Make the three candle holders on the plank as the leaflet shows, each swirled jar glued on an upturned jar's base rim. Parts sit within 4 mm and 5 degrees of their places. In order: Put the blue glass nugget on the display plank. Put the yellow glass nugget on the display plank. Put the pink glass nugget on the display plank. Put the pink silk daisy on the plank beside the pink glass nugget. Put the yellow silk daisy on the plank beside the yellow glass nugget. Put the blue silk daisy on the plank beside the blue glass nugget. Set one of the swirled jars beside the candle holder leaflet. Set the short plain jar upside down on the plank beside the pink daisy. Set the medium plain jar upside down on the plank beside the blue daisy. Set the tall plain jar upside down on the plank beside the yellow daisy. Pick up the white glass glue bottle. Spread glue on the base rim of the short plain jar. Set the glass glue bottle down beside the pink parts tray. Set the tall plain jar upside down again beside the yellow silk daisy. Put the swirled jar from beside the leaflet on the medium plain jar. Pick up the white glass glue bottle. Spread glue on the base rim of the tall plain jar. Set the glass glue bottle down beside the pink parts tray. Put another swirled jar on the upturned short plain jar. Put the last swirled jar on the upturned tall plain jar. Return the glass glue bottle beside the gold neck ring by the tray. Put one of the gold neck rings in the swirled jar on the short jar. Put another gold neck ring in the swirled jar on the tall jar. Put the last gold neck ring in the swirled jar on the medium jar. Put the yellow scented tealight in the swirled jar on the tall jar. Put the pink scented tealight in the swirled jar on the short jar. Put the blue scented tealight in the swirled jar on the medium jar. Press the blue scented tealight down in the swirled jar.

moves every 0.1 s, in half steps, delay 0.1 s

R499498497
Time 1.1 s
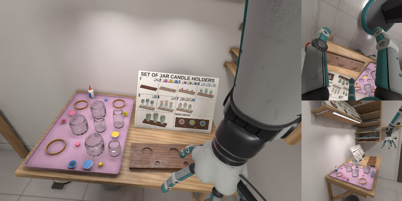C538 R538592288500600500416500554158t500410647i585472647m553573647r447573647l415472647e484460237

R499494497
R499484497e500486500
R499470497e502470501
R499456497e500460500
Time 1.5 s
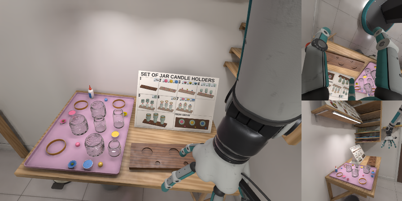C538 R538589288500600500416500554158t500410647i585472647m553573647r447573647l415472647e484456237

R499448497e496456495
R501452498e497458498
R501458498e502462501
R499462497e502462501
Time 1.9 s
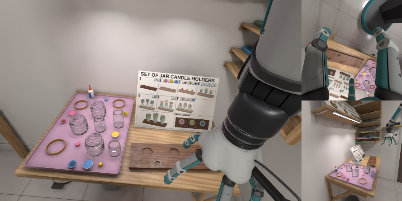C538 R539578288500600500416500554158t500410647i585472647m553573647r447573647l415472647e483447236

R499462497e502462501
R499460497e500460500
R499458497e500460500
R499460497e502460501
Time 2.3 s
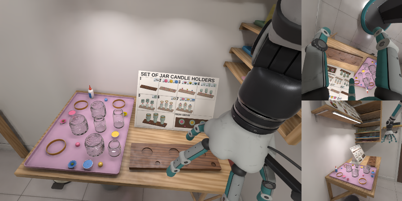C538 R538570288500600500416500554158t500410647i585472647m553573647r447573647l415472647e483438236

R499462497e503460502
R499468497e506462506
R499482497e504476505
hold
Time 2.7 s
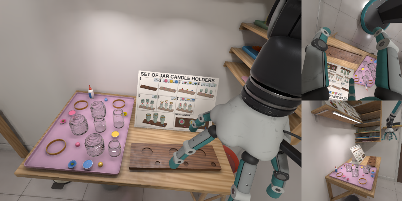C538 R538563288500600500416500554158t500410647i585472647m553573647r447573647l415472647e484431237

hold
hold
R499496497
hold
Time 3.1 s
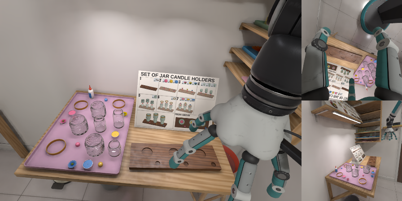C538 R538563288500600500416500554158t500410647i585472647m553573647r447573647l415472647e484431237

B502500501
B507501504
B514501509
B521502514
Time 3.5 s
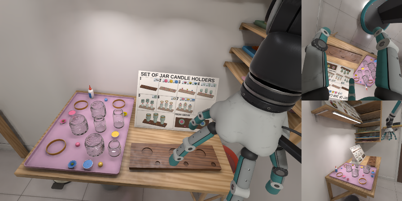C538 R538563291500600500415500553158t500410647i585472647m553573647r447573647l415472647e485431241

B528503519
B534503523
B538504526
B542504528
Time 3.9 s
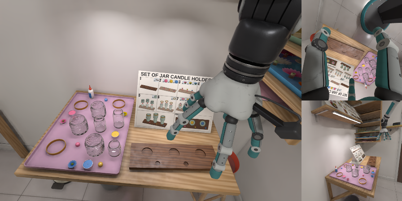C538 R538563311500600500412500547158t500410647i585472647m553573647r447573647l415472647e488431256

B546505530
B548505532
B548505533
B547505532
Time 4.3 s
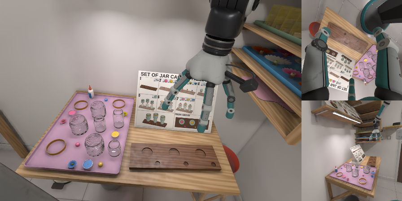C538 R536563338500600500408500538158t500410647i585472647m553573647r447573647l415472647e491431279

B546505531
B544505529
B540504526
B535503523
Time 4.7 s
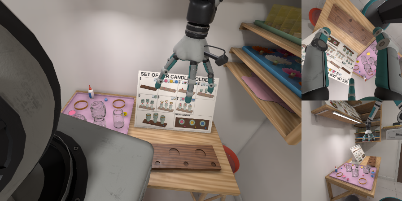C538 R531563364500600500404500530158t500410647i585472647m553573647r447573647l415472647e492431300

B529503520
B523502516
B516501511
B508501506
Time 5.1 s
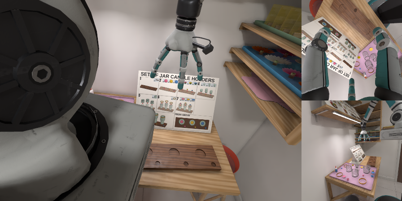C538 R527563377500600500403500525158t500410647i585472647m553573647r447573647l415472647e492431311

hold
hold
hold
hold
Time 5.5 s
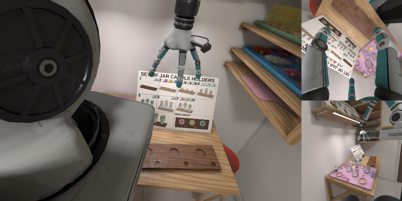C538 R527563377500600500403500524158t500410647i585472647m553573647r447573647l415472647e491431312

hold
hold
hold
hold
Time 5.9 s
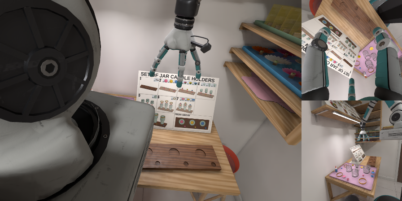C538 R527563378500600500403500524158t500410647i585472647m553573647r447573647l415472647e492431312

R489490498t500503500i497501500m498498500r502498500l503501500
R477486500t500506500i494502500m496495500r504495500l506502500
R453504505t500509500i491503500m495493500r505493500l509503500
R432528513500502500500t500510500i491503500m494492500r506492500l509503500
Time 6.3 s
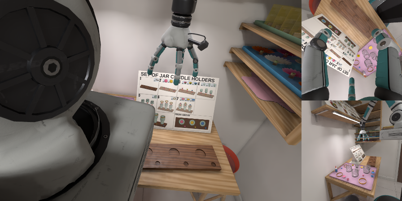C538 R522563378500600500403500525150t500417647i579474647m549567647r451567647l421474647e489430312

R415544522t500509500i490503500m494492500r506492500l510503500
R408554527500502500500t500507500i490503500m494491500r506491500l510503500
R406558533502504501500t500505500i490503500m494491500r506491500l510503500
R407560536t500505500i490504500m494491500r506491500l510504500
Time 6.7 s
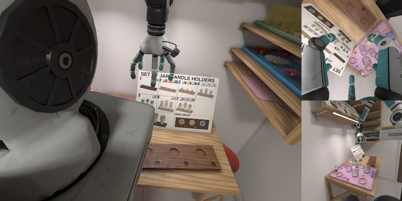C538 R502574385501600499404501527126t500427647i566478647m541557647r459557647l434478647e484434321

R410560540502502501500t500506500i490504500m494491500r506491500l510504500
R415560543t500507500i490504500m494491500r506491500l510504500
R416560548502504501500t500508500i489503500m493491500r507491500l511503500
R419562552t500509500i489503500m493491500r507491500l511503500
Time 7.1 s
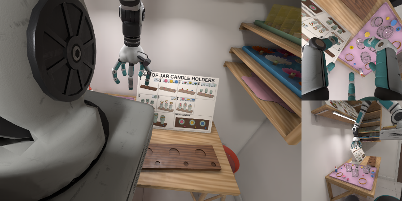C538 R482588395501600499404501529103t500436647i554483647m534546647r466546647l446483647e477443335

R422562554502502501500t500509500i489503500m493491500r507491500l511503500
R424562555501502503500t500509500i489504500m493491500r507491500l511504500
R426564559501504503500t500509500i489504500m493491500r507491500l511504500
R430564561502504501500t500509500i489504500m493490500r507490500l511504500
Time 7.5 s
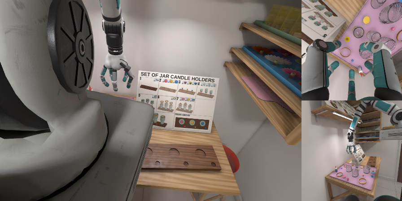C538 R464603408500600499405501531077t500447647i541487647m525535647r475535647l459487647e468458348

R432564565t500510500i489503500m493490500r507490500l511503500
R436566567502502501500t500511499i489503499m493490499r507490499l511503499
R441568570502504501500t500511499i489504499m493491499r507491499l511504499
R448570569t500511500i494502500m497495500r503495500l506502500
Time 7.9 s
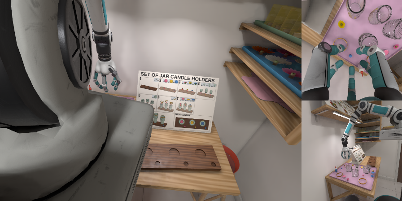C538 R449618423501600499406501533049t500461646i528491647m517523647r483523647l472491647e459478358

R460566560503502502500t500511500i495502500m497496500r503496500l505502500
R470560547t500511500
R485548530502502501500t500503499i494502498m496495498r504495498l506502498
R495536516t500511494i481506490m488484490r512484490l519506490
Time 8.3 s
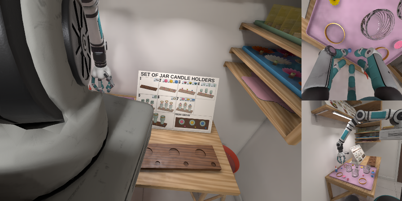C538 R442632434500600499406501534034t500473646i522493646m514519646r486519646l478493646e456497363

R500518507t500502500i501500500m500501500r500501500l499500500
Rt500503500i497501499m498498499r502498499l503501499
Rt500510496i489504493m493490493r507490493l511503493
Rt500499502i506498503m504505503r496505503l494498503
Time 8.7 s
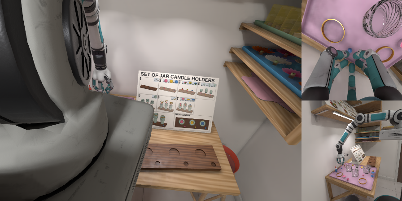C538 R442635435500600500406500534016t500480644i513496642m508511642r492511642l487496642e455501363

Rt500496503
hold
R502496497
hold
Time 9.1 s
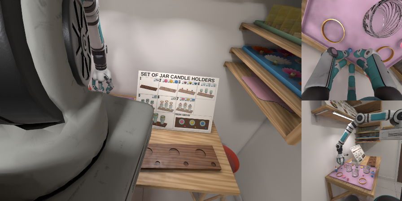C538 R442635435500600500406500534031t500476647i522493646m513519646r486519646l478493646e456500363

R502496497
hold
hold
R502516501
R503536506
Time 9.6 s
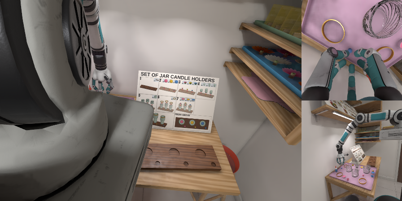C538 R442635435500600500406500534032t500476647i523493647m514519647r486519647l477493647e456502363

R504552509
R504556509502500501500
R502552504
R501540498
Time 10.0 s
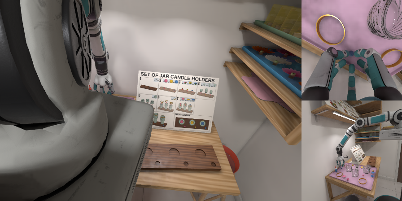C538 R442647437500600500406500534032t500476647i523493647m514519647r486519647l477493647e456516363

R502526497
R501516498
R501506498
hold
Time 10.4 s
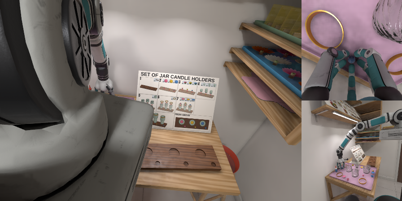C538 R442652438500600500406500534032t500476647i523493647m514519647r486519647l478493647e456521363

hold
R502498497t500503500i497501500m498497500r502497500l503501500
R502496497t500505500i495502500m497496500r503496500l505501500
Rt500505500m497496500r503496500l505502500
Rt500505500i495502500m497496500r503496500l505502500
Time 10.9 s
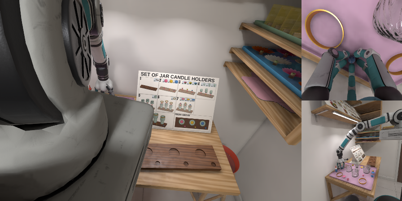C538 R442652438500600500406500534025t500480647i519494647m512517647r488517647l481494647e456520363

Rt500502499i496501498m498497498r502497498l503501498
Rt500503498i495502497m497495497r503495497l505502497
Rt500503499i495501498m497496498r503496498l505501498
hold
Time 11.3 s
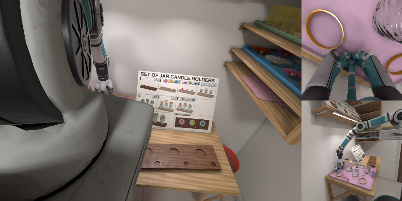C538 R442652438500600500406500534017t500483646i516495646m510513646r490513646l484495646e456520363

hold
R502492497
R502478497l504502498
R501458498i496502498
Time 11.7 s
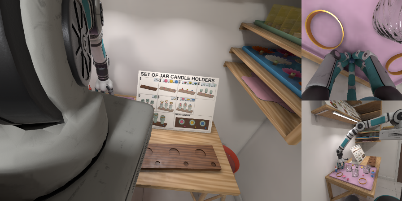C538 R442651437500600500406500534017t500483646i515495646m510513646r490513646l484495646e456518363

R501432498
R504414493
R519406472
R538410451500502500500
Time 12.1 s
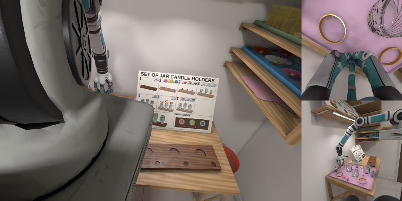C538 R443636437500600501406499534017t500483646i516495646m510513646r490513646l484495646e457498363

R557426431
R572448417498502499500
R582464411
R585472411
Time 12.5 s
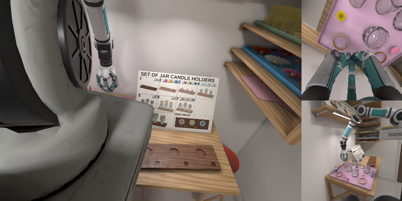C538 R456622421500600501407499536017t500483646i516495646m510513646r490513646l484495646e464476358

R586480412498502499500
R590484414
R592488417498502499500
R594490418
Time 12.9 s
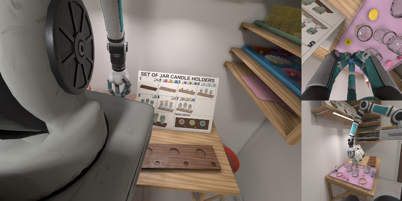C538 R475618402500600501407500537017t500483646i516495646m510513646r490513646l484495646e476464352

R596492419500502500500
R596494419500504500500
R598496420
R598498423498502499500
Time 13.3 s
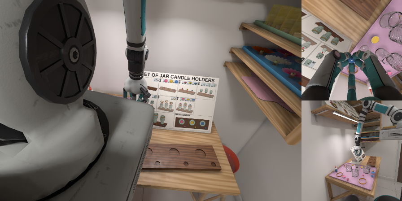C538 R497617385500600501408499539017t500483646i516495646m510513646r490513646l484495646e490459347

R601498427
R601500427498502499500
R602502428
R603504431500502500500
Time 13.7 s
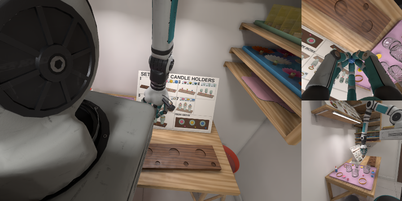C538 R519617369499600500408499540017t500483646i516495646m510513646r490513646l484495646e507457339

R604506433500504500500
R606508434
R606510437499502497500
R607514440
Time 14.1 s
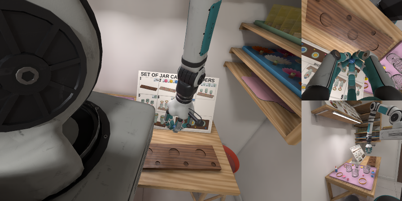C538 R542618354499600501409499542017t500483646i516495646m510513646r490513646l484495646e523459329

R608518443
R608524445498502499500
R605534450
R600544456501502498500
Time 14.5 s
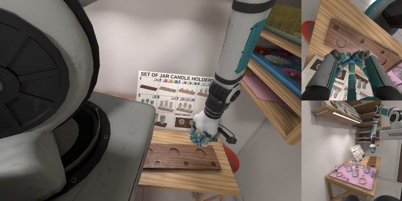C538 R566623342499600500410499543017t500483646i516495646m510513646r490513646l484495646e537468319

R580556466
R555562477499502497500
R530554488
R512542495
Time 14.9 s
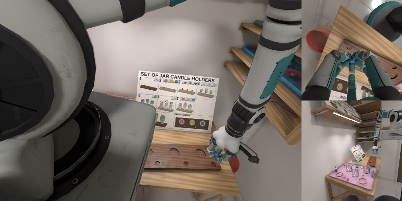C538 R582636335499600500410499544017t500483646i516495646m510513646r490513646l484495646e546482316

R503524499
hold
R498498499
hold
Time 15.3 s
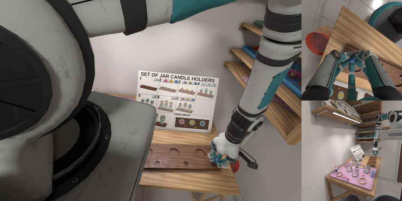C538 R583641335500600500410500544017t500483646i516495646m510513646r490513646l484495646e547485316

hold
hold
R496498500
R494498499
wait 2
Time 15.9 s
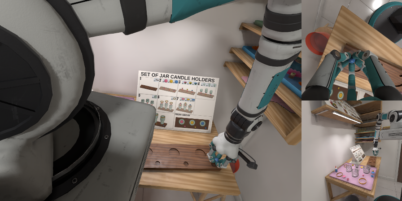C538 R583641335500600500410500544017t500483646i516495646m510513646r490513646l484495646e547485316

hold
R498510499
R498522499
R500526500
R500522500
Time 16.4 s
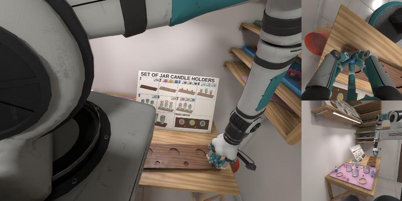C538 R583644335500600500410500544017t500483646i516495646m510513646r490513646l484495646e548488317

R497518498
R498512496
hold
hold
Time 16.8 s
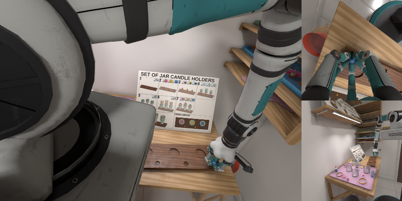C538 R583648335500600500410500544017t500483646i516495646m510513646r490513646l484495646e549491317

hold
hold
R499498502t500501499i498501499m499499499r501498499l502500499
Rt500499500i499500500m500499500r500499500l501500500
Ri501500500m500501500r500501500l499500500
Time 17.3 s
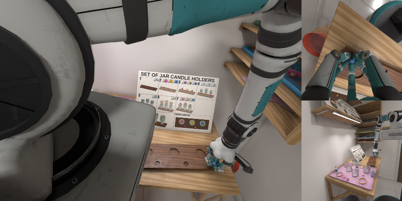C538 R583648335500600500410500544017t500483646i516495646m510513646r490513646l484495646e549491317

Ri501500500m501501500r500501500
Rt500499500i501500500r499501500l499500500
R498496499t500498500i502500500m501501500r499501500l498500500
R497486498t500495500i504499500m502504500r497504500l496499500
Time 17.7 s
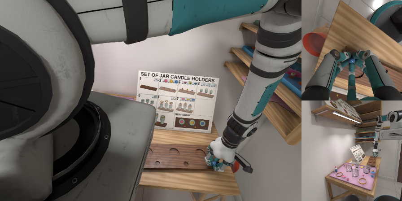C538 R583648335500600500410500544020t500482646i517495647m511514646r490514647l483495647e549491317

R498476496i504498500m503504500l496498500
R498480496m502503500
Ri502499500l498499500
hold
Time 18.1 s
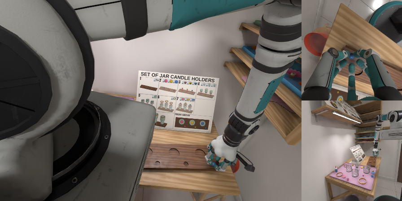C538 R583645335500600500410500544029t500477646i521493647m513518646r487518646l479493646e548488316

hold
R489484498500502500500t500499500i501500500m501501500r499501500l499500500
R473470498i501500500
R444472497500506500500l499500500
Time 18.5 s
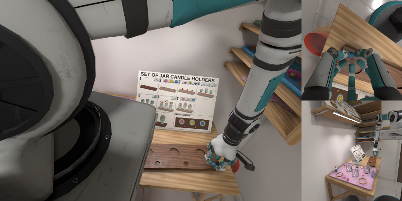C538 R581642335500600500411500545031t500477646i522493647m514519646r486519647l478493646e547485317

R417480495500510500500
R395484497500512500500
R382486496500514500500
R376488495500516500500
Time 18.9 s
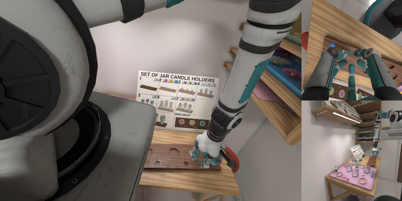C538 R559639335501600500415500553031t500476646i522493647m514519646r486519647l478493646e540476322

R381490493499516502500
R409492493499512502500
R439494494500510500500
R454494496500508500500
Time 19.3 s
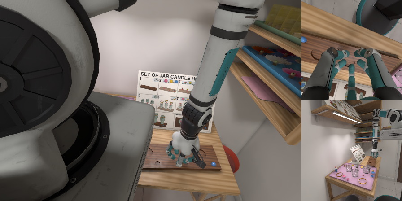C538 R539637334501600500421500561031t500476646i522493647m514519646r486519647l478493646e533473329

R455494497502506501500
R454496499502506501500
R430494496499510502500
R396492495499516502500
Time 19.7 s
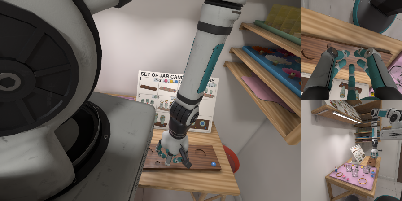C538 R527636333500600500425500566031t500476646i522493647m514519646r486519647l477493646e527472334

R379492494500518500500
R377492493500518500500
R380492492502518501500
R381492493502518501500
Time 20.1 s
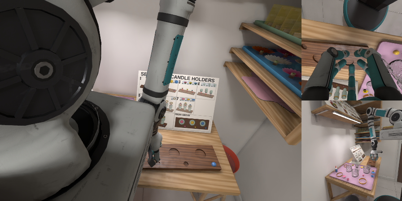C538 R500634332501600500435500576031t500476646i522493647m514519646r486519647l477493646e508472348

R387494494502516501500
R395494494501514503500
R401496495501512503500
R408498495501510503500
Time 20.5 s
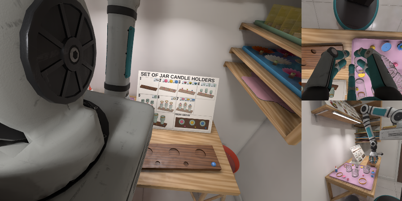C538 R476633332501600500444500583031t500476646i522493647m514519646r486519647l477493646e477472357

R420502495499510502500
R439506497
R460506497501504503500
R483502497
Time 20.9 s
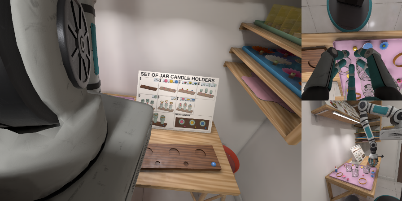C538 R461634331501600500449500586031t500476646i522493647m514519646r486519647l477493646e457473356

R498500499
hold
hold
hold
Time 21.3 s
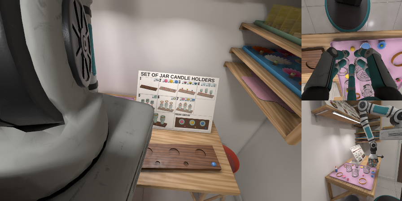C538 R461635331500600500449500586031t500476646i522493647m514519646r486519647l477493646e457474356

hold
R504500498
hold
hold
hold
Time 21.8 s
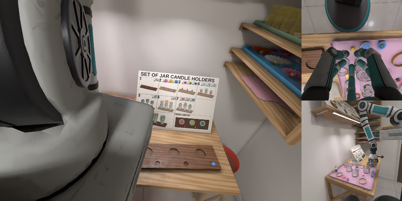C538 R461635331500600500449500586031t500476646i522493647m514519646r486519647l477493646e457474356

R502516497
R502536497
R501550498
R499554497
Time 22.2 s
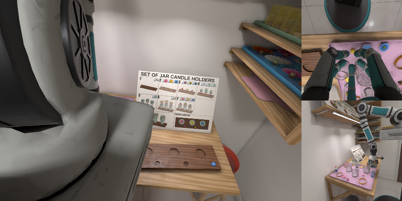C538 R461642331500600500449500586031t500476646i522493647m514519646r486519647l477493646e457482359

R499548497
R501538498
R501526498
R501516498
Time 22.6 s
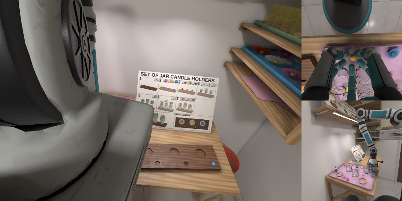C538 R461651331500600500449500586031t500476646i522493647m514519646r486519647l477493646e456492362

R502508497
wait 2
R501498498
Rt500502500i498500500m499499500r501499500l501500500
Rt500505500i495501500m497496500r503496500l505501500
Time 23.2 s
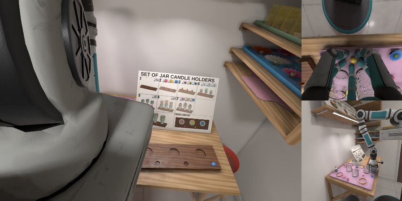C538 R461652331500600500449500586031t500477646i522493647m514519646r486519647l478493646e456493362

hold
Rt500505500i495502500m497496500r503496500l505502500
Rt500501499i498501499m499499499r501499499l501501499
Rt500503499i495502498m497496498r503496498l505502498
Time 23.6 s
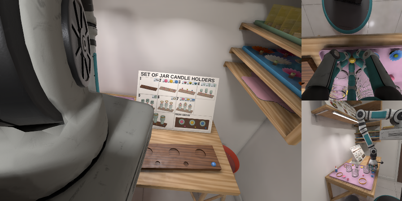C538 R461652331500600500449500586020t500482646i517494647m511515646r489515647l483494646e456493362

Rt500501500i499500500m499499500r501499500l501500500
Rt500499500i499500500m500499500r501499500l501500500
R501496498t500501499i497501498m498498498r502497498l503501498
R505478496m498498498l503501498
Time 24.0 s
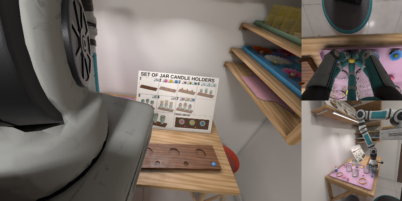C538 R461652331500600500449500586018t500483646i516495646m510513646r490514646l484495646e456493362

R514460492t500503499i496502498m498498498l503501498
R542458480l503501499
R569464469t500502500
R583474470r502497499
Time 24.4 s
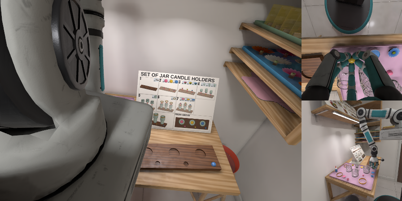C538 R470644327500600500449500586017t500484646i515495646m509513645r490513646l484495646e469486362

R587484474m499498500
R588488477
R589490483r503497498
R590492488i496501498l503502498
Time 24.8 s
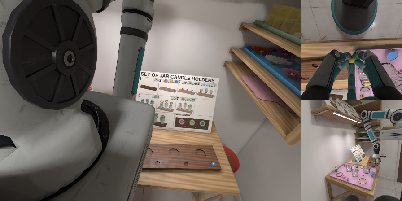C538 R489641323499600500449499586017t500484646i515495646m510513646r490513646l484495646e503483355

R597492492m498497498
R609492496
R619494502
R621496511
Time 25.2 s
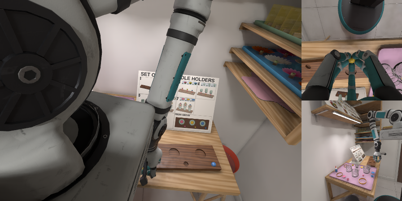C538 R513640322499600500449499586016t500484646i515495646m510513645r491513646l485495645e528477337

R622496521
R620496529
R611498532
R594500534
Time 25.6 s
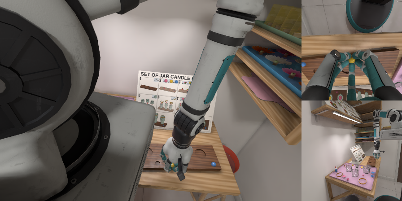C538 R539639328499600500449500586016t500484646i515495646m510513645r491513646l485495645e537475326

R573504533
R550508529
R530508520501500498500
Rt500502499m498498499l503500499
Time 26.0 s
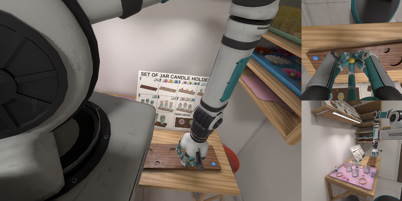C538 R552641334500600500449500586016t500484646i515495646m510513645r491513646l485495645e539478325

R501498498
hold
hold
hold
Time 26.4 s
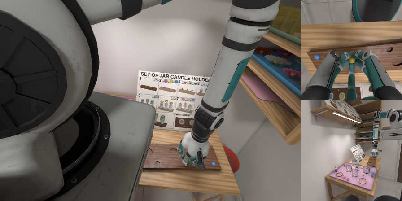C538 R552641334500600500449500586016t500484646i515495646m510513646r490513646l485495646e539478325

hold
R496498500
hold
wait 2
R498512499
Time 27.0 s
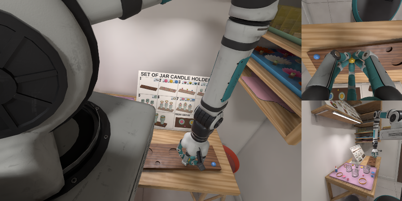C538 R552641335500600500449500586016t500484646i515495646m510513646r490513646l485495646e539478325

R498524499
R498528499
R499524497
R499518497
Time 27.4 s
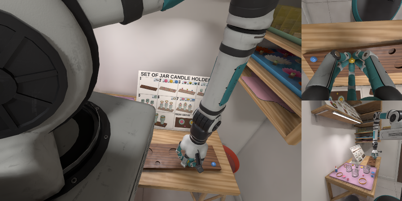C538 R552646335500600500449500586016t500484646i515495646m510513646r490513646l485495646e540483326

R499512497i497502499r502498499l503502499
R498504499
hold
Rt500502498r502497498
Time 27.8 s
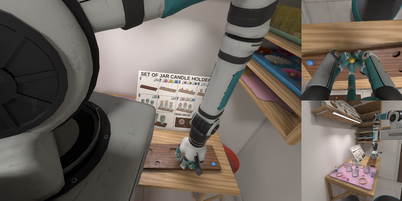C538 R552648335500600500449500586017t500484646i515495646m510513646r490513646l485495646e541485327

hold
Rt500501499i498501499m498498499r502498499l502501499
Rt500500501i499500500m499499500r500499500l501500500
Rt500499501i501500500m500501500r500501500l499500500
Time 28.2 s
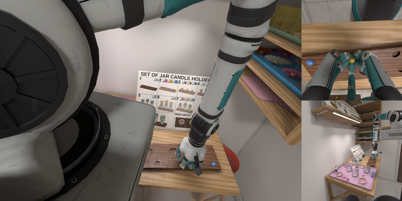C538 R552648335500600500449500586017t500484645i515495646m510513646r490513646l484495646e541485327

Rm501501500r500501500
Rt500499500i501500500r499501500l499500500
Rt500498500i501500500m501501500r499501500l499500500
Rt500496500i503499500m502503500r498503500l497499500
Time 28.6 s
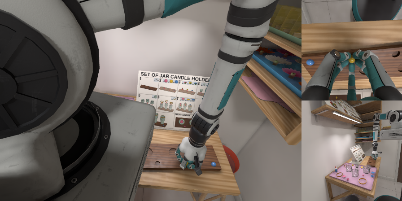C538 R552648335500600500449500586019t500483646i517495647m510514646r489514646l483495646e541485327

R498486499t500496500i505498500m502503500r498503500l496498500
R498476499t500496500m502503500r498503500l496498500
R499482497
R499494497
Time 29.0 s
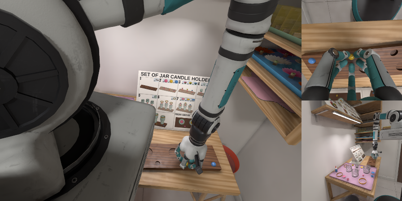C538 R552645335500600500449500586027t500478646i521493646m512517646r487517646l479493646e540482326

hold
hold
R496478500t500501501i498501500m500500501r501499500l501500500
R488456500t500504501i495502500m498497501r503496500l505502500
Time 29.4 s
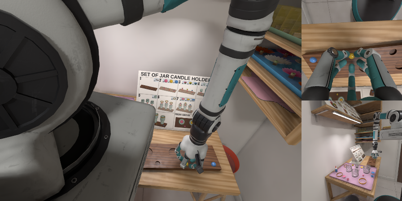C538 R552645335500600500449500586029t500477646i522493647m513518646r487518646l479493646e539480326

R467446504502498501500t500508500m496494500l504502500
R440446507t500506500i495502500m497496500r503496500l505502500
R414456512500496500500t500506500i495501500m497495500r503496500l505501500
R394468515t500503500i495501500m498497500r503496500l505501500
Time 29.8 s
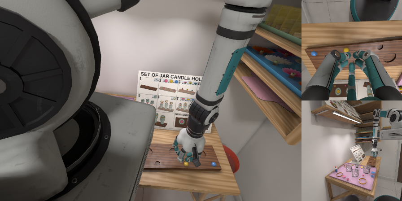C538 R542634336500600500448500585017t500484647i516495647m510514647r490514647l483495647e531469329

R383476517500496500500t500503498i496501498m497496498r502497498l504501498
R382482519500496500500t500501500i498501500m499499500r501498500l502501500
R381488516502496501500
R381490516501496503500
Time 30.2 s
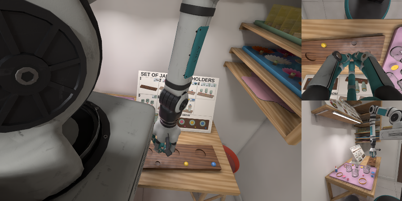C538 R517629340501600500445501584010t500487646i513496647m508511647r492511646l487496646e513465341

R380492515501494503500
R380494515
R381496516502496501500
R380496518502494501500
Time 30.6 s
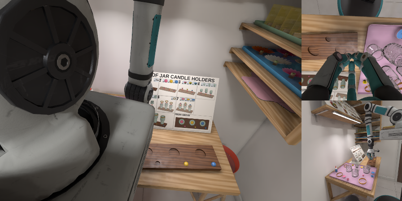C538 R490628344501600500442500582010t500487647i513496647m508511647r492511647l487496647e488463350

R380498518499494502500
R380498518499496502500
R383498517501496503500
R382500519501496503500
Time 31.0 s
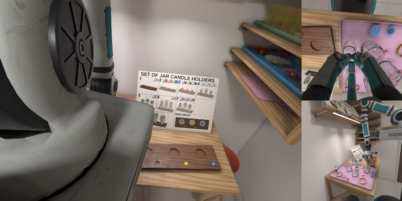C538 R463627348501600500439501579010t500487647i512496647m508511647r492511647l487496647e459463351

R382502519501496503500
R385502518501496503500
R398508517501496503500
R417516514
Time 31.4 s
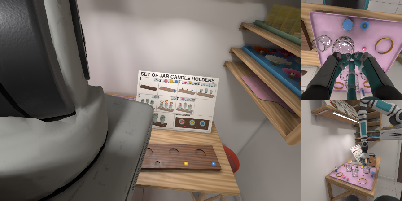C538 R437628352500600500437500577010t500487647i512496647m508511647r492511647l487496647e438464345

R454526508
R486534504
R502524501
R503508499
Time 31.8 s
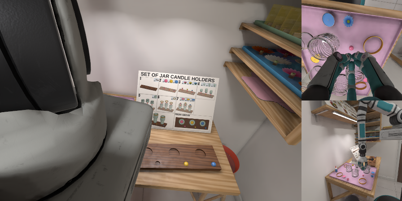C538 R428634354500600500436500577010t500487647i512496647m508511647r492511647l487496647e433470346

hold
R501498498500498500500
R501498498
hold
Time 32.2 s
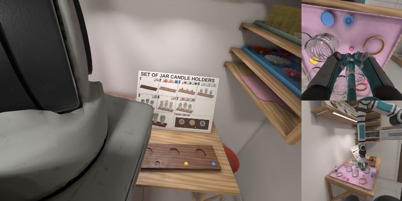C538 R428635354500600500436500577010t500487647i512496647m508511647r492511647l487496647e433471346

hold
hold
R502498497
R505498496
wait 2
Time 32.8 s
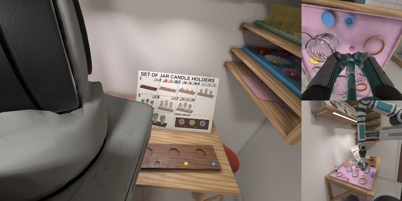C538 R429635354500600500436500576010t500487647i512496647m508511647r492511647l487496647e433471346

hold
R501514498500504500500
R501530498500506500500
R501542498500506500500
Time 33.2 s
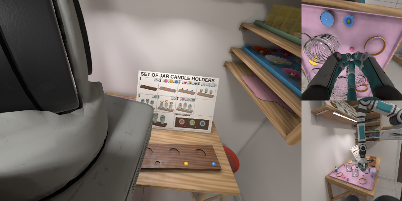C538 R429638354500600500438500578010t500487647i512496647m508511647r492511647l487496647e433474347

R501546498502506501500
R502542497
R501532498500502500500
R501522498
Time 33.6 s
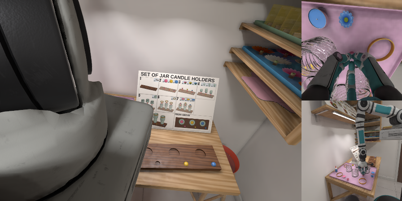C538 R429648354500600500440500580010t500487647i512496647m508511647r492511647l487496647e431483350

R500514496
R496504491
R492500486
R488498481
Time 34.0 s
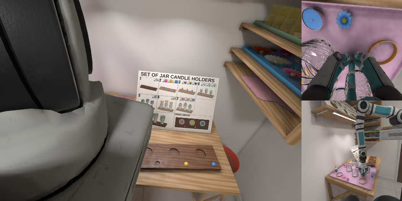C538 R428650353500600500440500580010t500487647i512496647m508511647r492511647l487496647e429485350

R485498478
R489498484
hold
hold
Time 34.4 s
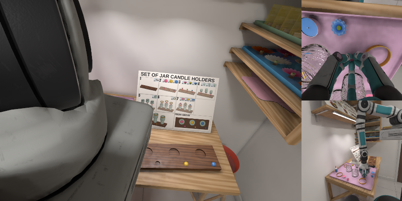C538 R425650350500600500440500580010t500487647i512496647m508511647r492511647l487496647e426485348

hold
Rt500497500i503499500m501502500r499502500l498499500
Rt500493500i506498500m503504500r497505500l494498500
Rt500491500i509497500m505507500r495508500l491497500
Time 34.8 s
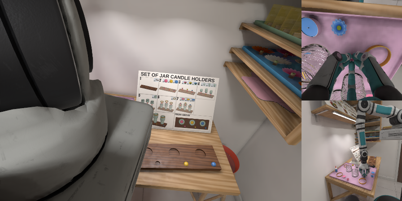C538 R425650350500600500440500580015t500484647i515495647m509513647r491512647l485495647e426485348

Rt500493500
R501500498m503504500r497504500
R501504498i502499500
R502506497
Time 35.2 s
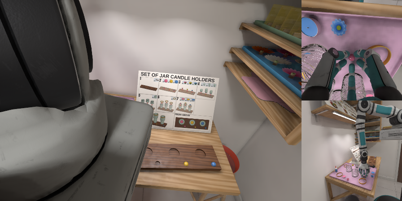C538 R425650350500600500440500580029t500477647i521493647m513518647r487518647l478493647e426486348

R501506498
R501506498
R501504498
R501502498
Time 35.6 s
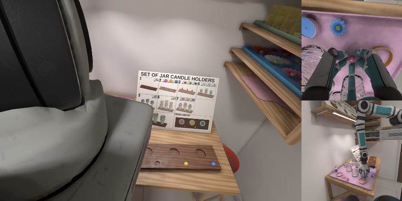C538 R425652350500600500440500580029t500477647i522493647m513518647r487518647l478493647e426487349

hold
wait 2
Rt500504500i496501500m498497500r502497500l504501500
Rt500506500i494502500m497495500r503496500l505502500
Rt500506500m497495500r503496500l506502500
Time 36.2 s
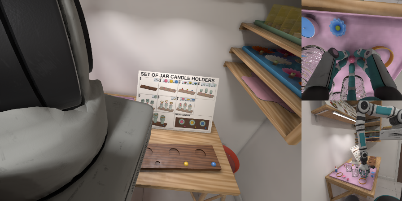C538 R425652350500600500440500580026t500479647i520493647m512517647r488517647l480493647e426488349

Rt500502499i497501499m498498499r501498499l503501499
Rt500504498i494502497m496495497r503495498l506502497
Rt500501500i499500500m499499500r501498500l502501500
R501488498t500502499i497501499m498497499r502498499l504501499
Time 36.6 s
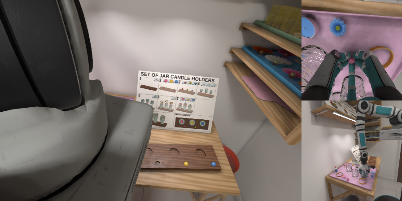C538 R425652350500600500440500580017t500484646i515495646m510513646r490514646l484495646e426488349

R501468498t500503499i496502498m497496498r502497498l505502498
R504444498t500503498
R509424496
R530416492i496501498l504501497
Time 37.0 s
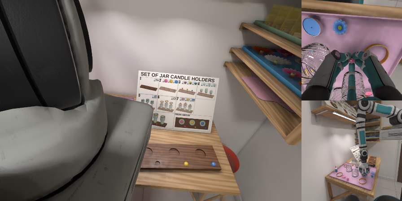C538 R426643350500600500440500580017t500484646i515495646m510513647r490514646l484495647e428476346

R563418488t500502499
R591432484
R607452479
R614470479
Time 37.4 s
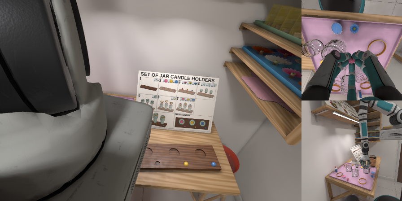C538 R441627347500600500440500580017t500484646i515495646m510513647r490514646l484495646e445462346

R617482478
R619488479
R620494477
R620498477
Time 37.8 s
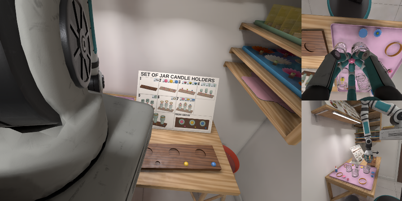C538 R466623343499600500440500580017t500484646i515495646m510513647r490514646l484495646e470459349

R620502477
R619506479
R619510479
R617518478
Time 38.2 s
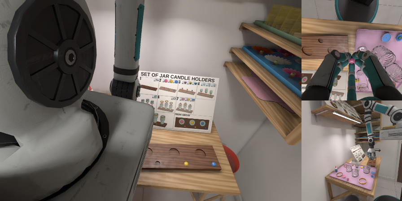C538 R493624338499600500440499580017t500484646i515495646m510513647r490514646l484495646e500460345

R614530479
R600542484
R577554487
R549556492
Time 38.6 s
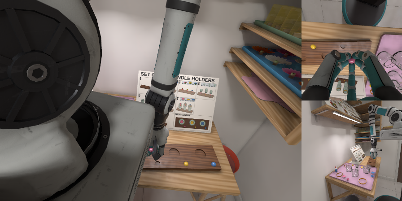C538 R516632334499600500440499580017t500484646i515495646m510513647r490514646l484495646e521469338

R523548497
R505532499
hold
R499502497
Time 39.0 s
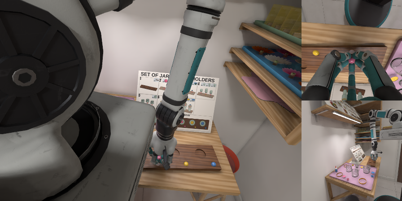C538 R521641334500600500440500580017t500484646i515495646m510513647r490514646l484495646e525477339

hold
hold
Ri496502498m496496497l503501499
hold
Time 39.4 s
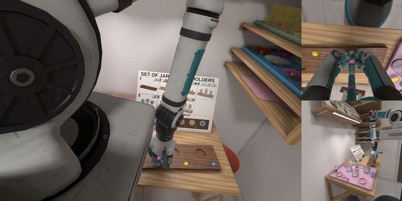C538 R521641334500600500440500580017t500484646i515495646m510513647r490514646l484495646e525477339

R498498499
hold
hold
hold
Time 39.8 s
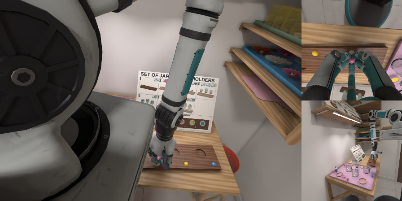C538 R520641334500600500440500580017t500484646i515495646m509513646r490514646l484495647e525477339

R498512499
R499524497
R501528498
R501524498
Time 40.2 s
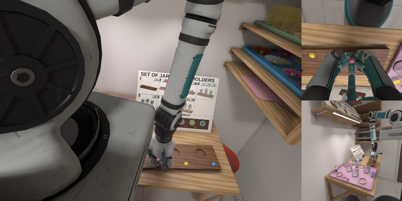C538 R520645334500600500440500580017t500484646i515495646m509513646r490514646l484495647e526481340

R499518497
R499512497
hold
hold
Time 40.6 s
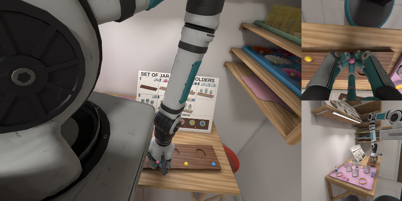C538 R520648334500600500440500580017t500484646i515495646m509513646r490514646l484495647e527484341

hold
Rt500501500i498500499m499498499r501499499l502501499
Rt500499500i499500500m500499500r500499500l501500500
Ri501500500m500501500r500501500l499500500
Rm500501500r499501500
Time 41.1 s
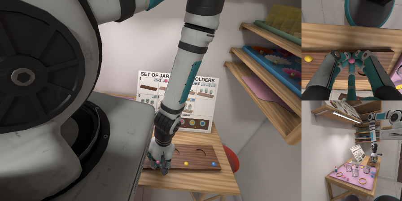C538 R520648334500600500440500580018t500483646i515495647m510514647r489514646l483494647e527484341

Rt500499500i501500500m501501500l499500500
Rt500498500i502500500m501501500r499501500l498499500
R500488500t500496500i504499500m503503500r498504500l496498500
R500476500t500496500i505498500m503504500r498503500
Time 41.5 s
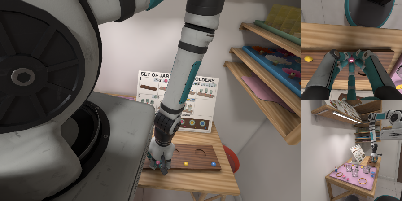C538 R521647334500600500440500580023t500481646i518495646m511515647r488516646l481494647e527483341

R499482497t500497500l497499500
Rt500498500
hold
Ri501500500r500501500
R500494500t500498500i502499500m501502500r499502500l498500500
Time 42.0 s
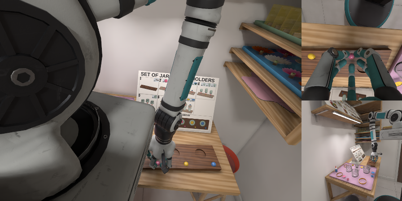C538 R520645334500600500440500580029t500477646i521493647m513518647r487518646l478493647e526481340

R498478499t500497500i503499500m502503500r498503500l497499500
R494458499
R478440506500504500500
R458432517500506500500i501500500l499500500
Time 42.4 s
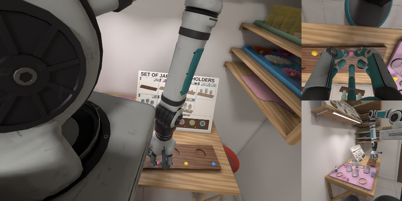C538 R519637335500600500441500581035t500474646i524492647m515521647r485521646l476492647e522473339

R429440530500506500500
R408452539500506500500
R396466543502508501500
R392476546501510503500
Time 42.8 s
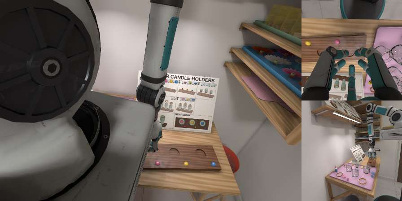C538 R500626343501600500445500584036t500474646i524492647m515521647r485521646l475492647e501462345

R392482546499508502500
R392486546500508500500
R390492545502510501500
R392494546502510501500
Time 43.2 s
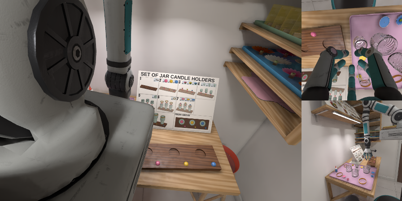C538 R475623353501600500452500587036t500474646i525492647m515521647r485521646l475492647e475459349

R394494547501510503500
R395496550501510503500
R391498552500510500500
R390498554500510500500
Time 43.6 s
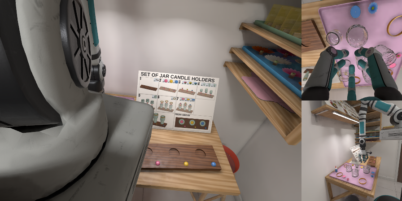C538 R451623364500600500458500591036t500474646i525492647m515521647r485521646l475492647e455460348

R389502551502510501500
R390506545502510501500
R392506546499510502500
R392510546499508502500
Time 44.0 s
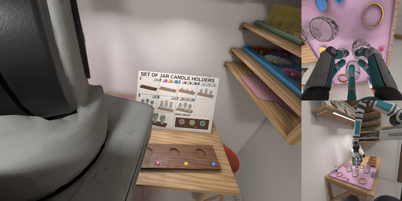C538 R426624375501600500465500594036t500474646i525492647m515521647r485521646l475492647e440465346

R395516545501508503500
R399524543502508501500
R414532536502506501500
R434540526501504503500
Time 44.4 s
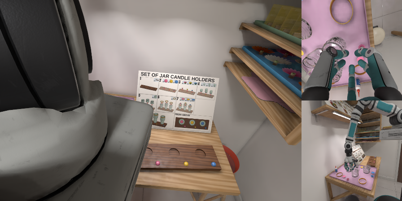C538 R404630385501600500471500596036t500474646i525492647m515521647r485521646l475492647e428476346

R460540516501504503500
R483534506
R497520501502502501500
hold
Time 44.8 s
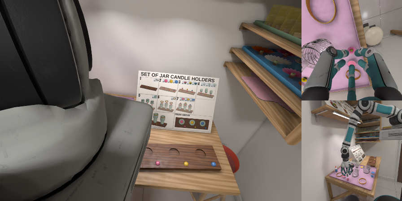C538 R398637387500600500473500596036t500474646i525492647m515521647r485521646l475492647e425484347

hold
R501496498
R501500498
R501512498
R502524497
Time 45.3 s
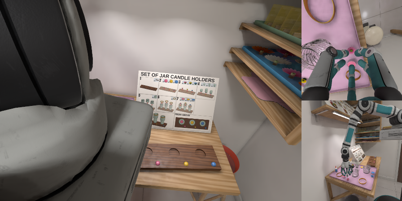C538 R398639387500600500473500596036t500474646i525492647m515521647r485521646l475492647e425485347

R502536497
R501540498
R502536497
R501526498
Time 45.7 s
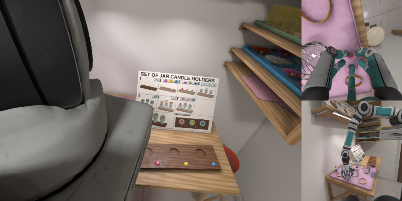C538 R398647387500600500473500596036t500474646i525492647m515521647r485521646l475492647e424493349

R501518498
R501510498
R502504497
hold
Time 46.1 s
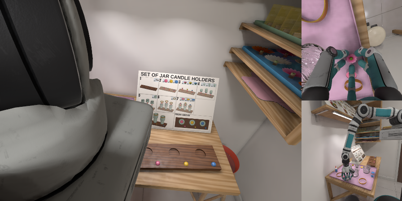C538 R398650387500600500473500596036t500474646i525492647m515521647r485521646l475492647e423496349

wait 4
R502496497
hold
hold
hold
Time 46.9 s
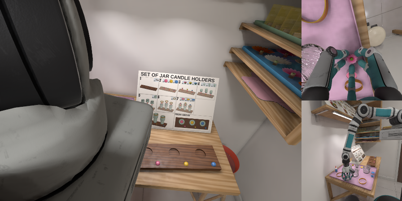C538 R398650387500600500473500596036t500474646i525492647m515521647r485521646l475492647e423496349

Rt500503500i497501500m498497500r502498500l504501500
Rt500504500i495501500m497496500r504495500l505502500
Rt500504500m497496500r502496500l505502500
Rt500504500i495502500m497495500r502496500l505502500
Rt500504500i495502500m497495500r503496500l505502500
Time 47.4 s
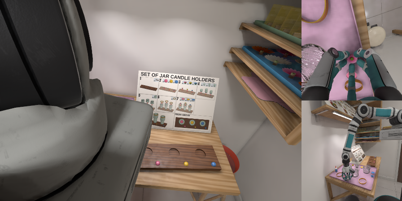C538 R398650387500600500473500596026t500479646i520493647m513518647r488517647l480494647e423496349

Rt500504500i500501500m500499499l501500499
Rt500502499i496502497m497496497r502497498l506502497
Rt500504498i491503495m494492495r504494496l510503495
R502488497t500504497r504494495l508503496
R502466497i494502497m496494497
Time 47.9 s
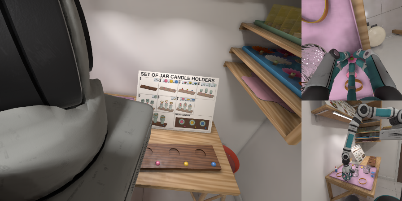C538 R398650387500600500473500596020t500482646i517494646m511515646r489514646l483494646e423495349

R505442499r503496497
R512420495
R536414486
R569420473
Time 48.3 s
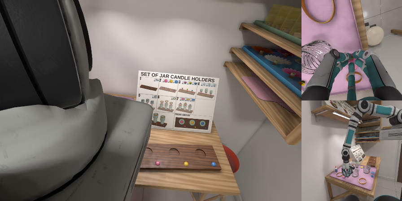C538 R400636386500600501473499596017t500485644i517493646m510514646r490514645l483494646e427480347

R597436462
R610456458
R616472457
R619480456
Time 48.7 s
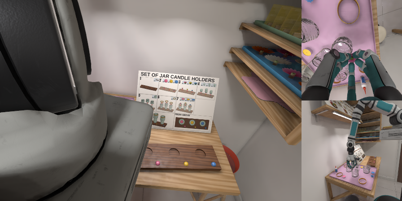C538 R422624378500600501473499596017t500485644i517493646m510514646r490514645l483494646e440465346

R620486454
R620490454
R620494454
R620498454
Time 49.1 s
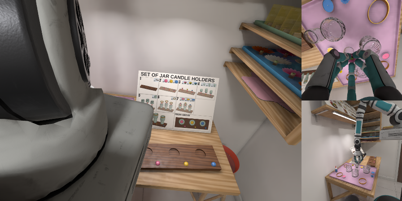C538 R448621369500600501473499596017t500485644i517493646m510514646r490514645l483494646e456459347

R619502456
R619504456
R619506456
R619510456
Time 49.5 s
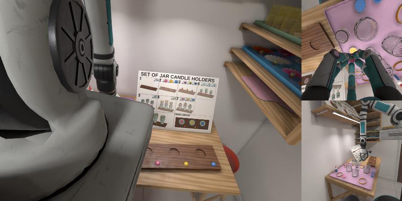C538 R474622359500600500473500596017t500485644i517493646m510514646r490514645l483494646e477459349

R618518460
R616528461
R602540465
R578552474
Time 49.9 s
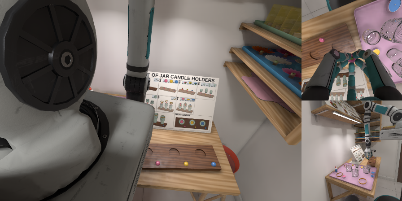C538 R500628350499600500473500596017t500485644i517493646m510514646r490514645l483494646e502465347

R550556483
R524550491
R506534497
R501514498
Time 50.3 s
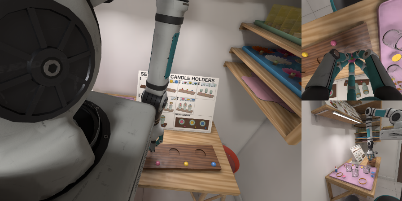C538 R509639346500600500473500596017t500485644i517493646m510514646r490514645l483494646e511475348

hold
hold
R500512500
R500524500
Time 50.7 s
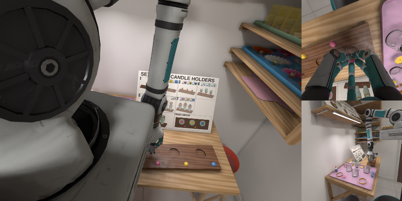C538 R509640346500600500473500596017t500485644i517493646m510514646r490514645l483494646e511477349

R498526499
R498524499
R499520497
R501512498i494503497
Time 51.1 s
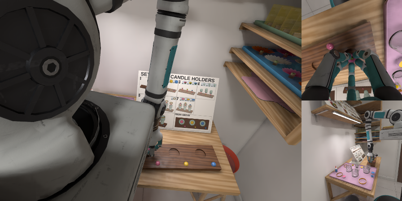C538 R509646347500600500473500596017t500485644i517493646m510514646r490514645l483494646e511482351

R501506498
hold
hold
hold
hold
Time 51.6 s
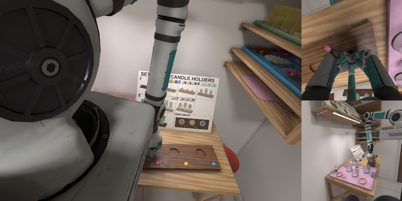C538 R509648347500600500473500596017t500485644i517493646m510514646r490514645l484494646e512483351

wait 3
Ri497501499m498498499r501498499l503501499
Ri499500500m500499500r500500501l501500500
Rt500499500i501500500m500501500r500501500l499500500
Rm501501500r499501500
Rt500498500i502500499l499500499
R499496497t500498500i502499500m501501500r499502500l498499500
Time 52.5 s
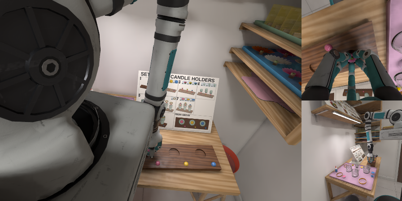C538 R509648347500600500473500596019t500484644i518493646m511515646r489514645l483494646e512483351

R498478499500502500500t500497500i504498500m502503500r498503500l496498500
R499456502500506500500t500496501i504499500m503504500r498503500l495498500
R496434507500516500500t500495502i503500501r498503501l496499501
R488418516500526500500t500496502i502500501m502503501r498503501
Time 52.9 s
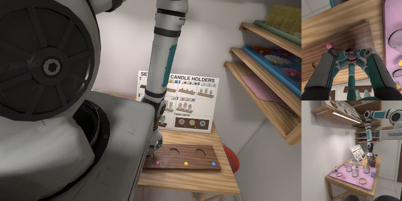C538 R509641347500600500477500597027t500480644i522492646m513518646r487517645l479492646e509474349

R474414540500534500500t500497502
R460420565500538500500t500498501i501500500
R451440585499542502500
R446462591499544502500t500499500
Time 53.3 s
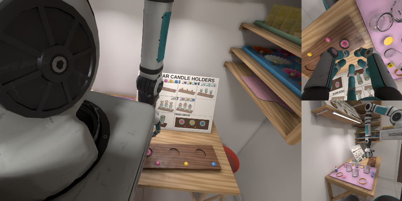C538 R502623358500600501503499600033t500476647i523492647m515520647r485520646l477492647e495459345

R443478597500546500500l499500500
R440486602500548500500
R439496604500548500500
R439504604502548501500
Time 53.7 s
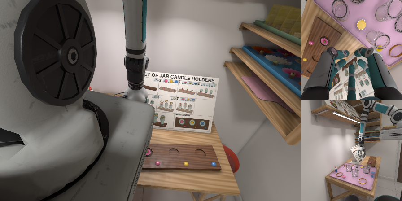C538 R489619381501600500538500593033t500475647i524492647m515520647r485520646l476492647e482461350

R439518601502546501500
R443530597502542501500
R458548573502534501500
R475564543502526501500
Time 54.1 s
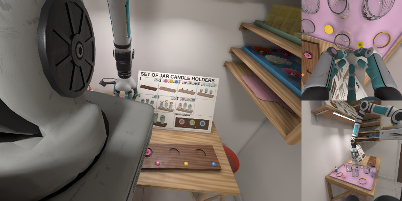C538 R476624403501600499566500575033t500475647i524492647m515520647r485520646l476492647e474473357

R489562519502516501500
R498548503
R502526497
hold
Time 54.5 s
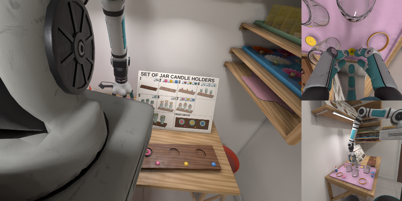C538 R473637407500600499573500568033t500475647i524492647m515520647r485520646l476492647e472484361

hold
R502498497
hold
hold
R504498498
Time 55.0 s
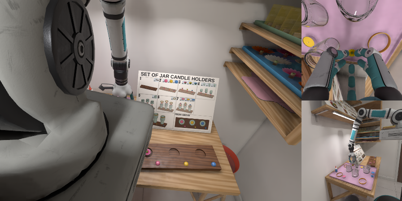C538 R473637407500600500573500568033t500475647i524492647m515520647r485520646l476492647e473483361

hold
hold
hold
R504512498t500499500i501500500m501501500r499501500l499500500
R508526498
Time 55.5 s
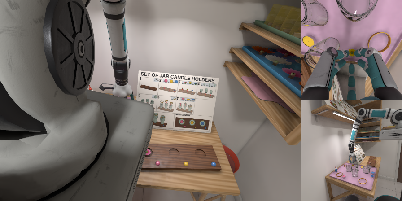C538 R473638407500600500573500568033t500475647i524492647m515520647r485520646l476492647e473485361

R510536499
R512540500
R508536498
R504528498502500501500
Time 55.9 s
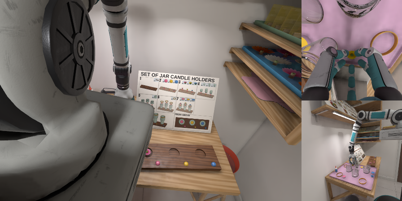C538 R475646407500600499573500568036t500474647i524492647m516521647r485521646l475492647e474492363

R499518497
R499512497
hold
hold
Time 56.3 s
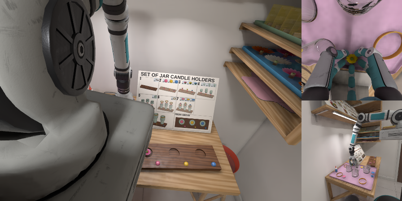C538 R475650407500600500573500568036t500474647i524492647m516521647r485521646l475492647e474495364

hold
Rt500502500i498500500m499499500r501499500l502501500
Rt500505500i495502500m497496500r503497500l505502500
Rt500505500l505502500
Rt500505500i495502500m497496500r503496500l506502500
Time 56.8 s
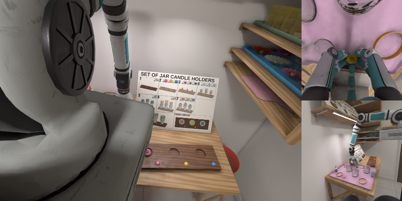C538 R475650407500600500573500568029t500478647i521493647m514518647r487519646l479493647e474495364

Rt500505500i495502500m496496500r503496500l506502500
Rt500502499i498501499m498498499r501499499l503501498
Rt500504497i494502496m495494496r504495496l507502495
Rt500505497i492502496m494493495r504494496l509503495
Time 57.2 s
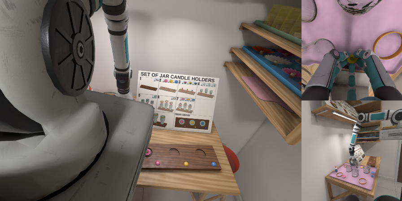C538 R475650407500600500573500568024t500481646i518494646m512517647r488517646l481494646e474495364

R502496497i494502497m495494496l507502497
R502480497i496501498m497496497l505502498
R501456498
R501430498
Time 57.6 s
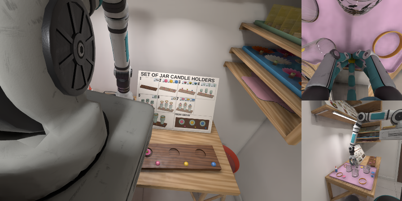C538 R475646407500600500573500568018t500484645i516495645m511514645r489515645l483494646e474491363

R502410497
R501392498
R503390490
R518426453
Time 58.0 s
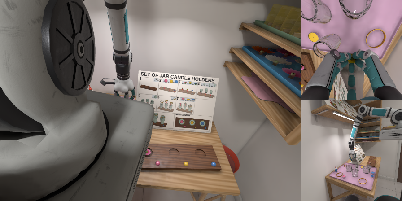C538 R475624407500600501573500568018t500484645i516494645m511514645r489515645l483494646e474472357

R536474415
R552504396
R563518396
R570524400
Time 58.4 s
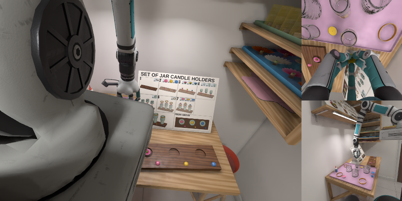C538 R486622386500600500573500568018t500485645i516494645m511514645r489515645l483494646e482464352

R577524404
R583524410
R587526414
R591528419l506502497
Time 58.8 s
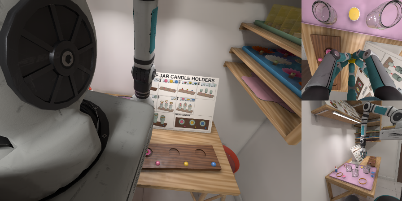C538 R504628367500600500573500568018t500485644i516494645m511514645r489515645l483494646e498465349

R596528427
R601528434
R603528442
R595526456
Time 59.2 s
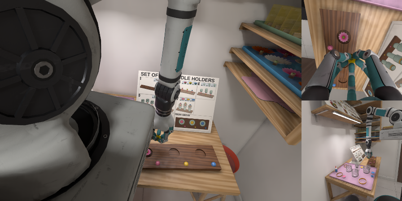C538 R525635352500600500573500568018t500485644i516494645m511514645r489515645l483494646e518471341

R582522467
R560520480
R543518490
R521510496
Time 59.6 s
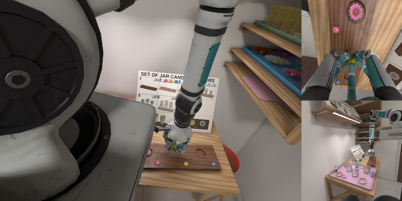C538 R540640347500600500573500568018t500485644i516494645m511514645r489515645l483494646e529477336

hold
hold
hold
R499500497
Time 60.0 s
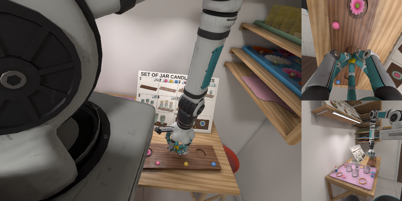C538 R540640347500600500573500568018t500485644i516494645m511514645r489515645l483494646e529477335

R499506497
R498518499
R497524501
R500526500
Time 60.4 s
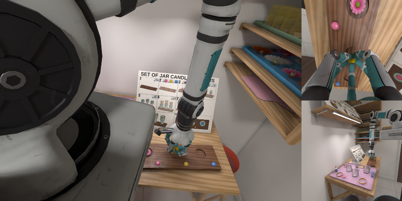C538 R540644347500600500573500568018t500485644i516494645m511514645r489515645l483494646e530480337

R501522498
R499514497
R498508499
hold
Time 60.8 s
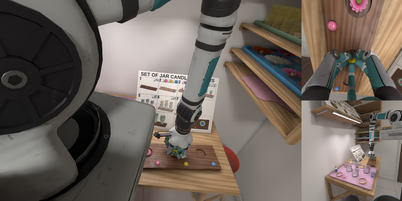C538 R540648347500600500573500568018t500485644i516494645m511514645r489515645l483494646e531484337

R499500497
hold
hold
Ri498501499m499498499r501499499l503501498
Ri499500500m500499500r500499500l501500500
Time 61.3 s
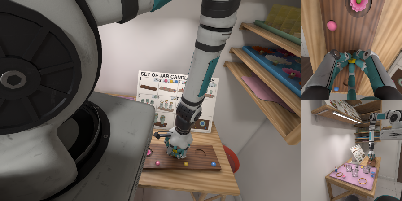C538 R540648347500600500573500568018t500485644i517495645m511514645r489515645l483494646e531484337

Rt500499500i501500500m500501500r500501500l499500500
Rm500501500r499501500
Rt500498500i502500500m501501500r499501500l498499500
R498496499t500498500i502499500m501501500r499501500l498499500
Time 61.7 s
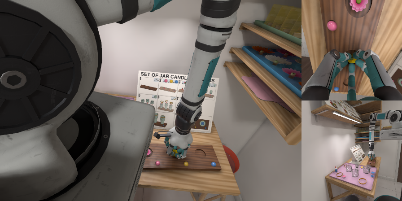C538 R540648347500600500573500568020t500484644i517495645m511515645r488516645l482494646e531484337

R494480494t500495500i504498500m502503500r498503500l496498500
R485462489t500495501m502503500l496499500
R460458474500498500500t500495502i503499501m502503501r498502501
R430464457500496500500t500496502i503499501r499502501l497500501
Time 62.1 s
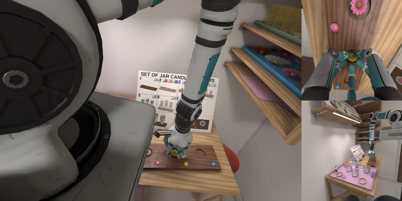C538 R538642346500600500573500568028t500479645i521493645m513517645r487518645l479493646e529478336

R405474449500496500500m501502501
R389482449500496500500
R379486453500494500500t500499500
R378488459500494500500r499501501
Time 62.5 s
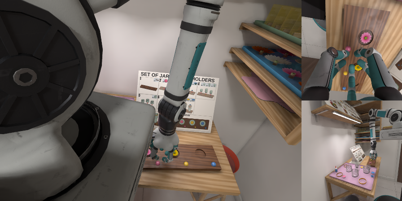C538 R516637335500600500571500571032t500476646i523492646m514519646r486519646l476493647e518473342

R379492466502494501500
R379494469501496503500
R390496475499496502500
R399496483499494502500
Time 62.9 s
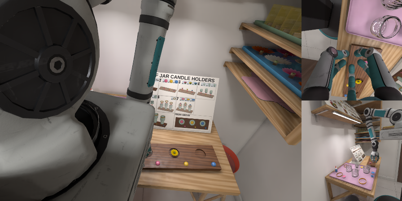C538 R489636328500600500568500573033t500475646i523492646m515519646r485520647l476493647e494476355

R406496487
R408498490502496501500
R409498493502496501500
R407498497501496503500
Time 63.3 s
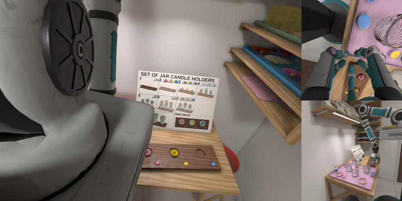C538 R468635326501600500565499576033t500475646i523492646m515519646r485520647l476493647e461476358

R407500501501496503500
R405500504499496502500
R406500510499496502500
R411502513
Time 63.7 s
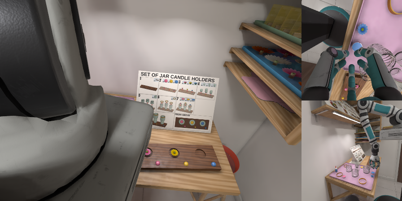C538 R447635327501600500563500578033t500475646i523492646m515519646r485520647l476493647e433474347

R430506512501498503500
R451508513
R474506508
R494502503500498500500
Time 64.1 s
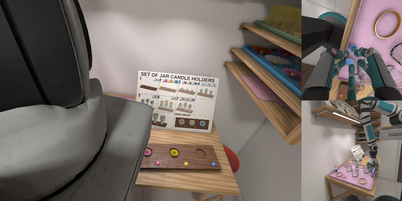C538 R432637329500600500562500578033t500475646i523492646m515519646r485520647l476493647e423474341

hold
hold
R502508497r501499500l501500500
R502516497t500504500i496501500m498497500r503496500l504501500
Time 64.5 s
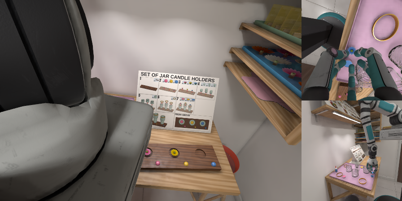C538 R432637330500600500562500579033t500475646i523492646m515519646r485520647l476493647e423475342

R501520498i496502500l505501500
R501520498t500504500i496502500m497497500r503496500l505501500
R501520498t500504500i496502500m497497500r503497500l504501500
R501520498t500502499i497501499m498498499r502497498l503501498
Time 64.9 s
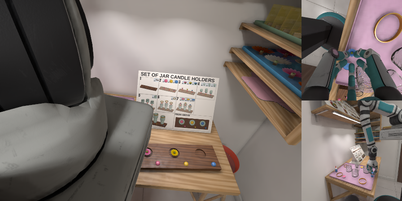C538 R432642329500600500562500579025t500480646i519494646m512517646r488516647l481494647e422480343

R503520499t500505498i492502497m496494497r505493496l508503496
R503518499t500501500i499500500m499499500r500499500l501500500
R501518498t500501500i498501499m499498500r501498500l502501500
R501518498t500504498i495502497m497495497r503495497l505502497
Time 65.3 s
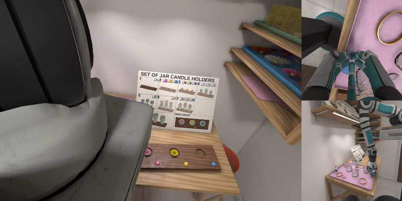C538 R432647330500600500562500579016t500483646i515495645m510513645r491512645l486495645e421485345

R501512503t500499501i501500501m501501501r500501501l499500501
R500504507t500501499i498500499m499498499r501499499l502500499
R498500511t500504498i495502497m497496497r503496497l505502497
R496500514t500499501i503499502m501502502r497504502l495499502
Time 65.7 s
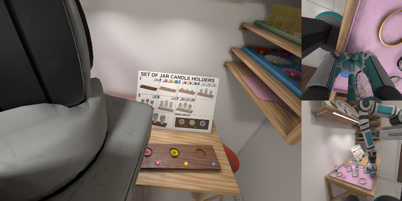C538 R432649331500600500562500579012t500485645i513496644m509511644r493510644l488496644e421486346

Rl494498503
R501498503
Rr497504503
Rl496499502
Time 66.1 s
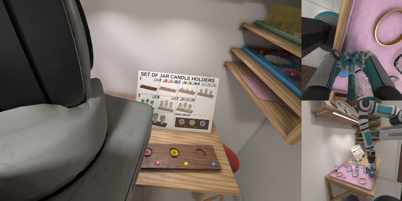C538 R431649333500600500562500579016t500483646i516495646m510513647r491512645l486495645e422486346

Rr498504503l496499503
R501498498r498505503l495499503
hold
Rr498504502
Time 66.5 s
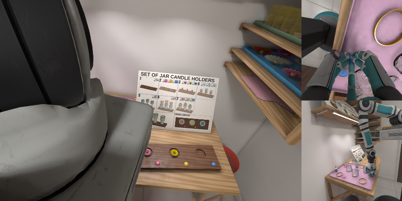C538 R431649333500600500562500579018t500483646i516495647m510514647r490514647l484495647e422485346

hold
Rt500498500i502499500m501501500r497505501l496499501
R502504497t500495500i505498500m503504500r495508501l492497501
Rt500492500i507498500m505506500r493511501l488496501
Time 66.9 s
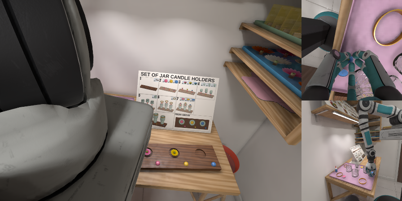C538 R431649333500600500562500579022t500481646i518494646m511515647r489515646l482495646e422486346

Rt500494500r493511501l487495502
Rr496506501l489496502
R503504495r500499499l491497502
R502506497r502496499l495498502
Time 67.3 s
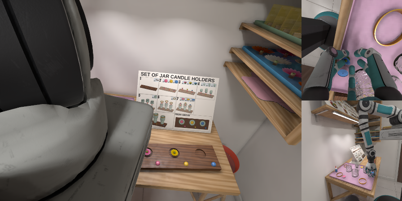C538 R431649333500600500562500579037t500475646i523493647m515520647r483524647l471491647e422486346

R501504498l499499501
R503502499l501500500
Rl503501500
R501502498l505502500
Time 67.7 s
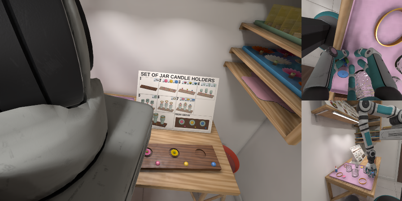C538 R431650333500600500562500579034t500475646i523493647m515520647r485521646l470490648e422487346

Rl505502499
Rl505502499
hold
hold
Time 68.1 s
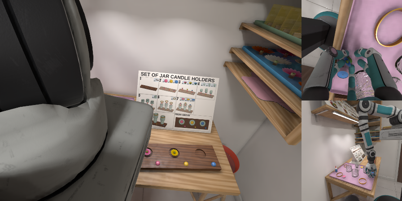C538 R431650333500600500562500579034t500475646i523493647m515520647r485521646l475492647e422487346

hold
hold
R501498498
R502496501500506500500
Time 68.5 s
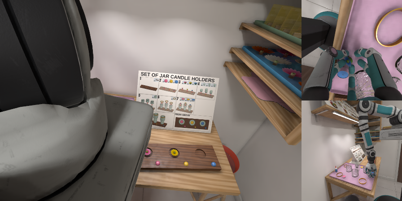C538 R431650333500600500562500579034t500475646i523493647m515520647r485521646l476492647e422487346

R501490505500518500500
R501486510500530500500
R502488513500536500500
R503492515502534501500
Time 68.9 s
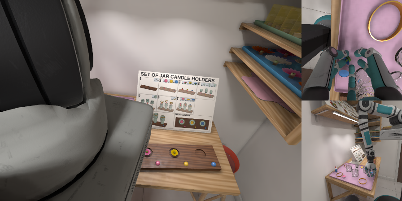C538 R431648335500600500576500565034t500475646i523493647m515520647r485521646l476492647e424485346

R503496515502526501500
R502498513500518500500
R499498509500510500500
R500498500
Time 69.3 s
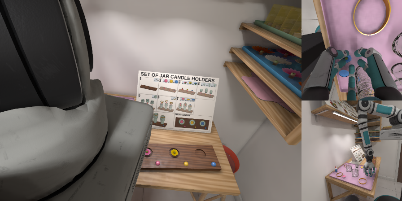C538 R431648338500600500585500553034t500475646i523493647m515520647r485521646l476492647e425484347

R505498484
R506496474
R506494474
R507496481
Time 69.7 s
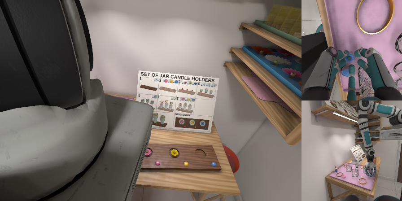C538 R432647334500600500585500553034t500475646i523493647m515520647r485521646l476492647e424484346

R504498489
hold
hold
R500506500
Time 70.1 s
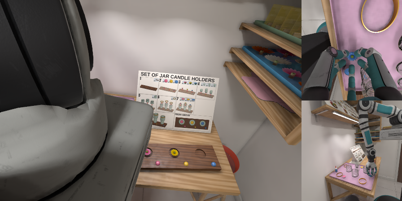C538 R433647333500600500585500553034t500475646i523493647m515520647r485521646l476492647e423484346

R500514500
R501514498
R500508500
R500504500
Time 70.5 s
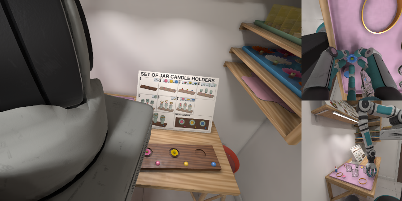C538 R432650333500600500585500553034t500475646i523493647m515520647r485521646l476492647e423487347

hold
R504498498
hold
Rt500501500i498500500m498498500r501499500l502501500
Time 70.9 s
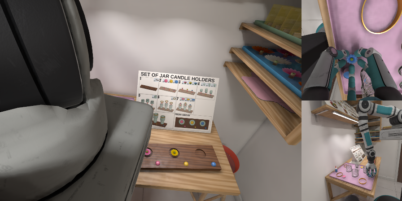C538 R432650333500600500585500553034t500475646i523493647m515520647r485521646l476492647e423487347

Rt500504500i495501500m497496500r503496500l506502500
Rt500504500m497496500
Rt500504500i495502500m496496500r503496500l506502500
Rt500504500i496502500m499499499r503496500l501500499
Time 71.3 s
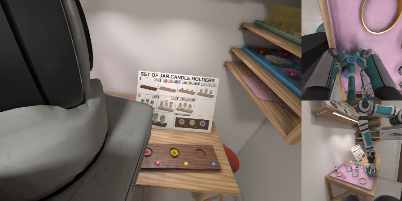C538 R432650333500600500585500553026t500479646i519493647m513517648r487517647l480494648e423487347

Rt500504500i500500499r503496500
Rt500502499i495502497m496494497r503496498l508502497
Rt500504497i491503495m494491495r504494495l511504495
R501496498m494493496r504494495l509503496
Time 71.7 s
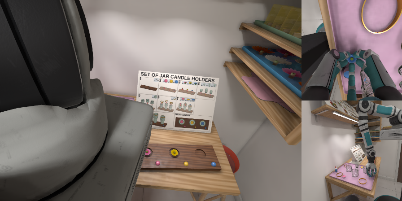C538 R433650333500600500585500553022t500481646i517494646m511515646r489515646l482494647e423487347

R501478498i494502497
R501456498i494502497l507502496
R504430498
R516414496
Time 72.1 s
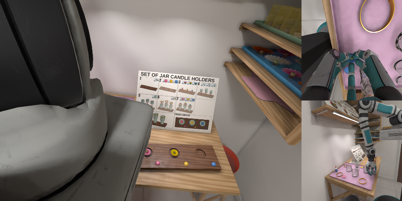C538 R433641333500600500585500553018t500484644i517494646m511513645r489514645l483494646e425477344

R559428490r503497498
R602452488
R616472492m496495497
R614484495
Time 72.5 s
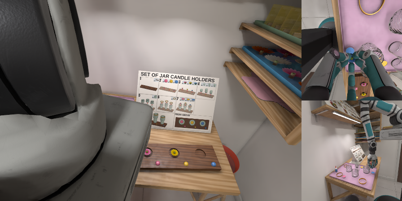C538 R451629332499600500585500553018t500484644i517494646m511513645r489514645l483494646e445466349

R610490497
R607494500i494503497
R604496501
R605496503498500499500
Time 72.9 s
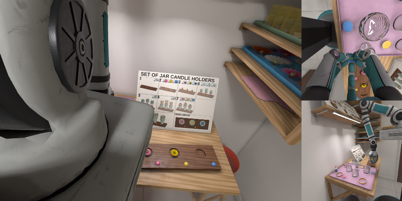C538 R474628332499600500585500553018t500484644i517494646m511513645r489514645l483494646e476466353

R606496504
R611498505
R615500505501500498500
R620500508
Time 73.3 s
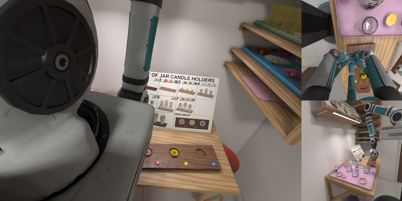C538 R499627333499600500585501553018t500484644i517494646m511513645r489514645l483494646e505464345

R627500509
R630502511l507503497
R630504516498500499500
R630504520
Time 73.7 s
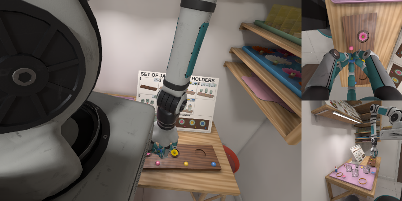C538 R527628335499600499585501553018t500484644i517494646m511513645r489514645l483494646e524464332

R629506525
R628510526
R626516530501500498500
R615522533
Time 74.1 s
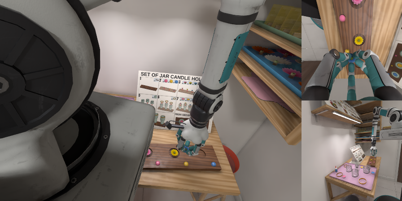C538 R555630342499600500585501552018t500484644i517494646m511513645r489514645l484494646e534470325

R595530532
R566536525
R538538515
R515530506
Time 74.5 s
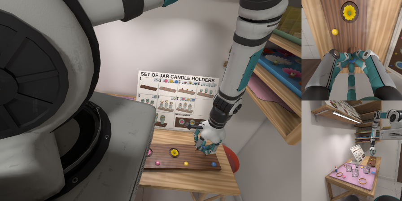C538 R571638348499600499585501553018t500484644i517494646m511513645r489514645l484494646e540481325

hold
R498500499
hold
hold
hold
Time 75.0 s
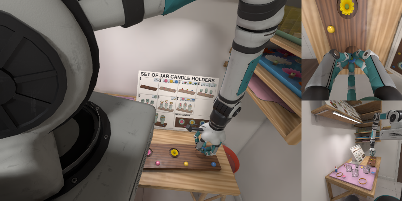C538 R572640348500600500585501553018t500484644i517494646m511513645r489514645l484494646e541483326

hold
R496498500
R495498501
hold
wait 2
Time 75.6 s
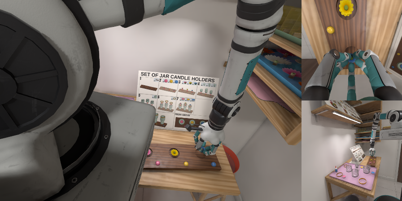C538 R571640348500600500585501553018t500484644i517494646m511513645r489514645l484494646e540483326

R498510499
R498522499
R498526499
R498524499
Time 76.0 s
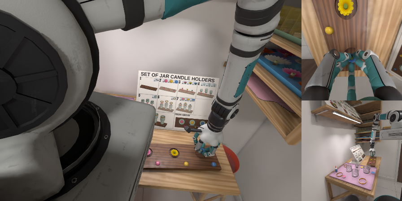C538 R571644348500600500585501553018t500484644i517494646m511513645r489514645l484494646e541487327

R497518498
R497512498
R498506499
hold
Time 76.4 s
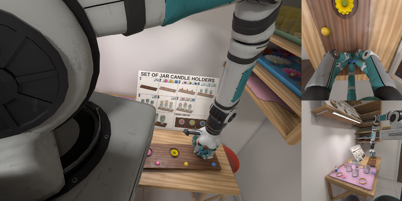C538 R571648348500600500585501553018t500484644i517494646m511513645r489514645l484494646e542490327

hold
Ri495502497m497496498l506502497
Ri498501499m499499499r501499499l502501499
Ri501500500m500501500r500501500l499500500
Rt500499500r499501500
Rt500498500i501500500m501501500l499500500
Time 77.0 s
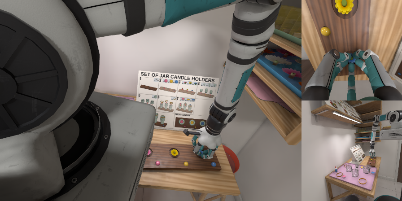C538 R571648348500600500585501553019t500484644i517494646m511514646r489515645l483494646e542490327

R499494497i502499500m501501500r499501500l498499500
R499478497t500496500i504499500m502503500r498503500l496498500
R497456498t500492501i508497500m505507500r496506500l491497500
R483434497500498500500t500488502i511497501m506509501r494509501l489497500
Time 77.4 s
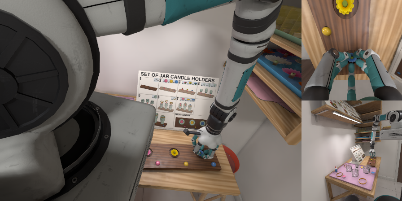C538 R571645348500600500585500553024t500481644i520493646m513516646r487516645l480493646e541485326

R467418492500494500500t500486502i512496501m507511501r493511501l488497500
R456402488500492500500t500486502i512496501m507511501r492511502l488497501
R446392485500492500500t500487501i512497500m507510500r492511501l488496501
R442390485500492500500t500488500i512497500m507510500r493510500l489496500
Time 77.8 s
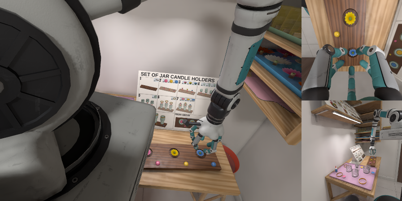C538 R564625347500600500583500556055t500464647i534489647m521528647r479529647l466489647e532465323

R442392485500492500500t500489500i511497500m507510500r493510500l489496500
R442392485499492502500t500489500i511496500m507510500r493510500l489496500
R444394486499492502500t500489500i511496500m507509500r493510500l489497500
R449406489499494502500t500493500r496506500
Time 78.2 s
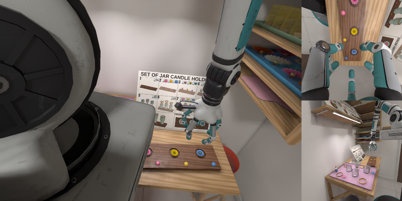C538 R551601343501600500579499561085t500449647i547485647m529540647r470541647l453484647e517444315

R456422488499496502500m503504500
R466444491499496502500l498499500
R475464492
R487482495
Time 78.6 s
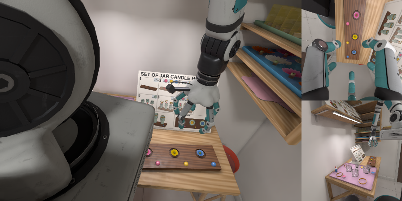C538 R542586341500600500577500564095t500444647i553483647m533545647r468545647l447483647e506434308

hold
hold
hold
hold
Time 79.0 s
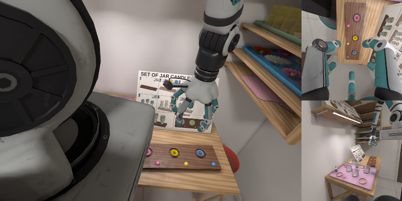C538 R541585341500600500577500564095t500444647i553483647m533545647r468545647l447483647e505433307

hold
hold
R501500498
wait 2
R499498497
hold
B499502503
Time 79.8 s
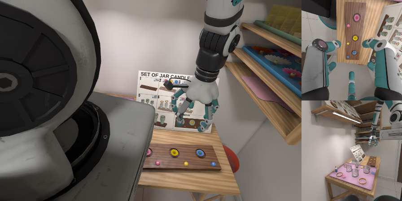C538 R541585341500600500577500564095t500444647i553483647m533545647r468545647l447483647e505434307

B497507513
B494515527
B490523541
B487529553
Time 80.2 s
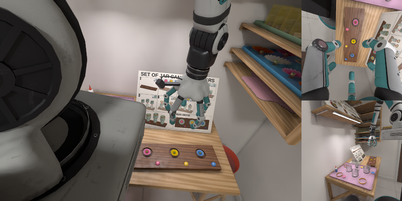C538 R529585346499600500572501570095t500444647i553483647m533545647r468545647l447483647e495433309

B484533562
B482536568
B481538571
B482538571
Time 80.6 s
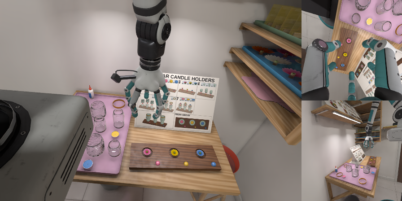C538 R493585352500600500556500583095t500444647i553483647m533545647r468545647l447483647e468433309

B483536568
B484533562
B486529554
B489523543
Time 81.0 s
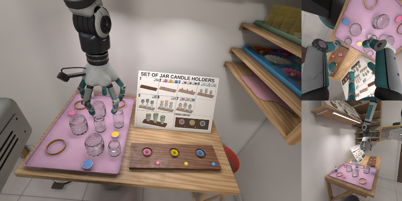C538 R459585351500600500539500592095t500444647i553483647m533545647r468545647l447483647e443434304

B493516529
B497508515
hold
hold
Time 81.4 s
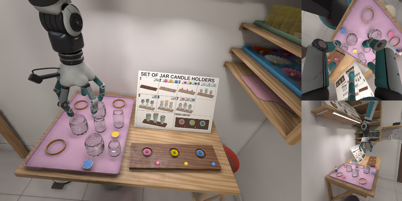C538 R450585349500600500534500594095t500444647i553483647m533545647r468545647l447483647e436434302

hold
hold
hold
R499502497
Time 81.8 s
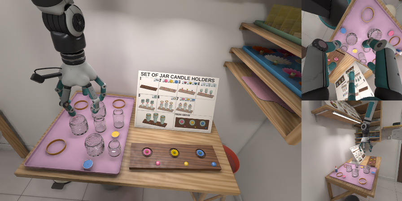C538 R450585350500600500534500594095t500444647i553483647m533545647r468545647l447483647e436434302

R501512498e500512500
R501524498e499526497
R501534498e499536497
R501542498e501542503
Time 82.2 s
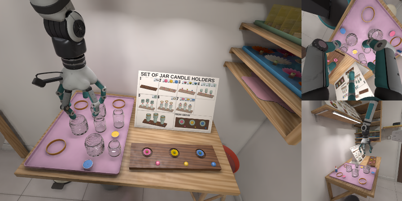C538 R450591350500600500534500594095t500444647i553483647m533545647r468545647l447483647e436439303

R501550498e502546508
R501548498e501546505
R501544498e501544503
R501538498e499540497
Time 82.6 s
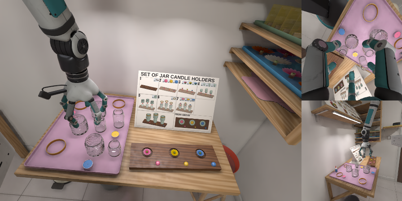C538 R450602350500600500534500594095t500444647i553483647m533545647r468545647l447483647e436449304

R499540497e500542500
R499540497e500542500
R501540498e500540500
R501538498e500540500
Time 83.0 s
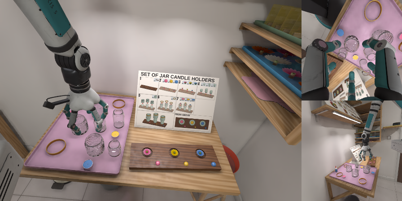C538 R450611350500600500534500594095t500444647i553483647m533545647r468545647l447483647e436458304

R501538498e500538500
R501536498e499538497
R501536498e499540497
R499538497e498540499
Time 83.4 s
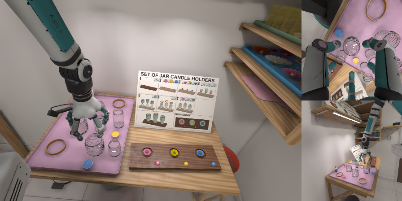C538 R450619350500600500534500594095t500444647i553483647m533545647r468545647l447483647e436467304

R499538497e500540500
R501532498e499536495
R501520498e497526489
hold
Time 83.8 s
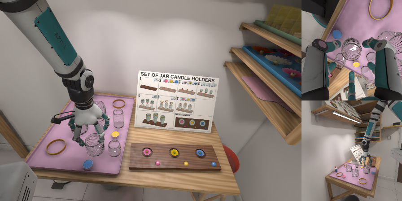C538 R450626350500600500534500594095t500444647i553483647m533545647r468545647l447483647e436475302

hold
R501500498
hold
hold
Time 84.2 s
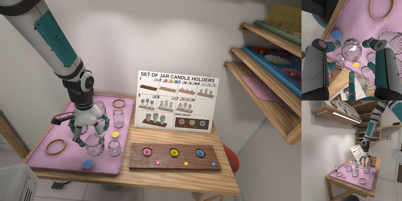C538 R450626349500600500534500594095t500444647i553483647m533545647r468545647l447483647e436475302

R501516498
R501534498
R501546498
R502550497
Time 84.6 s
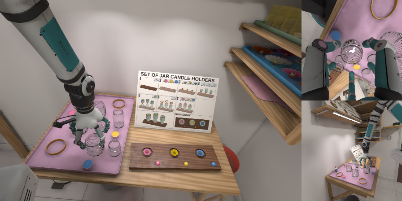C538 R450633349500600499534501594095t500444647i553483647m533545647r468545647l447483647e438478308

R502546497
R501534498
R501522498
R499516497
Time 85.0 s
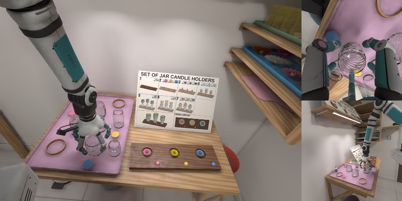C538 R450641349500600499534501594095t500444647i553483647m533545647r468545647l447483647e440484314

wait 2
R501498498
hold
Rt500502500i498501500m499499500r501499500l502501500
Rt500505500i495502500m497496500r503496500l505502500
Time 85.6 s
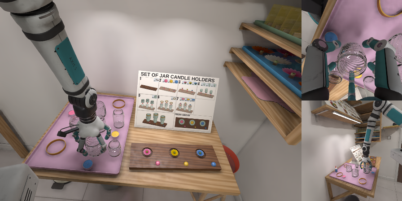C538 R450642349500600500534500594095t500444647i553483647m533545647r468545647l447483647e440484315

Rt500509500i492503500m495493500r505493500l508503500
Rt500510500i490503500m494491500r506491500l510503500
Rt500503499i496501499m497497499r503497499l504501499
Rt500508498i489504497m493491497r507490497l511504497
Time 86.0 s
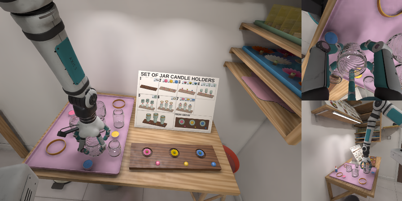C538 R450642349500600500534500594078t500453646i544486646m528538646r472538647l456485646e440484315

Rt500513497i482506495m489485495r512484495l518506495
Rt500516496i477507493m486481494r514480493l523508493
R501494498l522507493
R501478498
R499456497i479507493
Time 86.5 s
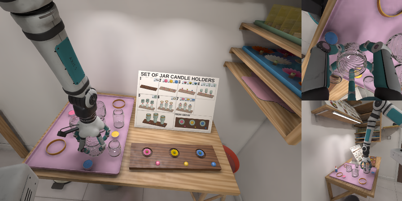C538 R450641349500600500534500594074t500455646i542486646m527536646r474536646l458486646e440483314

R499432497m487483493
R508416502
R537422519500496500500
R571442537500494500500
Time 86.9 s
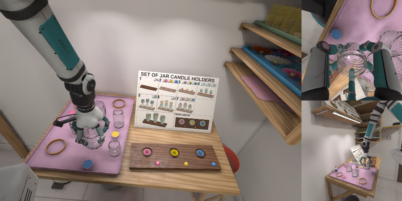C538 R454625351500600500533500595073t500455646i542486646m527536646r474536646l458486646e437475302

R595466551500494500500
R605488554500492500500
R607502555500490500500
R603512553501490498500
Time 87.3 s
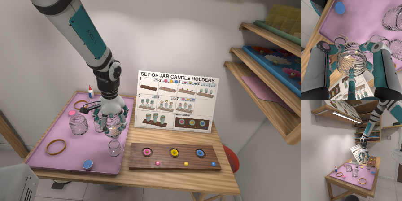C538 R476621363499600500527500596073t500455646i542486646m527536646r474536646l458486646e447480306

R598530550501492498500
R588548544501492498500
R561564531501494498500
R534570517503494499500
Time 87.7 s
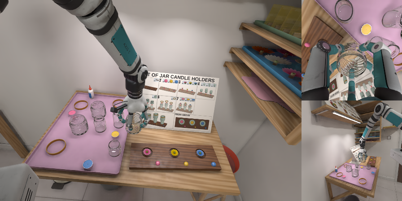C538 R494632373499600499521501598073t500455646i542486646m527536646r474536646l458486646e459493316

R515560506
R503542499501498498500
R498526499
R497514498
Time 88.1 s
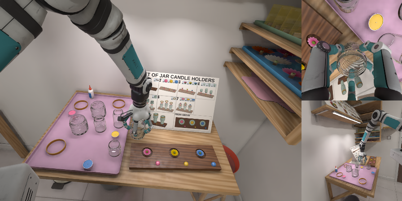C538 R496643374500600500519500598073t500455646i542486646m527536646r474536646l458486646e462500320

R498504499
hold
R499498497
hold
Rt500511497i484506496m490487496r510486496l516506496
Rt500504499i494502499m496495499r504495499l506502499
Rt500499500i500499500m500501500r499500500l499500500
R499500497i501500500
Rt500499500m500500499r499500500
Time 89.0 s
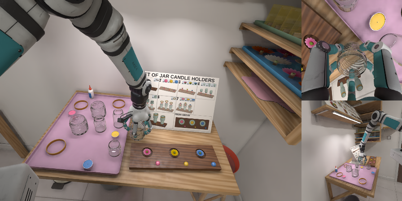C538 R496643374500600500519500598078t500453646i545486646m528538646r472538646l456485646e462501321

Rt500499500r500501500l499500500
Rt500497500i502499500m501502500r499502500l497499500
Rt500493500i507497500m504506501r496506500l493498500
R499494497t500492500i509497500m506508501r495507500l492497500
R498480496500498500500i507498500m504506500
R496462495500496500500i503499500l497499500
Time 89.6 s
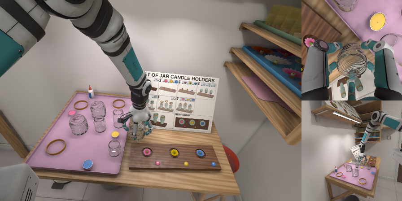C538 R496643374500600500519500598092t500446646i551483646m532544647r468543647l449483646e462500320

R490444489500492500500m500501500
R481434477500486500500
R461442456500478500500
R441456435500474500500
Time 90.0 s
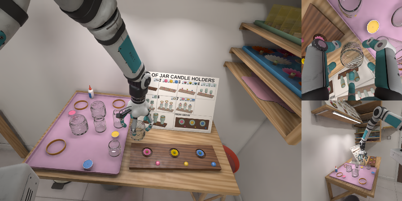C538 R493631371500600500510500599096t500445646i553483646m533546646r467545646l448483646e457489313

R432476426500474500500
R432490423500474500500
R438502431500478500500
R450510443499484502500
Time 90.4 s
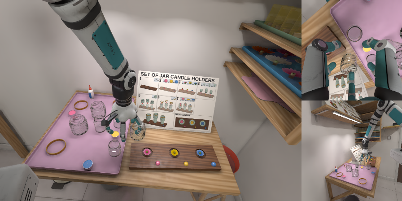C538 R479627355500600501490499600096t500445646i553483646m533546646r467545646l448483646e449479304

R467518462499488502500
R483522478500492500500
R493514489
hold
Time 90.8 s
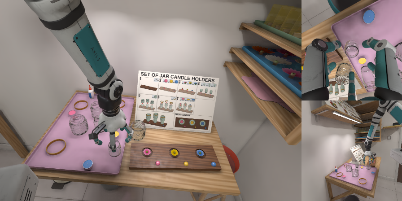C538 R472631347500600501482499598096t500445646i553483646m533546646r467545646l448483646e448479304

hold
R500514500t500502500i498501500m499498500r501499500l501501500
R498530499t500505500i495502500m497496500r503496500l505502500
R498542499t500508500i492503500m495493500r505493500l508503500
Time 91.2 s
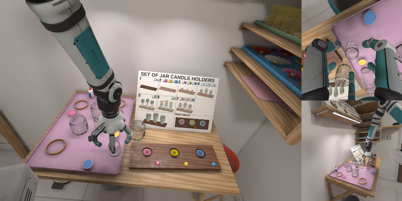C538 R472633347500600500482500598094t500446646i552483646m532545646r467545646l448483646e450481307

R499546497i495502500m494491500r506492500l509503500
R499540497t500504500i495501500m497496500r503496500l504501500
R501530498500500500500t500504500i495501500m497496500r503496500l504501500
R501520498t500502500i497501500
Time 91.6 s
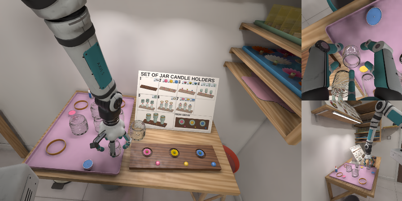C538 R472643347500600500482500598077t500453646i545485646m527538647r473538647l456486646e453487313

R499514497t500507499i490503498m493491498r507491498l511504498
R499506497t500501500i499501500m500499500r500499500l501500500
Rt500506499i492503498m496494498r504494498l507502498
Rt500498501i503499501m503503501r497503501l496499501
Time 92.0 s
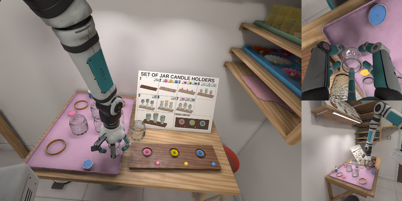C538 R472646347500600500482500598066t500457646i539487646m524533646r476533646l462487646e454489314

hold
Rt500500501i501500501m500501501r500501501l499500501
Rt500505500i495502500m497496500r504496500l505502500
Rt500509500i491503500m494492500r506493500l509503500
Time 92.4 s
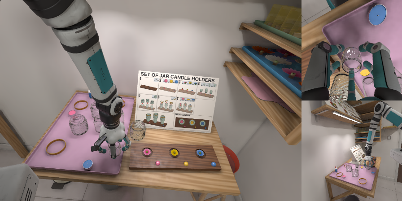C538 R472646347500600500482500598067t500458647i540487646m524534647r476533646l460487646e454488314

Ri491503500m497496500r503496500l509503500
Rt500505500i496501500m497496500r499500500l504501500
Rt500502499m498497499r502497499
Rt500507497i491503496m493491496r507490496l509503496
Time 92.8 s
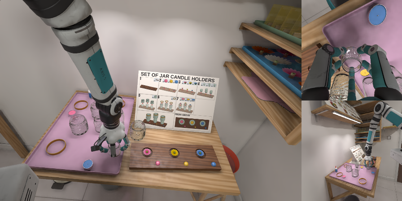C538 R472645347500600500482500598055t500465647i534489647m521529647r479529647l466489647e454488314

Rt500511495i484505493m489485493r511485494l516505493
Rt500513495i482506492m488484492r511485493l518506492
R498486499500500496500
R497474498499500490500
R492478498497500485500
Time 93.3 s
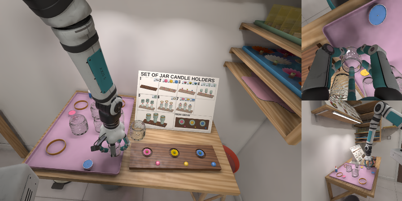C538 R472644347502600500482500598053t500466646i532490646m520528646r480528646l467489646e451486313

R489486498496500479500
R487490499495500476500
R487492502496500475500
R486494501497500473500
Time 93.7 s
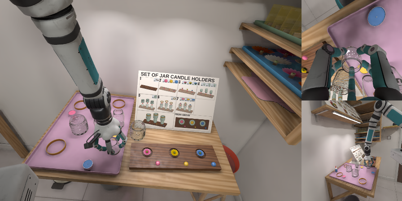C538 R470641347518598497482506598053t500466646i532490646m520528646r480528646l467489646e444485314

R484496500497500470500
R485498503497500470500
R483500502495500465500
R477502500494500455500
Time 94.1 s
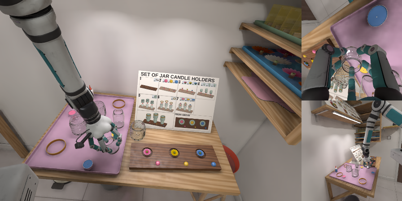C538 R467641348539592494484513598053t500466646i532490646m520528646r480528646l467489646e434488320

R470502503495500446500
R470504503494500443500
R473506503495500446500
R477510500495500453500
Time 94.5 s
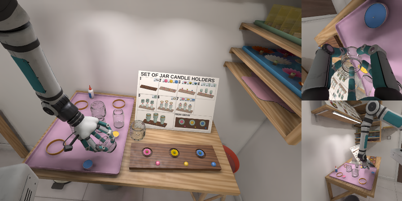C538 R462641349572568490491523597053t500466646i532490646m520528646r480528646l467490646e416501332

R485512498495500465500
R492512498495500474500
R497512498497500482500
R501512498
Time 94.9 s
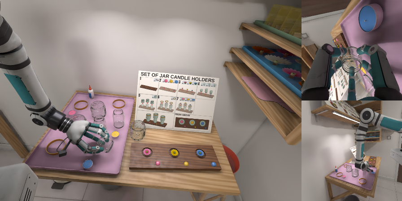C538 R459643349587548488498528596053t500466646i532490646m520528646r480528646l467490646e408514338

R503508499501500498500
hold
hold
hold
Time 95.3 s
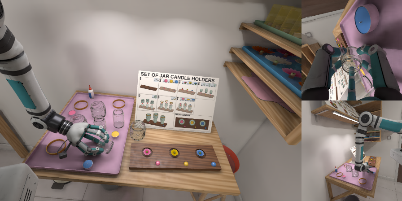C538 R459645349588546488498528596054t500465646i533489646m521528647r479529646l467489646e408516339

Rt500506498i491503497m494492497r505492497l509503497
Rt500499500i499500500m500499500r500499500l501500500
Ri501500500m500501500r500501500l499500500
Rm500501500r500501500
R501498498t500499500r500501500l499500500
Ri501500500m500500499r499500500
R501496498t500495500i504498500m503504500r497503500l496498500
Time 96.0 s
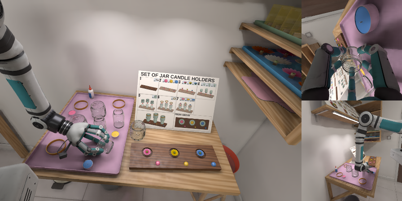C538 R459644349588546488498528596057t500464646i535489646m522529647r479530647l465489646e408516339

R501494498t500492500i508497500m505507500r495506500l492497500
R501494498t500489500i511496500m506509500r494509500l489496500
R501494498t500489500i512496500m507510500r493509500l488496500
R501494498t500489500i511496500m507510500r493510500l489496500
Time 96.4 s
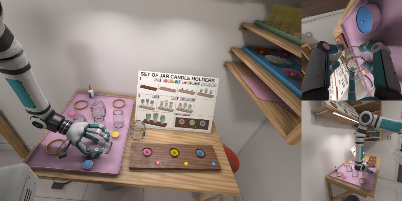C538 R459643349588546488498528596079t500452646i545485646m528538647r472538647l455485647e408515338

R503494499t500489500i511496500m507509500r493510500l489496500
R503494499t500489500i511496500m506509500r493510500l489496500
R501494498t500489500i511496500m506509500r493509500l489497500
R501494498t500489500i512496500m508511500r493509500l489497500
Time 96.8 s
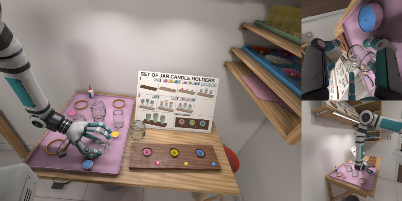C538 R459642349588546488498528596106t500438646i557481647m535549647r464550647l441481647e408514338

R501496498t500492500i512497500m509511499
R501494498i512497499m509510499
R501490498i511498499m509510499
R503474499i510499499m508508499
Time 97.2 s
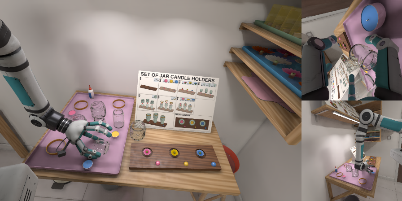C538 R459640349588546488498528596124t500430647i567477647m541557647r459556647l434479647e408512337

R503460499
R502458497506502513500i498501500m499499500
R501464498511506529500i495501500m496495500
R503474499516510544500i495501500
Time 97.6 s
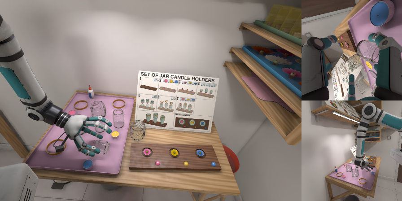C538 R459633349582555489497523597126t500430647i570478646m544560646r459556647l434479647e412499330

R505486499521512556500
R505492496521514563500
R504494498519516562500
R503494499514514555500
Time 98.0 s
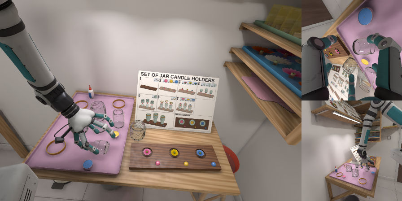C538 R459631349549587493501508600124t500430647i567478646m542557646r459556647l434479647e426483315

R503496499510512546500
R503496499511512541500
R503496499508510537500
R504498498506510534500
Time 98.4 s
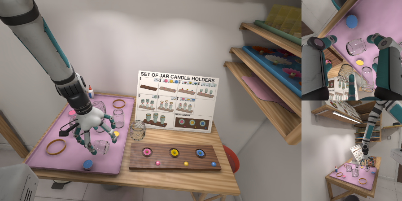C538 R458631349519598497508501600124t500430647i567478646m542557646r459556647l434479647e435478308

R504498498507510532500
R501498498507508532500
R501498498505508535500
R501500498503510539500
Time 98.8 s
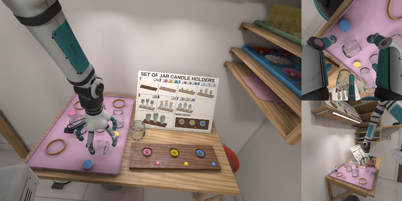C538 R458631349494600501516500599124t500430647i567478646m542557646r459556647l434479647e443478305

R501500498504512541500
R501500498502514548500
R501500498503516558500
R503500499502516564500
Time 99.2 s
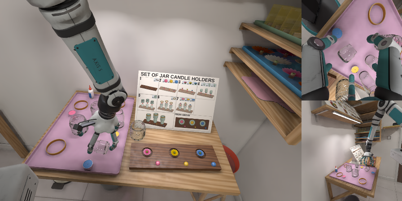C538 R457631349459591505525506597124t500430647i567479646m542557646r459556647l434479647e456484307

R503500499500516567500
R501502498498514563500
R499504497496510554500
R498506496497508545500
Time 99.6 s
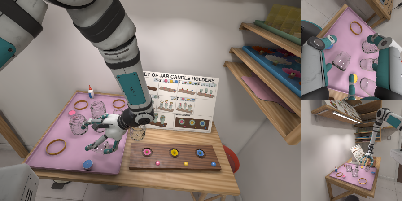C538 R457631349423564510529520593124t500430647i567479646m542557646r459556647l434479647e473499311

R498504496497506533500
R499502497498502520500
hold
hold
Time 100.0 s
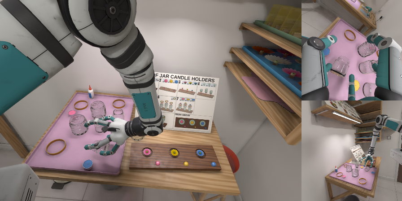C538 R457631349414550511528527592124t500430647i567479646m542557646r459556647l434479647e479508312

hold
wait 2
R497498498
hold
hold
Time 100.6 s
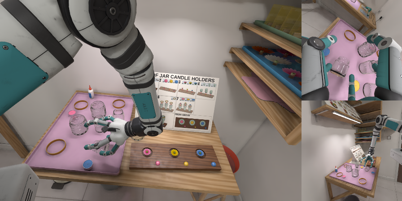C538 R456631349414550511528527592124t500430647i567479646m542557646r459556647l434479647e479507312

hold
R494516494t500502500i495501501m497496501r501498500l503501500
R492532490t500505500i492502501m495493501r504495500l507502500
R495538493t500509500i490503500m493491500r505493500l509503500
R499534497t500510500i489504500m493491500r506492500l510503500
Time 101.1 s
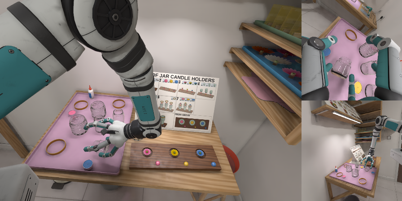C538 R455636348414550511528527592115t500434647i562480647m538552647r461553647l438480647e481512314

R499526497i489504500m493491500r507491500l511503500
R498520496500502500500t500505500i489503500m493491500r504495500l499500500
R498514499t500505500i489503500m493491500r498502500
R498508499500500500500t500507500i489503500m493491500
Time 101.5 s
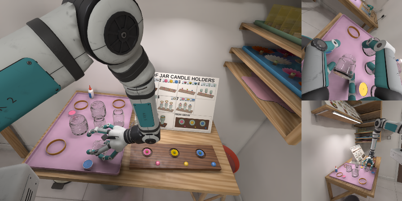C538 R455642348414550512528527592094t500443647i549484647m530542647r468546647l445482647e482516315

R499504497t500509500i494502500m496495500l498500500
Rt500510500i495502500m497495500
R498502499t500511500i496502500m498496500
R498502499t500503499i493503498m496494498r504493499l508503499
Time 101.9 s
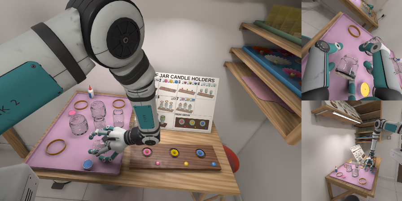C538 R455643348414550512528527592082t500454647i540487647m525534647r466549647l444481647e482517315

Rt500512496i478507493m487482493r514479496l524509496
R497502498t500523491i466511483m479472483r524466488l539513488
Rt500529487i463512477m477468477r526463481l543515481
R499500497t500516492i478507486m482479483r517473486l533515485
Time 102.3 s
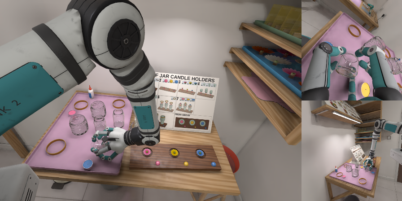C538 R455643348414550512528527592049t500470642i520493640m517519642r477535644l459482645e482517315

Rt500488505i521494507m507515505r499496502l505506502
R498500499t500485507i525492508m509518506r499496503l505506503
R498502499t500485506i527492507m509521505r498495503l506507502
Rt500496502i509497502m504508502r498494502l505508501
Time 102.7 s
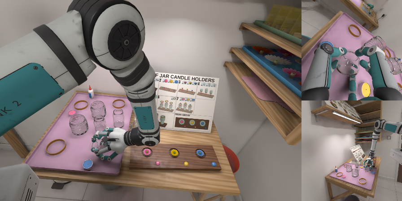C538 R455644348414550512528527592065t500459647i538488647m523531647r477534647l461485647e483518316

Rt500502499i497501499m500499500r500495500
Rt500504498m498495499l502504499
Ri495501499
Rr501499499l500501499
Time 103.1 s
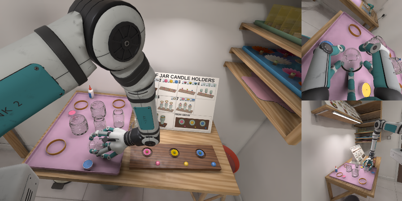C538 R455644348414550512528527592064t500460647i539487647m524533647r476530648l465491647e483518316

Rl500499499
Rt500502500i497501500m498498500r503498499l503499500
Rt500505500i494502500m496495500r503499499l502498500
Rt500509500i491503500m495493500l501498500
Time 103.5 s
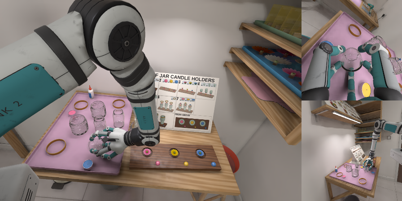C538 R455644348414550512528527592060t500461646i537488647m523531647r477529647l465490647e483518316

Rt500510500i490504500m494491500
Rt500501500i497501499m499498499r502498499l503501499
Rt500504498i491503496m495492496r507491497l510503497
Rt500509495i485505492m491486492r511485493l517505494
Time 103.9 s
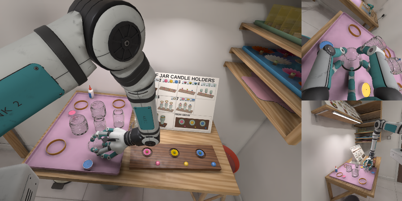C538 R455644348414550512528527592055t500466647i532489648m520529647r478529647l466489647e483518315

Rt500513494i481506491m489483491r512484492l519506492
R499492497m489484492
R499474497499500497500i483506492l518507493
R510458499495502488500t500512495
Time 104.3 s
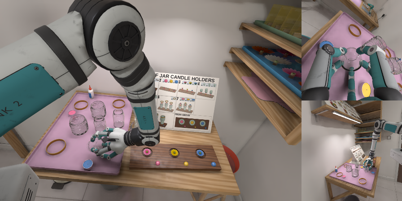C538 R455643348414550512528527592052t500467646i531489646m519528646r479528646l467489646e482516315

R534450497491504476500
R560452496485508466500
R579462495481512454500
R586470495480514447500
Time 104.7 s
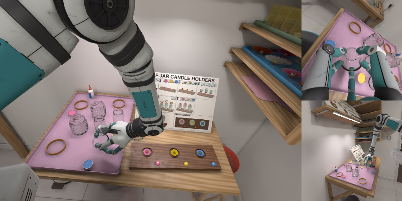C538 R466634348427568510538528588052t500467646i531489646m519528646r479528646l467489646e476499308

R586478495481514445500
R587484498481516445500
R588488496482518443500
R588488496486518445500
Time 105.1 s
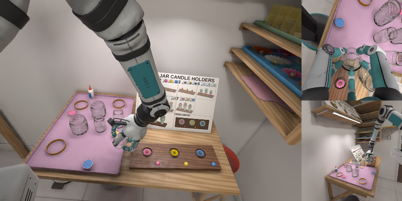C538 R486630347462592505559520578052t500467646i531489646m519528646r479528646l467489646e468488303

R581492496491516453500
R570498499493512461500
R552504498494508471500
R533508499497506482500
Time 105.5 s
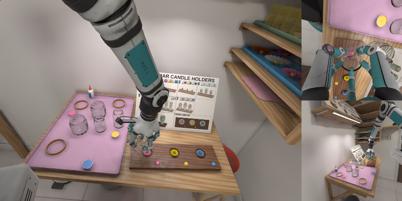C538 R504630346494600501571503570052t500467646i531489646m520528646r479528646l467489646e465486302

R514506499499504490500
hold
hold
R496520495502500485500i483507493m490484493r512486493l517508492
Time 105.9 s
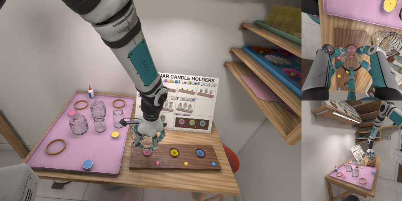C538 R508631346500600500573500569052t500467646i531489646m520528646r479528646l467489646e465486302

R493540496504500473500
R490534501504498481500
R495518501
R498512499501500498500
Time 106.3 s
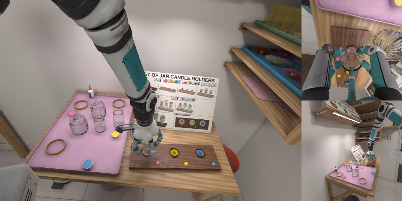C538 R507637346512599502572489569052t500467646i532490646m520528647r480528646l468490646e465488306

R499508497
R495502497
R492500498
R494500499501500503500
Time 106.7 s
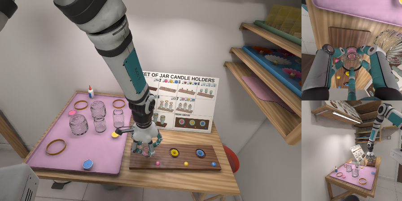C538 R507639346513599503572489569052t500467646i532490646m520528647r480528646l468490646e465489306

R497502498499500506500m489484492r511484492l517506493
R504504498497500512500
R508506498497500517500
R510508499499500518500
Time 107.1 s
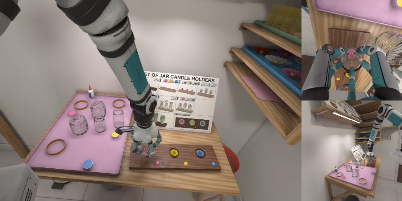C538 R507640346507600502572494569052t500467646i532490646m520528647r480528646l468490646e468491307

R510506499498500515500
R505502499499500509500
hold
hold
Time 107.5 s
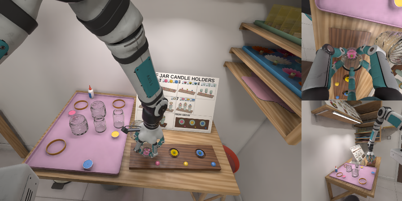C538 R508641346497600501572502569052t500467646i532490646m520528646r480528646l468490646e471493307

hold
Rt500506498i491504497m494492497r506492497l509503497
Rt500499500i499500500m500499500r500499500l501500500
Ri501500500m500501500r500501500l499500500
Rr500501500
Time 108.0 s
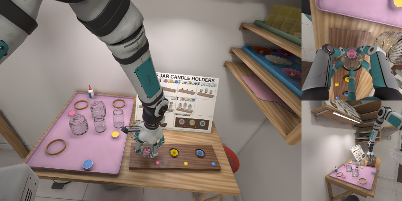C538 R508641346497600501572501569054t500465646i533489647m521528647r479529647l466489647e471493306

Rt500500499i501500500m500501500
Rt500499500m501501500r500501500l499500500
Rt500495500i505499500m503504500r497504500l495499500
R498496499t500491501i508497500m505506500r494507500l491497500
R498478499t500493501i507498500r496505500l493497500
R495458501500498500500m502503500l497498500
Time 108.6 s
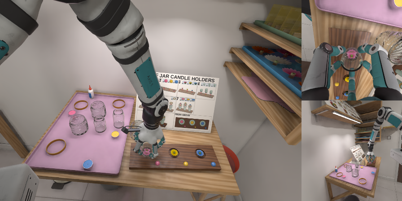C538 R508641346497600501572501569068t500458646i539487647m525534647r475534647l460488647e470492306

R475448511500490500500t500499500
R451450525500480500500
R423458541501466498500
R403468550501454498500
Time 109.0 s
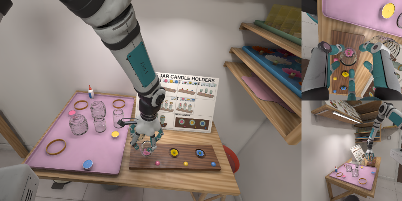C538 R501630351498600501564501577072t500456647i542487647m526536647r474536647l458486647e461485305

R394472554500446500500
R393474556500442500500
R395476557501442498500
R396478555500442500500
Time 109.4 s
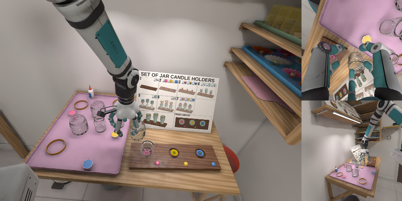C538 R478625363499600500527500596072t500456647i542487647m526536647r474536647l458486647e447481308

R396478555500444500500
R399482554502450501500
R410492547502460501500
R430504536500470500500
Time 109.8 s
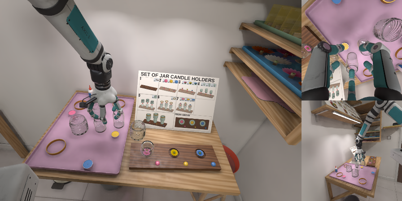C538 R455621376500600500487500599072t500456647i542487647m526536647r474536647l458486647e437481312

R463520520500484500500
R488532505
R501524498
R504506498502500501500
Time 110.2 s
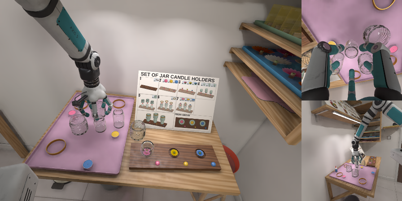C538 R448626380501600499477501597072t500456647i542487647m526536647r474536647l458486647e435485316

hold
hold
hold
hold
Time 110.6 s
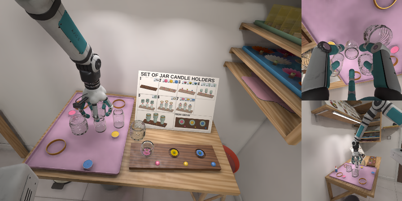C538 R448626380500600500477500597072t500456647i542487647m526536647r474536647l458486647e435484316

hold
R501498498
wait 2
R501514498
R501530498
R500542500
R499546497
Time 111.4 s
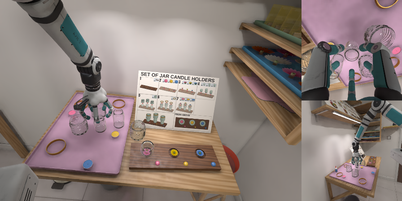C538 R448631380500600500477500597072t500456647i542487647m526536647r474536647l458486647e436488320

R499540497
R499530497
R501520498
R501512498
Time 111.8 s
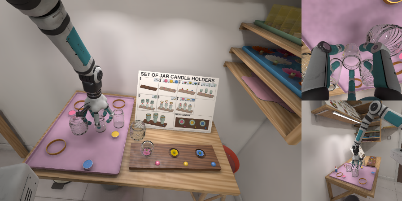C538 R448639380500600500477500597072t500456647i542487647m526536647r474536647l458486647e437492324

R501506498
hold
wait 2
Rt500504500i496501500m498497500r502497500l503501500
Rt500507500i493502500m496494500r504494500l507502500
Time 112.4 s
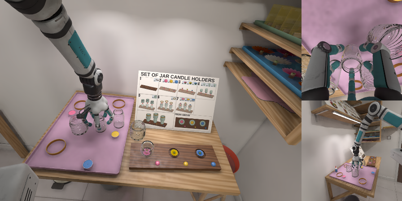C538 R448641380500600500477500597072t500456647i542487647m526536647r474536647l458486647e437493324

Rt500510500i490503500m494491500r506492500l509503500
Rt500505500i494502500m497495500r504494500l510503500
Rt500505500i494502500m497495500r503496500l505502500
Rt500503499i496501499m497496499r502497499l503501499
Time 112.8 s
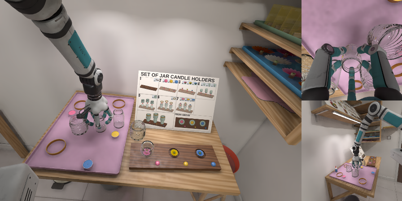C538 R448641380500600500477500597056t500465647i534489647m521529647r479529647l466489647e437493324

Rt500508497i489503496m493490496r506491496l510503496
Rt500513495i483506492m489485492r511485493l517506493
R500490496499500497500t500514495i481506492m488484492r511484492l518506492
R501474491500500493500t500513495i482506492
R502470480498500483500
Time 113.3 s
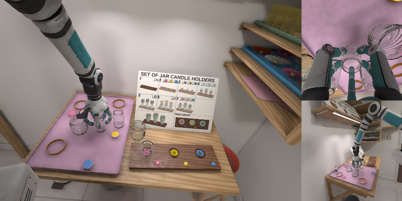C538 R448639379502600500477501597052t500466646i532490646m520528647r479528646l467489647e436491323

R505478464495502469500
R505486456494502459500
R506492455494502455500
R507496456495502453500
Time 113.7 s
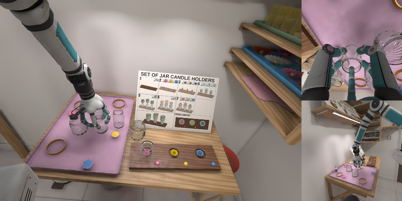C538 R450635372526597496479509597052t500466646i532490646m520528647r479528646l467489646e428488321

R509498452494502448500
R510498448492504442500
R510500443494502439500
R511502442495502437500
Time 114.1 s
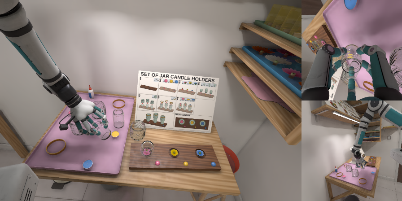C538 R453634361561579491487521597052t500466646i532490646m520528647r479528646l467489646e416493326

R512508444495502441500
R510514450494500450500
R509526466498500468500
R505534484499500486500
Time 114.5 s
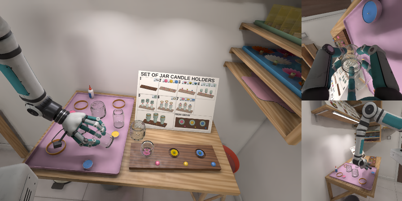C538 R456636350587548489497528596052t500466646i532490646m520528647r479528646l467489646e406508335

R503530495i483504493m489484492r512485493l517507492
R501520498
R500510500
hold
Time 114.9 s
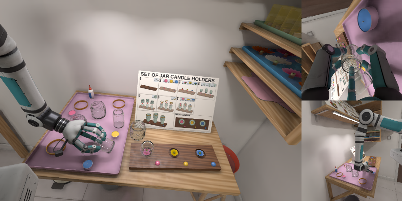C538 R456642349589545488498528596052t500466646i532489646m520527647r480528646l467489646e405514337

hold
R504498498t500512495i484505493m489486493r510486493l516506493
Rt500505498i493502497m495494497r505494497l507503497
Rt500499500i500500501m500500501r500500501l500500501
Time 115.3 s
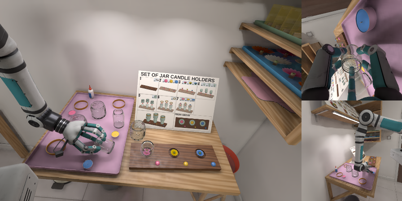C538 R456642349588545488498528596053t500466646i532489646m521528647r480529646l467489646e405514337

R501500498i501500500m501500500r500501500l499500500
Rt500499500m500500499
Ri500500499m500500499r500500499l499500499
Rt500498500i501499500m500501500r499501500l498499500
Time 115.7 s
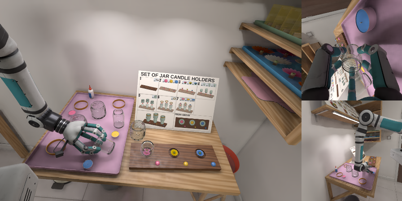C538 R456642349588545488498528596057t500464647i534489647m522529647r479530647l465489646e405514337

R503500499t500495500i505498500m503505500r496504500l495498500
Rt500492500i509497500m505508500r494507500l492497500
R501500498t500490500i510497500m506509500r493508500l490497500
R501500498t500489500i510497500m506509500r493509500l489496500
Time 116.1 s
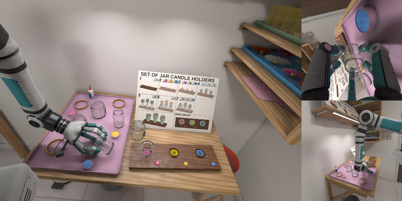C538 R456643349588545488498528596073t500456647i542486647m527536647r474536647l458486647e405514338

Rt500489500i510497500m506509500r493509500l489496500
Rt500489500i511497500m506509500r493509500l489496500
R501496498t500489500i511496500m506509500r493509500l489497500
R501494498t500489500i511496500m507510500r493509500l489497500
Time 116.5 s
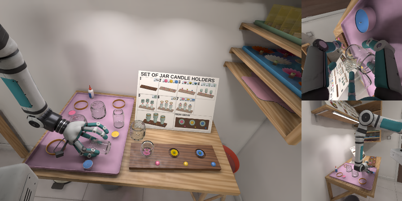C538 R456643349588545488498528596100t500442647i555482647m534547647r466547647l445482647e405514338

R501494498t500489500i511496500m508510500r493510500l489497500
R501492498t500492500i511497499m508510499
R503488499i511497499m508510499
R503474499i509498499m507508499l498499500
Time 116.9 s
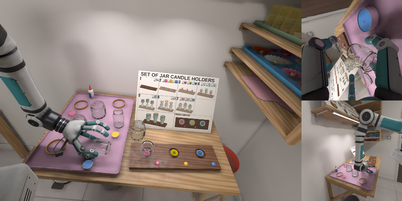C538 R456641349588545488498528596123t500431647i566478647m540557647r459556647l435479647e406512337

R501458498501502503500i503499500m505505499
R501456498505504515500i498501500m500499500
R504466498511504529500m497496500
R505478499518508545500i497501500
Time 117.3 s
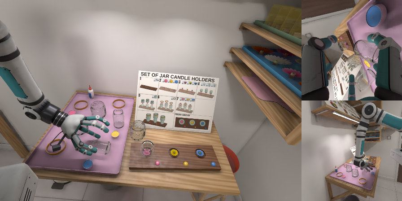C538 R456633349582556489497524597126t500430647i568478646m543559646r459557647l434478647e410500330

R505488499522512557500
R506492497521516563500
R506494497517516561500
R505496499514514555500
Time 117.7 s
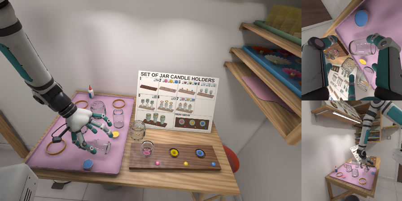C538 R456632349549587493501508600124t500430647i567478646m541557646r459557647l434478647e425483316

R505496499512512547500
R504496500511512541500
R504496498508510537500
R504498498506510534500
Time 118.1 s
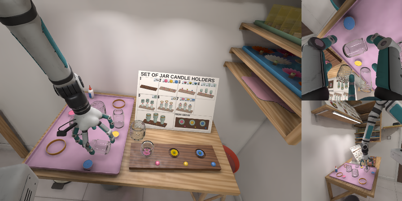C538 R456632349518598497509501600124t500430647i567478646m541557646r459557647l434478647e435478308

R504498498504510533500
R504498498505508531500
R504498498506508534500
R502500497504510537500
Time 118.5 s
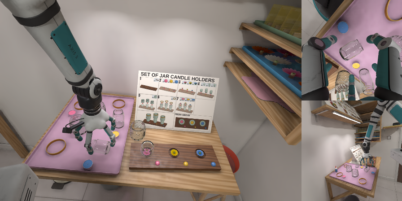C538 R456631349494600501516500599124t500430647i567478646m541557646r459557647l434478647e442478306

R501500498505512540500
R503498499503512546500
R504500498502514557500
R504500500502516564500
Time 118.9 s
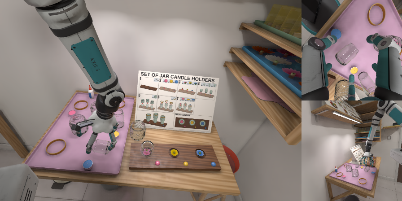C538 R456631349460591505525506597124t500430647i567478646m541557646r459557647l434478647e455484307

R504500500500516567500
R504502498498514563500
R502504497495512555500
R499502497497508545500
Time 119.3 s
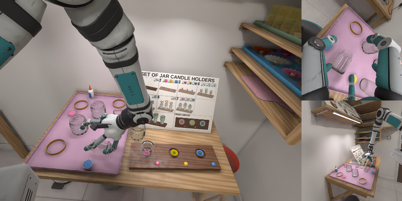C538 R456631350424564510529520593124t500430647i567478646m541557646r459557647l434478647e473499311

R498502496497506533500
R498502496497504521500
hold
R499498497501500503500
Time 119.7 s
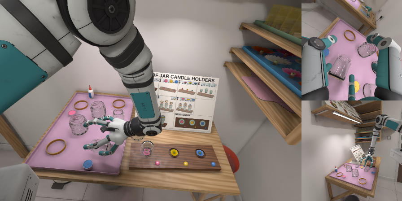C538 R456631350414550512528527592124t500430647i567478646m541557646r459557647l434478647e479507312

hold
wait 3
R497500498
hold
R497498498
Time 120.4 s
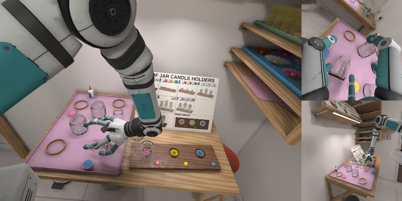C538 R455631349414549512528527592124t500430647i567478646m541557646r459557647l434478647e479508312

hold
hold
R496516495i498501500m499498500l501500500
R495532493t500504500i495502500m497495500r502497500l504501500
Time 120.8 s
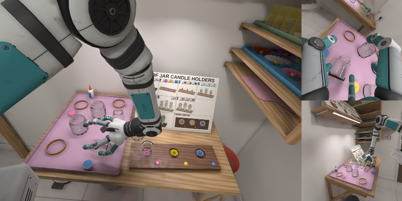C538 R455632349414549512528527592124t500430647i566479646m541557646r459557647l434478647e479509313

R496536495t500507500i492503500m495493500r504494500l507502500
R499534497t500510500i490503500m494492500r506492500l510503500
R499528497t500509500i489503500m493491500r507491500l511504500
R498520496t500506500i489503500m493491500r507491500l511504500
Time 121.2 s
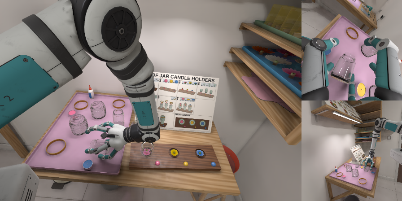C538 R455640349414549512528527592103t500440647i556482646m535548646r465549647l444481647e481515315

R498510499t500505500i489503500m493491500r507491500l511504500
R498506499t500505500i489504500m493491500r499500500l502501500
Rt500507499i489504500m493490500l497500499
Rt500509499i495502500m497496500
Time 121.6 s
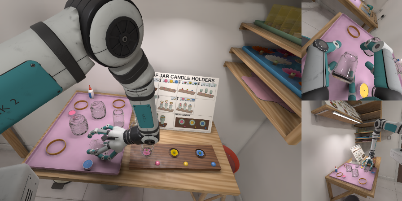C538 R455642349414549512528527592087t500447647i543486647m526536646r468546647l449483647e482517315

Rt500510500i495501500m497496500l498500500
Rt500510500i497501500
Rt500506499i488504497m493490497r508489498l513505499
Rt500500501i499500500m500499500r501499500l501501500
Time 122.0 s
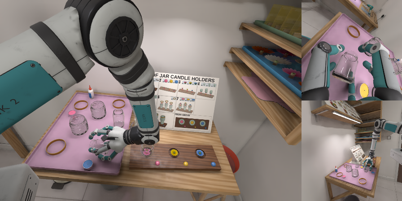C538 R455642349414549512528527592074t500459646i536488646m523531646r467545647l449483647e482516315

Rt500501501m501501501l499500500
Rt500509498i490503497m494492497r507488498l513505497
Rt500522491i472509487m483477487r520472490l532511490
Rt500529485i462513476m476467476r527461480l545515480
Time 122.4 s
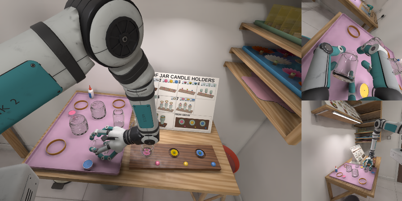C538 R455642349414549512528527592053t500469643i524492642m516521642r477539645l459482645e482516315

Rt500491504i514496505m507511505r501493502l504505502
Rt500485506i522494508m508516506r499494503l504506503
Rt500484506i525492508m509519506r499493503l504509503
Rt500494501i511497502m504509502r500491500l505508500
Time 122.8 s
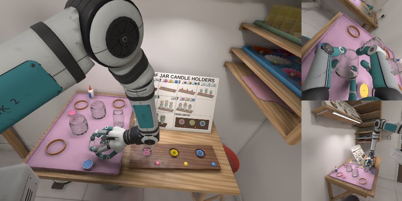C538 R455642349414549512528527592068t500459647i537488647m524532647r478539648l459481648e482516315

Rt500501500i501500500m500500499r500489499l506509499
Rt500503499i497501499r500488498l507510498
Rt500503499m498497499r499489498l506510498
Rt500506499i495501499m497495500r499492498l504507498
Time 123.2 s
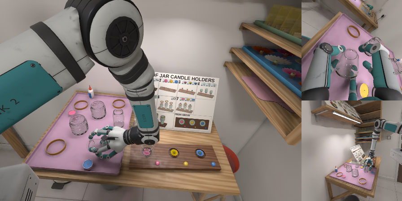C538 R455642349414549512528527592067t500461647i539488647m524533646r478538648l459482649e482516315

Rt500509500i492502500m495493500r499493498
Rt500510500i490503500m494491500l504506498
Rt500511500i489504500m493491500r498494499l503506499
Rt500511500i489504500m493491500r498494499l502506499
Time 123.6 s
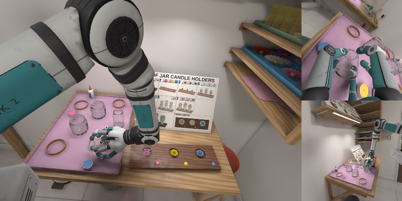C538 R455642349414549512528527592052t500472647i529491647m517524647r478539648l459482648e482516315

Rt500500499i495502500m497496500r498494499
Rt500498499i495502500m500500499r498495499
Rt500506498i496501498m497494497r501491498l507506498
Rt500512496i490503494m492489494r506485495l515509495
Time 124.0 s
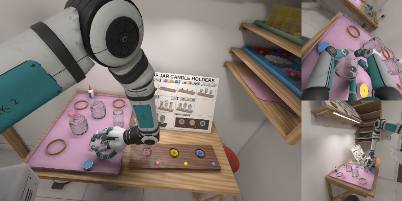C538 R455642349414549512528527592050t500474646i521493647m516522647r476539647l458482648e482516315

Rt500516494i485505491m488484491r510479493l522512492
Ri487504493m488484491r510478493l523512492
R499494497i490503495r510478493
R500478496499500497500m487485490r509478493l521512492
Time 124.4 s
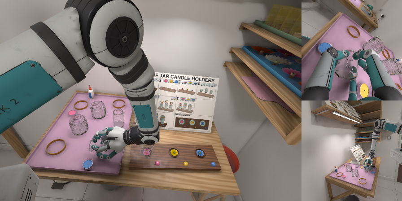C538 R455642349414549512528527592047t500476646i516495643m515520646r478539647l459482647e482516315

R504460493500500496500i491503495
R521450475499500490500
R542446455497500485500
R564452442498500480500
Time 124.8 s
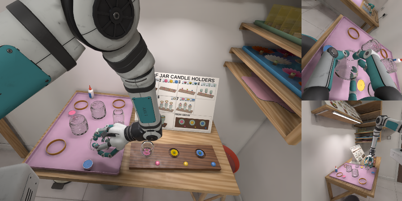C538 R460632344418556511530526592047t500476646i516495643m515520646r477539647l459483647e480505309

R583464437497498477500
R595474440496498475500
R603482447496500472500
R606486458496500472500
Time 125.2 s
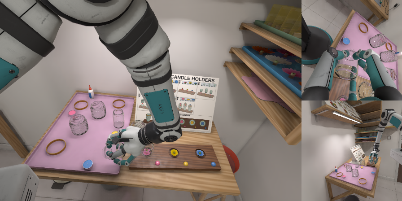C538 R481627331430571510535521591047t500476646i516495643m515520646r477539647l459483647e481495296

R608488466494498471500t500514493i492504495m486486490r508477493
R612492475495498469500
R613492485496500467500
R616494496496500467500
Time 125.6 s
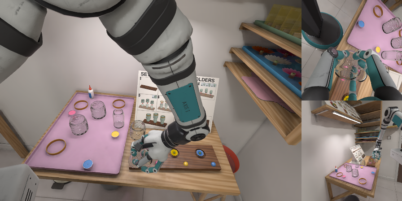C538 R506625325447585508539516591047t500476646i516495643m514521646r477539647l459482647e482493290

R615496505496500467500i492503496r508477493l521513493
R615498514496500467500
R612498522496500467500
R609500531495500469500
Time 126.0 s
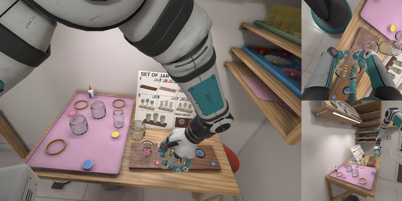C538 R532625327468595505542509590047t500476646i516495644m514521646r477539647l459482647e485496290

R607502542495500469500
R603504553497500470500
R597506559497500473500i493503496m486486490l520514493
R581508559497500477500
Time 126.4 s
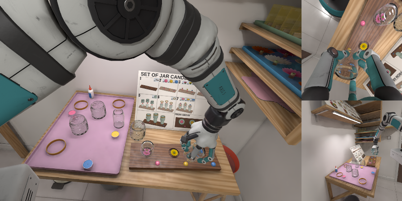C538 R556626338488599502543504590047t500476646i516495644m514521646r477539647l459482647e490506296

R564510553498500480500
R545512542499500486500
R526514531499500490500
R511510516
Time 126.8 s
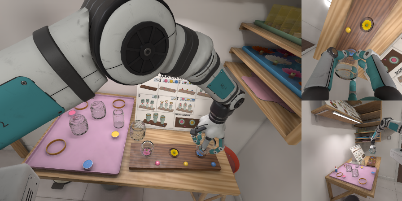C538 R567629347499600500543501590047t500476646i516495644m514521646r477539647l459483647e492515301

hold
hold
R498496499501500498500
Ri494503497l520515493
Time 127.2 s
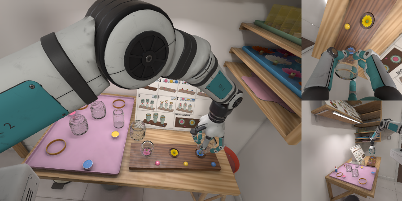C538 R568630348500600500543500590047t500476646i516495644m514521646r477539647l459483647e492516301

R497500501
R498510503496498495500
R499520506491498492500
R499526506486498492500
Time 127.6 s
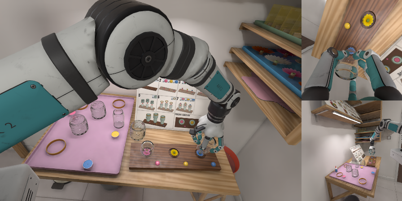C538 R568632349503600497543502590047t500476646i516495644m514521646r477539647l459483647e492518303

R497526505488498493500
R496520502493500496500
R498514499
R499510497
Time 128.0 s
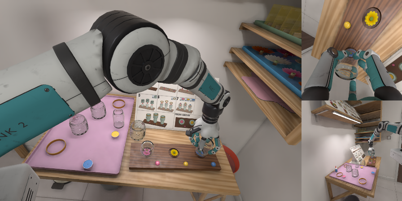C538 R568638349506599490543506590047t500476646i516495644m514521646r477539647l459483647e492522306

R499504497
R502502501i495502497m485486490r507476493
R503500502501500498500
R502500501502500497500
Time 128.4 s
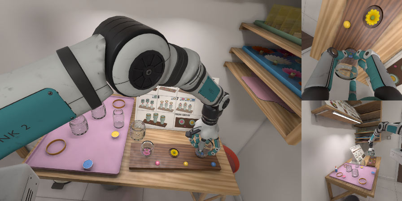C538 R569639350506599491543506590047t500476646i516495644m514521646r477539647l459483647e493523306

R498502499502500492500
R495506497505500487500
R491508495509500484500
R490508494509500484500
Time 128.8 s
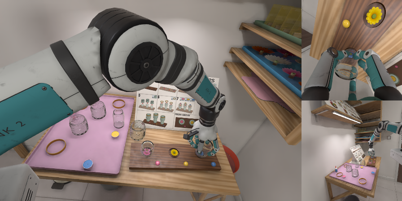C538 R568641349514599494543499590047t500476646i516495644m514521646r477539647l459483647e491519306

R490506494507500488500t499514493i496502498l520516493
R493502496504500493500
hold
hold
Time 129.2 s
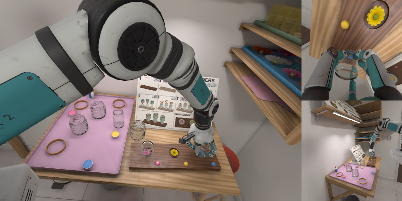C538 R567641349520598498543494590047t500477646i517495644m514521646r477539647l458483647e490515305

Rt499511495i497501499m489489493r508483495l515512495
Rt500504499i499500500m496496498r502494499l505504499
Rt500499500i501500500m500501500r499500500l500499500
Rr499500500l499500500
Rt500499500m500500499
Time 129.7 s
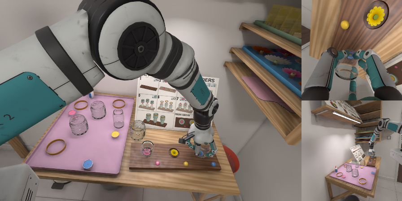C538 R567641349520598497543494590051t500475646i518495644m515523647r476542647l457482647e490515305

R498500496t500499500i501499500r499499500l499500500
Rt500497500i503499500m502502500r498501500l497500500
Rt500491500i510496501m506507500r495503500l494499500
Rt500486500i518494502m509511500r491505499l491500499
R498494499t500485500i520493502m509511500r491506499l490499499
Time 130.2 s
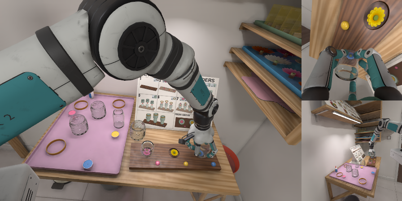C538 R567642348520598498543494590061t500469647i523493644m519526646r472543647l453482647e490515305

R498478499t500486500i518494501m508510500r493507499l490499499
R498456499t500490500i513495501m506508500r495506500l492499500
R498432499500498500500t500494500i508497501r497503500l496500500
R490418501r499500500l499500500
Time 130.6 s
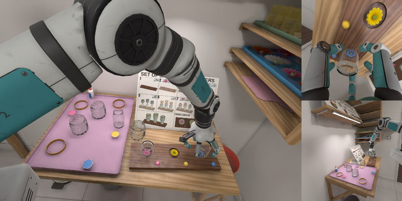C538 R567635348520598498542494590089t500452647i544486646m528538647r464551647l442481647e487510304

R458424517499492502500r501498500l501500500
R419444531497486505500l502501500
R400464541496482507500r502498500l503501500
R393478544498482508500r502498500l503501500
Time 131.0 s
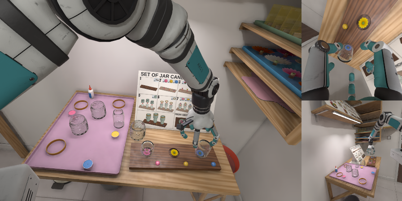C538 R555621353518598498535495593091t500451647i546485647m529540647r464550647l442481647e478498304

R390488545498480508500r502497500l503501500
R389492544498478508500r502497500l503501500
R389494544498478508500r502497500l503501500
R391494543499478509500l503501500
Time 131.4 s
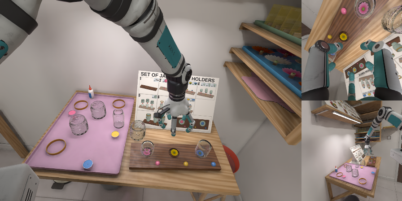C538 R530619364513599499520499598088t500451647i547485647m529540647r466547647l446482647e467491307

R391496543499478509500r502498500l503501500
R390496542499478509500r502497500l503501500
R389498544499478509500r502497500l503501500
R391498543499478509500r502497500l503501500
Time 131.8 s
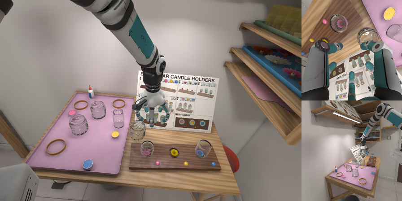C538 R506618374508600499503500600086t500451647i547485647m529540647r468544647l449483647e457488311

R391500543499480509500l503501500
R392502541500480507500r502497500
R404502537501484505500
R420504530501488505500
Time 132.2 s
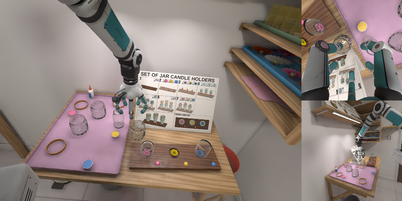C538 R482619384503600500488501599084t500451647i547485647m529540647r470541647l452484647e448488316

R441508521501492505500
R462510513501494503500
R483506506
hold
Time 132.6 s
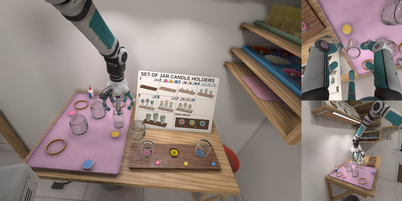C538 R470621388501600500482500598083t500451647i547485647m529540647r471540647l452484647e445489318

R499498497
hold
R499500497t500502500i498501500m499499500r501498500l502501500
R499512497t500505500i495502500m497496500r503496500l505502500
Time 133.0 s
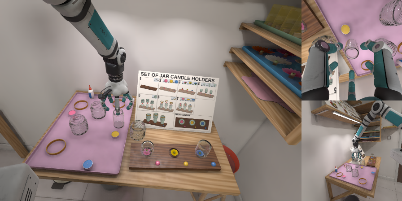C538 R470621388500600500482500598083t500451647i546485647m529540647r471540647l452484647e445489318

R499528497t500505500r503496500
R499540497t500501500i498501500m499499500r501499500l502500500
R499546497t500505499i492502498m496494499r504494499l507502499
R499540497t500501500i499500500m499499500r501499500l502500500
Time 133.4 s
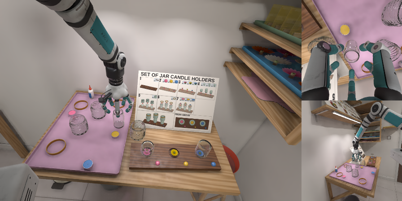C538 R470628388500600500482500598075t500455647i542487647m527537647r473537647l456486647e446493322

R499532497
R499520497l499500500
R501512498
R500504500
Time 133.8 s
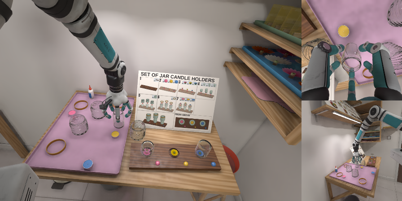C538 R470635388500600500482500598071t500456647i541487647m526535646r474535647l459486647e447496324

hold
R499498497
hold
hold
hold
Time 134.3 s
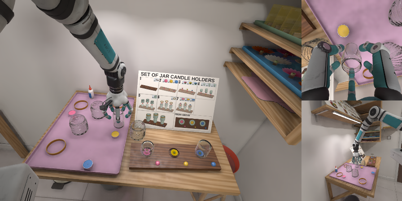C538 R470635388500600500482500598071t500456647i541487647m526535646r474535647l459487646e447496324

hold
R501498498
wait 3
Rt500504500i496501500m498497500r502497500l503501500
Rt500507500i493502500m496494500r504494500l506502500
Rt500510500i490503500m494492500r506492500l509503500
Rt500505500i494502500m494492500r503496500l510503500
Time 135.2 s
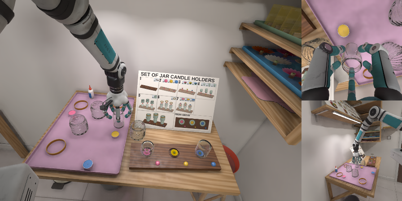C538 R470635388500600500482500598059t500463647i535488647m522530647r478530647l464488646e447496324

Rt500505500i494502500m497496500r503496500l504501500
Rt500502499i496501499m498498499r502497499l502501499
R499498497t500507497i489504495m494492496r507491496l509503496
Rt500512495i483506492m490486493r511485493l516505493
R499488497t500513495i481506492m489484492r512484492l518506493
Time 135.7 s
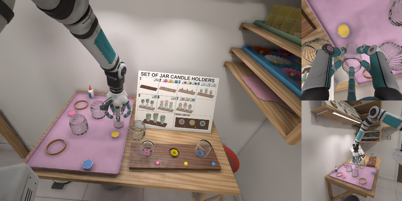C538 R470635388500600500482500598054t500466646i532490647m520528647r479529647l467489646e447496324

R499468497i482506492l518506493
R494454487500500493500
R481454466499500481500
R469468447495500469500
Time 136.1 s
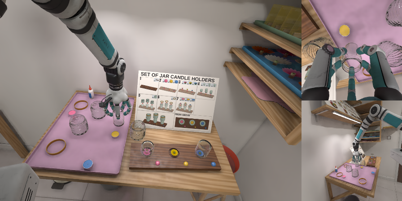C538 R470629386504600500482501598052t500467646i532490646m520528646r479528646l467489646e443490320

R463486437493500461500
R459498435493500457500
R459504435493500452500
R461506436493500449500
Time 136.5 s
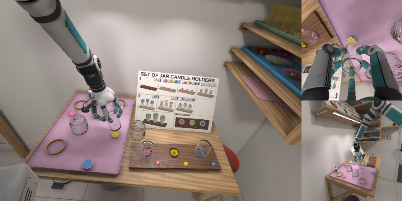C538 R462626372534594495484511598052t500467646i532490646m520528646r479528646l467489646e430484317

R462512431492500447500
R458518425493500445500
R459524427493500445500
R465532438493500452500
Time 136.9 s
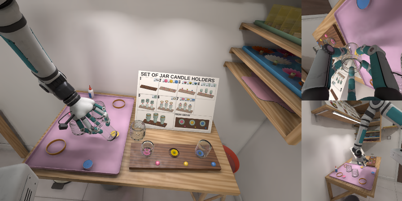C538 R454629357568573491490522597052t500467646i532490646m520528646r479528646l467489646e414492324

R476536454496500463500
R488538472497500473500
R495532485498502483500
R499522495498502492500
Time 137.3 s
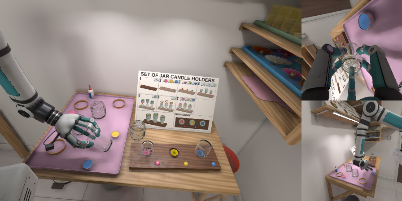C538 R450637349585552489496526596052t500467646i532490646m520528646r479528646l467489646e403506333

R502512497
hold
hold
hold
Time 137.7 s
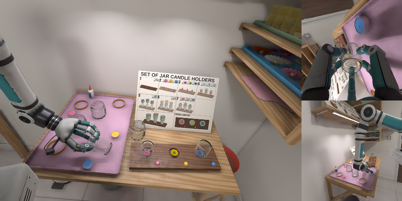C538 R450639348586550488497527596052t500467646i532490646m520528646r479528646l467489646e402508334

hold
hold
R504498500
hold
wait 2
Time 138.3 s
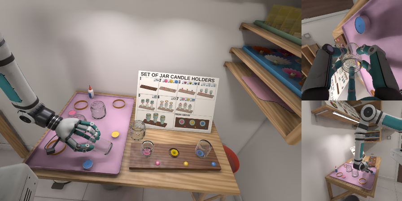C538 R450639348586550488497527596052t500467646i532490646m520528646r479528646l467489646e402508334

R501500498t500506498i491503497m494492497r506492497l509503497
R501500498500498500500t500501500i499500500m500499500r500499500l501500500
R501502498t500499500i501500500m500501500r500501500l499500500
R501504498
R501504498t500499500m500500499r500500499
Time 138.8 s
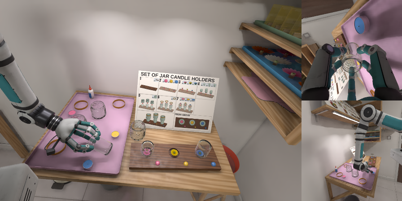C538 R450640348586550489496527596056t500465646i534489647m521529647r479530647l466489647e402509334

R503504499i501500500m501500500r499500500l499500500
R503506499t500495500i505498500m503504500r497504500l495498500
R503506499t500491500i510497500m506508500r494508500l491497500
R501506498t500489500i512496500m506509500r494509500l489496500
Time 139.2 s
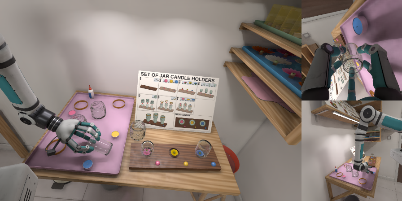C538 R450641349586550489496527596066t500460647i538488647m524533647r476533647l461488646e402510335

R501506498t500489500i511496500m506509500r494509500l489496500
R501506498t500489500i510497500m506509500r494508500l489496500
R503504499t500489500i510497500m506509500r493509500l489497500
Rt500489500i510497500m507510500r493509500l489497500
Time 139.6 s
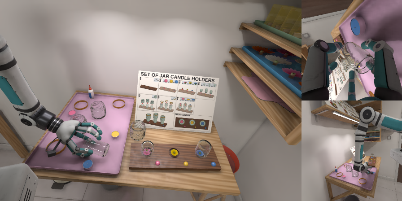C538 R450643348586550489496527596093t500445647i552483647m532545647r468544647l448483647e402512335

Rt500489500i512496499m507510500r493509500l489496500
R501496498t500489500i511496499m507510500r493509500l489496500
R501494498t500492500i512496500m509511500r495507500
R501492498i512497500m509510499
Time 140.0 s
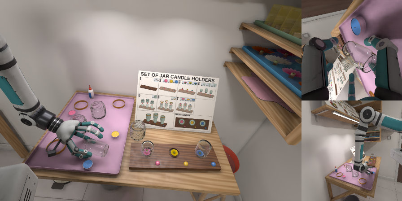C538 R450642349586550489496527596118t500432647i562479647m537553647r460555647l435479647e402511335

R501488498i510498499m508509499
R501474498i509499499m507507498
R503460499502502501500i505500499
R504458498506504513500i498501500m499498500
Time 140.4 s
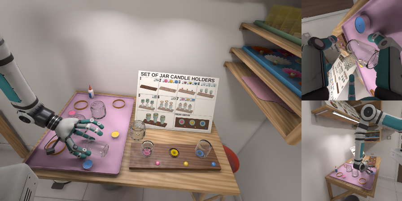C538 R450636349585551489497526596127t500431647i572477646m545562646r459556647l434478647e403506332

R505464496510506527500i495501500m497496501
R506476497516508544500m497495501
R508488498521512556500
R508492498520516560500m499498500
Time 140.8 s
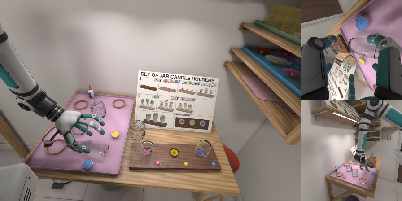C538 R450632348565575491497514599124t500430647i567478646m542557647r459556647l434478647e414488321

R508492498517516561500
R508494498515514553500m499500500
R507496500511512544500
R505496499508512542500
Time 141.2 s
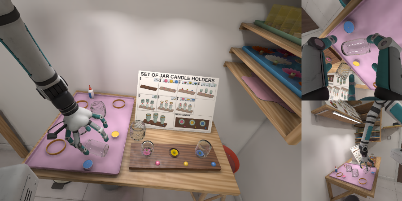C538 R450632348530595496504503600124t500430647i567478646m541557647r459556647l434478647e428479310

R505496499507512536500
R506498497507510532500
R506498497505508531500
R505498499505508531500
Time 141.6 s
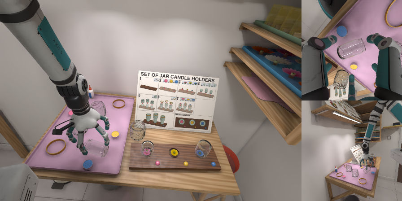C538 R451631348504600499512500599124t500430647i567478646m541557647r459556647l434478647e436477306

R504498498503510534500
R504500498503510539500
R505500499505510540500
R505498499503512546500
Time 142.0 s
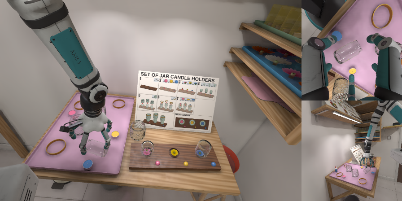C538 R451631348477597503520502598124t500430647i567478646m541557647r459556647l434478647e446479306

R506500497502516557500
R508500498500518563500
R510500499499516564500
R508502498499514562500
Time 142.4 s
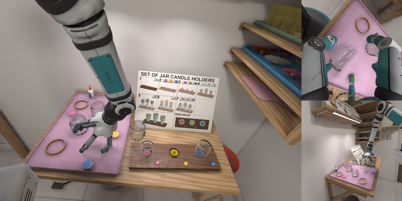C538 R452631348437578508529513595124t500430647i567478646m541557647r459556647l434478647e464490309

R504504498496510554500
R502504497496508542500
R500504496498506531500
R498502496498502520500
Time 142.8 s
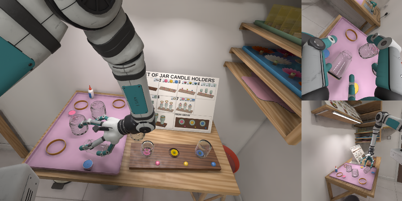C538 R452631348416553512529525592124t500430647i567478646m541557647r459556647l434478647e476504312

hold
hold
hold
hold
hold
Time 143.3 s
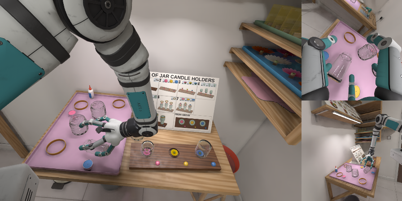C538 R452631348414550511528527592124t500430647i567478646m541557647r459556647l434478647e477506313

R497498498
hold
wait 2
R499504490500512500500
R499508486500520500500
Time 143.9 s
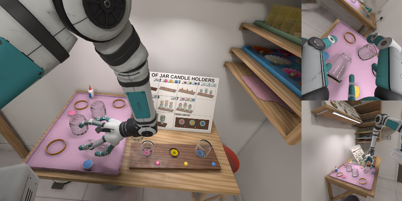C538 R452631348415550512529527592124t500430647i567478646m541557647r459556647l434478647e478506312

R500506488500514500500
hold
hold
hold
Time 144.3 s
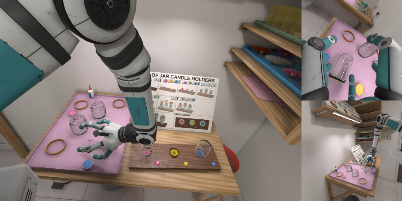C538 R452632347416550520537527589124t500430647i567478646m541557647r459556647l434478647e479505310

R498510499t500503500i496501500m498497500r502498500l503501500
R499522497502500501500t500506500i492502500m496494500r504495500l506502500
R499530497t500509500i490503500m494492500r505493500l509503500
R498530499t500509500i489504500m494491500r506491500l511504500
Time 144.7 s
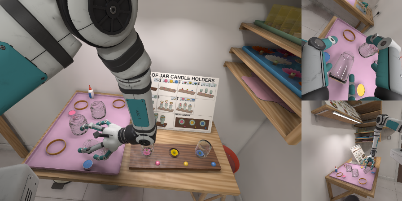C538 R452636347416550520536526589115t500435647i562480646m538553647r461553647l438479647e481509312

R498526499t500507500i489504500m493491500r506491500l511504500
R498520499t500505500i489504500m493491500r507491500l501501500
R499512497t500505500i489503500m493491500r498502500l497500500
Rt500507500i489503500m493490500
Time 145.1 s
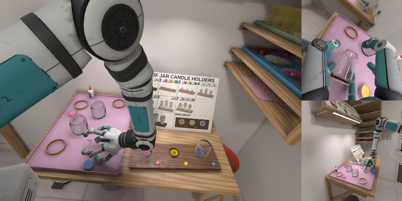C538 R452641347415550520536526589093t500444647i549484646m530542647r469545647l445481647e482513313

Rt500509500i490503500m494491500
R498496499t500510500i496502500m497496500
Rt500510500i497501500m498497500
R498496499t500504499i494502499m496495499r505493500l508503500
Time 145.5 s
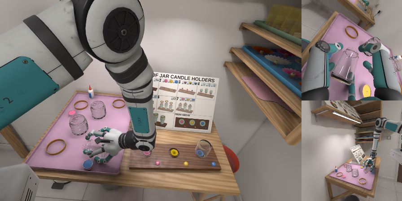C538 R452641347416550520537526589082t500455647i539487646m524534647r464549647l443481647e482513313

Rt500512496i479507493m487482493r515479496l524508496
R498496499t500503500i500500501m500500501r501499500l502500500
Rt500505499i496501499m497496499r503493499l507503499
R499494497t500513495i485505493m491487492r511479494l521510494
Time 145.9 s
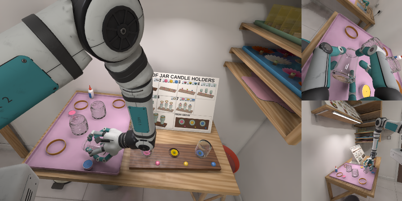C538 R452641347416550520537526589065t500463645i530490645m518526645r471544647l451481646e482513313

Rt500524489i469510481m481473480r523465485l538515485
R499496497t500517492i477508486m486480486r517470488l530515488
R498496499t500484506i524492509m510519507r499495502l504510502
R498494499t500480508i530490511m512524509r499494503l505511503
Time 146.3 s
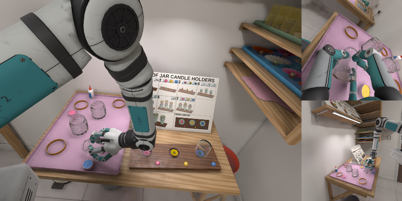C538 R452641347416550520537526589043t500476641i514495637m516513640r480538645l459479645e482512313

Rt500479507i532489510m513526508r498492502l505512502
Rt500495501i510497502m504509501r498489500l506513499
Rt500503499i498501499m498499499r498486499l508511498
Rm496495499r498485498l509512498
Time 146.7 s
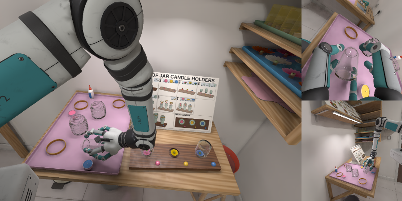C538 R452640347416550520537526589074t500457648i543486648m526537648r479542648l458482649e482512313

Rt500503499i498501499m499497499r496487498l507510498
Rt500505500i496501500m498496500r497490498l505507498
Rt500508500i493502500m496494500r497491498l504506498
Rt500510500i491503500m494492500r498492498
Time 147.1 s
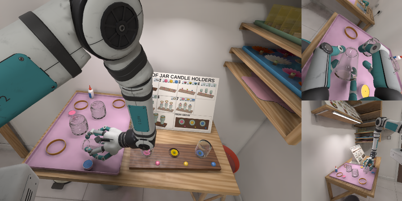C538 R452640347416550520537526589067t500463647i537488647m523532647r478542648l458481648e482512313

Rt500511500i490503500m493491500r497493499l503506499
Rt500511500i489504500m493491500r497494499l502506499
Rt500505500i489504500r497494499
Rt500505500i495502500m496495500r497495499
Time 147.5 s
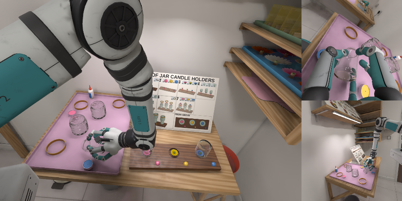C538 R452640347416550520537526589050t500476647i525492647m516522647r475542648l457481648e482512313

Rt500501499m498498499r498495499
Rt500504498i496501497m497495497r502490498l508508497
Rt500507496i490503494m493491494r506485496l515510495
Rt500511495i485505492m490486491r510479494l521512493
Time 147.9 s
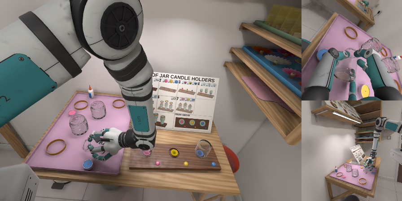C538 R452640347416550520537526589046t500479646i520494645m513518646r474543647l457481647e482512313

R499494497t500511495i488504493m489486491r510478494l521512493
R499478497499500497500t500510495i493502496m489488491r508479495
R502456497499500495500i495501497
R508432491495500488500m488489491
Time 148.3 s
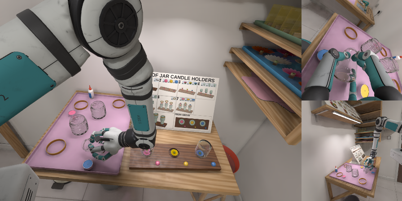C538 R452637347416551520537526589043t500481645i511496641m514516645r476542646l458481647e480507311

R521416484492502482500r508478495
R547412474489504475500
R573420466487504471500
R595438465487504467500m487490492r507478494l520513493
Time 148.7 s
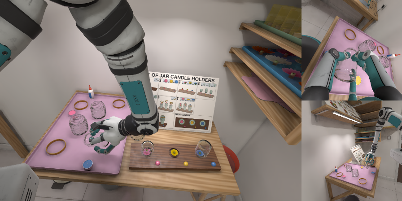C538 R460620343426565518543526586043t500481645i511496641m514516645r476542647l458481647e470487299

R608458470486504464500
R614472479485506463500
R618480488486506461500
R619488498487506460500m487491492
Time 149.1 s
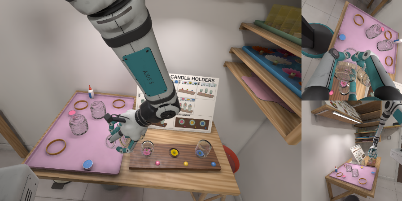C538 R485612337447584513553521582043t500481645i511496641m513516645r476542647l458481647e466480290

R619494507487506460500
R618500516488506461500
R619504523488508461500
R614512534489508463500i496501498m486492492r507477494
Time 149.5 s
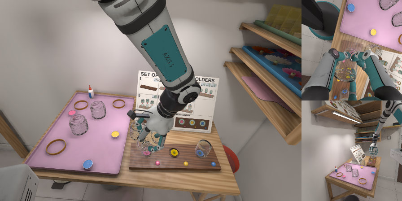C538 R512611339474596506562512577043t500481645i511496641m513516645r475542647l458481647e468482292

R607520542491506467500
R583536540493504473500
R555550532495504476500
R527550518
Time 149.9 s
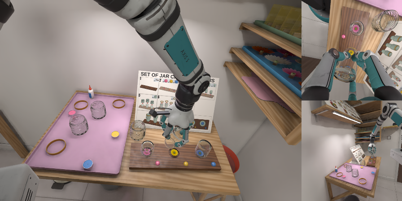C538 R533618347496600501567502574043t500481645i511496641m513516645r475541647l458480647e474491299

R506542506m486492492l519515493
R498526499
hold
hold
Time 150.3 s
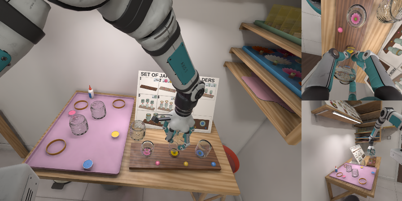C538 R535625348499600500568500573043t500481645i511496641m513516645r475541647l458481647e476494301

hold
R501510503490500497500
R503524506481498493500
R503530511478498494500
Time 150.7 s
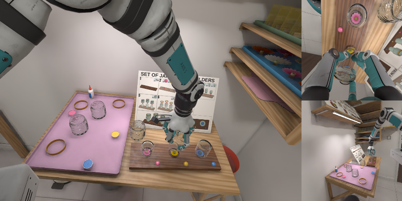C538 R536627349501600495568503574043t500481645i511496641m513516645r475541647l458481647e477497304

R501526510480498495500i496500498m486493493l519516493
R500520504
R498514499497500498500
R499510497
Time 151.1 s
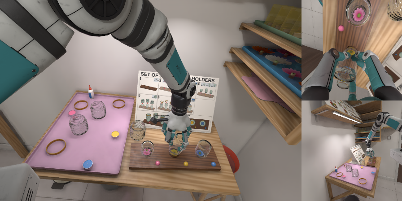C538 R536633350504599484567510574043t500481645i511496641m513516646r475541647l458481647e478503309

R499506497
R503502499
R505500499
R503500499500500496500
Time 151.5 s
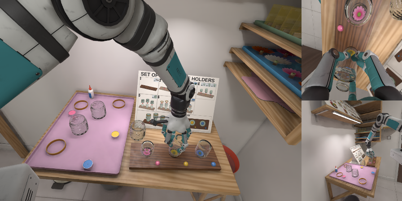C538 R537635350504599484567510574043t500481645i511496641m513516646r475541647l458481647e479504310

R498502499502500492500
R490504497503500488500t500509495i497499498m485494492l519517493
R486506496503500483500
R484508495503500483500
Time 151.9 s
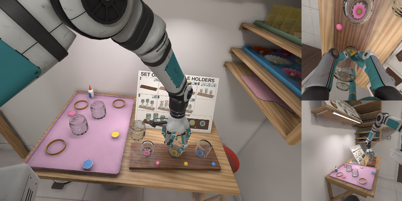C538 R536636350511598485568504574043t500481645i511496641m513517645r475542647l458481647e477502310

R487506495504500486500
R490502497502500492500
R495500497
hold
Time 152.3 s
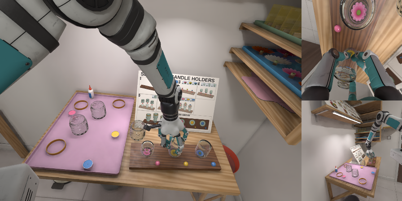C538 R535638350519597487568497574043t500482645i511496641m512517645r475542647l458481647e475500310

hold
Rt500504498i499500500m493496497r504488498l510507498
Rt500499500i500500501m500499500r500499500l501500500
Ri501500500m500501500r499500500l499500500
Rm500501500r499500500
Rt500500499i501499500m500501500r499500500l500501500
Rt500499500i502499500m501501500r499500500l499501500
Rt500494500i506498501m503505500r497503500l496500500
Rt500484501i516495504m508513500r493505500l491501500
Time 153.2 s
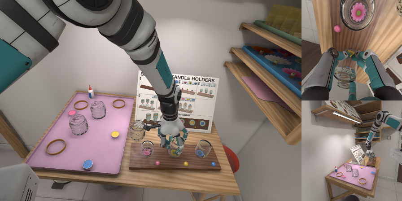C538 R535638350519597487568497574048t500479645i513495641m514518646r473544647l456480647e475500310

Rt500481501i523493504m510515500r491507499l488501499
R498498499t500483501i523493504m510514501r492507500l489500500
Rt500486501i519494502m508511501r493507500l490499500
R498494499t500488500i516495501m507510500r493508500l490498500
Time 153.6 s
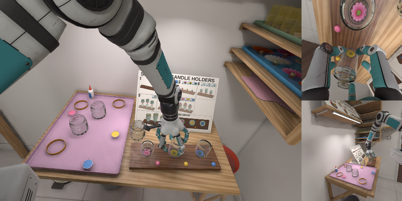C538 R535638350519597487568497574082t500458646i537488646m525534646r464552647l443481647e475501310

R498478499t500491500i511497500m506507500r495505500
R498456499r498502500l497499500
R498432499500498500500
R489418503499494502500r501499500l501501500
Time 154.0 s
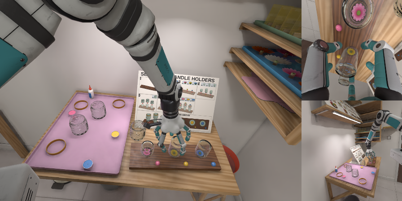C538 R535631350519597487568497574101t500447646i549484646m531542647r459557647l436479647e472495308

R459428527498482503500m500501500r501498500l502501500
R428448553496470507500r502497500l503501500
R408468567495464509500l503501500
R405480572497462510500r502497500l503501500
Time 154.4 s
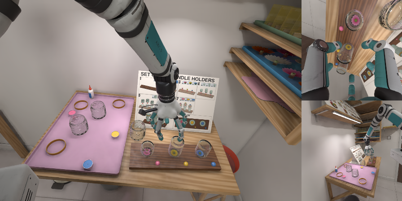C538 R523617358518598488554501584100t500447646i550484646m531543647r460555647l438480647e462488308

R405488572497458510500l503501500
R404490569497456510500r502497500l503501500
R403492571497454510500l503501500
R403494571498452511500r502497500l503501500
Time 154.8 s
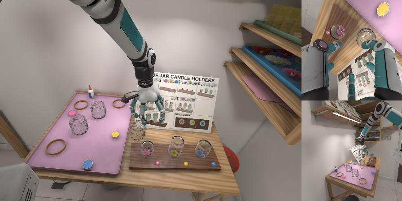C538 R502615374515598490524506597098t500447646i550484646m531543647r462552647l441481647e453488314

R404496569498450511500l503501500
R404496569498450511500r502497500l503501500
R406498570498450511500l503501500
R406498570499450509500r502497500l503501500
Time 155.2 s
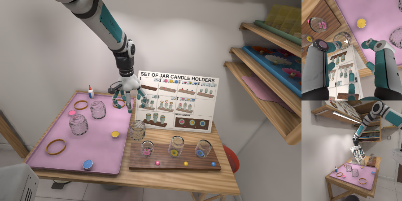C538 R480614391511599493485509598095t500447646i550484646m531543647r464549647l444482647e445491320

R403498571499450509500r502497500l503501500
R404498569501450510500r502497500l503501500
R404500569502450508500r502498500l503501500
R406502570502452508500r502498500
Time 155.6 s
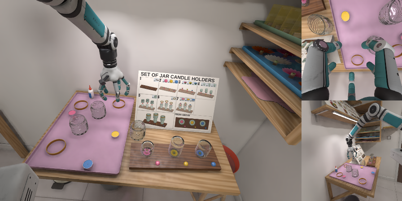C538 R459615407507600495448507585093t500447646i550484646m531543647r466546647l448483647e436496327

R405502572502454508500r502498500
R406504570503454506500r502497500
R406506570503456506500
R407510568501460505500
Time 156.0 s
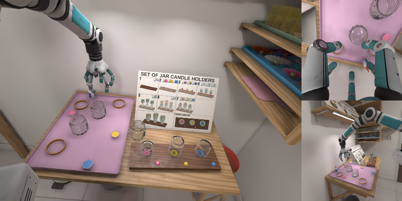C538 R438616423503600498421504561091t500447646i550484646m531543647r468544647l449484647e428507336

R419514559502466504500
R434518549505474503500
R456520532503482502500
R474522517501488503500
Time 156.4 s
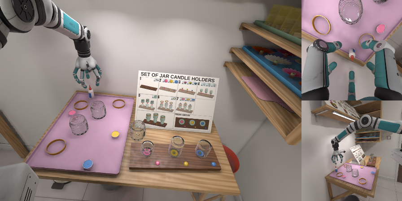C538 R421620436501600499409501541090t500447646i550484646m531543647r469543647l449484647e421520342

R489514507501494503500
R497504501502498501500
hold
hold
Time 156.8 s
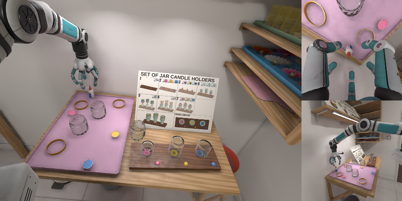C538 R418622438500600500407500537090t500447646i550484646m531543647r469543647l449484647e421522343

R501498498
hold
hold
R504498498
hold
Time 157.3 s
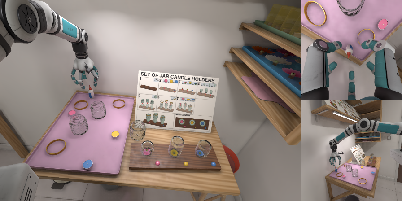C538 R418622438500600500407500537090t500447646i550484646m531543647r469543647l449484647e421522343

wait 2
Rt500503500i497501500m498497500r502497500l503501500
R500498500t500507500i494502500m496494500r504494500l507502500
R501502503t500510500i491503500m494492500r506492500l510503500
R500510507t500511500i489503500m493491500r507491500l511503500
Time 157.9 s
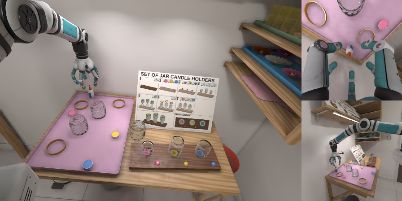C538 R419622438500600500407500537081t500452647i546485646m529539647r471539647l453485647e421523343

R500514507t500511500i489503500m493491500r507491500l511504500
R501516505t500511500i489504500m493491500r507491500l511504500
R502516504t500502500i498501500m498498499r502497499l503501499
R502516501t500506498i492503498m495492497r506492497l509503497
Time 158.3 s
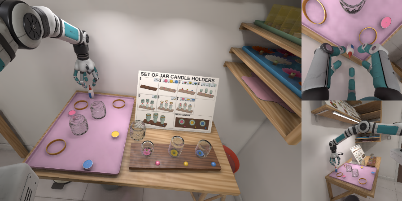C538 R419626440500600500407500537054t500465647i534489646m520529647r479529647l466489647e421528344

R501516503t500502500i498501500m499498500r502497500l503501500
R501516503t500500501i500500501m501501500r500500501l500500501
R501516503t500504499i494502498m497496498r503495498l505502498
R502516501t500501500i499500500m500500501r500499500l501500500
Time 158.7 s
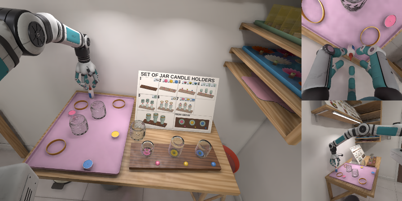C538 R419630441500600500407500537049t500467647i532490646m519527646r481526646l469490646e421532345

R502516501t500501500i498500500m500500501r501499500l501500500
R502516501t500505498i493502498m497495498r504494498l507502498
R500516500t500500501i500500501m500500501r499501501l499500501
R500516500t500503499i496501499m497496499r503497499l504501499
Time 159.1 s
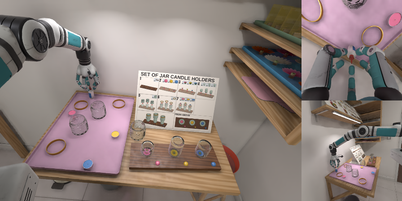C538 R419634442500600500407500537040t500471645i526491645m517523645r484521645l474492645e421536346

R500516500t500498502i504499502m501502502r497504502l496499502
R501518498t500498501i503499501r498503501l497499501
R501516498
R501516498t500499500
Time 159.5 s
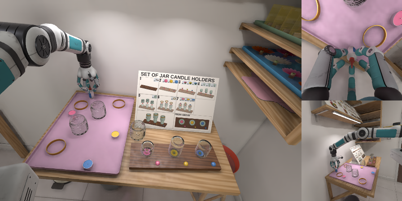C538 R419638442500600500407500537044t500469647i528491646m517524647r483524646l472491646e421540347

R501516498
R501516498
hold
R500502496
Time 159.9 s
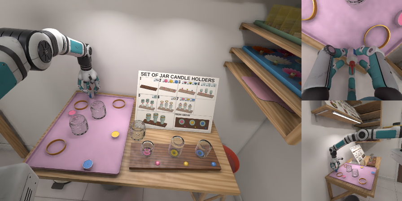C538 R419642442500600500407500537045t500469647i529490647m518525647r482525647l471491646e421543347

hold
hold
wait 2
Rt500504500i497501500m498497500r502497500l503501500
Rt500507500i493502500m496494500r504494500l506502500
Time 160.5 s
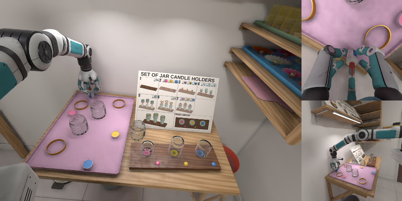C538 R419642442500600500407500537044t500470647i529491647m517524647r482524647l471491646e421543347

Rt500510500i491503500m494492500r506492500l509503500
Rt500505500i495502500m497495500r503496500l505501500
Rt500505500i495502500m497496500r503496500l505502500
Rt500502499i498501499m498497498r501498499l502501499
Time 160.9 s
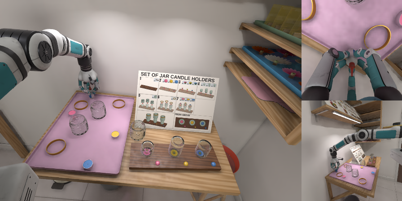C538 R419642442500600500407500537028t500478647i521493647m513518647r487518647l478493647e421543347

Rt500505498i493502497m495494496r504494497l506502497
Rt500506497i492502496m495493495r505494496l507502496
R502486497t500506497m495493496r505494496
R505468496501498498500
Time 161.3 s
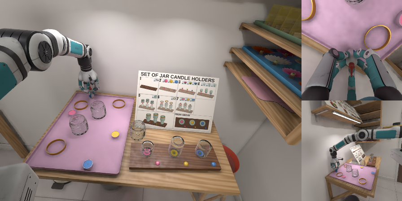C538 R419642442500600500407500537025t500479647i520493646m512517646r488516646l480493646e421542347

R522454490501496494500m496493497
R549452480503492488500
R572458464504490481500
R586468448501486478500t500506497i493503496m495493496
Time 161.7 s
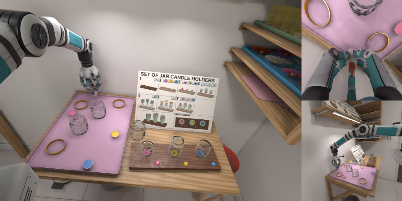C538 R429632438509600502406508532025t500479646i520493646m512517646r488517646l480493646e423526344

R589476434502484473500t500507496i491503495m495492495r505493496l507503496
R588484424501484470500t500508496i490503495m494490494r506492495l508503496
R578488414499484469500i490503495r507492495l509503496
R569492406500484468500
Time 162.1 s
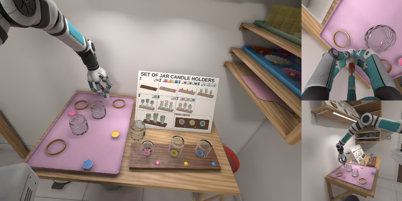C538 R448629422529596505406527520025t500480646i519494646m512517646r488516646l480494645e427508336

R558496397499484467500
R548498391497484466500
R533502387497484466500
R521506385496484467500
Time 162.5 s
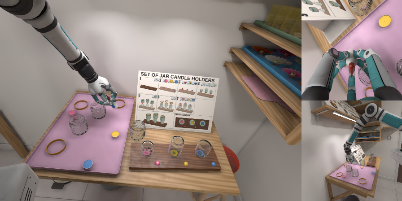C538 R460628399550586510414550508025t500480646i519494646m512517646r488516646l480494646e426496328

R509508382494486466500
R497512382494488466500
R484518384495488469500
R473526387494490471500
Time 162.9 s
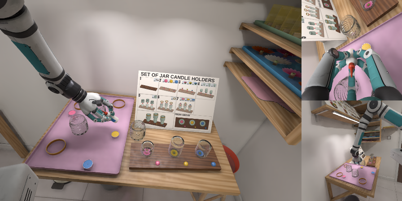C538 R460631373568572513427569498025t500480646i519494646m512517646r488517646l480494646e419492325

R470534401493492473500
R469540422494492478500
R477542445496494484500t500507497i492502496m495492496r505493496l507502497
R487540467495498488500t500505498i494502497m496493497r504495497l505502498
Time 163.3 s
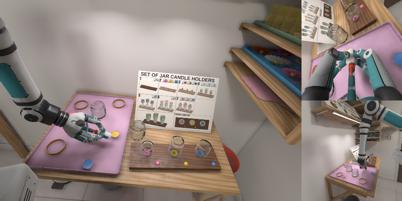C538 R453639356579560515441580490025t500479646i519494646m512517646r488516646l480494646e408501331

R493532484497500494500
R499522495
R501512498500500500500t500506497
hold
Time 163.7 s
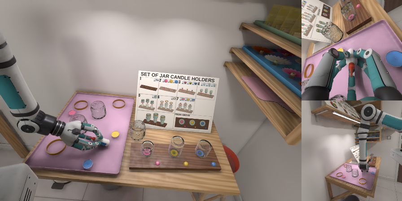C538 R452645354581557514444582489025t500479646i520493646m512517646r488517646l480494646e405507334

hold
hold
Rt500503498i497501498m498496498r502497498l503501498
Rt500499500i499500500m500499500r500499500l501500500
Ri501500500m500501500r500501500l499500500
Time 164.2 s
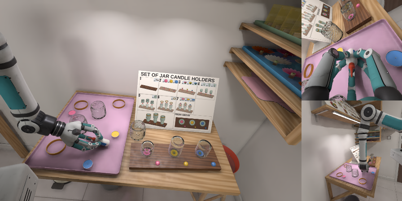C538 R452645354580558514443582489027t500478646i520493646m512517647r487517646l480493646e405507334

Rm500501500r500501500l499500500
Rt500499500i501500500m501501500r499501500l499500500
Rl499499500
Rt500495500i504498500m503504500r497504500l495498500
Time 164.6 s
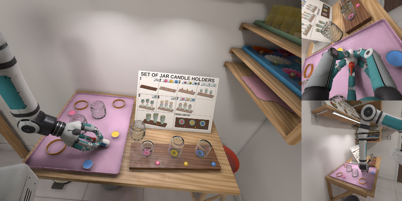C538 R452645354580558514443582489030t500477646i522493646m513519647r486518646l478493646e405507334

Rt500492500i508497500m505507499r495507500l492497500
Rt500489500i511496500m507509499r494509500l489497500
Rt500489500i512496500m507510500r493510500l488496500
Rt500489500i512496500m507510500r493510500l488496500
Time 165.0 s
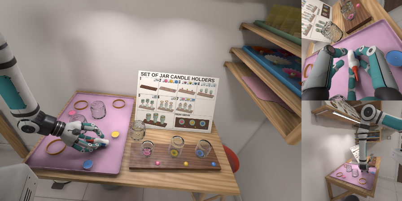C538 R452645354580558514443582489052t500466646i532489646m520528646r480527646l468490646e405507334

Rl492498500
hold
Rm501501500
R501500498500500504500
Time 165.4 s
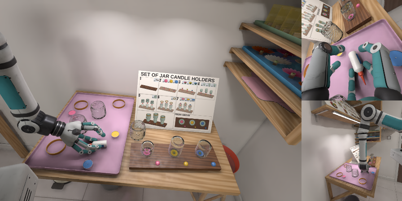C538 R452645354580558514443582489068t500458646i540487646m524534646r475534646l460487646e405507334

R503500499498500515500
R505500499496500527500
R512500500494500538500
R516502500492500546500
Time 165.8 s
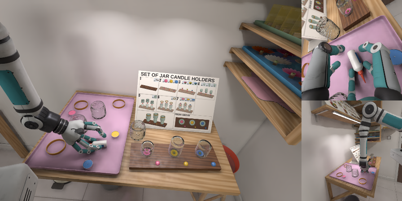C538 R453645354568572512429569487068t500458646i540487646m524534646r475534646l460488646e413500330

R518506501490500552500
R515506502491500551500
R512504500493500540500
R507504500495500532500
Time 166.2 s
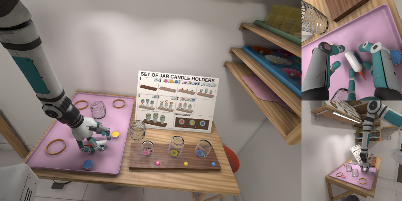C538 R455647354539592507410540483068t500458646i540487646m524534646r475534646l460488646e428491324

R505504499494500529500
R507502500496500527500
R507502500497500521500
R505504499497500517500
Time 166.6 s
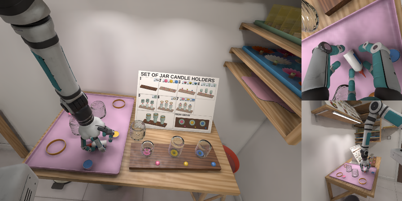C538 R456649355520598504404521483068t500458646i540487646m524534646r475534646l460488646e437490322

R503504499497500517500
R504504498497498517500
R504502498497498517500
R504502498496500519500
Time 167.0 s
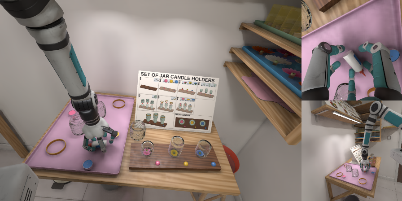C538 R456650355508600502402508482068t500458646i540487646m524534646r475534646l460488646e442491322

R501502498497500517500
R500502500498500511500
hold
hold
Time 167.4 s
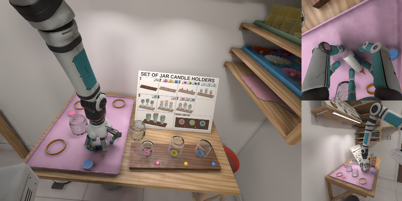C538 R456650355500600500402500482068t500458646i540487646m524534646r475534646l460488646e445492322

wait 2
Rt500502500i498501500m499498500r501498500l502500500
Rt500506500i495502500m497496500r503496500l505501500
Rt500509500i492503500m495493500r505493500l508502500
Rt500510500i490503500m494492500r506492500l510503500
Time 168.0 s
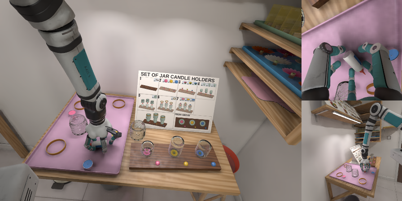C538 R456650355500600500402500482058t500464646i536488646m522530646r478531646l464488646e445492322

Rt500510500i489504500m493491500r507491500l511503500
Rt500511500i489504500m501502500r499502500l511503500
Rt500499499i489504500l511504500
Rt500502498i498500499m495495498r505495498l501501499
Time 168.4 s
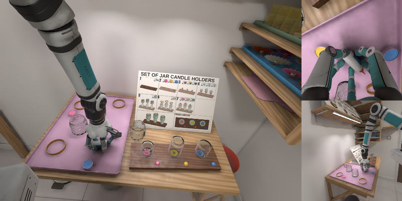C538 R456650355500600500402500482051t500473647i523493647m522529647r478529647l477492647e445492322

Rt500508496i491503494m488485494r512485494l508503495
Rt500517493i483505489m483478489r517478489l516505489
Rt500520491i480507487m481478486r519478486l521506487
Ri481504489m481483488r519484488
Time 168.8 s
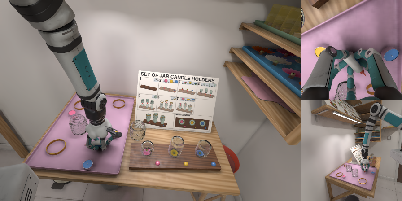C538 R456650355500600500402500482034t500477645i520497643m520516644r480517644l480497643e445492322

R500492496t500514492i480500489m481490490r520490490l520500489
R504474493501500498500i480498489m480493491r520493491l520497489
R514458485502500497500i480497489m479494491r521493491l521496489
R536454466501500494500
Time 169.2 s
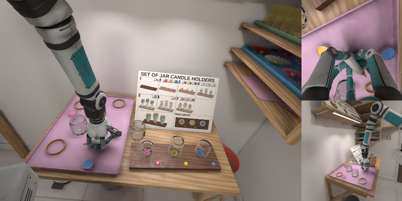C538 R458646354501600501402501482031t500478644i520498643m520514643r480515643l480497643e444488318

R563458449502500489500i479496489m478495491r523494491l521495489
R584462440501502487500
R597464441502502485500i479494489m476496491r524495491l521493489
R604466445502500480500r525496491l522492489
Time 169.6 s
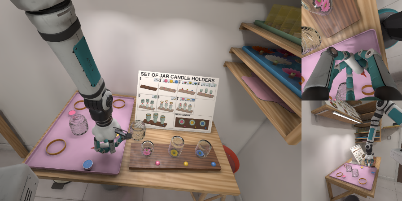C538 R475637342510599502402510483031t500478644i520497643m519515644r480515644l480497643e450481306

R610468451503500479500t500514492i478493488m475497490r526496490
R612468459503502479500i478492488m474497490r526497490l522491488
R615468465501502478500
R619468475501500478500i478491488m473498490r528498490l523490488
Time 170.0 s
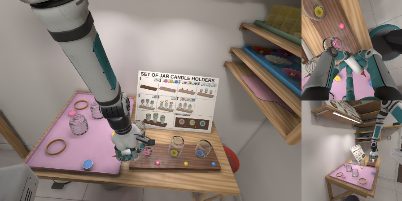C538 R500631332525597504405525484031t500478644i519496643m519515644r480515644l480496643e456478297

R621470480501500478500
R621472487502502476500i477491488l523489488
R621470495504502477500
R621470503504502477500
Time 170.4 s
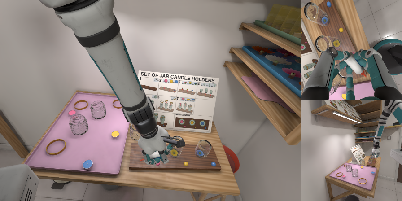C538 R527625329540591507410540485031t500478644i519496643m519515644r480515644l480495643e463479292

R622472509502502476500
R622472518501500478500
R619474526503500479500
R618474532503502479500
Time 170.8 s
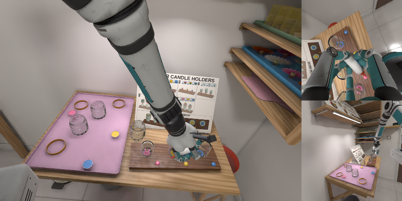C538 R554619332554584508417554486031t500478644i519496643m519515644r480515644l480495643e471484293

R616476540503502479500
R613476548505500480500
R606480553504500481500
R590484553503500483500
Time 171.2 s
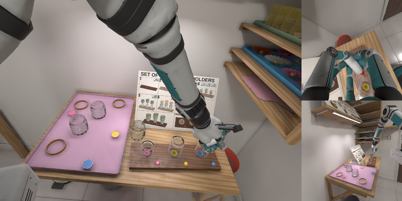C538 R579615342565576509425565489031t500478644i519496643m519515644r480515644l480495643e479494297

R570490550503500488500
R547500539502500492500
R525508524501500494500
R509504512t500515491l522489488
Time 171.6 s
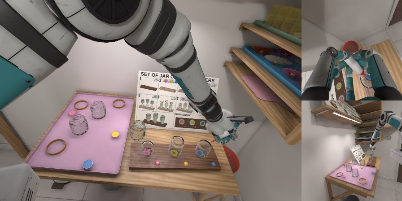C538 R590615350569571510429570489031t500478644i519496643m519515644r480515644l480495643e484502301

hold
hold
hold
hold
hold
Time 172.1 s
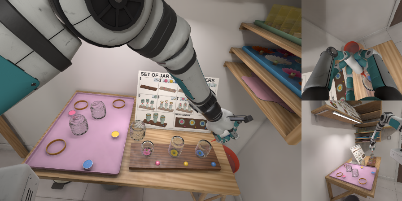C538 R591615351570571510430571489031t500478644i519496643m519515644r480515644l480494643e484503301

hold
R496498500
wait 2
R502510497
R504520498
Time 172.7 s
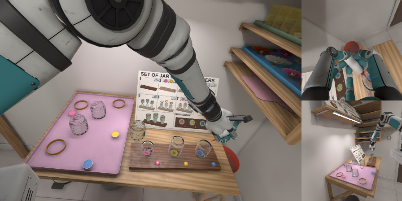C538 R591615351570571510430571489031t500478644i519496643m519515644r480515644l480494643e485503301

R501518498t500516490l523490487
R499508502
R492502509
R485500521
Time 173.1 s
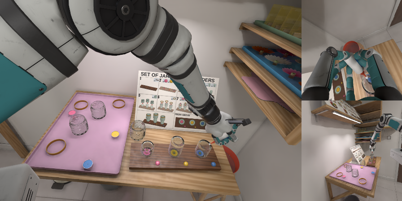C538 R591619351570571510430571489031t500478644i519496643m519515644r480515644l480494643e485505302

R478498522
R470498515
R467498504
R468498495
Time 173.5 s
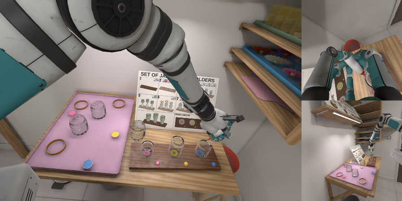C538 R586619356570571510430571489031t500478644i519496643m519515644r480515644l480494643e483504304

R470498487
R475498479
R484498472
R491500467
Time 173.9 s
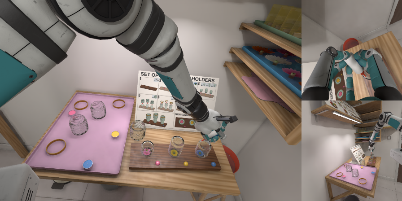C538 R580619352570571510430571489031t500478644i519496643m519515644r480515644l480494643e481500303

R500498468
R511498469
R520498474
R524498482
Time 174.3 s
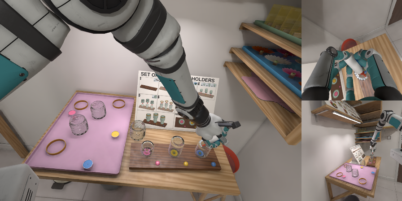C538 R582619346570571510430571489031t500478644i519496643m519515644r480515644l480494643e482499300

R528498491
R530498501
R525498512
R521498519
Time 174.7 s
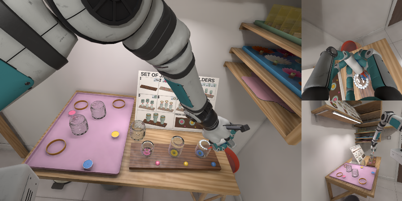C538 R588619345570571510430570489031t500478644i519496643m519515644r480515644l480494643e485502300

R513496526
R505494526
R497482517
R487468506
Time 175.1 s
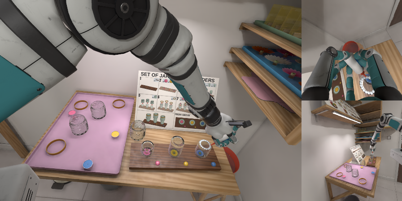C538 R591619350570571510430570489031t500478644i519496643m519515644r480515644l480494643e485504302

R462462498
R433468496
R412472495
R403476496
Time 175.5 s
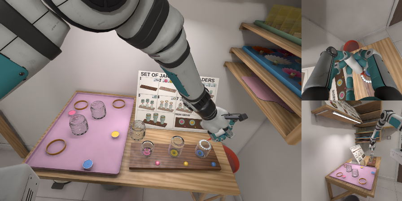C538 R581611351570571510430571489031t500478644i519496643m519515644r480515644l480494643e477494300

R410484496
R424492495
R446504496
R467512497t500517490r528497489l522490488
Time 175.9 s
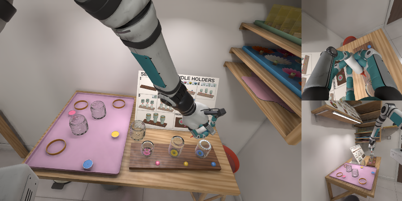C538 R562609350570571510430571489031t500478644i519496643m519515644r480515644l480494643e469487300

R485508498
R494502499
hold
Rl523491487
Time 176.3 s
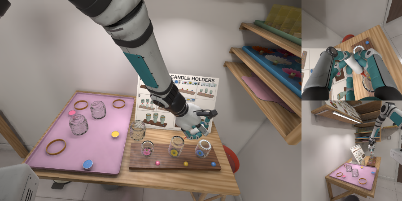C538 R560611350570571510430571489031t500478644i519496643m519515644r480515644l480494643e468487300

R499500497
R500506500
R499514502
R497514501t500517489l523490488
R497508501
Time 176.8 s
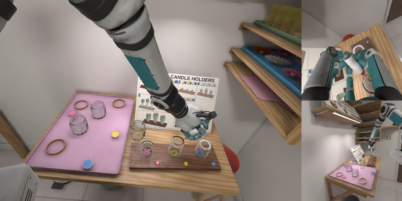C538 R560613350570571510430571489031t500478644i519496643m519515644r480515644l480494643e470489301

R491502511
R485498521
R476498521
R473498514
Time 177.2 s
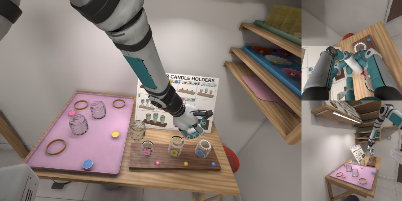C538 R557614354570571510430571489031t500478644i519496643m519515644r480515644l480494643e468489304

R469498505
R468498495
R470498485
R474498478
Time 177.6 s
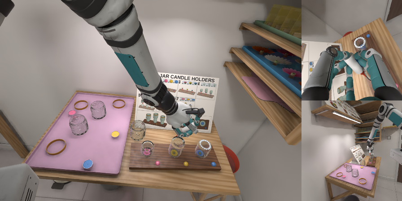C538 R551614354570571510430571490031t500478644i519496643m519515644r480515644l480494643e465487304

R484498472
R491498467
R501498466
R511498469
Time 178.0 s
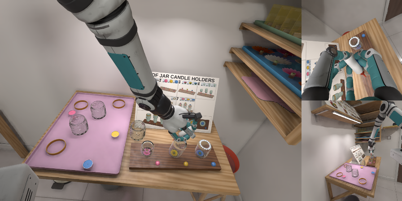C538 R549614348570571510430571490031t500478644i519496643m519515644r480515644l480494643e465485301

R520498474
R526498483
R530498492
R530498501
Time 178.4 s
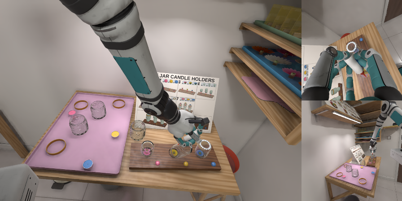C538 R554614344570571510430571489031t500478644i519496643m519515644r480515644l480494643e468486299

R526498511
R521498519
R513498526
R504494528
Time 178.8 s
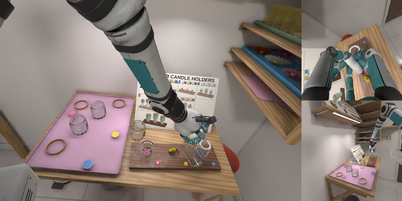C538 R559614348570571510430571490031t500478644i519496643m519515644r480515644l480494643e470488301

R493482517
R480468502
R451472497
R423486497
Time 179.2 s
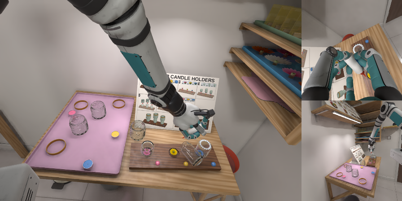C538 R554610350570571510430571489031t500478644i519496643m519515644r480515644l480494643e465485300

R403500496
R394512496
R408528495
R433542496
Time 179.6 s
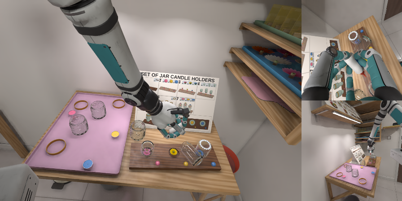C538 R533612350570570510430571489031t500478644i519496643m519515644r480515644l480494643e457481302

R463546497
R487538499
R497522498
hold
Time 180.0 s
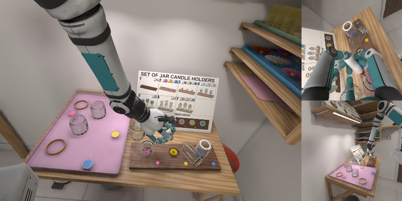C538 R528621349570571510430571489031t500478644i519496643m519515644r480515644l480494643e458485307

hold
hold
hold
R482494510500498504500
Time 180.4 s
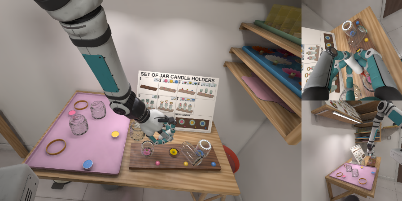C538 R528621349570571510430571489031t500478644i519496643m519515644r480515644l480494643e458485307

R464490523497496510500
R443494534494494515500
R430500545492494518500
R420506553490492522500
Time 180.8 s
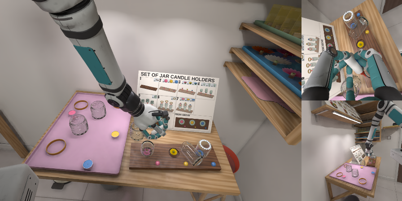C538 R517620357562578509424563484031t500478644i519496643m519515644r480515644l480494643e452483308

R417510555489490526500
R418512554490488529500
R419514552489488531500
R420518553489488531500
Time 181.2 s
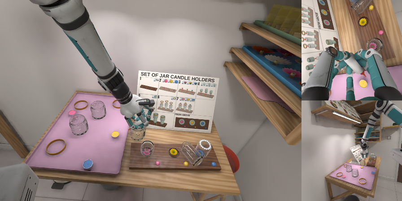C538 R498623369544589507415544473031t500478644i519496643m519515644r480515644l480494643e446484312

R417524555491486532500
R414530556490484533500
R414542556491484534500
R418558554494486534500
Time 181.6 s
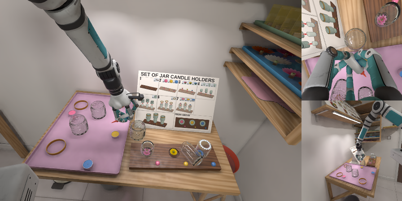C538 R478631382521598503411521460031t500478644i519496643m519515644r480515644l480494643e444490320

R439570541494488529500
R463574524495490525500
R481564509499492518500
R493548500500494512500
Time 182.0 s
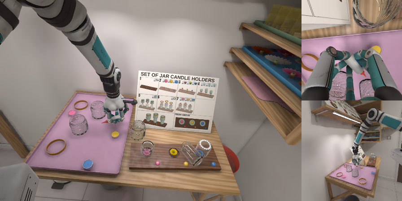C538 R467646389503600500412503453031t500478644i519496643m519515644r480515644l480494643e446503329

R499530497500498507500
R501518498
R501508498
hold
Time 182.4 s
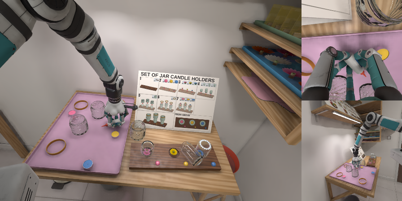C538 R467651389500600500412500452031t500478643i519496643m519515644r480515644l480494643e448506331

hold
hold
R499498497
R500498496
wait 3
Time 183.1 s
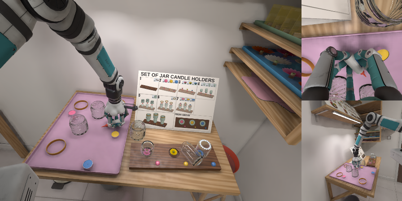C538 R467651389500600501412500452031t500478643i519496643m519515644r480515644l480494643e448506331

R499498497500498500500t500510495i488499494m486496495r515496495l513495494
Rt500501500i499500500m498500500r502500500l501500500
Rt500499500i500499500m500501500r500501500l500499500
R499500497i500499500m500501500l500499500
R499500497t500499500i500498500r501501500l500499500
R499496497t500499500i501498500m500502500r501502500l500499500
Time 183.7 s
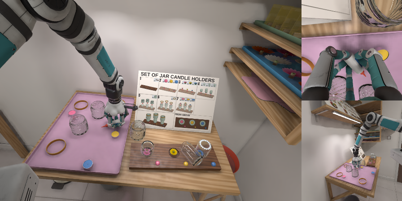C538 R467651389500600501413500451035t500476644i521497644m521515644r478515644l478494644e448506331

R499478497t500496500i504497500m502505500r499505500l496498500
R499456497t500490501i513493501m504512501r497512501l488495501
R501432498500504500500t500486502i516493502m506517502r494517502l484494502
R505418491500510500500t500485502i516493502m504516502r495516502l484494502
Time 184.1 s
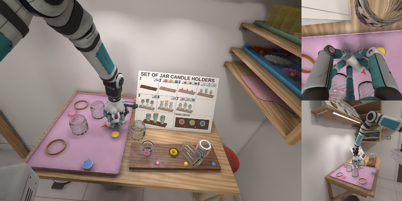C538 R467645389500600501413500451049t500469645i529492644m524523645r476523645l471491645e447500328

R527426462500528500500t500486501i513495501m504513501r496513501l487495501
R553442434499546502500t500487501i512495501m505510501r496510501l488496501
R570460423499558502500t500488500i512496500m506509500r495509500l488496500
R577476424500562500500t500488500i512496500m506510500r494509500l488496500
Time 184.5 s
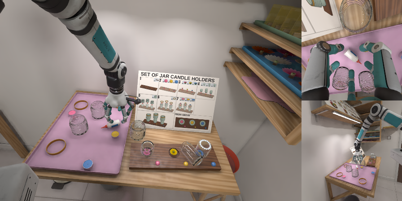C538 R475630379500600501403500476082t500451647i546485646m529540647r471540647l454485646e450489316

R577486432498562499500t500489500i511496500m507510500r493510500l488496500
R576488438498560499500t500489500i511496500m507510500r493510500l489496500
R576490445500560500500t500489500i511496500m507509500r493510500l489497500
R577490448500562500500t500489500i511496500m507509500r493509500l489497500
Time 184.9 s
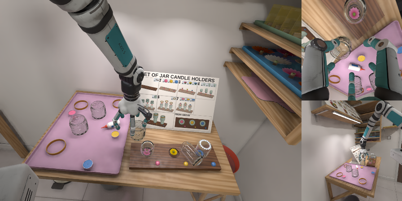C538 R493627365500600501403500523111t500436647i559481646m537551647r463551647l440480646e458486309

R579492451498562499500t500490500i510497500m506508500r494508500l490497500
R580494454498560499500t500494500
R583494458500560500500
R585494462500562500500
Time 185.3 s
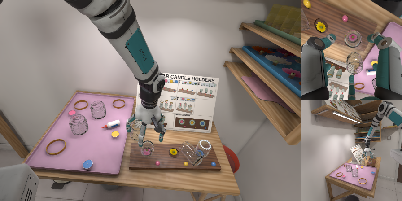C538 R511626355500600501424499565133t500425647i570477646m544560647r456560647l429477647e466487304

R587494465498562499500
R589496466498560499500
R596496470501560498500
R601498473500560500500
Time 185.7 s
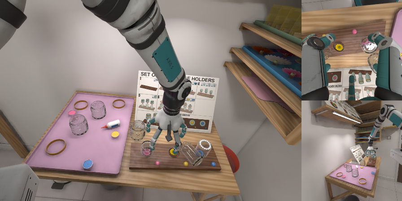C538 R531625347500600500463500593134t500425647i571477646m544560647r456560647l429477647e475492300

R594500481498552499500
R580502489499542497500
R560504496501532498500
R540508498500520500500
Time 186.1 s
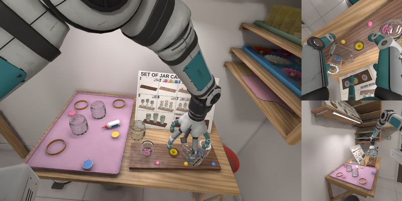C538 R551626344500600500500500600134t500425647i571477646m544560647r456560647l429477647e484501299

R520506498498510499500
R505500499
R498496499501500498500
hold
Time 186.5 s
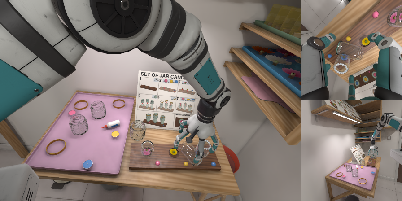C538 R555627344500600499507501600134t500425647i571477646m544560647r456560647l429477647e486503299

R498502499
R498518499
R498536499
R498548499500502500500
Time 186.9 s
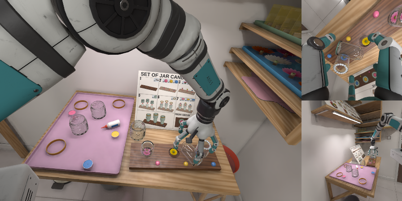C538 R555630344500600500507500600134t500425647i571477646m544560647r456560647l429477647e487506300

R498554499
R498548499
R498538499
R498526499
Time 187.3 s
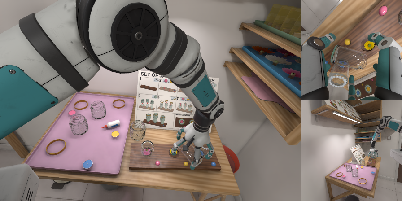C538 R555641344500600500507500600134t500425647i571477646m544560647r456560647l429477647e490512302

R498516499
hold
R497500498
hold
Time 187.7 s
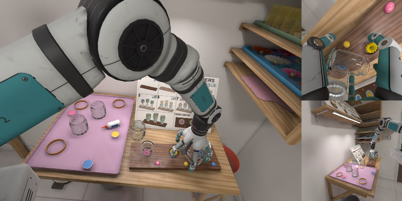C538 R555644344500600500507500600134t500425647i571477646m544560647r456560647l429477647e491514303

R498498499
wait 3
R497498501
hold
hold
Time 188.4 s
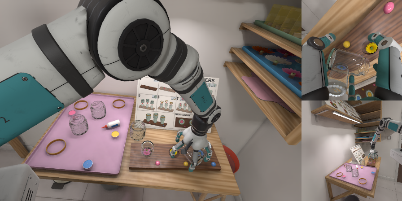C538 R555644344500600500507500600134t500425647i571477646m544560647r456560647l429477647e491514303

hold
Rt500506500i496501500m498498500r502498500l504501500
Rt500509500i493502500m496495500r504495500l507502500
Rt500512500i490503500m494493500r505493500l510503500
Ri490504500m494491500r506492500l510503500
Rt500505500i489504500m494491500r506491500l499500500
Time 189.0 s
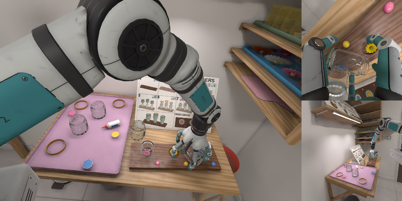C538 R555644344500600500507500600117t500436647i563479646m540555647r460555647l436479646e491514303

Rt500503500i489504500m493491500r507491500
Rt500492500i489503500m493491500r507491500
Ri489503500m493491500r507491500
Ri489503500m493490500r507491500
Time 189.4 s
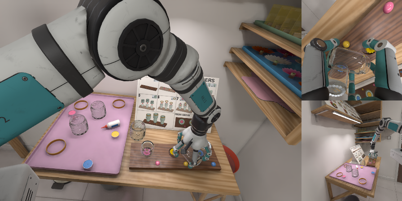C538 R555644344500600500507500600100t500434647i550484646m532544647r468544647l435479647e491514303

Ri489504500m493490500r507491500
Rt500499500i489504500m493490500r507490500
Ri489504500m493491500r507490500
Ri489504500m493491500r507490500
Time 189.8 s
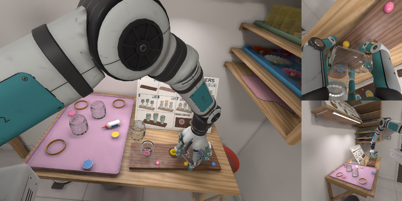C538 R555644344500600500507500600084t500430647i537488647m523532647r477533647l434479646e491514303

Ri489504500m493491500
Ri501500499m493490500r500500499
Rt500508500i494502497m498497498r505494497l505502500
Rt500512499i490505495m497495495r509490495l511503500
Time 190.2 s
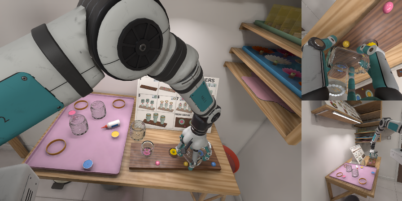C538 R555644344500600500507500600075t500430647i533488647m517523648r477530648l434479646e491514303

Rt500514499i485506494m494492493r512486493l516505500
Rt500509499i485507494
Rt500506500i485507494m497496498
Ri485508494m499498500l507500500
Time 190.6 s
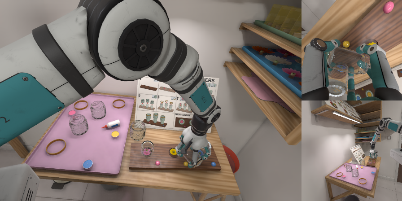C538 R555644344500600500507500600061t500442646i532487646m513518642r477527647l444483647e491514303

hold
Ri486508495
Rl507499500
Rm498498499
Ri486508494r512489494
hold
Ri486509494r513489494l507498499
hold
hold
Rl507498500
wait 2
R497476498m498499500
R493454496
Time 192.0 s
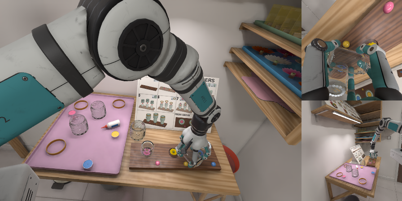C538 R555644344500600500507500600061t500442646i532487646m513519643r477527647l444483647e490513302

R479434497501494498500
R456428500500488500500
R424440504500482500500
R393460505500478500500i487510495m499497499r514490495l508497500
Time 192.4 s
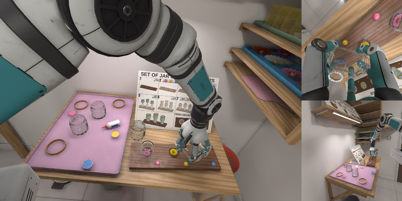C538 R548630344501600500501500600062t500442646i532487646m513519644r477527647l444483647e482499300

R379474505500476500500
R376484506499474502500
R376490506499472502500
R379494505499470502500
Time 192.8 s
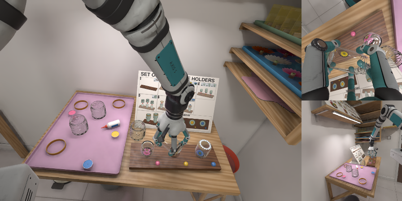C538 R521626346501600500482500598062t500442646i532488647m514519644r478527647l444483647e468486300

R377496504499470502500
R376500506501470503500
R376502506502470501500
R377506504500470500500
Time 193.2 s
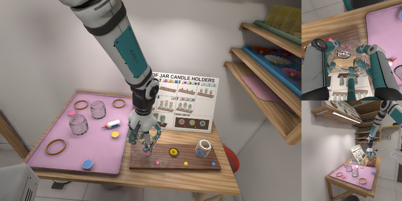C538 R494626347500600500460500592062t500442646i532488647m514519644r478527647l444483647e455480301

R377510504499472502500
R379518505499472502500
R383530506502472501500
R390542505502476501500
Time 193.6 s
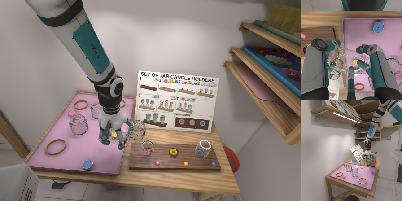C538 R467629349501600500440501580062t500442646i532488647m514519644r478527647l444483647e444478305

R415554503499480502500
R443562502499484502500
R471556502501488503500
R489544498502492501500t500504500i487510494m498499499r514490494l507496499
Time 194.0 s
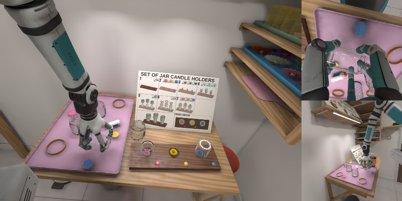C538 R450642350501600500429501571062t500442646i532488647m514519644r478527647l444483647e440485316

R498528499
R501516498
R501506498
hold
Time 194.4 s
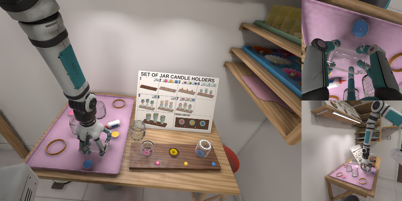C538 R449648350500600500428500569062t500442647i532488647m513519644r478527647l444483647e441488319

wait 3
R501498498
Rm499498500r515491494
hold
hold
R501500498t500502500i493505498m499499500r508495498l503498500
Rt500499500i499500500m500500499r500499500l500499500
R501500498i501500500m500500499r499500500l499500500
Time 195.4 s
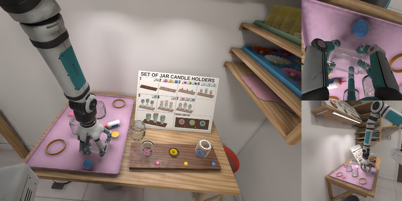C538 R450648350500600500428500569063t500442647i532488647m514520645r477528647l444483647e441489319

Rt500499500m500500499r500501500l499499500
Rt500499500i501501500m500501500
Rt500499500i501500500m501501500r500501500l499499500
Rt500495500i505499499m503505500r498505499l495497500
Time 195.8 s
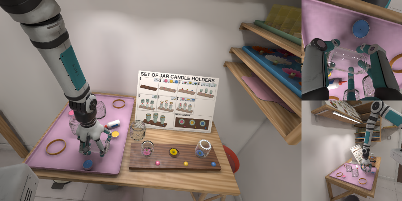C538 R450648350500600500428500569066t500440647i534487647m515521644r476529648l442483647e441489320

Rt500490500i513497500m510514502r494512499l491495500
Rt500489500i517496500m514518502r491515499l489495500
Rt500490500i520495500m515520502r489517500l490496500
R497498498t500491500i521494500m514519501r489517500l490497500
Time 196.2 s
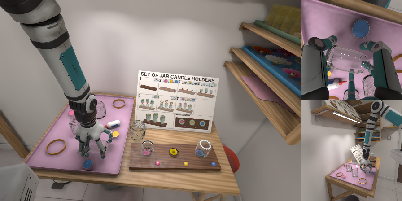C538 R450648350500600500428500569100t500428647i551483647m528538646r468544647l431478647e441489319

R492498498t500493500i516495500m513517501r491513500
R491500499t500497500m509512500
R490500501t500500499l500500499
R488498500t500502500l502500500
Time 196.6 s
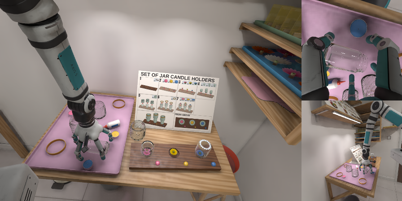C538 R448648350500600500428500569128t500422647i566478647m540555647r459556647l425476647e440489320

R489498498t500502500l502501500
R491498499t500503500l502501500
R491494499t500503500l503501500
R496478500t500503500l503501500
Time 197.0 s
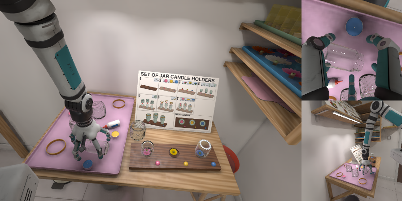C538 R445648350500600500428500569126t500426647i566478647m541556647r459556647l428477647e438488320

R499458497t500503500l503501500
R501436498l503501500
R501426498501502503500t500503500l503501500
R502442497501516514500t500502500l503501500
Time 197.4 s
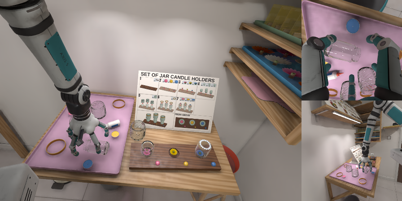C538 R445635350500600501428499570124t500429647i566478647m541556647r459556647l431478647e436480310

R505466496498530527500
R507478500499540534500
R507480500497544540500
R507480500494546543500
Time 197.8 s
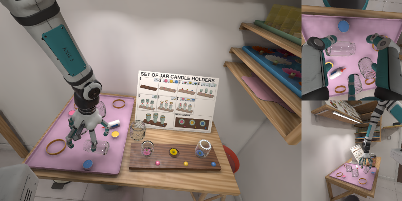C538 R445629350476597503453486587123t500430646i566478647m541556647r459556647l433478647e443478305

R510482499489546542500
R513484498486546543500
R514486496484544544500
R516490496481540544500
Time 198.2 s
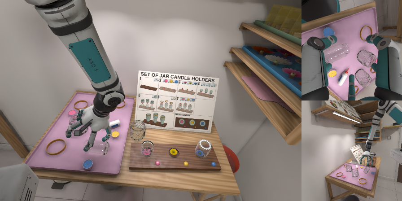C538 R447625350448585507491486599123t500430646i566478647m541556647r459556647l433478647e454482306

R519494495476538544500
R521498496473536547500
R522502494471534546500
R519508495471528541500
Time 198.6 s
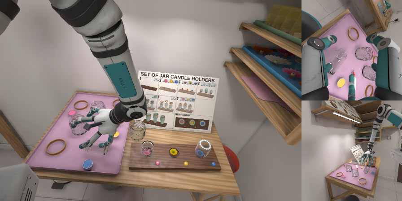C538 R451624350424564510520509598123t500430646i566478647m541556647r459556647l433478647e468493309

R512514495474522536500
R505524496481514524500
R501534498491506511500
R498528499
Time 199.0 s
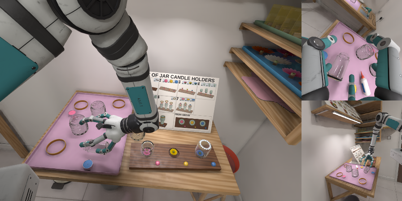C538 R453629349414550511528527592123t500430646i566478647m541556647r459556647l433478647e477505312

R497512498
R498502496
hold
hold
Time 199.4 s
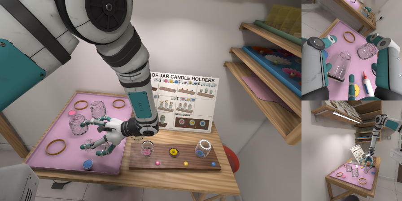C538 R453631349414550511528527592123t500430646i566478647m541556647r459556647l433478647e477507313

R498514496t500503500i498501500m498498500r502498500l503501500
R498530492t500506500i494502500m496495500r504495500l506502500
R499536495t500509500i491503500m494492500r506492500l509503500
R499534497t500509500i490504500m494491500r506491500l510503500
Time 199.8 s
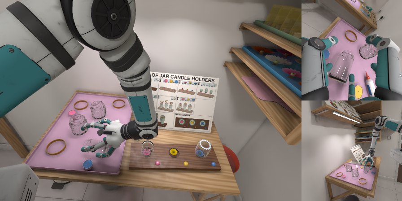C538 R453637348414550511528527592112t500436646i561480647m537552647r462552647l439480647e479511314

R499528497t500507500i490504500m493491500r507491500l511503500
R499520497t500505500i489504500m493491500r500501500l506502500
R498510499t500505500i489503500m493491500l497500500
R498504499t500507500i489503500m493490500r497503500
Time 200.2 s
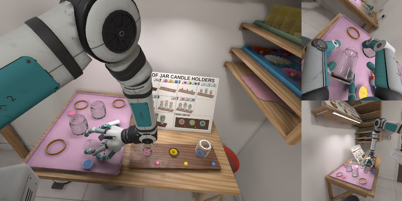C538 R453642348414550511528527592094t500444647i548484647m529541647r466549647l446482647e481515316

Rt500509500i489503500m494491500
R498496496t500510500i495502500m497496500
Rt500510500i496502500m498497500
R498496499t500503499i494502498m496495498r504494499l507502499
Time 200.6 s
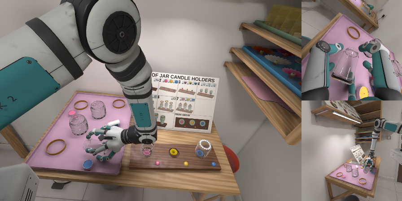C538 R453642348414550511528527592081t500456647i540487647m524533647r465550647l442481647e481515316

R498496499t500512496i479507492m487482492r514480496l524508496
R498494499t500502500i499500500m501500500r500499500l501500500
Rt500503500i497501500m499498500r503494500l506503500
Rt500511496i486504494m491488494r511480495l520510495
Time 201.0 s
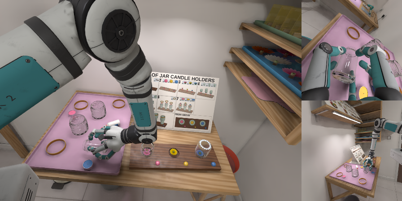C538 R452641348414550511528527592068t500462645i531490645m520526645r469545646l450482646e480514316

R499496497t500524489i468510481m480473481r524465485l539515485
R499494497t500523489i470510481m481475481r522465483l538516483
Rt500486506i523493509m509518506r499496502l503509502
R498496499t500481508i529491510m511522507r498495503l504511502
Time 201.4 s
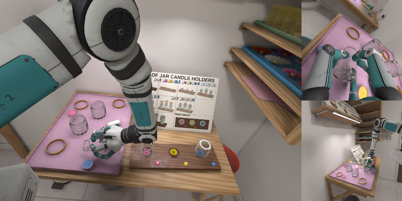C538 R453640348414550511528527592045t500474641i516495639m516516641r481538645l460479645e480514315

R498496499t500480507i533490510m512525507r497493503l505512502
Rt500494502i512496503m505510503r497490501l506512500
Rt500502499i499500500m500499500r498487499l508511499
Ri494502499m498495499r499485498l508511498
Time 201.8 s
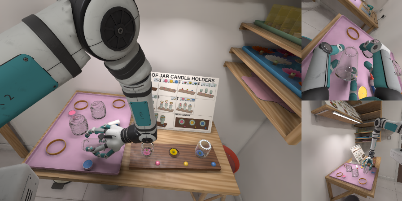C538 R452640348414550511528527592073t500458647i542486648m525536648r478542649l459482649e480514315

Rm498496499r499483497l509512497
Rt500502499i497501499r497486497l507510497
Rt500506500i495502499m497496500r497490498l505507498
Rt500509500i492502499m495493499r497491498l504507498
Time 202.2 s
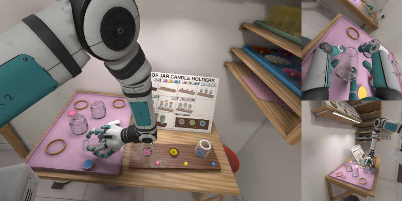C538 R452640348414550511528527592067t500462646i537488647m523532647r477542648l459481648e480514315

Rt500510501i490503500m494491500r497493499l503507499
Rt500510500i489503500m493491500r497494499l502506499
Rt500511500i489504500m493491500
Rt500506500i495502500m497496500r498495499
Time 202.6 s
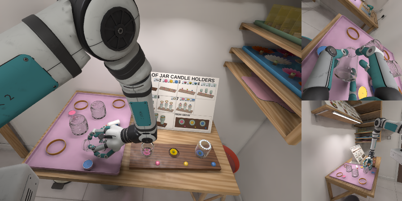C538 R452640348414550511528527592051t500475647i525492647m515522647r474543648l458481648e480514315

Rt500504500i495502500m497495500r498495499l502506499
Rt500502498i496501498m498496498r501491498l507508497
Rt500507496i490503494m493491494r506484496l515510495
Rt500511494i485505491m490486490r511478494l522512492
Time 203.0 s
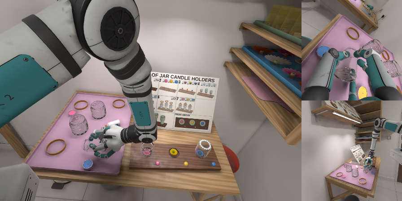C538 R452640348414550511528527592046t500480646i518494644m514518646r474543647l458481647e480514315

hold
R499494497i494502497m489489492l521513493
R499476497499500497500i496501498r508478494l520513493
R502454497499502495500m488491493
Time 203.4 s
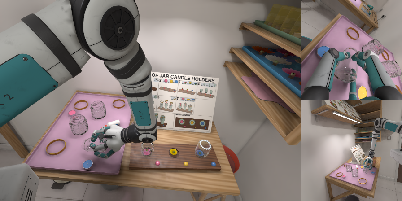C538 R453638348415551511528527592043t500481645i512496641m514516645r476542647l459481647e480512315

R510430492495502488500
R522414483493502480500
R549412471490504473500
R578420462487506467500
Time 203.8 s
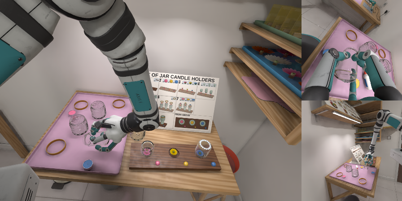C538 R459622345423563511535527590043t500481645i512496641m514516645r476542647l459481647e472493305

R598438463486508461500
R610456470486510461500i495501497m487492493r507478494l520514493
R617472478487510460500
R622482486488510458500
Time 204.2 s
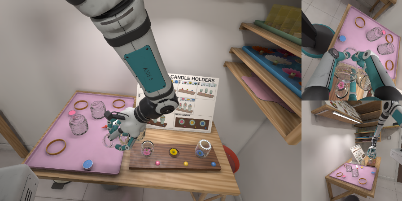C538 R483612338446584508549523584043t500481645i512496641m514516645r475542647l459481647e466481293

R622488497488510458500
R623492507488510458500
R623496516490512457500
R622500525492512458500
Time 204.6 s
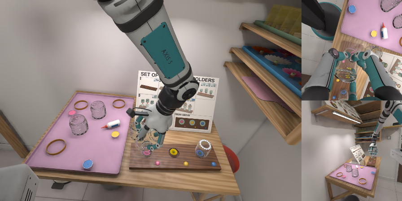C538 R511611339475597504561513578043t500481645i512496641m514516645r475542647l459481647e467481292

R618504536492510463500m486493493r507477494
R608512545494510466500
R574538536496506475500
R536558521499504486500
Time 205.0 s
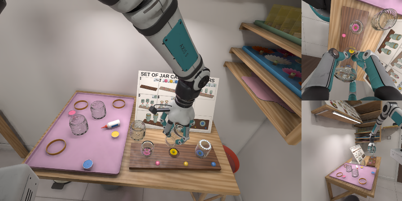C538 R534615347497600500568502573043t500481645i512496641m513516645r475542647l459481647e473488298

R513558510
R503546502499500497500
R498526499
hold
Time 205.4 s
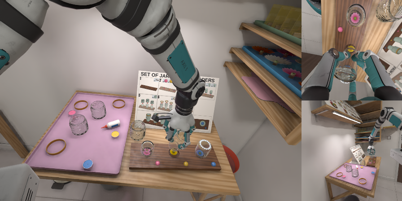C538 R536625349500600500569500573043t500481645i512496641m513516645r475542647l459481647e476494301

Ri495500498m486494494l520516493
hold
hold
hold
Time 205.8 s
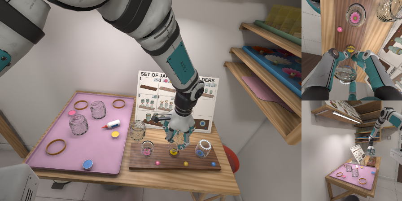C538 R536625349500600500569500573044t500481645i512496642m513517646r475542647l459481647e476494301

R496506500498500492500
R492514502493500484500
R488520505489500475500
R489522507488500470500
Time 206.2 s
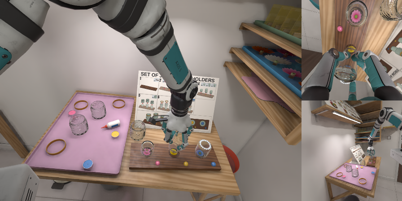C538 R535628349511599495569496573044t500481645i512496642m513517646r475542647l459481647e474494304

R489522507489500475500t500508496i496499497m486494493l519517493
R493522505493500484500
R497520501
R499516497
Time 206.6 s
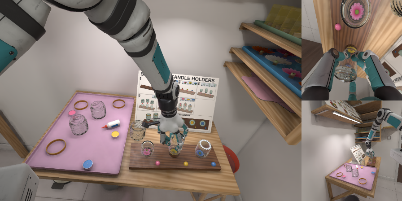C538 R534633350523597489568492573044t500481645i511496641m513517646r475542647l459481647e472496309

R499510497
R499504497
R500500496
R505498491i497500499r507476494
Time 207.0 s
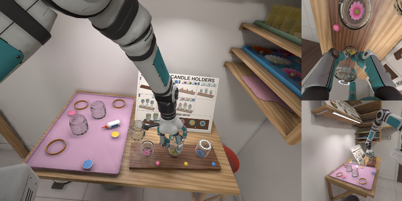C538 R534636350523597490568491573044t500481645i511495641m513517646r475542647l459481647e473498309

R505496491
R504496493
hold
R499498497500500496500
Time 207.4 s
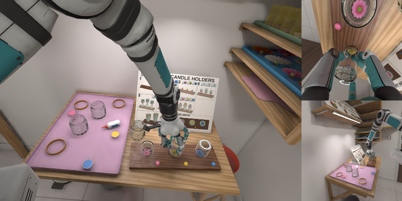C538 R535635349523597490568491573044t500481645i511495641m513517646r474542647l459481647e473498309

R490498497502500485500t500507496r507476493l519518492
R479496500503500474500
R478498501505500475500
R487502502
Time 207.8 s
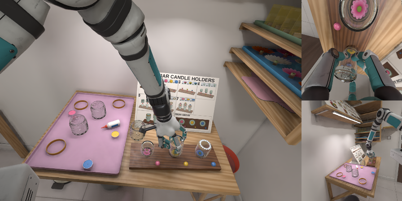C538 R533635349537592492566480573044t500481645i511495641m513517646r474542647l459481647e469495310

R497504498
R497502498
R493500496
R495498497500498504500t500507497l519519493
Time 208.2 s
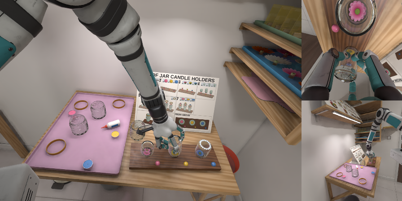C538 R532637349538592492566479572044t500481645i511496641m513517646r474542647l459481647e469495310

R500498500499500509500
R507500500496500514500
R513502498495500516500
R514502499498500515500
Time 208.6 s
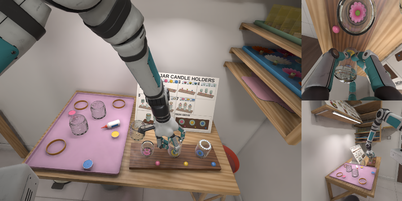C538 R533637349529595490567487573044t500481645i511495641m513517646r474542647l459481647e472497310

R509500501499500513500i498501498
R503500499l519520492
hold
hold
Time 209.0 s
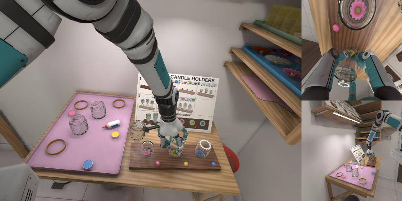C538 R535638350523597490568491573044t500481645i511496641m513517646r474542647l459481647e474499310

Rt500504498i499500499m493496496r505487497l511510496
Rt500501500i499500500m499499500r500499500l501501500
Rt500499500i501500500m500501500r499500500l499500500
Rt500499500m500501500
Rt500499500i502499500m501501500r500499500
Rt500498500m501501500r499500500l499500500
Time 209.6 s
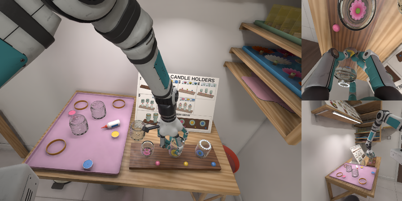C538 R535638350524597490568491573048t500479646i513496641m514518646r473545647l457480647e474499310

Rt500495500i504498501m503504500r497503500l496499500
Rt500487501i515495504m507510501r493505500l492500500
Rt500482501i522493505m510514501r491506500l489501500
Rt500482501i523493504m510514501r492507500l489501500
Rt500485500i520494502m508512500r493507500l490499500
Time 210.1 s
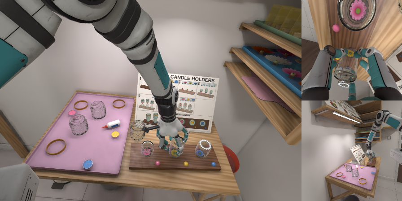C538 R535638350523597490568491573073t500463647i529490645m522529647r465550647l448481647e474499310

R498494499t500488500i516495501m507511500r493508500l490498500
R498478499t500491500i512496501m506508500l492498500
R499460497l496499500
R499438497r500500499l499500500
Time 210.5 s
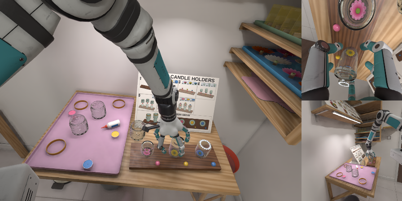C538 R535635350524597490568491573100t500449647i548484647m530541647r458558647l437479647e472496308

R492426502502502501500r501499500l501501500
R462440522504510505500r501498500l502501500
R429464542508516510500r501498500l503501500
R412482555511522513500r502497500l503501500
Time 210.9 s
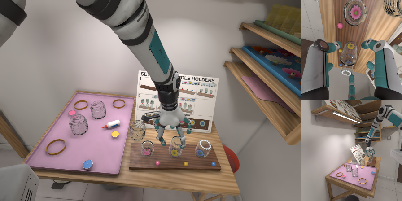C538 R529622353521597491571491569101t500447647i550483647m531542647r459557647l438480647e465489306

R408492558510524515500l503501500
R407502557509526517500r502497500l503501500
R410508554511526516500l503501500
R422516547510522515500r502497500l503501500
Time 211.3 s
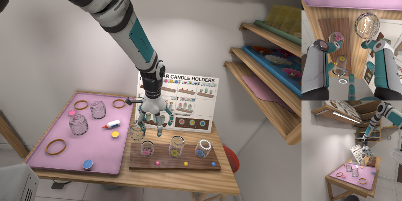C538 R509621366509600496584495554099t500447647i550483647m531542647r461554647l441481647e459488310

R437522537506516513500l503501500
R459528522504512509500r502497500l503501500
R480530511504508505500l503501500
R492518502r502497500l503501500
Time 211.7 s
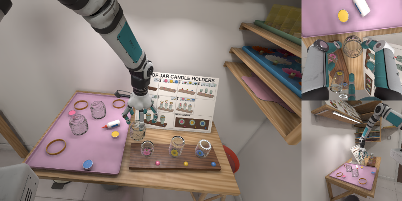C538 R497627374501600499590499544097t500447647i550483647m531542647r463551647l444482647e458491314

R498504499l503501500
Rr502497500l503501500
R499498497l503501500
Rr502497500
hold
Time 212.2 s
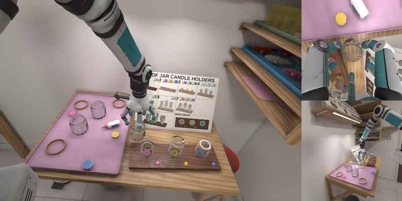C538 R496628374501600500590499543093t500447647i550483647m531542647r466547647l449483647e458492315

Rr502497500
R498496496
Rr502497500
hold
hold
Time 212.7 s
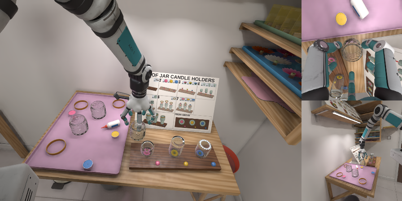C538 R496628374501600500590499543091t500447647i550483647m531542647r468544647l449483647e458491314

R499514497499502502500t500497500i503499500m502503500r499501500l498499500
R498532499499506502500
R500544500500508500500
R500546500501506498500
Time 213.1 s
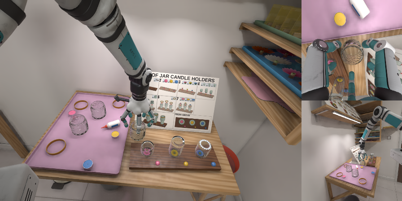C538 R496634374500600500592500540095t500445647i553483647m533545647r467545647l447483647e460495317

R499542497500504500500
R499532497
R499520497
R498512496
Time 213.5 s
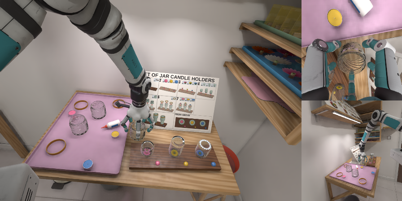C538 R496642374500600499592500538095t500444647i553483647m533545647r467545647l447483647e462500320

R498506499
hold
R499498497
hold
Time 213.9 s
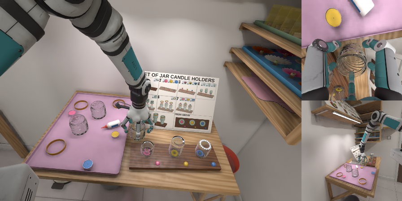C538 R496643374500600499592500538095t500444647i553483647m533545647r467545647l447483647e462501321

Rt500502500i498501500m499499500r501499500l502501500
Rt500505500i495502500m497496500r503496500l505502500
Rt500509500i492503500m495493500r505493500l508503500
Rt500510500i490503500m493491500r507491500l510503500
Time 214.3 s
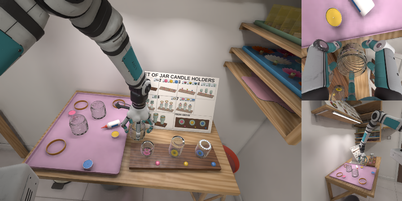C538 R496643374500600499592500538086t500449647i549484647m531542647r470541647l451484647e462501321

Rt500505500i495502500m497496500r503496500l505502500
Rt500504500i495502500m497496500r501500500l505502500
Rt500504499i494502498m495494498r504494498l507502498
Rt500511497i485505496m490487496r510486496l516505496
Rt500517495i478507492m485480492r515479492l523508492
Ri478507492l524508491
R499492497t500516495
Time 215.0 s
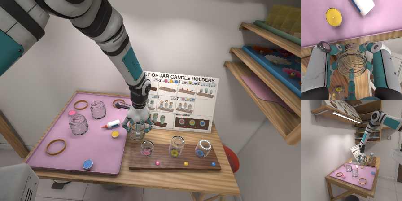C538 R496643374500600499592500538074t500456646i542486646m527536647r473537646l458486647e462501321

R499474497i479507493l522508492
R501452498t500515495
R511430502r514481493
R526414506
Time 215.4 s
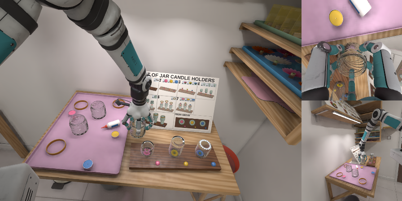C538 R497634374500600500592500538074t500457646i542486646m527536647r473537646l458486646e460496317

R558412508
R587420507
R605440499
R615460489t500516495i478507493m485481492r514480492
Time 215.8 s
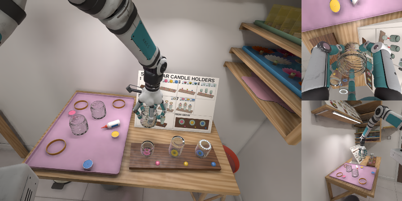C538 R514618376500600500592500538074t500457646i542486646m527536647r473537646l458486646e465493312

R620474477
R620480468501500498500
R617486459
R613490450
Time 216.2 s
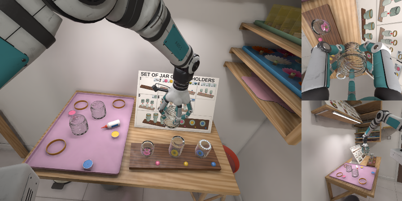C538 R541614370500600500592500538074t500457646i542486646m527536647r473537646l458486646e477501309

R610494439
R602498432
R585500434
R566502439
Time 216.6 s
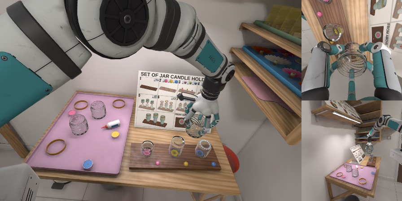C538 R564614356500600500592500538074t500457646i542486646m527536647r473537646l458486646e487509303

R545506450
R527508462
R511504481
hold
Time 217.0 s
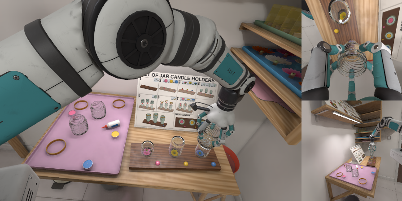C538 R571616348500600500592500538074t500457646i542486646m527536647r473537646l458486646e491512300

hold
hold
hold
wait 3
R496506500
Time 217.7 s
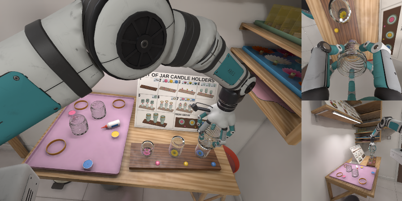C538 R571616348500600500592500538074t500457646i542486646m527536647r473537646l458486646e491512300

R496514500i479507493m484481492
R497516498
R498512499
R497510498
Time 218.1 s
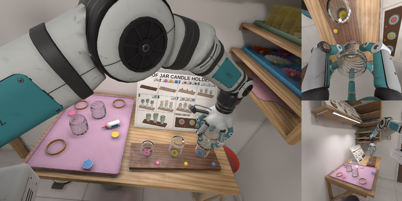C538 R571620348500600500592500538074t500457646i542487646m527537647r473537646l458486646e492513300

R498506499
R498502499
hold
hold
hold
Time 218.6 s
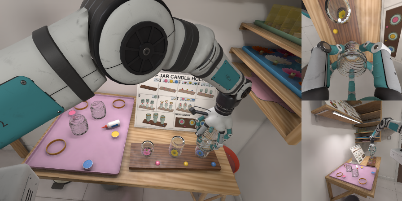C538 R571621348500600500592500538074t500457646i542487646m527537647r473537646l458486646e492514301

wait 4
R498496499
hold
hold
hold
R498498499t500514496i481507494m485483493r513482493l520508493
R498502499t500506499i491503498m493492498r506492498l509504498
Rt500499500i500500501m500500501r500500501l500500501
Ri501500500m500501500r500501500l499500500
Rm500501500
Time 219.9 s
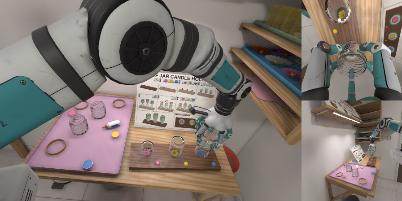C538 R571621348500600500592500538077t500455647i543486647m528538647r472538647l456485647e492514301

Rt500500499i500500499m500500499r500500499l500500499
Rt500499500i501500500m501501500r499501500l499500500
R498496499t500494500i505498500m503504500r497504500l495498500
R498478499t500489500i510497500m505507500r495507500l491497500
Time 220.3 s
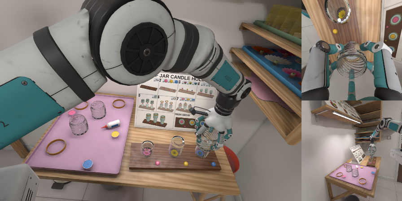C538 R571621348500600500592500538081t500452646i545486646m529539647r471540646l454485647e492514301

R497454498t500492500i508497500m504505500l493498500
R491434499500496500500i504498500r498503500
R481426505500488500500l499500500
R448452518500468500500
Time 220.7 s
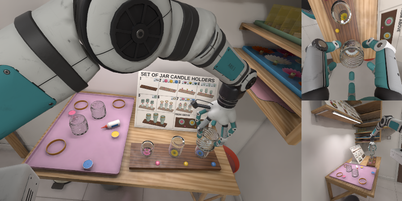C538 R569608349500600500591500542094t500445646i552483646m532544647r467545646l448483647e488507299

R416486529500446500500
R405502535500436500500
R411504534499436502500
R416506529499436502500
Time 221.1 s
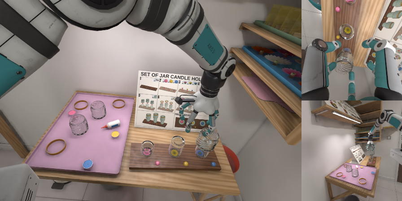C538 R550607356500600500563500577094t500445646i552483646m532544647r467545646l448483647e479496301

R419506527500436500500
R422506526502436501500
R425506526501436503500
R428508525499438502500
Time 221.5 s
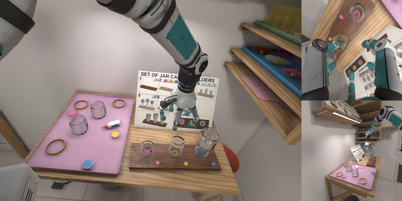C538 R533609362500600500518500598094t500445646i552483646m532544647r467545646l448483647e471491304

R428508525500438500500
R429508523500436500500
R429508523500436500500
R430508524500436500500
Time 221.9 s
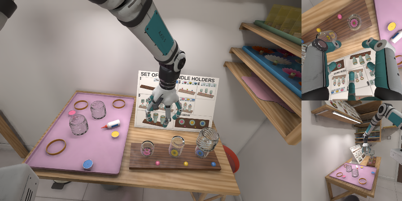C538 R517612368500600500470500595094t500445646i552483646m532544647r467545646l448483647e464488306

R430510524500436500500
R430512524501438503500
R431512522501438503500
R431512522500436500500
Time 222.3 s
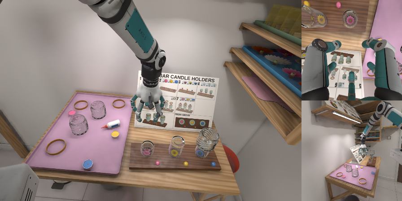C538 R502615374500600500428500570094t500445646i552483646m532544647r467545646l448483647e458487309

R429514523500436500500
R429516523502436501500
R429520523502436501500
R428526525500438500500
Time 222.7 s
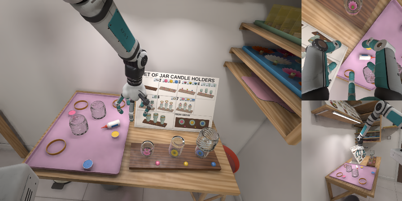C538 R486619380500600500404500527094t500445646i552483646m532544647r467545646l448483647e452487313

R428530525500438500500
R429540523502436501500
R434550522502438501500
R449558516500446500500
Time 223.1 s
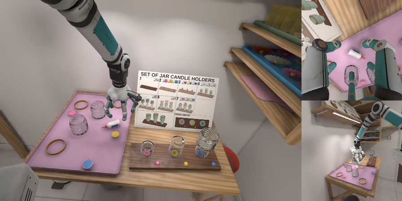C538 R471628386500600500402500479094t500445646i552483646m532544647r467545646l448483647e446491320

R466560510500454500500
R481552505502464501500
R493538500502476501500
R497520498502488501500
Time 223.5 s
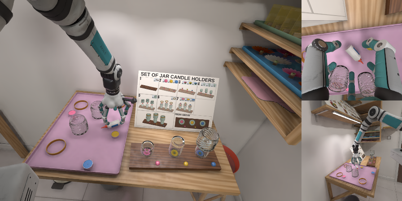C538 R466640387500600499412500452094t500445646i552483646m532544647r467545646l448483647e446498326

hold
R499500497500500500500
hold
hold
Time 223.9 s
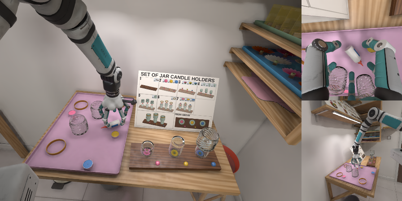C538 R466641387500600500413500451094t500445646i552483646m532544647r467545646l448483647e446499327

R501508498
R499518497
R499526497
R500528500
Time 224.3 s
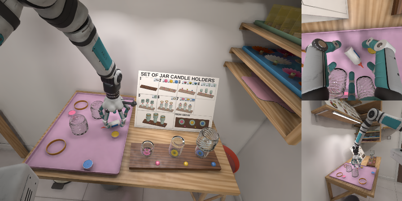C538 R466645387500600500413500451094t500445646i552483646m532544647r467545646l448483647e446501328

R501526498
R501520498
R499514497
R499508497
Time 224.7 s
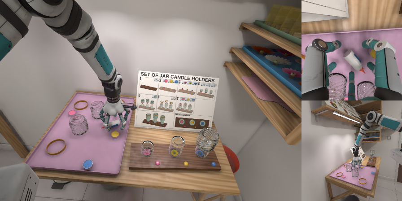C538 R466650387500600499413500451094t500445646i552483646m532544647r467545646l448483647e447505331

hold
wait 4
R501500498
hold
hold
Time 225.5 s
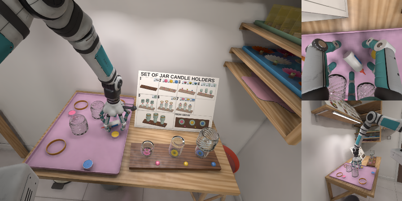C538 R466651387500600500413500451094t500445646i552483646m532544647r467545646l448483647e447505331

R499498497
hold
Rt500502500i498501500m499499500r501499500l502500500
Rt500505500i495502500m497496500r503496500l505502500
Rt500508500i492503500m495493500r505493500l508503500
Rt500510500i490503500m493491500r506491500l510503500
Rt500511500i489504500m493491500r507491500l511503500
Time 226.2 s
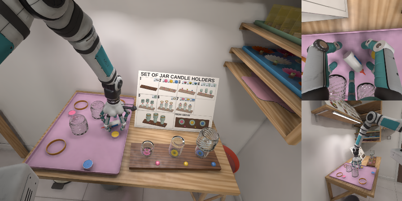C538 R466651387500600500413500451082t500451646i546485647m529540647r471540646l453485647e447505331

Rt500511500i489504500m493491500r507491500l511503500
Rt500511500i489504500m493491500r507491500l511504500
Rt500511500i489504500m493490500r507490500l511504500
Rt500511500i489503500m497496500r503496500l511504500
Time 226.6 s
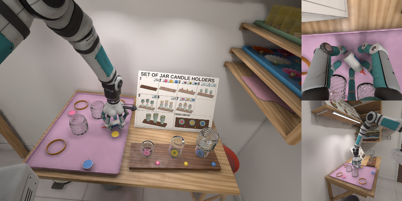C538 R466651387500600500413500451056t500465646i533489647m521529647r478530647l466489647e447505331

Rt500511500i489503500m500502499r499502500l511504500
Rt500499500i489503500l511504500
Rt500502498i496502497m492491496r508492496l505501497
Rt500509495i489504492m486482492r514483492l512504492
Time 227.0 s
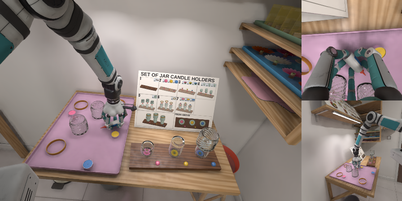C538 R466651387500600500413500451052t500472647i521493647m521529647r477529647l478493648e447505331

Rt500518491i481506486m482475487r519476487l520506486
Rt500517491i480506487m481479486r518479487l521507486
Rt500514493i480503489m481486489r518486490l521503487
R499494497i480500489m480492491r518492492l521499488
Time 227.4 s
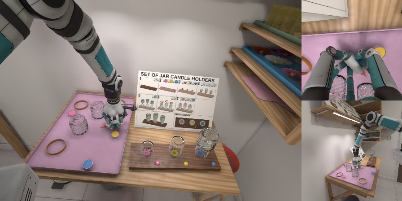C538 R466651387500600500413500451031t500478643i520497643m520514643r480515643l480497643e447505331

R501476498501500498500i480499489m479494491r519494492l522498488
R505454496501502494500i479498489r520495492l522497488
R519436483503506488500i479497489m478494491r521495492l522496488
R538428471504508481500
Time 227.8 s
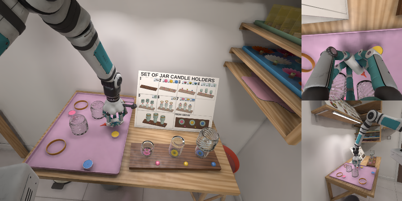C538 R467644387503600500412503452031t500478644i520497643m519514643r480515643l480497644e446498327

R565432457504512473500i479495489m476495491r522496492l523495488
R583440445506516466500i478495489r523497492l523494488
R587452442508516467500i478494489m475496490r524497492l523493488
R585464446509514468500r525498491l523492487
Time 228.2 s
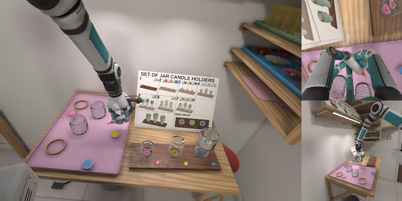C538 R483630377524597504411524461031t500478644i520496643m519514644r480515643l480496644e446487316

R582470446510514467500i478493488m474497489l524492487
R582472446510514467500t500512493i477492488m473498489r526499491l524491487
R582474446509514468500
R586476444511514469500i477491488r527499491l523490487
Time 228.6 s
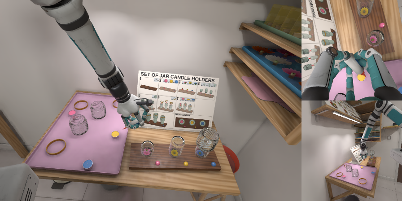C538 R502623365547588507416547473031t500478644i519496643m519514644r480515643l480495644e449483310

R587476442514512469500l523489487
R583480445512510472500
R576486449510510476500t500513493i478492488l524490486
R557498462508508482500
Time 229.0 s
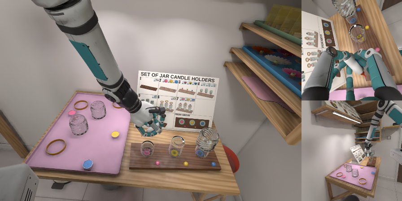C538 R521619354564576510426565485031t500478644i519495643m519514644r480515643l480494644e454482306

R536510477504504489500
R517510487
R506502494501500498500
R499500497501500498500
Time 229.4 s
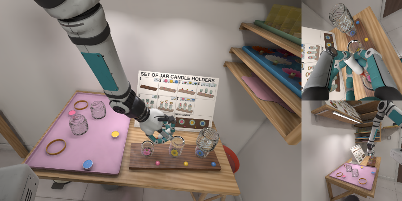C538 R528620349570571510430570489031t500478644i519495643m519514644r480515643l480494644e458484306

hold
hold
R500508500
R501518498
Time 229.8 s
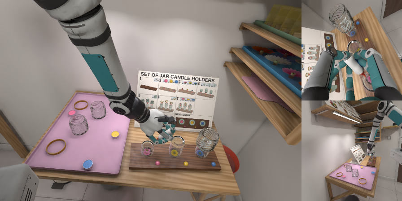C538 R528620349570571510430571489031t500478644i519495643m519514644r480515643l480494644e458485307

R501516498
R499508502
R494504510
R486500520
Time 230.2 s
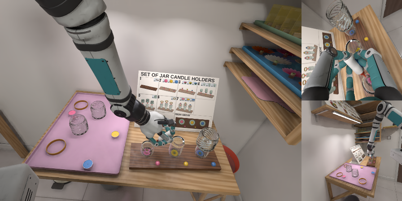C538 R528624350570571510430571489031t500478644i519495643m519514644r480515643l480494644e459487309

R477498519
R473498514
R469498505
R468498495
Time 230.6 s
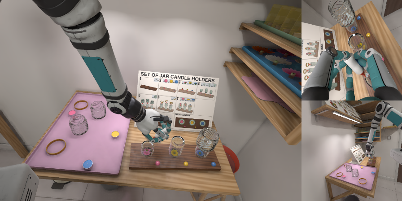C538 R523624354570571510430571489031t500478644i519495643m519514644r480515643l480494644e456487311

R471498486
R475496479
R484498472
R493498468
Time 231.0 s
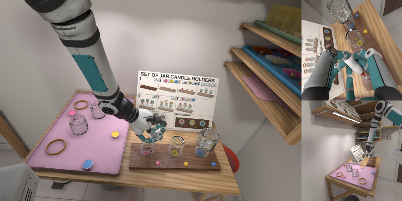C538 R517624351570570510430571489031t500478644i519495643m519514644r480515643l480494644e453485310

R503498467
R511498469
R520500474
R524500482
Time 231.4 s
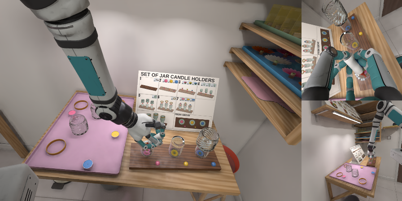C538 R519624345570571510430571489031t500478644i519495643m519514644r480515643l480494644e456484307

R528498491
R531498502t500514492l524490487
R529498510
R522498518
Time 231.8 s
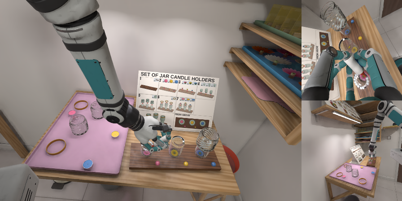C538 R525624344570571510430571489031t500478644i519495643m519514644r480515643l480494644e459485307

R514498524
R507496527
R503478518
R506460506
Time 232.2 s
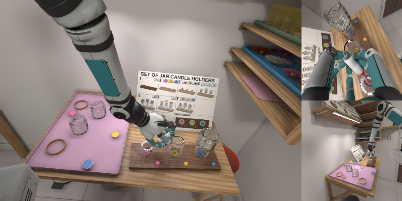C538 R528623349570571510430571489031t500478644i519495643m519514644r480515643l480494644e459486307

R527448497
R552446498
R582454499
R598466499
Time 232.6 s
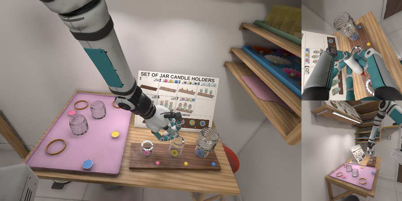C538 R537613350570571510430571489031t500478644i519495643m519514644r480515643l480494644e460482301

R595478500
R582488499
R556500500
R531510499
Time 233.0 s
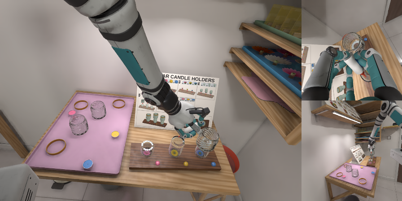C538 R557609350570571510430571489031t500478644i519495643m519514644r480515643l480494644e467486300

R513508498
hold
R498496499
hold
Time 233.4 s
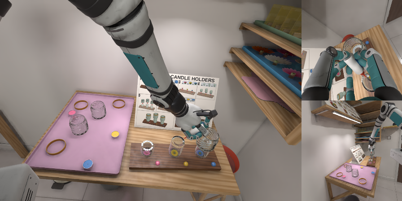C538 R560611350570571510430571489031t500478644i519495643m519514644r480515643l480494644e468487300

R496498500
R479500497
R459502495
R448506493
R453510493
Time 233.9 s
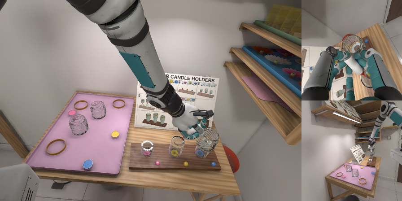C538 R554611350570571510430571489031t500478644i519495643m519514644r480515643l480494644e466485301

R473510496
R491508495
R504506486
R510500476
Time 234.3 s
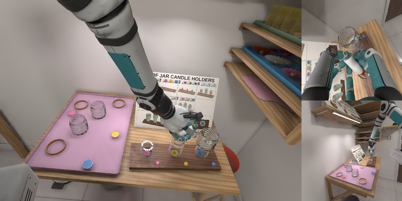C538 R549614349570571510430571489031t500478644i519495643m519514644r480515643l480494644e465485301

R517498475
R523498481
R527498490
R528498500
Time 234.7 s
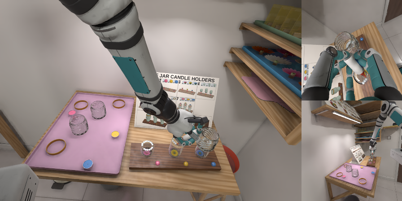C538 R554614344570571510430571489031t500478644i519495643m519514644r480515643l480494644e468486299

R525498508
R521498515t500515491
R515496522
R510498527
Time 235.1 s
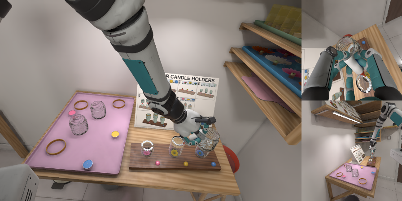C538 R559614347570571510430571489031t500478644i519495643m519514644r480515644l480494644e470488300

R500500528
R491498527
R481496524
R477496519
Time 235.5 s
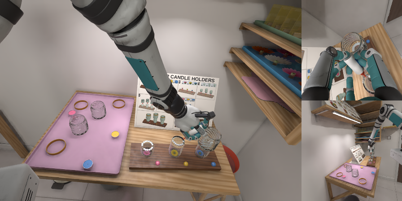C538 R559614353570571510430571489031t500478644i519495643m519514644r480515644l480494644e469490303

R473498510
R468498502
R469498493
R472496484
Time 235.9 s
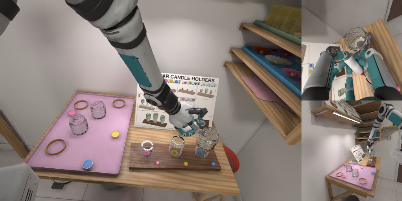C538 R553614355570571510430571489031t500478644i519495643m519514644r480515644l480494644e466488304

R477498475
R484498472
R492498470
R498496471
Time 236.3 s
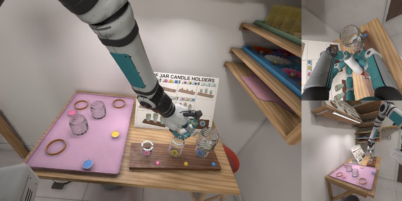C538 R549614350570571510430571489031t500478644i519495643m519514644r480515644l480494644e465486302

R497482482
R483470493
R452486502
R427510506
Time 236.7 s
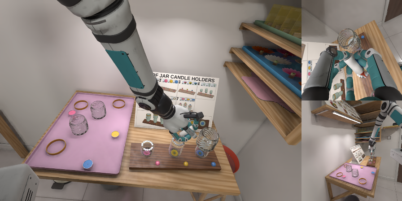C538 R546610347570570510430571489031t500478644i519495643m519514644r480515644l480494644e461482299

R419528508
R427534506
R450536503
R474534501
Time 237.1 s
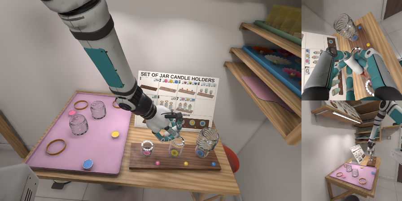C538 R530617349570570510430571489031t500478644i519495643m519514644r480515644l480494644e457483305

R491520499
R498506499
hold
hold
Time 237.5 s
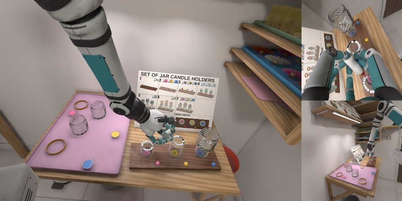C538 R528621349570571510430571489031t500478644i519495643m519514644r480515644l480494644e458485307

R500506493
R502514489
R502514492
R499508495
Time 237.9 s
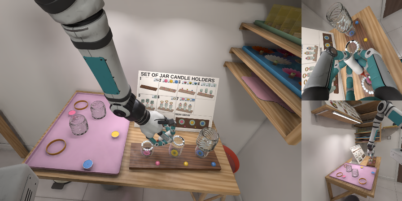C538 R529623348570571510430571489031t500478644i519495643m519514644r480515644l480494644e459486308

R494502487
R490500478
R485498475
R477498480
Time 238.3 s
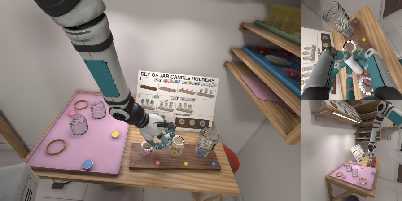C538 R527624345570571510430571489031t500478644i519495643m519514644r480515644l480494644e459486307

R472498488
R470498496
R472498504
R476498509
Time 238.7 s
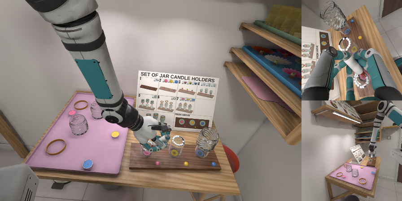C538 R521624343570571510430571489031t500478644i519495643m519514644r480515644l480494644e456484307

R480500514
R485500517
R492498518
R495494516
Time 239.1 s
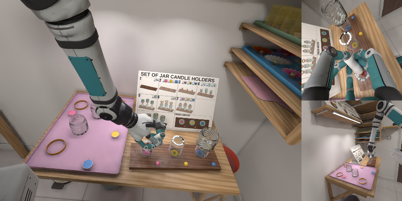C538 R517624347570571510430571489031t500478644i519495643m519514644r480515644l480494644e454485309

R498480508
R504464500501500498500
R522454494501500494500
R544450491503500490500
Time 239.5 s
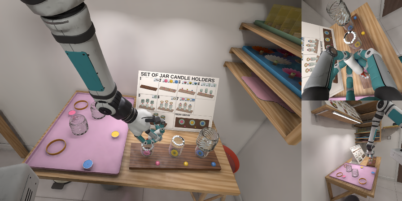C538 R518619349571570510431572490031t500478644i519495643m519514644r480515644l480494644e452482306

R571454490503500488500
R589464490502500485500
R597474489503500483500
R597478489503500483500
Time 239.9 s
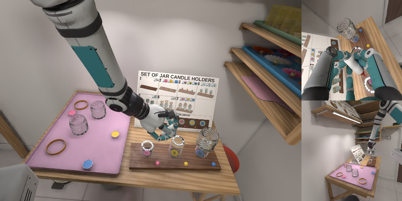C538 R535610347577562512439578491031t500478644i519495643m519514644r480515644l480494644e458481302

R587486490502500485500
R571494490503500488500
R543506493502500492500
R519516495500500496500t500516490r527499490l523490487
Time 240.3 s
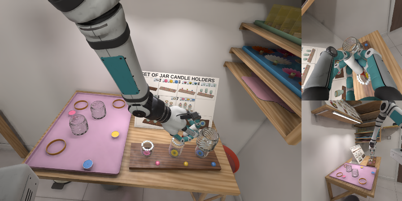C538 R553608345583554513446584492031t500478644i519495643m519514644r480515644l480494644e466486301

R504516498
R500512500
R503504506
R506500513
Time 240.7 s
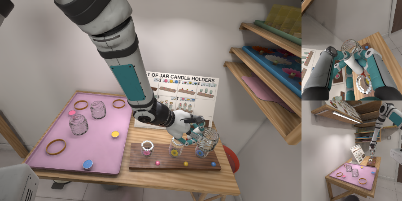C538 R555611345584553512447585492031t500478643i519496643m519514644r480515644l480494644e468488303

R505498519
R501498522
R496496523
R490498522
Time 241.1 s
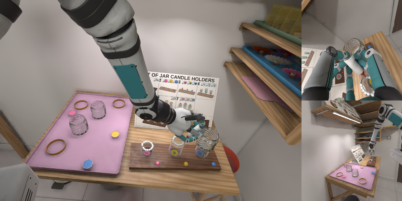C538 R556611350584553512447585492031t500478643i519496643m519514644r480515644l480494644e467490305

R484498519
R481498512
R480498507
R482494503
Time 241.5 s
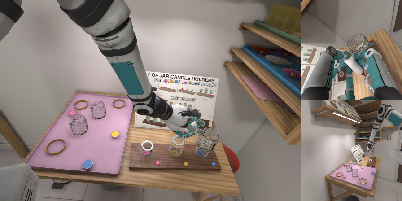C538 R553611354584553512447585492031t500478643i519496643m519514644r480515644l480494644e466490307

R484482500
R486470496
R491476495
hold
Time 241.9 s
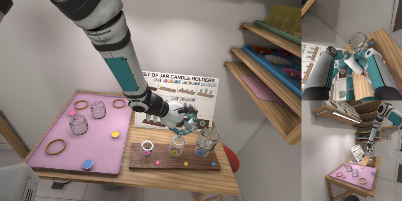C538 R550607354584553513447585492031t500478643i519496643m519514644r480515644l480494644e463487306

hold
hold
R479498500498500503500
R459500499496498507500
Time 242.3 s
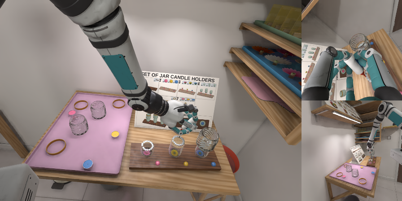C538 R548607354583554512446584491031t500478643i519496643m519514644r480515644l480494644e462486305

R437508500495498513500
R422520498493496519500
R408528499490494524500
R398532500488494528500
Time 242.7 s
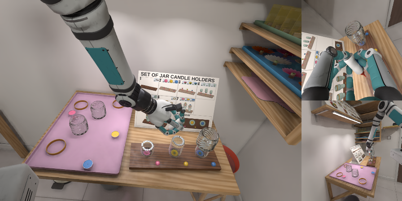C538 R532612354575566511436575485031t500478643i519496643m519514644r480515644l480494644e455483305

R393534500487492530500
R393536500487490534500
R394538498487490534500
R396540499489490535500
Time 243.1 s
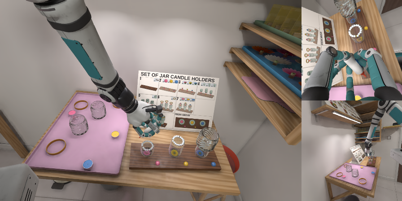C538 R507620355557582508422557474031t500478643i519496643m519514644r480515644l480493644e448480306

R395540501488488537500
R395542501489488538500
R398544500490490536500
R403544499491490534500
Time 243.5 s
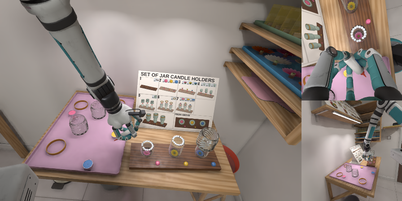C538 R484630355533594505413532463031t500478643i519496643m519514644r480515644l480493644e445481309

R405546500492488533500
R407550501493488531500
R417552500496490527500
R432550497498492524500
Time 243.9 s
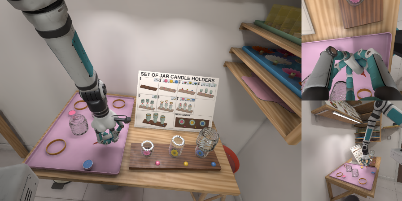C538 R463641355511599502411511455031t500478643i519496643m519514644r480515644l480493644e443486315

R454546499499496518500
R475538499500498512500
R489528498500498507500
R498518496500498504500
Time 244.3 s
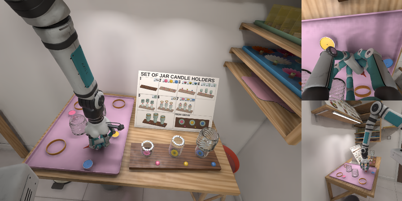C538 R456650355502600501412502452031t500478643i519496643m519514644r480515644l480493644e444492321

R499508497
hold
hold
Rt500514492i481497490m479494491r521495491l521493489
Rt500506497i492499497m492497497r508497497l509499496
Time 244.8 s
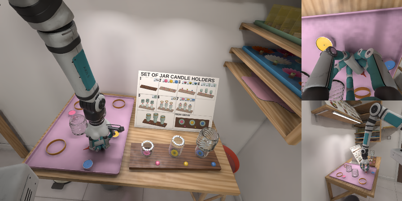C538 R456651355501600501412501452031t500478643i519496643m519514644r480515643l480494644e444493322

Rt500499500i500499500m500501500r500501500l500499500
Ri500499500m500501500r500501500l500499500
Ri500499500m500501500l500499500
R501496498t500499500i500499500m499501500r501502500l500499500
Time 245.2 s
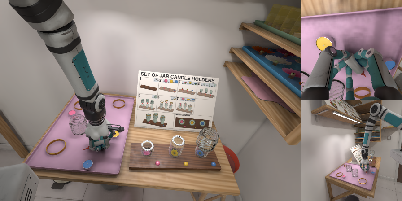C538 R456651355501600501412501452035t500476644i521496644m521515644r478515644l478494644e444493322

R501478498t500498500i501498500m500502500r500503500l498498500
R498456499t500493501i508496501m502508501r498508501l492496501
R491434504t500488502i515493502m505514502r495514502l485494501
R481420509t500485502i516493502m505518502r496518502l484495502
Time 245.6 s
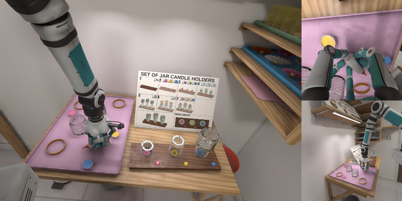C538 R455642356501600501412501452048t500469645i528492645m523522645r476523645l471490645e442486317

R457420526t500485501i515494501m505515501r496515501l486496501
R433428544499500502500t500486501i513495501m505512501r495512501l488496501
R414448556t500488500i512496500m505510500r494510500l488496500
R407470559t500489500i511496500m505509500r494509500l489496500
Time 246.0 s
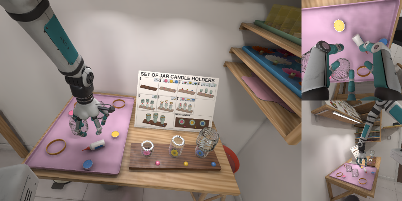C538 R441627365501600501412501452083t500451646i546485646m529539647r470540646l454485647e432479310

R415486554499500502500t500494500r497505500
R430494545t500497500l496499500
R449504532
R467510520
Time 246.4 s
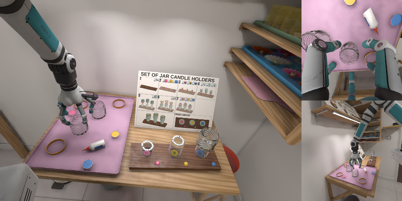C538 R425626375501600500412501452095t500444646i553483646m532545646r467545646l447483646e424482314

R485508510
hold
hold
hold
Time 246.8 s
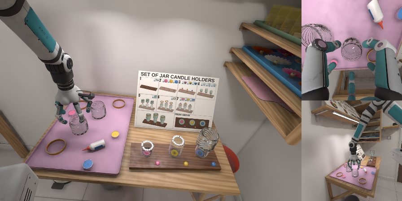C538 R423627377500600500412500452095t500444646i553483646m533545646r467545646l447483646e423483315

hold
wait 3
R503516499
R503532499
R502542501
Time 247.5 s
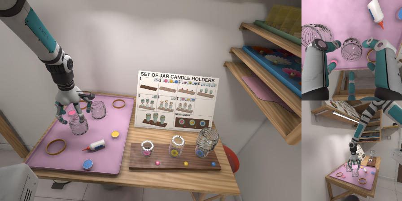C538 R423630376500600500412500452095t500444646i553483646m533545646r467545646l447483646e423485318

R502546501500500500500
R503542499
R503532499
R501522498
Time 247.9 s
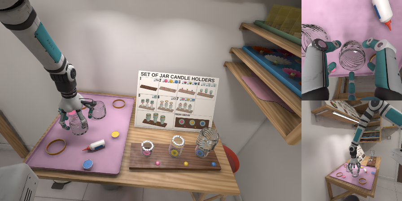C538 R424639377500600500412500452095t500444646i553483646m533545646r467545646l447483646e423491324

R501514498
R501506498
hold
hold
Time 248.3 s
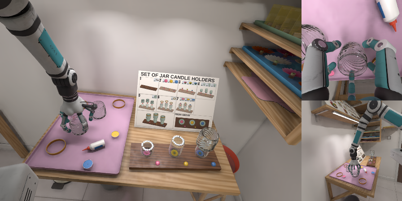C538 R424642377500600500412500452095t500444646i553483646m533545646r467545646l447483646e423492325

hold
Rt500503500i497501500m498497500r502497500l503501500
Rt500507500i493502500m496494500r504494500l507502500
Rt500510500i491503500m494492500r506492500l510503500
Rt500501500i499500500m499499500r501499500l501500500
Rt500505499i492503499m495493499r505494499l508503499
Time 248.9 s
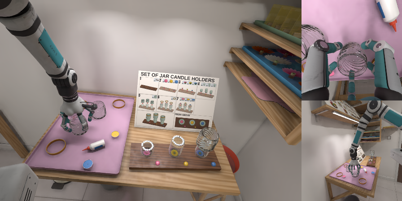C538 R424642377500600500412500452080t500452646i546485646m528539647r472539646l454485647e423492325

Rt500511497i485505496m490486496r510487496l515505496
Rt500518496i477508493m485480493r515480493l523508493
Ri478507493m486481493r514481493l522507493
R501486498
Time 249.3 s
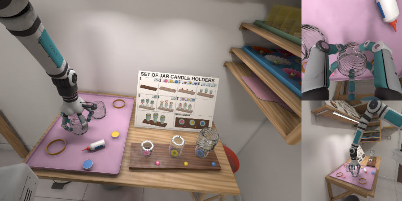C538 R424643377500600500412500452074t500455646i543486646m527537646r474537646l457486646e423492325

R502464497500502500500
R516446493500506500500i479508494
R541436485500512500500
R571438474500516500500
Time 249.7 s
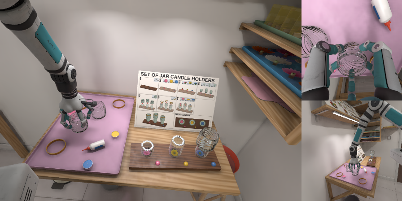C538 R426634376500600500411500455074t500455646i543486646m527537646r474536646l458486646e426485318

R596450466500522500500
R611464461499526502500
R618472458500526500500
R619478456498528499500
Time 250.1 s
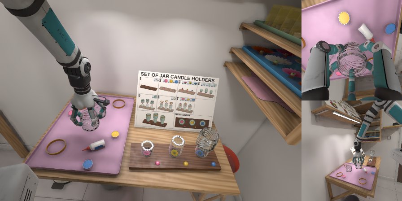C538 R448625369499600500404499471074t500455646i543486646m527537646r474536646l458486646e436479309

R618482458498528499500
R618484458501528498500
R619486456501528498500
R619488456498528499500
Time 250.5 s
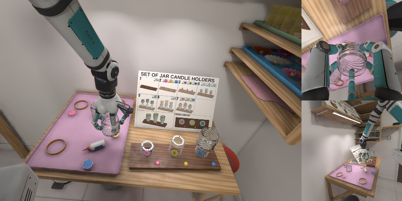C538 R474621359499600501400499493074t500455646i543486646m527537646r474536646l458486646e447478303

R619490456498526499500
R611494461499524497500
R596496466499520497500
R574500472499514497500
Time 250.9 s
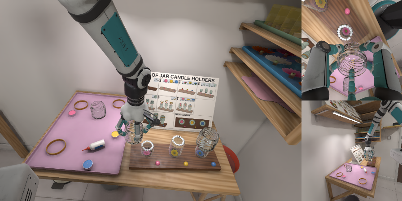C538 R499620350499600500401499512074t500455646i543486646m527537646r474536646l458486646e458480299

R553504480501508498500
R530506488500504500500
R511502493
hold
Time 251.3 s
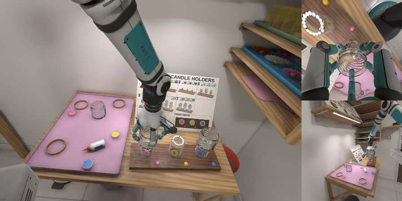C538 R509621347499600500402499518074t500455646i543486646m527537646r474536646l458486646e462482298

R498496499
hold
hold
hold
R496496500
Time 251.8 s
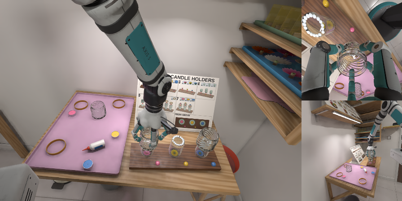C538 R509621347499600500402499518074t500455646i543486646m527537646r474536646l458486646e462482298

Ri479509493
hold
hold
R499506497
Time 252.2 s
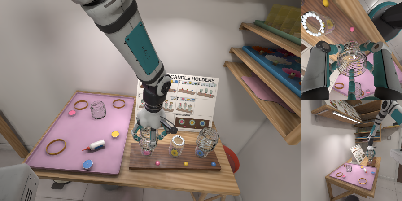C538 R509621347500600500402500518074t500455646i543486646m527537646r474536646l458486646e462482299

R499514497
R498516499
R498514499
R498510499
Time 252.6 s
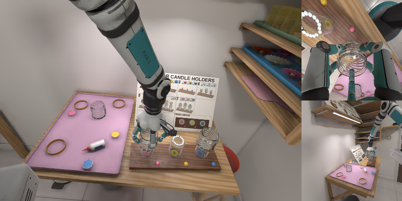C538 R509625347499600500402499518074t500455646i543486646m527537646r474536646l458486646e464484300

R499506497
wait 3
R498502499t500507498i489504497m493490497r507491497l511504497
Rt500499500i499500500m500499500r500499500l501500500
Ri501500500m500501500r500501500l499500500
hold
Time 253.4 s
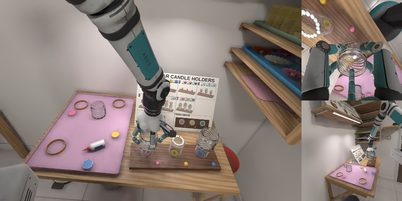C538 R509626347500600500402500518078t500454646i545485646m528539646r473538646l456486646e464484301

Rt500499500m500501500r500501500
R498498496i501500500r499500500l499500500
R498480496t500495500i504499500m503503500r497503500l495498500
R498458499t500492500i509497500m505506500r494507500l490497500
R495434501i507497500r495507500
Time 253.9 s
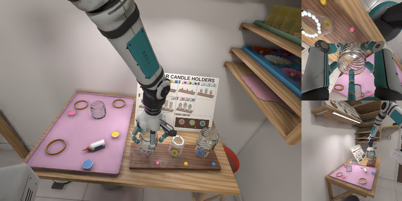C538 R509621347500600500402500518086t500449646i549484646m530541646r470541646l451484646e462482299

R486426508r497504500l495498500
R454450535
R423482564t500499501i501500501
R408500578
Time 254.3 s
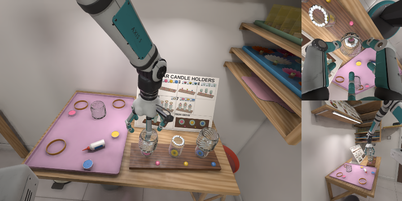C538 R499611354500600500402500518095t500445646i553482646m532545646r467545646l446482646e454477298

R405504579
R407506575
R410506575
R410508575
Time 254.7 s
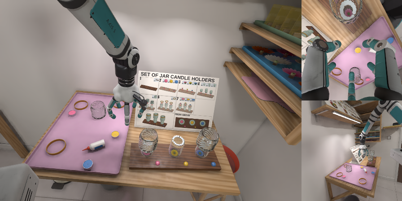C538 R479613372500600500402500518095t500444647i554483647m532545646r467545646l446482646e446480306

R407510575
R407512575
R410514575
R411518573
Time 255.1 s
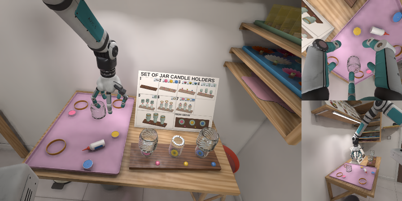C538 R458616389500600499402500518095t500444647i554483647m532545646r467545646l446482646e439485316

R415524571
R425530561
R440534546
R464536530
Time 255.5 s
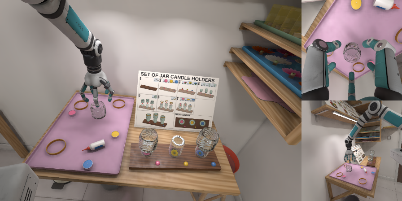C538 R442622403500600499402500518095t500444647i553483647m532545646r467545646l446482646e432494326

R483534513
R495520504
hold
hold
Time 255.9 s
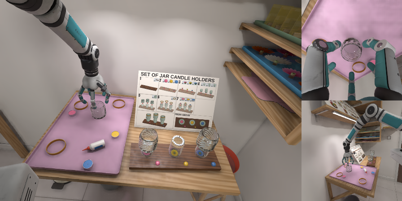C538 R439627406500600500402500518095t500444647i553483647m532545646r467545646l446482646e431498329

hold
hold
hold
R502498497
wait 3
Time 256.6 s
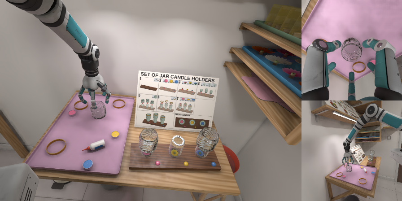C538 R440627405500600500402500518095t500444647i553483647m532545646r467545646l446482646e431497329

R501514498
R501530498
R501542498
R501548498501500498500
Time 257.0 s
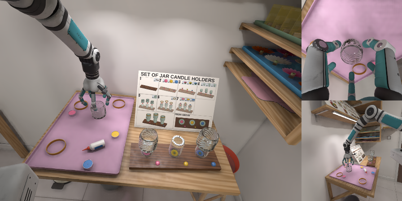C538 R440633405500600500402500518095t500444647i553483647m532545646r467545646l446482646e431501331

R501542498
R499532497
R499522497
R501512498
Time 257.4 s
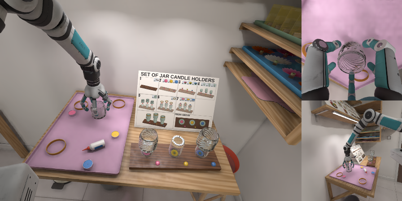C538 R440641405500600500402500518095t500444647i553483647m532545646r467545646l446482646e432505334

R501506498
hold
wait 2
Rt500504500i497501500m498497501r502498501l503501501
Rt500507500i493502500m496494501r504495501l507502501
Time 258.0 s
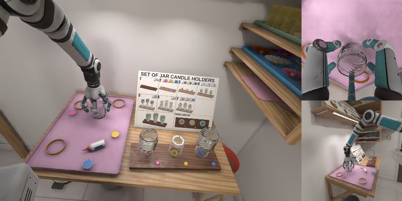C538 R440642405500600500402500518095t500444647i553483647m532545646r467545646l446482646e432506335

Rt500510499i491503499m494492500r506492500l510503500
Rt500505500i490503500m497496500r506492500l510503500
Rt500505500i495502500m497495500r503496500l505502500
Rt500501500i499500500m499499500r501500500l501501500
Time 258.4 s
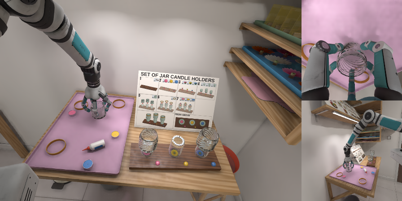C538 R440642405500600500402500518078t500453647i544486647m528538647r472538647l456485647e432506335

Rt500506499i492503498m494492498r506492498l509503498
Rt500512497i483506495m489485495r511485495l518506495
Rt500517495i477508492m485480492r515479492l524508492
Rr514480492
R501486498
R501464498i478507493
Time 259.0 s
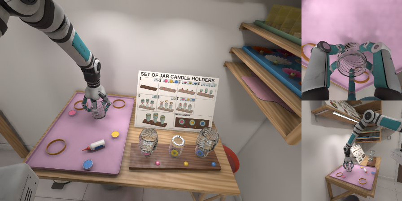C538 R440642405500600500402500518073t500456646i542486646m526536646r474536646l458486646e432506334

R505440499500502500500
R514418496
R534408494500502500500
R559406490500504500500
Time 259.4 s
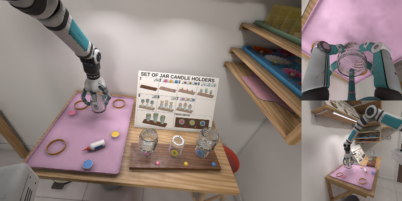C538 R443626405500600500402500519073t500456646i542486646m526536646r473536646l458486646e433496328

R582416483499504502500
R599432474499504502500
R608450466498504499500
R613462462498504499500
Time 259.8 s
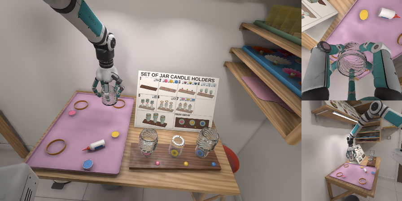C538 R464611400500600500402500522073t500456646i542486646m526536646r473536646l458486646e441489320

R611472456500504500500
R611480449500506500500
R609486444
R607488440499504497500
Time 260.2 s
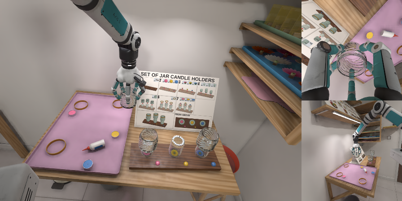C538 R489607389499600500403499525073t500456646i542486646m526536646r473536646l458486646e451487314

R605490436501506498500
R602492432
R600494429498504499500
R597498425498504499500
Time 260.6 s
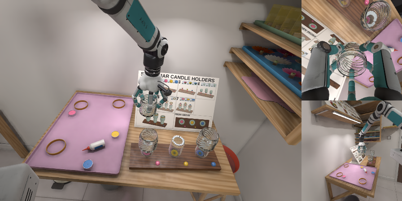C538 R512606375499600500404500529073t500456646i542486646m526536646r473536646l458486646e461487307

R595500421501504498500
R591502416501504498500
R579504416498504499500
R565508425498504499500
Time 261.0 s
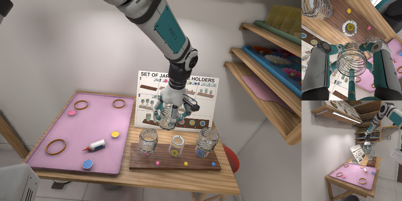C538 R533607357499600500405499532073t500456646i542486646m526536646r473536646l458486646e470488300

R546514441
R529518459
R514514476
R503504490
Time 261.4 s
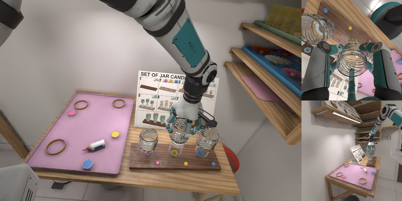C538 R540611348500600500405500533073t500456646i542486646m526536646r473536646l458486646e474489297

R498498496
hold
hold
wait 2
R497496501
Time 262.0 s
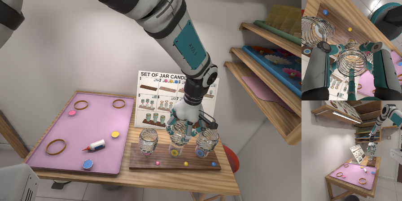C538 R540611347500600499405500533073t500456646i542486646m526536646r473536646l458486646e474489297

hold
hold
hold
R498506496
R498514496
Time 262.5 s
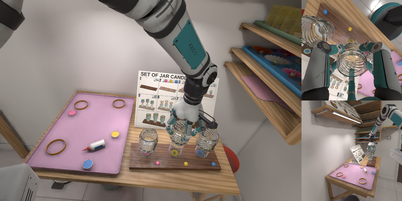C538 R540611348500600500405500533073t500456646i542486646m526536646r473536646l458486646e474490297

R499516497
R499514497
R498510496
R498506496
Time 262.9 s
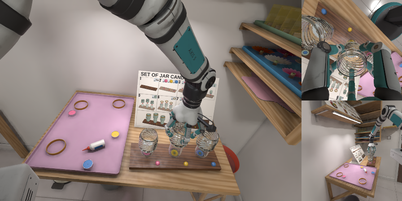C538 R540615347500600499405500533073t500456646i542486646m526536646r473536646l458486646e475491298

hold
R498500499
hold
hold
R498496499
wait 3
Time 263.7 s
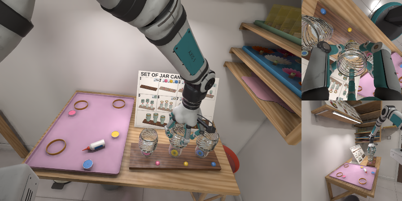C538 R540615347500600500405500533076t500455647i543486646m527537647r473537647l457486647e475491298

R498500499t500510497i487504496m491488496r508488496l514505496
R498502499t500502500i498501500m498498500r501498500l502501500
Rt500499500i501500500m500501500r500501500l499500500
hold
Rt500499500m501500500r499500500
Rt500499500i501500500m501500500r499500500l499500500
Rt500496500i503499500m502503500r498503500l496499500
R498496499t500492500i508497500m504506500r496506500l491497500
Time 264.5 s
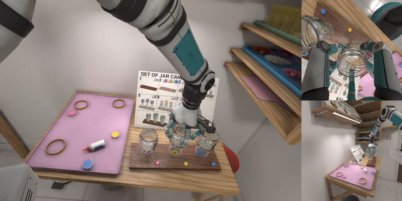C538 R540616347500600499405500533079t500453647i545486646m528538647r472538647l455485647e476492298

R499476497m504506500r496506500
R497452498l495499500
R488434500502500497500
R474428505504494493500t500499500
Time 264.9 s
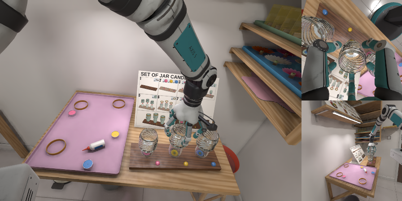C538 R540609347500600500405500533093t500446647i552483646m532544647r468544647l448483647e472487296

R433456519508484482500
R396490532513476470500
R382508531513472466500
R388512525510472467500
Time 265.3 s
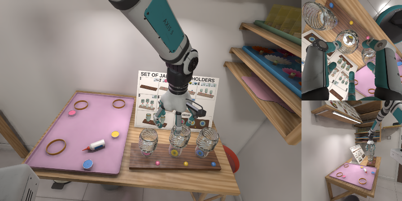C538 R524602353517598508403515520094t500445647i552483646m532544647r468544647l448483647e455475292

R406512519508476470500
R430508512506484478500
R448506506505488484500
R451506504504488486500
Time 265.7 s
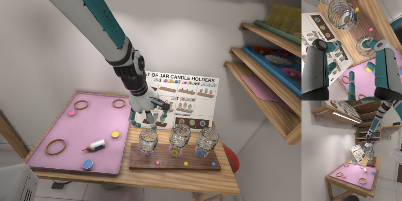C538 R506604357535592517406534506094t500445647i552483646m532545647r468544647l448483647e444471290

R451508504504488486500
R450508503504490486500
R448508502502490485500
R447508499500490484500
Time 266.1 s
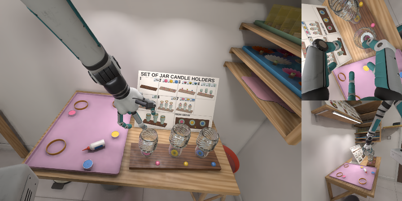C538 R495606358543587523410544499094t500445647i552483646m532545647r468544647l448483647e439469290

R447510499503490483500
R447510499503490483500
R439514497502488480500
R416522493502486473500
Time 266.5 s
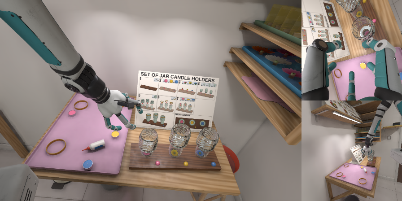C538 R483608358552581528417556492094t500445647i552483646m532545647r468544647l448483647e433470293

R398528489500482468500
R396540483500482465500
R403554480500484465500
R422564482499484467500
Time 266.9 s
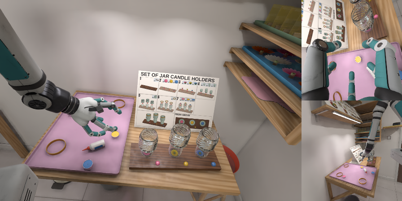C538 R462616355567566535435574483094t500445647i552483646m532545647r468544647l448483647e418478310

R448572486498488471500
R472568488499492478500
R489556491499494486500
R499534495500496493500
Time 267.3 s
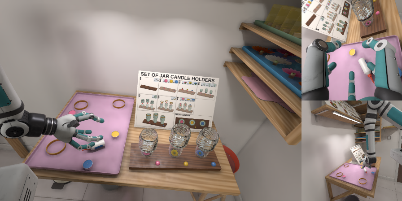C538 R451630353575552540454586477094t500445647i552483646m532545647r468544647l448483647e404498327

R502514497499498497500
hold
hold
hold
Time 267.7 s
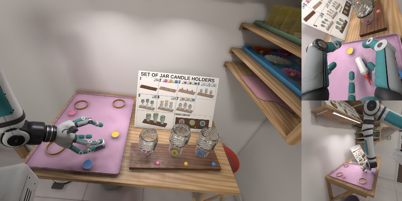C538 R451633353576550541456587476094t500445647i552483646m532545647r468544647l448483647e403500329

hold
hold
R504500500
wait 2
Rl501500500
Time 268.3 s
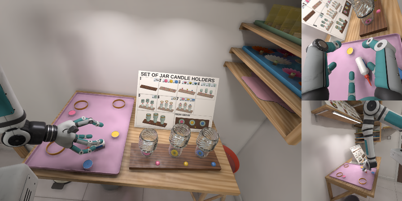C538 R451633353576550541456587476094t500445647i552483646m532545647r468544647l448483647e403500329

R502508497t500504500i496501500m498497500r502497500l504501500
R500516496t500507500i493502500m496494500r504494500l507502500
R499524497500498500500t500510500i490503500m494492500r506492500l509503500
R497526498t500507500i493502500l506502500
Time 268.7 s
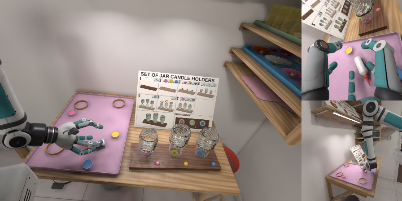C538 R451637353576550542456587476081t500452647i546485646m529540647r471539647l454485647e402504331

R498528496500498500500t500505499i493502499m496494499r504494499l507502499
R499528497t500501500i499500500m499499500r501499500l501500500
R501524498t500503500i498501500m498498500r502498500l503501500
R503518499t500504499i495502499m497495499r503496499l505502499
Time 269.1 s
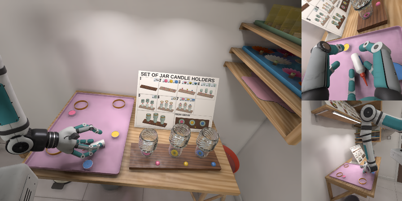C538 R450643353576550542457587476072t500456646i542486646m526536646r474535646l458487646e401510334

R503512499t500510497i486505496m491487496r509488496l515505496
R503508499t500500501i499500500m500499500r500499500l501500500
R501504498i503499502r498503502
Rm503507502r497506502
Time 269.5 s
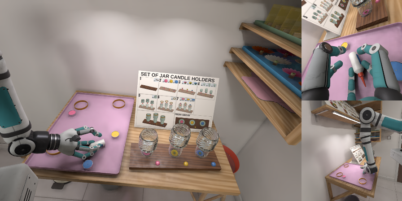C538 R450645353576550542456587476063t500460646i537488646m523531646r477531646l464488646e400513336

Rt500499500i503499501m501503501l497499501
Rr499501500
Rt500503500i498501500m499499500r501499500l501500500
Rt500505500i495502500m497496500r503496500l505501500
Rt500505500
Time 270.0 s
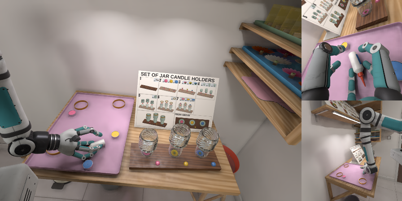C538 R450645353576550542456587476063t500461647i537488647m523532646r477532647l462488646e400513335

Rt500505500i495502500m497496500r503496500l504502500
Rt500502499i498501499m499499499r501498499l501501499
Rt500504498i494502498m496495498r504495498l506502498
R503498499499500502500t500507497i490503496m493491496r507491496l511503496
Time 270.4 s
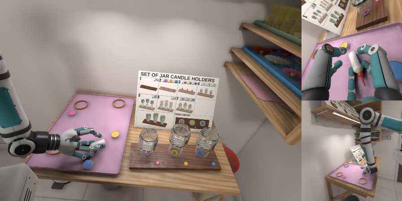C538 R450645353576550542456587476054t500466646i532490646m522529646r478528646l467489646e400513336

R506494501495500509500t500508497i488504495m491489495r509489495l513504495
R510490503491500516500t500506498l509503497
R516486505487500527500t500494503i507497504m499505502r501505502l493498504
R518484508483500534500m500508503r500508503l490497505
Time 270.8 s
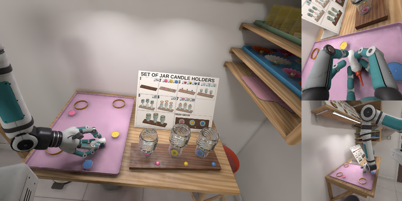C538 R452644354569561539446579470043t500472644i523493643m521522644r479522644l477492643e408504332

R524484510477500540500i509497504m500508503r500508503
R528486512474500545500m498505502r502505502
R528488512477500542500
R524490510481500537500r503501500
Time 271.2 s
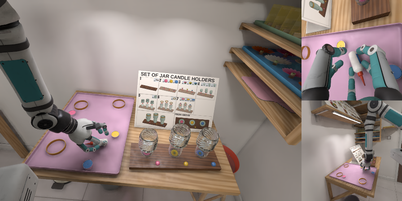C538 R457642356546585526426553459057t500466647i532490647m522531648r478531648l468490647e427489322

R520492509481500533500m497499499r503499499
R514496508487500522500m497498499r503498499
R509498505494500515500m497497498r503498498
R506498501493500512500r504497498
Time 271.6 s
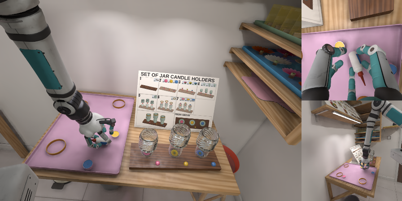C538 R459641357530594516418534454056t500466647i532490647m521530648r479530648l468490647e435485317

R506498501494500510500m496497498
R508498502494500510500r504497499
R510498503494500510500m496498499
R509498501494500510500m496498499
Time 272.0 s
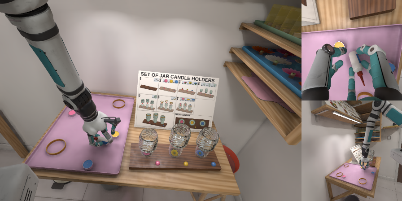C538 R461641358522597512415525453054t500466647i532490647m521528647r479528647l468490647e438485316

R506500501493498512500r504498499
R508500502493500512500m495498499
R510500503492500514500
R511500502491500516500r505498498
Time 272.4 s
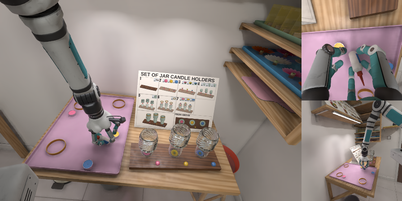C538 R462642359513599506413514452053t500466647i532490647m521527647r479527647l468490647e442486316

R510502503493500517500
R510502503493500517500m495499499
R507500504491498516500r505499499
R511504504488500521500r505500499
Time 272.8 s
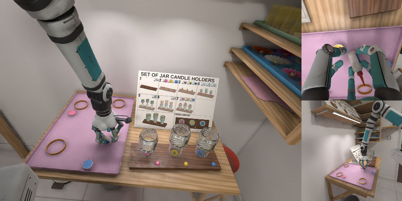C538 R464642360501600500413500451052t500466647i532490647m521527647r479527646l468490647e447489317

R520510509482500536500m494499499
R525512512477500542500r506500499
R523514511480500539500
R515512506486500529500
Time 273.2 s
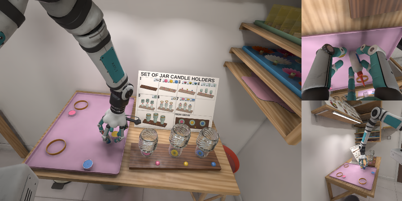C538 R468644362473595485417469454052t500466647i532490647m521527647r479527646l468490647e458500322

R506506501492500514500
hold
Rm493499499r506500499
hold
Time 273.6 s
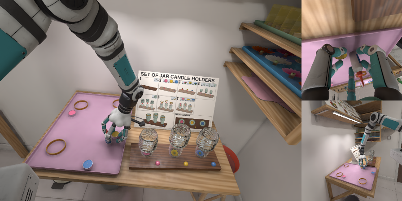C538 R468645363467593481419462455053t500466647i532490647m521527647r479527646l468490647e460504324

hold
Rr507500499
Rm493500498
R499498497
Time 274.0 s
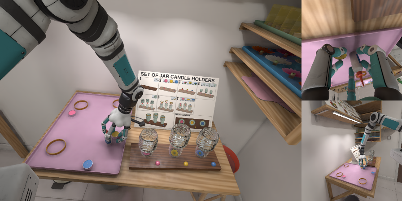C538 R469645363467593481419462455053t500466647i532490647m521527647r479528647l468490647e460504324

R496482502501504498500
R490464513501508498500
R476458537502516497500
R460464565500526496500m492499498
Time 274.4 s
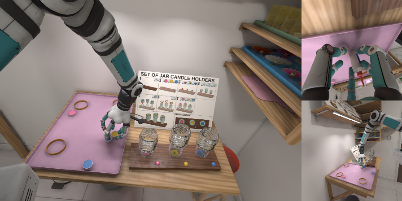C538 R466640367468593484415464460053t500466647i532490647m521528647r479528647l468490647e457500323

R446474589500536496500r508499499
R438482603502542497500
R433490607502546497500
R432494608504550498500r508498498
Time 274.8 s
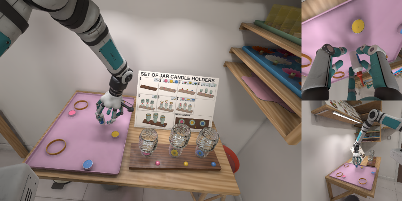C538 R453636389468594494406467488053t500466647i532490647m520528647r479528647l468490647e449502328

R434498609504552500500
R436500609503550502500
R436506609502548504500r509498497
R435510608502546504500m492498498
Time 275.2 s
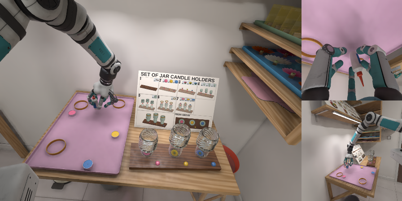C538 R438636414468594508409467523053t500466647i532490647m520528647r479528647l468490647e441509335

R443516594504540505500r509498497
R455522578504532505500
R470528552502524504500
R484534528502516504500
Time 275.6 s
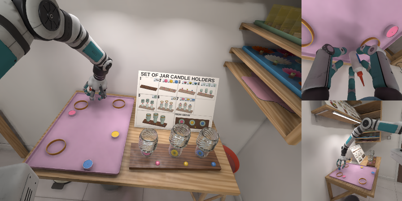C538 R428641432468593516418464545053t500466647i532490647m521528647r480527646l468490647e436521341

R493528512503508502500m491498498
R499518502
hold
R502506497
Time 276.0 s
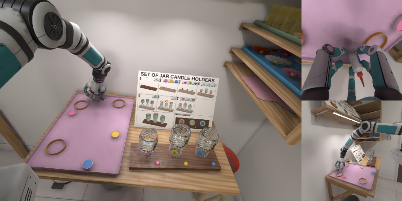C538 R427645434468593519420462547052t500466647i532490647m521528646r480527646l468490647e435524342

Rm490498498
Rr508499499
hold
Rt500499500i502499500m491500498r507500499l498499500
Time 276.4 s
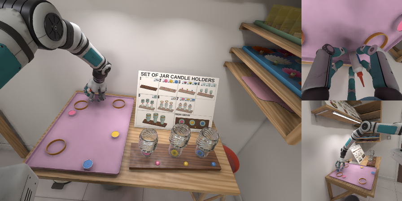C538 R427645434467593519420462547053t500466647i532490647m521527646r480528646l468490647e436525342

R502504497t500495500i505498500m493503499r505503499l495498500
R503502495t500492500i508497500m496507499r502507499l492497500
Rt500490500i510497500m499511499r500511499l490497500
R503500495t500489500i511497500m503513499r497513499l489497500
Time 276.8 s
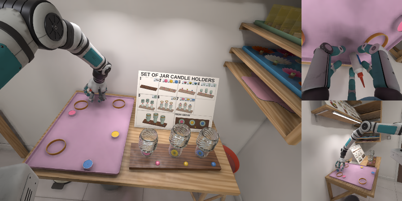C538 R427646434468593519420462547066t500458647i540487647m521534646r478534646l461487647e436524342

Rt500489500i511497500m507514499r494514499l489496500
R502496497t500492500i509497500m507513499r493513499l491497500
R502496497i505498500m508504501r493503501
R502498497m506498501r495498501
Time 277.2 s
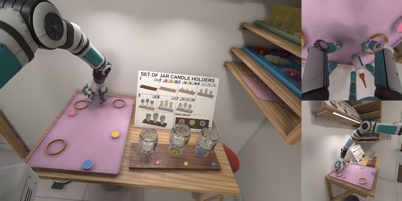C538 R427646434468593519420463547095t500447647i550484647m528549646r471548646l450484647e436524342

R502498497m504495501r497495501
R502496497
R501480498498502499500
R499462497497506498500
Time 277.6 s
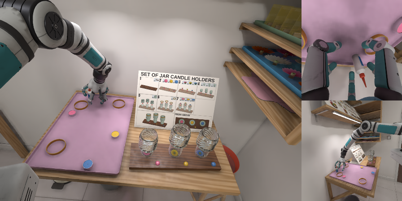C538 R428644433468593519420463548092t500446647i551483647m532544646r468544647l449483647e436523342

R493440496491512495500
R488422493486520492500
R469418482482530487500
R446426469478536482500
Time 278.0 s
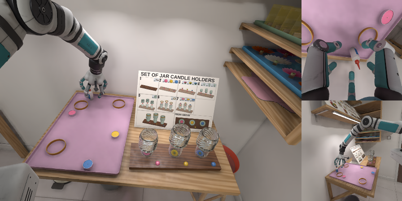C538 R425629431477596514427473563092t500446647i551483647m532544646r468544647l449483647e431512338

R427466458477540480500
R422514452480540479500
R440550465483534481500
R469562482487528486500
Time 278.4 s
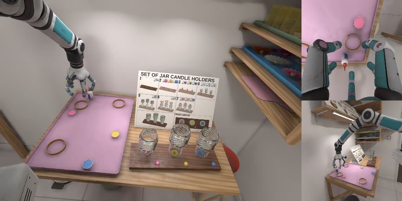C538 R410630423494600504446494584092t500446647i551483647m532544646r468544647l449483647e419509337

R489558491492520490500
R498544496495514493500
R502522497
hold
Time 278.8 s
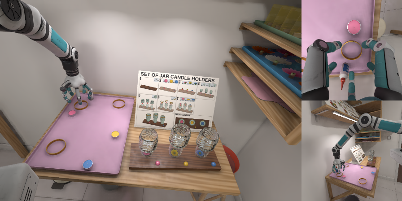C538 R409640422500600499456501590092t500446647i551483647m532544646r468544647l449483647e416516340

R501498498
hold
hold
hold
R499496497
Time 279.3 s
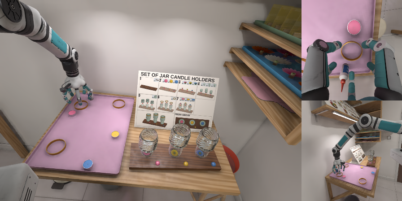C538 R409640422500600500456500590092t500446647i551483647m532544646r468544647l449483647e416517340

hold
hold
hold
R501512498500496500500
R501524498500490500500
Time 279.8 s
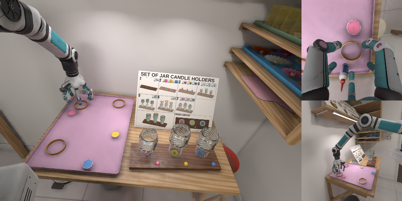C538 R409640422500600500455500589092t500446647i551483647m532544646r468544647l449483647e416517340

R501534498500486500500
R501538498500486500500
R502534497
R502526497
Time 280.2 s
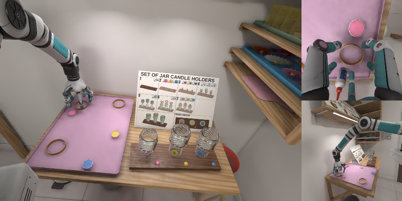C538 R409648422500600499447501585092t500446647i551483647m532544646r468544647l449483647e416523342

R501516498502498501500
R501510498
R501504498
hold
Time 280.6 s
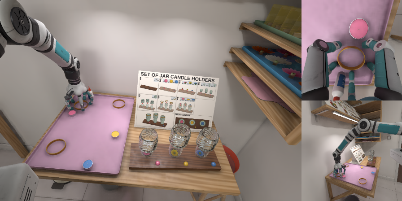C538 R409652422500600500446500584092t500446647i551483647m532544646r468544647l449483647e416524343

hold
Rt500502500i498501500m499499500r501499500l502501500
Rt500505500i495502500m497496500r503496500l505502500
Rt500509500i492503500m495493500r505493500l508503500
Rt500505500i495502500m493491500r506492500l506502500
Rt500505500i495502500m497496500r503496500l505501500
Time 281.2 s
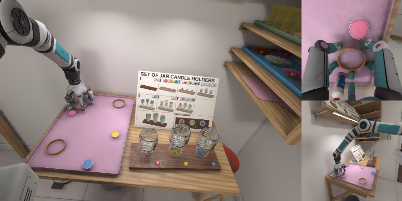C538 R409652422500600500446500584080t500453647i545485647m529539647r471539647l454485647e416524343

Rt500504500i495501500m497496500r503496500l505501500
Rt500504499i495501499m498497499r502497499l505502499
Rt500507498i492502498m494493498r506492498l509503498
R501494498t500507498i491503498
R502476497m494493498
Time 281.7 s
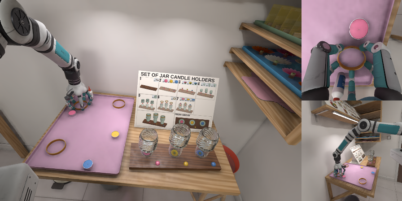C538 R409652422500600500446500584073t500455647i542486647m526536647r474536647l457486647e416524343

R505454496
R513432489i492502498m495493498
R526418480
R550416462
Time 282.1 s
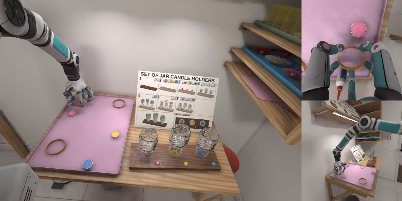C538 R410641420500600500446500584073t500455647i542487647m526536646r474536647l457486647e417513339

R573422446
R586434437
R592448431
R596462427
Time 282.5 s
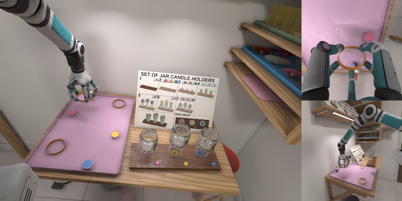C538 R427625408500600501446499584073t500455647i542487647m526536646r474536647l457486647e426495328

R599468426
R600472424
R600474424
R600478424
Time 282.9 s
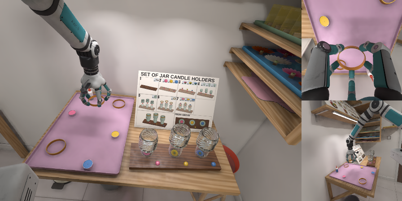C538 R448618392499600500446499584073t500455647i542487647m526536646r474536647l457486647e436485317

R600480424
R600482424
R600482424
R598484423
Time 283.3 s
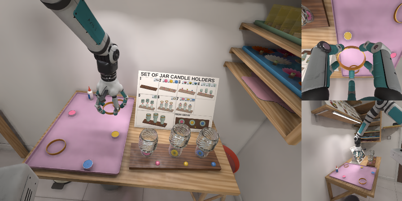C538 R471614375499600500446499584073t500455647i542487647m526536646r474536647l457486647e444479307

R598486423
R600486424
R598488423
R588492433i493503498l508503498
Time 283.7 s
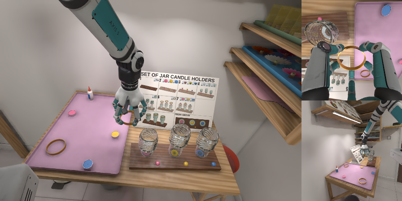C538 R493611359499600500446499584073t500455647i542487647m526536646r474536647l457486647e452477298

R575494444
R555500458
R535504472
R518504485
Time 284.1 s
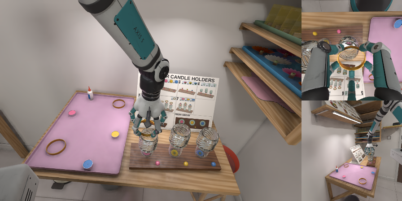C538 R508611347499600500446500584073t500455647i542487646m526536646r474536647l457487647e458478295

hold
hold
hold
hold
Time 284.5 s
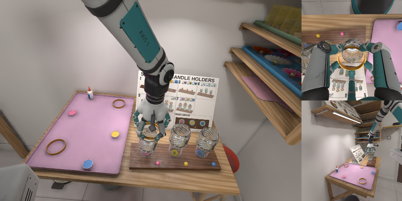C538 R509612346500600500446500584073t500455647i542487646m526536646r474536647l457487647e458478295

hold
R496498500
hold
hold
hold
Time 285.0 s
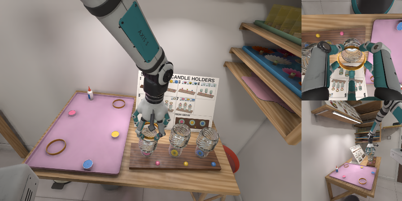C538 R509612347500600500446500584073t500455647i542487646m526536646r474536647l457487647e458478295

R498508492514500499500
R496518486527500497500
R498516487520502498500
R499512495
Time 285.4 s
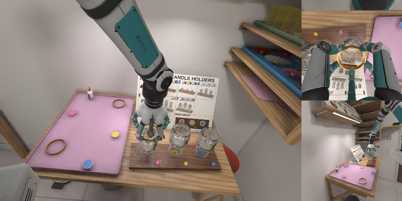C538 R508614345501599511446491584073t500455647i542487646m526536646r474536647l457487647e458476291

R498510503500500500500
R499506506497500501500
R499504506496500500500
R500504504493500500500
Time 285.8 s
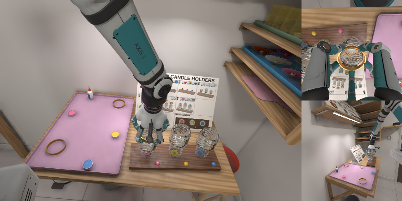C538 R508616346501599511447491584073t500455647i542487646m526536646r474536647l457487647e459478293

R501506503490500501500
R500510500488500500500
R500510500488500500500
R498510499488500500500
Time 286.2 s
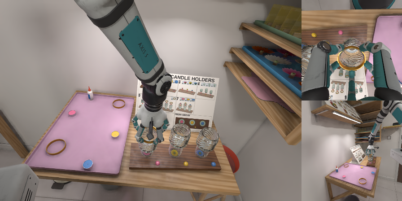C538 R509618347500600503447497585073t500455647i542487646m526536646r474536647l457487647e461480297

R498506499
hold
Rm494493498l508503498
hold
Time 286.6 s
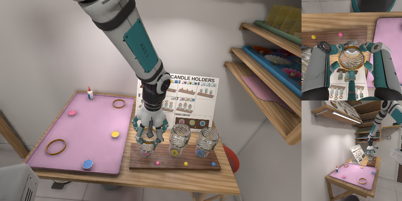C538 R509620347500600500447501585074t500455647i543487647m526536646r474536647l457487646e461481298

Rt500504499i495502499m495495498r504494498l506503498
Rt500501500i498501500m499498500r501498500l502501500
Rt500499500i501500500m501500500r500501500l499500500
hold
Rt500499500i501500500m500501500r500501500l499500500
Rt500499500i501500500m500501500r499500500l499499500
R498494499t500497500i503499500m502502500r498502500l497499500
R498476499t500494500i506498500m504505500r496505500l494498500
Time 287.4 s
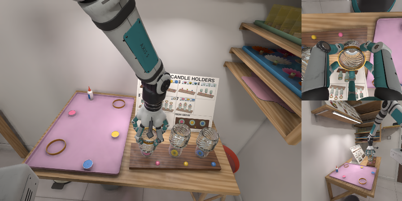C538 R509619347500600500447501585078t500453647i545486647m527538647r472538647l455486647e461481298

R495458501t500493500i507497500m504506500r496506500l494498500
R471458518500504500500
R443468538499508502500l498499500
R421484563500514500500m501501500l499499500
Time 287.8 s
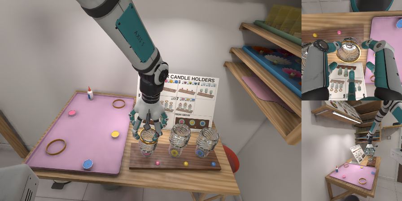C538 R502611351500600499449501586091t500446647i551484647m531543647r469543647l449484647e455477296

R412498583500518500500
R414504596500520500500
R420508601500522500500
R428510604502524501500
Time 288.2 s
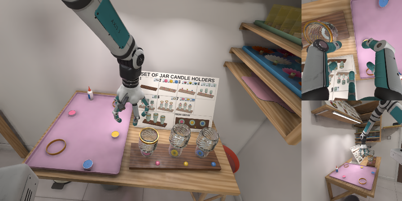C538 R484612372501600499463502593091t500446647i551484647m532543647r469544647l449484647e448480306

R435512608502524501500
R442514612502524501500
R447518615502524501500
R456524615502522501500
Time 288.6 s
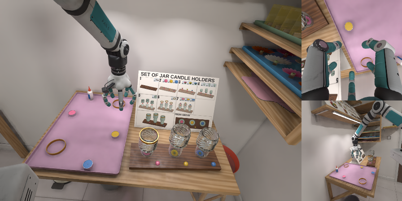C538 R470616397501600498481502598092t500446647i551484647m532543647r469544647l449484647e444491321

R463530615502522501500
R474542612504522500500
R482554606504520500500
R492564581502516501500
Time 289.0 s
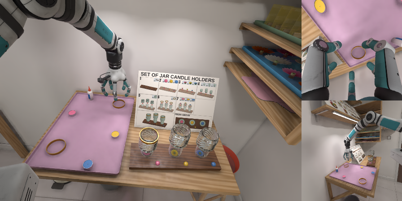C538 R464625422500600499498501600092t500446647i551484647m532543647r469544647l449484647e442512336

R498570555502514501500
R502562529503510499500
R503548511503506499500
R502526501
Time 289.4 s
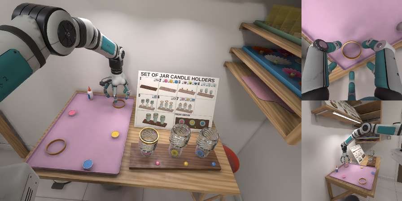C538 R463639430500600499506501600092t500446647i551484647m532543647r469544647l449484647e443529342

hold
hold
hold
hold
hold
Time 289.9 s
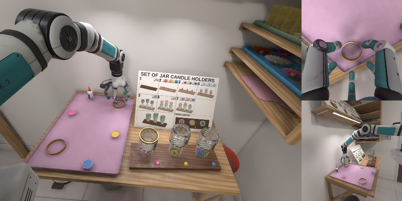C538 R463640430500600499506501600092t500446647i551484647m532543647r469544647l449484647e443530343

hold
R502496497
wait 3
R499512497
R499524497
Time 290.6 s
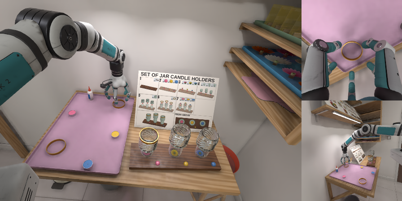C538 R464640430500600499506501600092t500446647i551484647m532543647r469544647l449484647e443530343

R498534499
R498538499
R499534497
R499524497
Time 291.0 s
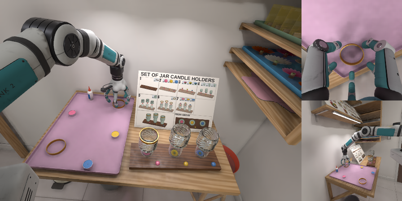C538 R463648430500600499506501600092t500446647i551484647m532543647r469544647l449484647e443536344

R499516497
R499510497
R499504497
hold
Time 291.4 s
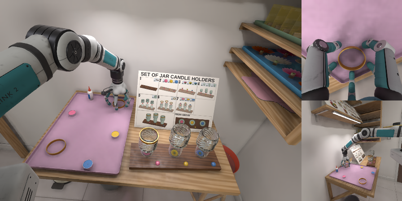C538 R463652430500600499506501600092t500446647i551484647m532543647r469544647l449484647e443539344

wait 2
Rt500502500i498500500m499499500r501498500l502500500
Rt500505500i495501500m497496500r503495500l505502500
Rt500509500i492502500m495493500r505493500l508503500
Rt500505500i490503500m494492500r506492500l505502500
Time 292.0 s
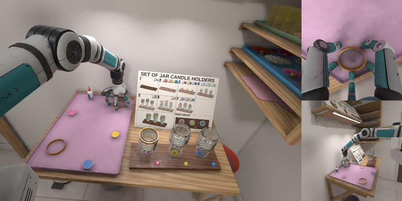C538 R463652430500600499506501600086t500449647i548484647m530541647r470541647l452484647e443538344

Rt500505500i495502500m497496500r503496500l505501500
Rt500502500i499501500m499499500r501499500l502500500
Rt500504499i496502499m497496499r503496499l505502499
Rt500507498i490503497m494492497r506492497l510503497
R499494497
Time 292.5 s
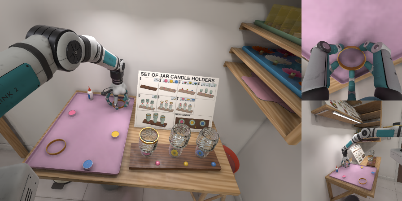C538 R463652430500600499506501600074t500455647i543486647m526536647r474537647l457486647e443538344

R499476495
R497458485m495493498l508503498
R499450458
R502448429
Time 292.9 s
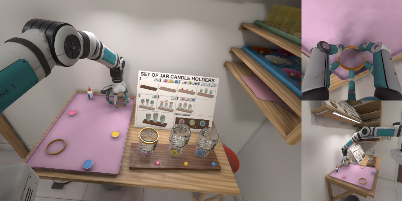C538 R463646428500600500506500600073t500455646i542486646m526536646r474536646l457486646e443528342

R509444406
R515444391500500500500
R525444385
R536446387
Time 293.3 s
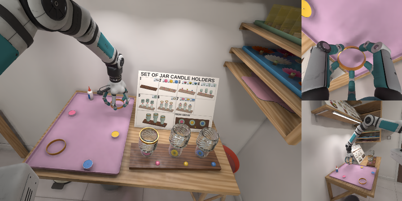C538 R466635407500600501506499600073t500455646i542486646m526536646r474536646l457486646e445503330

R546446390
R554446395
R563446400
R570448404
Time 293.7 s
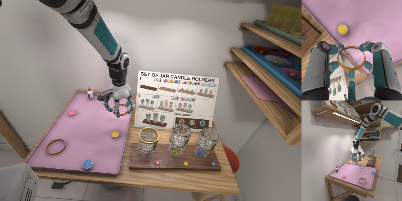C538 R477623383500600501506499600073t500455646i542486646m526536646r474536646l457486646e449487314

R579448409
R586448416
R592450422
R599452430
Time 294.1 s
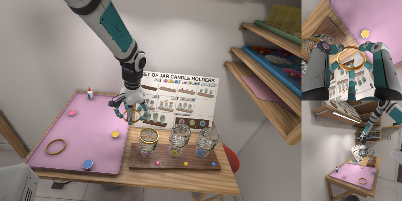C538 R494612364500600501506499600073t500455646i542486646m526536646r474536646l457486646e453479301

R605452439
R610452446
R614456456
R615462465
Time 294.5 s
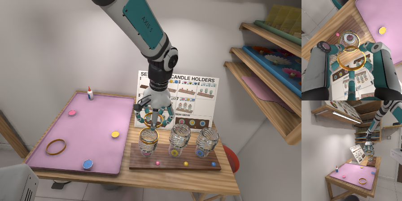C538 R518601351500600500506500600073t500455646i542486646m526536646r474536646l457486646e461478294

R605472478
R589486490
R553510496
R514530499
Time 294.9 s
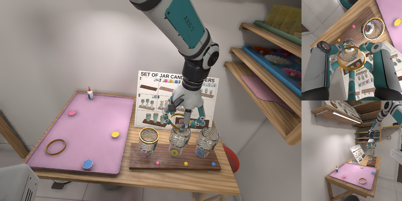C538 R540597347499600500506500600073t500455646i542486646m526536646r474536646l457486646e470484294

R497524501
hold
Ri492503498r506494498l508504498
hold
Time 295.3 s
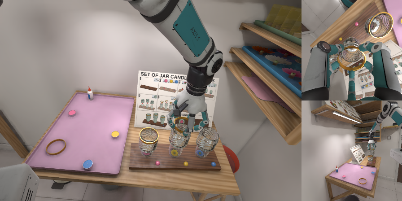C538 R540601347500600500506500600073t500455646i542486646m526536646r474536646l457486646e471486295

hold
hold
R497498498
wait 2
R498498499
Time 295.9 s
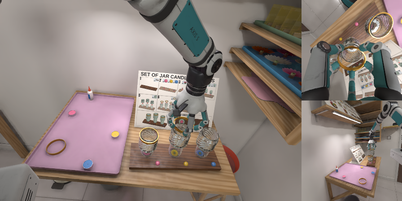C538 R540601347500600500506500600073t500455646i542486646m526536646r474536646l457487646e471485295

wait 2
R494510494512500491500
R490518489522500485500
R491516488516500489500
R497512494
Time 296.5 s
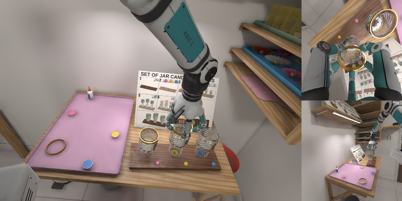C538 R539605346507599510506489599073t500455646i542486646m526536646r474536646l457487646e468482292

R502510501500500500500
R504506505496500502500
R501504505495500504500
R500504504495500504500
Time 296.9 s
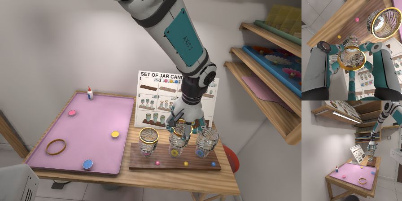C538 R540607347506599508506491599073t500455646i542486646m526536646r474536646l457487646e470484293

R500506500493500505500
R500508500491500507500
R500510500490500508500
R498510499491500507500
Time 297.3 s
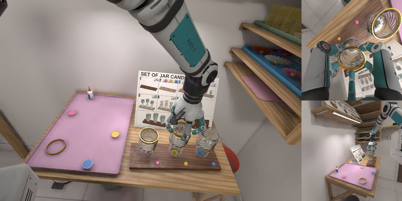C538 R540609347501600502506498600073t500455646i542486646m526536646r474536646l457487646e473488296

R498506499495500504500i492504498r505493498l508502498
hold
hold
Rt500505499i494503499m496495499r504495499l506502499
Rt500502500i498501500m499498500r502498500l502501500
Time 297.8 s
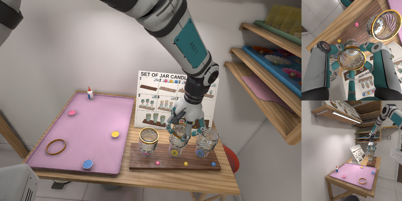C538 R540610347499600500506500600075t500455647i543486647m526537647r474537647l456486646e474489297

Rt500499500i500499500m501500500r500501500l499500500
Ri501500500
Rt500499500i501500500m500501500r500501500l499500500
R498496499t500499500m500501500r499501500l499500500
R498478499t500497500i503499500m502503500r498502500l497499500
R497454498t500493500i506498500m504505500r496505500l494498500
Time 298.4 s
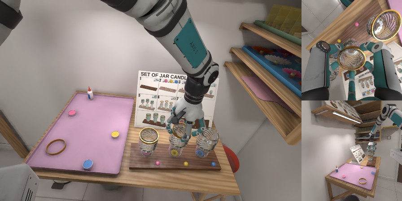C538 R540608347499600500506500600078t500453647i544486647m527538646r473538646l455486646e473488297

R489436498i507498500m504506500r496505500l494498500
R476434498i505498500m503504500
R437466500r498502500
R395506501500498500500t500499500m501501500
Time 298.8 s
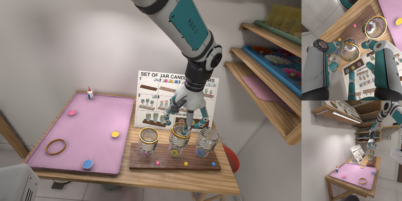C538 R533597347499600500506500600090t500447647i551484646m531543646r469543646l449484646e466481293

R377528500
R377532500500498500500
R381534502
R381534502499496502500
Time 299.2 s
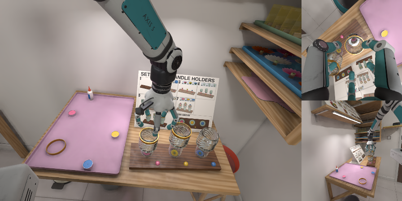C538 R506604348500600500505500600091t500446647i551483646m531543646r469543646l449484646e454475292

R379534501
R380534499502498501500
R382534500502496501500
R382534500
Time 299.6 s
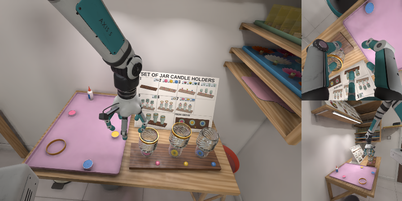C538 R480612348500600500502500600091t500446647i551483646m531543646r468543646l449484646e445472293

R382536500500498500500
R382538500500496500500
R382538500
R382538500501498503500
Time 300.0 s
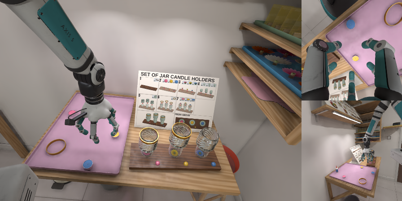C538 R453620349501600499500501600091t500446647i551483646m531543646r468543646l449484646e436472297

R382538500501496503500
R383538501
R383540501502498501500
R387540503502498501500
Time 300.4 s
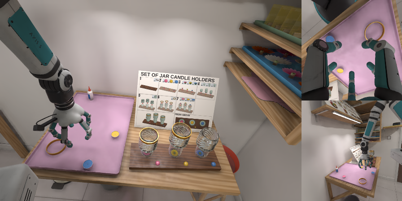C538 R427629349501600500498500600091t500446647i551483646m531543646r468543646l449484646e425475305

R400540501
R418536501501498503500
R443532502
R465526500
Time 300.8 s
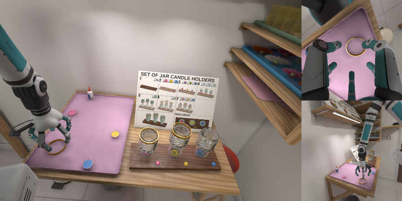C538 R409638349501600500496500600091t500446647i551483646m531543646r468543646l449484646e414480312

R484514500
hold
hold
hold
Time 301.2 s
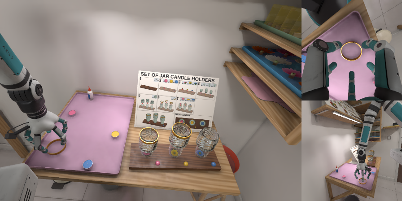C538 R406640349500600500496500600091t500446647i551483646m531543646r468543646l449484646e413482314

hold
hold
R504500500
hold
hold
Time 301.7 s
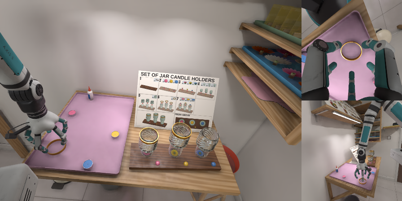C538 R407640350500600500496500600091t500446647i551483646m531543646r468543646l449484646e413482314

hold
R501512498500496500500
R501524498500494500500
R501534498500494500500
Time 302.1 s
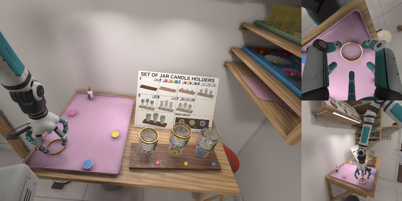C538 R407643350500600500494500600091t500446647i551483646m531543646r468543646l449484646e413484316

R501538498500494500500
R501534498
R502526497502498501500
R504518498
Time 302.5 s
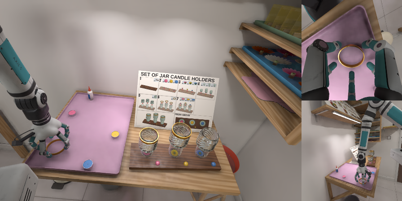C538 R406650350500600500491500600091t500446647i551483646m531543646r468543646l449484646e412490322

R503510499500500500500
hold
R501500498
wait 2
Rt500502500i498501500m499499500r501499500l502500500
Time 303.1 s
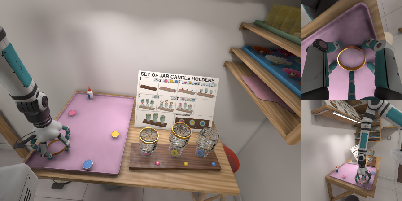C538 R407652349500600500491500600091t500446647i551484646m531543646r469543646l449484646e411491323

Rt500505500i495502500m497496500r503496500l505501500
Rt500508500i492503500m495493500r505493500l508502500
Ri495501500m494492500r506492500l506502500
Rt500505500i495501500m497496500r503496500l504502500
Rt500505500i495501500m498497500r503497500l504502500
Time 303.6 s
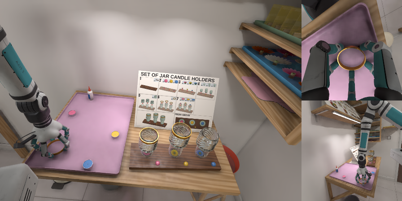C538 R407652349500600500491500600075t500454647i543486647m526536647r474536647l456486646e411491323

Rt500503499i497501499m498497499r502497499
Rt500505498i493503498m495493498r505493498l508502498
R503494499t500506498i492503497m494491497r506491497l509502497
R503476499i492503498m494492498l508502498
R503456499
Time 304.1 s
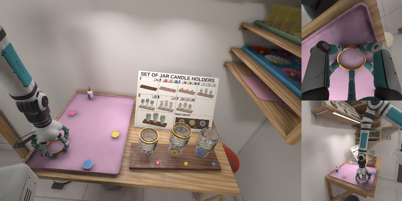C538 R407651350500600500491500600072t500455646i542486646m526535646r474535646l458486646e412489322

R506432497r505493498
R513412498m495493498
R529398498
R545392498
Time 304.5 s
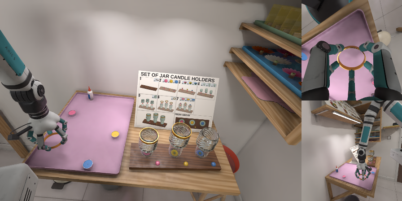C538 R409635350500600500491500600072t500455646i542486646m526535646r474535646l458486646e416477307

R567398497
R584408498
R600426499
R609440499
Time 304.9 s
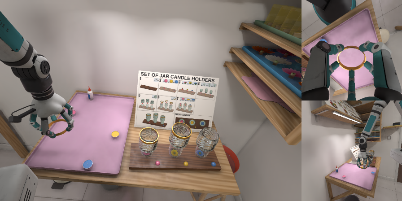C538 R424613349499600501491499600072t500455646i542486646m526535646r474535646l458486646e425467288

R617454499
R621464499
R626470499
R627476498
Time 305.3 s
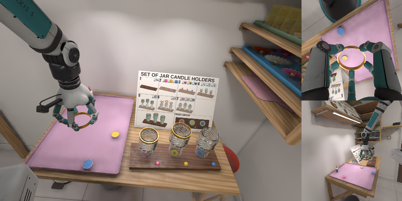C538 R449603349499600501491499600072t500455646i542486646m526535646r474535646l458486646e431466283

R627482498
R627486500
R628490499
R627492498
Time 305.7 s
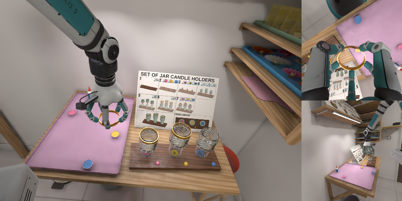C538 R477599349499600500491499600072t500455646i542486646m526535646r474535646l458486646e440468285

R627494498
R628498499
R628500499
R627500498
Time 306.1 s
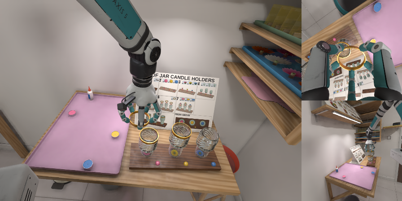C538 R505598349499600500491500600072t500455646i542486646m526535646r474535646l458486646e453474290

R625500497
R624502498
R624504498i492502499r506493498l508504498
R624506498
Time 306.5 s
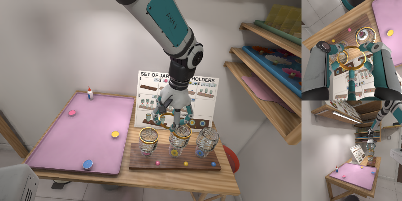C538 R533598349499600500491500600072t500455646i542486646m526535646r474535646l458486646e468483294

R622508497
R619512498
R604516496
R585520497
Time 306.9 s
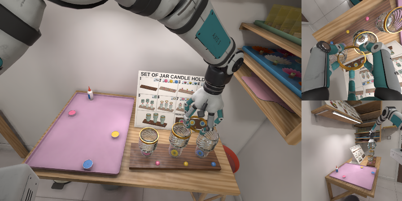C538 R560601348499600500491500600072t500455646i542486646m526535646r475536646l458487646e484499298

R557524498
R532526500
R514516499
hold
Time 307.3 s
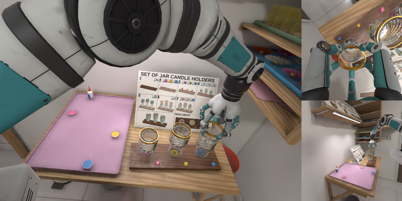C538 R572606348499600500491500600072t500455646i542486646m526535646r475536646l458487646e490509299

hold
hold
Rm494494498r505493498l508502498
hold
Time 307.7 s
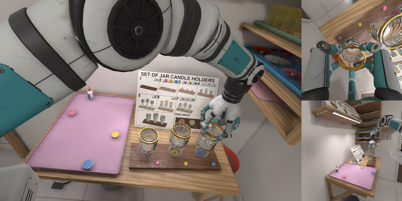C538 R572607348500600500491500600072t500455646i542486646m526535646r475536646l458487646e490508299

R496498500
R494498499
hold
hold
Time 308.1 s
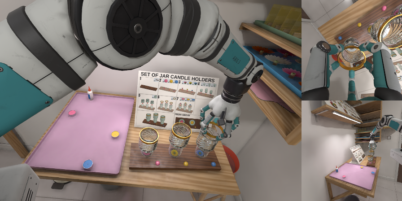C538 R571607348500600500491500600072t500455646i542486646m525536646r474535646l458486646e489508299

hold
R494508494511500493500
R489516491521500487500
R492512490516500489500
R496510495
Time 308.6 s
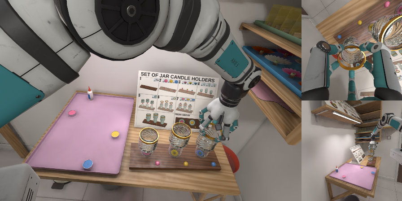C538 R570609347506599509491491599072t500455646i542486646m525536646r474535646l458486646e487502296

R501508503500500500500
R501506505496500502500i493503498m494493498
R501504505494500503500
R500504504494500503500
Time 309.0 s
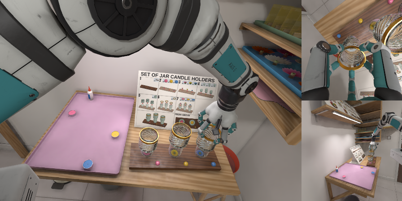C538 R571611348506599509491492599072t500455646i542486646m525536646r474535646l458486646e488504297

R501506503493500505500
R500508500490500506500
R498512499490500506500
R498510499491500504500
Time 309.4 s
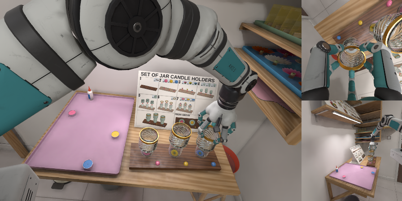C538 R571613349502600502491498600072t500455646i542486646m525536646r474535646l458486646e490510300

R498506499494500503500
hold
hold
hold
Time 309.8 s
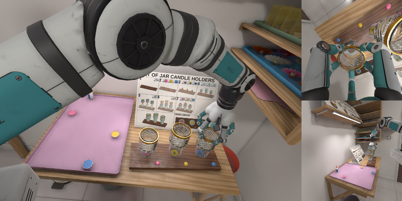C538 R571615349500600498491502600072t500455646i542486646m525536646r474535646l458486646e491512301

Rt500503499i496501499m497496499r503496499l504502499
Rt500499500i499500500m500499500r501500500l501500500
Ri501500500m500501500r500501500l499500500
Ri501500500m500501500r500501500
Rt500499500i501500500m500501500r499501500l499500500
R498494499i501500500m501501500l499499500
R498476499t500495500i505498500m503504500r497504500l496498500
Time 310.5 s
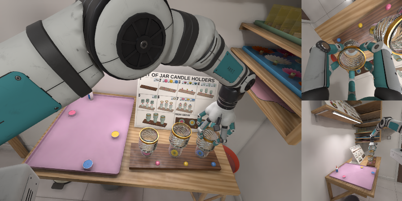C538 R571614349500600498491502600076t500453646i544486646m526537646r473537646l456486646e491512300

R497454498i505498500m504505500r497504500l495498500
R491434499r497504500
R477428503t500498500m502502500
R438448510502504501500
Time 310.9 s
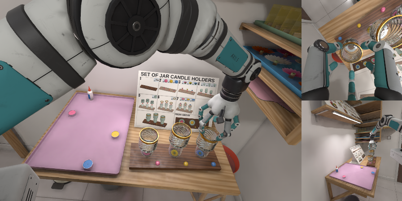C538 R569602349500600498491502600087t500449646i548484646m530542646r470541646l451484646e487505299

R398476519502506501500
R379492524500506500500
R376498525500506500500i501500500
R379502524500508500500
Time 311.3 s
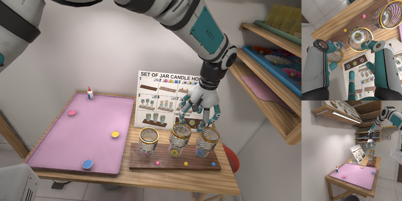C538 R545599354500600499496501600087t500448646i549484646m530542646r470542646l451484646e473490298

R380504523499508502500
R378506522501508503500
R378508522502508501500
R380512523500508500500
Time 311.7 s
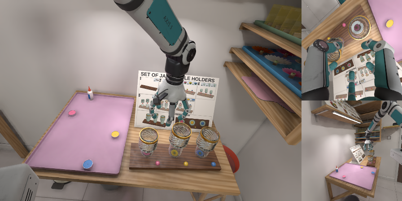C538 R518601359500600499502501600087t500448646i549484646m530542646r470542646l451484646e460481298

R379516524500508500500
R382522524502508501500
R384530520501508503500
R388542520501508503500
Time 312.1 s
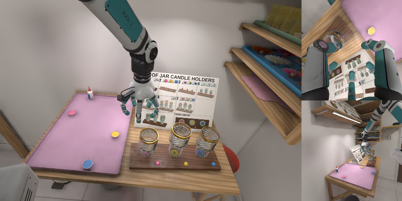C538 R492606365501600499508501600087t500448646i549484646m530542646r470542646l451484646e450477300

R396554520502508501500
R412574516502506501500
R430590512502506501500
R454592508502506501500
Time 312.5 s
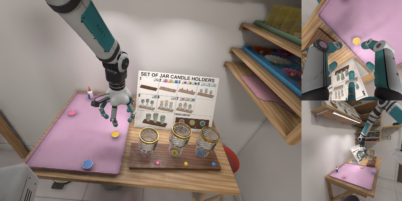C538 R472623369501600500514500599088t500448646i549484646m530542646r470542646l451484646e445482310

R476582502502504501500
R491564499
R498544499502502501500
R499522497
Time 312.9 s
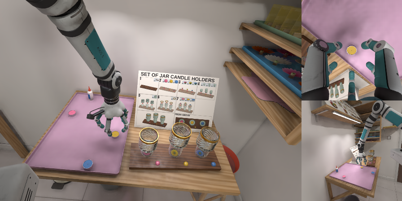C538 R469638370500600500516500599088t500448646i549484646m530542646r470542646l451484646e447490318

hold
R499498497
hold
hold
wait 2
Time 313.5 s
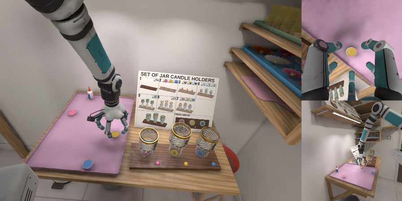C538 R468638370500600500517500599088t500448646i549484646m530542646r470542646l451484646e448490318

R502498497
hold
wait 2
R499512497t500503500i497501500m498497500r502497500l503501500
R499526497t500507500i493502500m496494500r504495500l506502500
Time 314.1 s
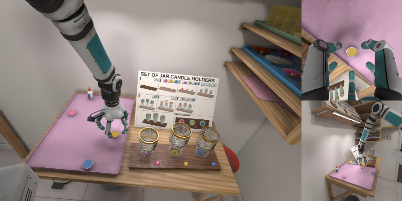C538 R469639370500600500517500599087t500448646i549484646m530542646r470542646l451484646e448491319

R500536500t500509500i491503500m494492500r506492500l509503500
R500538500t500510500i489503500m494491500r506491500l510504500
R499534497t500511500i489503500m494491500r507491500l511504500
R499526497t500501500i498500500m499499500r501499500l501501500
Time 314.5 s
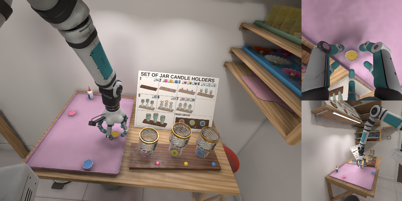C538 R469647370500600500517500599066t500459646i539487646m524533646r476533646l461487646e450496323

R499518497t500504499i494502498m496494498r504495498l506502498
R499510497t500502500i498501500m499498500r501498500l502500500
R501504498t500504501i496501501m498497501r502497501l503501501
Rt500503501i498501501m499498501r501498501l502501501
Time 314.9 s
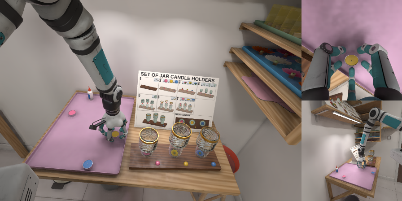C538 R469651370500600500517500599055t500464646i534489646m521528646r479529646l466489646e450498325

Rt500502499i497501499m498498499r501498499l503501499
Rt500506498i492503497m494493497r505493497l509503497
Rt500503500i498501500m498498500r501498500l502500500
Rt500505501i497501501m498497501r502497501l503501501
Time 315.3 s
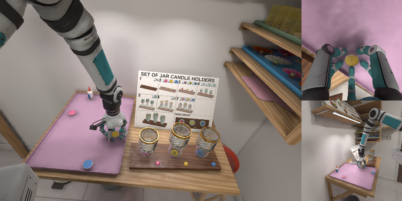C538 R469651370500600500517500599045t500469645i528491645m517524645r482525645l471491645e450499325

Rt500506502i495502502m497496502r503496502l505501502
Rt500509501i491503501m495493501r506492501l509503501
Rt500505500i490503500m494492500r507491500l511503500
Rt500502499i497501499m499499499r501499499l503501499
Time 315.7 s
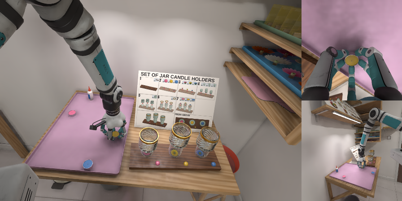C538 R469651370500600500517500599035t500475648i524492648m515521648r485521648l476492647e450498325

Rt500510495i488504493m493490493r507490493l511504493
Rt500518490i478507486m486481486r514481486l522508486
R498494499t500523487i471509481m482474481r518475481l529510481
R501478498m482475481
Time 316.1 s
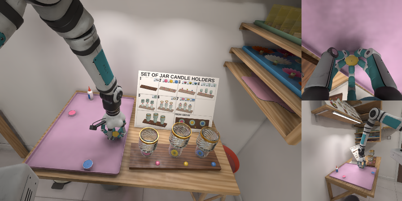C538 R469651370500600500517500599032t500477646i522493646m514520646r485520646l477493646e450498325

R504458500l528509482
R519440504
R537428508
R561424510
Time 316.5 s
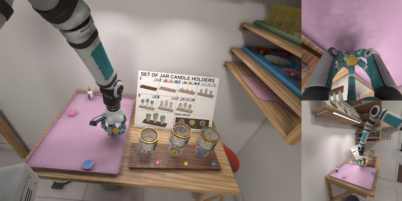C538 R472641370500600501517499599031t500477646i522493646m514519646r486520646l477493646e450491319

R580424510
R591428502
R595432496
R596436487
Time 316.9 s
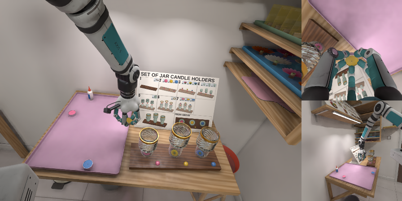C538 R490625372500600501517499599031t500477646i522493646m514519646r486520646l477493646e455487311

R597438480
R595440472
R594442467
R591442459
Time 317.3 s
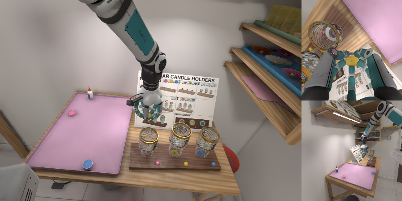C538 R511611367500600501516500599031t500477646i522493646m514519646r486520646l477493646e462485304

R589444450
R585446441
R580450438
R566466439498500499500
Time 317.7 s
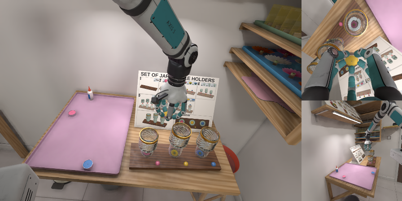C538 R531600356500600501516499599031t500477646i522493646m514519646r486520646l477493646e467484297

R548484445
R524508467
R504526489
R498522499
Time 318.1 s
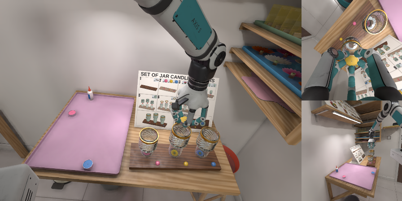C538 R540598347500600500516500599031t500477646i522493646m514519646r486520646l477493646e470485294

R497508501
hold
hold
hold
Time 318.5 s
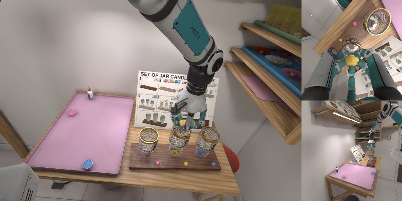C538 R540601347500600500517500599031t500477646i522493646m514519646r486520646l477493646e471485295

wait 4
R497506498
R497516498
R498518496
R498516496
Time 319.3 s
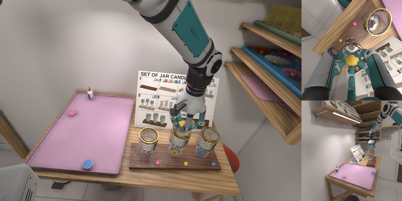C538 R540603347500600500517500599031t500477646i522493646m514519646r486520646l477493646e471486295

R497512498
R498508499
R498504499
hold
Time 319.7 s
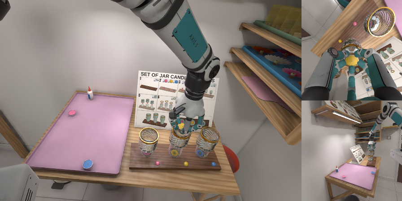C538 R540606347500600500517500599031t500477646i522493646m514519646r486520646l477493646e472487296

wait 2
Rt500511495i485505492m491487492r510487492l515505492
Rt500499500i499500500m500499500r500499500l501500500
Ri501500500m500501500r500501500l499500500
hold
Rt500500499i500500499m500500499r500500499l500500499
Rt500499499i500500499m500500499r500500499l500500499
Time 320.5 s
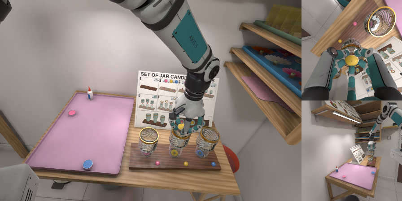C538 R540606347500600500517500599036t500475647i524493647m515521647r484522647l475492647e472487296

Rt500495500i504498500m503503500r497503500l496499500
Rt500491500i509497500m505507500r495507500l491497500
Rt500489500i511496500m507509500r493509500l489496500
Rt500492500r495507500l492497500
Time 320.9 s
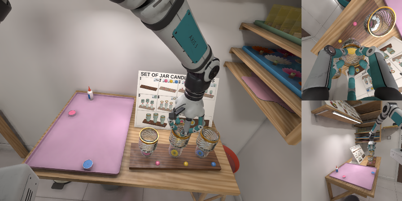C538 R540606347500600500517500599052t500466646i531490646m519527646r480527646l468490646e472487296

Rr498503500
hold
hold
hold
R498476499t500503500i497501500m498497500r502498500l503501500
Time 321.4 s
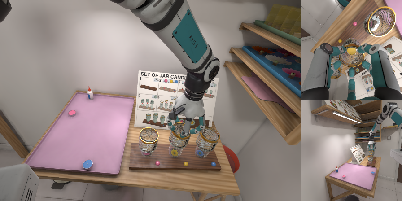C538 R540606347500600500517500599060t500462646i536488646m522531646r478530646l464488646e472487296

R493456500t500505500i496501500m497496500r503496500l504502500
R466462510500498500500i496501500l504502500
R436482523500496500500t500505499i493502498m496494498r504494498l507502498
R407504536500494500500t500501500i499500500m500499500r501499500l501500500
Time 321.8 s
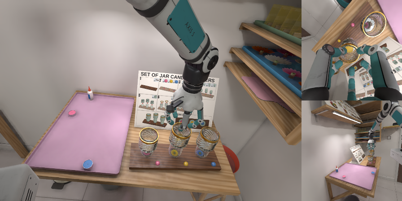C538 R533599350500600500515500599049t500467646i531490646m519527646r481526646l469490646e466482295

R389520544500492500500
R382526547500490500500i502500501m501501501l499500501
R382528547500490500500
R383528545501490503500
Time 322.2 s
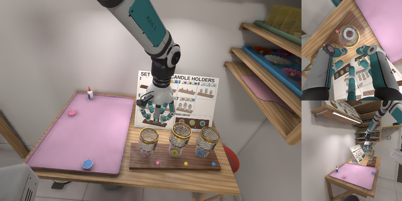C538 R508605360501600500508500600049t500467646i531490646m520527647r481526646l469490646e456479299

R382530542501490503500
R383530545502490501500
R383530545502488501500
R384530543500488500500
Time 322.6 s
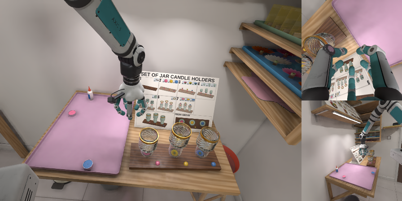C538 R482612371500600500500500600049t500467646i532490647m520526647r481526646l469490646e447479305

R384530543500488500500
R383530545502488501500
R384530543501488503500
R386532544501488503500
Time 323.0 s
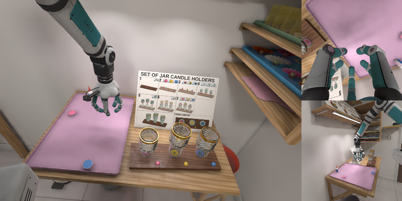C538 R456619381501600499491501600049t500467646i532490647m520526647r481526646l469490646e438483313

R388532545502490501500
R386532544502490501500
R386532544502490501500
R386534544502490501500
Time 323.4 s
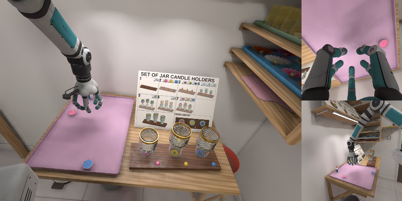C538 R430627391501600500483500599049t500467646i532490647m520526647r481526646l469490646e426489322

R389536544501490503500
R403534538501492503500
R422532531502494501500
R444528521502496501500
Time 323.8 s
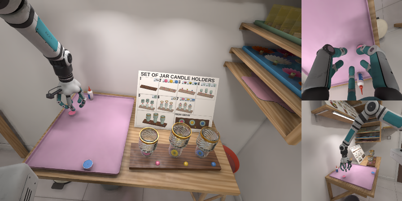C538 R408635400501600500477501597049t500467646i532490647m520526647r481526646l469490646e416498330

R464524514502496501500
R484512507
R497504501
hold
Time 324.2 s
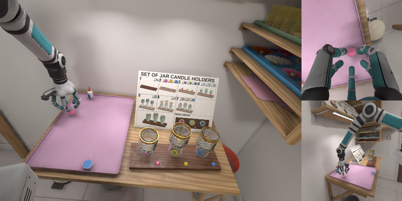C538 R403639402501600500475500597049t500467646i532490647m520526647r481526646l469490646e413502332

hold
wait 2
R504496498
R505496499
hold
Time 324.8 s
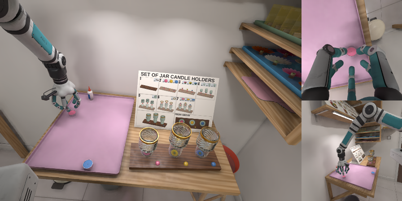C538 R404638402500600500475500597049t500467646i532490647m520526647r481526646l469490646e413502332

hold
hold
R501512498
R501526498
R501536498
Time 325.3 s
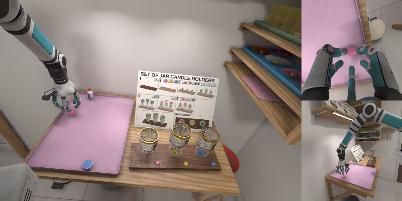C538 R404640402500600500475500597049t500467646i532490647m520526647r481526646l469490646e413504333

R501540498499500502500
R501534498
R503526499
R501518498
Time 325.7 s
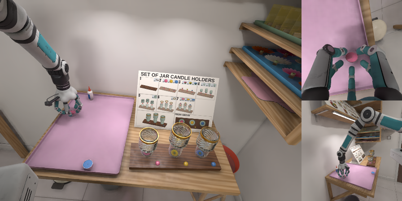C538 R404648402500600500475500597049t500467646i532490647m520526647r481526646l469490646e413509336

R501512498
R501504498
hold
hold
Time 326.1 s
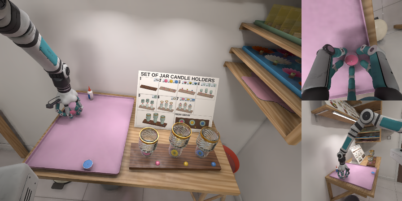C538 R404651402500600500475500597049t500467646i532490647m520526647r481526646l469490646e413510337

Rt500503500i497501500m498497500r502498500l503501500
Rt500507500i493502500m496495500r504495500l506502500
Rt500509500i491503500m494492500r506492500l509503500
Rt500510500i489503500m493491500r506491500l511503500
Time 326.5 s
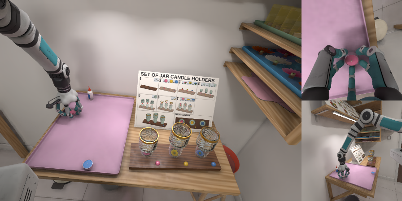C538 R404651402500600500475500597038t500474647i526492647m516522647r484522647l474492647e413510337

Rt500502500i496501499m498497499r502497499l503501499
Rt500508495i489503493m493491493r507490493l511503493
Rt500515491i480506487m487483487r513482487l520507487
Rt500519489i475508484m484479484r515478484l525508484
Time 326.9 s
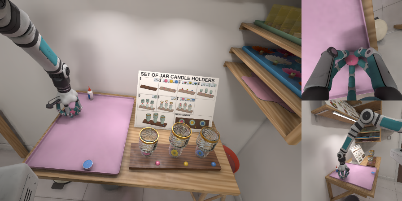C538 R404651402500600500475500597032t500476646i523492646m514519646r486520646l477493646e413510337

R505488496
R510472494r515478484l525508485
R527460486i475508485m484479485
R551458472t500519489m484479484l526508484
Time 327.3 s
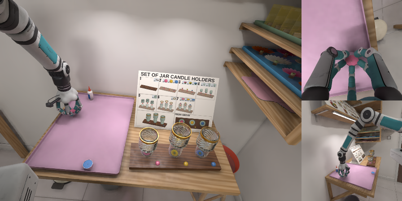C538 R406646401500600500475500597031t500476646i522493645m514519645r486519646l477493645e414506335

R574458460
R591456451
R598456448
R599456446
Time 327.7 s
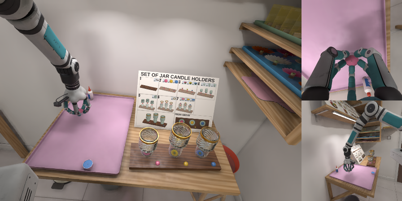C538 R425637391499600500475500597031t500477645i522493645m514519645r486519646l477493645e424494327

R599458446
R600458447
R600458447
R600458445
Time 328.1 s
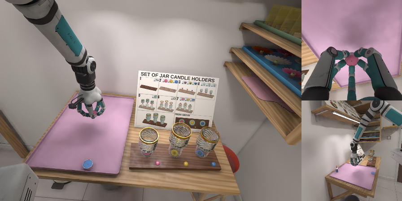C538 R447628380499600500475500597031t500477645i522493645m514519645r486519646l477493645e435485317

R600458445
R599460446
R599460446
R599460446
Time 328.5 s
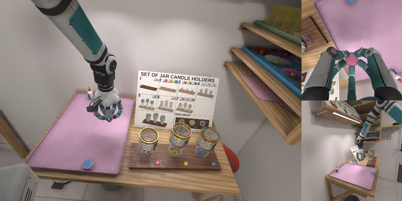C538 R469619368499600500475500597031t500477645i522493645m514519645r486519646l477493645e444479306

R600460445
R600460445
R599462446
R600462447
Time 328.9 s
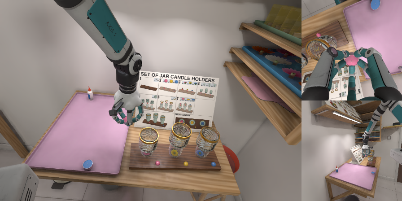C538 R491610356499600500475500597031t500477645i522493645m514519645r486519646l477493645e450476297

R592470450
R579480456
R554500471
R523524488
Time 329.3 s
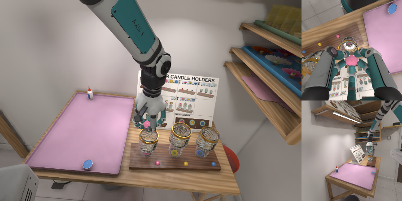C538 R509607347499600500475500597031t500477645i522493645m514519645r486519646l477493645e456476293

R502528497
R498514499
R497502498501500498500
R497498498
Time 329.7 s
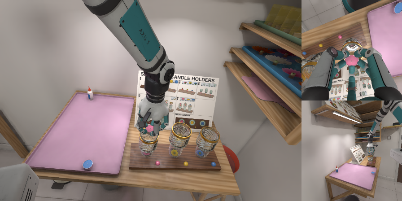C538 R509611347500600500475500597031t500477645i522493645m514519645r486519646l477493645e458477294

hold
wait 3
R497498498
hold
hold
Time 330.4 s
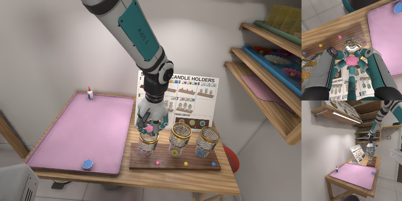C538 R509611347500600500475500597031t500477645i522493645m514519645r486519646l477493645e458477294

Ri476509485r515477483
R500500500
R500508500
R501516498
R501520498
R499518497
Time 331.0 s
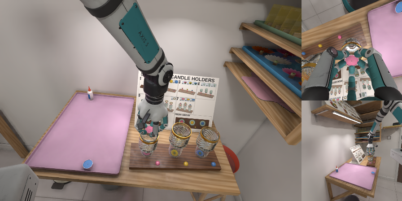C538 R509613347500600500475500597031t500477645i522493645m514519645r486519645l477493645e459479296

R498512499
R498508499
hold
hold
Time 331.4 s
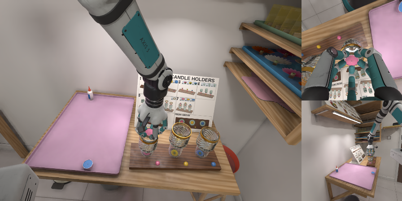C538 R509616347500600500475500597031t500477645i522493645m514519645r486519645l477493645e460480297

hold
Rt500510495i487504493m492489493r508488493l513504493
Rt500501500i499500500m500499500r500499500l501500500
Rt500499500i501500500m500501500r500501500l499500500
hold
Rt500500499i500500499m500500499r500500499l500500499
Rt500499499i501500499m500500499l500500499
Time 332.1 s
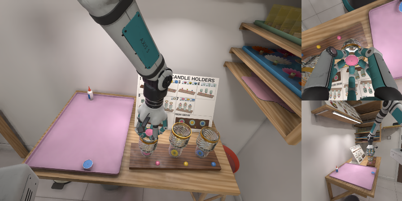C538 R509616347500600500475500597036t500474646i525492646m515521646r485522646l475492646e460480296

Rt500495500i504499500m503503500r497503500l496498500
Rt500490500i510497500m506508500r494508500l491497500
Rt500489501i510496501m507509501r493509501l489496501
Rt500493501m504507501
Rl496499501
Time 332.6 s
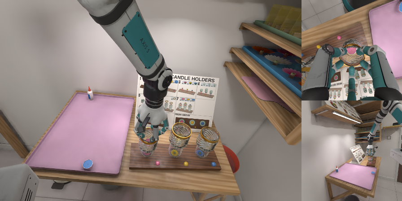C538 R509616347500600500475500597056t500464646i534489646m521529646r479529646l466489646e460480296

Rm501501500r499501500
hold
hold
R499478497t500496500i504499500m502503500r498503500l497499500
R495460497t500493500i507498500m504506500r496506500l494498500
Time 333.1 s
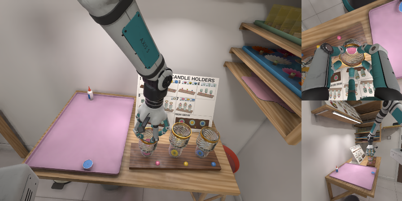C538 R509614347500600500475500597061t500461647i536488646m523531646r477531646l463488647e459479296

R470462492500498500500l494498500
R441474486500494500500
R414494484500490500500
R394514480500488500500
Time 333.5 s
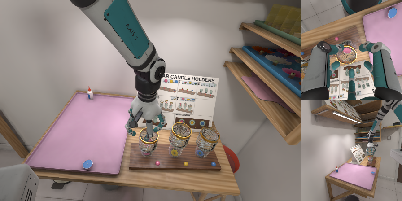C538 R497609344500600500471500596073t500455647i542486646m526536646r474536647l458486647e451473291

R386526477500486500500
R386530477500484500500
R388534478499482502500
R390540478501482503500
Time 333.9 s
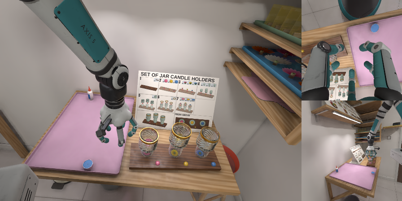C538 R472616340501600500460501591074t500455647i542486646m526536646r474536647l457486647e442470290

R397548479501484503500
R404556481500486500500
R426564484500488500500
R450568490501490503500
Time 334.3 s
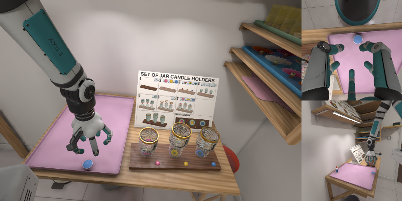C538 R452629336501600500450501586074t500455647i542486646m526536646r474536647l457486647e437473298

R475558495501494503500
R492542498502496501500
R499522497
hold
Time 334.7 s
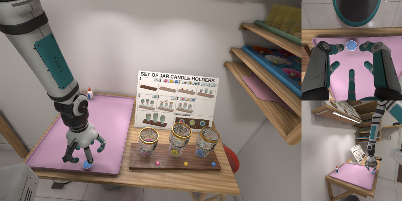C538 R448639335500600500447500585074t500455647i542486646m526536646r474536647l457486647e439478307

hold
hold
hold
hold
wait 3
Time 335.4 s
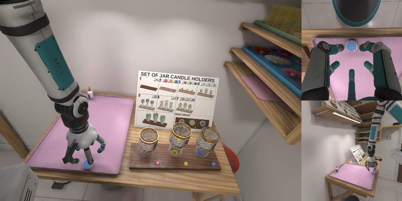C538 R448639335500600500447500585074t500455647i542486646m526536646r474536647l457486647e439478307

R503512499
R503526499
R503536499
R502540501
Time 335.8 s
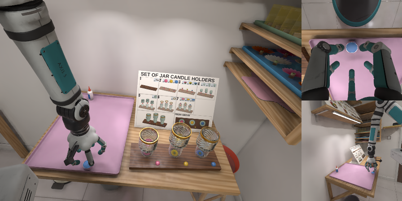C538 R449644335500600500447500585074t500455647i542486646m526536646r474536647l457486647e441482312

R501536498
R499526497
R499518497500500500500
R499512497
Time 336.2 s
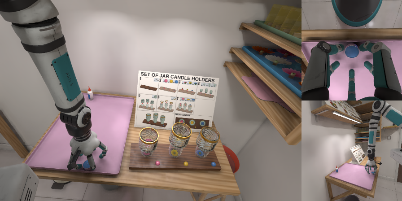C538 R449650335500600500447500585074t500455647i542486646m526536646r474536647l457486647e443488318

hold
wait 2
Rt500504500i497501500m498497500r502497500l504501500
Rt500507500i494502500m496495500r504494500l507502500
Rt500510500i491503500m494492500r506492500l510503500
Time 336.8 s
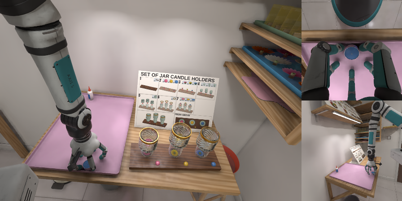C538 R449651335500600500447500585070t500458647i541487646m525535646r475535646l459487647e443488318

Rt500510500i490503500m494491500r506491500l511503500
Rt500499500i501499500m493491500r507491500l511504500
Rt500497500m493491500r507491500l511504500
Rm493491500r507491500l511504500
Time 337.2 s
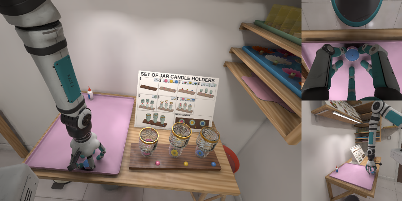C538 R449651335500600500447500585050t500463647i537489647m518525647r482525647l472491647e443488318

Rm494491500r506491500l506502500
Rm497495499r503495499l506502499
Rt500502499i499501500m499499499r501498499l503501499
Rt500511496i487504496m494491494r507491494l513504493
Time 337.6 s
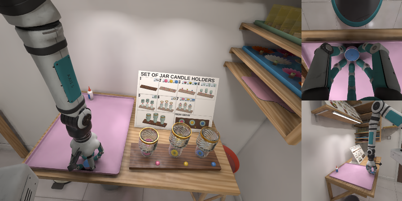C538 R449651335500600500447500585036t500462647i538487646m512516646r488516646l480494647e443488318

Rt500502500i499500500m500500501r501499500l501500500
Rt500498501m502502502
Rt500506498i491502497m496493495r503496497l508502496
Rt500516493i477507491m488483487r511485488l520506487
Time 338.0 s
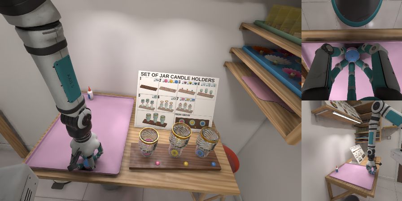C538 R449651335500600500447500585032t500464646i536488646m511516646r490514645l483495646e443488318

Rt500521490i471510486m484478481r515479482l526508481
R501488498t500519492i473508487m486478484r511484487l525507483
R501466498m488479485r511486488l524506484
R504440498i472507487m492479487r510486489l523506485
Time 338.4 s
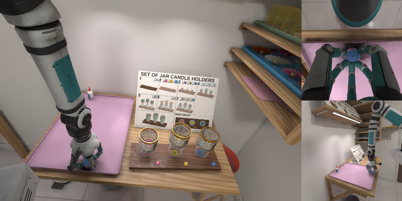C538 R449649335500600500447500585022t500468645i534490645m506514643r494508641l487497644e442485315

R505420499m492479486
R516402500i471507486l523505484
R529388503
R546386504m493478486
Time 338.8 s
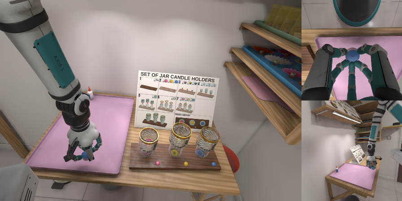C538 R451630336500600501447500585022t500468645i534490645m506513644r495508642l487497644e437472296

R569396505
R588410508
R604428512m494478486
R615444514
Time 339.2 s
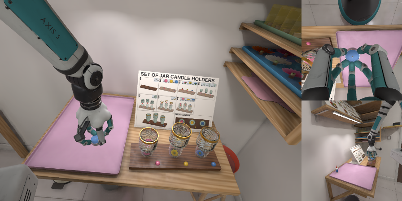C538 R467608337500600501447499585022t500468645i534490645m506513644r495508642l487497644e437466281

R622458513
R625468513
R626478511t500519491i470508485m495478487r509486489
R627484512
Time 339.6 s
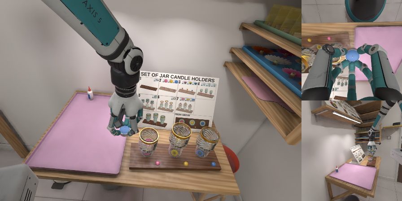C538 R494600340499600500447499585022t500468645i534489645m506513644r495508642l487496644e446469284

R626488514m496477487r508486489l522505485
R626492514
R626496511
R626498511
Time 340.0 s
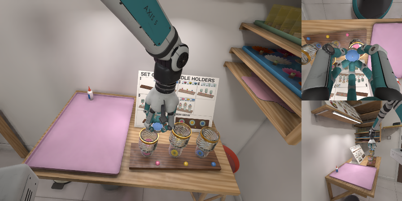C538 R522597343499600500447500585022t500468645i534489645m507513644r495508642l487497644e461477290

R625500513
R625504513t500520490m497477486
R625508513
R614514511
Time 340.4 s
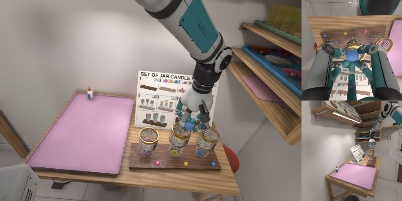C538 R550598346499600500447500585022t500468645i534489646m507513644r495508642l487497644e478492295

R594520509
R570524506i470507485m498476486r507487490
R544528505
R521524500
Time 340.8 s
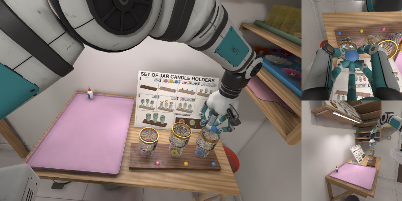C538 R570603348499600500447500585022t500468645i534489646m507513644r495508642l487497644e489506298

hold
R498500499m499476487l521504486
hold
hold
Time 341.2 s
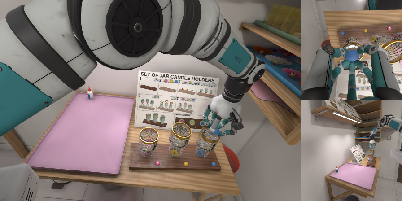C538 R571606348500600500447500585022t500468645i534489646m507513644r495508642l487497644e489508299

R498498499
Rm500476487r506487491
R496496500
hold
hold
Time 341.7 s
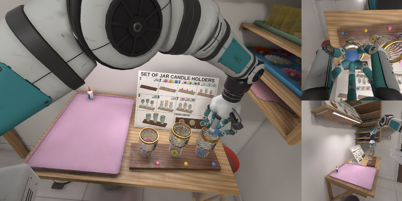C538 R571606348500600500447500585022t500468645i534489646m508513644r495508642l488497644e489507299

Rt500519491i470509484m499476486r505488491l520503486
hold
R498500499
R500506507
R502514513
R502518513
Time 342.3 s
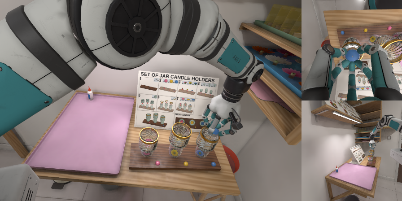C538 R572607349500600500447500585021t500468645i534489646m508513644r495508642l488496644e490510300

R501516510
R499512506
R497510501t500520490i469509483r504488492l520502487
hold
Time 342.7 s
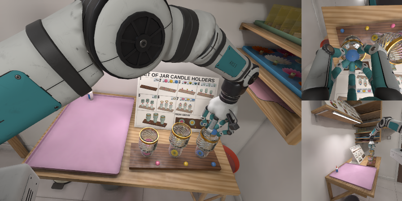C538 R572611352500600500447500585021t500468645i534489646m508513644r495508642l488496644e491512301

hold
hold
Rt500510496i483505493m497488494r502494496l511501494
Rt500500501i499500500m500499500r501500500l501500500
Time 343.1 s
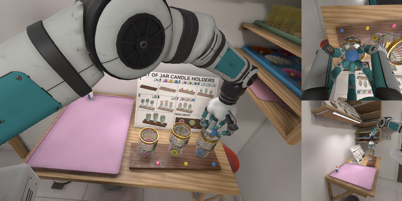C538 R572611351500600500447500585022t500468645i534489646m508513644r495508642l487496644e491512301

Rt500499500i501500500m501500500r500501500l499500500
Rm501500500
Rt500500499m501500499r499501499l500500499
Rt500500499i500500499m501500499l499499499
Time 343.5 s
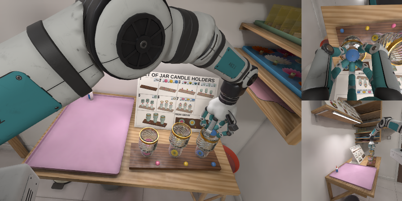C538 R572611351500600500447500585026t500465646i537488646m509515645r494509642l486496644e491512301

Rt500496500i503499500m504504500r496504501l495498500
Rt500489500i508497500m510512501r490513503l486495501
Rt500490501i508497500m513515501r488516504l483494502
Rt500495501i504499501m511513502r488517504l483494502
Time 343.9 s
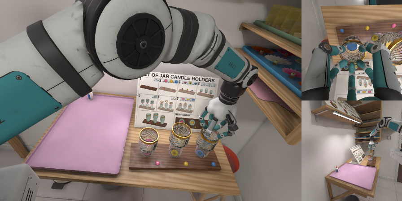C538 R572611351500600500447500585049t500456646i543486646m517524645r486519644l475492645e491512301

Rt500500501r491512502l488496501
Rt500502500i498501500l493498501
Rt500503500i497501500
Rt500503500i497501500
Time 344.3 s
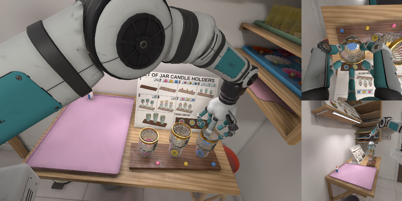C538 R572611351500600500447500585064t500458646i542486647m523531647r477531646l463488647e491512301

Rt500503500i497501500
Ri497501500
Rt500502500i497501500
Rt500501500i497501500
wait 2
Rt500497501i504499501m502503501r498502501l496499501
Rt500485504i516495503m509512504r491512504l482494503
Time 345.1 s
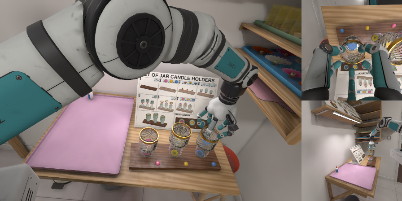C538 R572611351500600500447500585062t500461646i538488647m523532647r477531646l463488647e491512301

Rt500469504i545485500m517524503r481526504l458486501
Rt500462501i558481491m525534500r477531501l437480487
Rt500468497i552483484m520527497r479529496l445482480
Rt500480496i532489482m513518496
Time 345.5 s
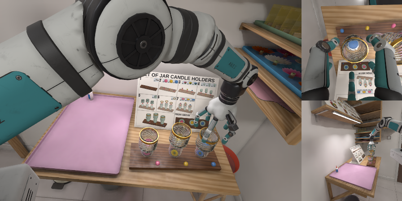C538 R572611351500600500447500585134t500424650i588471646m545561651r456560650l410471645e491512301

Rt500489497i516495488l488496491
Ri509497493l495498495
Rt500499499l497499497
hold
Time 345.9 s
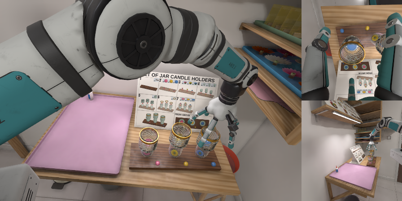C538 R572611351500600500447500585158t500409647i612463630m553572647r447572647l389464631e491512301

R498494499502506501500
R499486502504514500500
R498478503509526501500
R496472507514536504500
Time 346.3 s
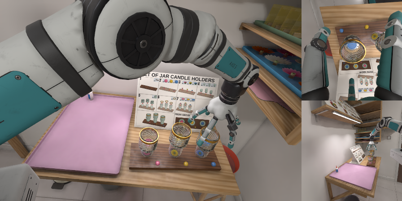C538 R572609352500600502453498588158t500410646i612464630m553572647r447572646l387463629e490510300

R496472511518544506500
R496472514518550508500
R496472519520554509500
R495474520521554512500
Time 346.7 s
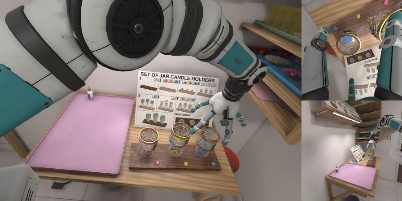C538 R572604356498599516488484598158t500410646i612464630m553572647r447572646l387463629e489506297

R494476518519554516500
R494478518520554517500
R496478519519552518500
R496476519518552520500
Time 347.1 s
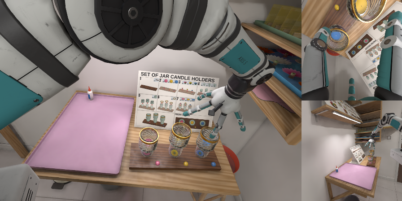C538 R571599361497595532531471590158t500410646i612464630m553572647r447572646l387463629e489503294

R495478520519550523500
R494478522520550526500
R494478522519548527500
R493478524519548527500
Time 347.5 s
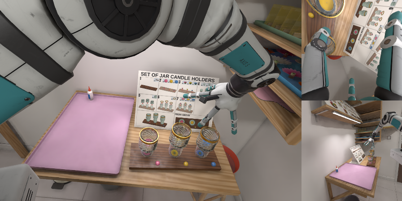C538 R570594366495589546568469566158t500410646i612464630m553572647r447572646l387463629e488501293

R495482525517544526500
R495484525515536525500
R494498518511524520500
R496516507507514511500
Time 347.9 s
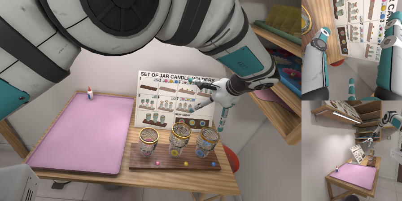C538 R569590372494581558590479538158t500410646i612464630m553572647r447572646l387463629e489501292

R499518502504506505500
R498506499
hold
hold
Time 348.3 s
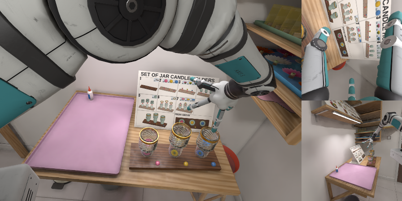C538 R569593373494580560592482534158t500410646i612464630m553572647r447572646l387463629e489502292

R498500499
R498508499
R498516499
R497526501
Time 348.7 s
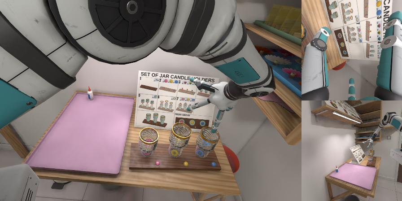C538 R569595373494580560592482534158t500410646i612464630m553572647r447572646l387463629e490503293

R496536500
R497544498
R498546499
R498540499
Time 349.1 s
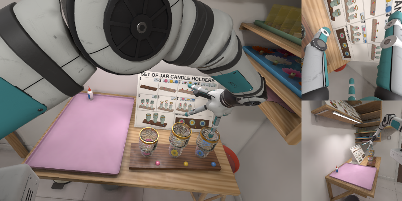C538 R569605373494580560592482534158t500410646i612464630m553572647r447572646l387463629e492508294

R498530499
R497522498
R498514499
hold
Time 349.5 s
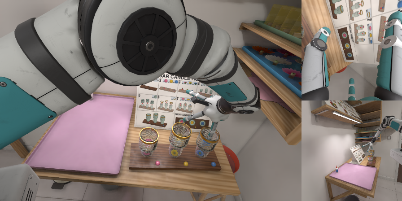C538 R569611373494580560592482534158t500410646i612464630m553572647r447572646l387463629e493510295

hold
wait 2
R498500499
hold
hold
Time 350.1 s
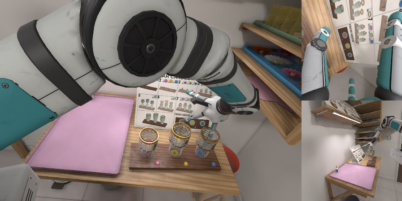C538 R569611373494580560592482534158t500410646i612464630m553572647r447572646l387463629e494511295

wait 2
R497498501
R498498503
R498500503
R499500502
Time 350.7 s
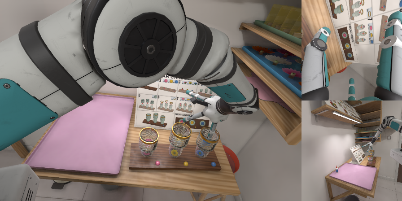C538 R569611373494580560592482534158t500410646i612464630m553572647r447572646l387463629e494511295

R499498502
hold
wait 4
R497498501
R499500502l501500501
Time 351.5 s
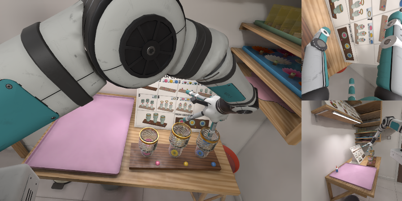C538 R569611374494580560592482534158t500410646i612464630m553572647r447572646l387463629e494511295

hold
hold
Rl501501501
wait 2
R497488501
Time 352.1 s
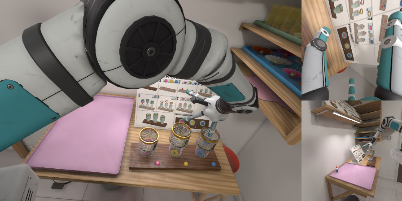C538 R569611374494580560592482534158t500410646i612464630m553572647r447572646l387463629e494512295

R497478501l501501502
R498466499l500500501
R499458497
R499448497
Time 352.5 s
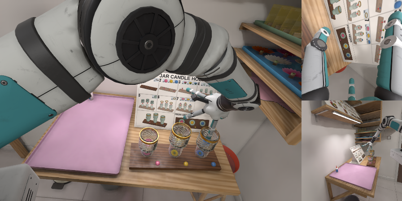C538 R569606374494580560592482534158t500410646i612464630m553572647r447572646l388464630e492508295

R498442499
R498440499
R498442496497500501500
R500454477485500498500
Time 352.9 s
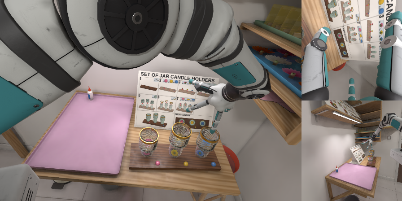C538 R569594374494580560592482534158t500410646i612464630m553572647r447572646l388464630e489503293

R501470454468500495500
R502484434452500495500
R503494423440500495500
R506500427443500494500
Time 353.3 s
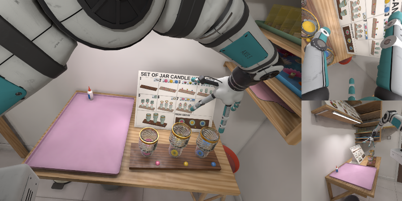C538 R570589362497593536592489538158t500410646i612464630m553573647r447572646l388464629e486500294

R504508438452500495500
R501518454463500497500
R500524472474500497500
R498518487485500498500
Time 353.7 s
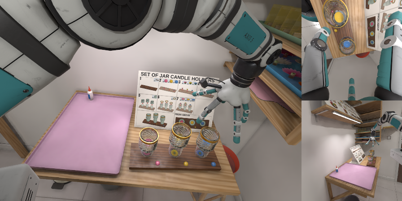C538 R571592349500600504592499540158t500410646i612464630m553573647r447572646l388464629e487502297

hold
hold
hold
hold
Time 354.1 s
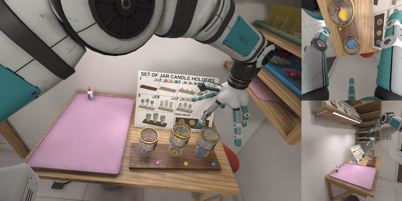C538 R571593348500600500592500540158t500410646i612464630m553573647r447572646l388464629e487503297

R498500499
R497500498
hold
hold
hold
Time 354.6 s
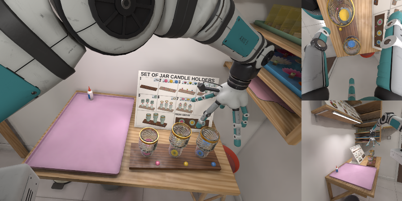C538 R571594348500600500592500540158t500410646i612464630m553573647r447572646l388464629e487503297

Ri500500499l501500500
Ri494502505l507502506
Ri485505511l516505512
Ri480507512l522507514
Ri483506508l520507511
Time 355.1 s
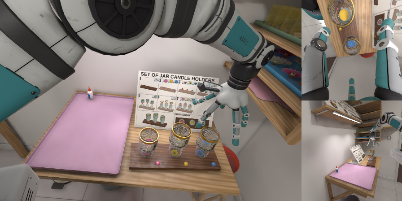C538 R571594348500600500592500540158t500410646i596469643m553573647r447572646l402468640e487503297

Rl512504506
hold
hold
hold
R499486497
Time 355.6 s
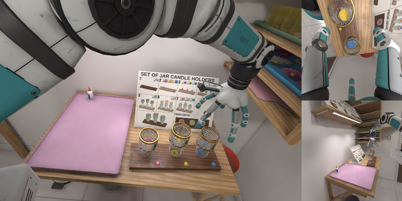C538 R571594348500600500592500540158t500410646i585473646m553573647r447572646l414472646e487503297

R499474497
R498462499
R497456498
R498460499
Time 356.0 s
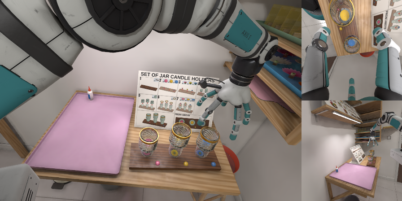C538 R571588348500600500592500540158t500410646i585473646m553573647r447572646l414472646e486501297

R498472499
R498486499
R498494499
hold
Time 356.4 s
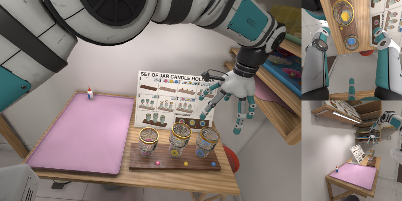C538 R571583348500600500592500540158t500410646i585473646m553573647r447572646l414472646e485500296

hold
hold
hold
hold
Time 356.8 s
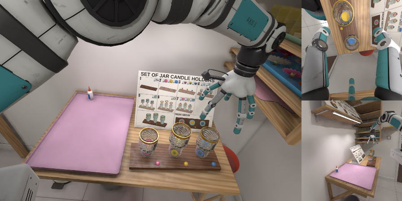C538 R571583348500600500592500540158t500410646i585473646m553573647r447572646l414472646e485500296

hold
hold
hold
hold
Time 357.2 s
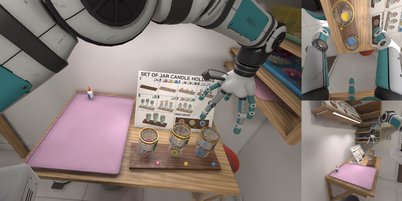C538 R571583348500600500592500540158t500410646i585473646m553573647r447572646l414472646e485500296

done
